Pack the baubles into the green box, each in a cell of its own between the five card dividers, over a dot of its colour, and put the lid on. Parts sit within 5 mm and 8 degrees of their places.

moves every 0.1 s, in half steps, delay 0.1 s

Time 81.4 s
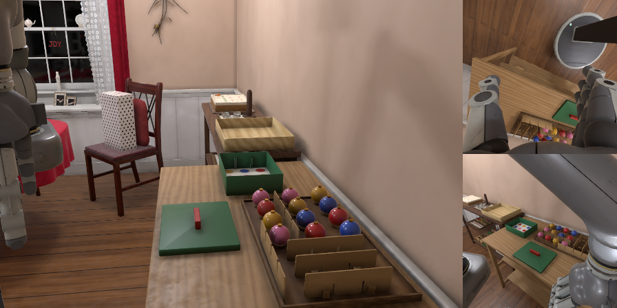C518 R414563387500600500451500587152t500408676i530590678m500590678r470590678e383445466

hold
B505500497
B517500488
B532499476
B545499467
R502500500 B552498463
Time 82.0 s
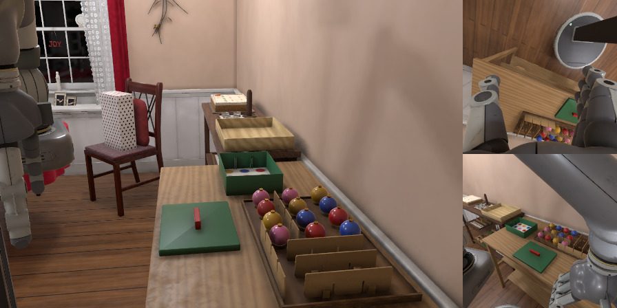C518 R419563388500600500456500590152t500408676i530590678m500590678r470590678e393445470

B553498462
B548498466
B538499474
R498500500 B524500484
R498500500
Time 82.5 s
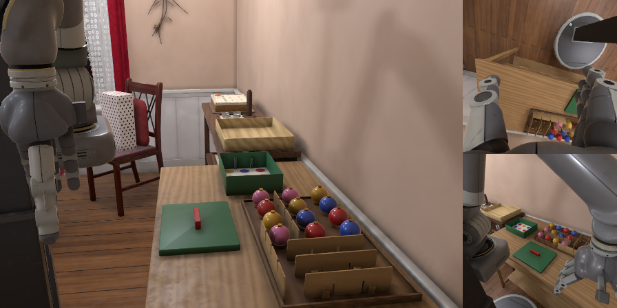C518 R429563391500600500467500594152t500408676i530590678m500590678r470590678e412445475

hold
hold
hold
hold
hold
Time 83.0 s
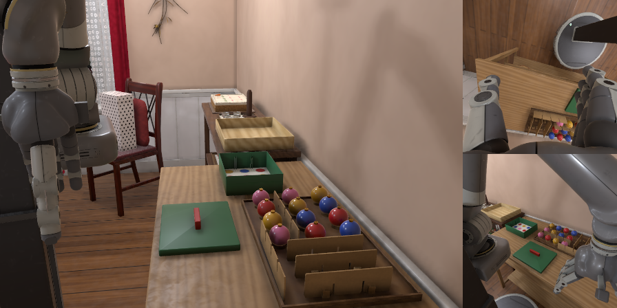C518 R428563391500600500467500594152t500408676i530590678m500590678r470590678e412445475

hold
hold
R513504507500484500500t500501500i500499500m500499500r500499500
R525508516500464500500t500510500i500490500m500490500r500490500
R536512522500450500500t500512500i500488500m500488500r500488500
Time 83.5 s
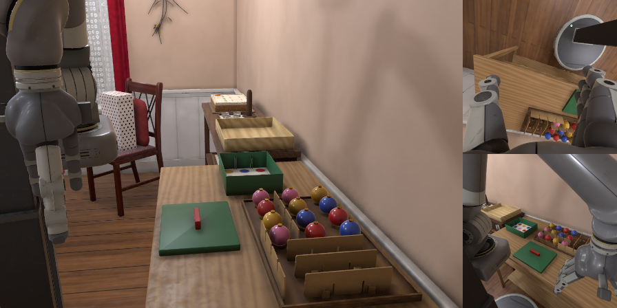C518 R431564393500600500455500589152t500410677i530587679m500587679r470587679e412445476

R544514526500444500500t500511499i500489499m500489499r500489499
R544514526502440500500t500508499i500490499m500490499r500490499
R544514526502438500500t500507500i500489500m500489500r500489500
R546514526500438500500t500506500i500488500m500488500r500488500
R545514528500440500500t500507500i500488500m500488500r500488500
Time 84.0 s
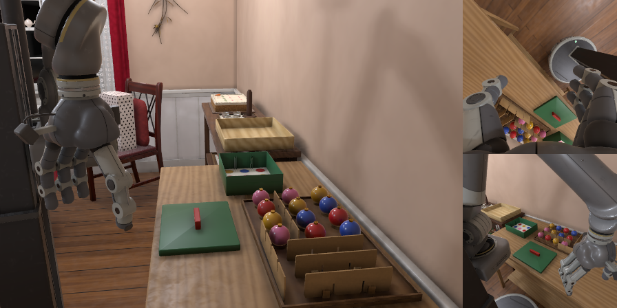C518 R443568400499600500413499550120t500425676i530568678m500568678r470568678e414445477

R545514528500440500500t500507499i500488500m500488500r500488500
R546514526500440500500t500508499i500488500m500488500r500488500
R544514526500440500500t500509499i500488500m500488500r500488500
R543514528500438500500t500510500i500488500m500488500r500488500
R545516528500438500500t500510500i500488500m500488500r500488500e505504495
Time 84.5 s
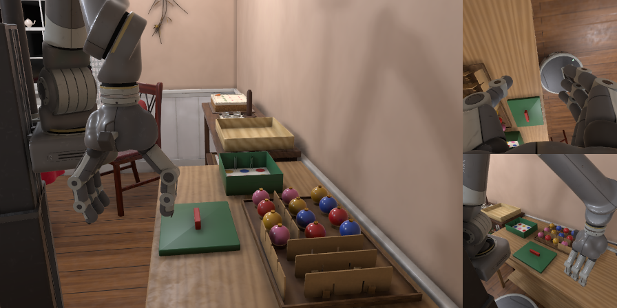C518 R455572407499600500400499493091t500436676i530550678m500550678r470550678e416445477

R546516526500440500500t500511500i500488500m500488500r500488500e506504493
R544514526500440500500t500511500i500488500m500488500r500488500e510504494
R544512526500440500500t500511500i500488500m500488500r500488500e511504496
R543514528500440500500t500512500i500488500m500488500r500488500e511504494
R546514526500440500500t500512500i500488500m500488500r500488500
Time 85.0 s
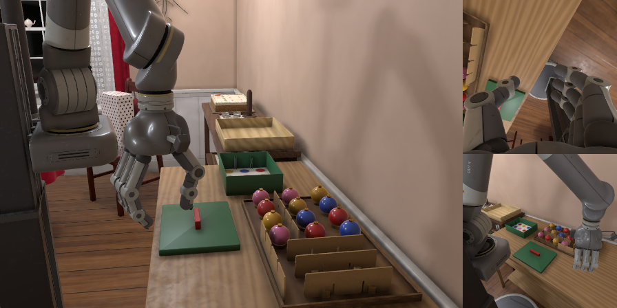C518 R467576415498600499421498439058t500451676i530532678m500532678r470532678e419446476

R546514526500438500500t500512500i500488500m500488500r500488500
R545514528500438500500t500512500i500488500m500488500r500488500
R543514528498440500500t500512500i500495500m500495500r500495500
R544514526498440500500t500512500i500495500m500495500r500495500
R544516526500438500500t500512500i500496500m500496500r500496500
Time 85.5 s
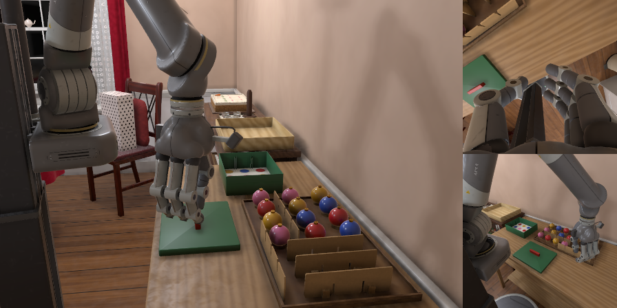C518 R480580422499600497469497405028t500468676i530519678m500519678r470519678e423448474

R544514526500440500500t500512500
R544514526500440500500i500499500m500499500r500499500
R545514528500438498500t500507498i500495499m500495499r500495499e510512484
R545514528500438498500t500503500i500499500m500499500r500499500e510512482
R542514525500440500500t500505498i500497499m500497499r500497499e514512485
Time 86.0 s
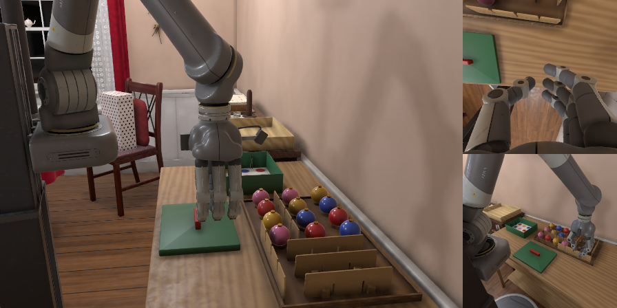C518 R492584429501600497528497404011t500480675i530514678m500514678r470514678e427451471

R544514526498440500500t500512496i500495498m500495498r500495498e517512485
R546516526498440498500t500501500i500501500m500501500r500501500
R544514526500440498500t500504499i500498499m500498499r500498499
R544514526500438500500t500496502i500504501m500504501r500504501
R544514526500438498500t500497502
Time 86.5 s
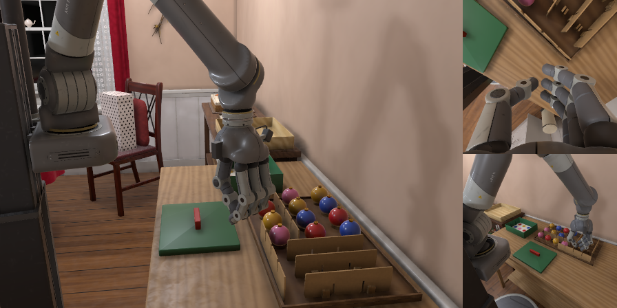C518 R504588437503600497576496436004t500485674i530512677m500512677r470512677e433455466

R543516528500440498500
R544514526500440498500
R544516526500440498500
R544528526500440498500
R540542523498444498500e531538470
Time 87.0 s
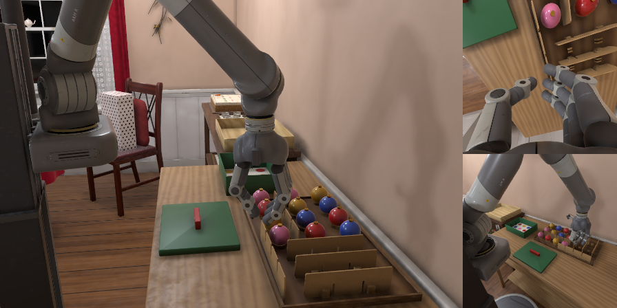C518 R516594444505600500599495488009t500482676i530515678m500515678r470515678e439461461

R529560517498460500500
R518570510500476500500
R509560506500488498500
R502542502
R498522502
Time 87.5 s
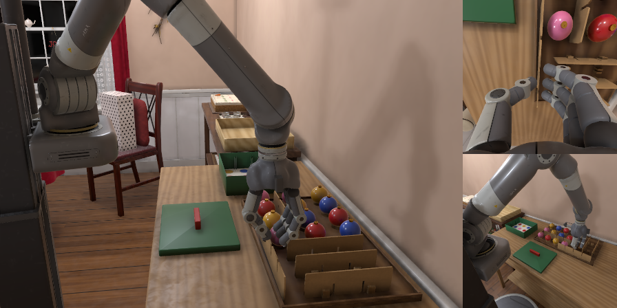C518 R521609447505600501599495511009t500482676i530515678m500515678r470515678e448471455

hold
R500500500500500500500
hold
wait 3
R502516498
R502534498
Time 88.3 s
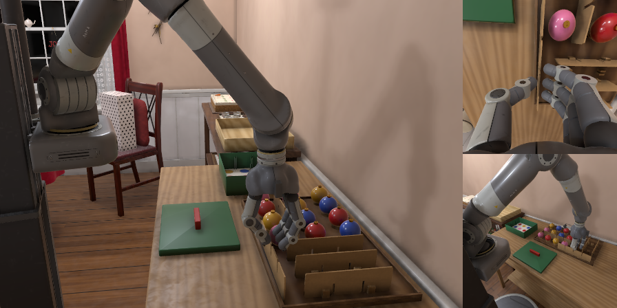C518 R521611447505600501599495511009t500482676i530515678m500515678r470515678e449473455

R502540500
R502532500
R500518500
R498508500
hold
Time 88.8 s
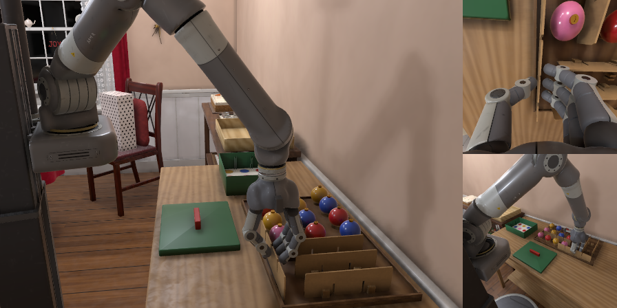C518 R522619447505600501599495511009t500482676i530515678m500515678r470515678e452477453

hold
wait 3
Rt500505500i500496500m500496500r500496500
hold
Ri500496500m500496500r500496500
Rt500505500i500496500m500496500r500496500
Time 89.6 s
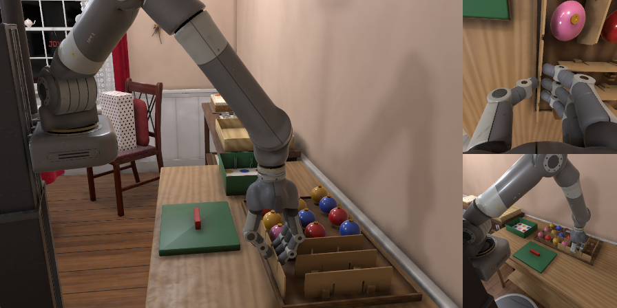C518 R522619447505600501599495511002t500486676i530512678m500512678r470512678e452477453

Rt500505500i500496500m500496500r500496500
Rt500499500i500499500m500499500r500499500
Rt500504498i500499499m500499499r500499499
Rt500509495i500496498m500496498r500496498
Rt500513494i500494498m500494498r500494498
Ri500494498
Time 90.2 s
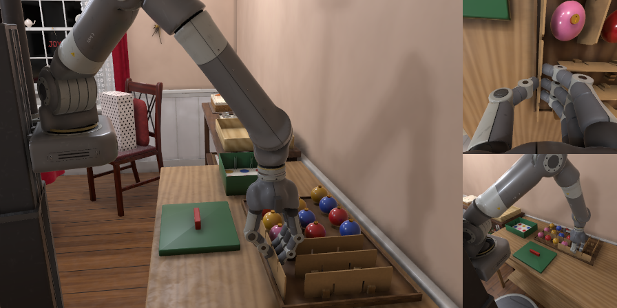C518 R522619447505600501599495511000t500488675i530510678m500510678r470510678e452477453

R500486500m500494498r500494498
R502460500
R500438500
R498426502e465464509
R500422508
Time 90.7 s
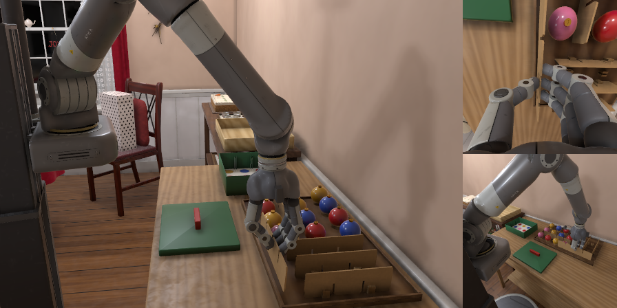C518 R522609447505600500599495510000t500488675i530510678m500510678r470510678e446470455

R500424518
R501440545
R502466578500500500500
R503488599
R504498607
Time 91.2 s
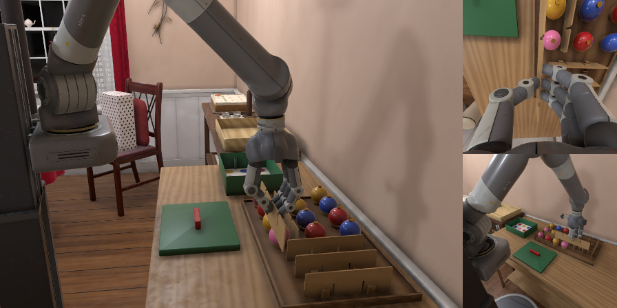C518 R522594459506600500599494511000t500488675i530510678m500510678r470510678e442461466

R501500609
R499500608502500498500e510490539
R500500606e510492537
R502500607500498498500e514494542
R503500609e515496544
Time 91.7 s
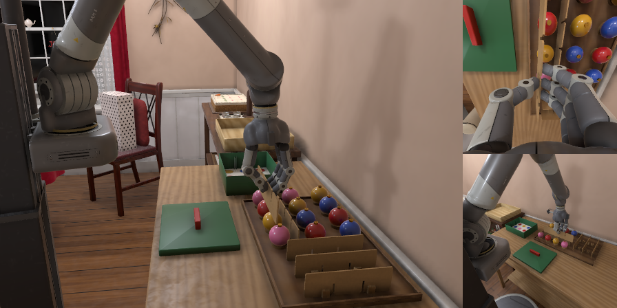C518 R522594489507600501599493510000t500488675i530510678m500510678r470510678e446458478

R501500609e517498545
R502500607502500498500e517498545
R502500607e519500545
R502500607500500498500e519504545
R502500607
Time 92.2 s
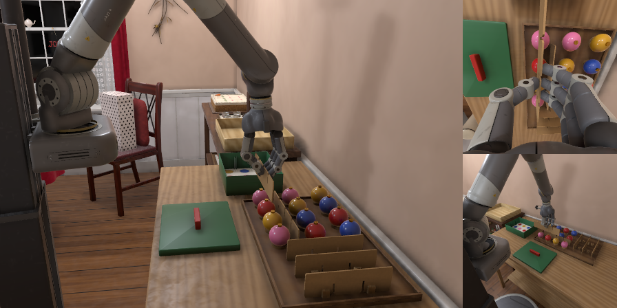C518 R522594519508600501599492511000t500488675i530510678m500510678r470510678e451458491

R502500607
R502500607
R501500609500498498500
R501500609
R502498607502500498500
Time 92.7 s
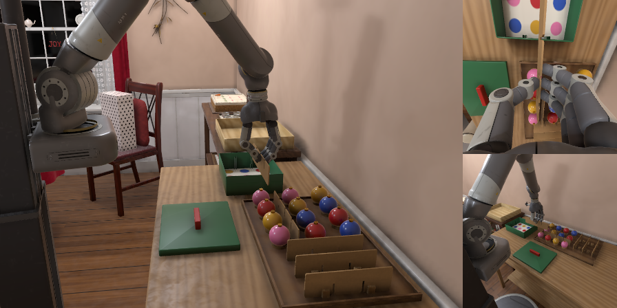C518 R523594549509600501599491512000t500488675i530510678m500510678r470510678e456461506

R502498607502500498500e520520549
R500500606500500498500e520524551
R501500609e519526555
R500506602500500498500
R501514590
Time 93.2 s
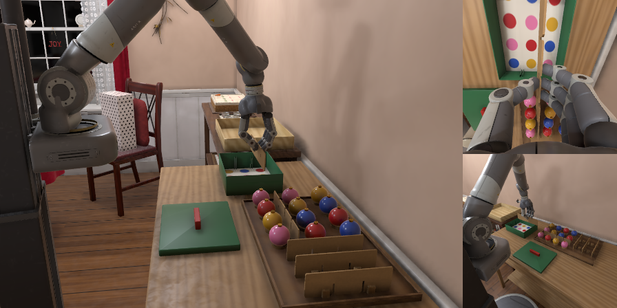C518 R523594579509600501599491511000t500488675i530510678m500510678r470510678e462468521

R501524564502498498500
R501530533
R502526511
hold
R500502500500500498500
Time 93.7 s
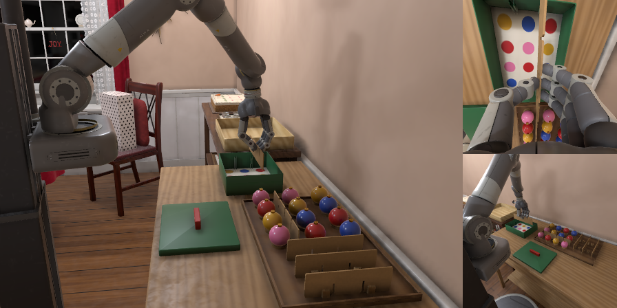C518 R523600591510600501599490512000t500488675i530510678m500510678r470510678e465474528

hold
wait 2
R500500500
hold
hold
R506508501500502500500
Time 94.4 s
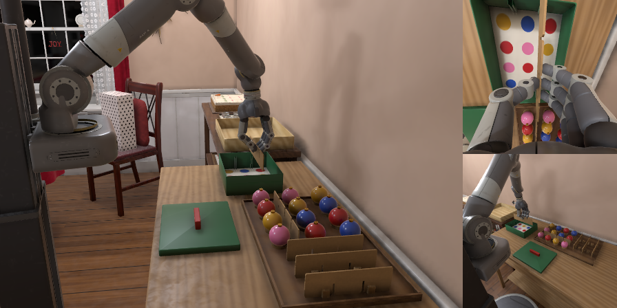C518 R523600591511599502599489512000t500488675i530510678m500510678r470510678e465474528

R509516504
R505524503
R500530500
R500538500
R500546500
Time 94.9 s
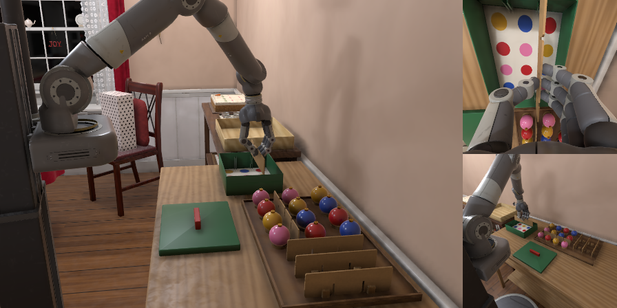C518 R524606591511599501599489511000t500488675i530510678m500510678r470510678e467478530

R500550498
R500548500e517528506
R500540500t500510496i500494497m500494497r500494497
R500530500
R500514500
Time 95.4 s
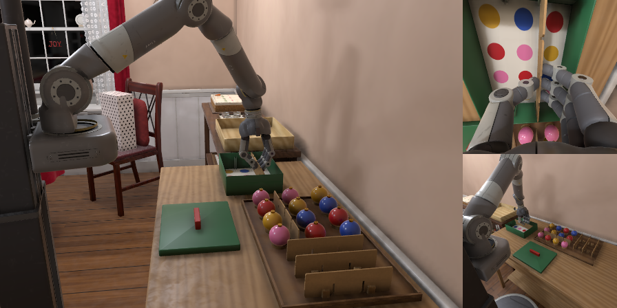C518 R524619591510599501599489511000t500488675i530510678m500510678r470509678e471485532

R500504500
hold
R498502500
hold
R500500500
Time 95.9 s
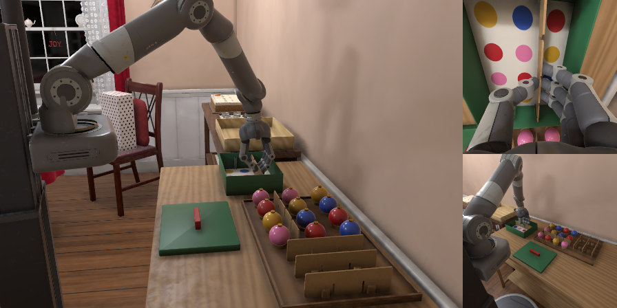C518 R524620591511599501599489511000t500488675i530510677m500510677r470510677e472485533

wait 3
Rt500505498i500497499m500497499r500497499
Rt500501500i500499500m500499500r500499500
Rt500498500i500502500m500502500r500502500
R500498500t500497500i500503500m500503500r500503500
R500496500500498500500t500497500i500504500m500504500r500504500
R500490500
R500468498t500498500
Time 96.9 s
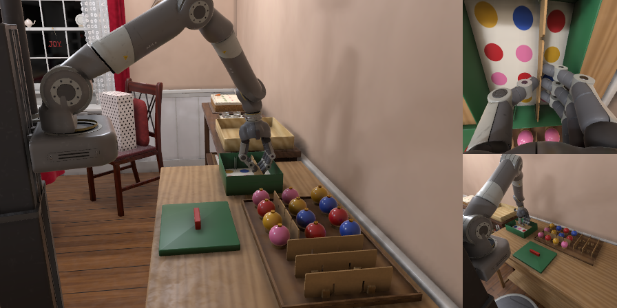C518 R524620591511599502599489512005t500485676i530513678m500513678r470513678e471484532

R501444496500502500500t500498500
R502430480i500501500m500501500r500501500
R503432458
R508456426499500504500r500501500
R513484401
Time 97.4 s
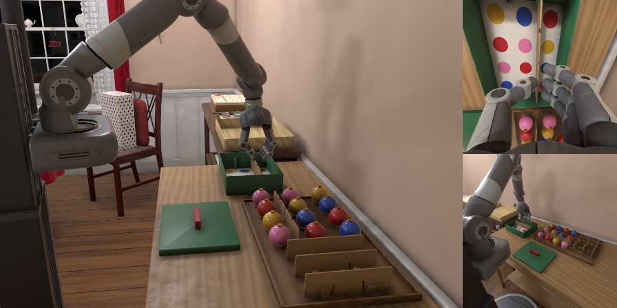C518 R525604585511599502599489511009t500483676i530515678m500515678r470515678e466474524

R515498391e499482430
R513500390500500502500
R513500390499500504500
R513500390
R513500390
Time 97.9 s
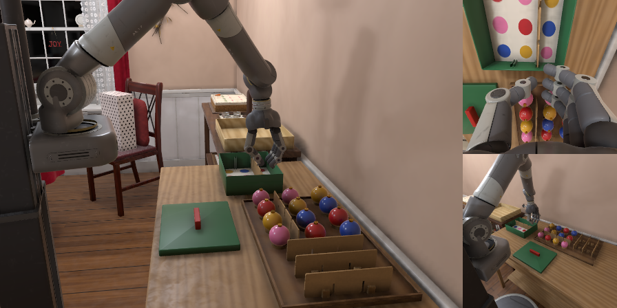C518 R529604555508600501599492511009t500483676i530515678m500515678r470515678e465469506

R513500390500498502500
R511500392
R513500390500500502500e493500437
R513500390499500504500e495504440
R513504392e493506445
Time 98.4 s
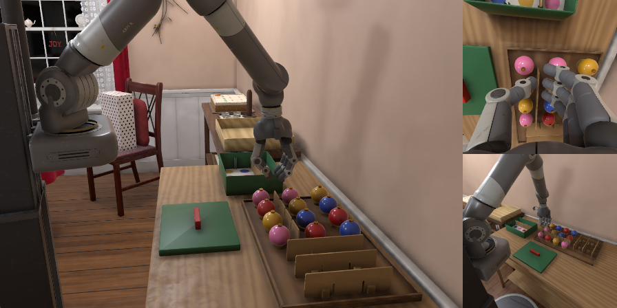C518 R532603525507600501599493512009t500483676i530515678m500515678r470515678e462468489

R512514404e498512453
R509524422e505518460
R506532452
R502534482
R500522498
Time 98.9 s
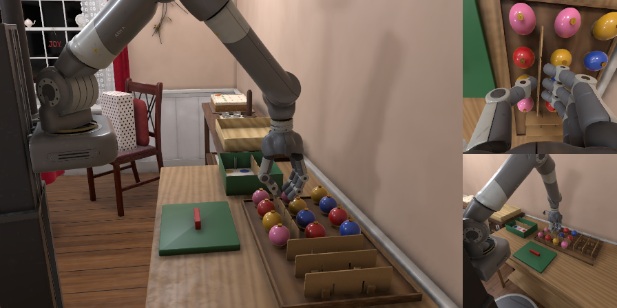C518 R535609504506600502599494512009t500483676i530515678m500515678r470515678e464473480

R500508502
hold
R500500500
hold
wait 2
R502516500
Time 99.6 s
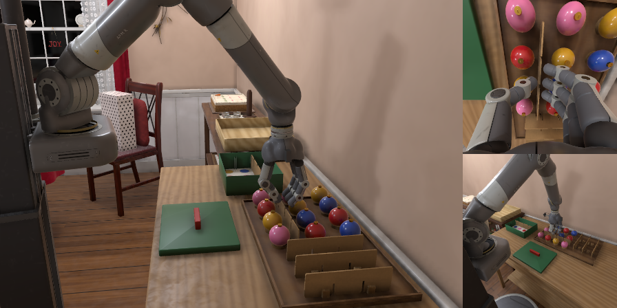C518 R535611504506600501599494512009t500483676i530515678m500515678r470515678e464473480

R504532501
R504536501500500502500
R502532500
R500518500
R500506500
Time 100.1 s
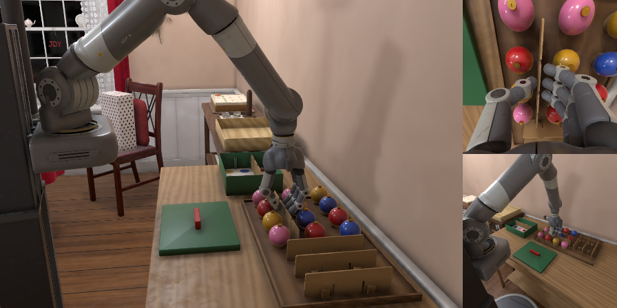C518 R536619504505600501599495512009t500483676i530515678m500515678r470515678e469478481

R500500500
hold
hold
R500500500
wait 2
Rt500505500i500495500m500495500r500495500
hold
Rt500505500i500495500m500495500r500495500
Rt500505500i500495500m500495500r500495500
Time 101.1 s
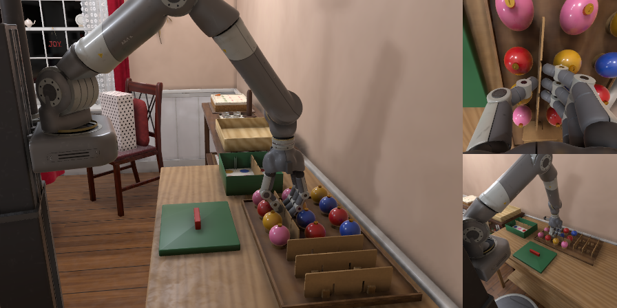C518 R536619504505600501599495512002t500486676i530511678m500511678r470512678e469478481

R500486500t500502499i500499500m500499500r500499500
R500460500t500507496i500497498m500497498r500497498
R500438500t500511494i500495497m500495497r500495497
R498424500t500512494
R496422507i500494498m500494498r500494498
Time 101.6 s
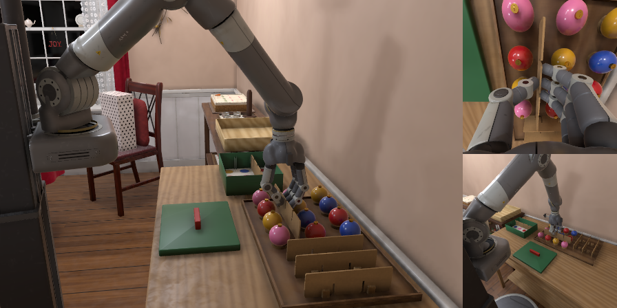C518 R536610504505600501599495513000t500488675i530510678m500510678r470510678e463471481

R493422521e464462507
R488440548500500500500e472468516
R477470577
R471492598500500500500
R469498604500500498500
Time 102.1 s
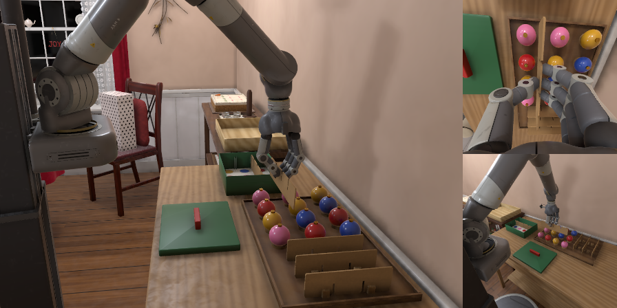C518 R532595517506600501599494513000t500488675i530510678m500510678r470510678e457463488

R467500603
R469498604500500498500
R469500606e504498548
R469500606500500498500e504500548
R467500603e503502552
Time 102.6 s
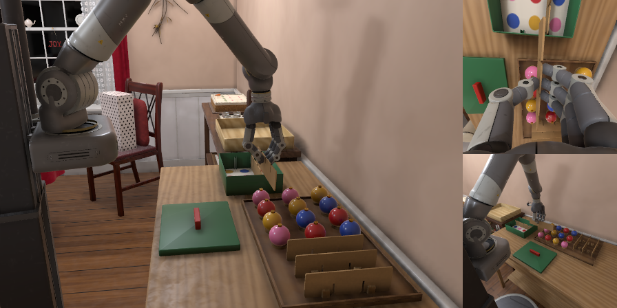C518 R523594546507600501599493512000t500488675i530510678m500510678r470510678e457462503

R467500603e503504554
R469500604502502498500e503506554
R469500604e502508556
R467500603500500498500e502512556
R469500606e502514558
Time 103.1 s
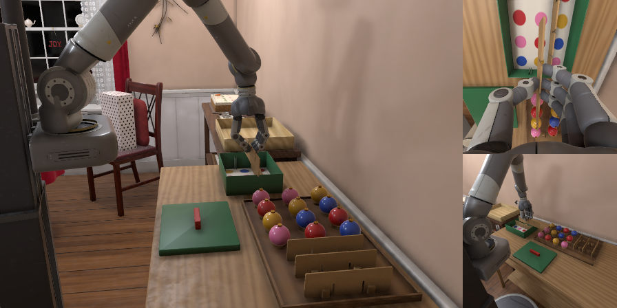C518 R514594575509600501599491511000t500488675i530510678m500510678r470510678e457464518

R470504600500500498500e504516558
R473512588e505520554
R480522565502500498500e507522542
R490532535e511520527
R498528510e510514512
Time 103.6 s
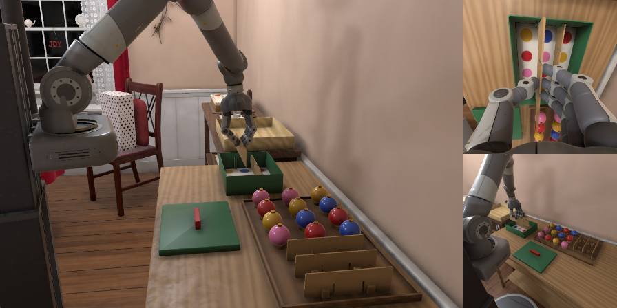C518 R507598598510599501599490511000t500488675i530510678m500510678r470510678e459469532

R500514500e505506503
Re500502500
R498500500
hold
R500500500
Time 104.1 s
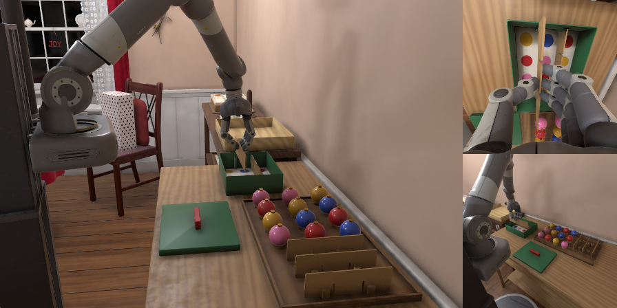C518 R507601599510599502599490511000t500488675i530510678m500510678r470510678e459470532

hold
hold
R500510500498500498500
R500520500
R500526502500502498500
R502530498
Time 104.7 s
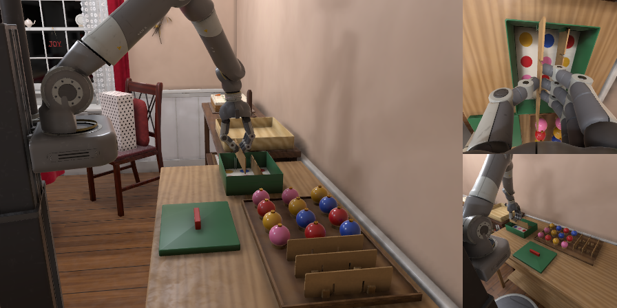C518 R507605599511599501599489511000t500488675i530510678m500510678r470510678e460472534

R500538498
R500544500
R500548500
R500546500e518526512
R500538500e516522510
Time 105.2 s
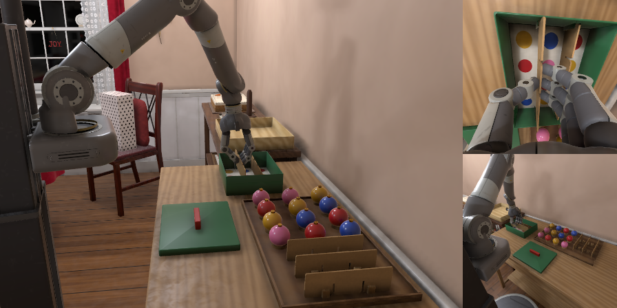C518 R507617599511599501599489510000t500488675i530510678m500510678r470510678e464478538

R500528500e510516508
R500514500e503508505
Re500502500
hold
R500500500
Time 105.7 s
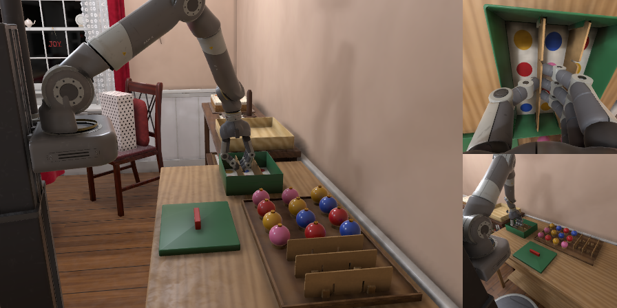C518 R507621599512599501599488510000t500488675i530509678m500510678r470510678e466480539

hold
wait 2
Rt500505498i500497499m500497499r500497499
R500500500500498500500t500501500i500499500m500499500r500499500
Rt500498500i500502500m500502500r500502500
R500498500t500497500i500503500m500503500r500503500
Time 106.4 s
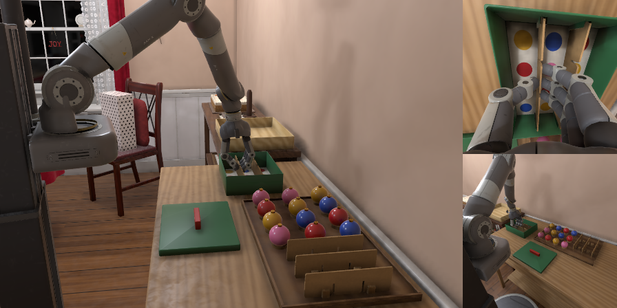C518 R507621599512599502599488511000t500487676i530510678m500510678r470510678e466480539

R500496500t500496500i500504500m500504500r500504500
R500490500500498500500t500495500i500505500m500505500r500505500
R498468498
R501444496i500503500m500503500r500503500
R506428483500496500500
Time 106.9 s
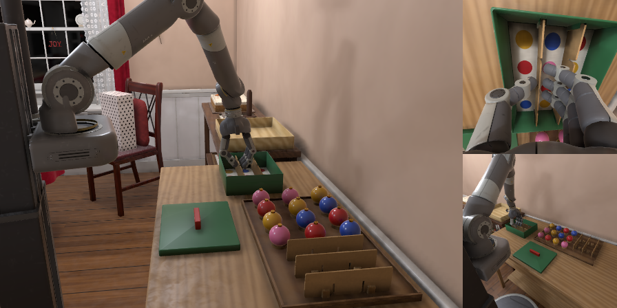C518 R507614599512599502599488512011t500482676i530516678m500516678r470516678e463476536

R510430461500490502500
R521454431500480502500
R528480406500472502500
R531496396500468502500e512490417
R533500395500466502500
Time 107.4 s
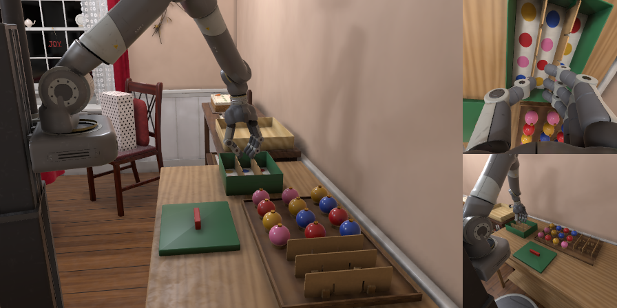C518 R513603579511599504594489532012t500481676i530517678m500517678r470517678e462468518

R533502395500466502500
R531500396500466502500
R531500396498466502500
R531500394498466502500
R531500394500466502500e501512418
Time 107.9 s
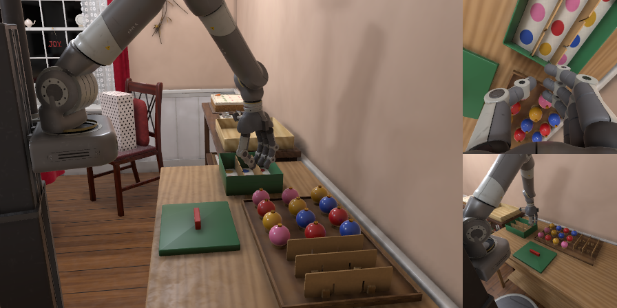C518 R522603550508600506579490561012t500481676i530517678m500517678r470517678e463468497

R531500394500466502500e501516418
R533500395498466502500e498516426
R533502397498466502500e496518432
R533502397498466500500e494520433
R531500396498466500500
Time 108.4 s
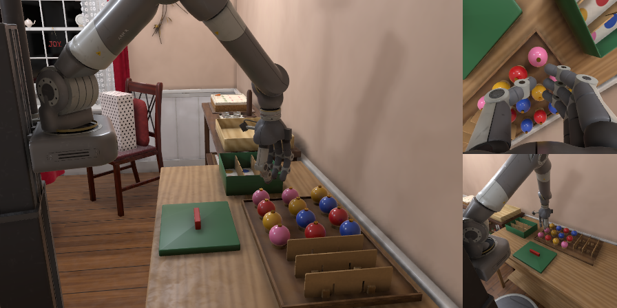C518 R531604521505600507555492583012t500481676i530517678m500517678r470517678e462473476

R531498394498466502500
R531500396498466502500
R533502397498466500500
R531500396498466500500
R531498396498466500500e496534452
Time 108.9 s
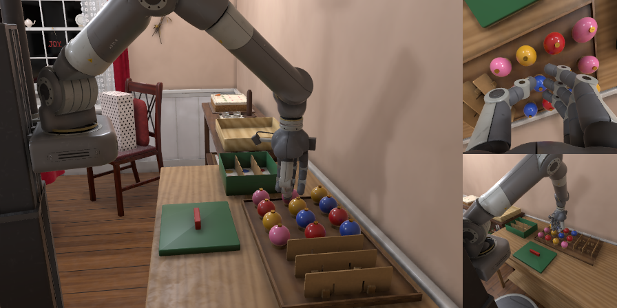C518 R539603492502600507525493596012t500481676i530517678m500517678r470517678e460479461

R531500396498466500500e498538453
R533502395498466500500
R532502398498468500500
R528512410498470500500
R522526425498476500500
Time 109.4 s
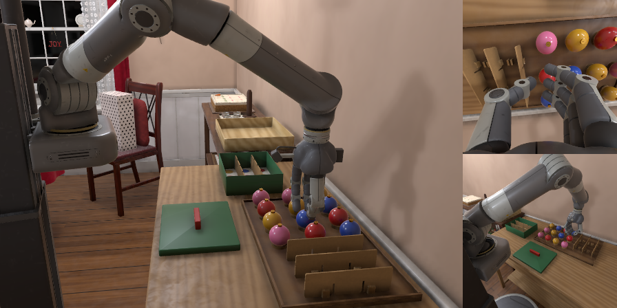C518 R548604464500600506495494600012t500481676i530517678m500517678r470517678e461490450

R512534453498486500500
R506534483498494500500
R502522498
hold
hold
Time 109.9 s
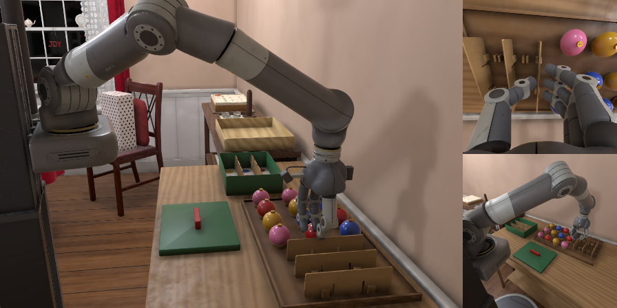C518 R550611458499600506488494599012t500481676i530517678m500517678r470517678e463496449

hold
hold
hold
hold
R502516502
R503532503
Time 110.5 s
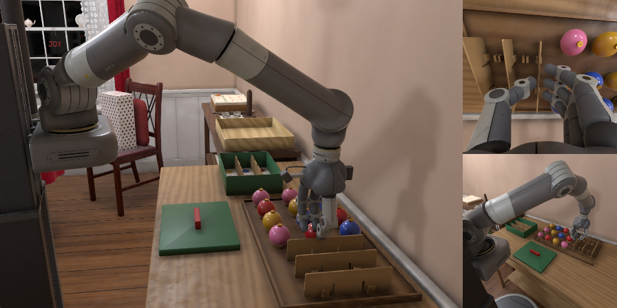C518 R550612458499600505488494599012t500481676i530517678m500517678r470517678e464497449

R504538501
R502532500
R500518500e501514494
Re499508494
R500502500
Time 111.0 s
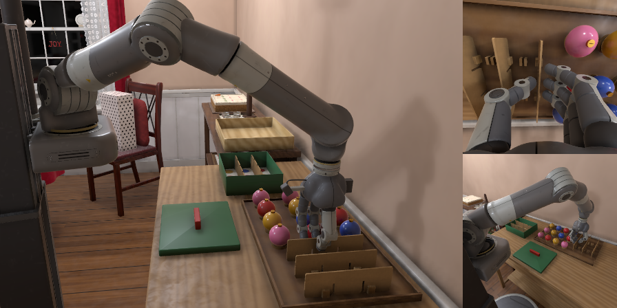C518 R550619458499600506488494599012t500481676i530517678m500517678r470517678e465501448

hold
hold
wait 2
Rt500505500i500495500m500495500r500495500
hold
Ri500495500m500495500r500495500
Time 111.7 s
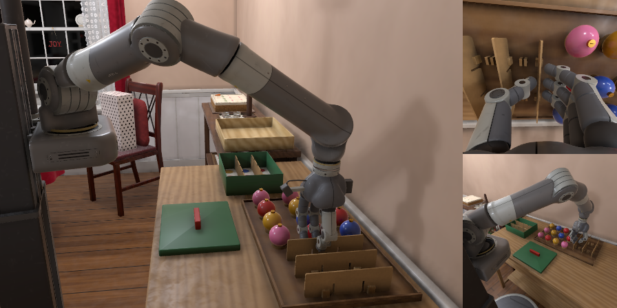C518 R550619458499600506488494599007t500484676i530514678m500514678r470514678e465501448

Rt500505500i500495500m500495500r500495500
Rt500505500i500495500m500495500r500495500
Ri500495500m500495500r500495500
Rt500503498i500498499m500498499r500498499
Rt500508496i500497498m500497498r500497498
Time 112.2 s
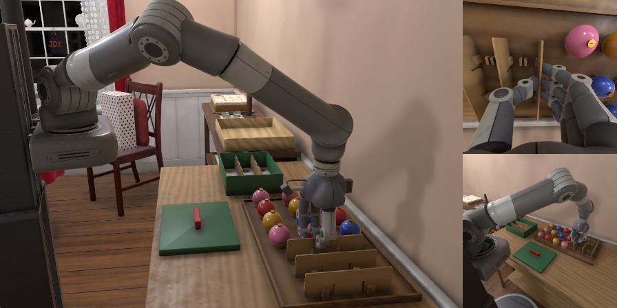C518 R550619458499600506488494599000t500486677i530509679m500509679r470509679e465501448

Rt500512494i500495497m500495497r500495497
hold
R500484500t500512495i500494498m500494498r500494498
R500460500
R498438500
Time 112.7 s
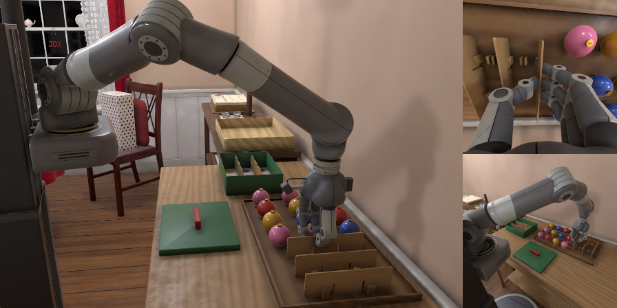C518 R550615458499600506488494599000t500488675i530509678m500509678r470509678e464499448

R498426500
R497422505
R496424520
R488440545e484460515
R481466578e490464520
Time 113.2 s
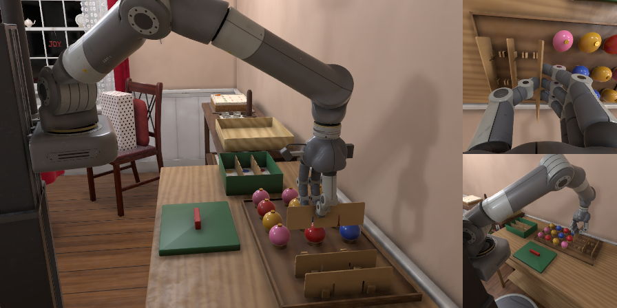C518 R549596463500600506488494599000t500488675i530509678m500509678r470509678e459487451

R475488597e496470526
R473498605
R471500604502500500500
R473500607
R473500605
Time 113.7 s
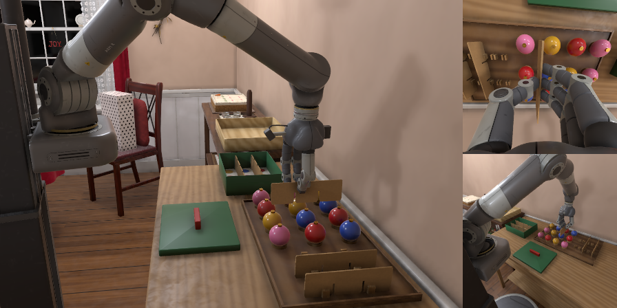C518 R541594491500600506488494599000t500488675i530509678m500509678r470509678e459479460

R473500605502500500500
R471500604e510490531
R472498602
R474498603502500500500
R473500605
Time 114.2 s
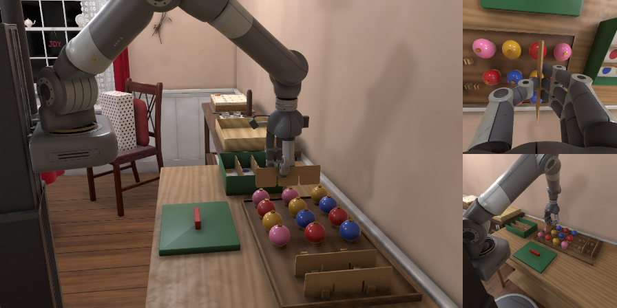C518 R534594520499600507488493599000t500488675i530509678m500509678r470509678e462475471

R471500604502500500500
R473500605
R471500604502500500500e517502543
R471500604
R473500605502500500500
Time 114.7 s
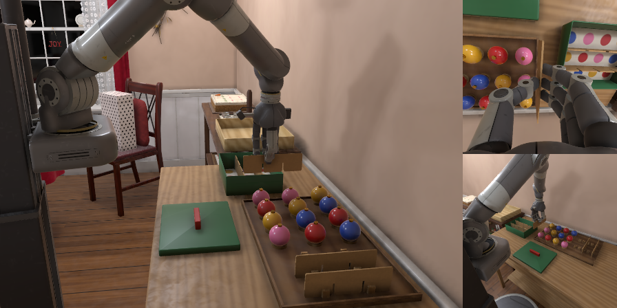C518 R526595549499600508488492599000t500488675i530509678m500509678r470509678e466474484

R473498605
R473500605502500500500
R474500603
R474500603504500501500e515514554
R471500604e515516554
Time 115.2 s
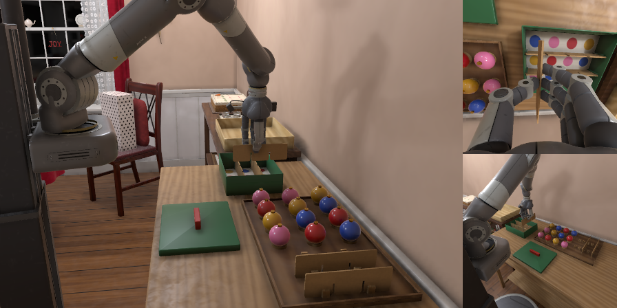C518 R518595578498600509489491599000t500488675i530509678m500509678r470509678e471477501

R472498602e512516560
R473498605502500498500e508516565
R475506599e508520565
R477514587e507524561
R482524564e509526545
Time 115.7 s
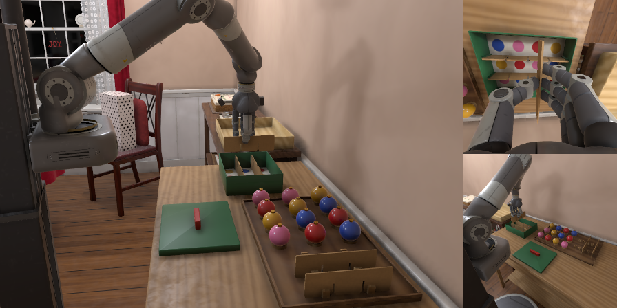C518 R511596605498600510489490599000t500488675i530509678m500509678r470509678e474482519

R491530533
R498526510
R500512500
R500504500
hold
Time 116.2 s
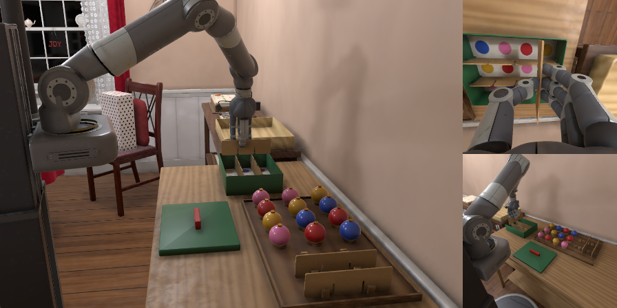C518 R510601610499599510489490599000t500488675i530509678m500509678r470509678e475486523

R500500500
hold
hold
R500500500
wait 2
R502510500502502500500
R502520500
R502526500
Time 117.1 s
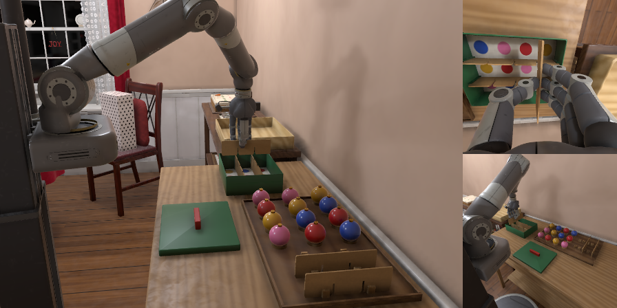C518 R510603610499599511489489599000t500488675i530509678m500509678r470509678e476487523

R502528500
R500538500
R500546500i500493497m500493497r500494497
R500548500
R498548500
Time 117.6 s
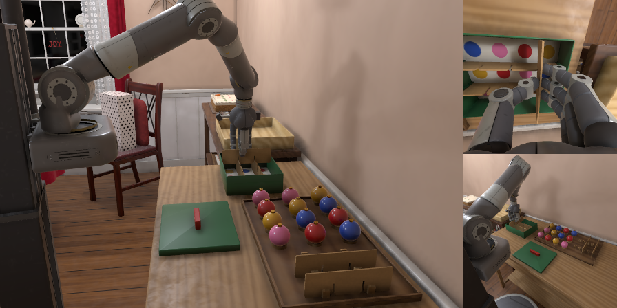C518 R510613610499599511489489599000t500488675i530509678m500509678r470509678e478493526

R500540500
R500528500
R500514500
hold
hold
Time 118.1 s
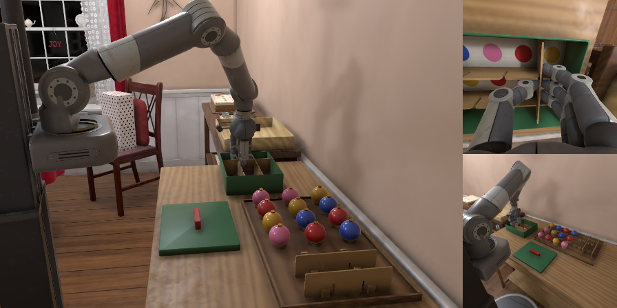C518 R510621610499599511490489599000t500488675i530509678m500509678r470509678e480496527

R500500498
hold
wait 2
Rt500506498i500497499m500497499r500497499
R500500500500498500500t500499500i500499500m500499500r500499500
Rt500499500i500502500m500502500r500502500
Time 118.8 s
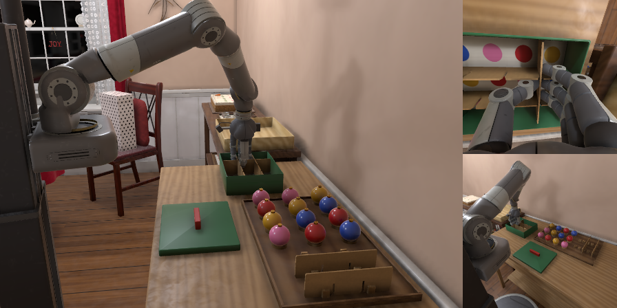C518 R510621610499599511489489599000t500487676i530509678m500509678r470509678e480496527

R500498500t500497500i500503500m500503500r500503500
Rt500497500i500504500m500504500r500504500
R500492500500498500500t500495500i500506500m500506500r500505500
R500468500r500505500
R500442498500500500500e490470481
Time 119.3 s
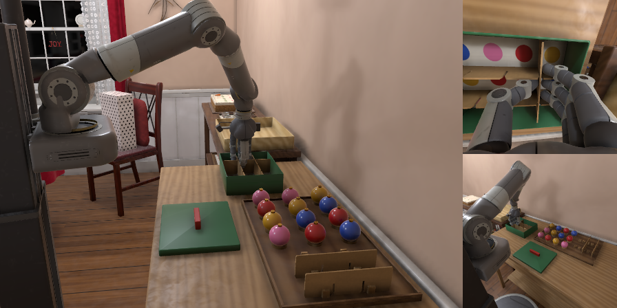C518 R510619610498599511488489599009t500483676i530515678m500515678r470514678e479495526

R504426480500502500500
R509428459
R517452430
R523482405
R527498393
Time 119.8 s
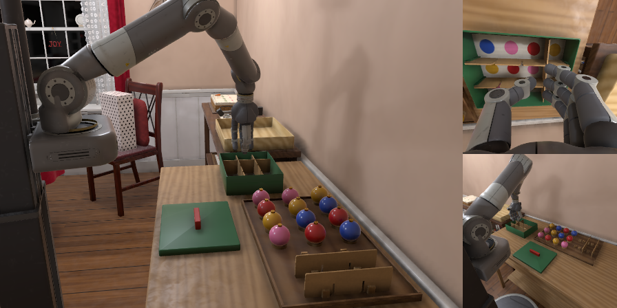C518 R513604599499599511489489599013t500481676i530517678m500517678r470517678e475484513

R527500391498500500500e493486427
R526500391
R525500393498500502500
R525500393
R527500393
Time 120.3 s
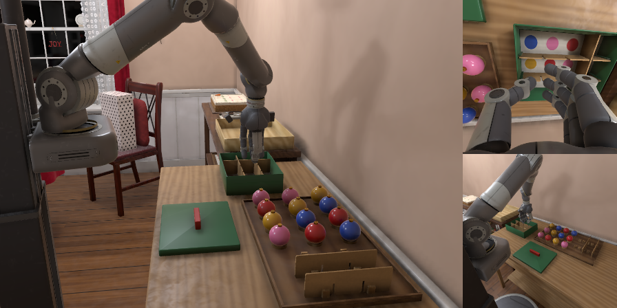C518 R520603569499599510489490599013t500481676i530517678m500517678r470517678e472480493

R525500393498500500500e485494437
R526500391e484498439
R527500393498500500500e484500443
R527500393e483500447
R525500393498500502500e482502449
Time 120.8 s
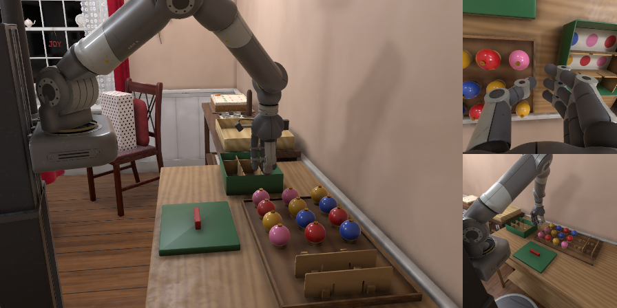C518 R528603539499600510488490599013t500481676i530517678m500517678r470517678e467479476

R526500391e484504452
R527500393498500500500e483506453
R527500393e483508455
R525500393498500500500e485512458
R525500393e486514460
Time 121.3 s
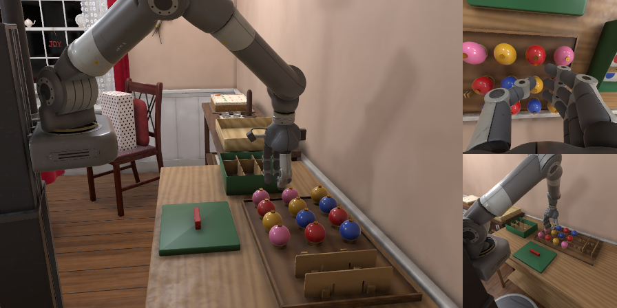C518 R535603509499600509488491599013t500481676i530517678m500517678r470517678e463481463

R527502393496500499500e488516461
R525500393
R525500393
R525500393
R527500393498500500500
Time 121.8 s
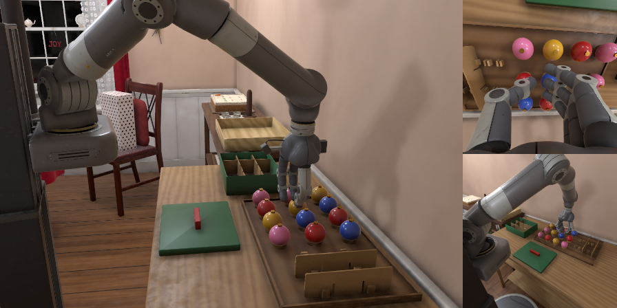C518 R542604479499600507488493599013t500481676i530517678m500517678r470517678e460486453

R527500393
R527500393498500500500
R525502395e504538474
R522512407498500500500e507542477
R519524420e510542484
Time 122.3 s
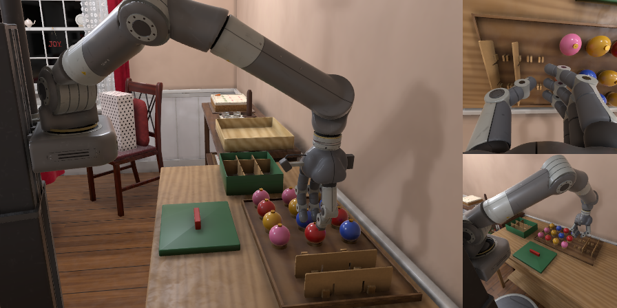C518 R550604450499600507488493599013t500481676i530517678m500517678r470517678e461496446

R512534453e510536490
R504536482e508524493
R500522498e504510499
Re500502500
R500500502498500500500
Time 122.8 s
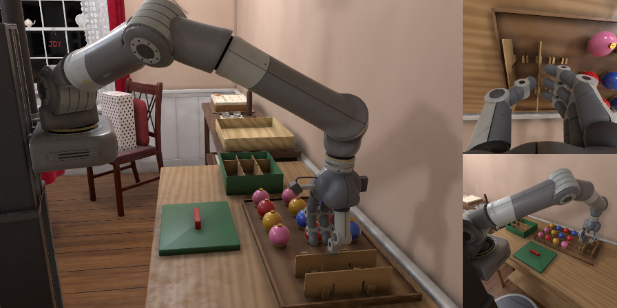C518 R552611441499600506488494599013t500481676i530517678m500517678r470517678e463502444

R500500500
hold
hold
hold
R502516500
R503532503
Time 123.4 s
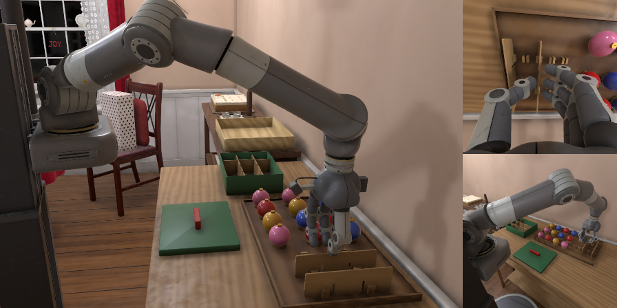C518 R552612441499600505488495599013t500481676i530517678m500517678r470517678e463503445

R502538502
R500532500
R500518500
hold
R500500500
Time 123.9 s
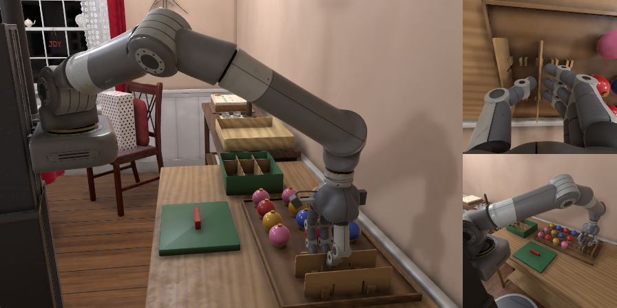C518 R552619442499600505488495599013t500481676i530517678m500517678r470517678e465506444

R500500500
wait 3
Rt500505500i500494500m500494500r500495500
hold
Rt500505500i500494500m500494500r500495500
Rt500505500i500494500m500494500r500495500
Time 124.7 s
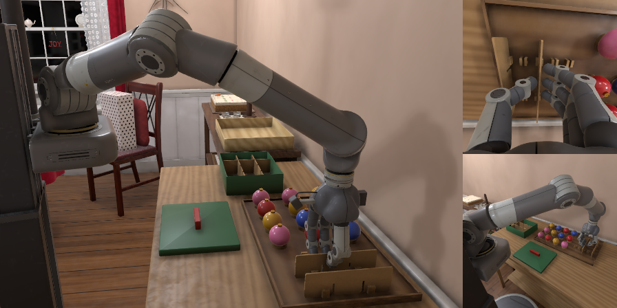C518 R553619442499600505488495599005t500484676i530512678m500512678r470513678e465506444

Rt500505500i500495500m500495500r500495500
Rt500501500i500499500m500499500r500499500
Rt500505497i500498498m500497498r500499499
Rt500510495i500495497m500495497r500497498
Rt500513494i500493497m500493497r500495497
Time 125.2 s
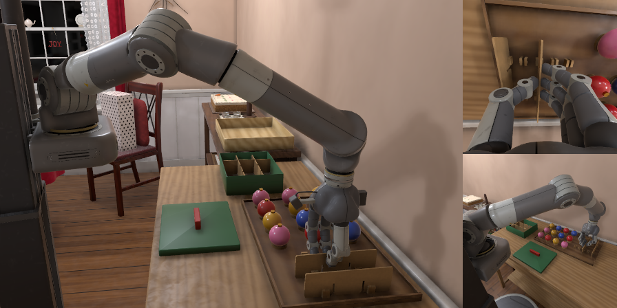C518 R553619442499600505488495599000t500487676i530510678m500509678r470510678e465506444

hold
R500486500m500493497r500495498
R500460500
R500436500
R498424500
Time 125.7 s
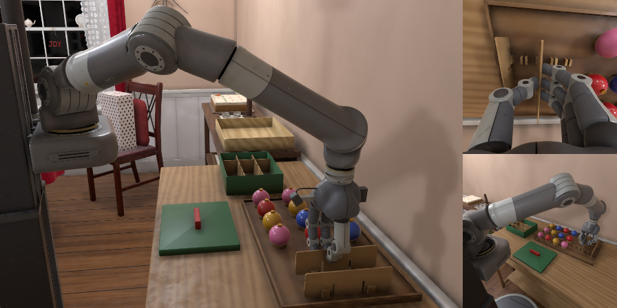C518 R553614441499600505488495599000t500488675i530509678m500509678r470510677e463502445

R496422507e483458504
R494424519
R488440545
R481466578
R474488601502500500500
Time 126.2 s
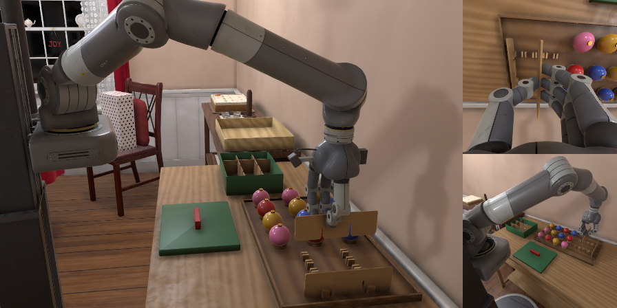C518 R551595448500600505488495599000t500488675i530509678m500509678r470510678e459489449

R473498605e490466520
R471500604e493472521
R471500604
R473500605502500500500
R473498607
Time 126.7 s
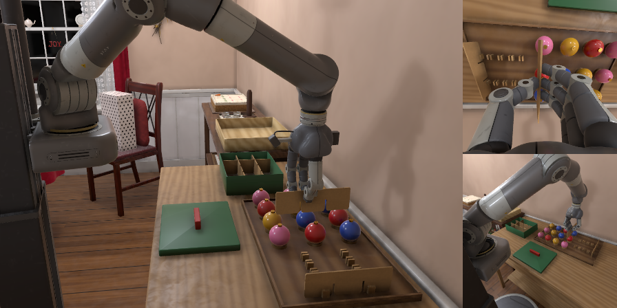C518 R543594477500600506488494599000t500488675i530509678m500509678r470510678e457480456

R471500604
R471500604502500500500e508486530
R473500605
R473498605504500501500
R473498607
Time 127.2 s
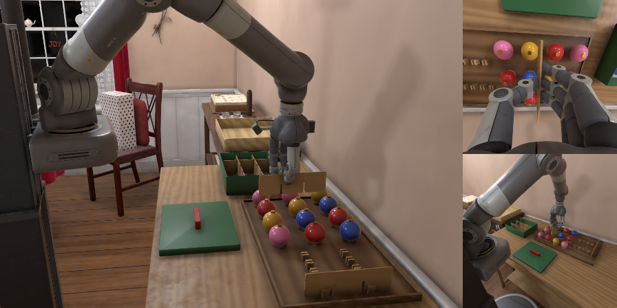C518 R535594506500600507488493599000t500488675i530509678m500509678r470510678e459475466

R471500604
R472500602e516494540
R471500604
R473500605502500500500
R473500607
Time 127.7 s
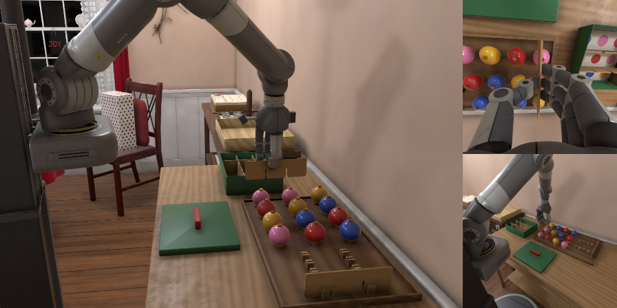C518 R527594535499600508488492599000t500488675i530509678m500509678r470510678e463473479

R471500604502502500500
R471500604e518506549
R473498605502500500500
R473500605
R471500604502500500500
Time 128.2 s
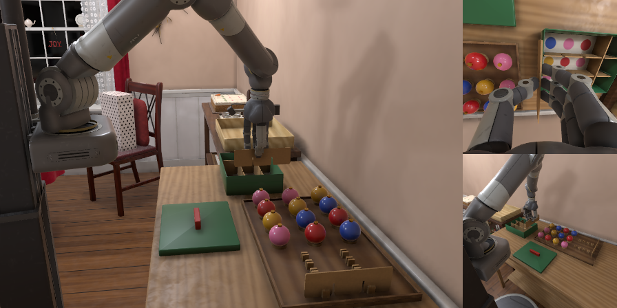C518 R520594564499600509489491599000t500488675i530509678m500509678r470510678e468474494

R471500604
R475504599504500499500
R479512588
R482522564e518524541
R491530533
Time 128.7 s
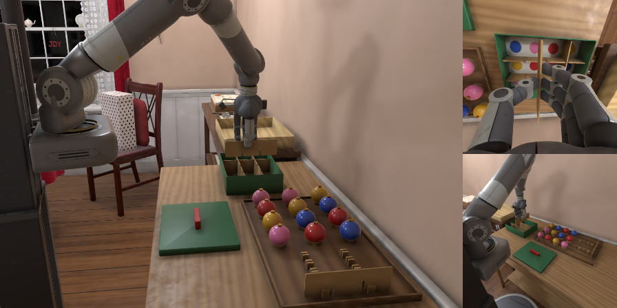C518 R513596591499599510489490599000t500488675i530509678m500509678r470510678e472478510

R498528510
R500514502
hold
R500500500
hold
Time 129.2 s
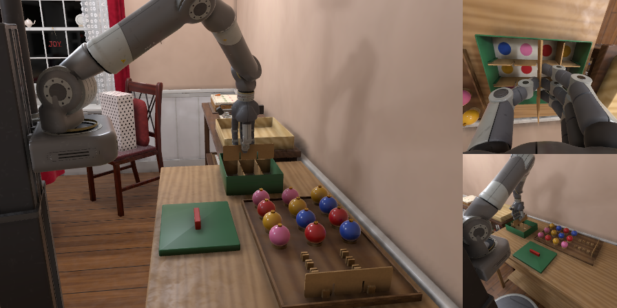C518 R512601594499599511489489599000t500488675i530509678m500509678r470510678e474481511

hold
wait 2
R500510500498502500500
R500520500496504499500
R500526502
R500530500
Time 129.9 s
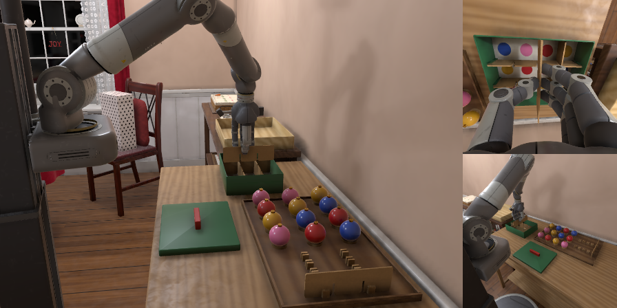C518 R512604594499600509491491599000t500488675i530509678m500509678r470510678e475482514

R500538500
R500544500
R500548500
R498548500500500500500
R498540500
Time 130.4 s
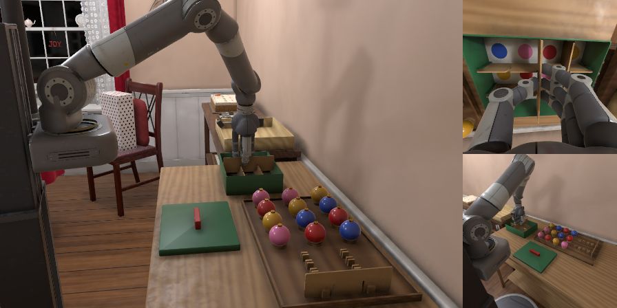C518 R512616594499600509491491599000t500488675i530509678m500509678r470510678e478489516

R500528500
R500514500
hold
hold
R500500500
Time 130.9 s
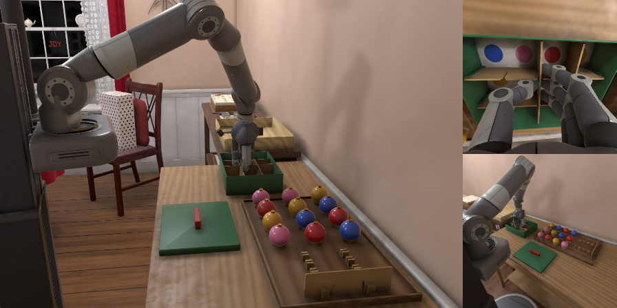C518 R512621594499600509491491599000t500488675i530509678m500509678r470510678e479491517

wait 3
Rt500506498i500497499m500496499r500498500
Rt500500501i500499500m500499500r500499500
Rt500498500i500502500m500502500r500501500
R500500500500498500500t500497500i500503500m500503500r500503500
R500498500t500496499i500504499m500504499r500504499
R500490500t500495500i500506500m500506500r500505500
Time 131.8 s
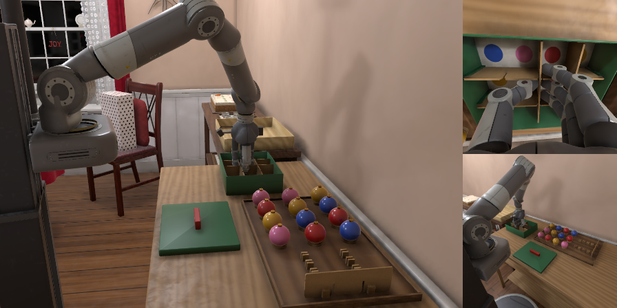C518 R512621594499600509490491599004t500485676i530511678m500512678r470513678e479491517

R500466498m500505500e493486486
R501442496
R504428480500502500500t500499500i500502500
R508428461r500501500
R518454428
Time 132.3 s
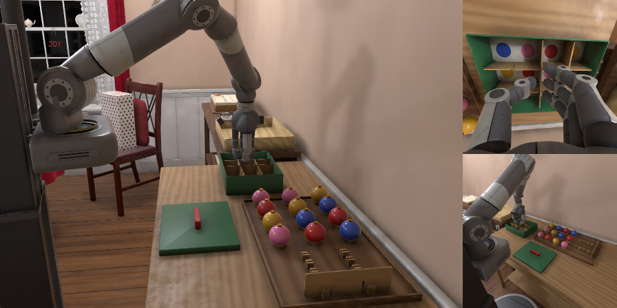C518 R513606590500600509491491599013t500481676i530517678m500517678r470516678e474482511

R523482403
R527498393e491488427
R527500393e491492428
R526502391498498502500e488494434
R526500391e485494437
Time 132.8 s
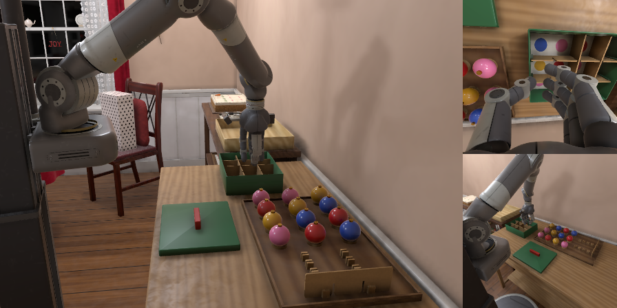C518 R520604561499600509490491599013t500481676i530517678m500517678r470517678e471477492

R527500393e482496439
R527500391e482496441
R526500391e481498445
R527500393498500500500e483502447
R527500393e483506447
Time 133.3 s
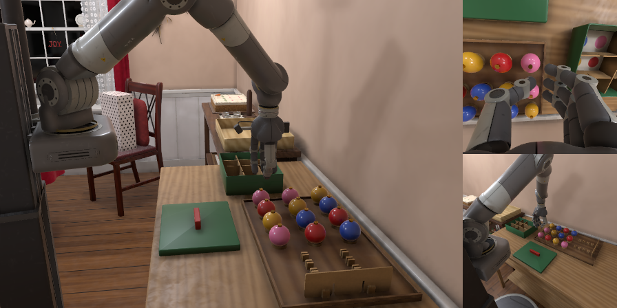C518 R527604531499600508490492599013t500481676i530517678m500517678r470517678e466477475

R527500391
R526500391498500500500
R525500393
R527500393
R525500393498498502500e489518457
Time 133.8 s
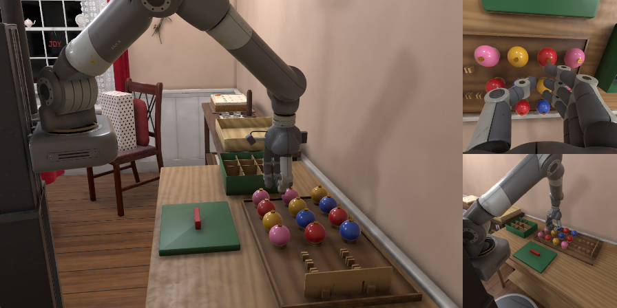C518 R535603501499600508490492599013t500481676i530517678m500517678r470517678e461479462

R525500393e489520457
R527500393
R527500393
R526500391498500500500
R526502391
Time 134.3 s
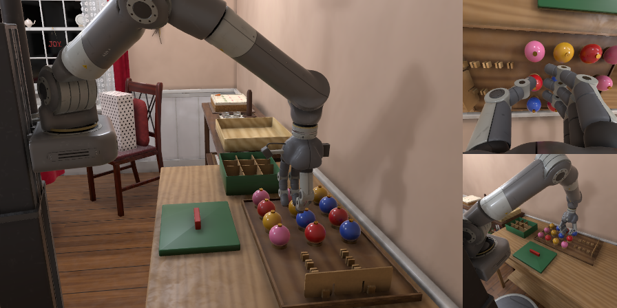C518 R542604472499600507489493599013t500481676i530517678m500517678r470517678e459485452

R527500393
R527500393498500500500e500536471
R527500393e502540474
R525500393e507542479
R527502393e512546484
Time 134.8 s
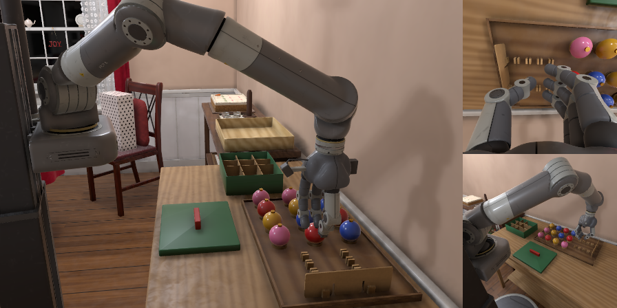C518 R549603442499600506488493599013t500481676i530517678m500517678r470517678e460496444

R523512405498498500500e517552487
R519524422
R512534453
R506536483
R502522498
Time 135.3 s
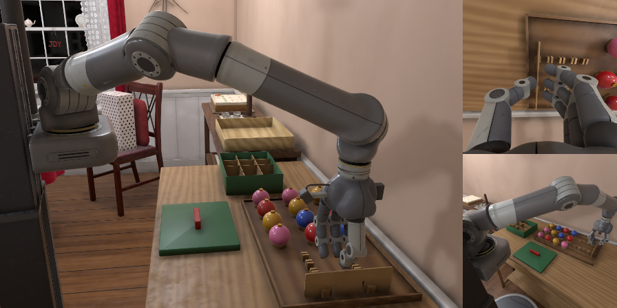C518 R554610424498600506487494599013t500481676i530517678m500517678r470517678e464509442

R500508500
hold
hold
hold
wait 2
R502516500
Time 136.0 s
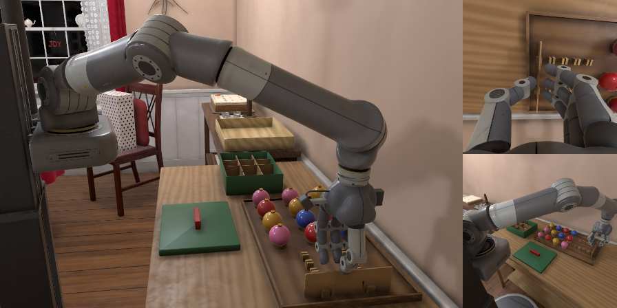C518 R554611424499600506487494599013t500481676i530517678m500517678r470517678e464509442

R504532501498502500500
R503538503
R502530502
R500518500
R500506500
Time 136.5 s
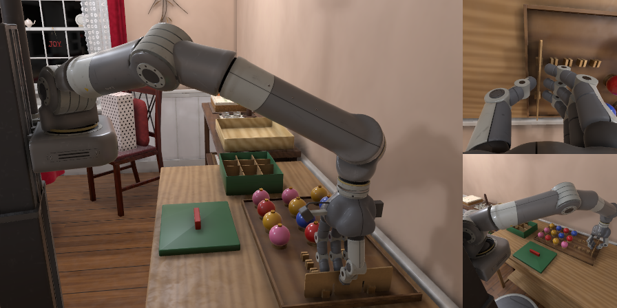C518 R554619425499600505488495599013t500481676i530517678m500517678r470517678e466514442

R500500500
hold
R500500500
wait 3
Rt500505500i500495500m500495500r500495500
hold
Rt500505500i500495500m500494500r500495500
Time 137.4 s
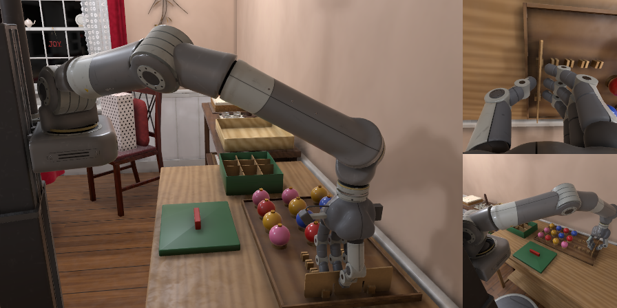C518 R554619425499600505488495599009t500483676i530515678m500515678r470515678e466514442

Rt500505500i500495500m500494500r500495500
Rt500505500i500495500m500494500r500495500
Rt500503500i500498500m500499500r500498500
Rt500505498i500498499m500498499r500499499
Rt500509495i500496498m500496497r500497498
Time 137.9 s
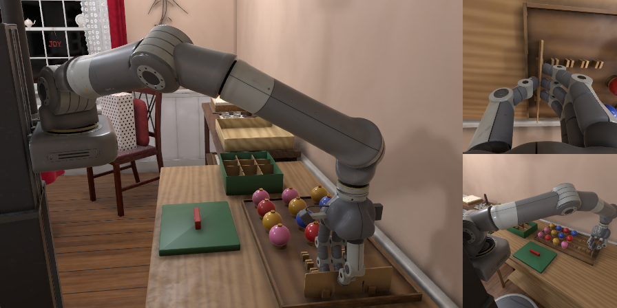C518 R554619425499600505488495599000t500487677i530510679m500510679r470510679e466514442

Rt500512493i500494497m500493496r500494497
Rt500511494
R500486500t500512495i500494498m500492498r500493498
R500460500i500494498m500493498
R500436500r500494498
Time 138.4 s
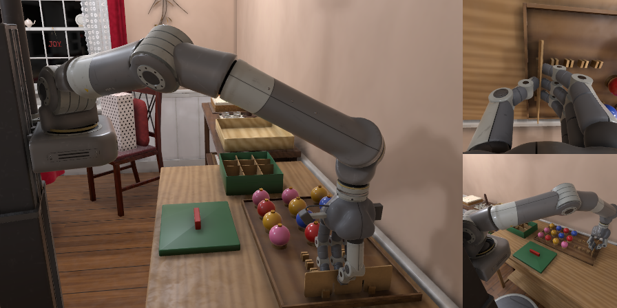C518 R555617425499600505488495599000t500488675i530509678m500509678r470509678e465511443

R498424500
R498422508502500500500e483458504
R495422522e481454504
R486440544
R479468577
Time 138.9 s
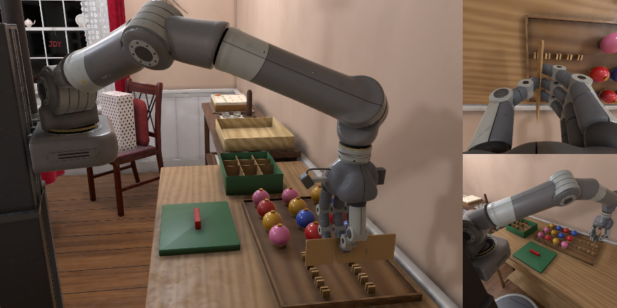C518 R554597428500600505488495599000t500488676i530509678m500509678r470509678e461498444

R475490599
R473496607502500500500
R471498606
R471500604e488466518
R473500605502500500500e492472519
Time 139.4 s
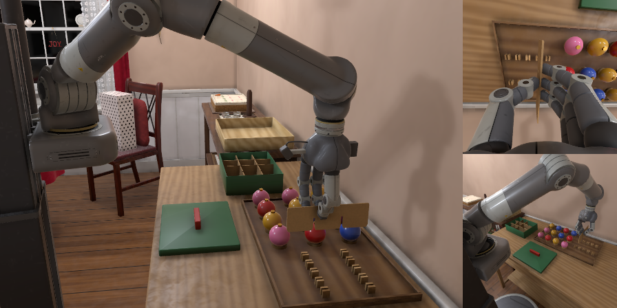C518 R546594455500600506488494599000t500488676i530509678m500509678r470509678e456485449

R473500605e497472524
R473498607e500474527
R473500607502500500500e502476529
R471500604504500501500
R471498604
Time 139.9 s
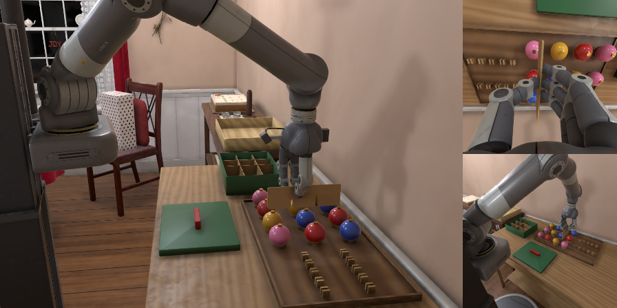C518 R539595484500600506488494599000t500488676i530509678m500509678r470509678e456477457

R473500605
R473500607502500500500
R473500605
R473498605e513492535
R471500604502500500500
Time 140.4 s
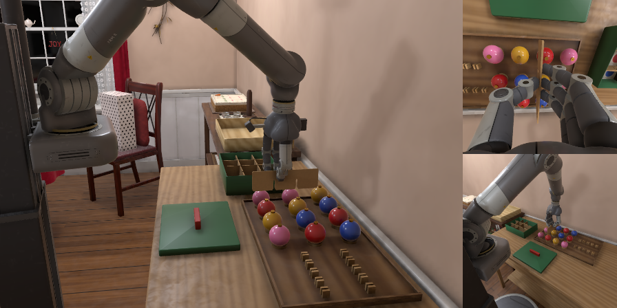C518 R531594513499600508489492599000t500488676i530509678m500509678r470509678e459473469

R471500604
R473498605502500500500
R473498607
R471500604502500500500
R471500604e519504547
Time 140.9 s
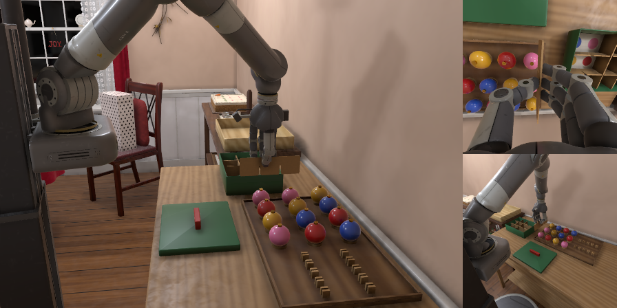C518 R523594542499600508489491599000t500488676i530509678m500509678r470509678e463471483

R473500605502502500500
R473500605
R475504599502500500500
R477512589
R482524564
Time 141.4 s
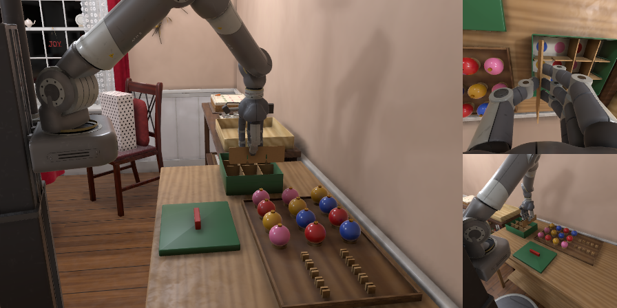C518 R516595570499600509490491599000t500488676i530509678m500509678r470509678e468473498

R491532533
R497526512502500498500
R500514502
hold
hold
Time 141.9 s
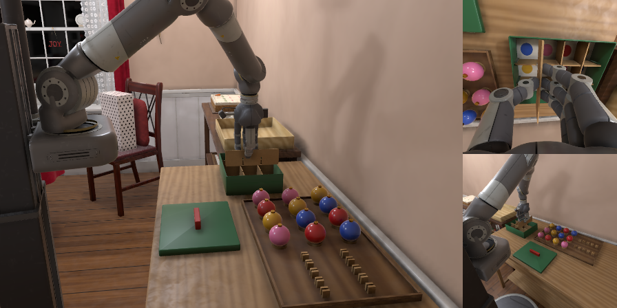C518 R514601577499599510490490599000t500488676i530509678m500509678r470509678e471476502

R500500500
hold
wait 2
R502508500
R502520502
R502526502
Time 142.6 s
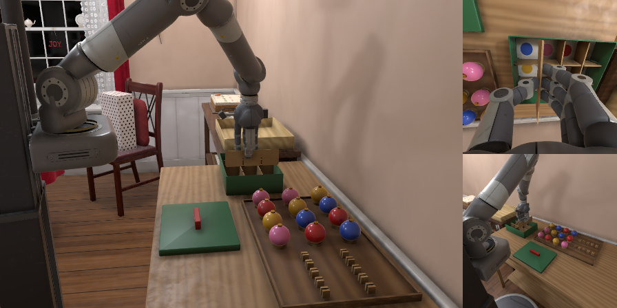C518 R514603578499599510490490599000t500488676i530509678m500509678r470509678e472478502

R502530500e515520497
R500536500e518524500
R500544500e517524506
R500550500e516526510
R500548500
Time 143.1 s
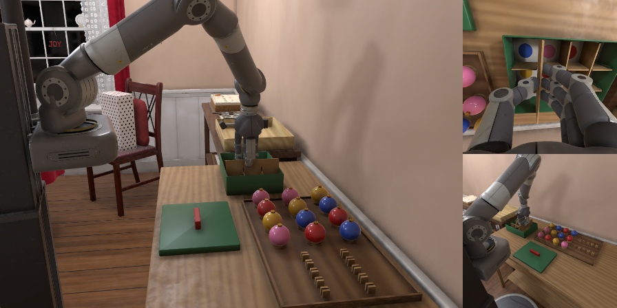C518 R514613578499599510490490599000t500488676i530509678m500509678r470509678e476484504

R500540498
R500528500
R500514500
R500504500
hold
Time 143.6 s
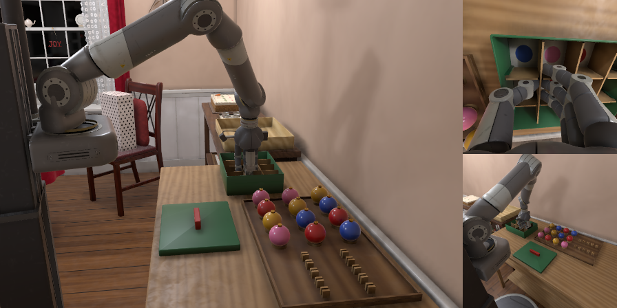C518 R514621578499599510490490599000t500488676i530509678m500509678r470509678e478488505

hold
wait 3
Rt500506498i500497499m500496499r500497499
R500500500500498500500t500501500i500499500m500499500r500499500
Rt500499500i500502500m500502500r500502500
R500498500t500497500i500503500m500503500r500503500
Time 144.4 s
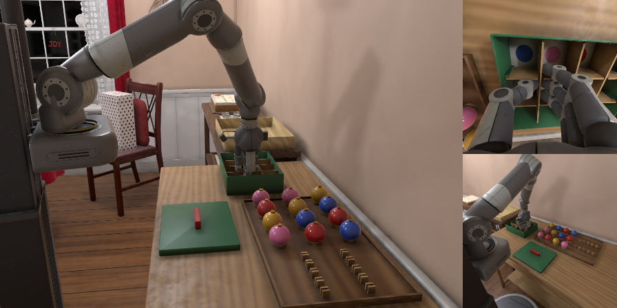C518 R514621578499599510489490599000t500487676i530510678m500510679r470510678e478488505

Rt500496499i500504499m500504499r500504499
R500492500t500494500i500506500m500506500r500506500
R500478500t500496500m500505500
R500464500
R498454500i500501500
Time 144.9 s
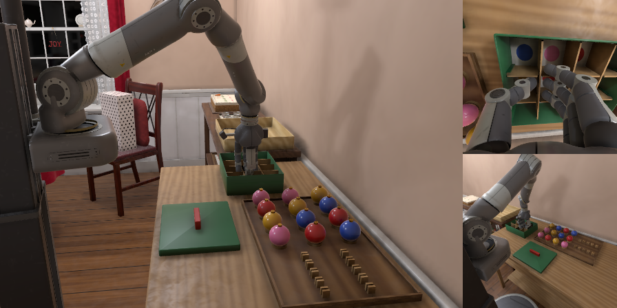C518 R514616578499599510489490599012t500481676i530517678m500517678r470517678e477485504

R500450500
R500460500
R500472500
R500486500
R500494500
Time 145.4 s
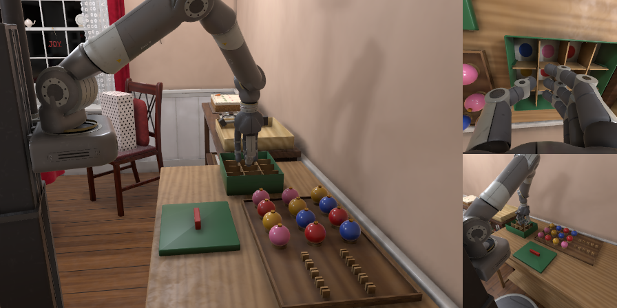C518 R514607578499599510489490599013t500481676i530517678m500517678r470517678e473480503

R500498500500502500500
hold
hold
Rt500499500i500501500r500501500
Rt500489504i500516504m500511503r500516504
Rt500469507i500549506m500534506r500553505
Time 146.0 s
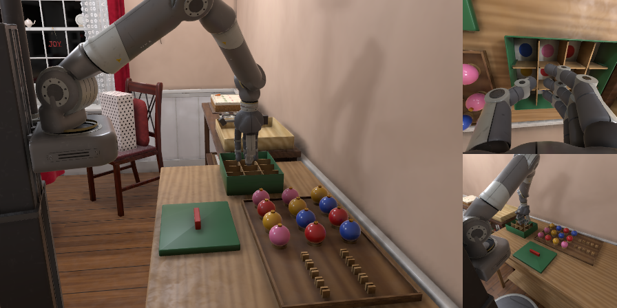C518 R514607578499599510490490599016t500479677i530520679m500519679r470520679e473479503

Rt500441504i500580494m500555503r500584493
Rt500440498i500579483m500558497r500586477
Rt500451493i500554480m500544494r500557475
Rt500474493
Rt500488495i500516489m500509497r500512490
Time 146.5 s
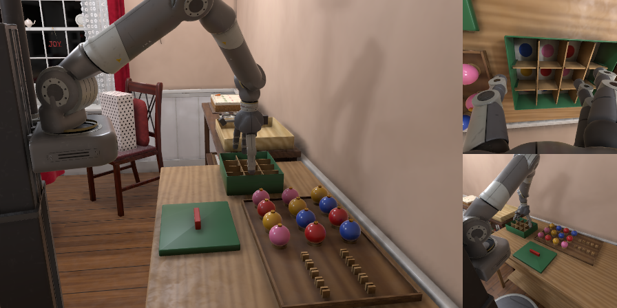C518 R514607578499599510490490599152t500412678i530613667m500588679r470619662e473479503

Ri500512490
R500500498t500501498m500496499
R502500482500510500500t500511499m500489499
R506500462500522500500t500511500m500489500
R508498442500532500500t500511500m500489500
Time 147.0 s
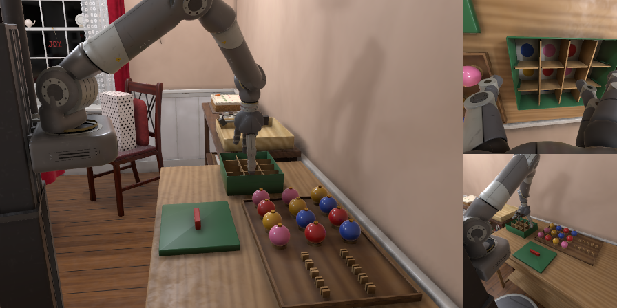C518 R515607574500599510498490599139t500418676i530624657m500580678r470625657e472478501

R509500428500540500500t500508500m500488500
R509500422500542500500t500507500m500489500e480480459
R509500420500542502500t500506500m500489500e480482461
R511500419500544502500t500506500m500488500e478480469
R511500422500544500500t500507499m500488500
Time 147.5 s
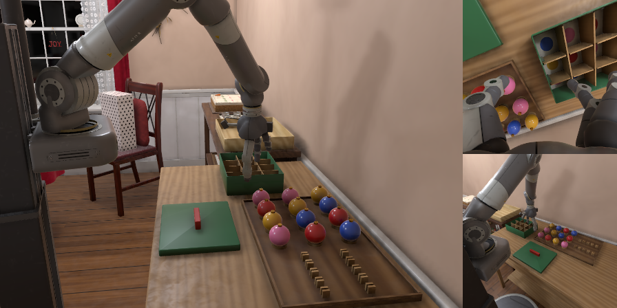C518 R518607553504599510537490592113t500428677i530625657m500563678r470625657e466472491

R511498422500544500500t500508499m500488500
R509500420498544500500t500508500m500488500
R511500421498544500500t500509500m500488496
R511500422500544502500t500509500m500488491
R511498422500544502500t500510500m500487485
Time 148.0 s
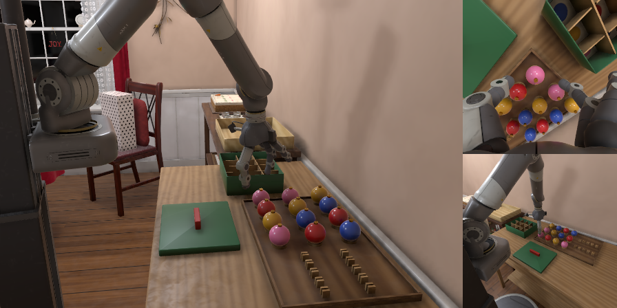C518 R521607531507599507572490568082t500439676i530625657m500544674r470625657e460467485

R509500422498542500500t500510500m500488486
R511500422498542500500t500509500m500489491e484492480
R511498422500544500500t500511494m500490496
R511500421500544502500t500512489m500491499
R511500421500544502500t500512485m500489499
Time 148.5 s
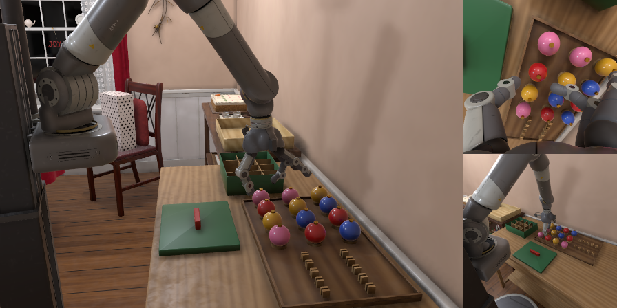C518 R524606509509600504594491533048t500455672i530625657m500527660r470625657e456465480

R511500422500544500500t500513486m500495500
R511498422498542500500t500510491m500495500
R511498421498544500500t500507496m500497500
R511500422500544500500t500505499
R511500422500542500500t500505501
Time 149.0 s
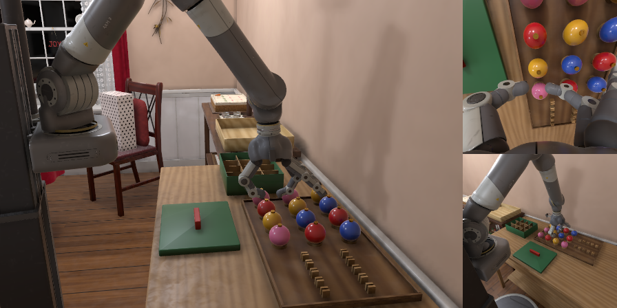C518 R527606487509600500599491491026t500469657i530625657m500519660r470625657e454465476

R509504428500540500500t500508501e502508482
R508514442498532500500t500506500e510514484
R506526460498522500500t500505500
R502530480500512500500t500505500
R501524494t500502499i500499502m500496498r500499502
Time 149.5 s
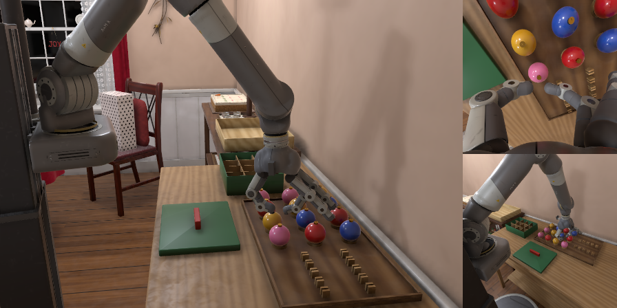C518 R529611474508600498593491465018t500477658i530625657m500518660r470625657e457469472

R498514498t500502500i500500501m500499500r500500501
R500504500t500502499i500498502m500496499r500499501
Rt500501500i500500499m500502501r500500499
Rt500501500i500501499
Rr500505496
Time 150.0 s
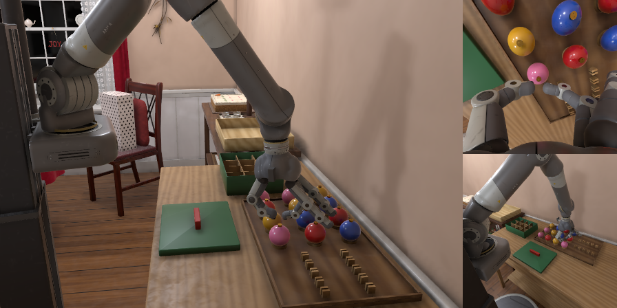C518 R529613473508600497593491465014t500479658i530624657m500517660r470620661e458470472

Rr500505496
hold
Rr500502498
hold
hold
R502510502
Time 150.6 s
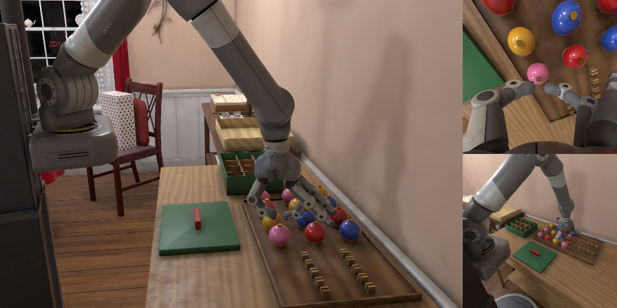C518 R529613473508600497593491465015t500479658i530625657m500518660r470624657e458470472

R503520503
R503524503
R502520500
R500510500
hold
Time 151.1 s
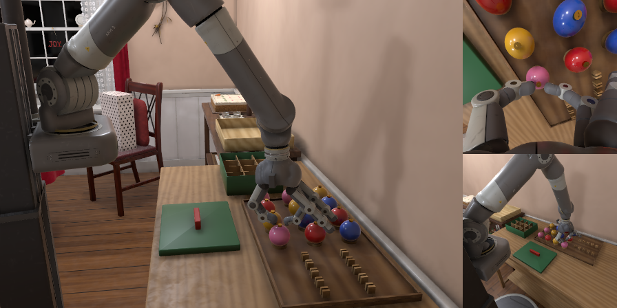C518 R529618474508600498593491465015t500480658i530625657m500518660r470625657e461473472

R500500500
hold
R500502500
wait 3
Rt500505500m500495500
hold
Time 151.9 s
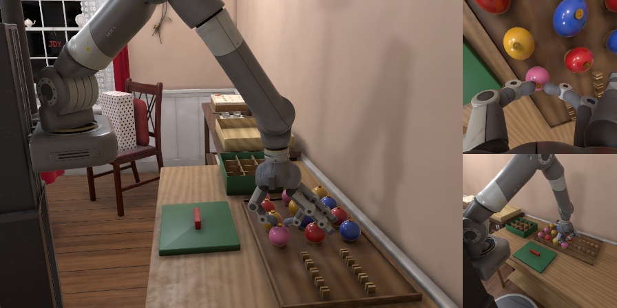C518 R529618474508600497593491465015t500480658i530625657m500518660r470625657e461473472

Rt500505500m500495500
Rt500504500m500495500
Rt500504500m500495500
Rt500501500m500499500
Rt500500499i500498502m500497498r500498502
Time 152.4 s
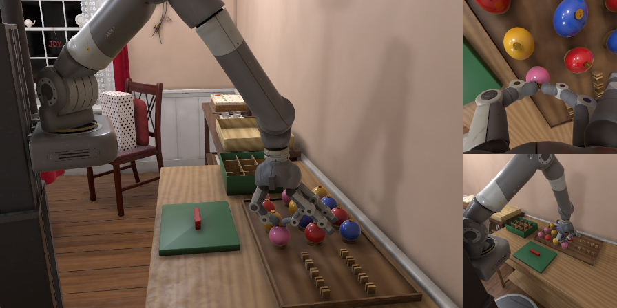C518 R529618474508600497593491465004t500485658i530625657m500512661r470625657e461473472

Rt500501498i500493506r500494505
R500486500t500502498m500496498r500493506
R500460500i500493506r500494505
R501438506i500493505r500493505
R501426516500502500500
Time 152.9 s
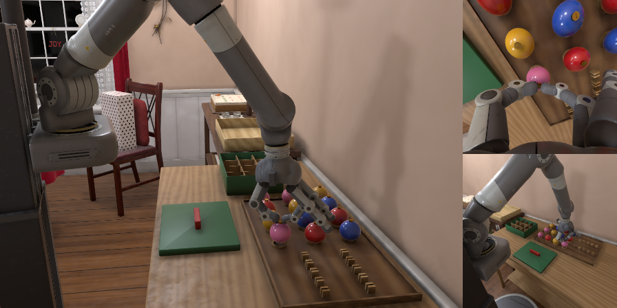C518 R530612474509600497593491465004t500485658i530618663m500511660r470618663e457468473

R502432539500504502500i500497502r500495503
R504448566500506502500i500496503r500495503
R507468590500508500500i500495503r500495503
R507486602500510500500e508492549
R505498608500510502500e516502548
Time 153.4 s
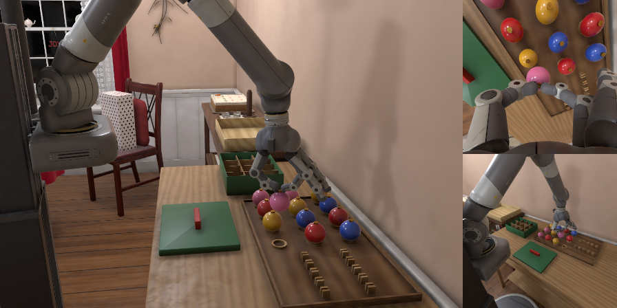C518 R530598491509600497591491460004t500485658i530609669m500511660r470609668e454462485

R507500610500510502500e519504553
R509500610500510500500e519504555
R507500610500510500500e519506555
R507500610500510500500e517510555
R507500610500510498500
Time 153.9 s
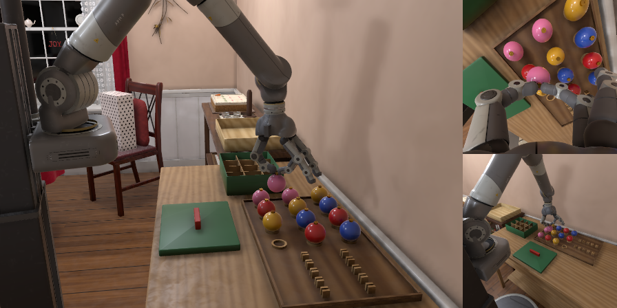C518 R532598521507600495587491451004t500485658i530608669m500511660r470608669e459464500

R507500608502510498500
R507500610502510500500
R507500608500510500500
R507500608500508498500
R506500604500508498500
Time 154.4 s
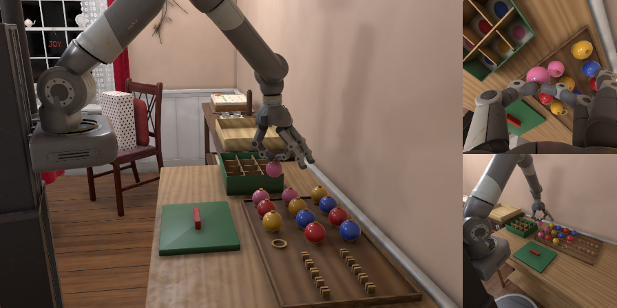C518 R534598551507600495582491443004t500485658i530608669m500511660r470608669e463469517

R506500597500508500500
R506506577500508500500e514528538
R502518546e516524522
R502520519
R501510506502500498500
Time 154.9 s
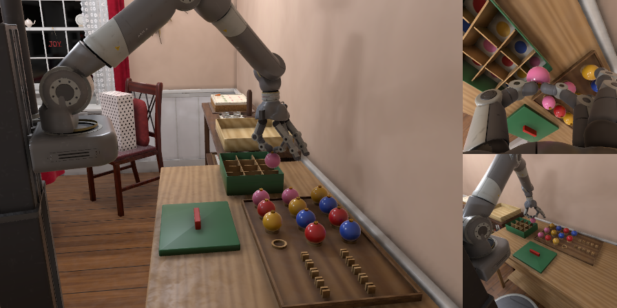C518 R535601571507600494578491438004t500485658i530608669m500511660r470608669e466475526

hold
hold
hold
hold
R500500500
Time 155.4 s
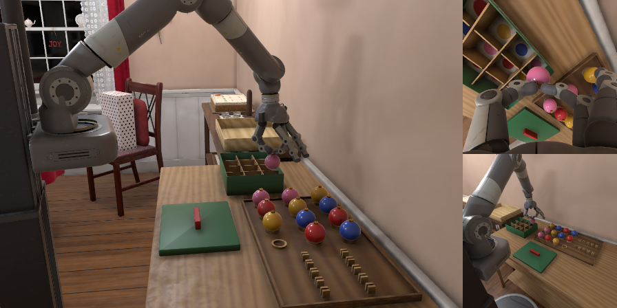C518 R535602572507600495578491438004t500485658i530608669m500511660r470608669e466475526

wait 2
R500526502
R500552502
R500566502
R500562500
R500548500500500500500
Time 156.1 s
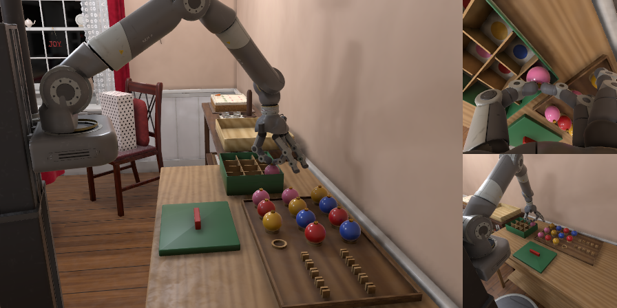C518 R535614572507600495578491438004t500485658i530608669m500511660r470608669e471482529

R500532500
R500516500
R500506500
hold
hold
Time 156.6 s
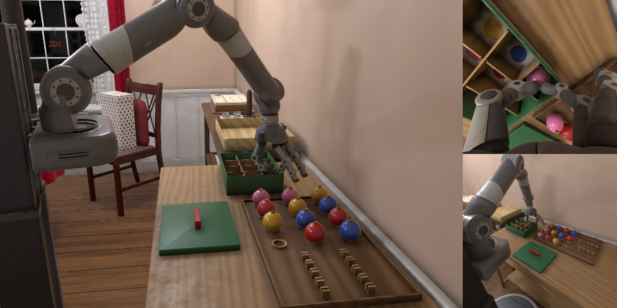C518 R535619572507600495578491438004t500485658i530608669m500511660r470608669e472485530

hold
Rt500501500m500498499
R500498500500502500500t500499500m500499500
Rt500498500m500502500
Rt500497500m500503500
R500498498t500495500i500504498m500507500r500504498
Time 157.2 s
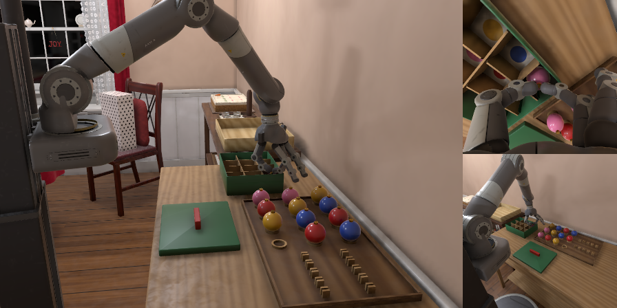C518 R535619572507600495577491437005t500484658i530608669m500512660r470608669e472485530

R500492498t500497500i500510493r500510493
R500468498500502500500t500498500i500512491r500512491
R502448492500504500500i500511492r500511492
R513446466500516500500i500508494r500508494
R528458436500530500500
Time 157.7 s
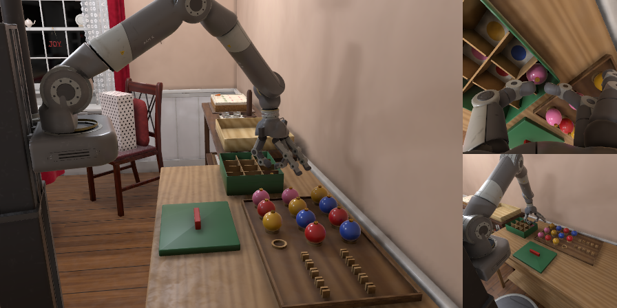C518 R536611570507600495575491435015t500480658i530621660m500518660r470622659e469479528

R537476414500540502500i500502498e504492462
R541492406500546502500r500501499e513504460
R541500404500548500500
R541500403500548500500i500503497
R541498403500548500500
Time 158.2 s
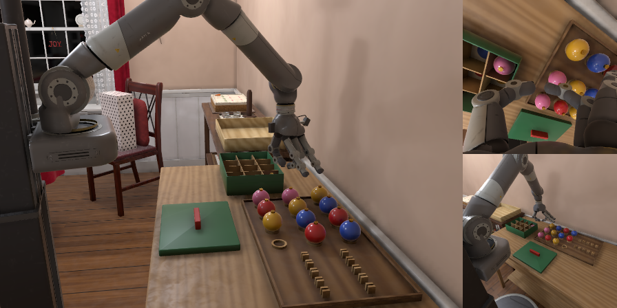C518 R546607546504600492543491410015t500480658i530622660m500518660r470624658e472479518

R542500401500548500500
R541500403498548500500
R541500403498548500500i500504496
R543500403500546500500e521528461
R541500403500546500500e521532460
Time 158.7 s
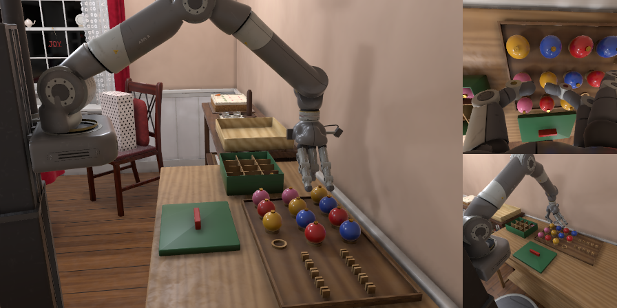C518 R558606519499600491498491400015t500480658i530622659m500518660r470623658e477485509

R542500401498548500500e522536466
R541500404498548500500
R541500404500548498500
R541502404500546498500
R537508412500542500500
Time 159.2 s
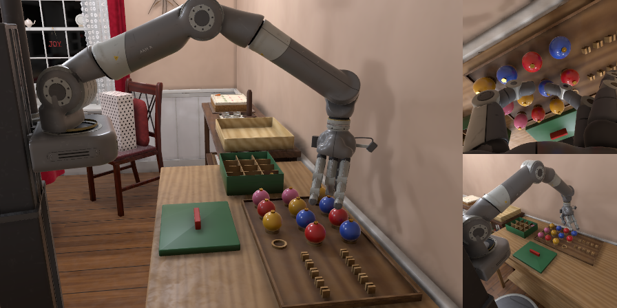C518 R569606492496600493454491412015t500480658i530622660m500518660r470623658e483498500

R532518429500534500500
R519530457498520500500
R508532481498508498500
R503520497498502498500
R500506500
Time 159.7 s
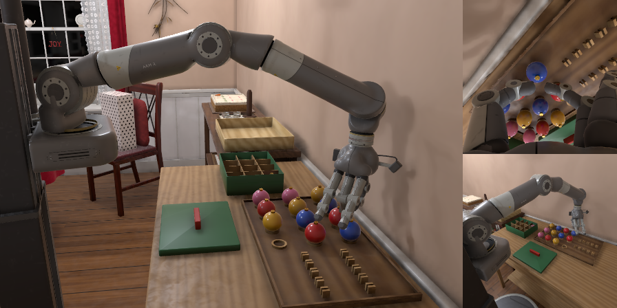C518 R575613479494600494436491424015t500480658i530622660m500518660r470623658e487510495

R500500500500500500500
R500500500
hold
hold
hold
R500510502
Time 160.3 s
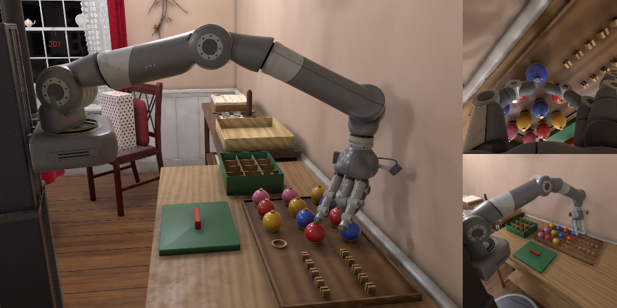C518 R575613479494600493435491424015t500480658i530622660m500518660r470623658e487510495

R502520500
R502522500
R502518500
R500510500
hold
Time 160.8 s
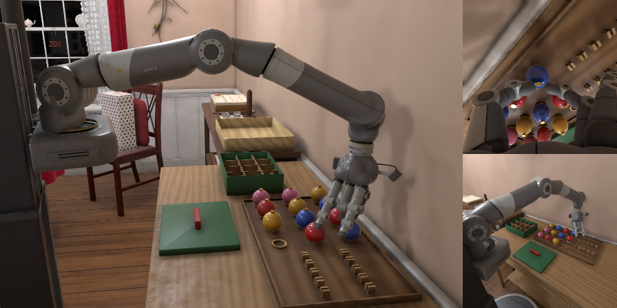C518 R576618479494600493435491424015t500480658i530622660m500518660r470623658e488513495

R500502500
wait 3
R500500500
hold
hold
Rt500505500i500503497m500495500
hold
Rt500505500m500495500
Rt500504500m500495500
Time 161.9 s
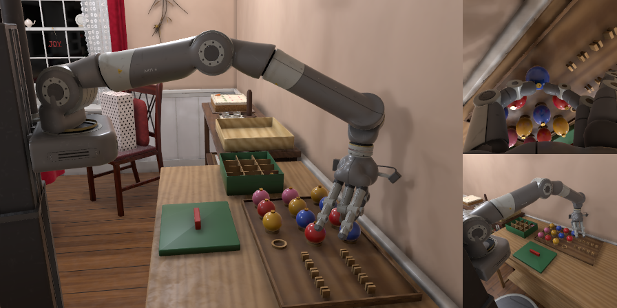C518 R576618479494600493435491424008t500483658i530621660m500514660r470623658e488514495

Rt500503500m500495500
Rt500501500m500498500
Rt500500499i500503498m500497498r500500499
Rt500501498i500499500r500497502
R500488500t500503498i500497502m500496498r500496504
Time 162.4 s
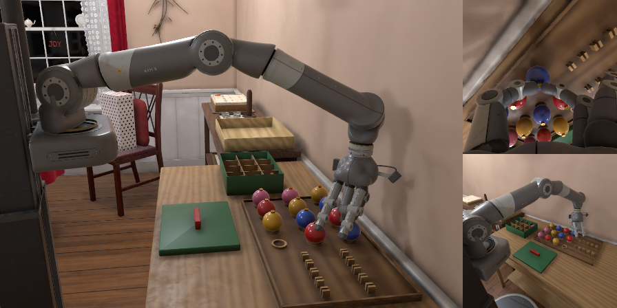C518 R576618479494600493435491424004t500485658i530622660m500512660r470621660e488514495

R500464500i500493505r500497502
R497440503i500492506r500499501
R492428510
R478432526i500493505r500496503e478434509
R461444547r500498501
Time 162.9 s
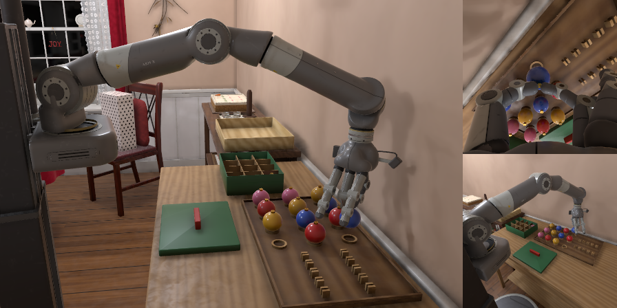C518 R574605481495600493435492424003t500485658i530613666m500512661r470617664e485501497

R447462564
R439482575i500498501r500498501
R436496578500498502500r500495503
R434500580
R433498582r500496503e464448533
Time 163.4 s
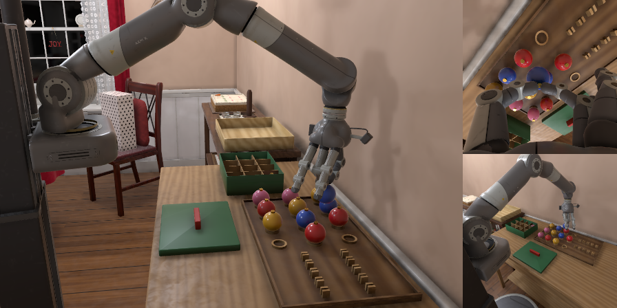C518 R559598500495600493436491424003t500485658i530608669m500512661r470611667e474481507

R433498582e465454531
R433500582e464460533
R433500582
R434498580
R434498580500498500500
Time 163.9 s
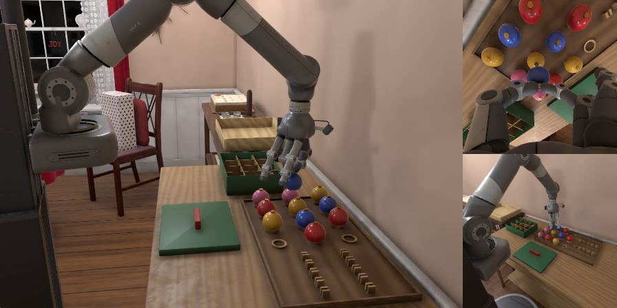C518 R540598522495600493436491424003t500485658i530608669m500512661r470608670e464470516

R433500582
R435500582
R436500580
R434500580e472482527
R434500580502498502500
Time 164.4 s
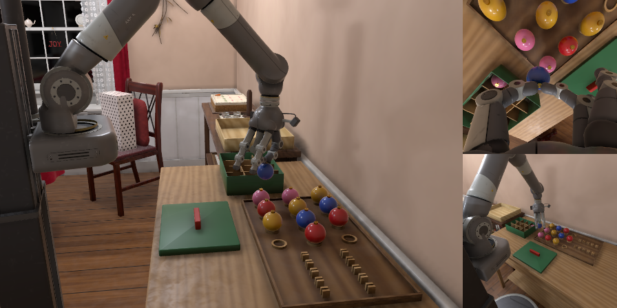C518 R522598544495600493437491423003t500485658i530608669m500512661r470608670e455463526

R434500580
R436500578
R442500571
R456506554
R475518531
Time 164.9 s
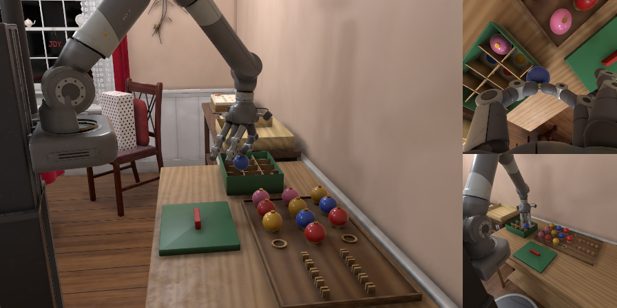C518 R505598565495600493437492422003t500485658i530608669m500512661r470608670e447461534

R489520514
R497510503
hold
R500500500
hold
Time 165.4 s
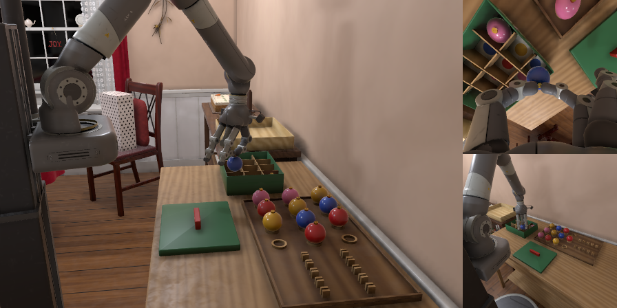C518 R502601568494600493437491423003t500485658i530608669m500512661r470608670e448462536

hold
hold
hold
R500526500
R502552500500498500500
R502566502e534534515
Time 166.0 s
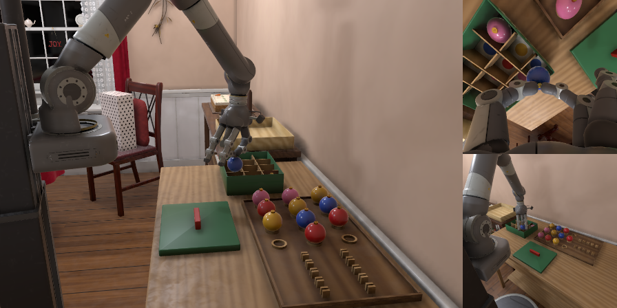C518 R502606568494600493438491422003t500485658i530608669m500512661r470608670e451465537

R502562502e532534513
R500548498e522526511
R498532500e514518509
R500516500e507508506
R500506500e502504502
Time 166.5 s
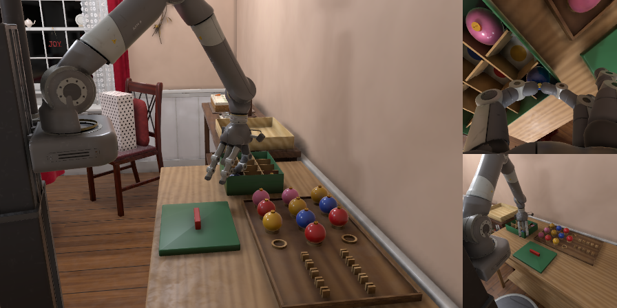C518 R503619568494600493438491422003t500485658i530608669m500512661r470608670e457471540

hold
hold
hold
hold
Rt500501500m500498499
Rt500499500m500499500
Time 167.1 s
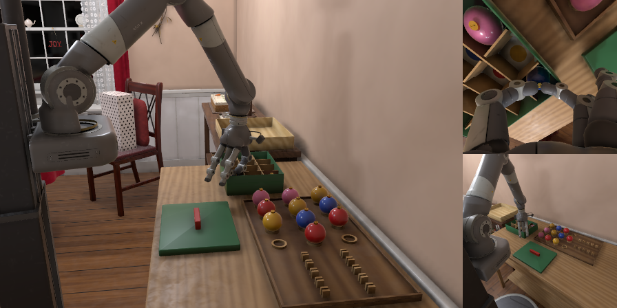C518 R503619568494600494438491422003t500485658i530608669m500512661r470608670e457471540

Rt500498500m500502500
R500498500500498500500t500497500m500503500
R500496500t500495500i500505497m500507500r500505497
R498492500i500510493r500510493
R498470498i500512491r500511491
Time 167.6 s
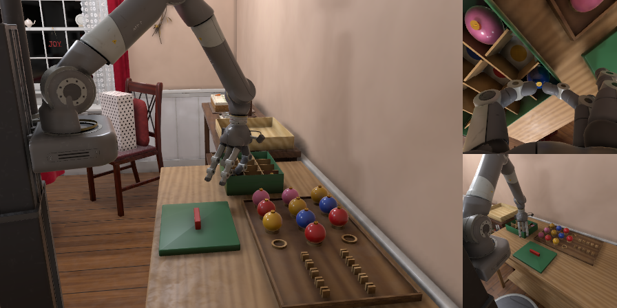C518 R503618568494600493439491421013t500481658i530612666m500517661r470614666e456471540

R502448490500498500500i500511492r500509492
R512444462500484500500i500508494r500509492
R521458431500470500500r500508493
R530478410500462500500i500501499e505480440
R530492400500456500500r500503497e513488437
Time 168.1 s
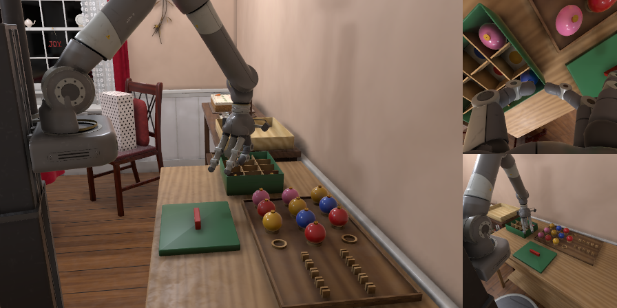C518 R507607555496600493455492411016t500480658i530624657m500518661r470620661e453463529

R531498396498454500500r500505496e513492439
R530500398498454500500i500502498r500503497
R532500398500454500500i500503497
R531500396500454502500r500505496
R531498396500454500500r500505496
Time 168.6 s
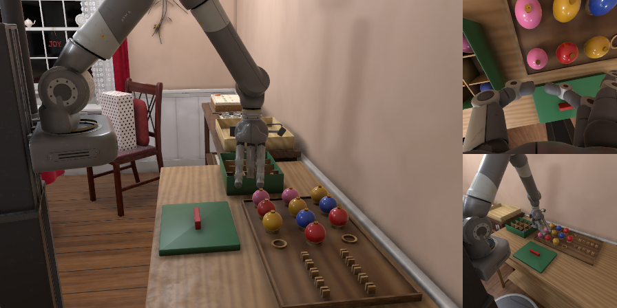C518 R516607527500600491499491400016t500479658i530622659m500518661r470620661e456462512

R532498398500454500500
R530498398500454500500
R530502398498456500500i500504496
R528510408498460500500e510514437
R525518423500466500500
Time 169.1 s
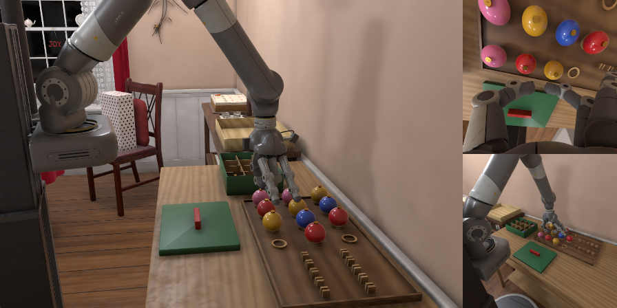C518 R524607499503600492540491409016t500479658i530622659m500518661r470625657e458464495

R514526452500478500500
R506530481
R500520498498498498500
R500508500
hold
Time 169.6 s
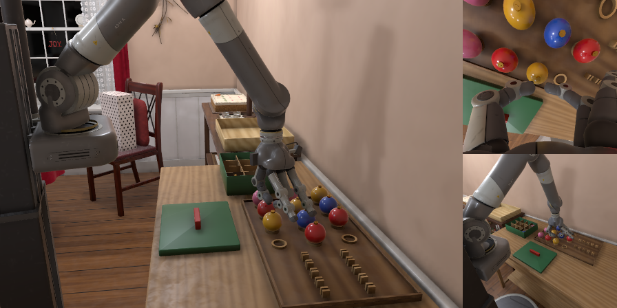C518 R526613492505600492549491414016t500479658i530622659m500518661r470625657e461467490

R500500500
R500502502
hold
hold
hold
R502508502
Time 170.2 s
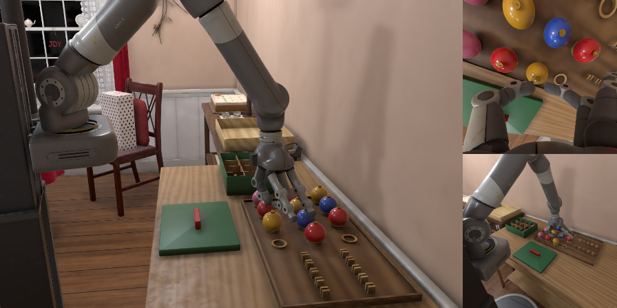C518 R526613493505600492549491413016t500479658i530622659m500518661r470625657e461467490

R503518503
R503522503
R502520500
R500512500
hold
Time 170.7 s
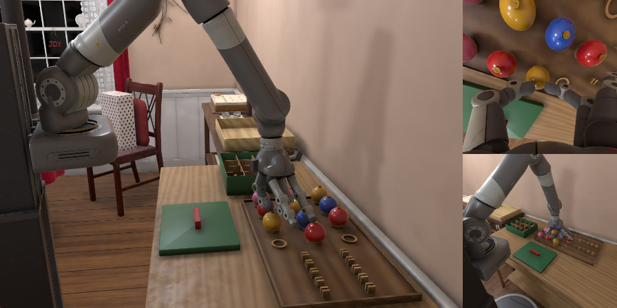C518 R527618493505600492549491413016t500479658i530622659m500518661r470625657e464470491

hold
R498500500
hold
R500502500
hold
hold
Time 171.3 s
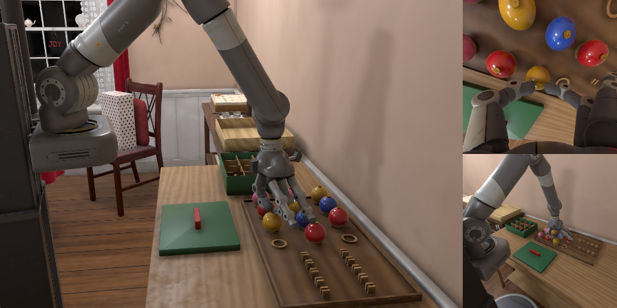C518 R527618493505600492549491413016t500479658i530622659m500518661r470625657e465470491

hold
Rt500505500i500502498m500494500
hold
Rt500505500
Rt500504500i500503497m500494500
Rt500504500m500494500
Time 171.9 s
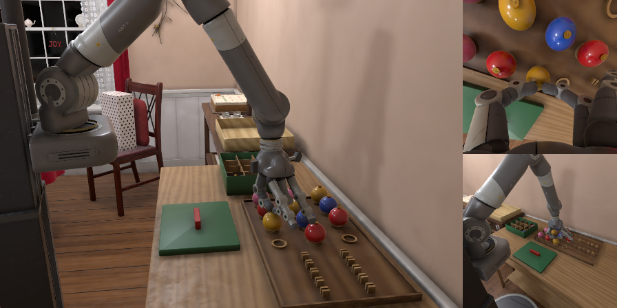C518 R527618493505600492549491413005t500484658i530621660m500512661r470625657e465470491

Rt500499500m500498499
Rt500501498i500502498m500496497r500497502
Ri500499501r500494505
R500488500t500503498i500498502m500496498r500493506
R500464500i500497502r500492506
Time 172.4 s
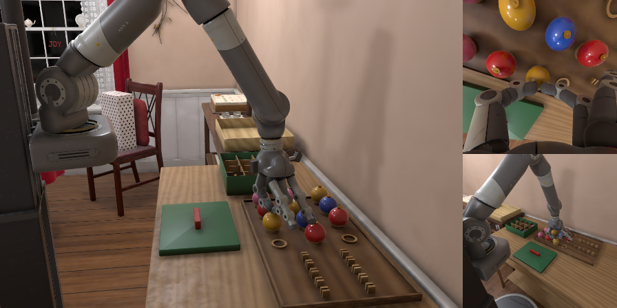C518 R527617493505600492549491413004t500484658i530619662m500511660r470620661e464470491

R499442504r500492506
R497432512500498500500i500498501r500493505
R498434530500492502500i500495503r500494504
R496444554502486502500i500494504
R494462576500482500500i500493504r500497502
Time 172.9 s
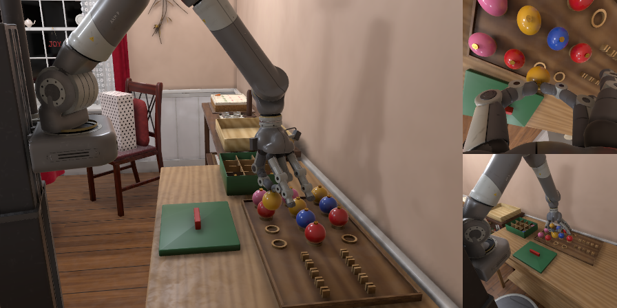C518 R526601500505600493554491416003t500484658i530612666m500511660r470610668e455461494

R491482590500478500500e492490527
R489494600500476502500e502500527
R491500600500476502500
R491500600500476500500
R490500602502476500500
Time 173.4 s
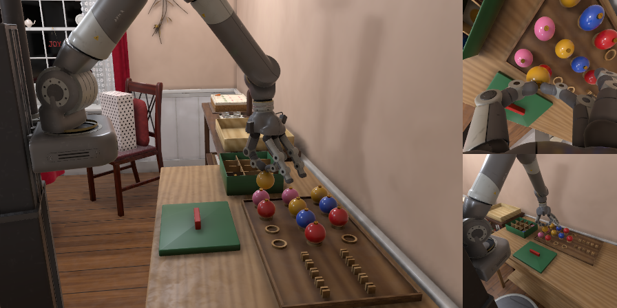C518 R524598526506600493571491430003t500484658i530608669m500511660r470608669e454460503

R490500602502476500500
R491500600500476500500
R490500602500476500500
R491500600502476500500
R492500594502476500500e514516532
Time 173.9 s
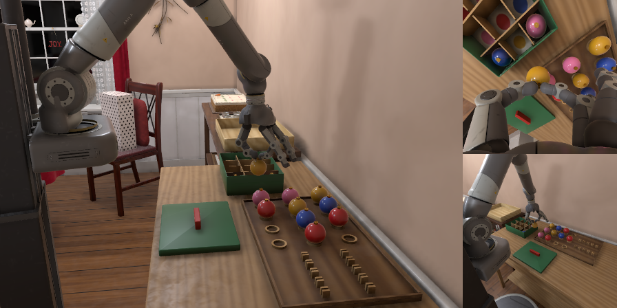C518 R521598555507600495585492449003t500484658i530608669m500511660r470608669e457463514

R492502586500478498500e512516529
R492508566500484498500
R495518540502492500500
R501518516502496500500
R501510504
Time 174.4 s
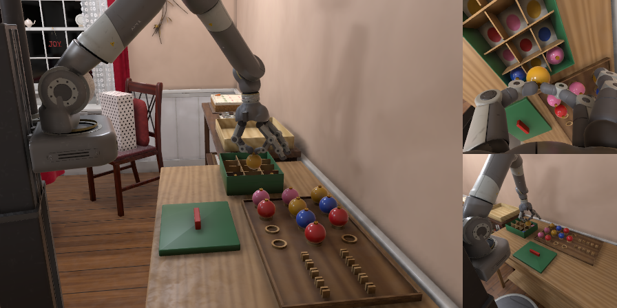C518 R519601570508600497591492460003t500484658i530608669m500511660r470608669e460467521

hold
hold
hold
hold
R500500500
hold
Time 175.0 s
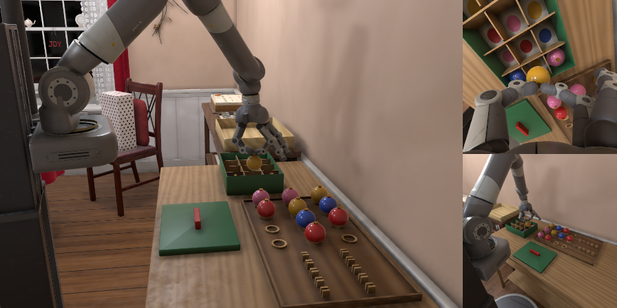C518 R519602570508600497591492460003t500484658i530608669m500511660r470608669e460467521

hold
R500526500
R498554502
R500568502
R500566500
R498550500
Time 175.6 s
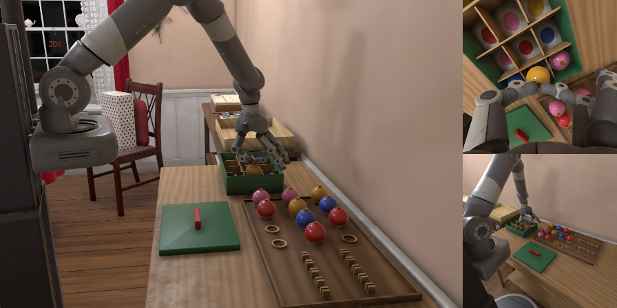C518 R519613570508600497591492460003t500484658i530608669m500511660r470608669e466474524

R500534500
R500518500
hold
R498500500
hold
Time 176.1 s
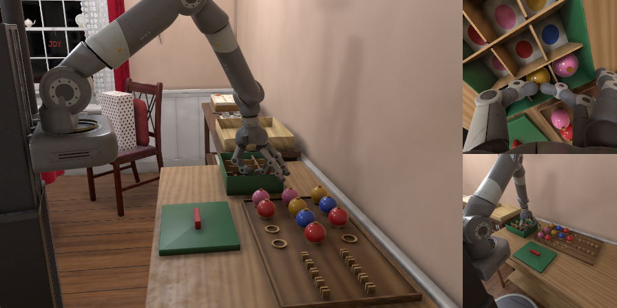C518 R519620570508600497591491460003t500484658i530609668m500511660r470608669e468477526

hold
Rt500502499i500499501m500497499
R500500500498502500500t500501500i500500501m500499500
Rt500499500i500500499m500501500
R500498500t500497500i500500499m500502500
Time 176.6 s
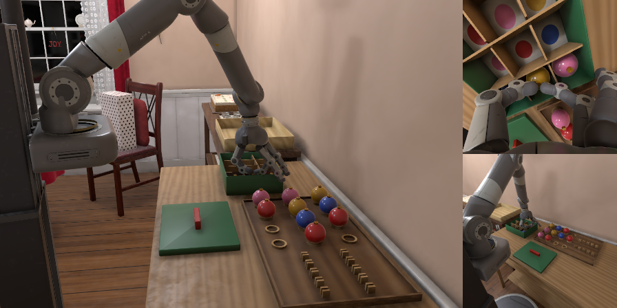C518 R519620570508600496591491460003t500484658i530609669m500511661r470608669e467477527

R500496498t500496500m500504500
R500490498t500495500m500505500
R500468498t500497500i500506496m500506500r500508495
R504446493i500508495r500512491
R514444464i500513492r500512491e485470458
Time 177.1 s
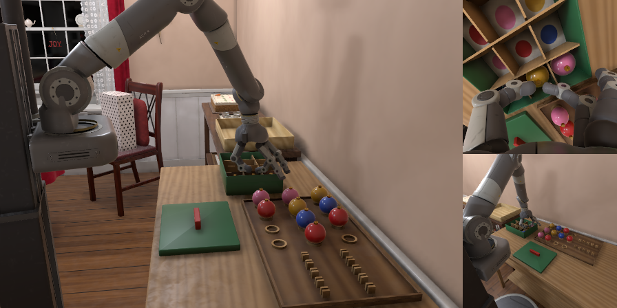C518 R519615570508600496591491460014t500480658i530611666m500517661r470613667e465473524

R526454434502502500500r500505495
R537474412502504502500i500507495r500507494
R539492402500504502500r500505496
R542500399500504500500i500502498
R543500397500506500500r500504496
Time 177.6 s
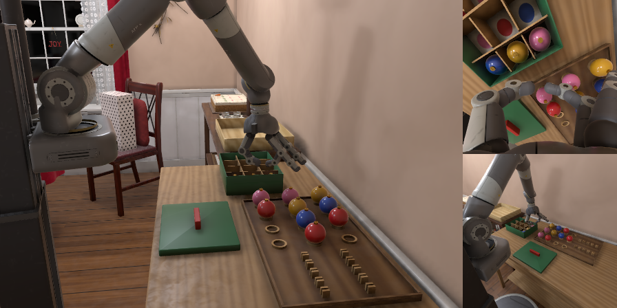C518 R528607549508600497590491457016t500479658i530624658m500518661r470622660e464469510

R541500396
R540500398500504500500i500502498e510510445
R542500401498506500500e510512445
R542500399498506500500i500503497
R542500399500504500500
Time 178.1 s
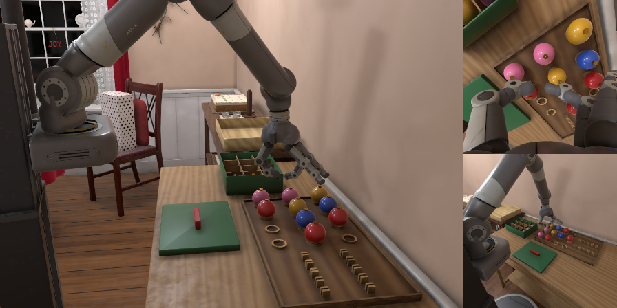C518 R540607521508600496588491453016t500479658i530623659m500518661r470625657e467472495

R540500400500504500500
R536508410500504500500
R531516425500504500500
R520528453
R509532479498502498500
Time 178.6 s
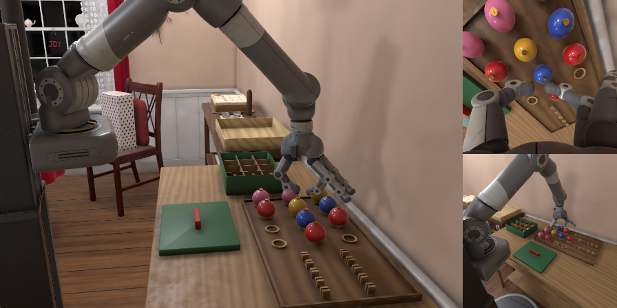C518 R549609497507600496586492450016t500479658i530622659m500518661r470625657e470478485

R501522496
R500506502
hold
R500502500
hold
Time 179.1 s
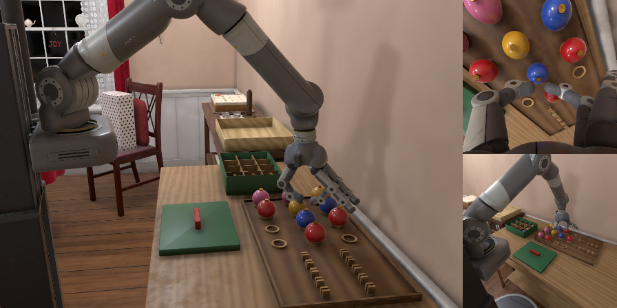C518 R550613496508600496586491449016t500479658i530622659m500518661r470625657e471480485

hold
hold
R502508500
R503518503
R503522503
R502520500
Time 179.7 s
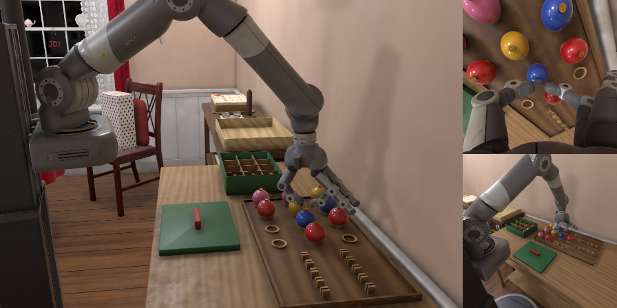C518 R550616496508600496586491449016t500479658i530622659m500518661r470625657e473482485

R500512500
hold
R500500500
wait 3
R500500500
hold
hold
Rt500505500i500502498m500494500
hold
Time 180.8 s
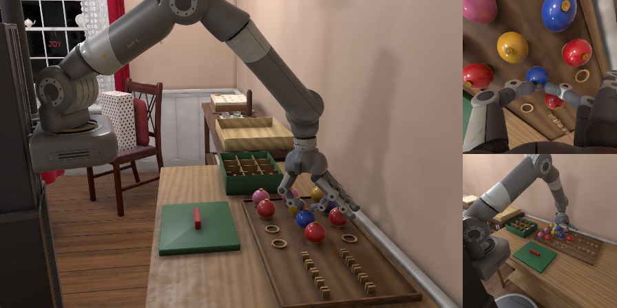C518 R551618496508600495586491449016t500479658i530622659m500518661r470625657e473483485

Rt500505500
Rt500504500i500503497m500494499
Rt500504500m500494500
Rt500504500m500494500
Rt500500498i500503497m500497498r500498502
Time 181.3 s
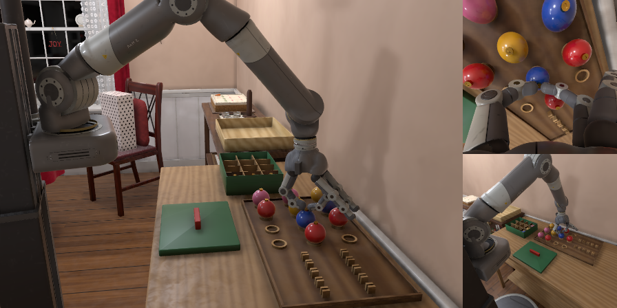C518 R551618496508600495586491449003t500485659i530621661m500511661r470625657e473483485

Rt500501498i500499500m500497497r500494505
R500490500i500498502r500493506
R500464500i500498502r500492506e485482493
R499440506r500492506
R495428513i500499500r500492506
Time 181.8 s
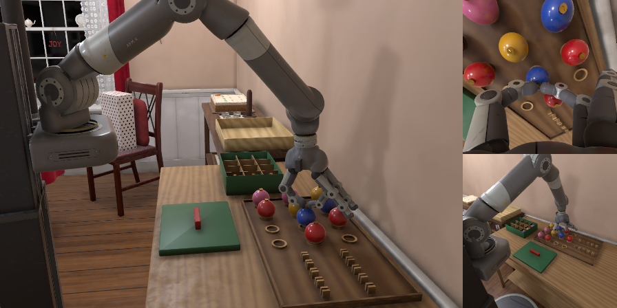C518 R551613496508600495586491449004t500484658i530617664m500511660r470617663e470479485

R493432533500504502500
R491446559500508502500i500498501r500495503
R486466583500510500500i500494504
R483484599500512500500
R482496603500514500500i500494504r500499501e502496549
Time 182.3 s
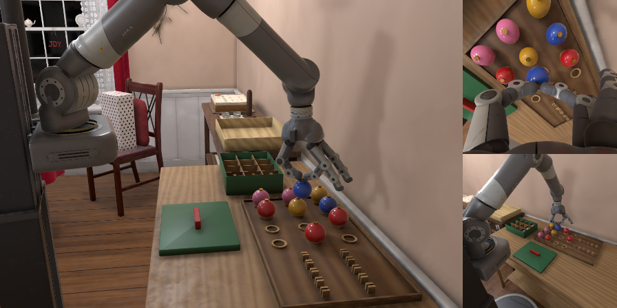C518 R548599511508600495582491444004t500484658i530612667m500511660r470608669e466471495

R482500604500514500500
R482500603500512502500
R482500604500512500500
R482500604502512500500
R480500604502512500500
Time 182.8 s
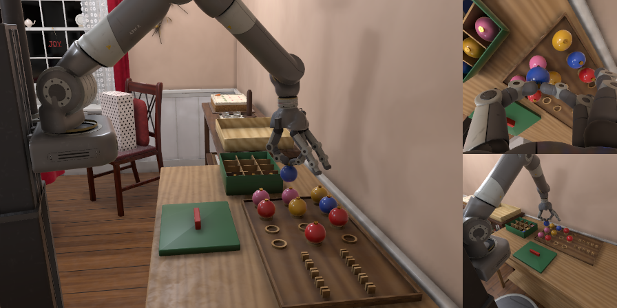C518 R543598540507600494575491434004t500484658i530608669m500511660r470608670e466472510

R482500604500512500500
R482500604500512500500e503514554
R482500604500514500500e503516552
R482500603500514500500e502518558
R483500599500512498500e500520557
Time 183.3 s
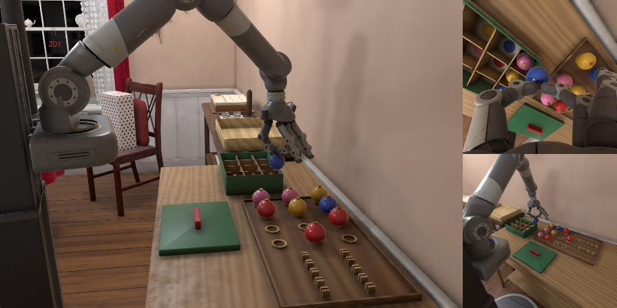C518 R537598569505600493565491425004t500484658i530608669m500511660r470608670e467476526

R483500590500510498500
R487506569502508500500
R493518541502504500500
R498520518500502500500
R499510506
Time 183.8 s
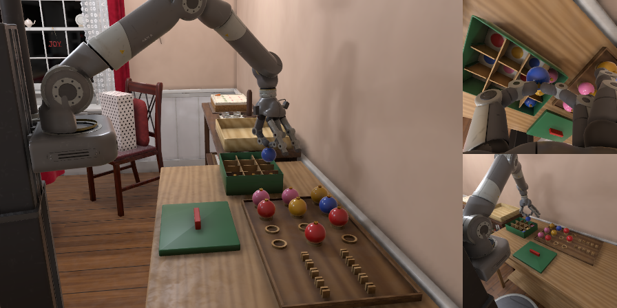C518 R534601587505600493560491420004t500484658i530608669m500511660r470608670e467481536

hold
R500500500
hold
hold
hold
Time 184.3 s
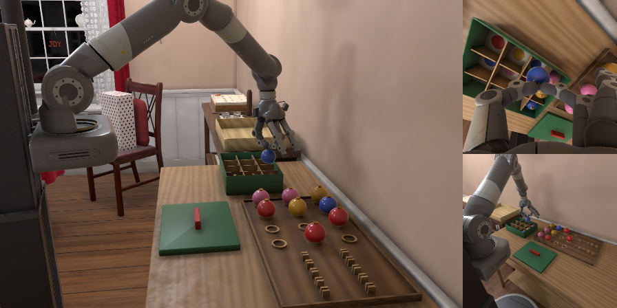C518 R534602588505600493559491420004t500484658i530608669m500511660r470608670e467481537

hold
R500526500500502500500
R498552500
R498568500
R500566500
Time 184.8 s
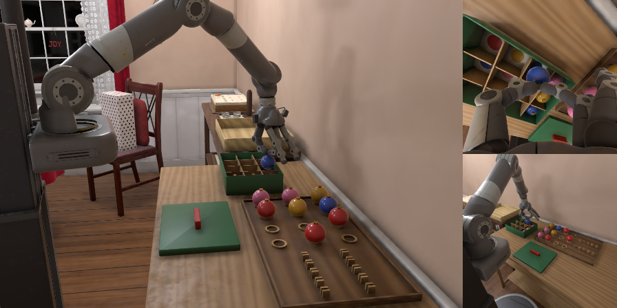C518 R534611588505600493559491420004t500484658i530608669m500511660r470608670e470486538

R500552502
R500534502
R500516500
R500506500
R500502500
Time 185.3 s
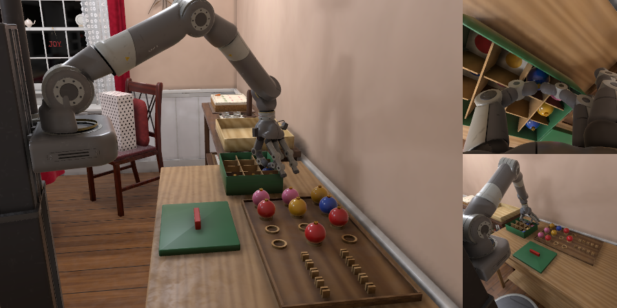C518 R534620588505600493559491420004t500484658i530608669m500511660r470609669e472491540

hold
hold
Rt500501499m500499499r500499500
Rt500500501m500499500r500501500
R500500500500498500500t500498500m500502500r500500501
R500498500t500497500m500503500r500499500
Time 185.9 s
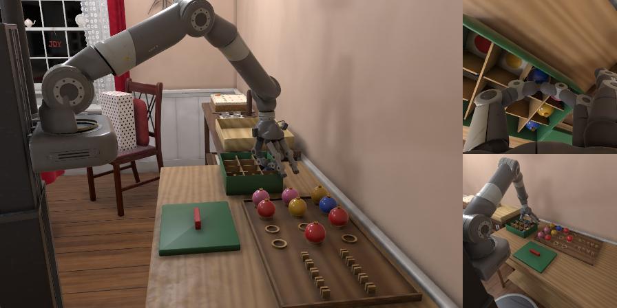C518 R534620588505600493559491420004t500484658i530608669m500511660r470611668e472491540

Rt500495500m500505500
R500492500i500505497m500506500r500502499
R498470500t500498500i500510493r500514489
R500448492i500512491r500513490e491468478
R506442462502496500500i500510492r500508494
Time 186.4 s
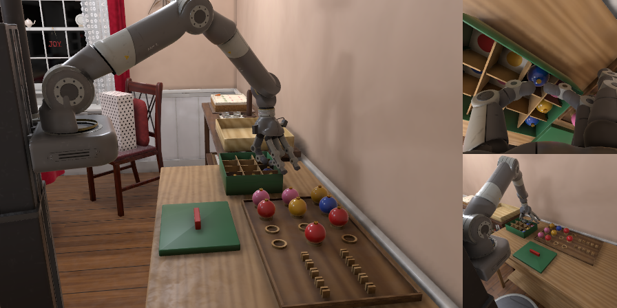C518 R533613588506600493559491420015t500480658i530616664m500517660r470616665e470487538

R512452433502490500500i500507494r500509492
R517472410500488500500i500505496
R516490399500486502500r500505496
R516500395500484502500r500505496
R519500394500484500500r500505496
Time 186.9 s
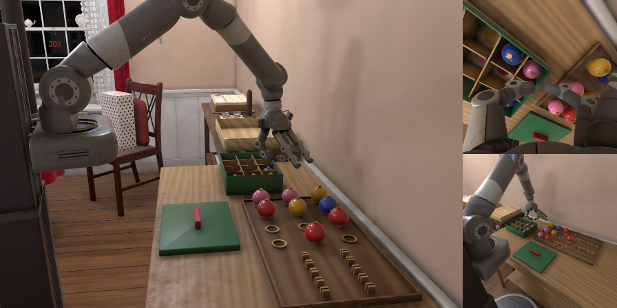C518 R538607564506600494569491428015t500479658i530625657m500518660r470622659e469477523

R517500393500484500500r500502498e502488433
R516498395500486500500e502490433
R517500393498486500500r500501499e499492438
R516500395498484500500
R516500395500484502500
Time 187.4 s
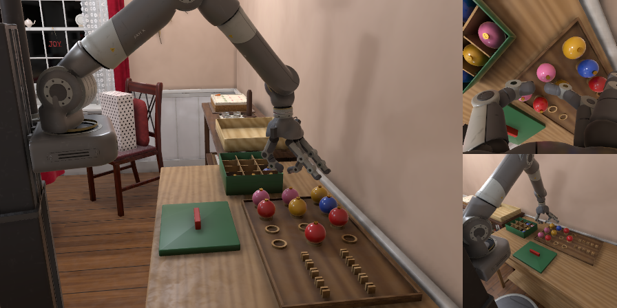C518 R543607534508600495579491439015t500479658i530625657m500518660r470624657e469474505

R517498393500486502500
R519500394500486500500
R518500396500484500500
R516500395500484500500e495508436
R516500395500484500500e494510435
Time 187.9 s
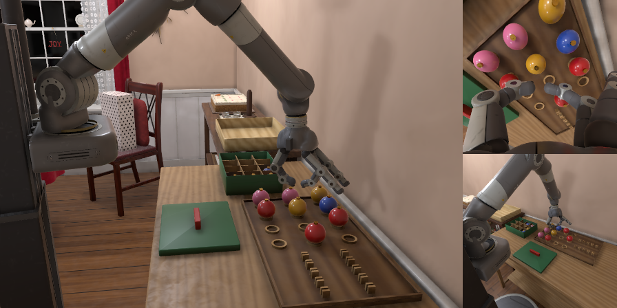C518 R548607505507600496587492452015t500479658i530625657m500518660r470625657e468475488

R518498396500484500500e495512440
R518500397500486500500e494516443
R516508407498488500500e496520450
R511520421498488500500e501524457
R508528453
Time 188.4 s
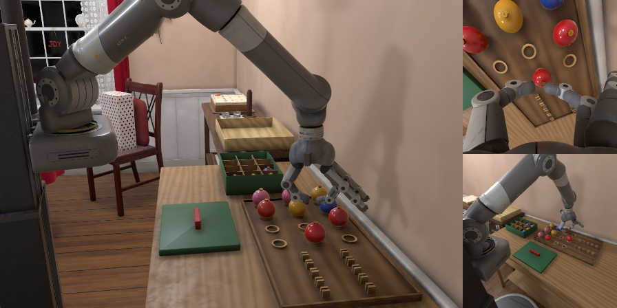C518 R552608479508600497593491464015t500479658i530625657m500518660r470625657e468481473

R502532482500498500500
R503520497
R500508500
hold
hold
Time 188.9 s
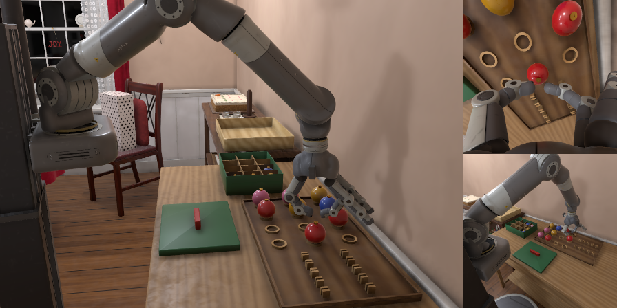C518 R552613476508600497593492465015t500479658i530625657m500518660r470625657e469484471

R500500500
hold
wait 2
R502510500
R504518501
R502522502
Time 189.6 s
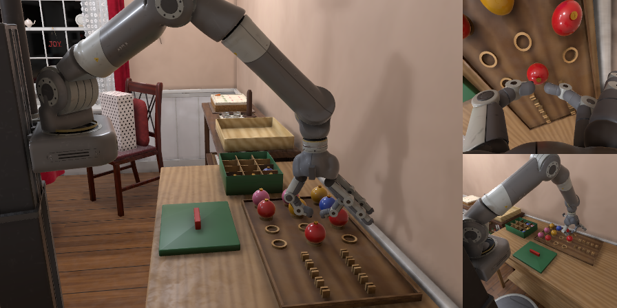C518 R553615476508600497593492465015t500479658i530625657m500518660r470625657e470485471

R502520502
R500512500
hold
R500500500
hold
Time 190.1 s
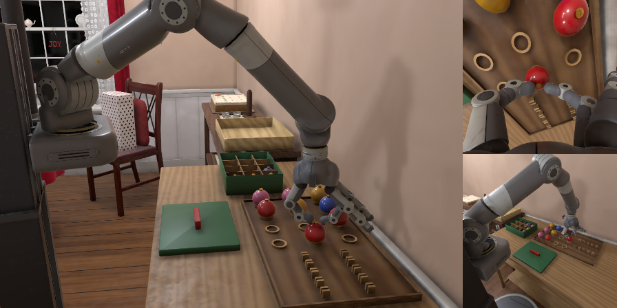C518 R553618477508600497593492465015t500479658i530625657m500518660r470625657e471487472

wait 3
Rt500505500m500495500
hold
Rt500505500m500495500
Rt500504500m500495500
Rt500504500m500495500
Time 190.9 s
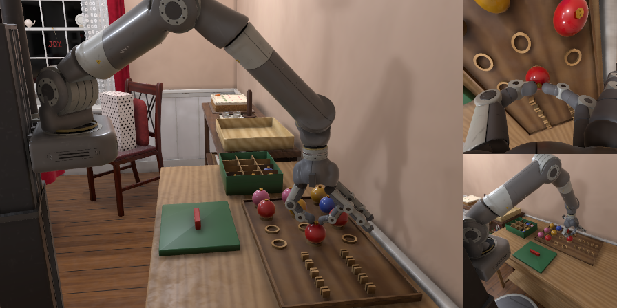C518 R553618477508600497593491465006t500484658i530625657m500513660r470625657e471487472

Rt500499500m500499500
Rt500501498i500498501m500497498r500497502
Ri500495504m500497497r500493506
R500488500t500503498i500493506m500496498r500493506
R500462500i500492506r500492506
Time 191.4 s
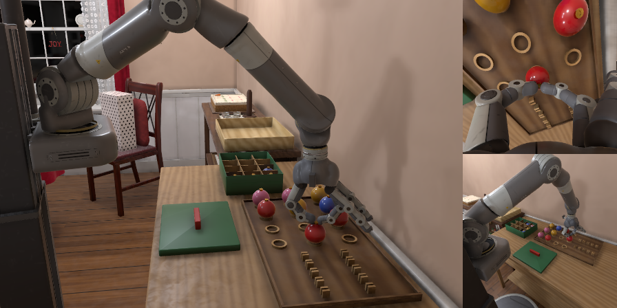C518 R553618477508600497593492465004t500484658i530621660m500511660r470621660e471486472

R499438506500498500500i500492506r500492506
R496426518500496500500i500493505r500493505
R494432538500492500500i500494504r500494504
R490446565500484500500
R487466587500478500500e490476527
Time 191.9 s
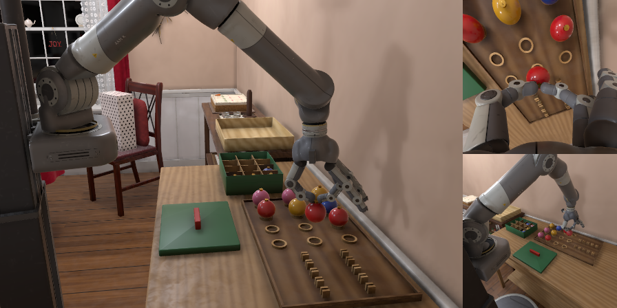C518 R552601482509600497595491470003t500485658i530610668m500511660r470610668e465475476

R484486601500474502500
R483498607500474502500
R485500609500474500500
R483500609502472500500
R483500607502472500500
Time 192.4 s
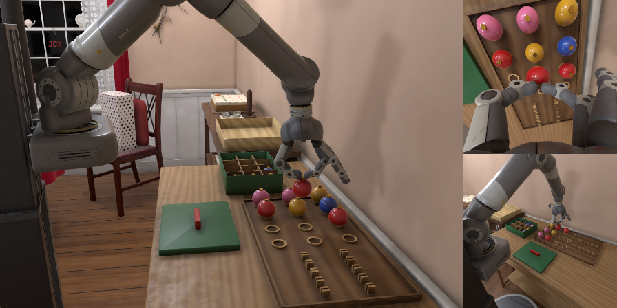C518 R548598511509600499599491494003t500485658i530609668m500511660r470609669e465472486

R484502605500474500500e511502535
R483500609500474500500e513506535
R483500609500474500500
R485500607502474500500
R483500607502472500500
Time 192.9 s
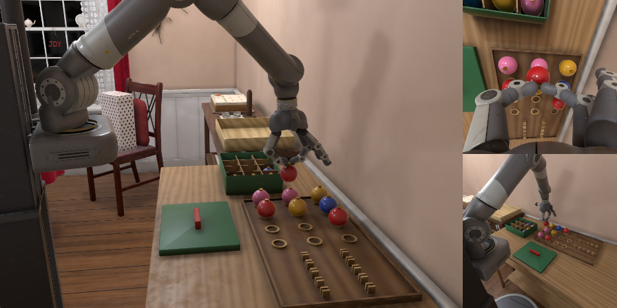C518 R543598541509600502598491520003t500485658i530609668m500511660r470609669e468474497

R483500607500472500500
R483498607500474500500
R483500609500474500500e515520546
R485500607500474498500e515524546
R485500607502474498500
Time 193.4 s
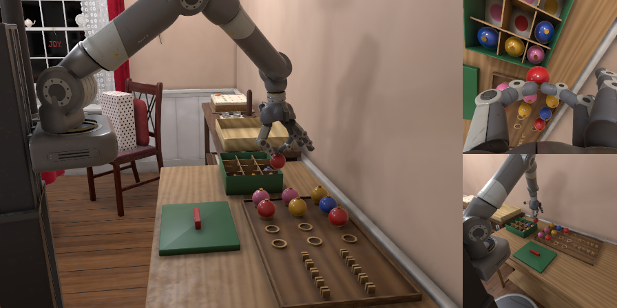C518 R538598571507600504589492544003t500485658i530609669m500511660r470609669e472479511

R483498609502474500500
R483500607500472500500
R483500607500472498500
R483500607500474498500
R484500603500476500500
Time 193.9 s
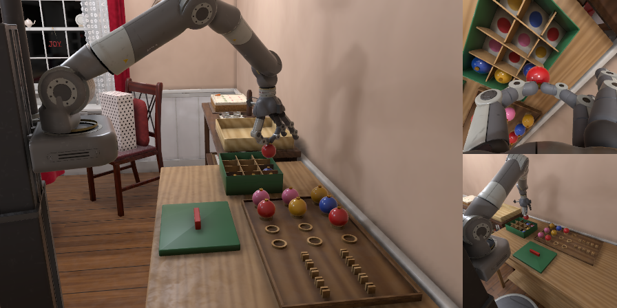C518 R533598600507600506575491566003t500485658i530609669m500511660r470609669e474487528

R486500595502476500500e506542559
R490506574502480498500e507538542
R495518544500490498500
R498518520500496498500
R498510508502498500500
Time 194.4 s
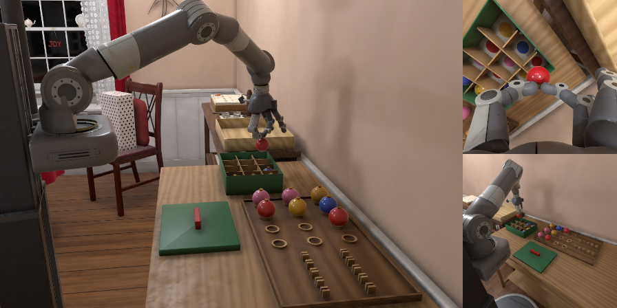C518 R530601620506600506563492577003t500485658i530609669m500511660r470609669e475496540

hold
R500500498
hold
hold
R500500500
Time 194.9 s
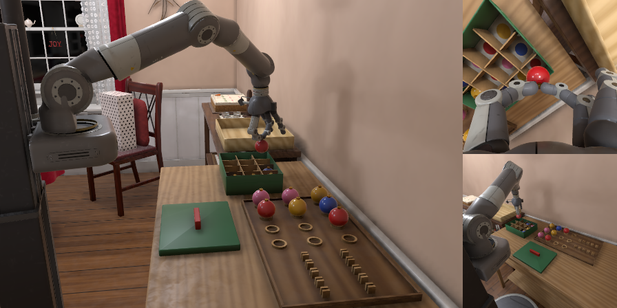C518 R530602621505600507563491578003t500485658i530609669m500511660r470609669e475496539

hold
hold
R498526500
R496552499
R498566500
R500560500
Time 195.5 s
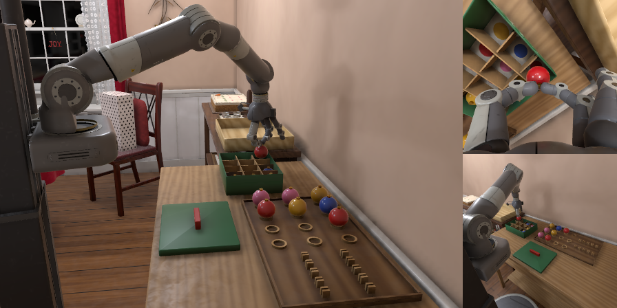C518 R530611621505600507563491578003t500485658i530609669m500511660r470609669e477501541

R500548500
R500532500
R500518500
hold
R498500500
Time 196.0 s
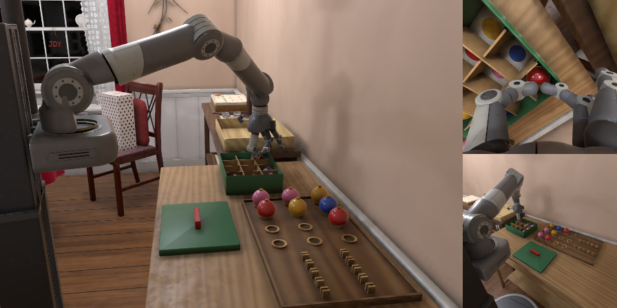C518 R530619621505600507563491577003t500485658i530609669m500511660r470609669e478505542

hold
Rt500502499i500499501m500495497r500499501
hold
Rm500496498
Rt500501500m500499500r500500499
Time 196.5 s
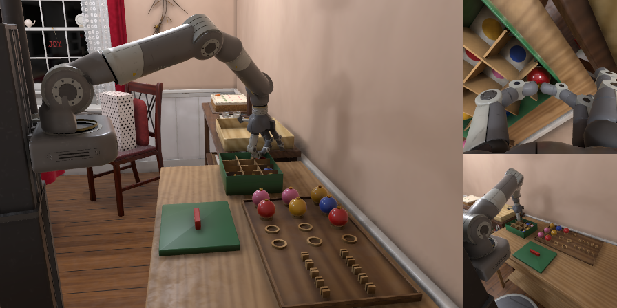C518 R530619621505600507563491577003t500484658i530608669m500511660r470608669e478505542

Rt500499500i500501499m500501500r500501499
R500498500500498500500t500498500m500503500r500501499
Rt500496500m500504500
R500496500t500496500i500507495m500506500r500507495
R500492498i500511492m500505500r500511492
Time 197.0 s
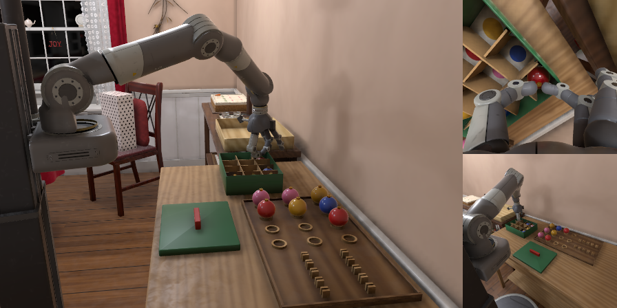C518 R530619621505600507562491578010t500482658i530610668m500515660r470610668e478505542

R500470498i500512492r500511492
R504448491i500509493r500508494
R516444465500498500500i500506495r500506495
R531456433498494500500e507470446
R541478413498490502500r500503498
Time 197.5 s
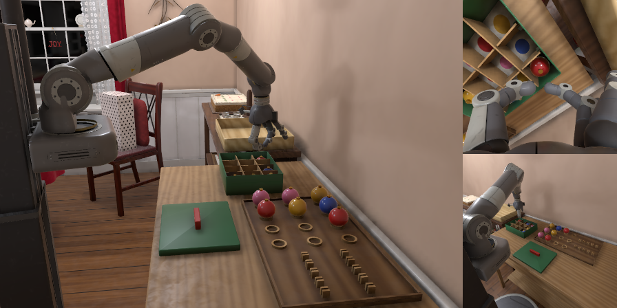C518 R533607613506600507560491579015t500480658i530624658m500518660r470623658e477497535

R545494405500490502500r500502499
R545500403500490500500
R546498401500490500500
R546500399500490500500
R546500401500490500500
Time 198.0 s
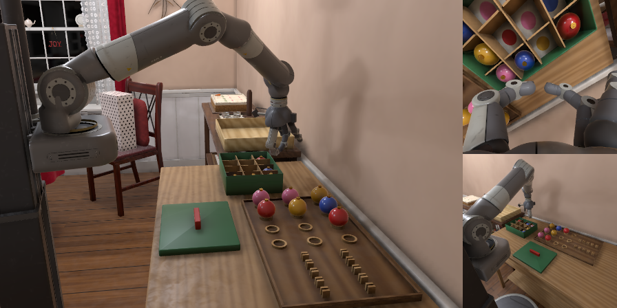C518 R546607586505600508552491585015t500480658i530624657m500518660r470624657e481494517

R543500403500488502500e509506439
R543500403500488502500e509510441
R546500401500490500500e507510446
R545498403498490500500e505512450
R545498403498490500500
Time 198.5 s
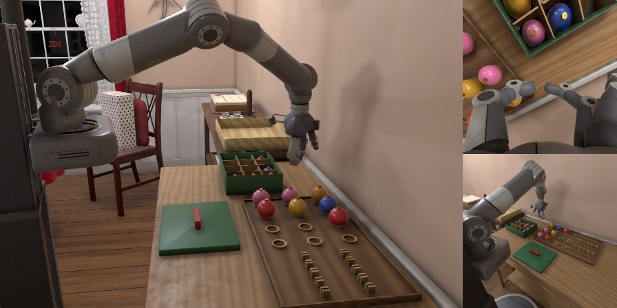C518 R558606560504600508542491590015t500480658i530624657m500518660r470624657e483497501

R545502403500490500500
R541510413500492500500
R532518427500492500500
R519528457
R508532481
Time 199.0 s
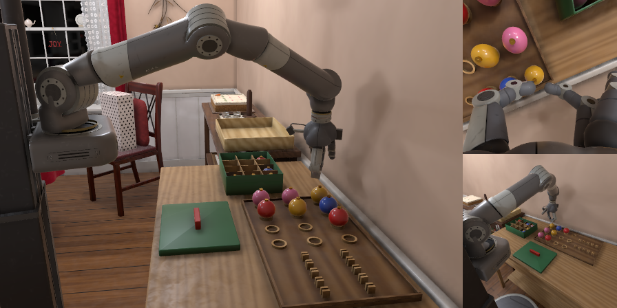C518 R568610539503600509535491593015t500480658i530624657m500518660r470624658e485503492

R503522497
hold
hold
hold
hold
R500500500
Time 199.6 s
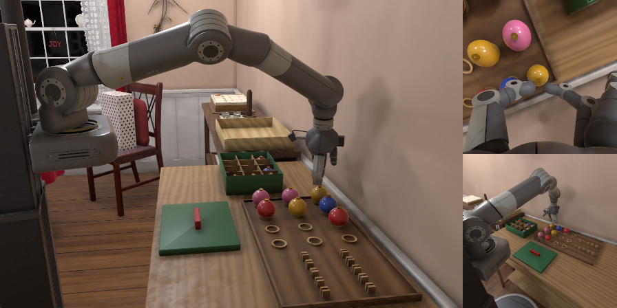C518 R568613538503600509535491593015t500480658i530624657m500518660r470624658e485504492

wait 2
R502510500
R506520501
R504522501
R502520500
R500512498
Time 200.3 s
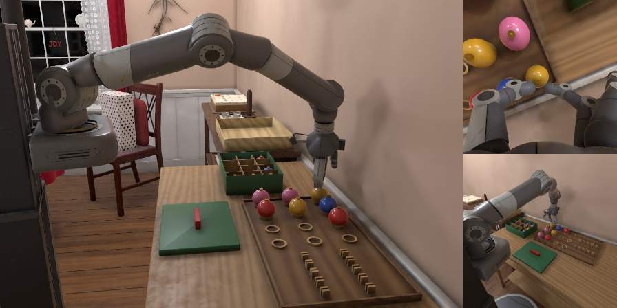C518 R569617538503600509535491593015t500480658i530624657m500518660r470624658e486508493

hold
R500500500
R500500500
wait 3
Rt500505500m500495500
hold
Rt500505500m500495500
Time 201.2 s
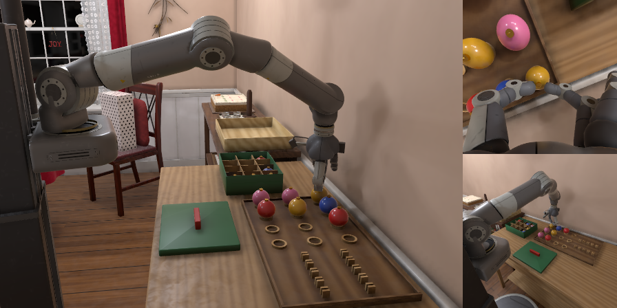C518 R569618538503600509535491593011t500482658i530624657m500516660r470624658e486508493

Rt500504500m500495500
Rt500504500m500495500
Rt500499500m500499500
Rt500501498i500498502m500497498r500499501
Ri500493506m500497497r500496504
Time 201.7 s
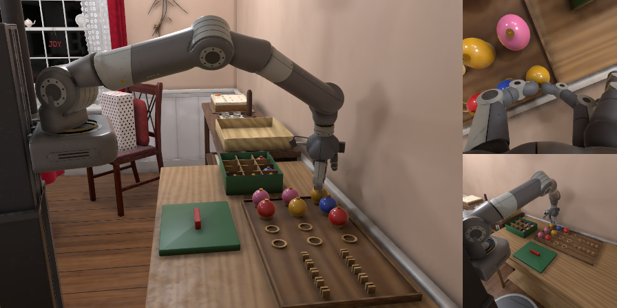C518 R569618538503600509535491593004t500485659i530624657m500512661r470624658e486508493

R500486500t500503498m500496498r500494505
R500460500i500492506r500494505
R497436505i500493505r500495504e489466496
R488424516i500493505r500495504e485458501
R480430537i500493504r500496503e483454511
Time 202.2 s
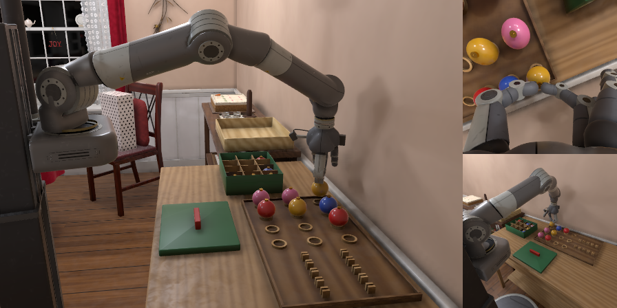C518 R569608539503600509535491593003t500485658i530614665m500512660r470617664e484501493

R464448564e485458523
R453470584498502500500e487464532
R449488595i500499501r500498501
R446498599500502502500
R444500596502504502500r500498501
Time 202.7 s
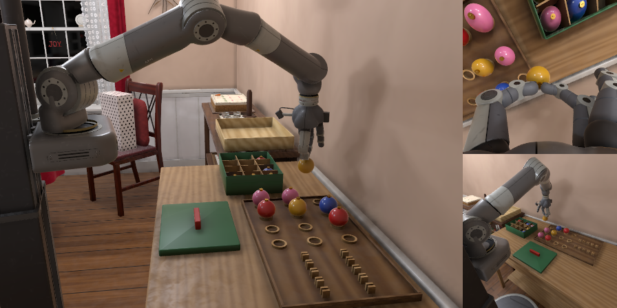C518 R558598559504600508536491593003t500485658i530608669m500512660r470612667e480492502

R444500596r500496502
R444500598500502500500
R446500599500502500500e493496550
R446500599e495500550
R447500593502502500500e493500552
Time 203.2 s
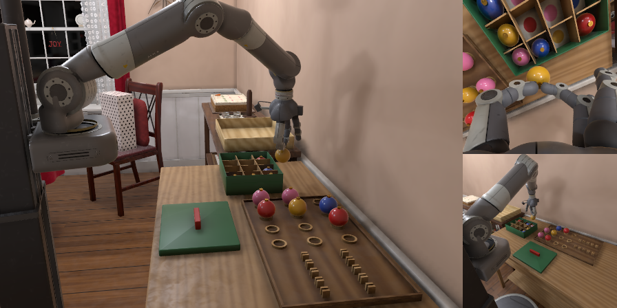C518 R542598586503600508539492592003t500485658i530608670m500512660r470608669e478489516

R450500588e491500551
R461506569500502500500e495506542
R477516542
R490520518
R497510505
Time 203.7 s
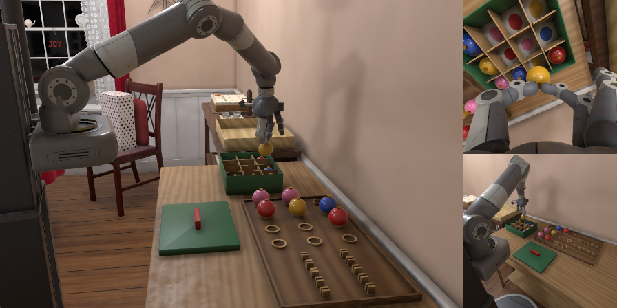C518 R532601604503600507540492591003t500485658i530608670m500512660r470608669e477491526

R498502502
hold
hold
R500500500
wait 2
R500526500
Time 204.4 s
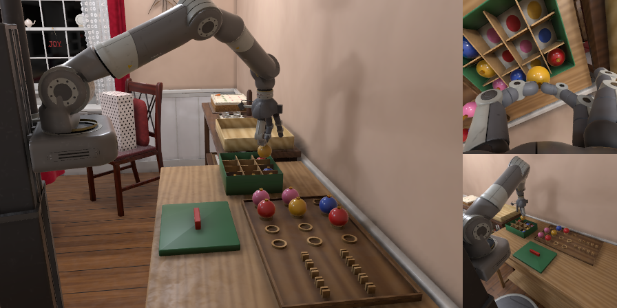C518 R531602605503600508540491591003t500485658i530608670m500512660r470608669e477491526

R500554498
R500568498
R500564498
R500550498
R500536500
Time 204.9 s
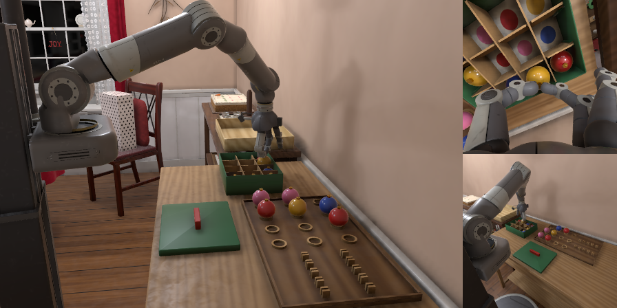C518 R531616605503600508540492591003t500485658i530608670m500512660r470608669e481499528

R500518500
R498506500
hold
hold
Rt500502499m500497498
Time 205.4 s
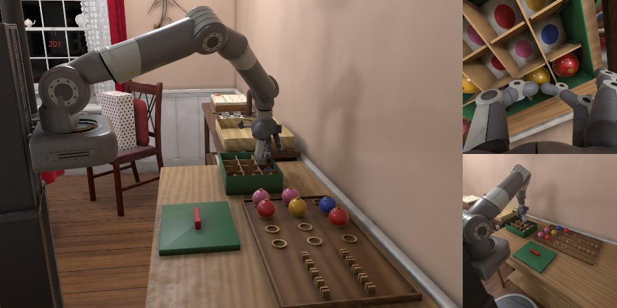C518 R531620605503600508540491591003t500485658i530608669m500512660r470608669e481501529

Rt500501500m500499500
Rt500499500i500499500m500501500
Rt500498500i500499500m500502500
R500498500500498500500t500496500i500500501m500504500
R500490500t500495500i500500501m500505500
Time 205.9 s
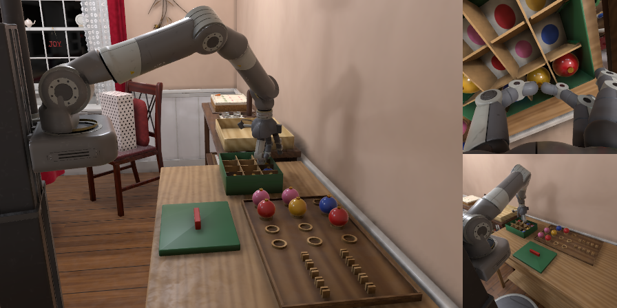C518 R531620605503600508540491591007t500483658i530609669m500513660r470608669e481501529

R500468498i500508495m500505500r500508495
R502448492i500510492r500511492e492472482
R513442466i500511492r500512491e493468464
R526452436500498500500i500509492r500509493e496468450
R535472415500496500500i500506495r500506495e500476441
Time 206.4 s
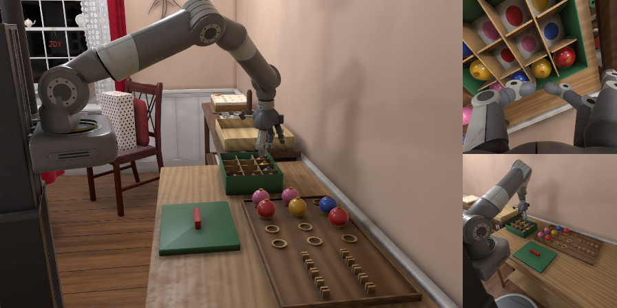C518 R534608597504600508539491592015t500480658i530620661m500518660r470620660e479493521

R537492406500494500500r500504497e503488437
R539500402500494502500i500503498e505496438
R540500400500494502500e503498437
R540500400500494500500e503500439
R538500400500494500500e500502443
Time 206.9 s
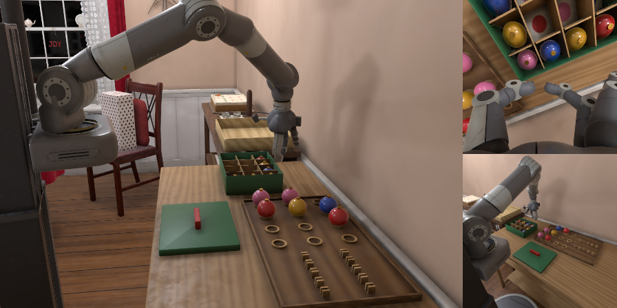C518 R545607571503600509533491594015t500480658i530624658m500518660r470624657e480491504

R538500400500494500500e499504447
R538500400498494500500e501508449
R540500400498494500500
R539500402500494500500
R539498402500494500500
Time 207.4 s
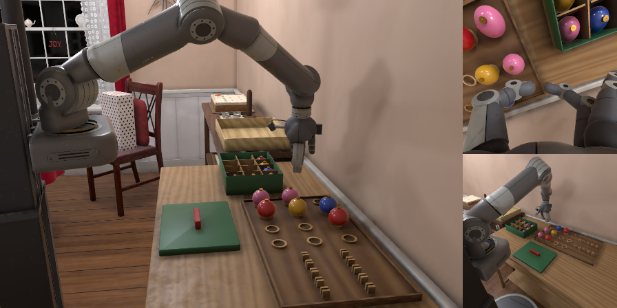C518 R556607543503600509527491596015t500480658i530623658m500518660r470624657e480493489

R538498400500494500500
R538500400498494502500
R540500400498494500500e502526462
R539500402500494500500
R537502404500494500500
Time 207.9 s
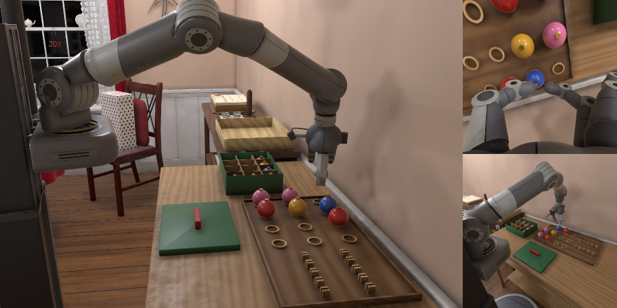C518 R567606516502600509521491597015t500480658i530623658m500518660r470624657e480499478

R535508413
R528518428498496500500
R518528455
R508532481
R503522497
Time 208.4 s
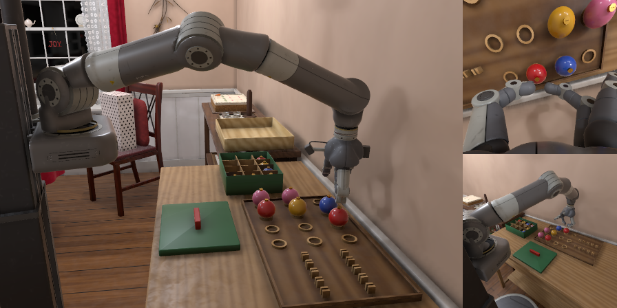C518 R573612499501600509518491598015t500480658i530623658m500518660r470624657e482508475

hold
hold
hold
R500502502
hold
hold
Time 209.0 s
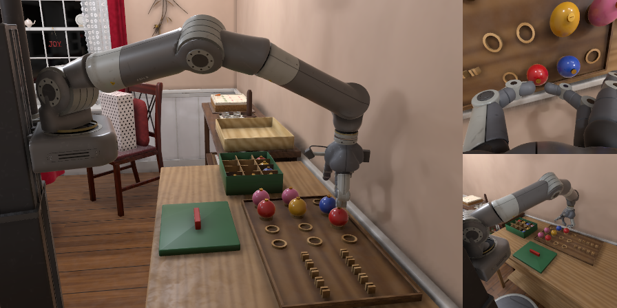C518 R573613499501600508518492598015t500480658i530623658m500518660r470624657e482508475

hold
R502508500
R502518500
R502522500
R500520500
R500512500
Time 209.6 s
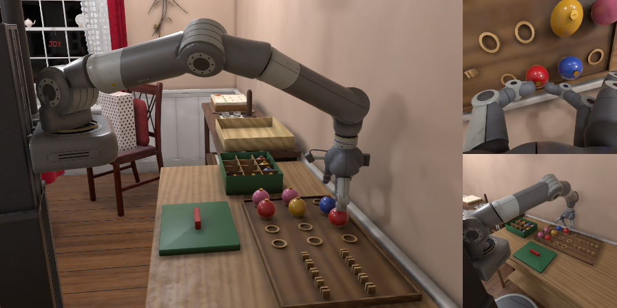C518 R574617500501600508518492598015t500480658i530623658m500518660r470624657e483511475

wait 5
R500500500
hold
hold
Rt500505500m500494500
hold
Rt500505500
Rt500504500m500494500
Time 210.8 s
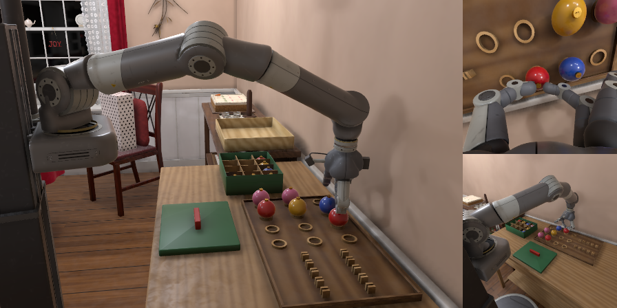C518 R574618500502600508518492598007t500483658i530623658m500514661r470624657e483511475

Rt500504500m500494500
Rt500499500m500499500
R500502500t500501498i500499500m500497497r500498502
Ri500497503m500497497r500493506
R500488500t500503499i500495504m500496498
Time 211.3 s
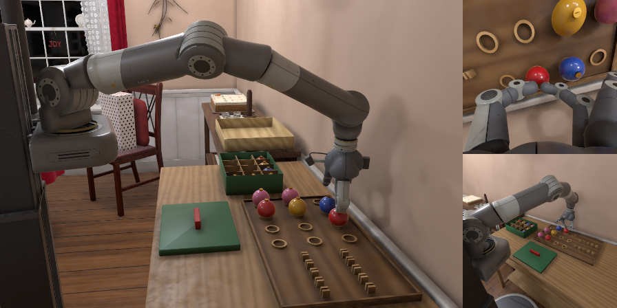C518 R574618500502600508518492598004t500484658i530621660m500511660r470624658e483511475

R500462500t500503499i500497503r500494505
R497440503i500497502r500494504e489468494
R491428512i500497502r500495504
R482432529r500495503
R469444551r500495503
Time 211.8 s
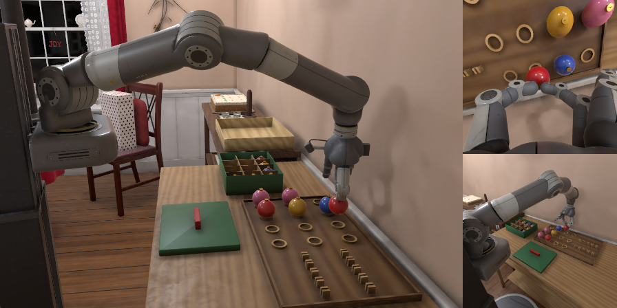C518 R573605501502600508518492598003t500484658i530612667m500511661r470614666e480501475

R454464570502502500500
R448484581r500497502
R445496586500502502500
R444500590e489470522
R442500590
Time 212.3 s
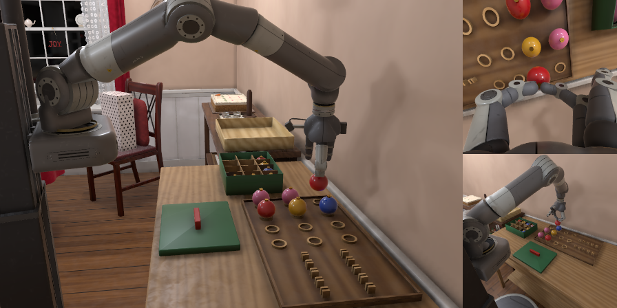C518 R559598522502600508520492598003t500484658i530610669m500511661r470609669e475489480

R443500586500502500500
R444500588
R443500592502502500500
R444498590e495482532
R443498586e497486534
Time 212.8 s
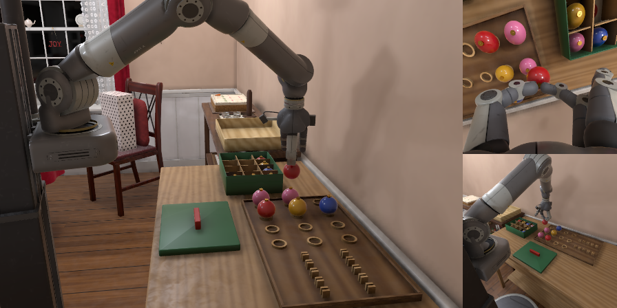C518 R543598547502600508521491597003t500485658i530610669m500511661r470608669e473482489

R442500588500502500500e497486540
R442500590
R444500588
R444500588502502502500
R445500584
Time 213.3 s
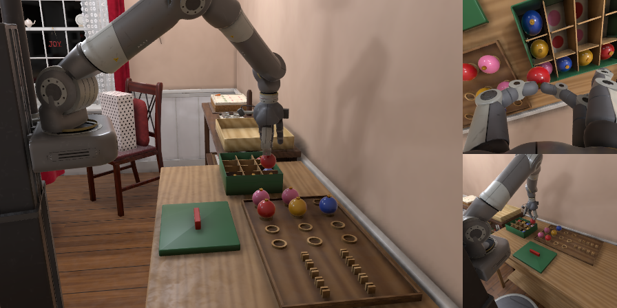C518 R527598571502600508523492597003t500485658i530610669m500511661r470608669e472478502

R449500577
R461506559
R478516534
R491520514
R497510505
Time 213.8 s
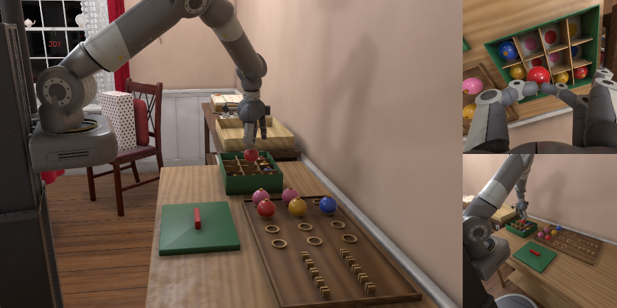C518 R517601587502600508524492597003t500485658i530610669m500511661r470608669e472478511

R500502502
hold
hold
R500500500
hold
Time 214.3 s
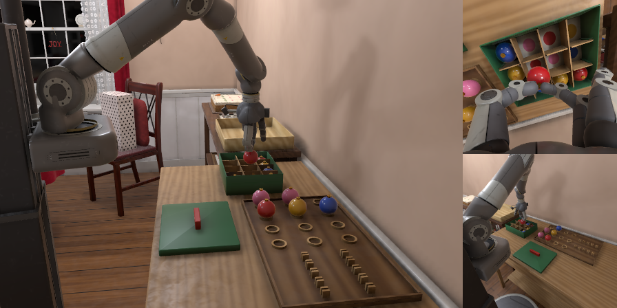C518 R517602587502600509523491597003t500485658i530610669m500511661r470608669e472479511

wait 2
R498526498500502500500e510514500
R499552496e518528504
R499566496e521534509
R498564498e520534512
R500550500e516526512
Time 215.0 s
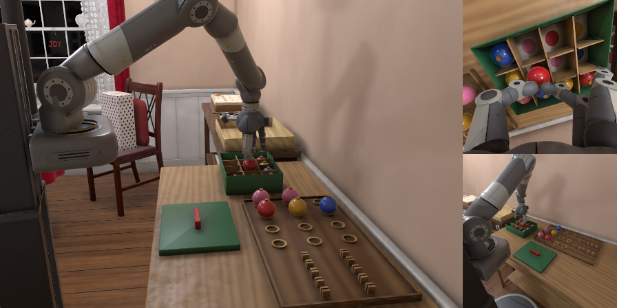C518 R517613587501600509524491597003t500485658i530610669m500511661r470608669e477486513

R500536500e510518508
R500518500e505510503
R500506500e502504500
hold
hold
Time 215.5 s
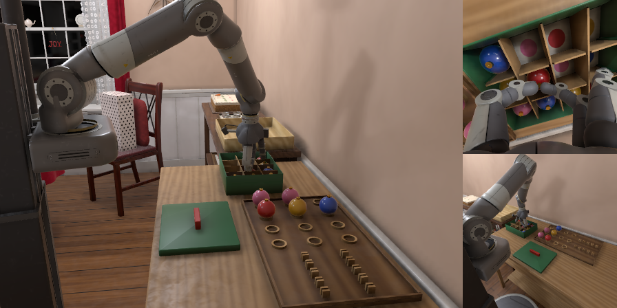C518 R517620587502600509524491597003t500485658i530610669m500511661r470608669e478489514

Rt500502499i500504497m500497499
Rt500501500i500502499m500499500
R500498500500498500500t500499500i500501500m500501500
Rt500497500m500502500
R500496500t500496500m500504500
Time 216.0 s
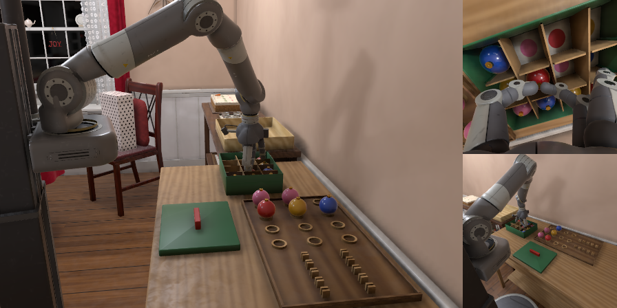C518 R517620587502600509523491597004t500484658i530611668m500511661r470608669e478488514

R500492500t500496500i500506495m500507500r500507495
R500470498i500511492r500512492
R504448493m500504499r500513490
R513442466i500507494r500509493
R524454438i500505496r500504496
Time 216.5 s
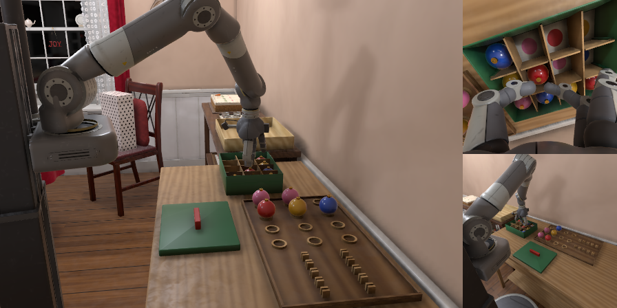C518 R517611585502600509523491597015t500480658i530617664m500518660r470620662e475483510

R535474415i500505496e491484439
R541490406500498500500i500509492r500505496e495496436
R543500403i500505496r500503497e497502438
R541500403500498500500i500504496r500505496e496504442
R541500403r500502498e496506444
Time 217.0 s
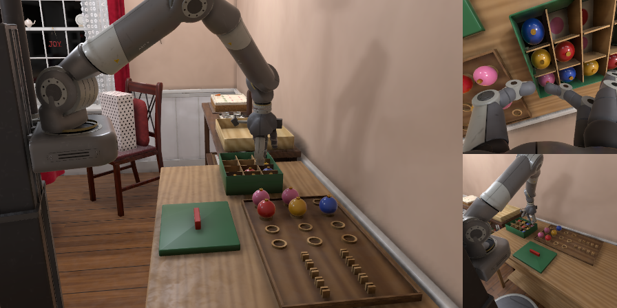C518 R528607561502600509522491597015t500480658i530623659m500518660r470623659e473481493

R541500403498498500500e495508446
R541500403498496500500i500501499
R541500403
R541500403500498500500
R541500404
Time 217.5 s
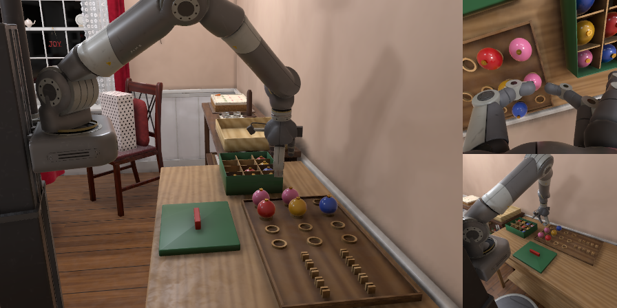C518 R539606534502600509519491598015t500480658i530625657m500518660r470625657e471483478

R537508414500498500500
R530520429
R518528457
R508532481498500500500
R503520497e507514495
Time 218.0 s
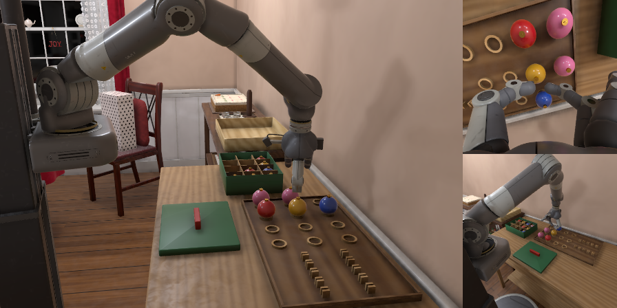C518 R547611516501600509518491598015t500480658i530625657m500518660r470625657e473489472

hold
hold
R500500502
hold
hold
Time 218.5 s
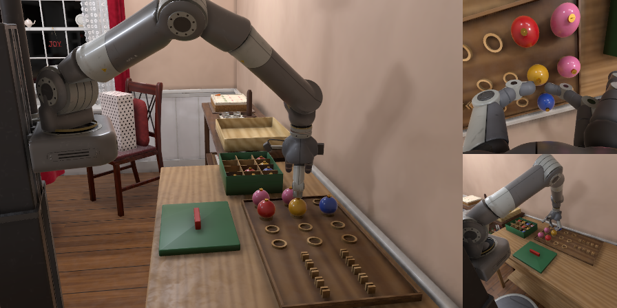C518 R547613516502600509518491598015t500480658i530625657m500518660r470625657e473490471

hold
R502510500
R503520503
R502522500
R500518500
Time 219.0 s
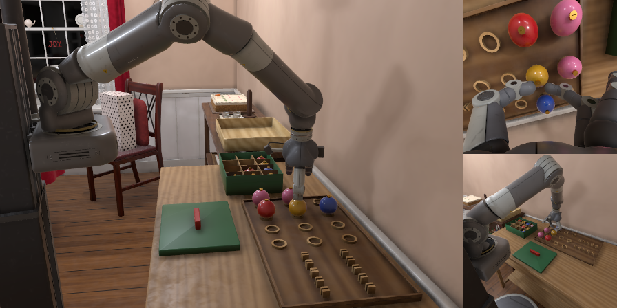C518 R548616516502600509518491598015t500480658i530625657m500518660r470625657e474492471

R500512500
hold
hold
hold
R500500500
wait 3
Rt500505500m500495500
hold
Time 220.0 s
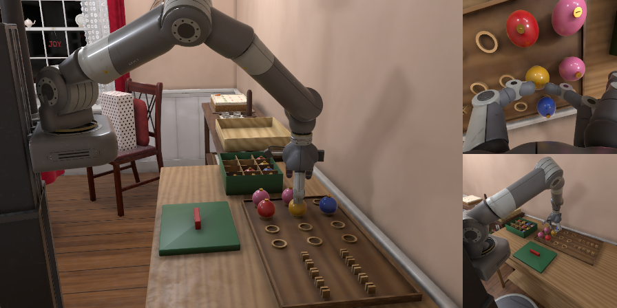C518 R548618516502600509518491598015t500480658i530625657m500518660r470625657e475493472

Rt500505500m500495500
Rt500504500m500495500
Rt500504500m500495500
Rt500504500m500495500
Rt500500499i500499501m500498499r500499501
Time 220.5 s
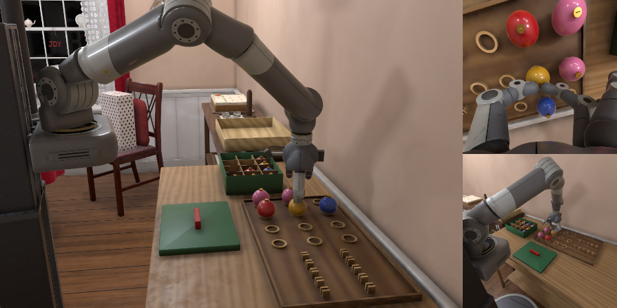C518 R548618516502600509518491598004t500485659i530625657m500512661r470625657e475493472

Rt500501497i500494505m500497497r500493506
R500490500i500493506
R500466500t500503498i500492506m500496498r500492506
R497442503500498500500i500492506r500493506
R491430512i500492506r500493505
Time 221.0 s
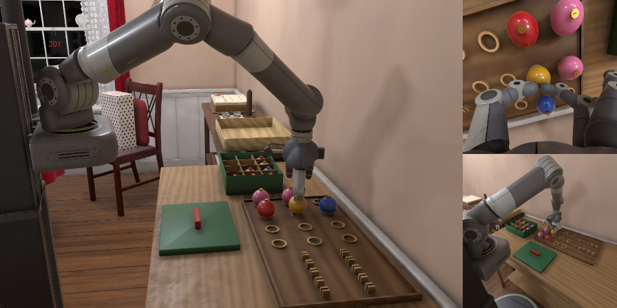C518 R548613516502600509518491598004t500485658i530617663m500512660r470617663e473489472

R485432530500492500500
R477444550500484502500t500503499i500495504r500500499
R466462571500478502500e491478521
R459482585500474500500
R454496592500474500500
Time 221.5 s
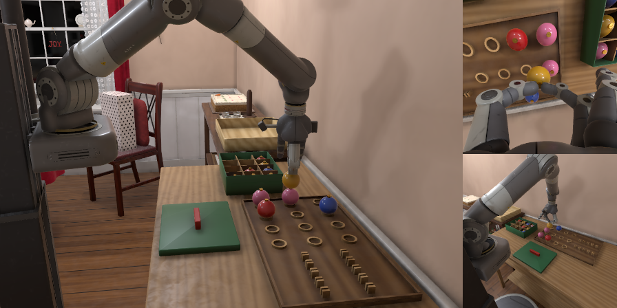C518 R541598529501600509504491600003t500485658i530609669m500512660r470609670e469480477

R453500594500472502500i500501499m500495498
R455500595500472502500
R455500593502472500500e510500537
R454500592502472500500i500499500e511504535
R454500590500472500500e512504541
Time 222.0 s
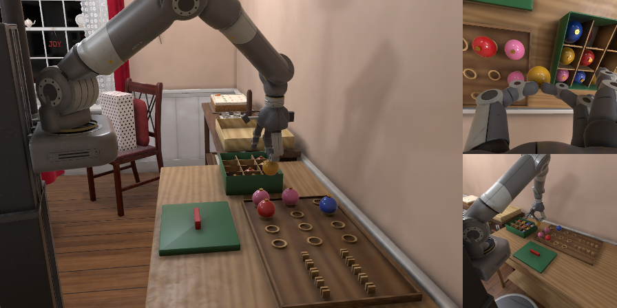C518 R529598555498600509478491597003t500485658i530610668m500512661r470609669e472480488

R454500592500472500500e510504547
R454500592502472500500e512508550
R454500592502472500500e511510552
R455500593500472500500e511512555
R454500592500472500500e510514557
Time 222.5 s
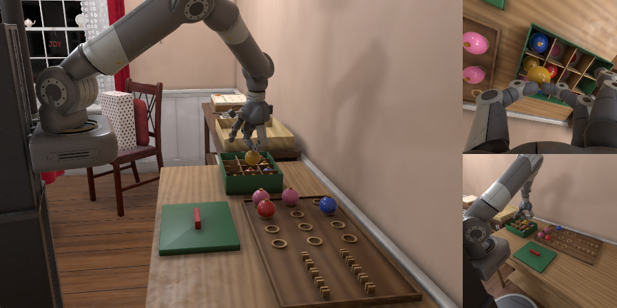C518 R516598580496600508452491587003t500485658i530608669m500512661r470609669e475482503

R454498592500472500500e508514559
R455498593502474500500e507516561
R455500593502472500500e505518564
R456500589500474498500e503520564
R458500581500476498500
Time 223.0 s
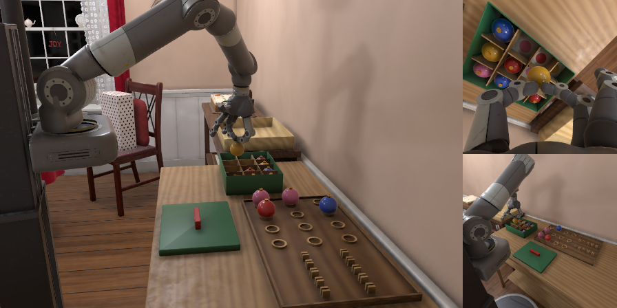C518 R503598606493600506431491572003t500485658i530608669m500512661r470609669e476487520

R469506561502482500500
R482518535502490500500
R495520515500496500500
R499510506
hold
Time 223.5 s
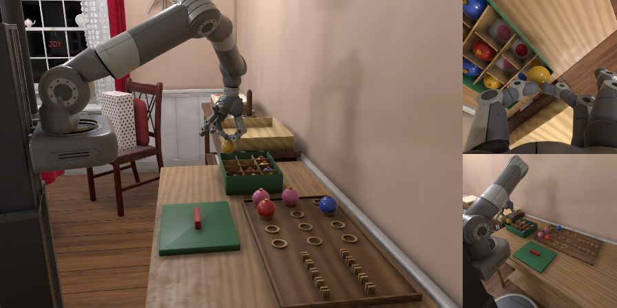C518 R497602618493600505423491563003t500485658i530608669m500512661r470609669e476491528

R500500498
hold
R500500500500498500500
hold
hold
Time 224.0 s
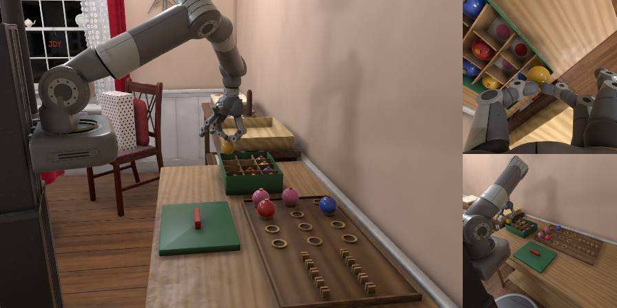C518 R497602618493600505422491563003t500485658i530608669m500512661r470609669e476491528

hold
R500526498
R503552497
R502564498
R502560500
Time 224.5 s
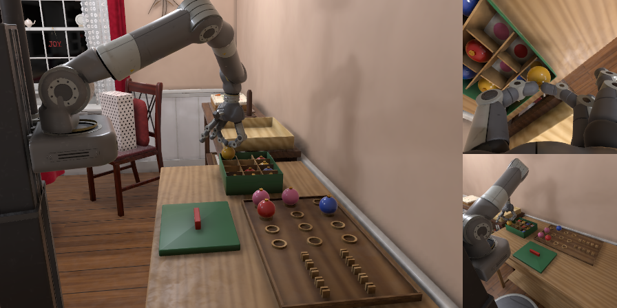C518 R497611617493600505422491563003t500485658i530608669m500512661r470609669e478495530

R500548500
R500532500
R500516498
R500508498
hold
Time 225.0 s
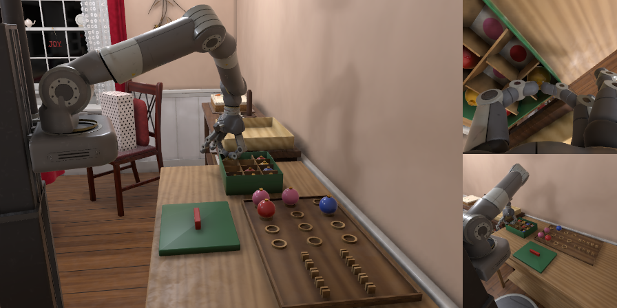C518 R497619617493600505422491563003t500485658i530608669m500512661r470609669e480500532

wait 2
R500498500t500501499m500497498r500503498
Rt500499500m500499500r500501500
Rt500498500m500502500
R500498500500502500500t500497500m500503500
R500496500t500494500i500504498m500507500r500504497
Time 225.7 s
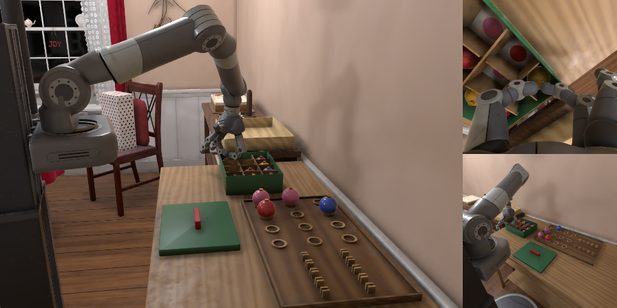C518 R497619617493600505423491563005t500484658i530608669m500512660r470609669e480500532

R498490500t500496500i500510493r500509493e502498492
R498468498i500512491r500511491
R503446488i500511492r500510492
R509444459i500507494r500507494
R518460424500502500500i500504497r500504496
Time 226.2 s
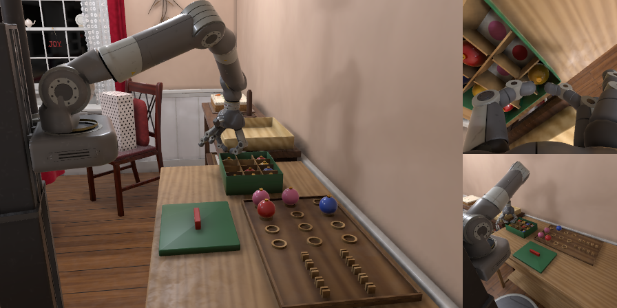C518 R498611615493600506423491563015t500480658i530622659m500518661r470621660e478493526

R525480403500504500500i500502498r500503498
R527492393500506502500e498474416
R527498393500506502500e498482416
R526500391500506500500i500503497e493482419
R526500391500506500500i500503497
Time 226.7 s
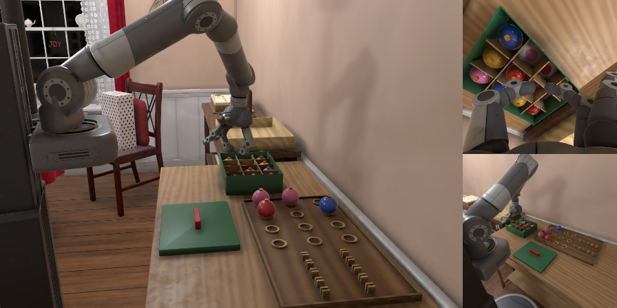C518 R505607588494600506426491566016t500480658i530621660m500518661r470625657e477485503

R526500391498506502500
R527500393498506502500
R527500393500506500500i500503497
R526500391500506500500e478492430
R526500391498508500500i500503497e478494432
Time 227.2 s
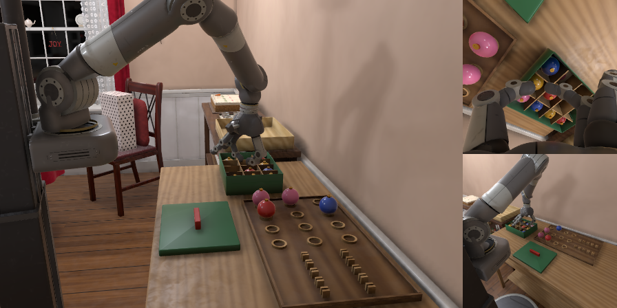C518 R512607558494600507430491571016t500480658i530620661m500518661r470625657e471481483

R527500393498508500500i500503497
R527498393500506500500i500503497
R526498391500506502500i500506494
R525502393498506502500
R525510403498506500500
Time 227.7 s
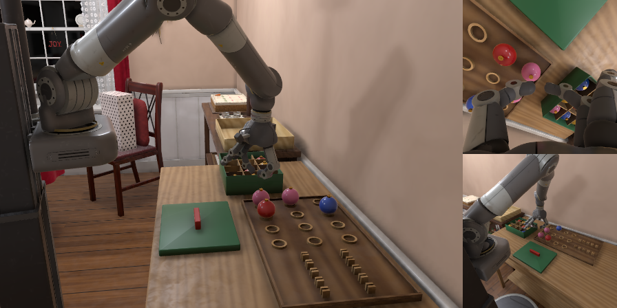C518 R519606528494600507434491575016t500480658i530618663m500518661r470625657e464480467

R522516417e486516458
R513526448500502500500
R505534478
R501524496
hold
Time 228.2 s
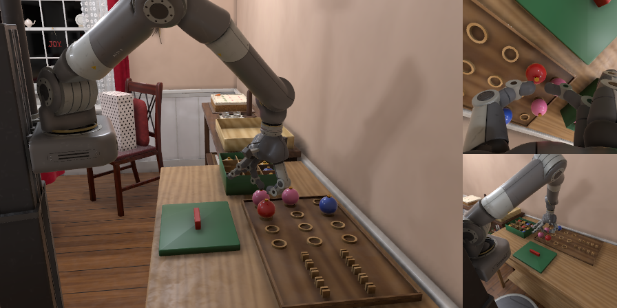C518 R523613513494600507436491576016t500480658i530619662m500518661r470625657e464484461

hold
R500500500
hold
hold
hold
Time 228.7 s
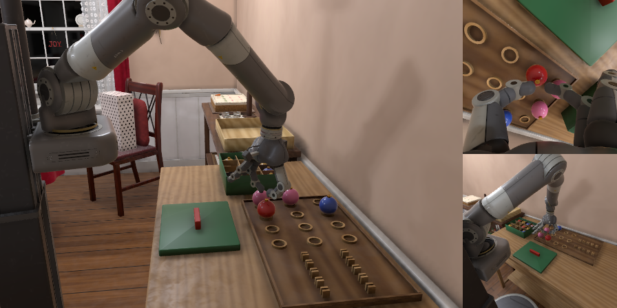C518 R523613513494600507436491576016t500480658i530619662m500518661r470625657e464484461

R502508500
R505518503
R503522503
R502520500
R500512500
R500504500
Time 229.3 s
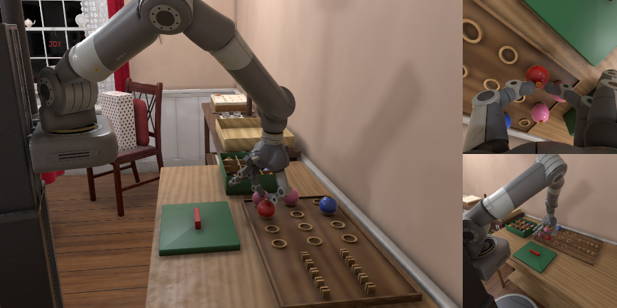C518 R524618513494600507436491577016t500480658i530619662m500518661r470625657e467487462

hold
hold
R500500500
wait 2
Rt500505500m500494500
hold
Rt500505500
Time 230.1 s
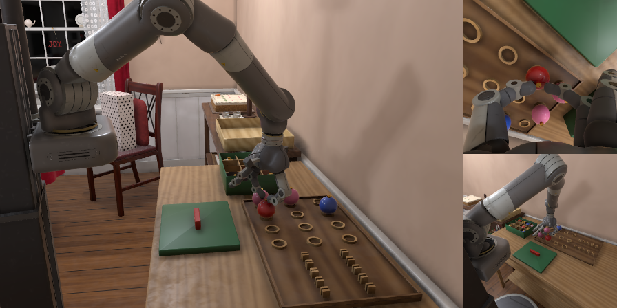C518 R524618513494600507436491576009t500482658i530619662m500515661r470625657e467487462

Rt500504499m500494499
Rt500504500m500494500
Rt500499500m500498500
R500502500t500501498i500505496m500497498r500498502
Ri500501499m500497497r500494505
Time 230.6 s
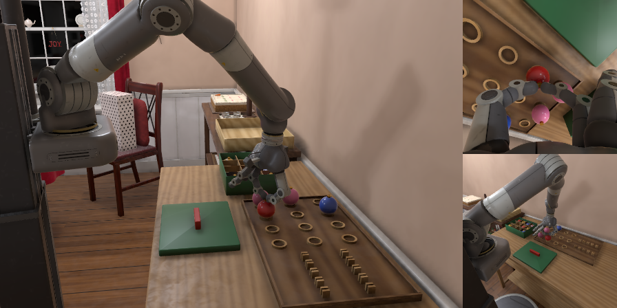C518 R524618513494600507436491576004t500484659i530619662m500511661r470625657e467487462

R500488500t500504498i500499501m500496498r500493506
R498464500i500497502r500494505
R497440505i500498501r500493505
R495430513500502500500t500503499i500498501
R493432531i500495503r500495503
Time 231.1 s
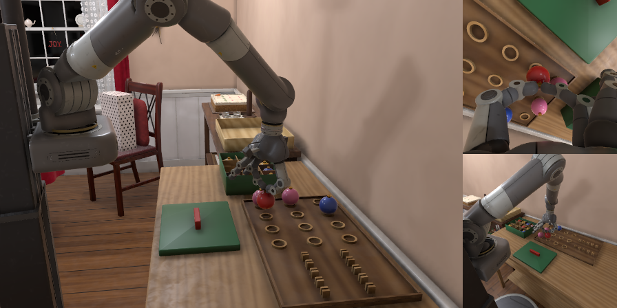C518 R524607515495600507437491577003t500485658i530616664m500511661r470614666e462480462

R486446556i500493505r500495503e491472523
R479464579e503482533
R474484593500502502500t500503498i500496503r500496502e515490544
R473496598e520494549
R472500602500502500500e522498552
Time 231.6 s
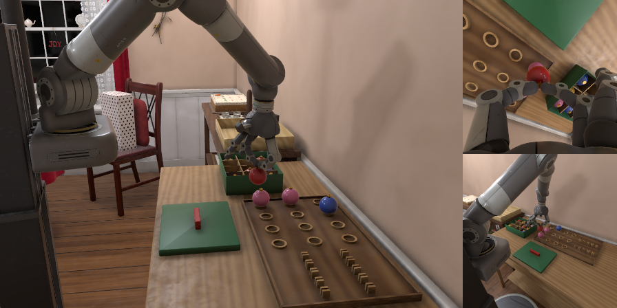C518 R518598536494600507437491578003t500485659i530609669m500511661r470608669e463475473

R470500602e522500552
R470500600500502500500
R472500600502502500500
R472500600502502500500
R472500600
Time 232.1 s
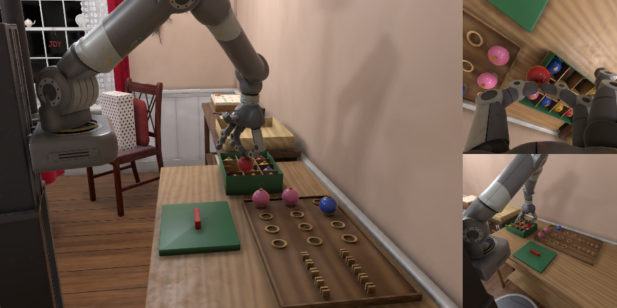C518 R510598564494600507439491579003t500485658i530608669m500511661r470607669e469476489

R472500600500502500500e519512561
R472500600e518516561
R472500600502502500500
R473500596
R475498587500502498500
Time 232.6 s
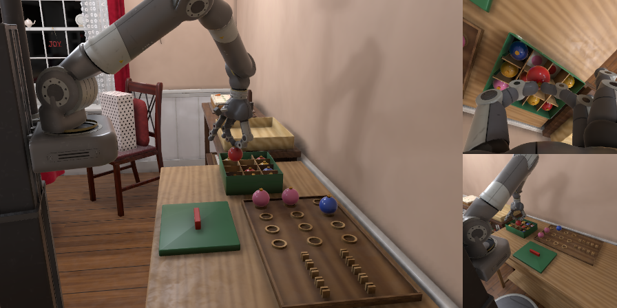C518 R502598591494600507440491580003t500485658i530608669m500511661r470607669e473480508

R480506565
R487518540
R496520518502500500500
hold
R500502500
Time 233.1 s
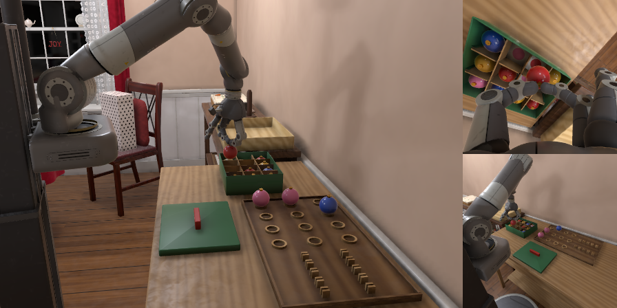C518 R499602602495600507441491580003t500485658i530608669m500511661r470607669e474483516

R498500500
hold
hold
hold
hold
R502526500
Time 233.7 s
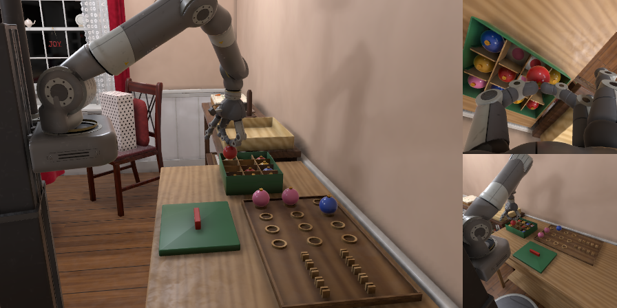C518 R499602602495600507441491580003t500485658i530608669m500511661r470607669e474483516

R502552498e519532506
R500566498
R500566498
R500552500
R500534500
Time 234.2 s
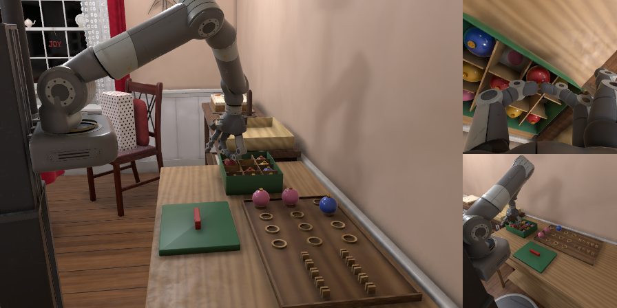C518 R499617602494600507441491580003t500485658i530608669m500511661r470607669e479492519

R500518498
R500506498
hold
hold
Rt500501499m500497498
Rt500500501m500499500
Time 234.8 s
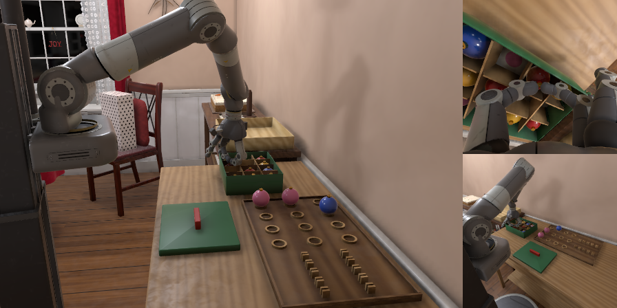C518 R499620601495600507441491580003t500485658i530608669m500511661r470608669e480493520

R500500500500502500500t500498500m500502500
R500498500t500497500m500503500
Rt500495500m500505500
R500492500i500505497m500506500r500505497
R500470498i500510493r500509494
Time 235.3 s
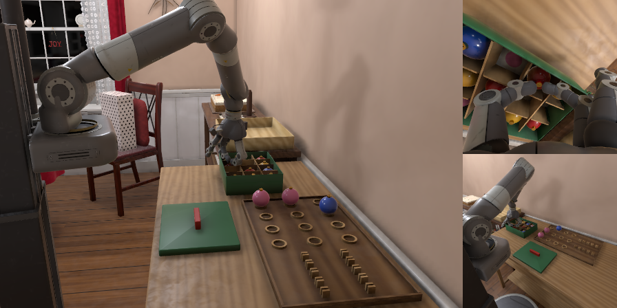C518 R499619601495600507442491581012t500481659i530610669m500516661r470609668e479493519

R503448495t500499499i500512491r500510493
R522442476500506500500i500510492m500501499r500509493
R541452452500512500500i500507494r500507495e492474453
R557472433500518500500r500507495e497486446
R565490424500522500500i500502498r500504497e501496449
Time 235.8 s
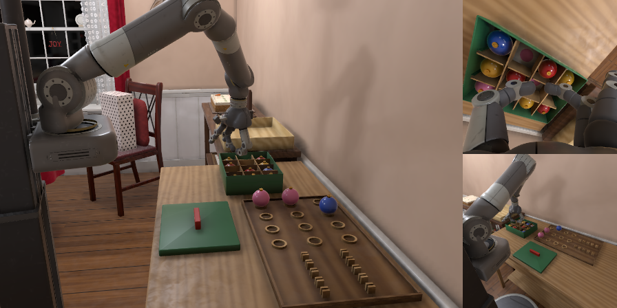C518 R507607592496600508449491585015t500480658i530623658m500518660r470623658e477485510

R568500423500522502500e502502451
R568502423500522502500i500501499e504506454
R566500420500522500500r500501499e501506455
R568500421498522498500e501506459
R566500422498522500500
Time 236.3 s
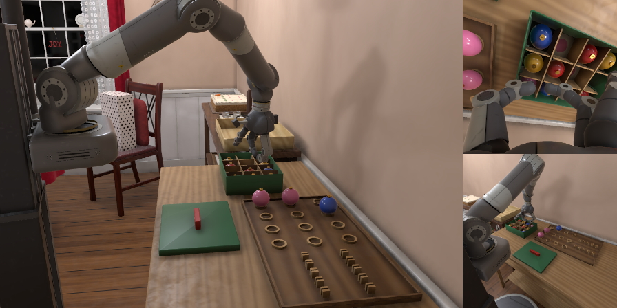C518 R526607570497600508468491594015t500480658i530624657m500518660r470624657e477486497

R568500423500522500500
R568500421500522500500
R568498421500522500500
R566500422500522500500
R566500422498522498500
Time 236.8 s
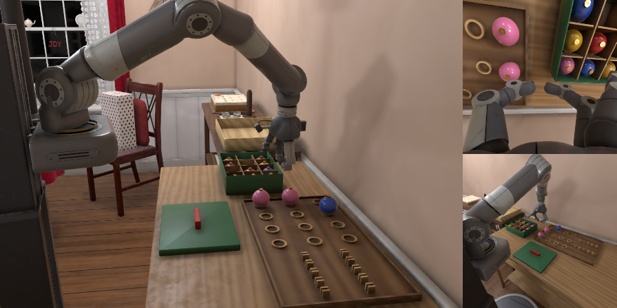C518 R545607549498600509489491599015t500480658i530624657m500518660r470624657e478490488

R568500423498522498500e507524475
R568498423500522500500
R568500421500522500500
R566502422498522500500
R558510431498520498500
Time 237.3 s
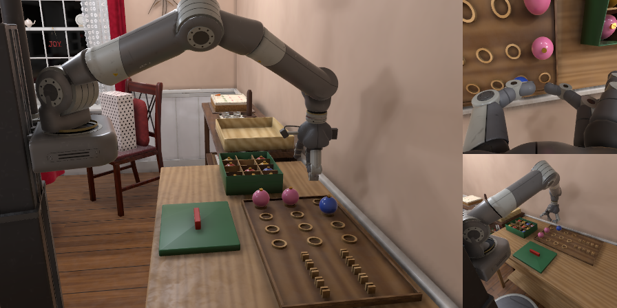C518 R564606527500600509510491599015t500480658i530624657m500518660r470625657e481498483

R549520445500516498500
R530528466500510500500
R511530486
R502520498
R500506500498500498500
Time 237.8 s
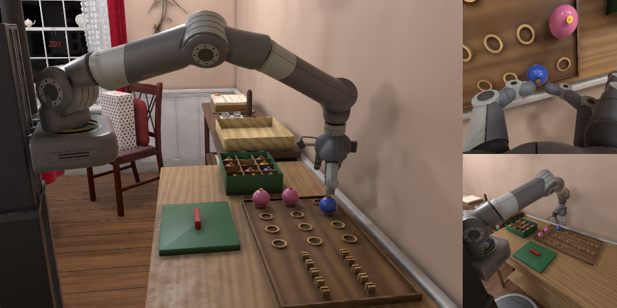C518 R571613519501600509518491598015t500480658i530624657m500518660r470625657e484506483

hold
R500500500
hold
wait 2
R502510502
R503520503
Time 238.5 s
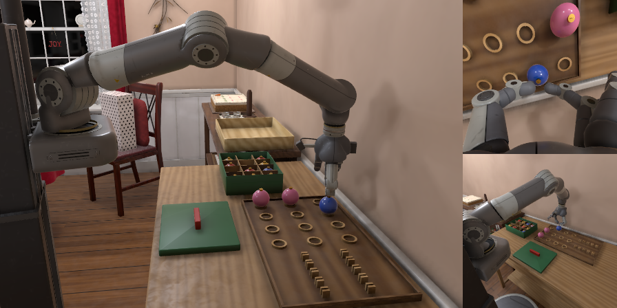C518 R571614519502600508518491598015t500480658i530624657m500518660r470625657e484506483

R504524501
R502518500
R500510500
R500504500
hold
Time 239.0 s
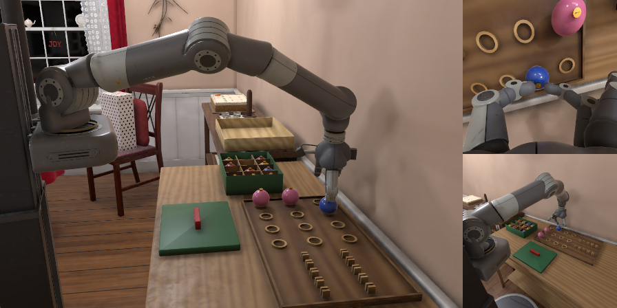C518 R572618519502600508518491598015t500480658i530624657m500518660r470625657e485509484

hold
hold
R500502500
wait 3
Rt500505500m500495500
hold
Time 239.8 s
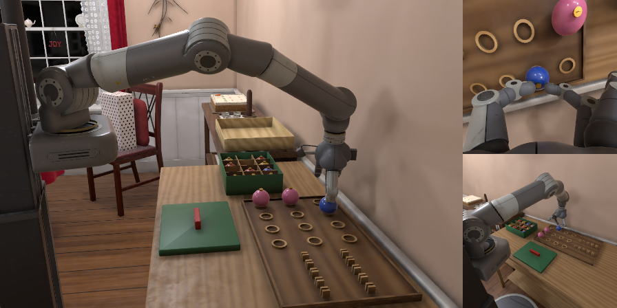C518 R572618519502600508518491598014t500481658i530624657m500517660r470625657e485509484

hold
Rt500504500m500495500
Rt500503500m500495500
Rt500499500m500499500
Rt500500499i500498502m500498499r500498502
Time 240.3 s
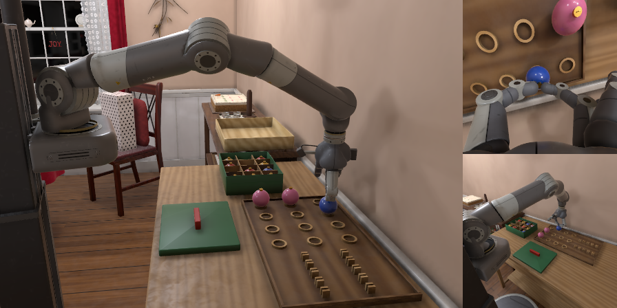C518 R572618519502600508518491598004t500485658i530624657m500512660r470625657e485509484

Ri500493506m500498498r500494505
R500486500t500503499m500497499r500493506
R500462500i500493506r500492506e491482492
R497440503i500494505r500492506
R492430510500502500500r500492506
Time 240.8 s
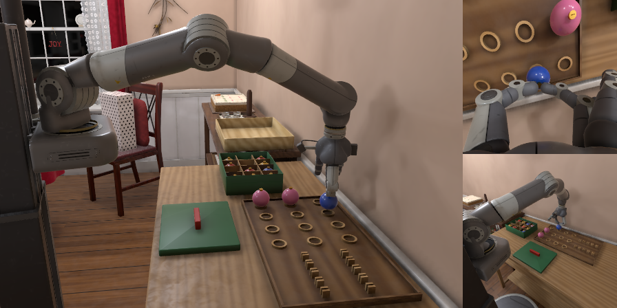C518 R571611519502600509518491598003t500485658i530617664m500512660r470615664e484505483

R483432529500506500500i500499501m500496498r500493505
R470444553500512500500
R460464573500516502500
R453484584500518502500
R450496591500518502500e488470528
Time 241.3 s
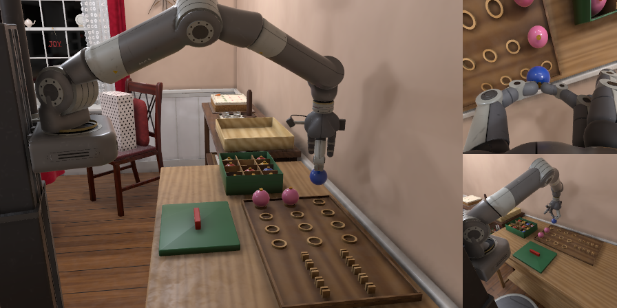C518 R563598535503600508530492595003t500485658i530615665m500512660r470609669e479492488

R448498591502520500500
R448500591502520500500
R448500591500518500500
R447500593500518500500
R448498591500520500500
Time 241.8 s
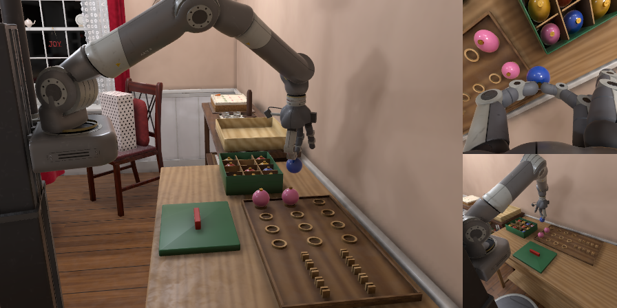C518 R548598560504600508547491588003t500485658i530615665m500512660r470609669e477485499

R448498589502520500500e494488546
R448500591502520500500e494492548
R448500591500518500500e492492556
R447500593500518500500e491492559
R448500591500520500500e489496559
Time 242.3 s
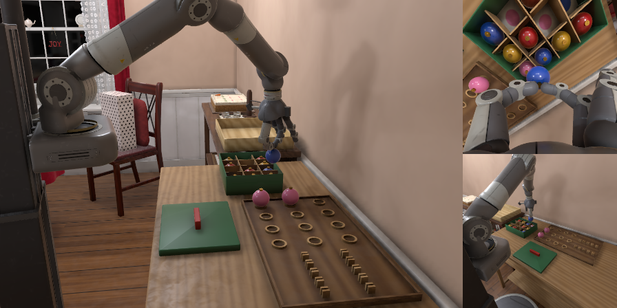C518 R534598585506600507562491578003t500485658i530615665m500512660r470609669e474482514

R448500589500520500500e489498559
R448498591502518500500
R447498593502518500500
R450500588500518500500
R455502578500518500500
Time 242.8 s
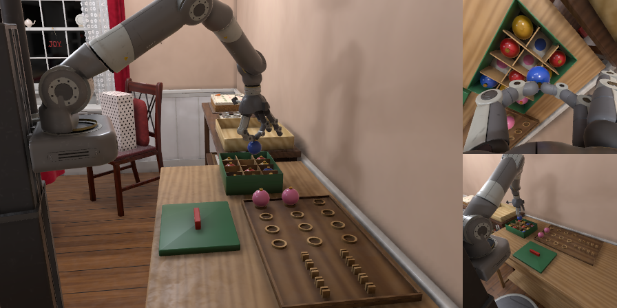C518 R519598610506600506576491565003t500485658i530615665m500512660r470609669e470482532

R465506560500514500500
R480516535
R492518517502502498500
R497512505
hold
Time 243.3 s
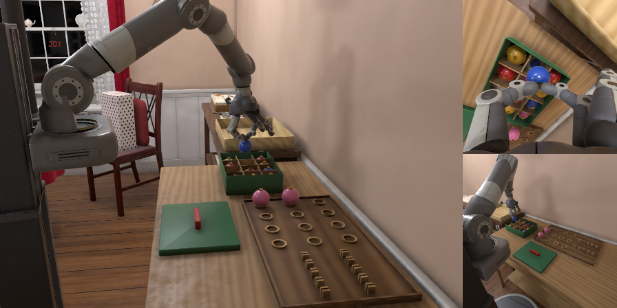C518 R514602619507600505580491559003t500485658i530615665m500512660r470609669e469484539

R500500500500500500500
hold
hold
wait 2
R498526500
R497552497e515528505
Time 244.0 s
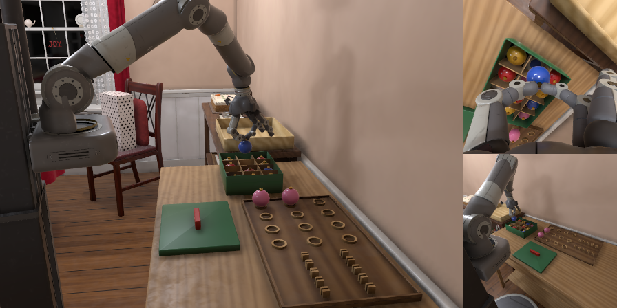C518 R514602619507600506580491559003t500485658i530615665m500512660r470609669e469485540

R498566498
R500566498500502500500
R500552500
R500534500
R500518498
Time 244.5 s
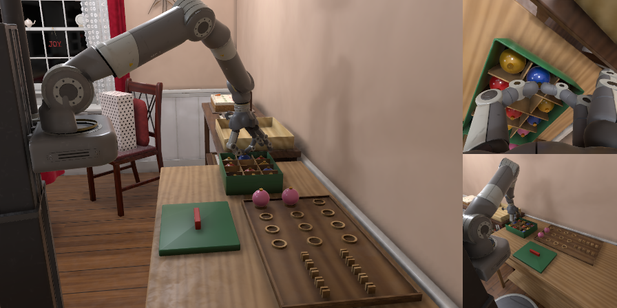C518 R514618619507600505581491558003t500485658i530615665m500512660r470609669e473494543

hold
hold
R498500500
hold
hold
Rt500502499m500497498
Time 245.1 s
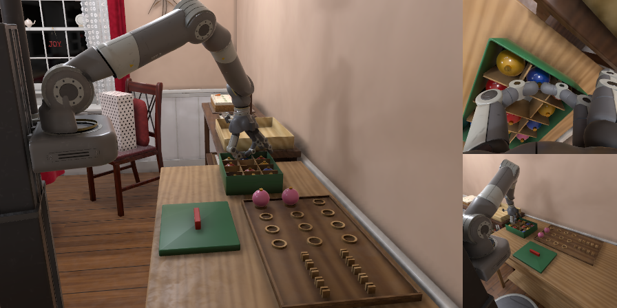C518 R514620619507600505581491558003t500485658i530615665m500512660r470609669e473494543

Rt500501500m500499500
Rt500499500m500501500
R500498500t500498500m500502500
R500496500500502500500t500496500m500504500
R500490500t500495500m500505500
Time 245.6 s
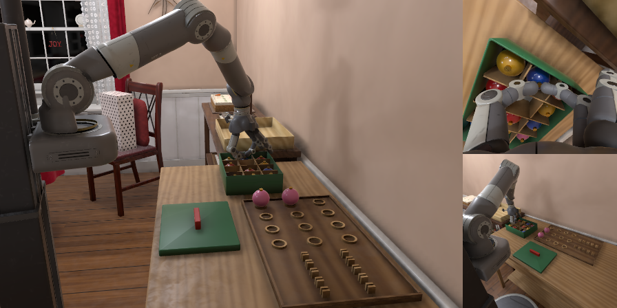C518 R514620619507600505581491558005t500484658i530615665m500513660r470609669e473494543

R500470498i500505496m500505500r500508495
R504448493i500507495r500512492
R513442466500506500500r500512491
R524452436500512500500i500505495
R531472415500518502500i500504496r500505496e503468439
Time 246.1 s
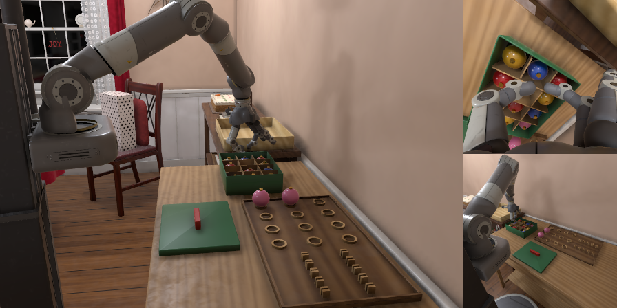C518 R515609614508600505583491555015t500480658i530620661m500518660r470620661e470485536

R535490403500520502500i500505496r500503497
R538500400500522502500i500503497
R538500400500522500500i500505496r500503497
R536500399500522500500r500505496
R536500399500522500500
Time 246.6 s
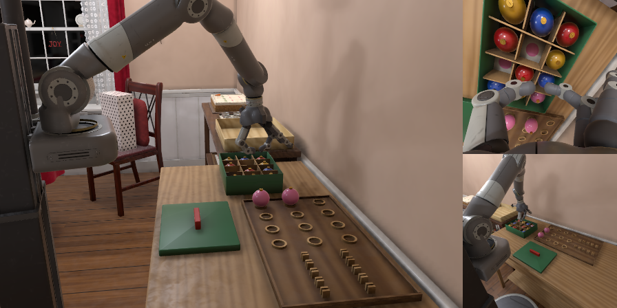C518 R525607587508600504592491538015t500480658i530623658m500518660r470621660e471479520

R538500400498522500500r500503497e503492447
R538498402498522500500
R536500399500522502500
R536500399500520500500
R538500400500522500500
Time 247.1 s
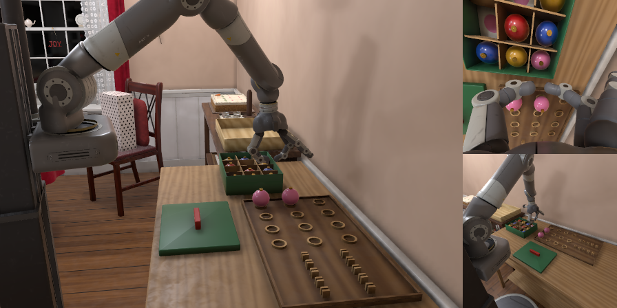C518 R536607560509600502598491518015t500480658i530625657m500518660r470625657e471476506

R538500402500522500500
R533508411500518500500
R529518424498516500500
R516528454498510500500e512520480
R506532483500504500500e515520489
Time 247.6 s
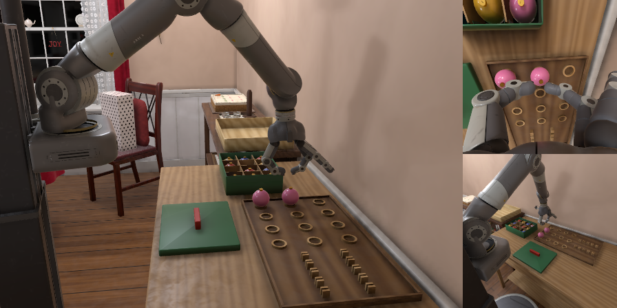C518 R545609536509600500600491500015t500480658i530625657m500518660r470625657e472479497

R503520497
R500508500
hold
hold
hold
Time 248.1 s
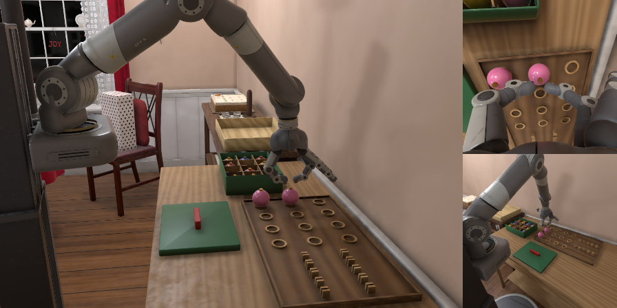C518 R545613535509600500600491499015t500480658i530625657m500518660r470625657e474481497

hold
hold
R504510499
R508518500
R506522501
R502520500
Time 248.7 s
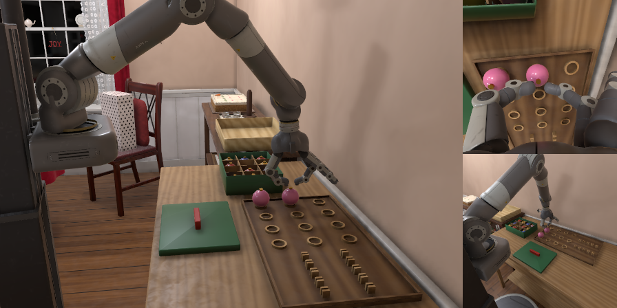C518 R546616535509600500600491499015t500480658i530625657m500518660r470625657e475483497

R500512500
R500504500
hold
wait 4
Rt500505500m500494500
hold
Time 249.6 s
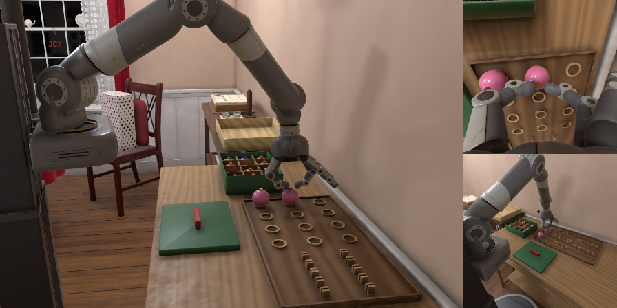C518 R546618535509600500600491499014t500480658i530625657m500517660r470625657e476484497

Rt500505500
Rt500504500m500494500
Rt500504500m500494500
Rt500499499m500499499
R500502500t500501498i500497502m500497497r500497503
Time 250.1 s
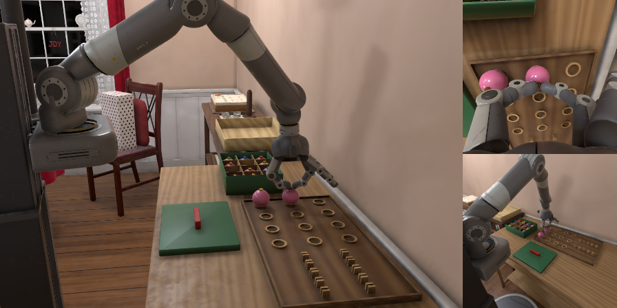C518 R546618535509600500600491499003t500485659i530625657m500511661r470625657e476484497

Ri500494505m500497497r500493506
R500486500t500503499i500493506m500496498r500493506
R500460500i500492506r500493505
R497438505500502500500i500492506r500493505
R492428517500508500500i500493505r500493505
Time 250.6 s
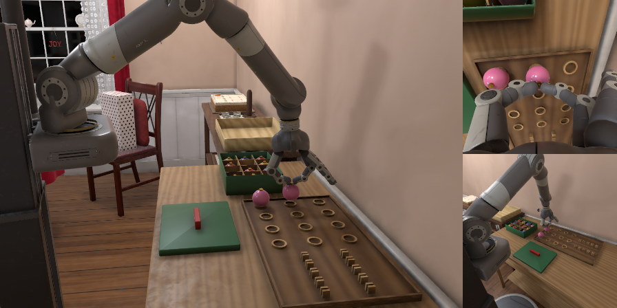C518 R546610535509600500600491499003t500485658i530615665m500511660r470616664e473479497

R484432535500518500500i500494504r500493505
R472446562500528502500e476468538
R461468584500538502500e480478553
R457488595498544500500e486486566
R454498599498546500500
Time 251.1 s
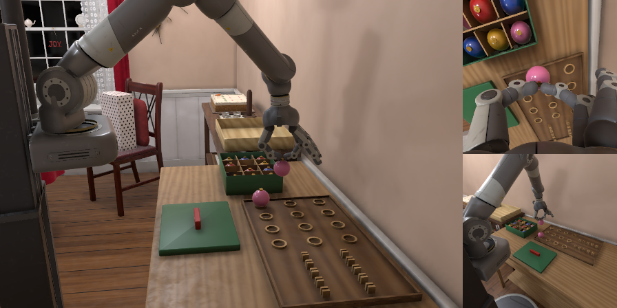C518 R538598553509600497595491470003t500485658i530609669m500511660r470609669e466471509

R456500601500546500500
R456500601500546500500
R454500601500546500500
R454500601500546500500
R454498601500548500500e488514563
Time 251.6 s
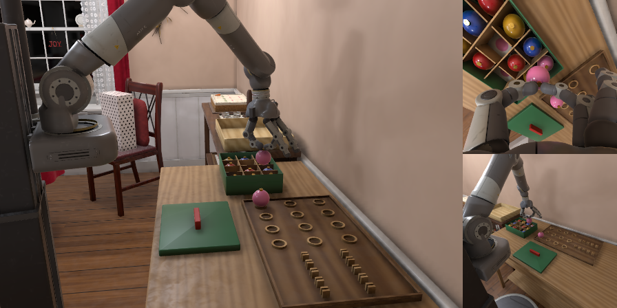C518 R525598581507600494573491432003t500485658i530609669m500511660r470609669e462472529

R457500595502546500500e489516559
R461502588502540500500e487516559
R469506569500532500500e491518549
R481516543500520500500
R492520519502508500500
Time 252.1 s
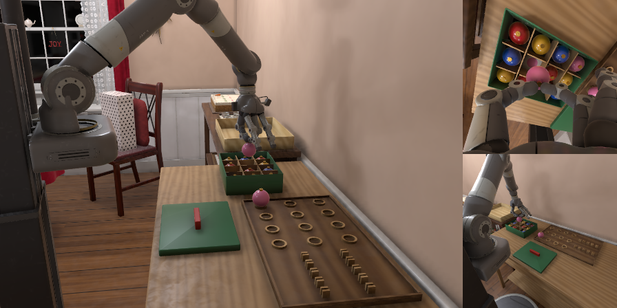C518 R515600601504600492545491411003t500485658i530609669m500511660r470609669e460477543

R497512505502502500500
hold
R500500500500500500500
hold
R500500500
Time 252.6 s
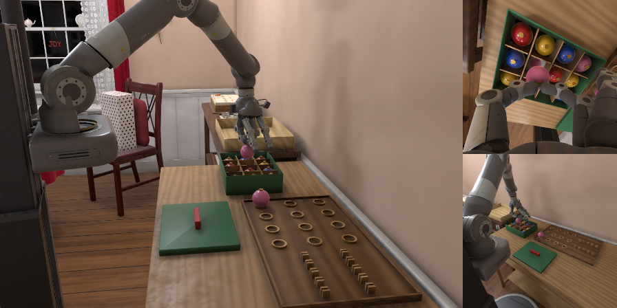C518 R515602602504600492544491411003t500485658i530609669m500511660r470609669e460478544

hold
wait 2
R500526500500502498500
R498552502
R498568502
R500564500
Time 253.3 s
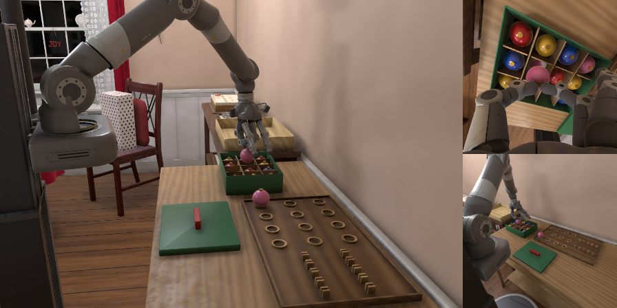C518 R515609602504600492543491410003t500485658i530609669m500511660r470609669e463482547

R500550500
R500534500
R500518500
R500506498
R500500498
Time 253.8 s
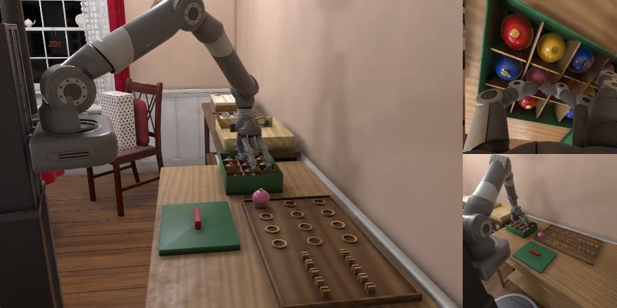C518 R515620603504600492544491410003t500485658i530609669m500511660r470609669e465487549

hold
hold
Rt500501499m500498499
Rt500499500m500499500
R500498500t500498500m500502500
R500498500500502500500t500497500m500503500
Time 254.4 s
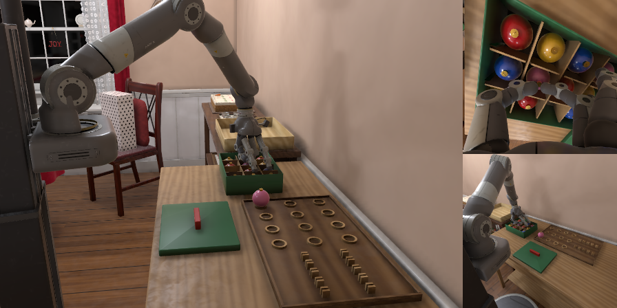C518 R515620602504600492543491410004t500484658i530609669m500511660r470609669e465487549

R500496500t500495500i500504497m500507500r500504497
R500490500t500496500i500510493r500510493
R500468498i500512492r500512491e497482487
R500446490i500510493r500510492e491468478
R503442458i500506495r500507494e488456463
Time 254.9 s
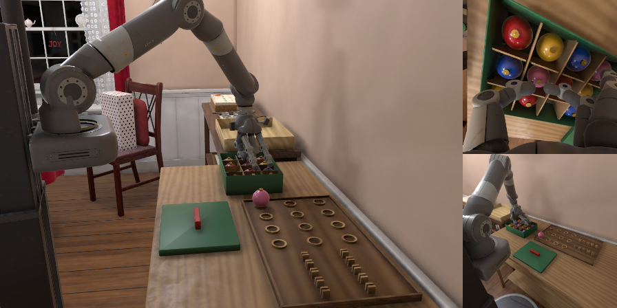C518 R515615602505600492543491410015t500480658i530620661m500518660r470619662e463482546

R506454426i500503497
R509476402500504502500i500502498r500503498
R509492391500506502500i500504496
R510500388500506502500
R510500388e499474440
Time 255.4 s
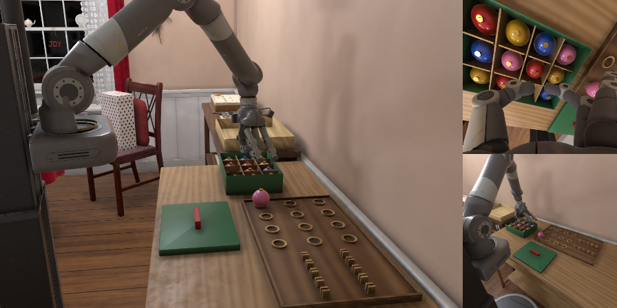C518 R517607579504600493540492409016t500479658i530621660m500518660r470625657e461471531

R510500388498504500500i500503497e499476440
R509498390498506500500t500501500
R509498390500506502500
R509500390500506502500i500503497
R508508397
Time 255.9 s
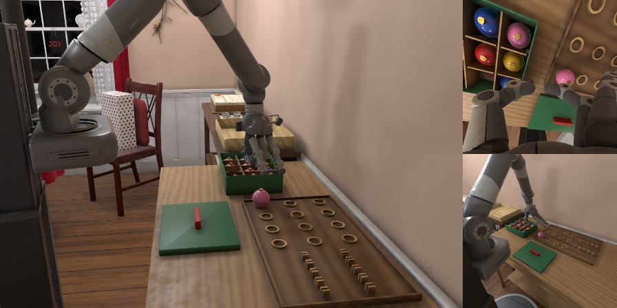C518 R520606548503600492536492407015t500480658i530620661m500518660r470625657e460465515

R506516413500504500500
R506526446i500503497
R501534478
R501524496498500500500i500503497
R500508500i500503497
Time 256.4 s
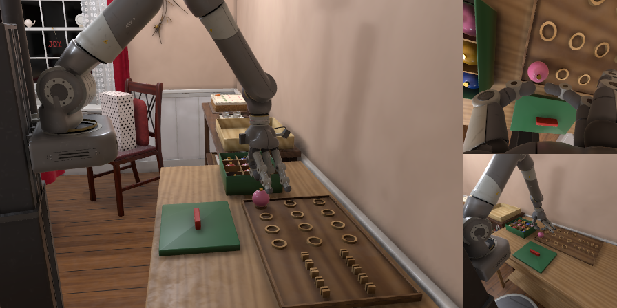C518 R521613532503600492534492406015t500480658i530618663m500518660r470625657e463467511

Ri500503497
Ri500503497
Ri500504496
R500500500
Ri500506495
hold
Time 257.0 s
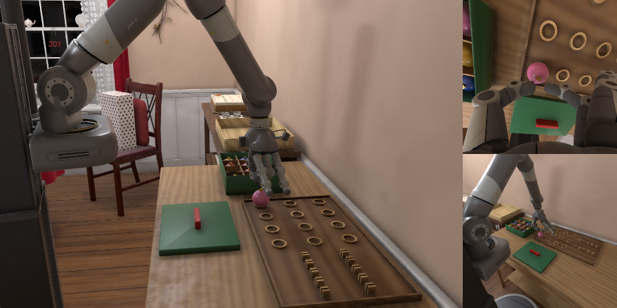C518 R521613532503600492534491406015t500480658i530615665m500518660r470625657e463467511

hold
R502510500i500505496
R506520499i500505496e515516497
R506522499i500505496e515516497
R502520498i500504496e510512500
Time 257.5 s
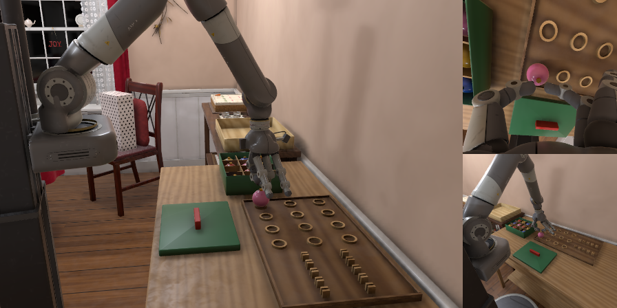C518 R522616532503600492534491406015t500480658i530621660m500518660r470625657e465470511

R500512500i500503497e506506501
hold
hold
hold
hold
hold
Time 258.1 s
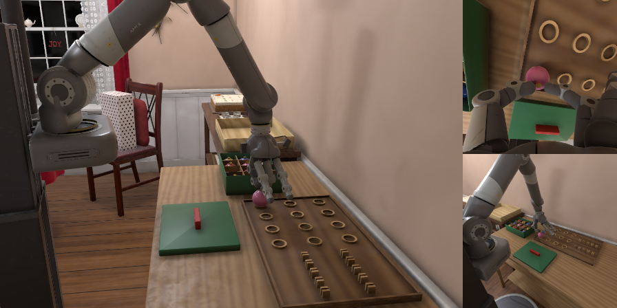C518 R522618532503600492534491406015t500480658i530624657m500518660r470625657e466471511

hold
Rt500505500m500495500
hold
Rt500505500m500495500
Rt500504500m500494500
Rt500504500m500494500
R500502500t500499500m500498500
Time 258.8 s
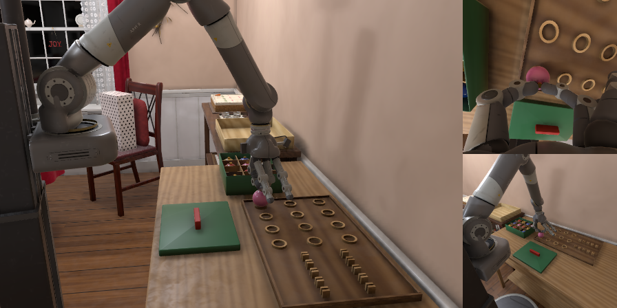C518 R522618532503600492534491406003t500485659i530624657m500512661r470625657e466471511

Rt500501498i500498502m500497497r500499501
Ri500493506m500497497r500496504
R500488500t500503498m500496498r500494505
R500464500i500492506r500493506
R497442503500502500500i500493505r500494505
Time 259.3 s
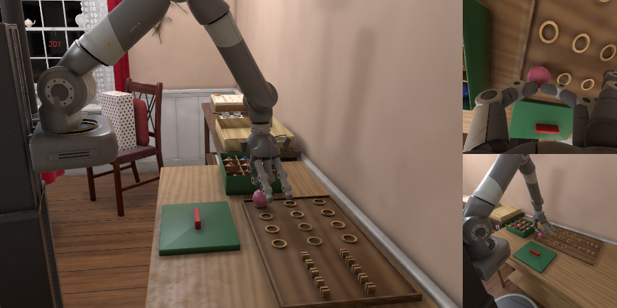C518 R522615532503600492534491406003t500485658i530618663m500511660r470619662e464469510

R493428513500506500500i500493505r500495504
R487432532500512500500i500493505r500498502
R478444555500522502500
R469464575500530502500
R465484589500536500500e486496544
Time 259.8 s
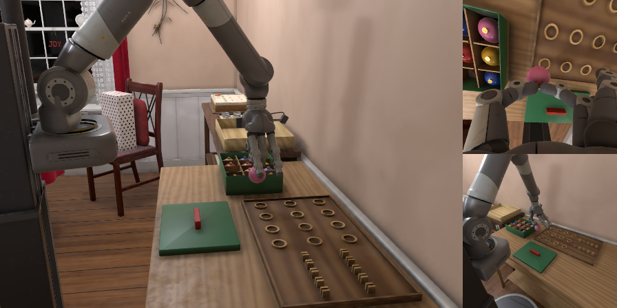C518 R517599543502600492518492402003t500485658i530609669m500511661r470614666e454460515

R461498594500540500500e494504548
R461502596500540502500e495508552
R461500598500538502500e493508554
R463500596500538500500e491508553
R464500592500538500500e489510549
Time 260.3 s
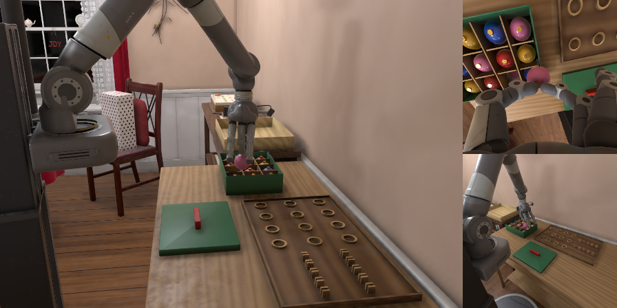C518 R506598569498600491480491402003t500485658i530609669m500511661r470614666e452462530

R466500583500534500500
R474506564502526500500
R484518537502516500500
R494520517
R499510506500502500500
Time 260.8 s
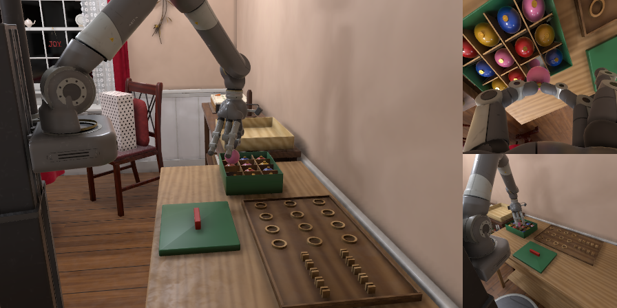C518 R500601584496600492460491409003t500485658i530609669m500511661r470614666e451466539

R500502502
hold
hold
hold
hold
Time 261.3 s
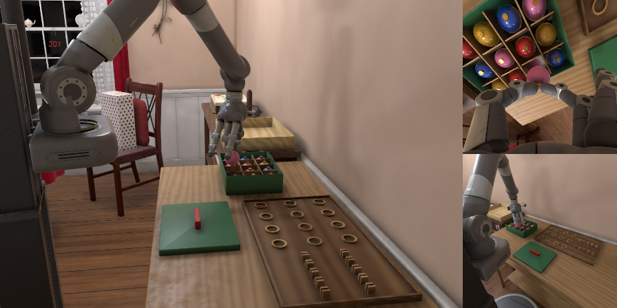C518 R500602584496600492460491409003t500485658i530609669m500511661r470614666e451466539

hold
R502526500
R502552502
R502568502
R500566500
R500552498
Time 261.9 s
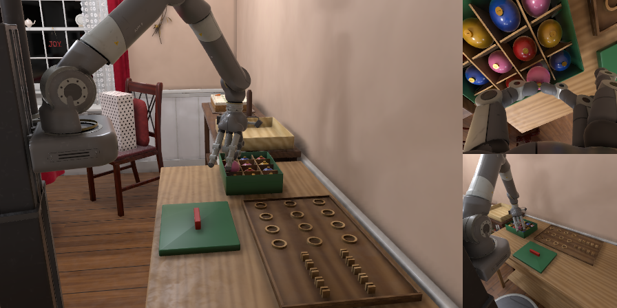C518 R500615585496600491460490409003t500485658i530609669m500511661r470614666e456473544

R500534500e516518503
R500518500
hold
hold
hold
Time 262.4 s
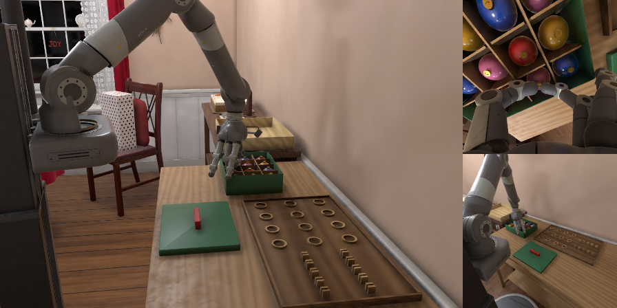C518 R501620585496600492460491409003t500485658i530609669m500511661r470614666e459476544

hold
Rt500502499m500497498r500501499
Rt500501500m500499500
Rt500499500m500501500r500501500
R500498500500498500500t500498500m500502500r500502499
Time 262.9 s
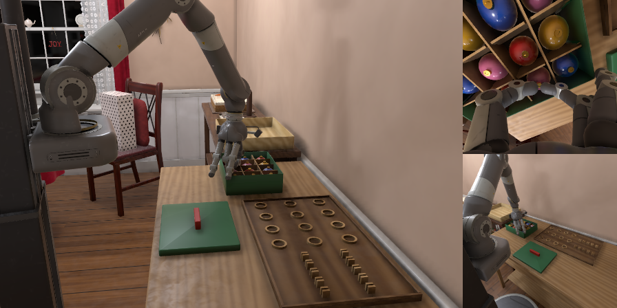C518 R501620585496600492460491409003t500485658i530609669m500511661r470612668e459476544

Rt500496500m500504500
R500492500t500495500m500505500
R500468500i500508495m500506500r500506496
R500446500t500498500i500512491r500508493
R500444500500502498500i500512491m500502500r500508493
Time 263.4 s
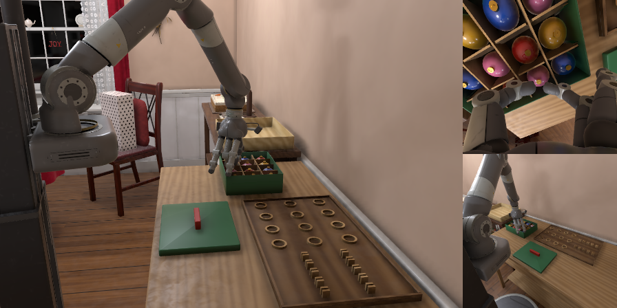C518 R501613585497600492461491409015t500480658i530616664m500518661r470618663e456472542

R498456500500502500500i500505495r500505496
R500476500i500505496
R502490500i500505496r500505496
Rr500505496
Ri500502498
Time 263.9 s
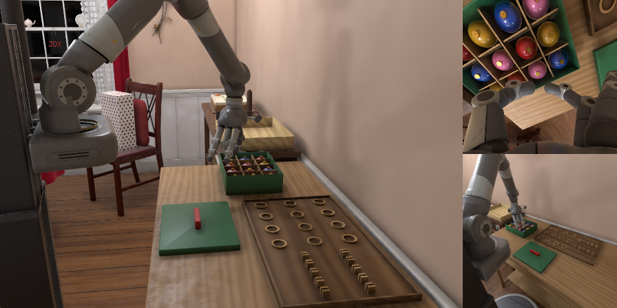C518 R501607585497600492460491409016t500479658i530624658m500518661r470623659e453468541

hold
Rr500502498
hold
Rt500492508i500496504m500508507r500498502
Rt500472518i500485511m500530518r500490508
Rt500446520i500475517m500549519r500478515
Rt500442512i500474516m500557510r500472516
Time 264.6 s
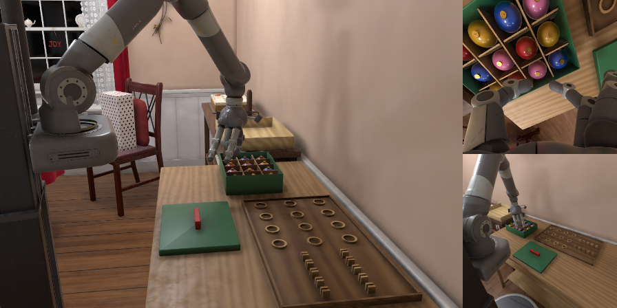C518 R501607585496600492460491409066t500456675i530611667m500545678r470611668e453468541

Rt500452501i500479511
hold
Rt500487496m500512497r500497500
hold
Rm500505499
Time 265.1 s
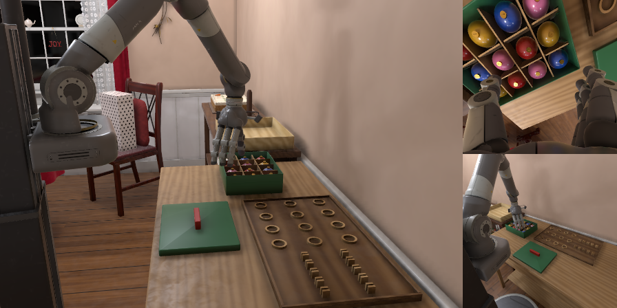C518 R501607585496600492460491409152t500409676i530591678m500589678r470590678e453468541

Ri500505498r500506498
Ri500517492r500518491
Rt500499500i500517491r500520490
Ri500526483r500527482
Ri500520486r500518488
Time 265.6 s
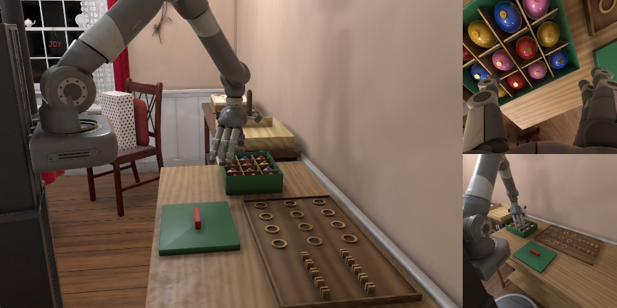C518 R501607585496600492460491409152t500407676i530609669m500590678r470611667e453468541

Ri500515489r500513489
Rr500506495
Ri500502498
R500500498500496500500t500505500m500496500
R502500498500478500500t500512500m500488500
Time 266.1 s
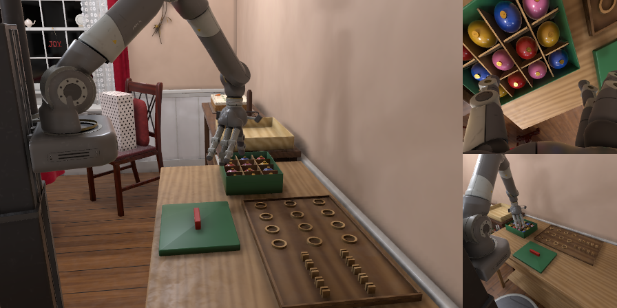C518 R501607585497600492461491408152t500408676i530623659m500589678r470625657e453468541

R504500499502458500500
R504500499502438502500t500510499m500489499
R506500499500426502500t500508499m500489499e516504481
R508502500500422502500t500507500m500489500
R508502500500422502500t500507500m500488500
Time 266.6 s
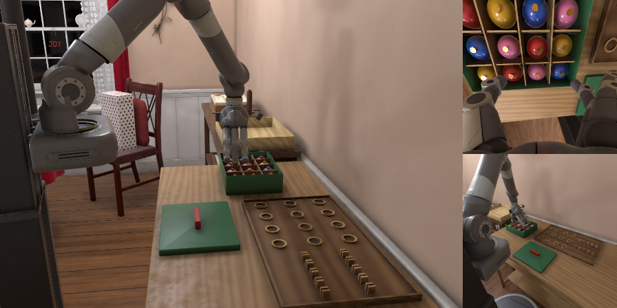C518 R502607585500600491519491402123t500424676i530622660m500570678r470625657e456469537

R508500500500420502500t500507500m500487500
R508498500500420502500t500507500m500488500
R509500498500422502500t500508499m500488500
R509500498500422500500t500508500m500488500e514502474
R509500498500422500500t500509500m500488496
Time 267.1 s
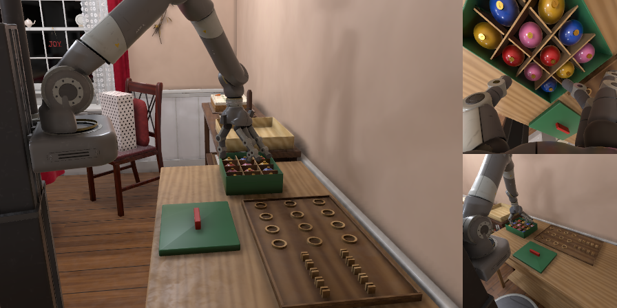C518 R505607584505600492582491443095t500434676i530622660m500552678r470625657e459470532

R509500498500422502500t500509500m500488490
R508502500500420502500t500510500m500487483
R508502500498420502500t500510499m500488486
R509500498498422500500t500510500m500489492
R509500498498422500500t500511494m500490498e515508468
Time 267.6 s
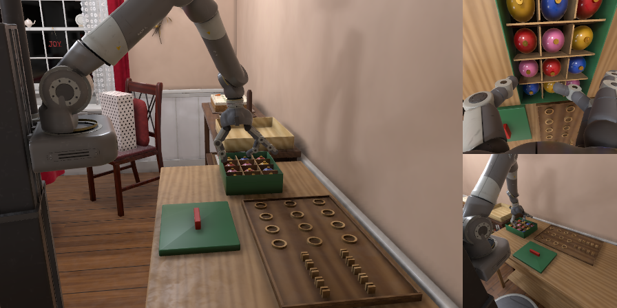C518 R507607584509600497598492516062t500447676i530622660m500532661r470625657e463471526

R507500497498420500500t500512489m500487499
R509500498498420500500t500512485m500488500
R508500500498422500500t500513487m500495500
R509502498498422500500t500510491m500495500
R509500496500420500500t500508496
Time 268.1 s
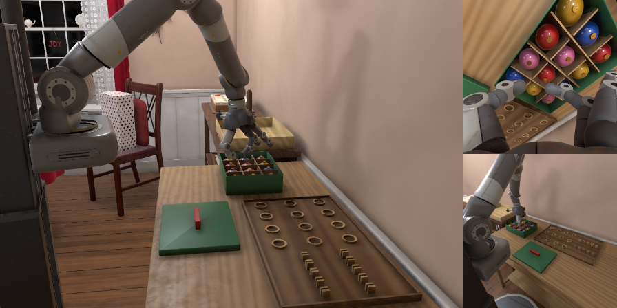C518 R510608584510599502560492580029t500466659i530622660m500519660r470625657e467473517

R509500498500420500500t500506499m500497500e521516461
R509500498500422498500t500505501e522520464
R510502500500422498500t500507501e520522465
R508502500498420498500t500506500e519524467
R509500498498420498500t500506500
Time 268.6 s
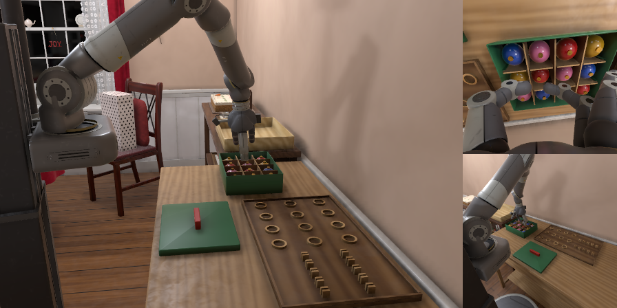C518 R512608584507599508488493599018t500475658i530622660m500516660r470625657e472479508

R509500498500422500500t500505500
R511500498500422498500t500505500
R511500498502420498500t500501499m500498499
R508502500502420498500t500503498i500501499m500493497r500497503
R511504498500424498500t500501499i500503497m500498499r500499500
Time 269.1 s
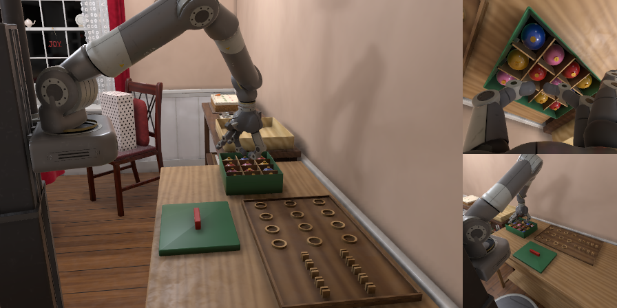C518 R514608583501599512423493563011t500480658i530621660m500514659r470625657e477486500

R508508500502428498500t500504499i500501499m500495498r500498502e518536481
R506516501505438497500t500501501i500505496m500504502r500502498e519536479
R502522498505448497500e516532485
R500524500505454497500i500504496
R500528500506460499500r500502498
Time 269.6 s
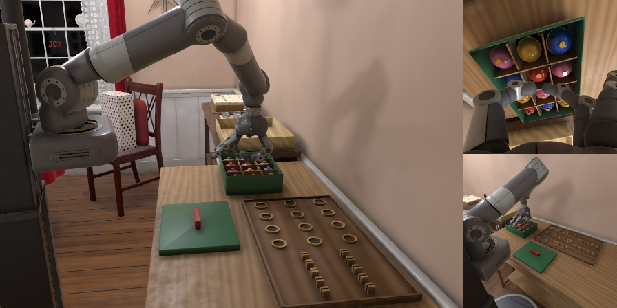C518 R515612583495599514401494511010t500482658i530624657m500515660r470623659e482495496

R502524498506468499500
R500520498504474499500
R498512500502484498500
hold
hold
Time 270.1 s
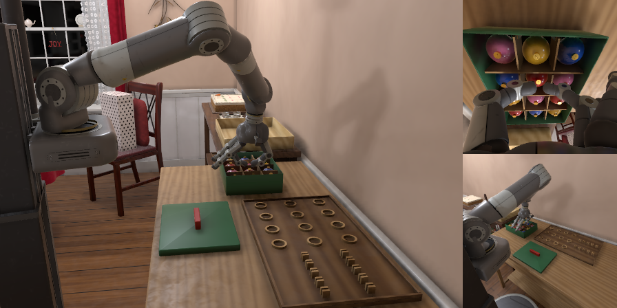C518 R516617583493598517401494490011t500482658i530625657m500516660r470622659e484500494

R500498500500500500500
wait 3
R502508502
R501516504
R499516504
R500510502
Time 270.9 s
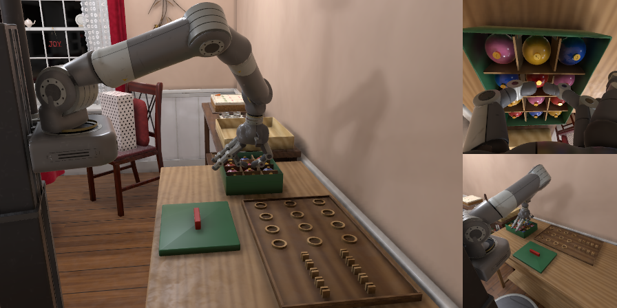C518 R516619584493598517401494490011t500482658i530625657m500516660r470623659e484501495

R500506502
hold
hold
hold
hold
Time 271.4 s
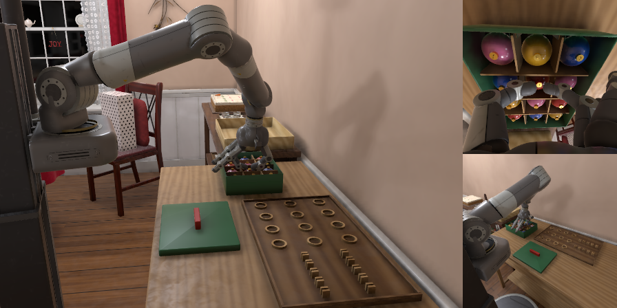C518 R516620584493598517401494490011t500482658i530625657m500516660r470623659e485502496

hold
hold
hold
R500500500498500500500
R502500498
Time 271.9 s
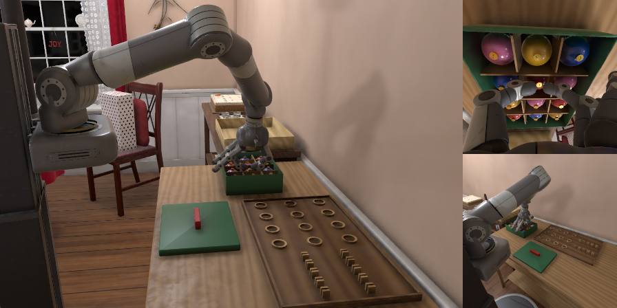C518 R516620584493598516401494490011t500482658i530625657m500516660r470623659e485502496

R504500501498500498500
R504500501
hold
hold
hold
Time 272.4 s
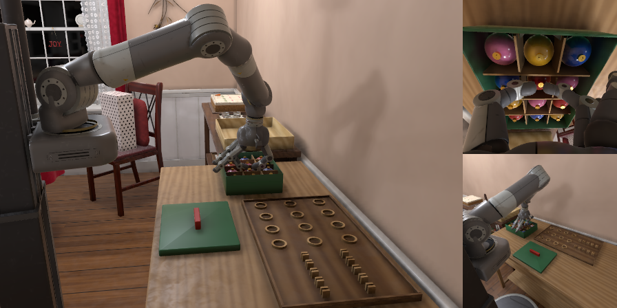C518 R516620584494599515401495490011t500482658i530625657m500516660r470623659e484501497

Rt500506500m500495500r500502498
hold
Rm500495500
Rt500504500m500495500
Rt500500499i500498502m500497498r500502498
Ri500495504r500500499
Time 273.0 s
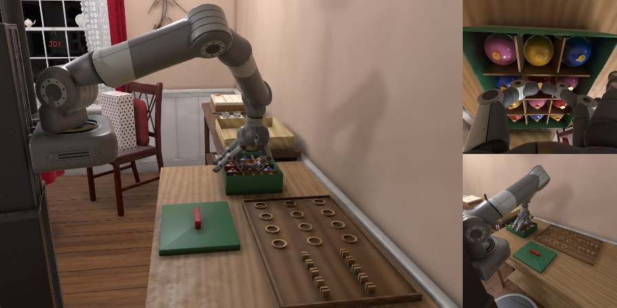C518 R516620584494599515401495490003t500486659i530625657m500513662r470622660e484501497

Ri500494505r500499500
R500500500498500500500i500494505
hold
Ri500497503r500504497
R500500500
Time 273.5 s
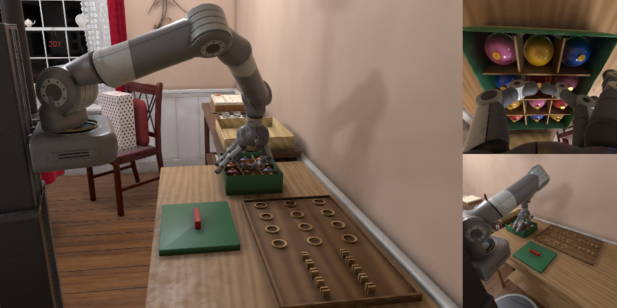C518 R516620584494599515401495490004t500485658i530618663m500512660r470615665e484501497

hold
Ri500500499m500499499r500502498
hold
R500500500498500500500
Ri500499501m500498499r500498502
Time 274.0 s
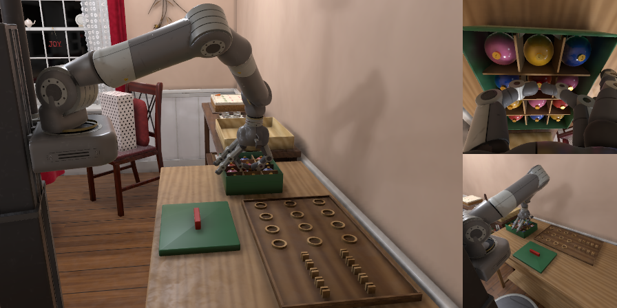C518 R516620584494599514401495490004t500485658i530616663m500512660r470619662e484501498

Rr500496503
R500500500r500497502
Rt500502499r500500499
Rr500499500
R500500500498500500500
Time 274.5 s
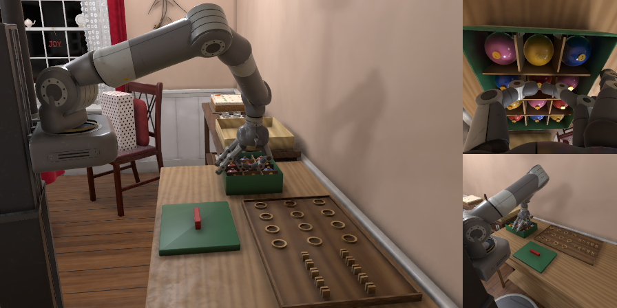C518 R516620585494599514401496490004t500485658i530615665m500512660r470616664e484501498

hold
hold
hold
hold
R500498502
hold
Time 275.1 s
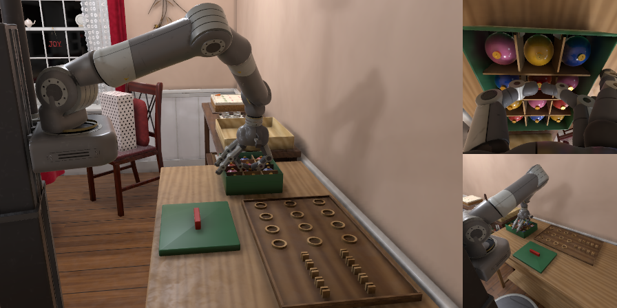C518 R516620584494599513401496490004t500485658i530615665m500512660r470615664e484501499

R500500500498500500500
hold
hold
hold
R500500502
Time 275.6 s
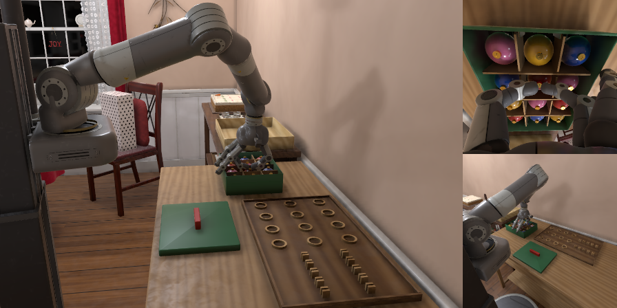C518 R516620585495599512401496490004t500485658i530615665m500512660r470615664e484500500

hold
R500500502498500500500
hold
hold
hold
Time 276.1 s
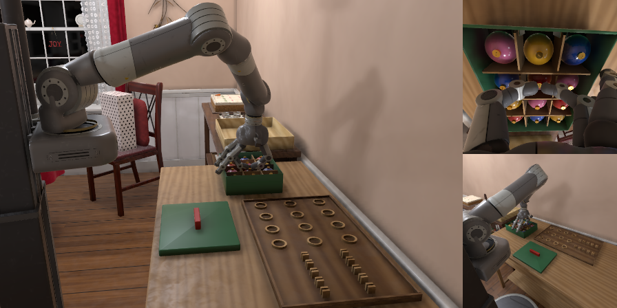C518 R516620585495599511401496490004t500485658i530615665m500512660r470615664e484500500

hold
hold
hold
R500500500498500502500
hold
hold
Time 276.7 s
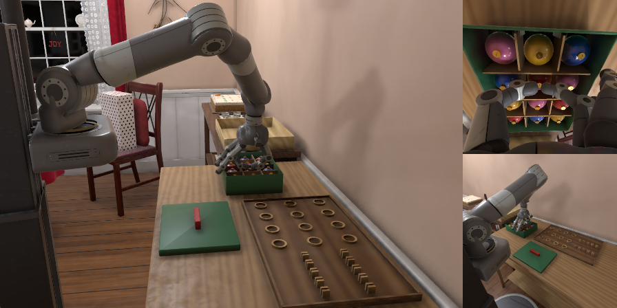C518 R516620585494599510401495491004t500485658i530615665m500512660r470615664e484500501

hold
hold
hold
R500498502498500500500
hold
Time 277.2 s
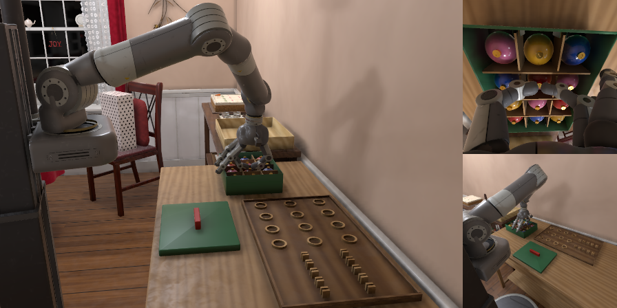C518 R516620585494599510401495491004t500485658i530615665m500512660r470615664e484500502

hold
hold
hold
hold
hold
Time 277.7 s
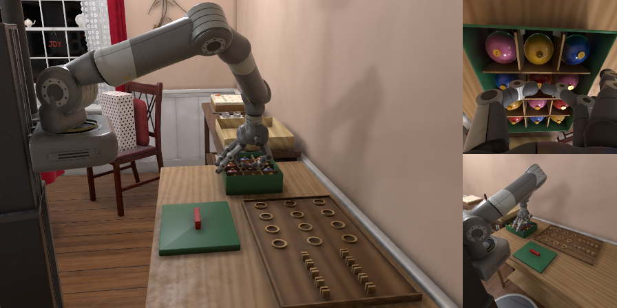C518 R516620585494599509401495491004t500485658i530615665m500512660r470615664e484500502

R500500500498500500500
hold
hold
R500500500
hold
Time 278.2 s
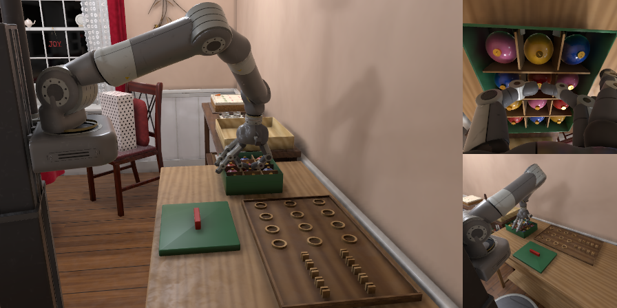C518 R516620585494599508401495491004t500485658i530615665m500512660r470615664e484500503

hold
R500500502498500500500
hold
hold
hold
hold
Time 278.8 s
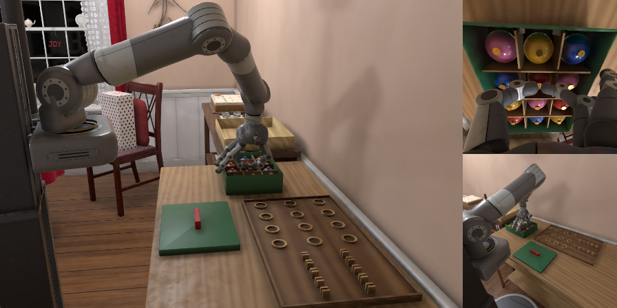C518 R516620585495600508401495491004t500485658i530615665m500512660r470615664e484500504

hold
hold
R500500500498498500500
hold
hold
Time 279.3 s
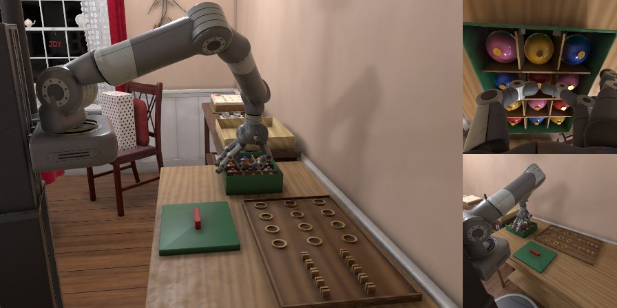C518 R516620585495600507401495490004t500485658i530615665m500512660r470615664e484500504

hold
hold
hold
R500500502498500500500
hold
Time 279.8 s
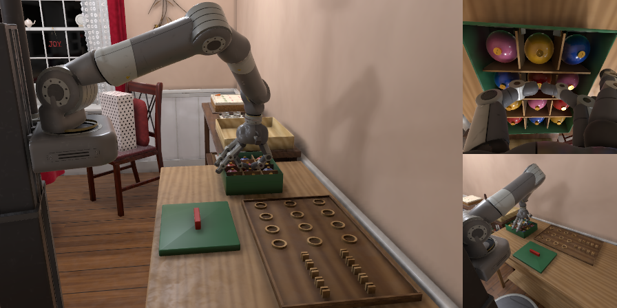C518 R516620585495600506401496490004t500485658i530615665m500512660r470615664e484500505

hold
hold
hold
hold
hold
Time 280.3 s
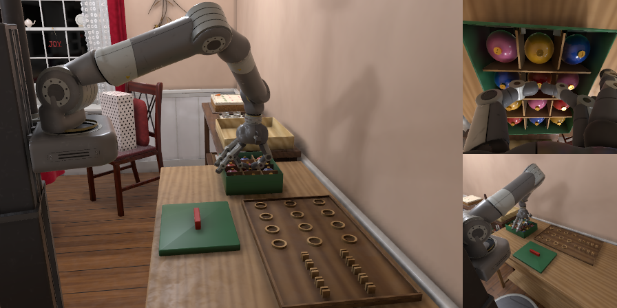C518 R516620586495600506401496490004t500485658i530615665m500512660r470615664e484500505

hold
R500500500498500502500
hold
hold
hold
hold
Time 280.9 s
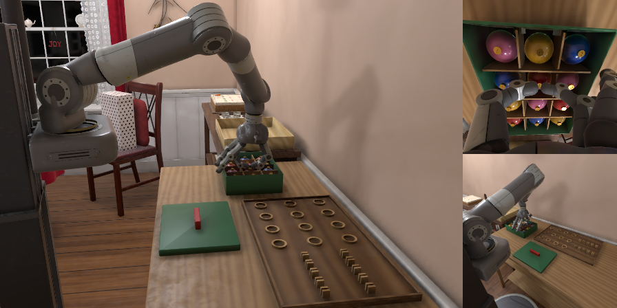C518 R516620586494600505401495490004t500485658i530615665m500512660r470615664e484500506

R500500502
hold
R500500500498500500500
hold
hold
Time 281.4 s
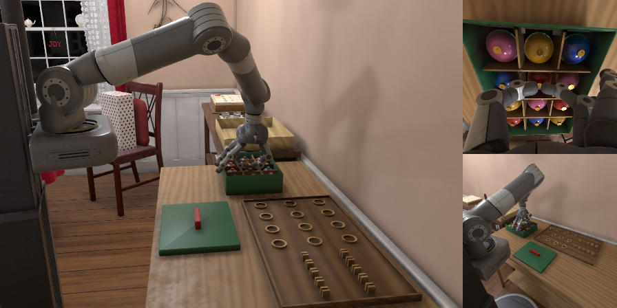C518 R516620586495600504401495490004t500485658i530615665m500512660r470615664e484500507

R500498500
hold
hold
R500500500498500500500
hold
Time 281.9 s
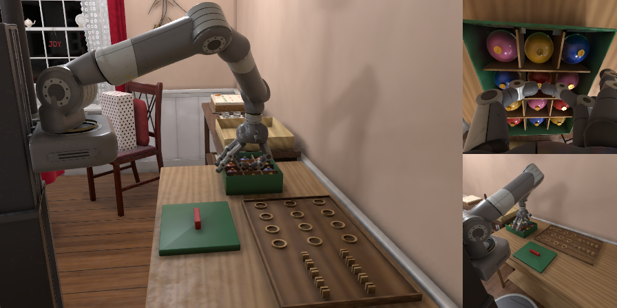C518 R516620586495600504401495490004t500485658i530615665m500512660r470615664e484500507

R500500502
hold
hold
hold
R500500500498500500500
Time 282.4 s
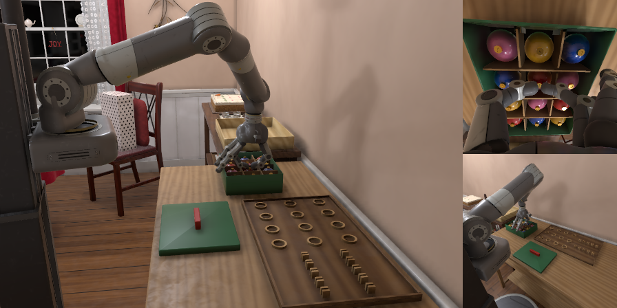C518 R516620586495600503401495490004t500485658i530615665m500512660r470615664e484500507

hold
hold
hold
hold
hold
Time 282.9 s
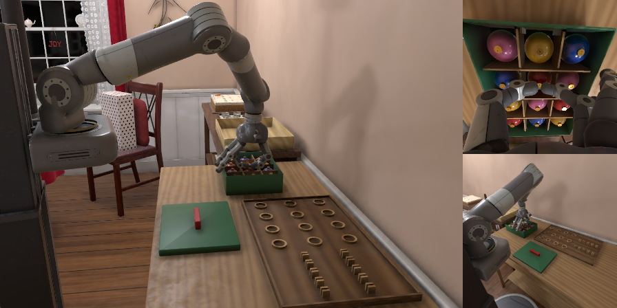C518 R516620586495600502401495490004t500485658i530615665m500512660r470615664e484500508

R500500502
R500500502498500500500
hold
hold
hold
hold
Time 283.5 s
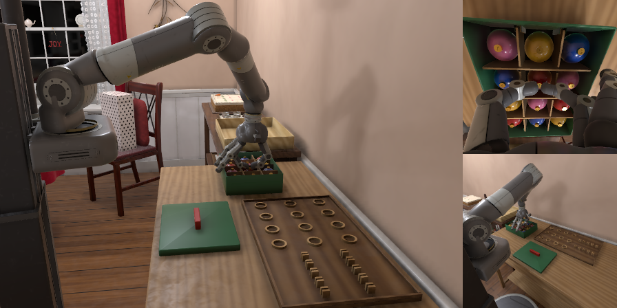C518 R516620586495600501401495490004t500485658i530615665m500512660r470615664e484499509

hold
hold
R500500500498500502500
hold
hold
hold
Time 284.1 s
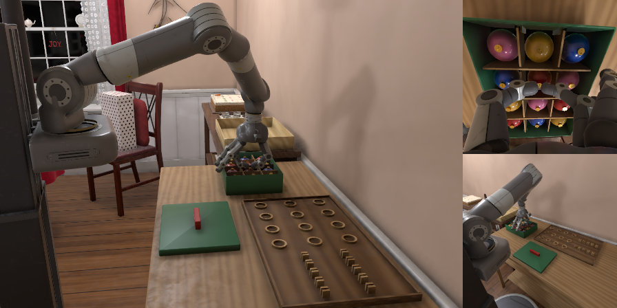C518 R516620586494600500401494490004t500485658i530615665m500512660r470615664e484500510

hold
hold
R500498502498500500500
hold
hold
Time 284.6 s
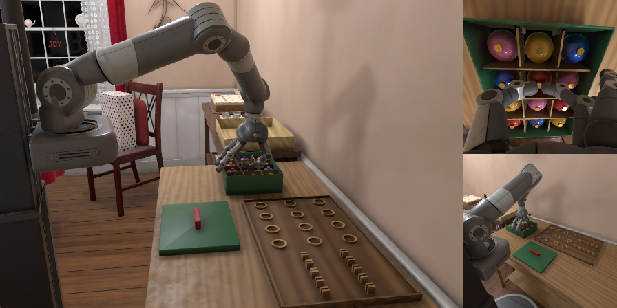C518 R516620587495600499401495490004t500485658i530615665m500512660r470615664e484500511

hold
hold
hold
hold
R500500500498500500500
hold
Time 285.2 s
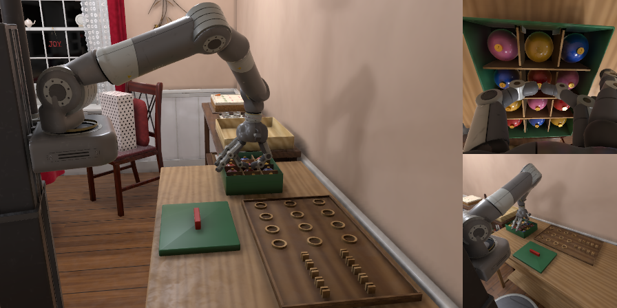C518 R516620586495600499401495490004t500485658i530615665m500512660r470615664e484500511

R500500502
hold
hold
hold
hold
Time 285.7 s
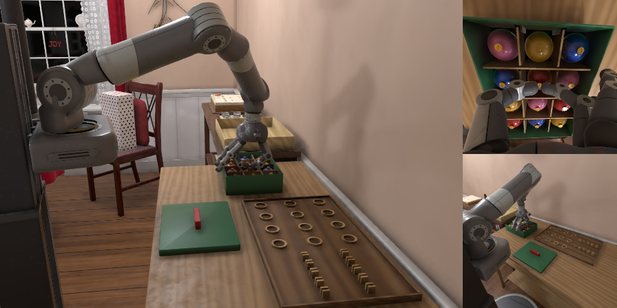C518 R516620587495600498401495490004t500485658i530615665m500512660r470615664e484500511

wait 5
R500498500502500498500
R500498500505500497500
hold
R500500498502500498500
R500500498502500498500
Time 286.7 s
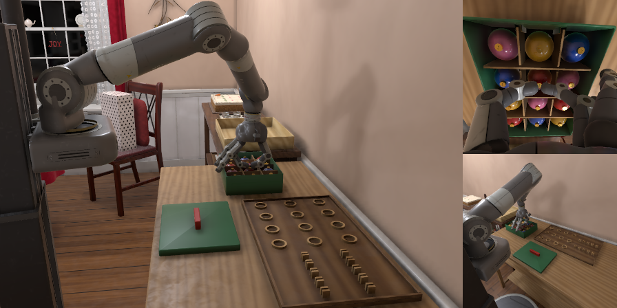C518 R516620587496600501401496490004t500485658i530615665m500512660r470615664e484499510

hold
R500500498502500500500
R500500500
R500500500
hold
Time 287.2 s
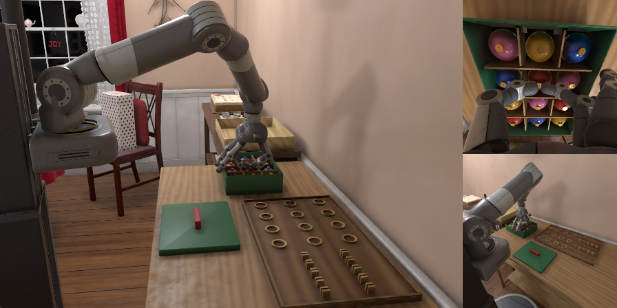C518 R516620586497600502401497490004t500485658i530615665m500512660r470615664e484499508

hold
hold
Rt500501499m500499500
R500498500500498500500t500501500m500499500
Rt500498500m500502500
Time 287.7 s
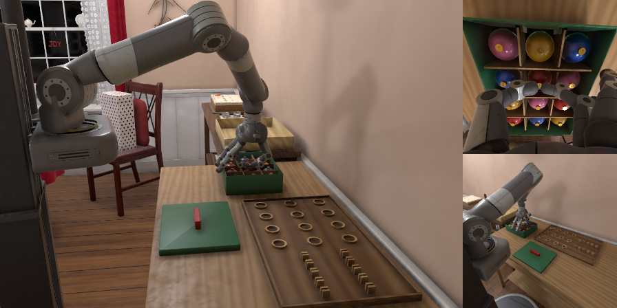C518 R516620587497600502401497490004t500485658i530615665m500512660r470615664e484499509

Rt500497500m500503500
R500498500t500495500i500501500m500505500r500501500
R500492500i500505496m500505500r500505497e499500494
R500468500i500507495r500507495e494486490
R498448500i500507494r500506495e488472489
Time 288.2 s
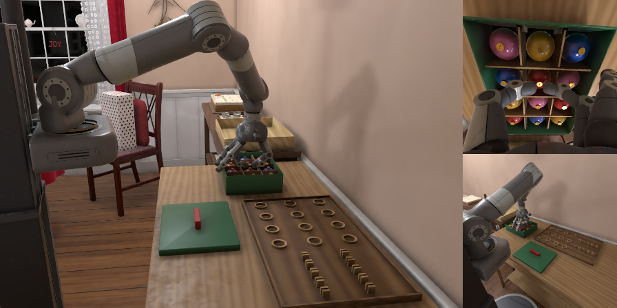C518 R516618587497600502401497489013t500481658i530618663m500517660r470619662e483498507

R500444500r500504496
R500456500500502500500i500503497r500503497
R502474500
hold
hold
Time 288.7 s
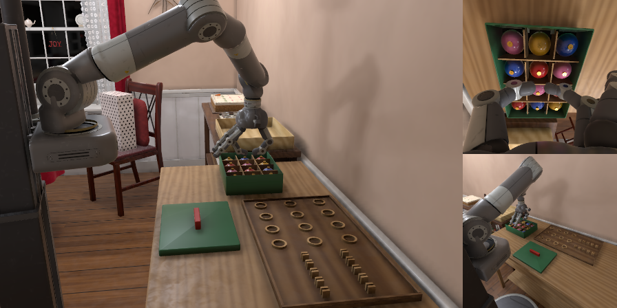C518 R516607587497600503401497490015t500480658i530624657m500518660r470624657e481492506

R500500500
hold
R500498500
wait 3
Rt500497503i500499501m500503503r500499501
Rt500482514i500491507m500518513r500491507
Rt500459521i500479515m500544520r500479515
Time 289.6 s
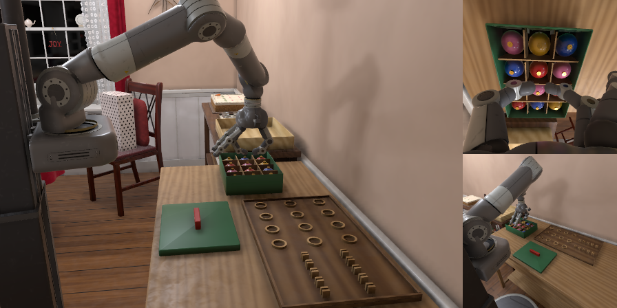C518 R516607587497600502401497490023t500476662i530622659m500523665r470622659e480492506

Rt500441516i500471518m500559515r500471518
Rt500443505i500475514m500553504r500475514
Rt500464499m500531498
Rt500480496m500514497
Rm500505499
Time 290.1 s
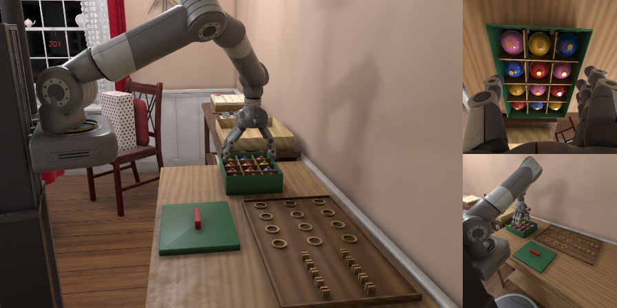C518 R516607587497600502401497490152t500410677i530592677m500588679r470592677e480492506

hold
R500496500
R500486500e502486500
R500470500e502470500
R500456500e500458500
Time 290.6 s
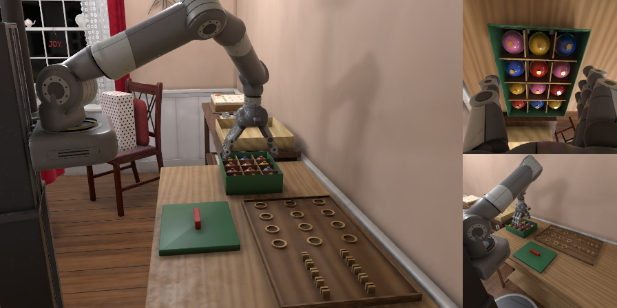C518 R517603587497600502401497490152t500407676i530591678m500590678r470591678e481488506

R500448500e496452499
R500452500e498456500
R500456500e500460500
R500462500e502462500
R500460500e500458502
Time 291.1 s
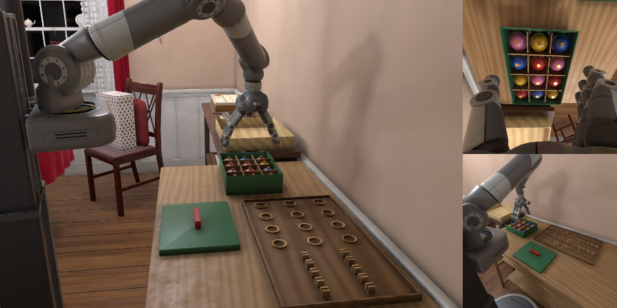C518 R517590587497600502401497490152t500407676i530591678m500590678r470591678e480476506

R498460500e500460502
R500460500e500462500
R500470500e504468501
R500484500e505478503
Re502492502
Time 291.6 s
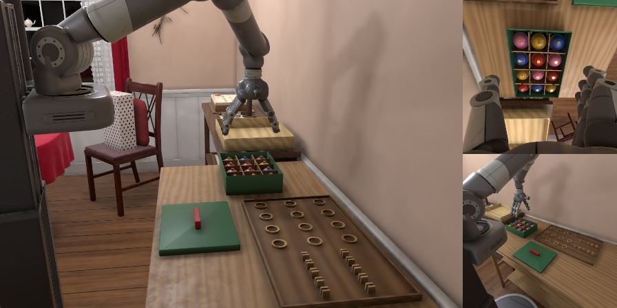C518 R516582587497600502401497490152t500407676i530591678m500590678r470591678e481467506

hold
hold
hold
R491504484500516500500t500502500i500497500m500498500r500498500
R482510468500534500500t500511500i500489500m500490500r500489500
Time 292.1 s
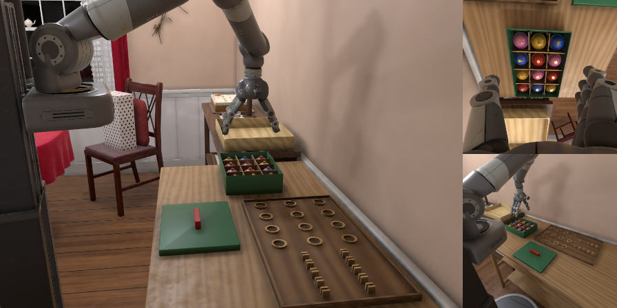C518 R516582586497600503400497495152t500407676i530590678m500590678r470590678e480466505

R476512452500548502500t500512500i500487500m500488500r500487500
R473516445500558502500t500511499i500488500m500489499r500488500
R471518443500560502500t500508499i500488500m500490499r500489500e486478460
R469516442500560502500t500507500i500488500m500489500r500488500e486478462
R470516440500560502500t500506500i500488500m500488500r500488500e481476465
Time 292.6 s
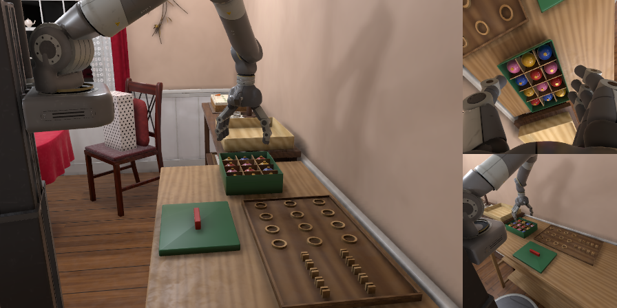C518 R509587571498600504411496546126t500423676i530570678m500572678r470571678e476460496

R469518442500560502500t500507500i500488500m500488500r500488500e480476471
R471516445500560502500t500508499i500488500m500488500r500488500e479476473
R471516443500562502500t500508499i500488500m500488500r500488500e478474477
R471516443500562500500t500509500i500488500m500488500r500488500e478474479
R469518442500560500500t500510500i500488500m500488500r500488500e477476483
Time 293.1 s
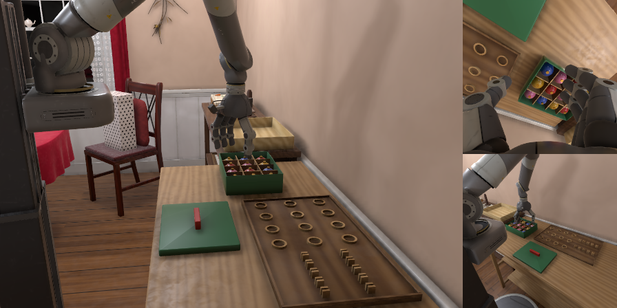C518 R501592555500600505452496588097t500433676i530552678m500553678r470553678e470453489

R469518442500560502500t500511500i500488500m500488500r500488500
R471516443500560502500t500511500i500488500m500488500r500488500
R471516443502560502500t500511500i500488500m500488500r500488500
R469518444502560500500t500511500i500488500m500488500r500488500
R469518442500562500500t500512500i500488500m500488500r500488500
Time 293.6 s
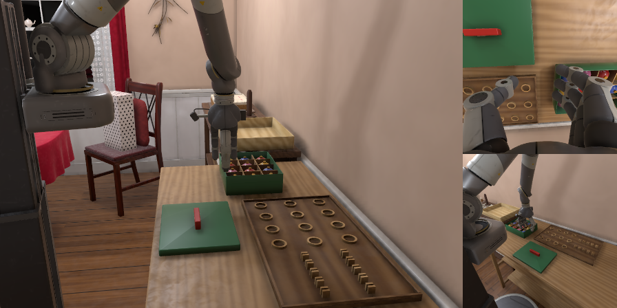C518 R493597539502600506508494600065t500448676i530535678m500536678r470535678e464446486

R469516444500562500500t500512500i500495500m500490500r500495500
R471516445500560500500t500512500i500495500m500495500r500495500e484482507
R471516443500560502500t500512500i500497500m500497500r500496500e488484510
R469518442502562502500t500512500e490484520
R471518445500560500500t500501500i500499500r500499500e491484533
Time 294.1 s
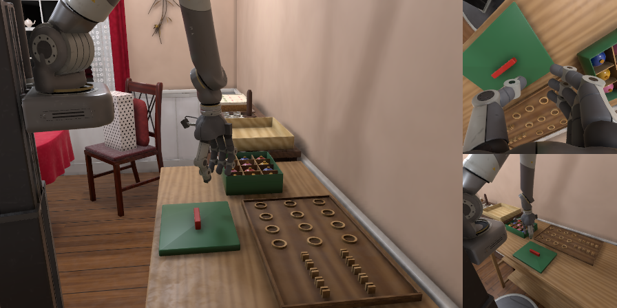C518 R484601523504600505562494578039t500465676i530526678m500526678r470526678e460441490

R473514453500552500500t500507498i500495499m500495499r500495499
R478510460500544500500t500504500i500499500m500499500r500499500
R481512463500538500500t500505500r500501500
R482512468498534500500t500504500r500502500
R486508472498530500500t500506498i500497499m500497499r500497499
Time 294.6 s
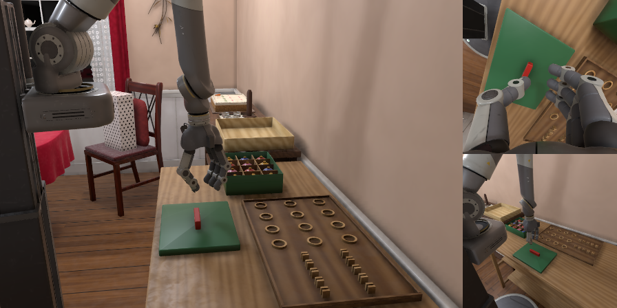C518 R478605512506600503588493547031t500470676i530524678m500525678r470525678e459439505

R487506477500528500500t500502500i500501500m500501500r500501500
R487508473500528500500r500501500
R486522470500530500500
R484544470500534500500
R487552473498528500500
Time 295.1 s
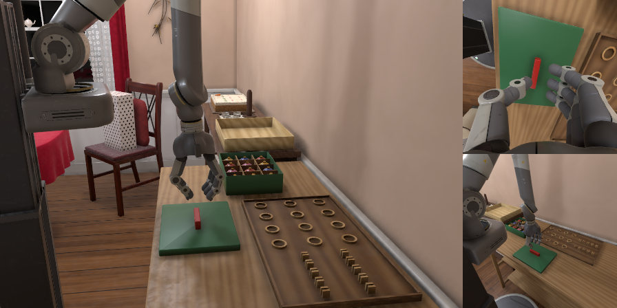C518 R474611505506600502598493519030t500472676i530525678m500525678r470526678e463444518

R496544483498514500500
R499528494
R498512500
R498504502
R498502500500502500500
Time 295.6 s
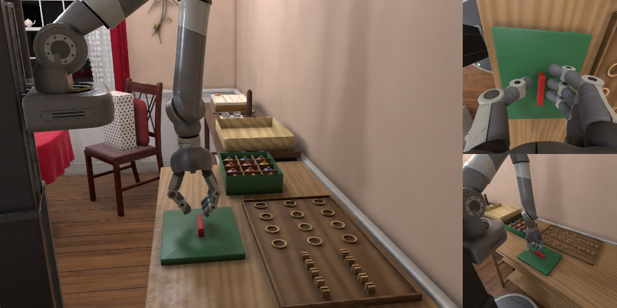C518 R474618502507600501599493513030t500472676i530525678m500525678r470526678e469452524

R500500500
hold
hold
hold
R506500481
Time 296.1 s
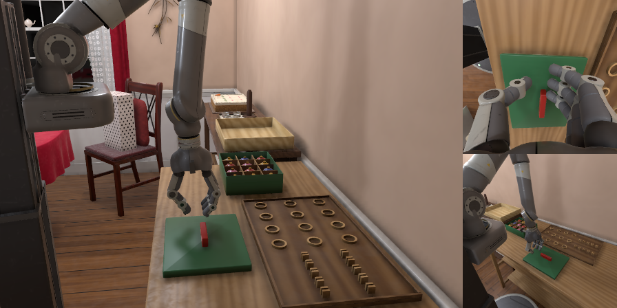C518 R474618502507600501599493512030t500472676i530525678m500525678r470526678e469452523

R513500460
R515500448e511502459
R518500447e509502459
R513500458e506502460
R509500469498502500500e502500470
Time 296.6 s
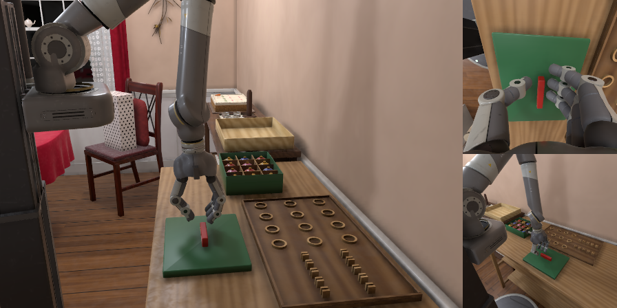C518 R477618490507600501599493512030t500472676i530525678m500525678r470526678e471453512

R506500483e501500484
Re501500496
hold
R500500500
hold
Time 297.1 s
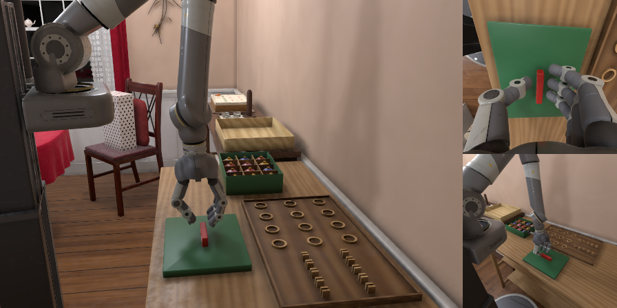C518 R478618488507600500599493511030t500472676i530525678m500525678r470526678e472453510

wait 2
R504500482
R510500465
R510500463
R508498473
R503498486
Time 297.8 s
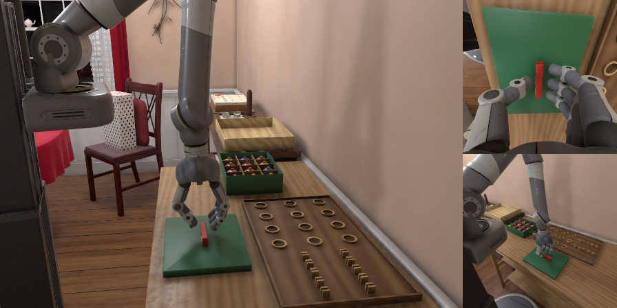C518 R480618482507600501599493512030t500472676i530525678m500525678r470526678e472453503

R501500494
hold
hold
hold
hold
hold
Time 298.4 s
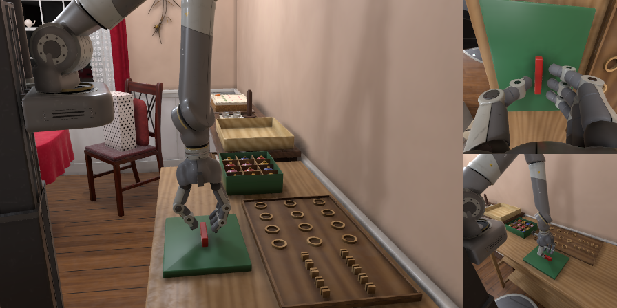C518 R480618480507600500599493512030t500472676i530525678m500525678r470526678e472453502

R500514498
R500530498
R500534500e526540522
R500528502e520534521
R500516502e512520511
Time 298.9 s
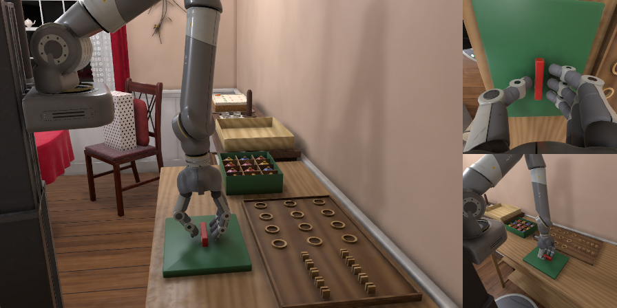C518 R480625480507600501599493511030t500472676i530525678m500525678r470526678e477460505

Re504508501
R500502500
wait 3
Rt500499501
hold
hold
Rt500504500i500496500m500496500r500496500
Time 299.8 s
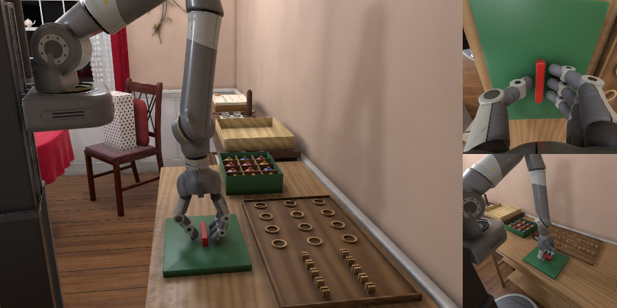C518 R480625480507600500599493511029t500473676i530525678m500525678r470526678e477460505

hold
Rt500505500i500496500m500496500r500496500
Rt500504500i500496500m500496500r500496500
R502502498t500504500i500496500m500496500r500496500
Rt500504500i500496500m500496500r500496500
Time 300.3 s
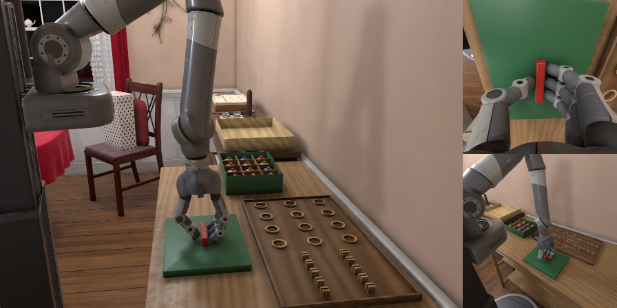C518 R480625480507600500599493511018t500478675i530519678m500520678r470520678e477461505

R502502500t500504500i500496500m500496500r500496500
Rt500504500i500496500m500496500r500496500
Rt500499500i500495500m500495500r500496500
Rt500504498i500498499m500498499r500499499
Rt500513495i500494498m500494498r500495498
Rt500522491i500491496m500491496r500491496
Rt500523490i500489496m500489496r500489496
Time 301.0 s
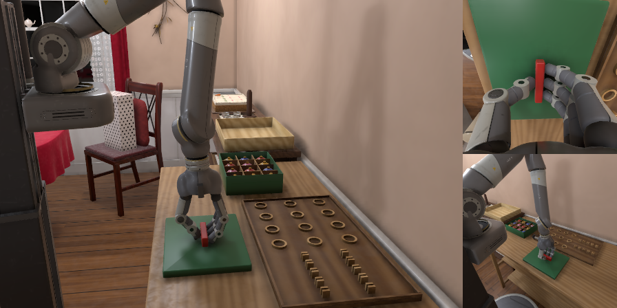C518 R480625480507600500599493511011t500481675i530516678m500516678r470516678e477461505

Ri500488495m500488495r500488496e497496475
Re493492458
Re493492458
Re494494462
Re493496464
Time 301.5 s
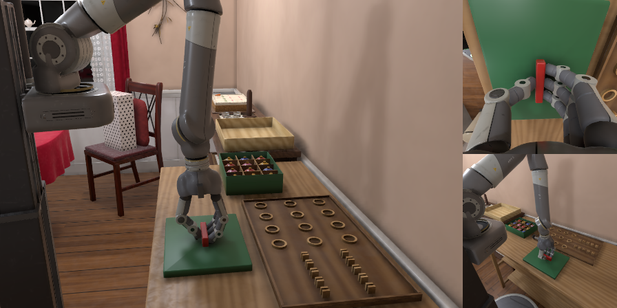C518 R480625480507600500599493511010t500482675i530515678m500516678r470516678e476459497

hold
R500486500e484482472
R500462500e465458464
R500438500e447438462
R499426506e434430457
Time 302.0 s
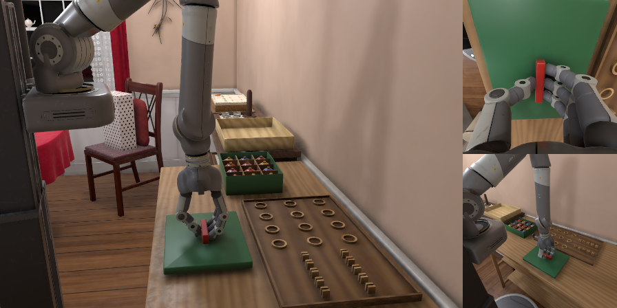C518 R480620480507600500599493512010t500482675i530515678m500516678r470516678e469451489

R504428521
R505434542502500500500
R510452568e461462512
R514474587
R517490600
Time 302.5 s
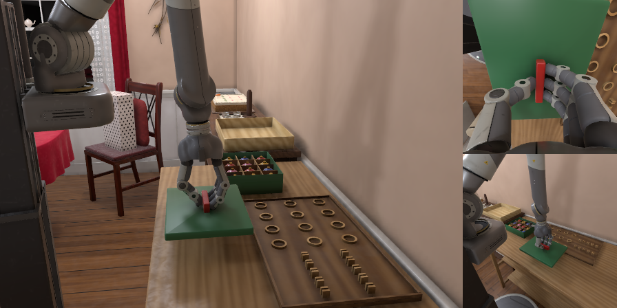C518 R482603492507600501599493511010t500482675i530515678m500516678r470516678e456438491

R516498606
R515500603
R515500603
R517500604
R517498604
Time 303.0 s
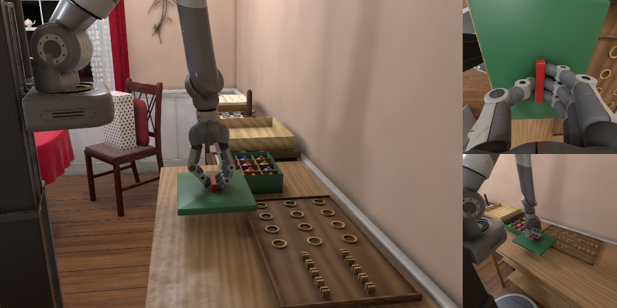C518 R486603520507600501599493511010t500482675i530515678m500516678r470516678e459439511

R517498604
R517498604
R517500604
R517498604e504518546
R515498603e505520544
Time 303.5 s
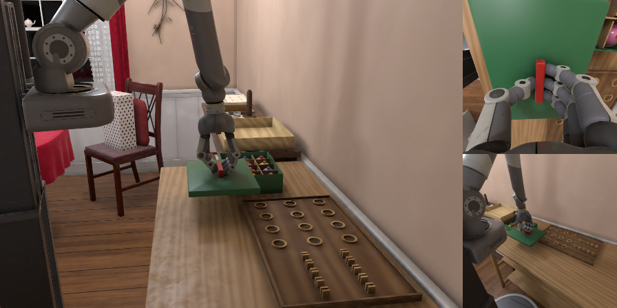C518 R491603549507600501599493511010t500482675i530515678m500516678r470516678e459442526

R515498601e502522546
R517498604e504524546
R517498604502502498500e504526546
R516498598
R514498589
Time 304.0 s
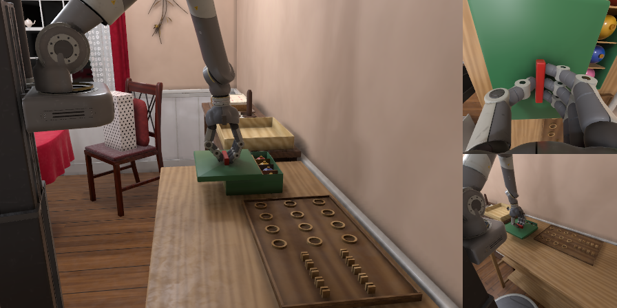C518 R495603578507600501599493510010t500482675i530515678m500516678r470516678e460449539

R512498570
R507498551
R504498528
R502498511
hold
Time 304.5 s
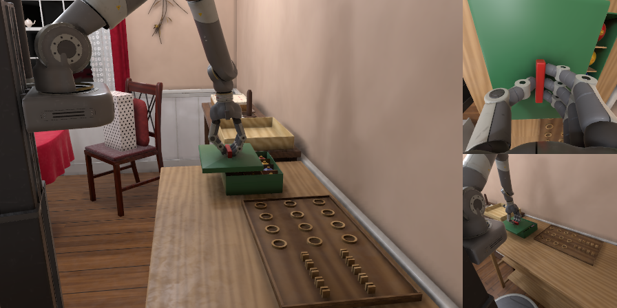C518 R497603592507600501599493510010t500482675i530515678m500516678r470516678e461453545

R500498500
R500498500500500500500
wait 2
R504500501
R524500503
R546502504
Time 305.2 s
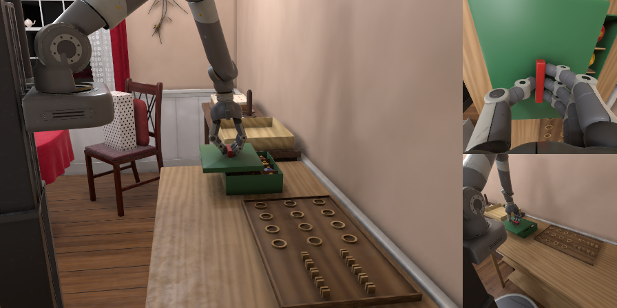C518 R499603593507600501599493510010t500482675i530515678m500516678r470516678e462454544

R563504503498500502500
R567506504
R558506506
R544506503
R522510501
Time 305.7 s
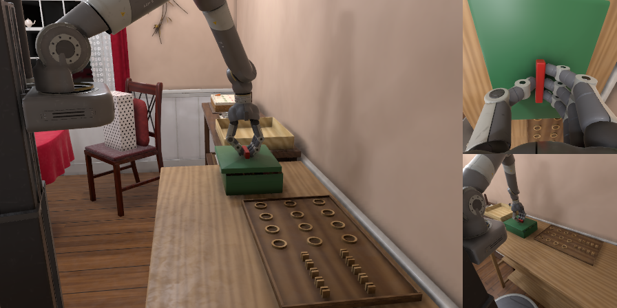C518 R515605594506600500599494510010t500482675i530515678m500516678r470516678e469463543

R508512500
R500514500
R500514502
R500514500
R500514500
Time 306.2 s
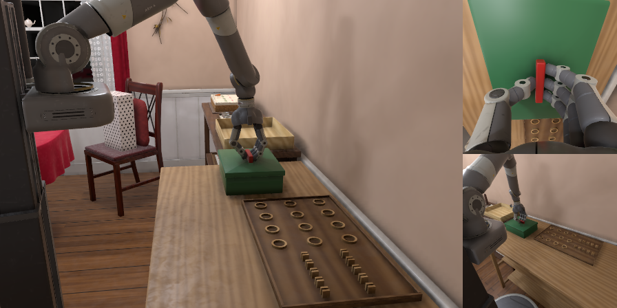C518 R516609595506600500599494510010t500482675i530515678m500516678r470516678e470466544

R498508500
R498502500
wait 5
R500500500t500511496i500494498m500494498r500494498
Rt500499500i500499500m500499500r500499500
Rt500499500i500502500m500502500r500502500
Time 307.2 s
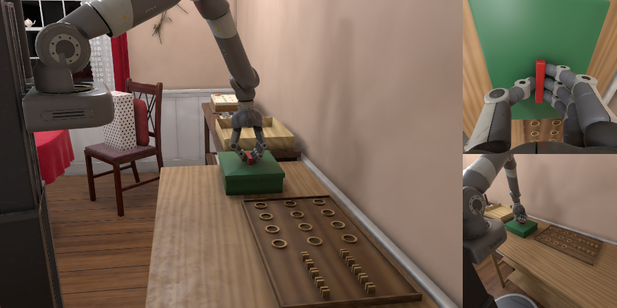C518 R516611595507600500599493511012t500481675i530516678m500516678r470516678e470467545

Rt500498500i500503500m500503500r500503500
R500498500t500497500i500504500m500504500r500504500
R500492500500498500500t500492500i500508500m500508500r500508500
R500470498t500483500i500516500m500516500r500516500e497482485
R498448498500500500500t500480500i500520500m500520500r500520500
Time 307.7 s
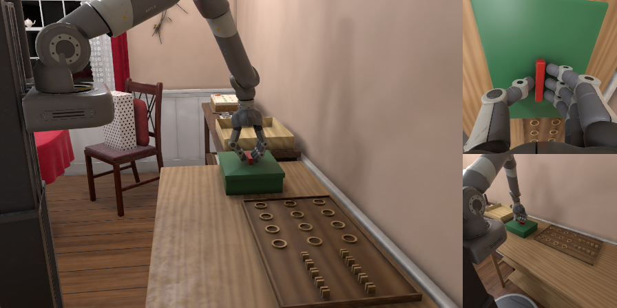C518 R516608595507600500599493511029t500473676i530525678m500525678r470525678e470465543

R491432492500502500500
R479428485
R458438468t500496500
R436450454
R424462443500502502500
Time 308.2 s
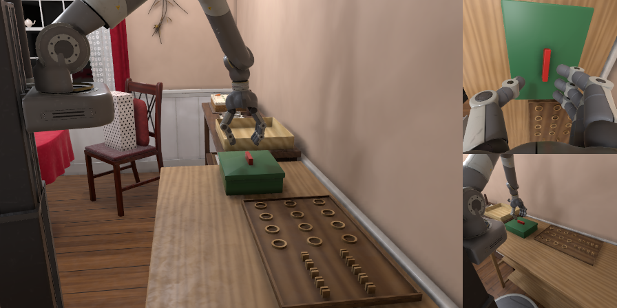C518 R507591588507600501599493511059t500458676i530540678m500540678r470541678e461448536

R419470440
R422476442
R431478450
R447484462
R465488474
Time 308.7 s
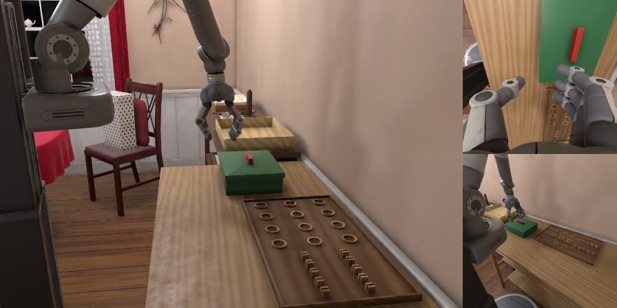C518 R488584574507600501599493510059t500458676i530540678m500540678r470541678e448434529

R483494486
hold
hold
hold
hold
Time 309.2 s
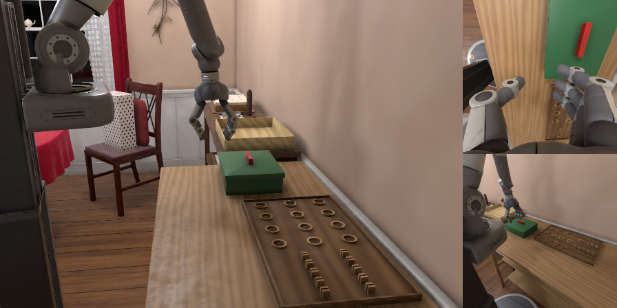C518 R485583572506600500599494510059t500458676i530540678m500540678r470541678e446433528

hold
hold
hold
hold
hold
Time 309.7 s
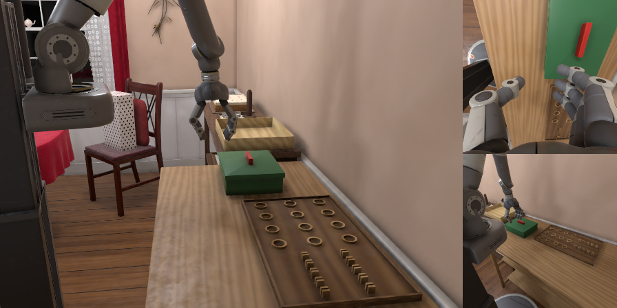C518 R485583572506600500599494510059t500458676i530540678m500540678r470541678e446433528

hold
hold
hold
hold
hold
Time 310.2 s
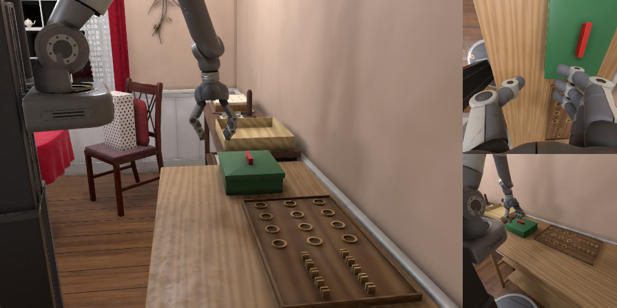C518 R485583572506600500599494510059t500458676i530540678m500540678r470541678e446433528

done
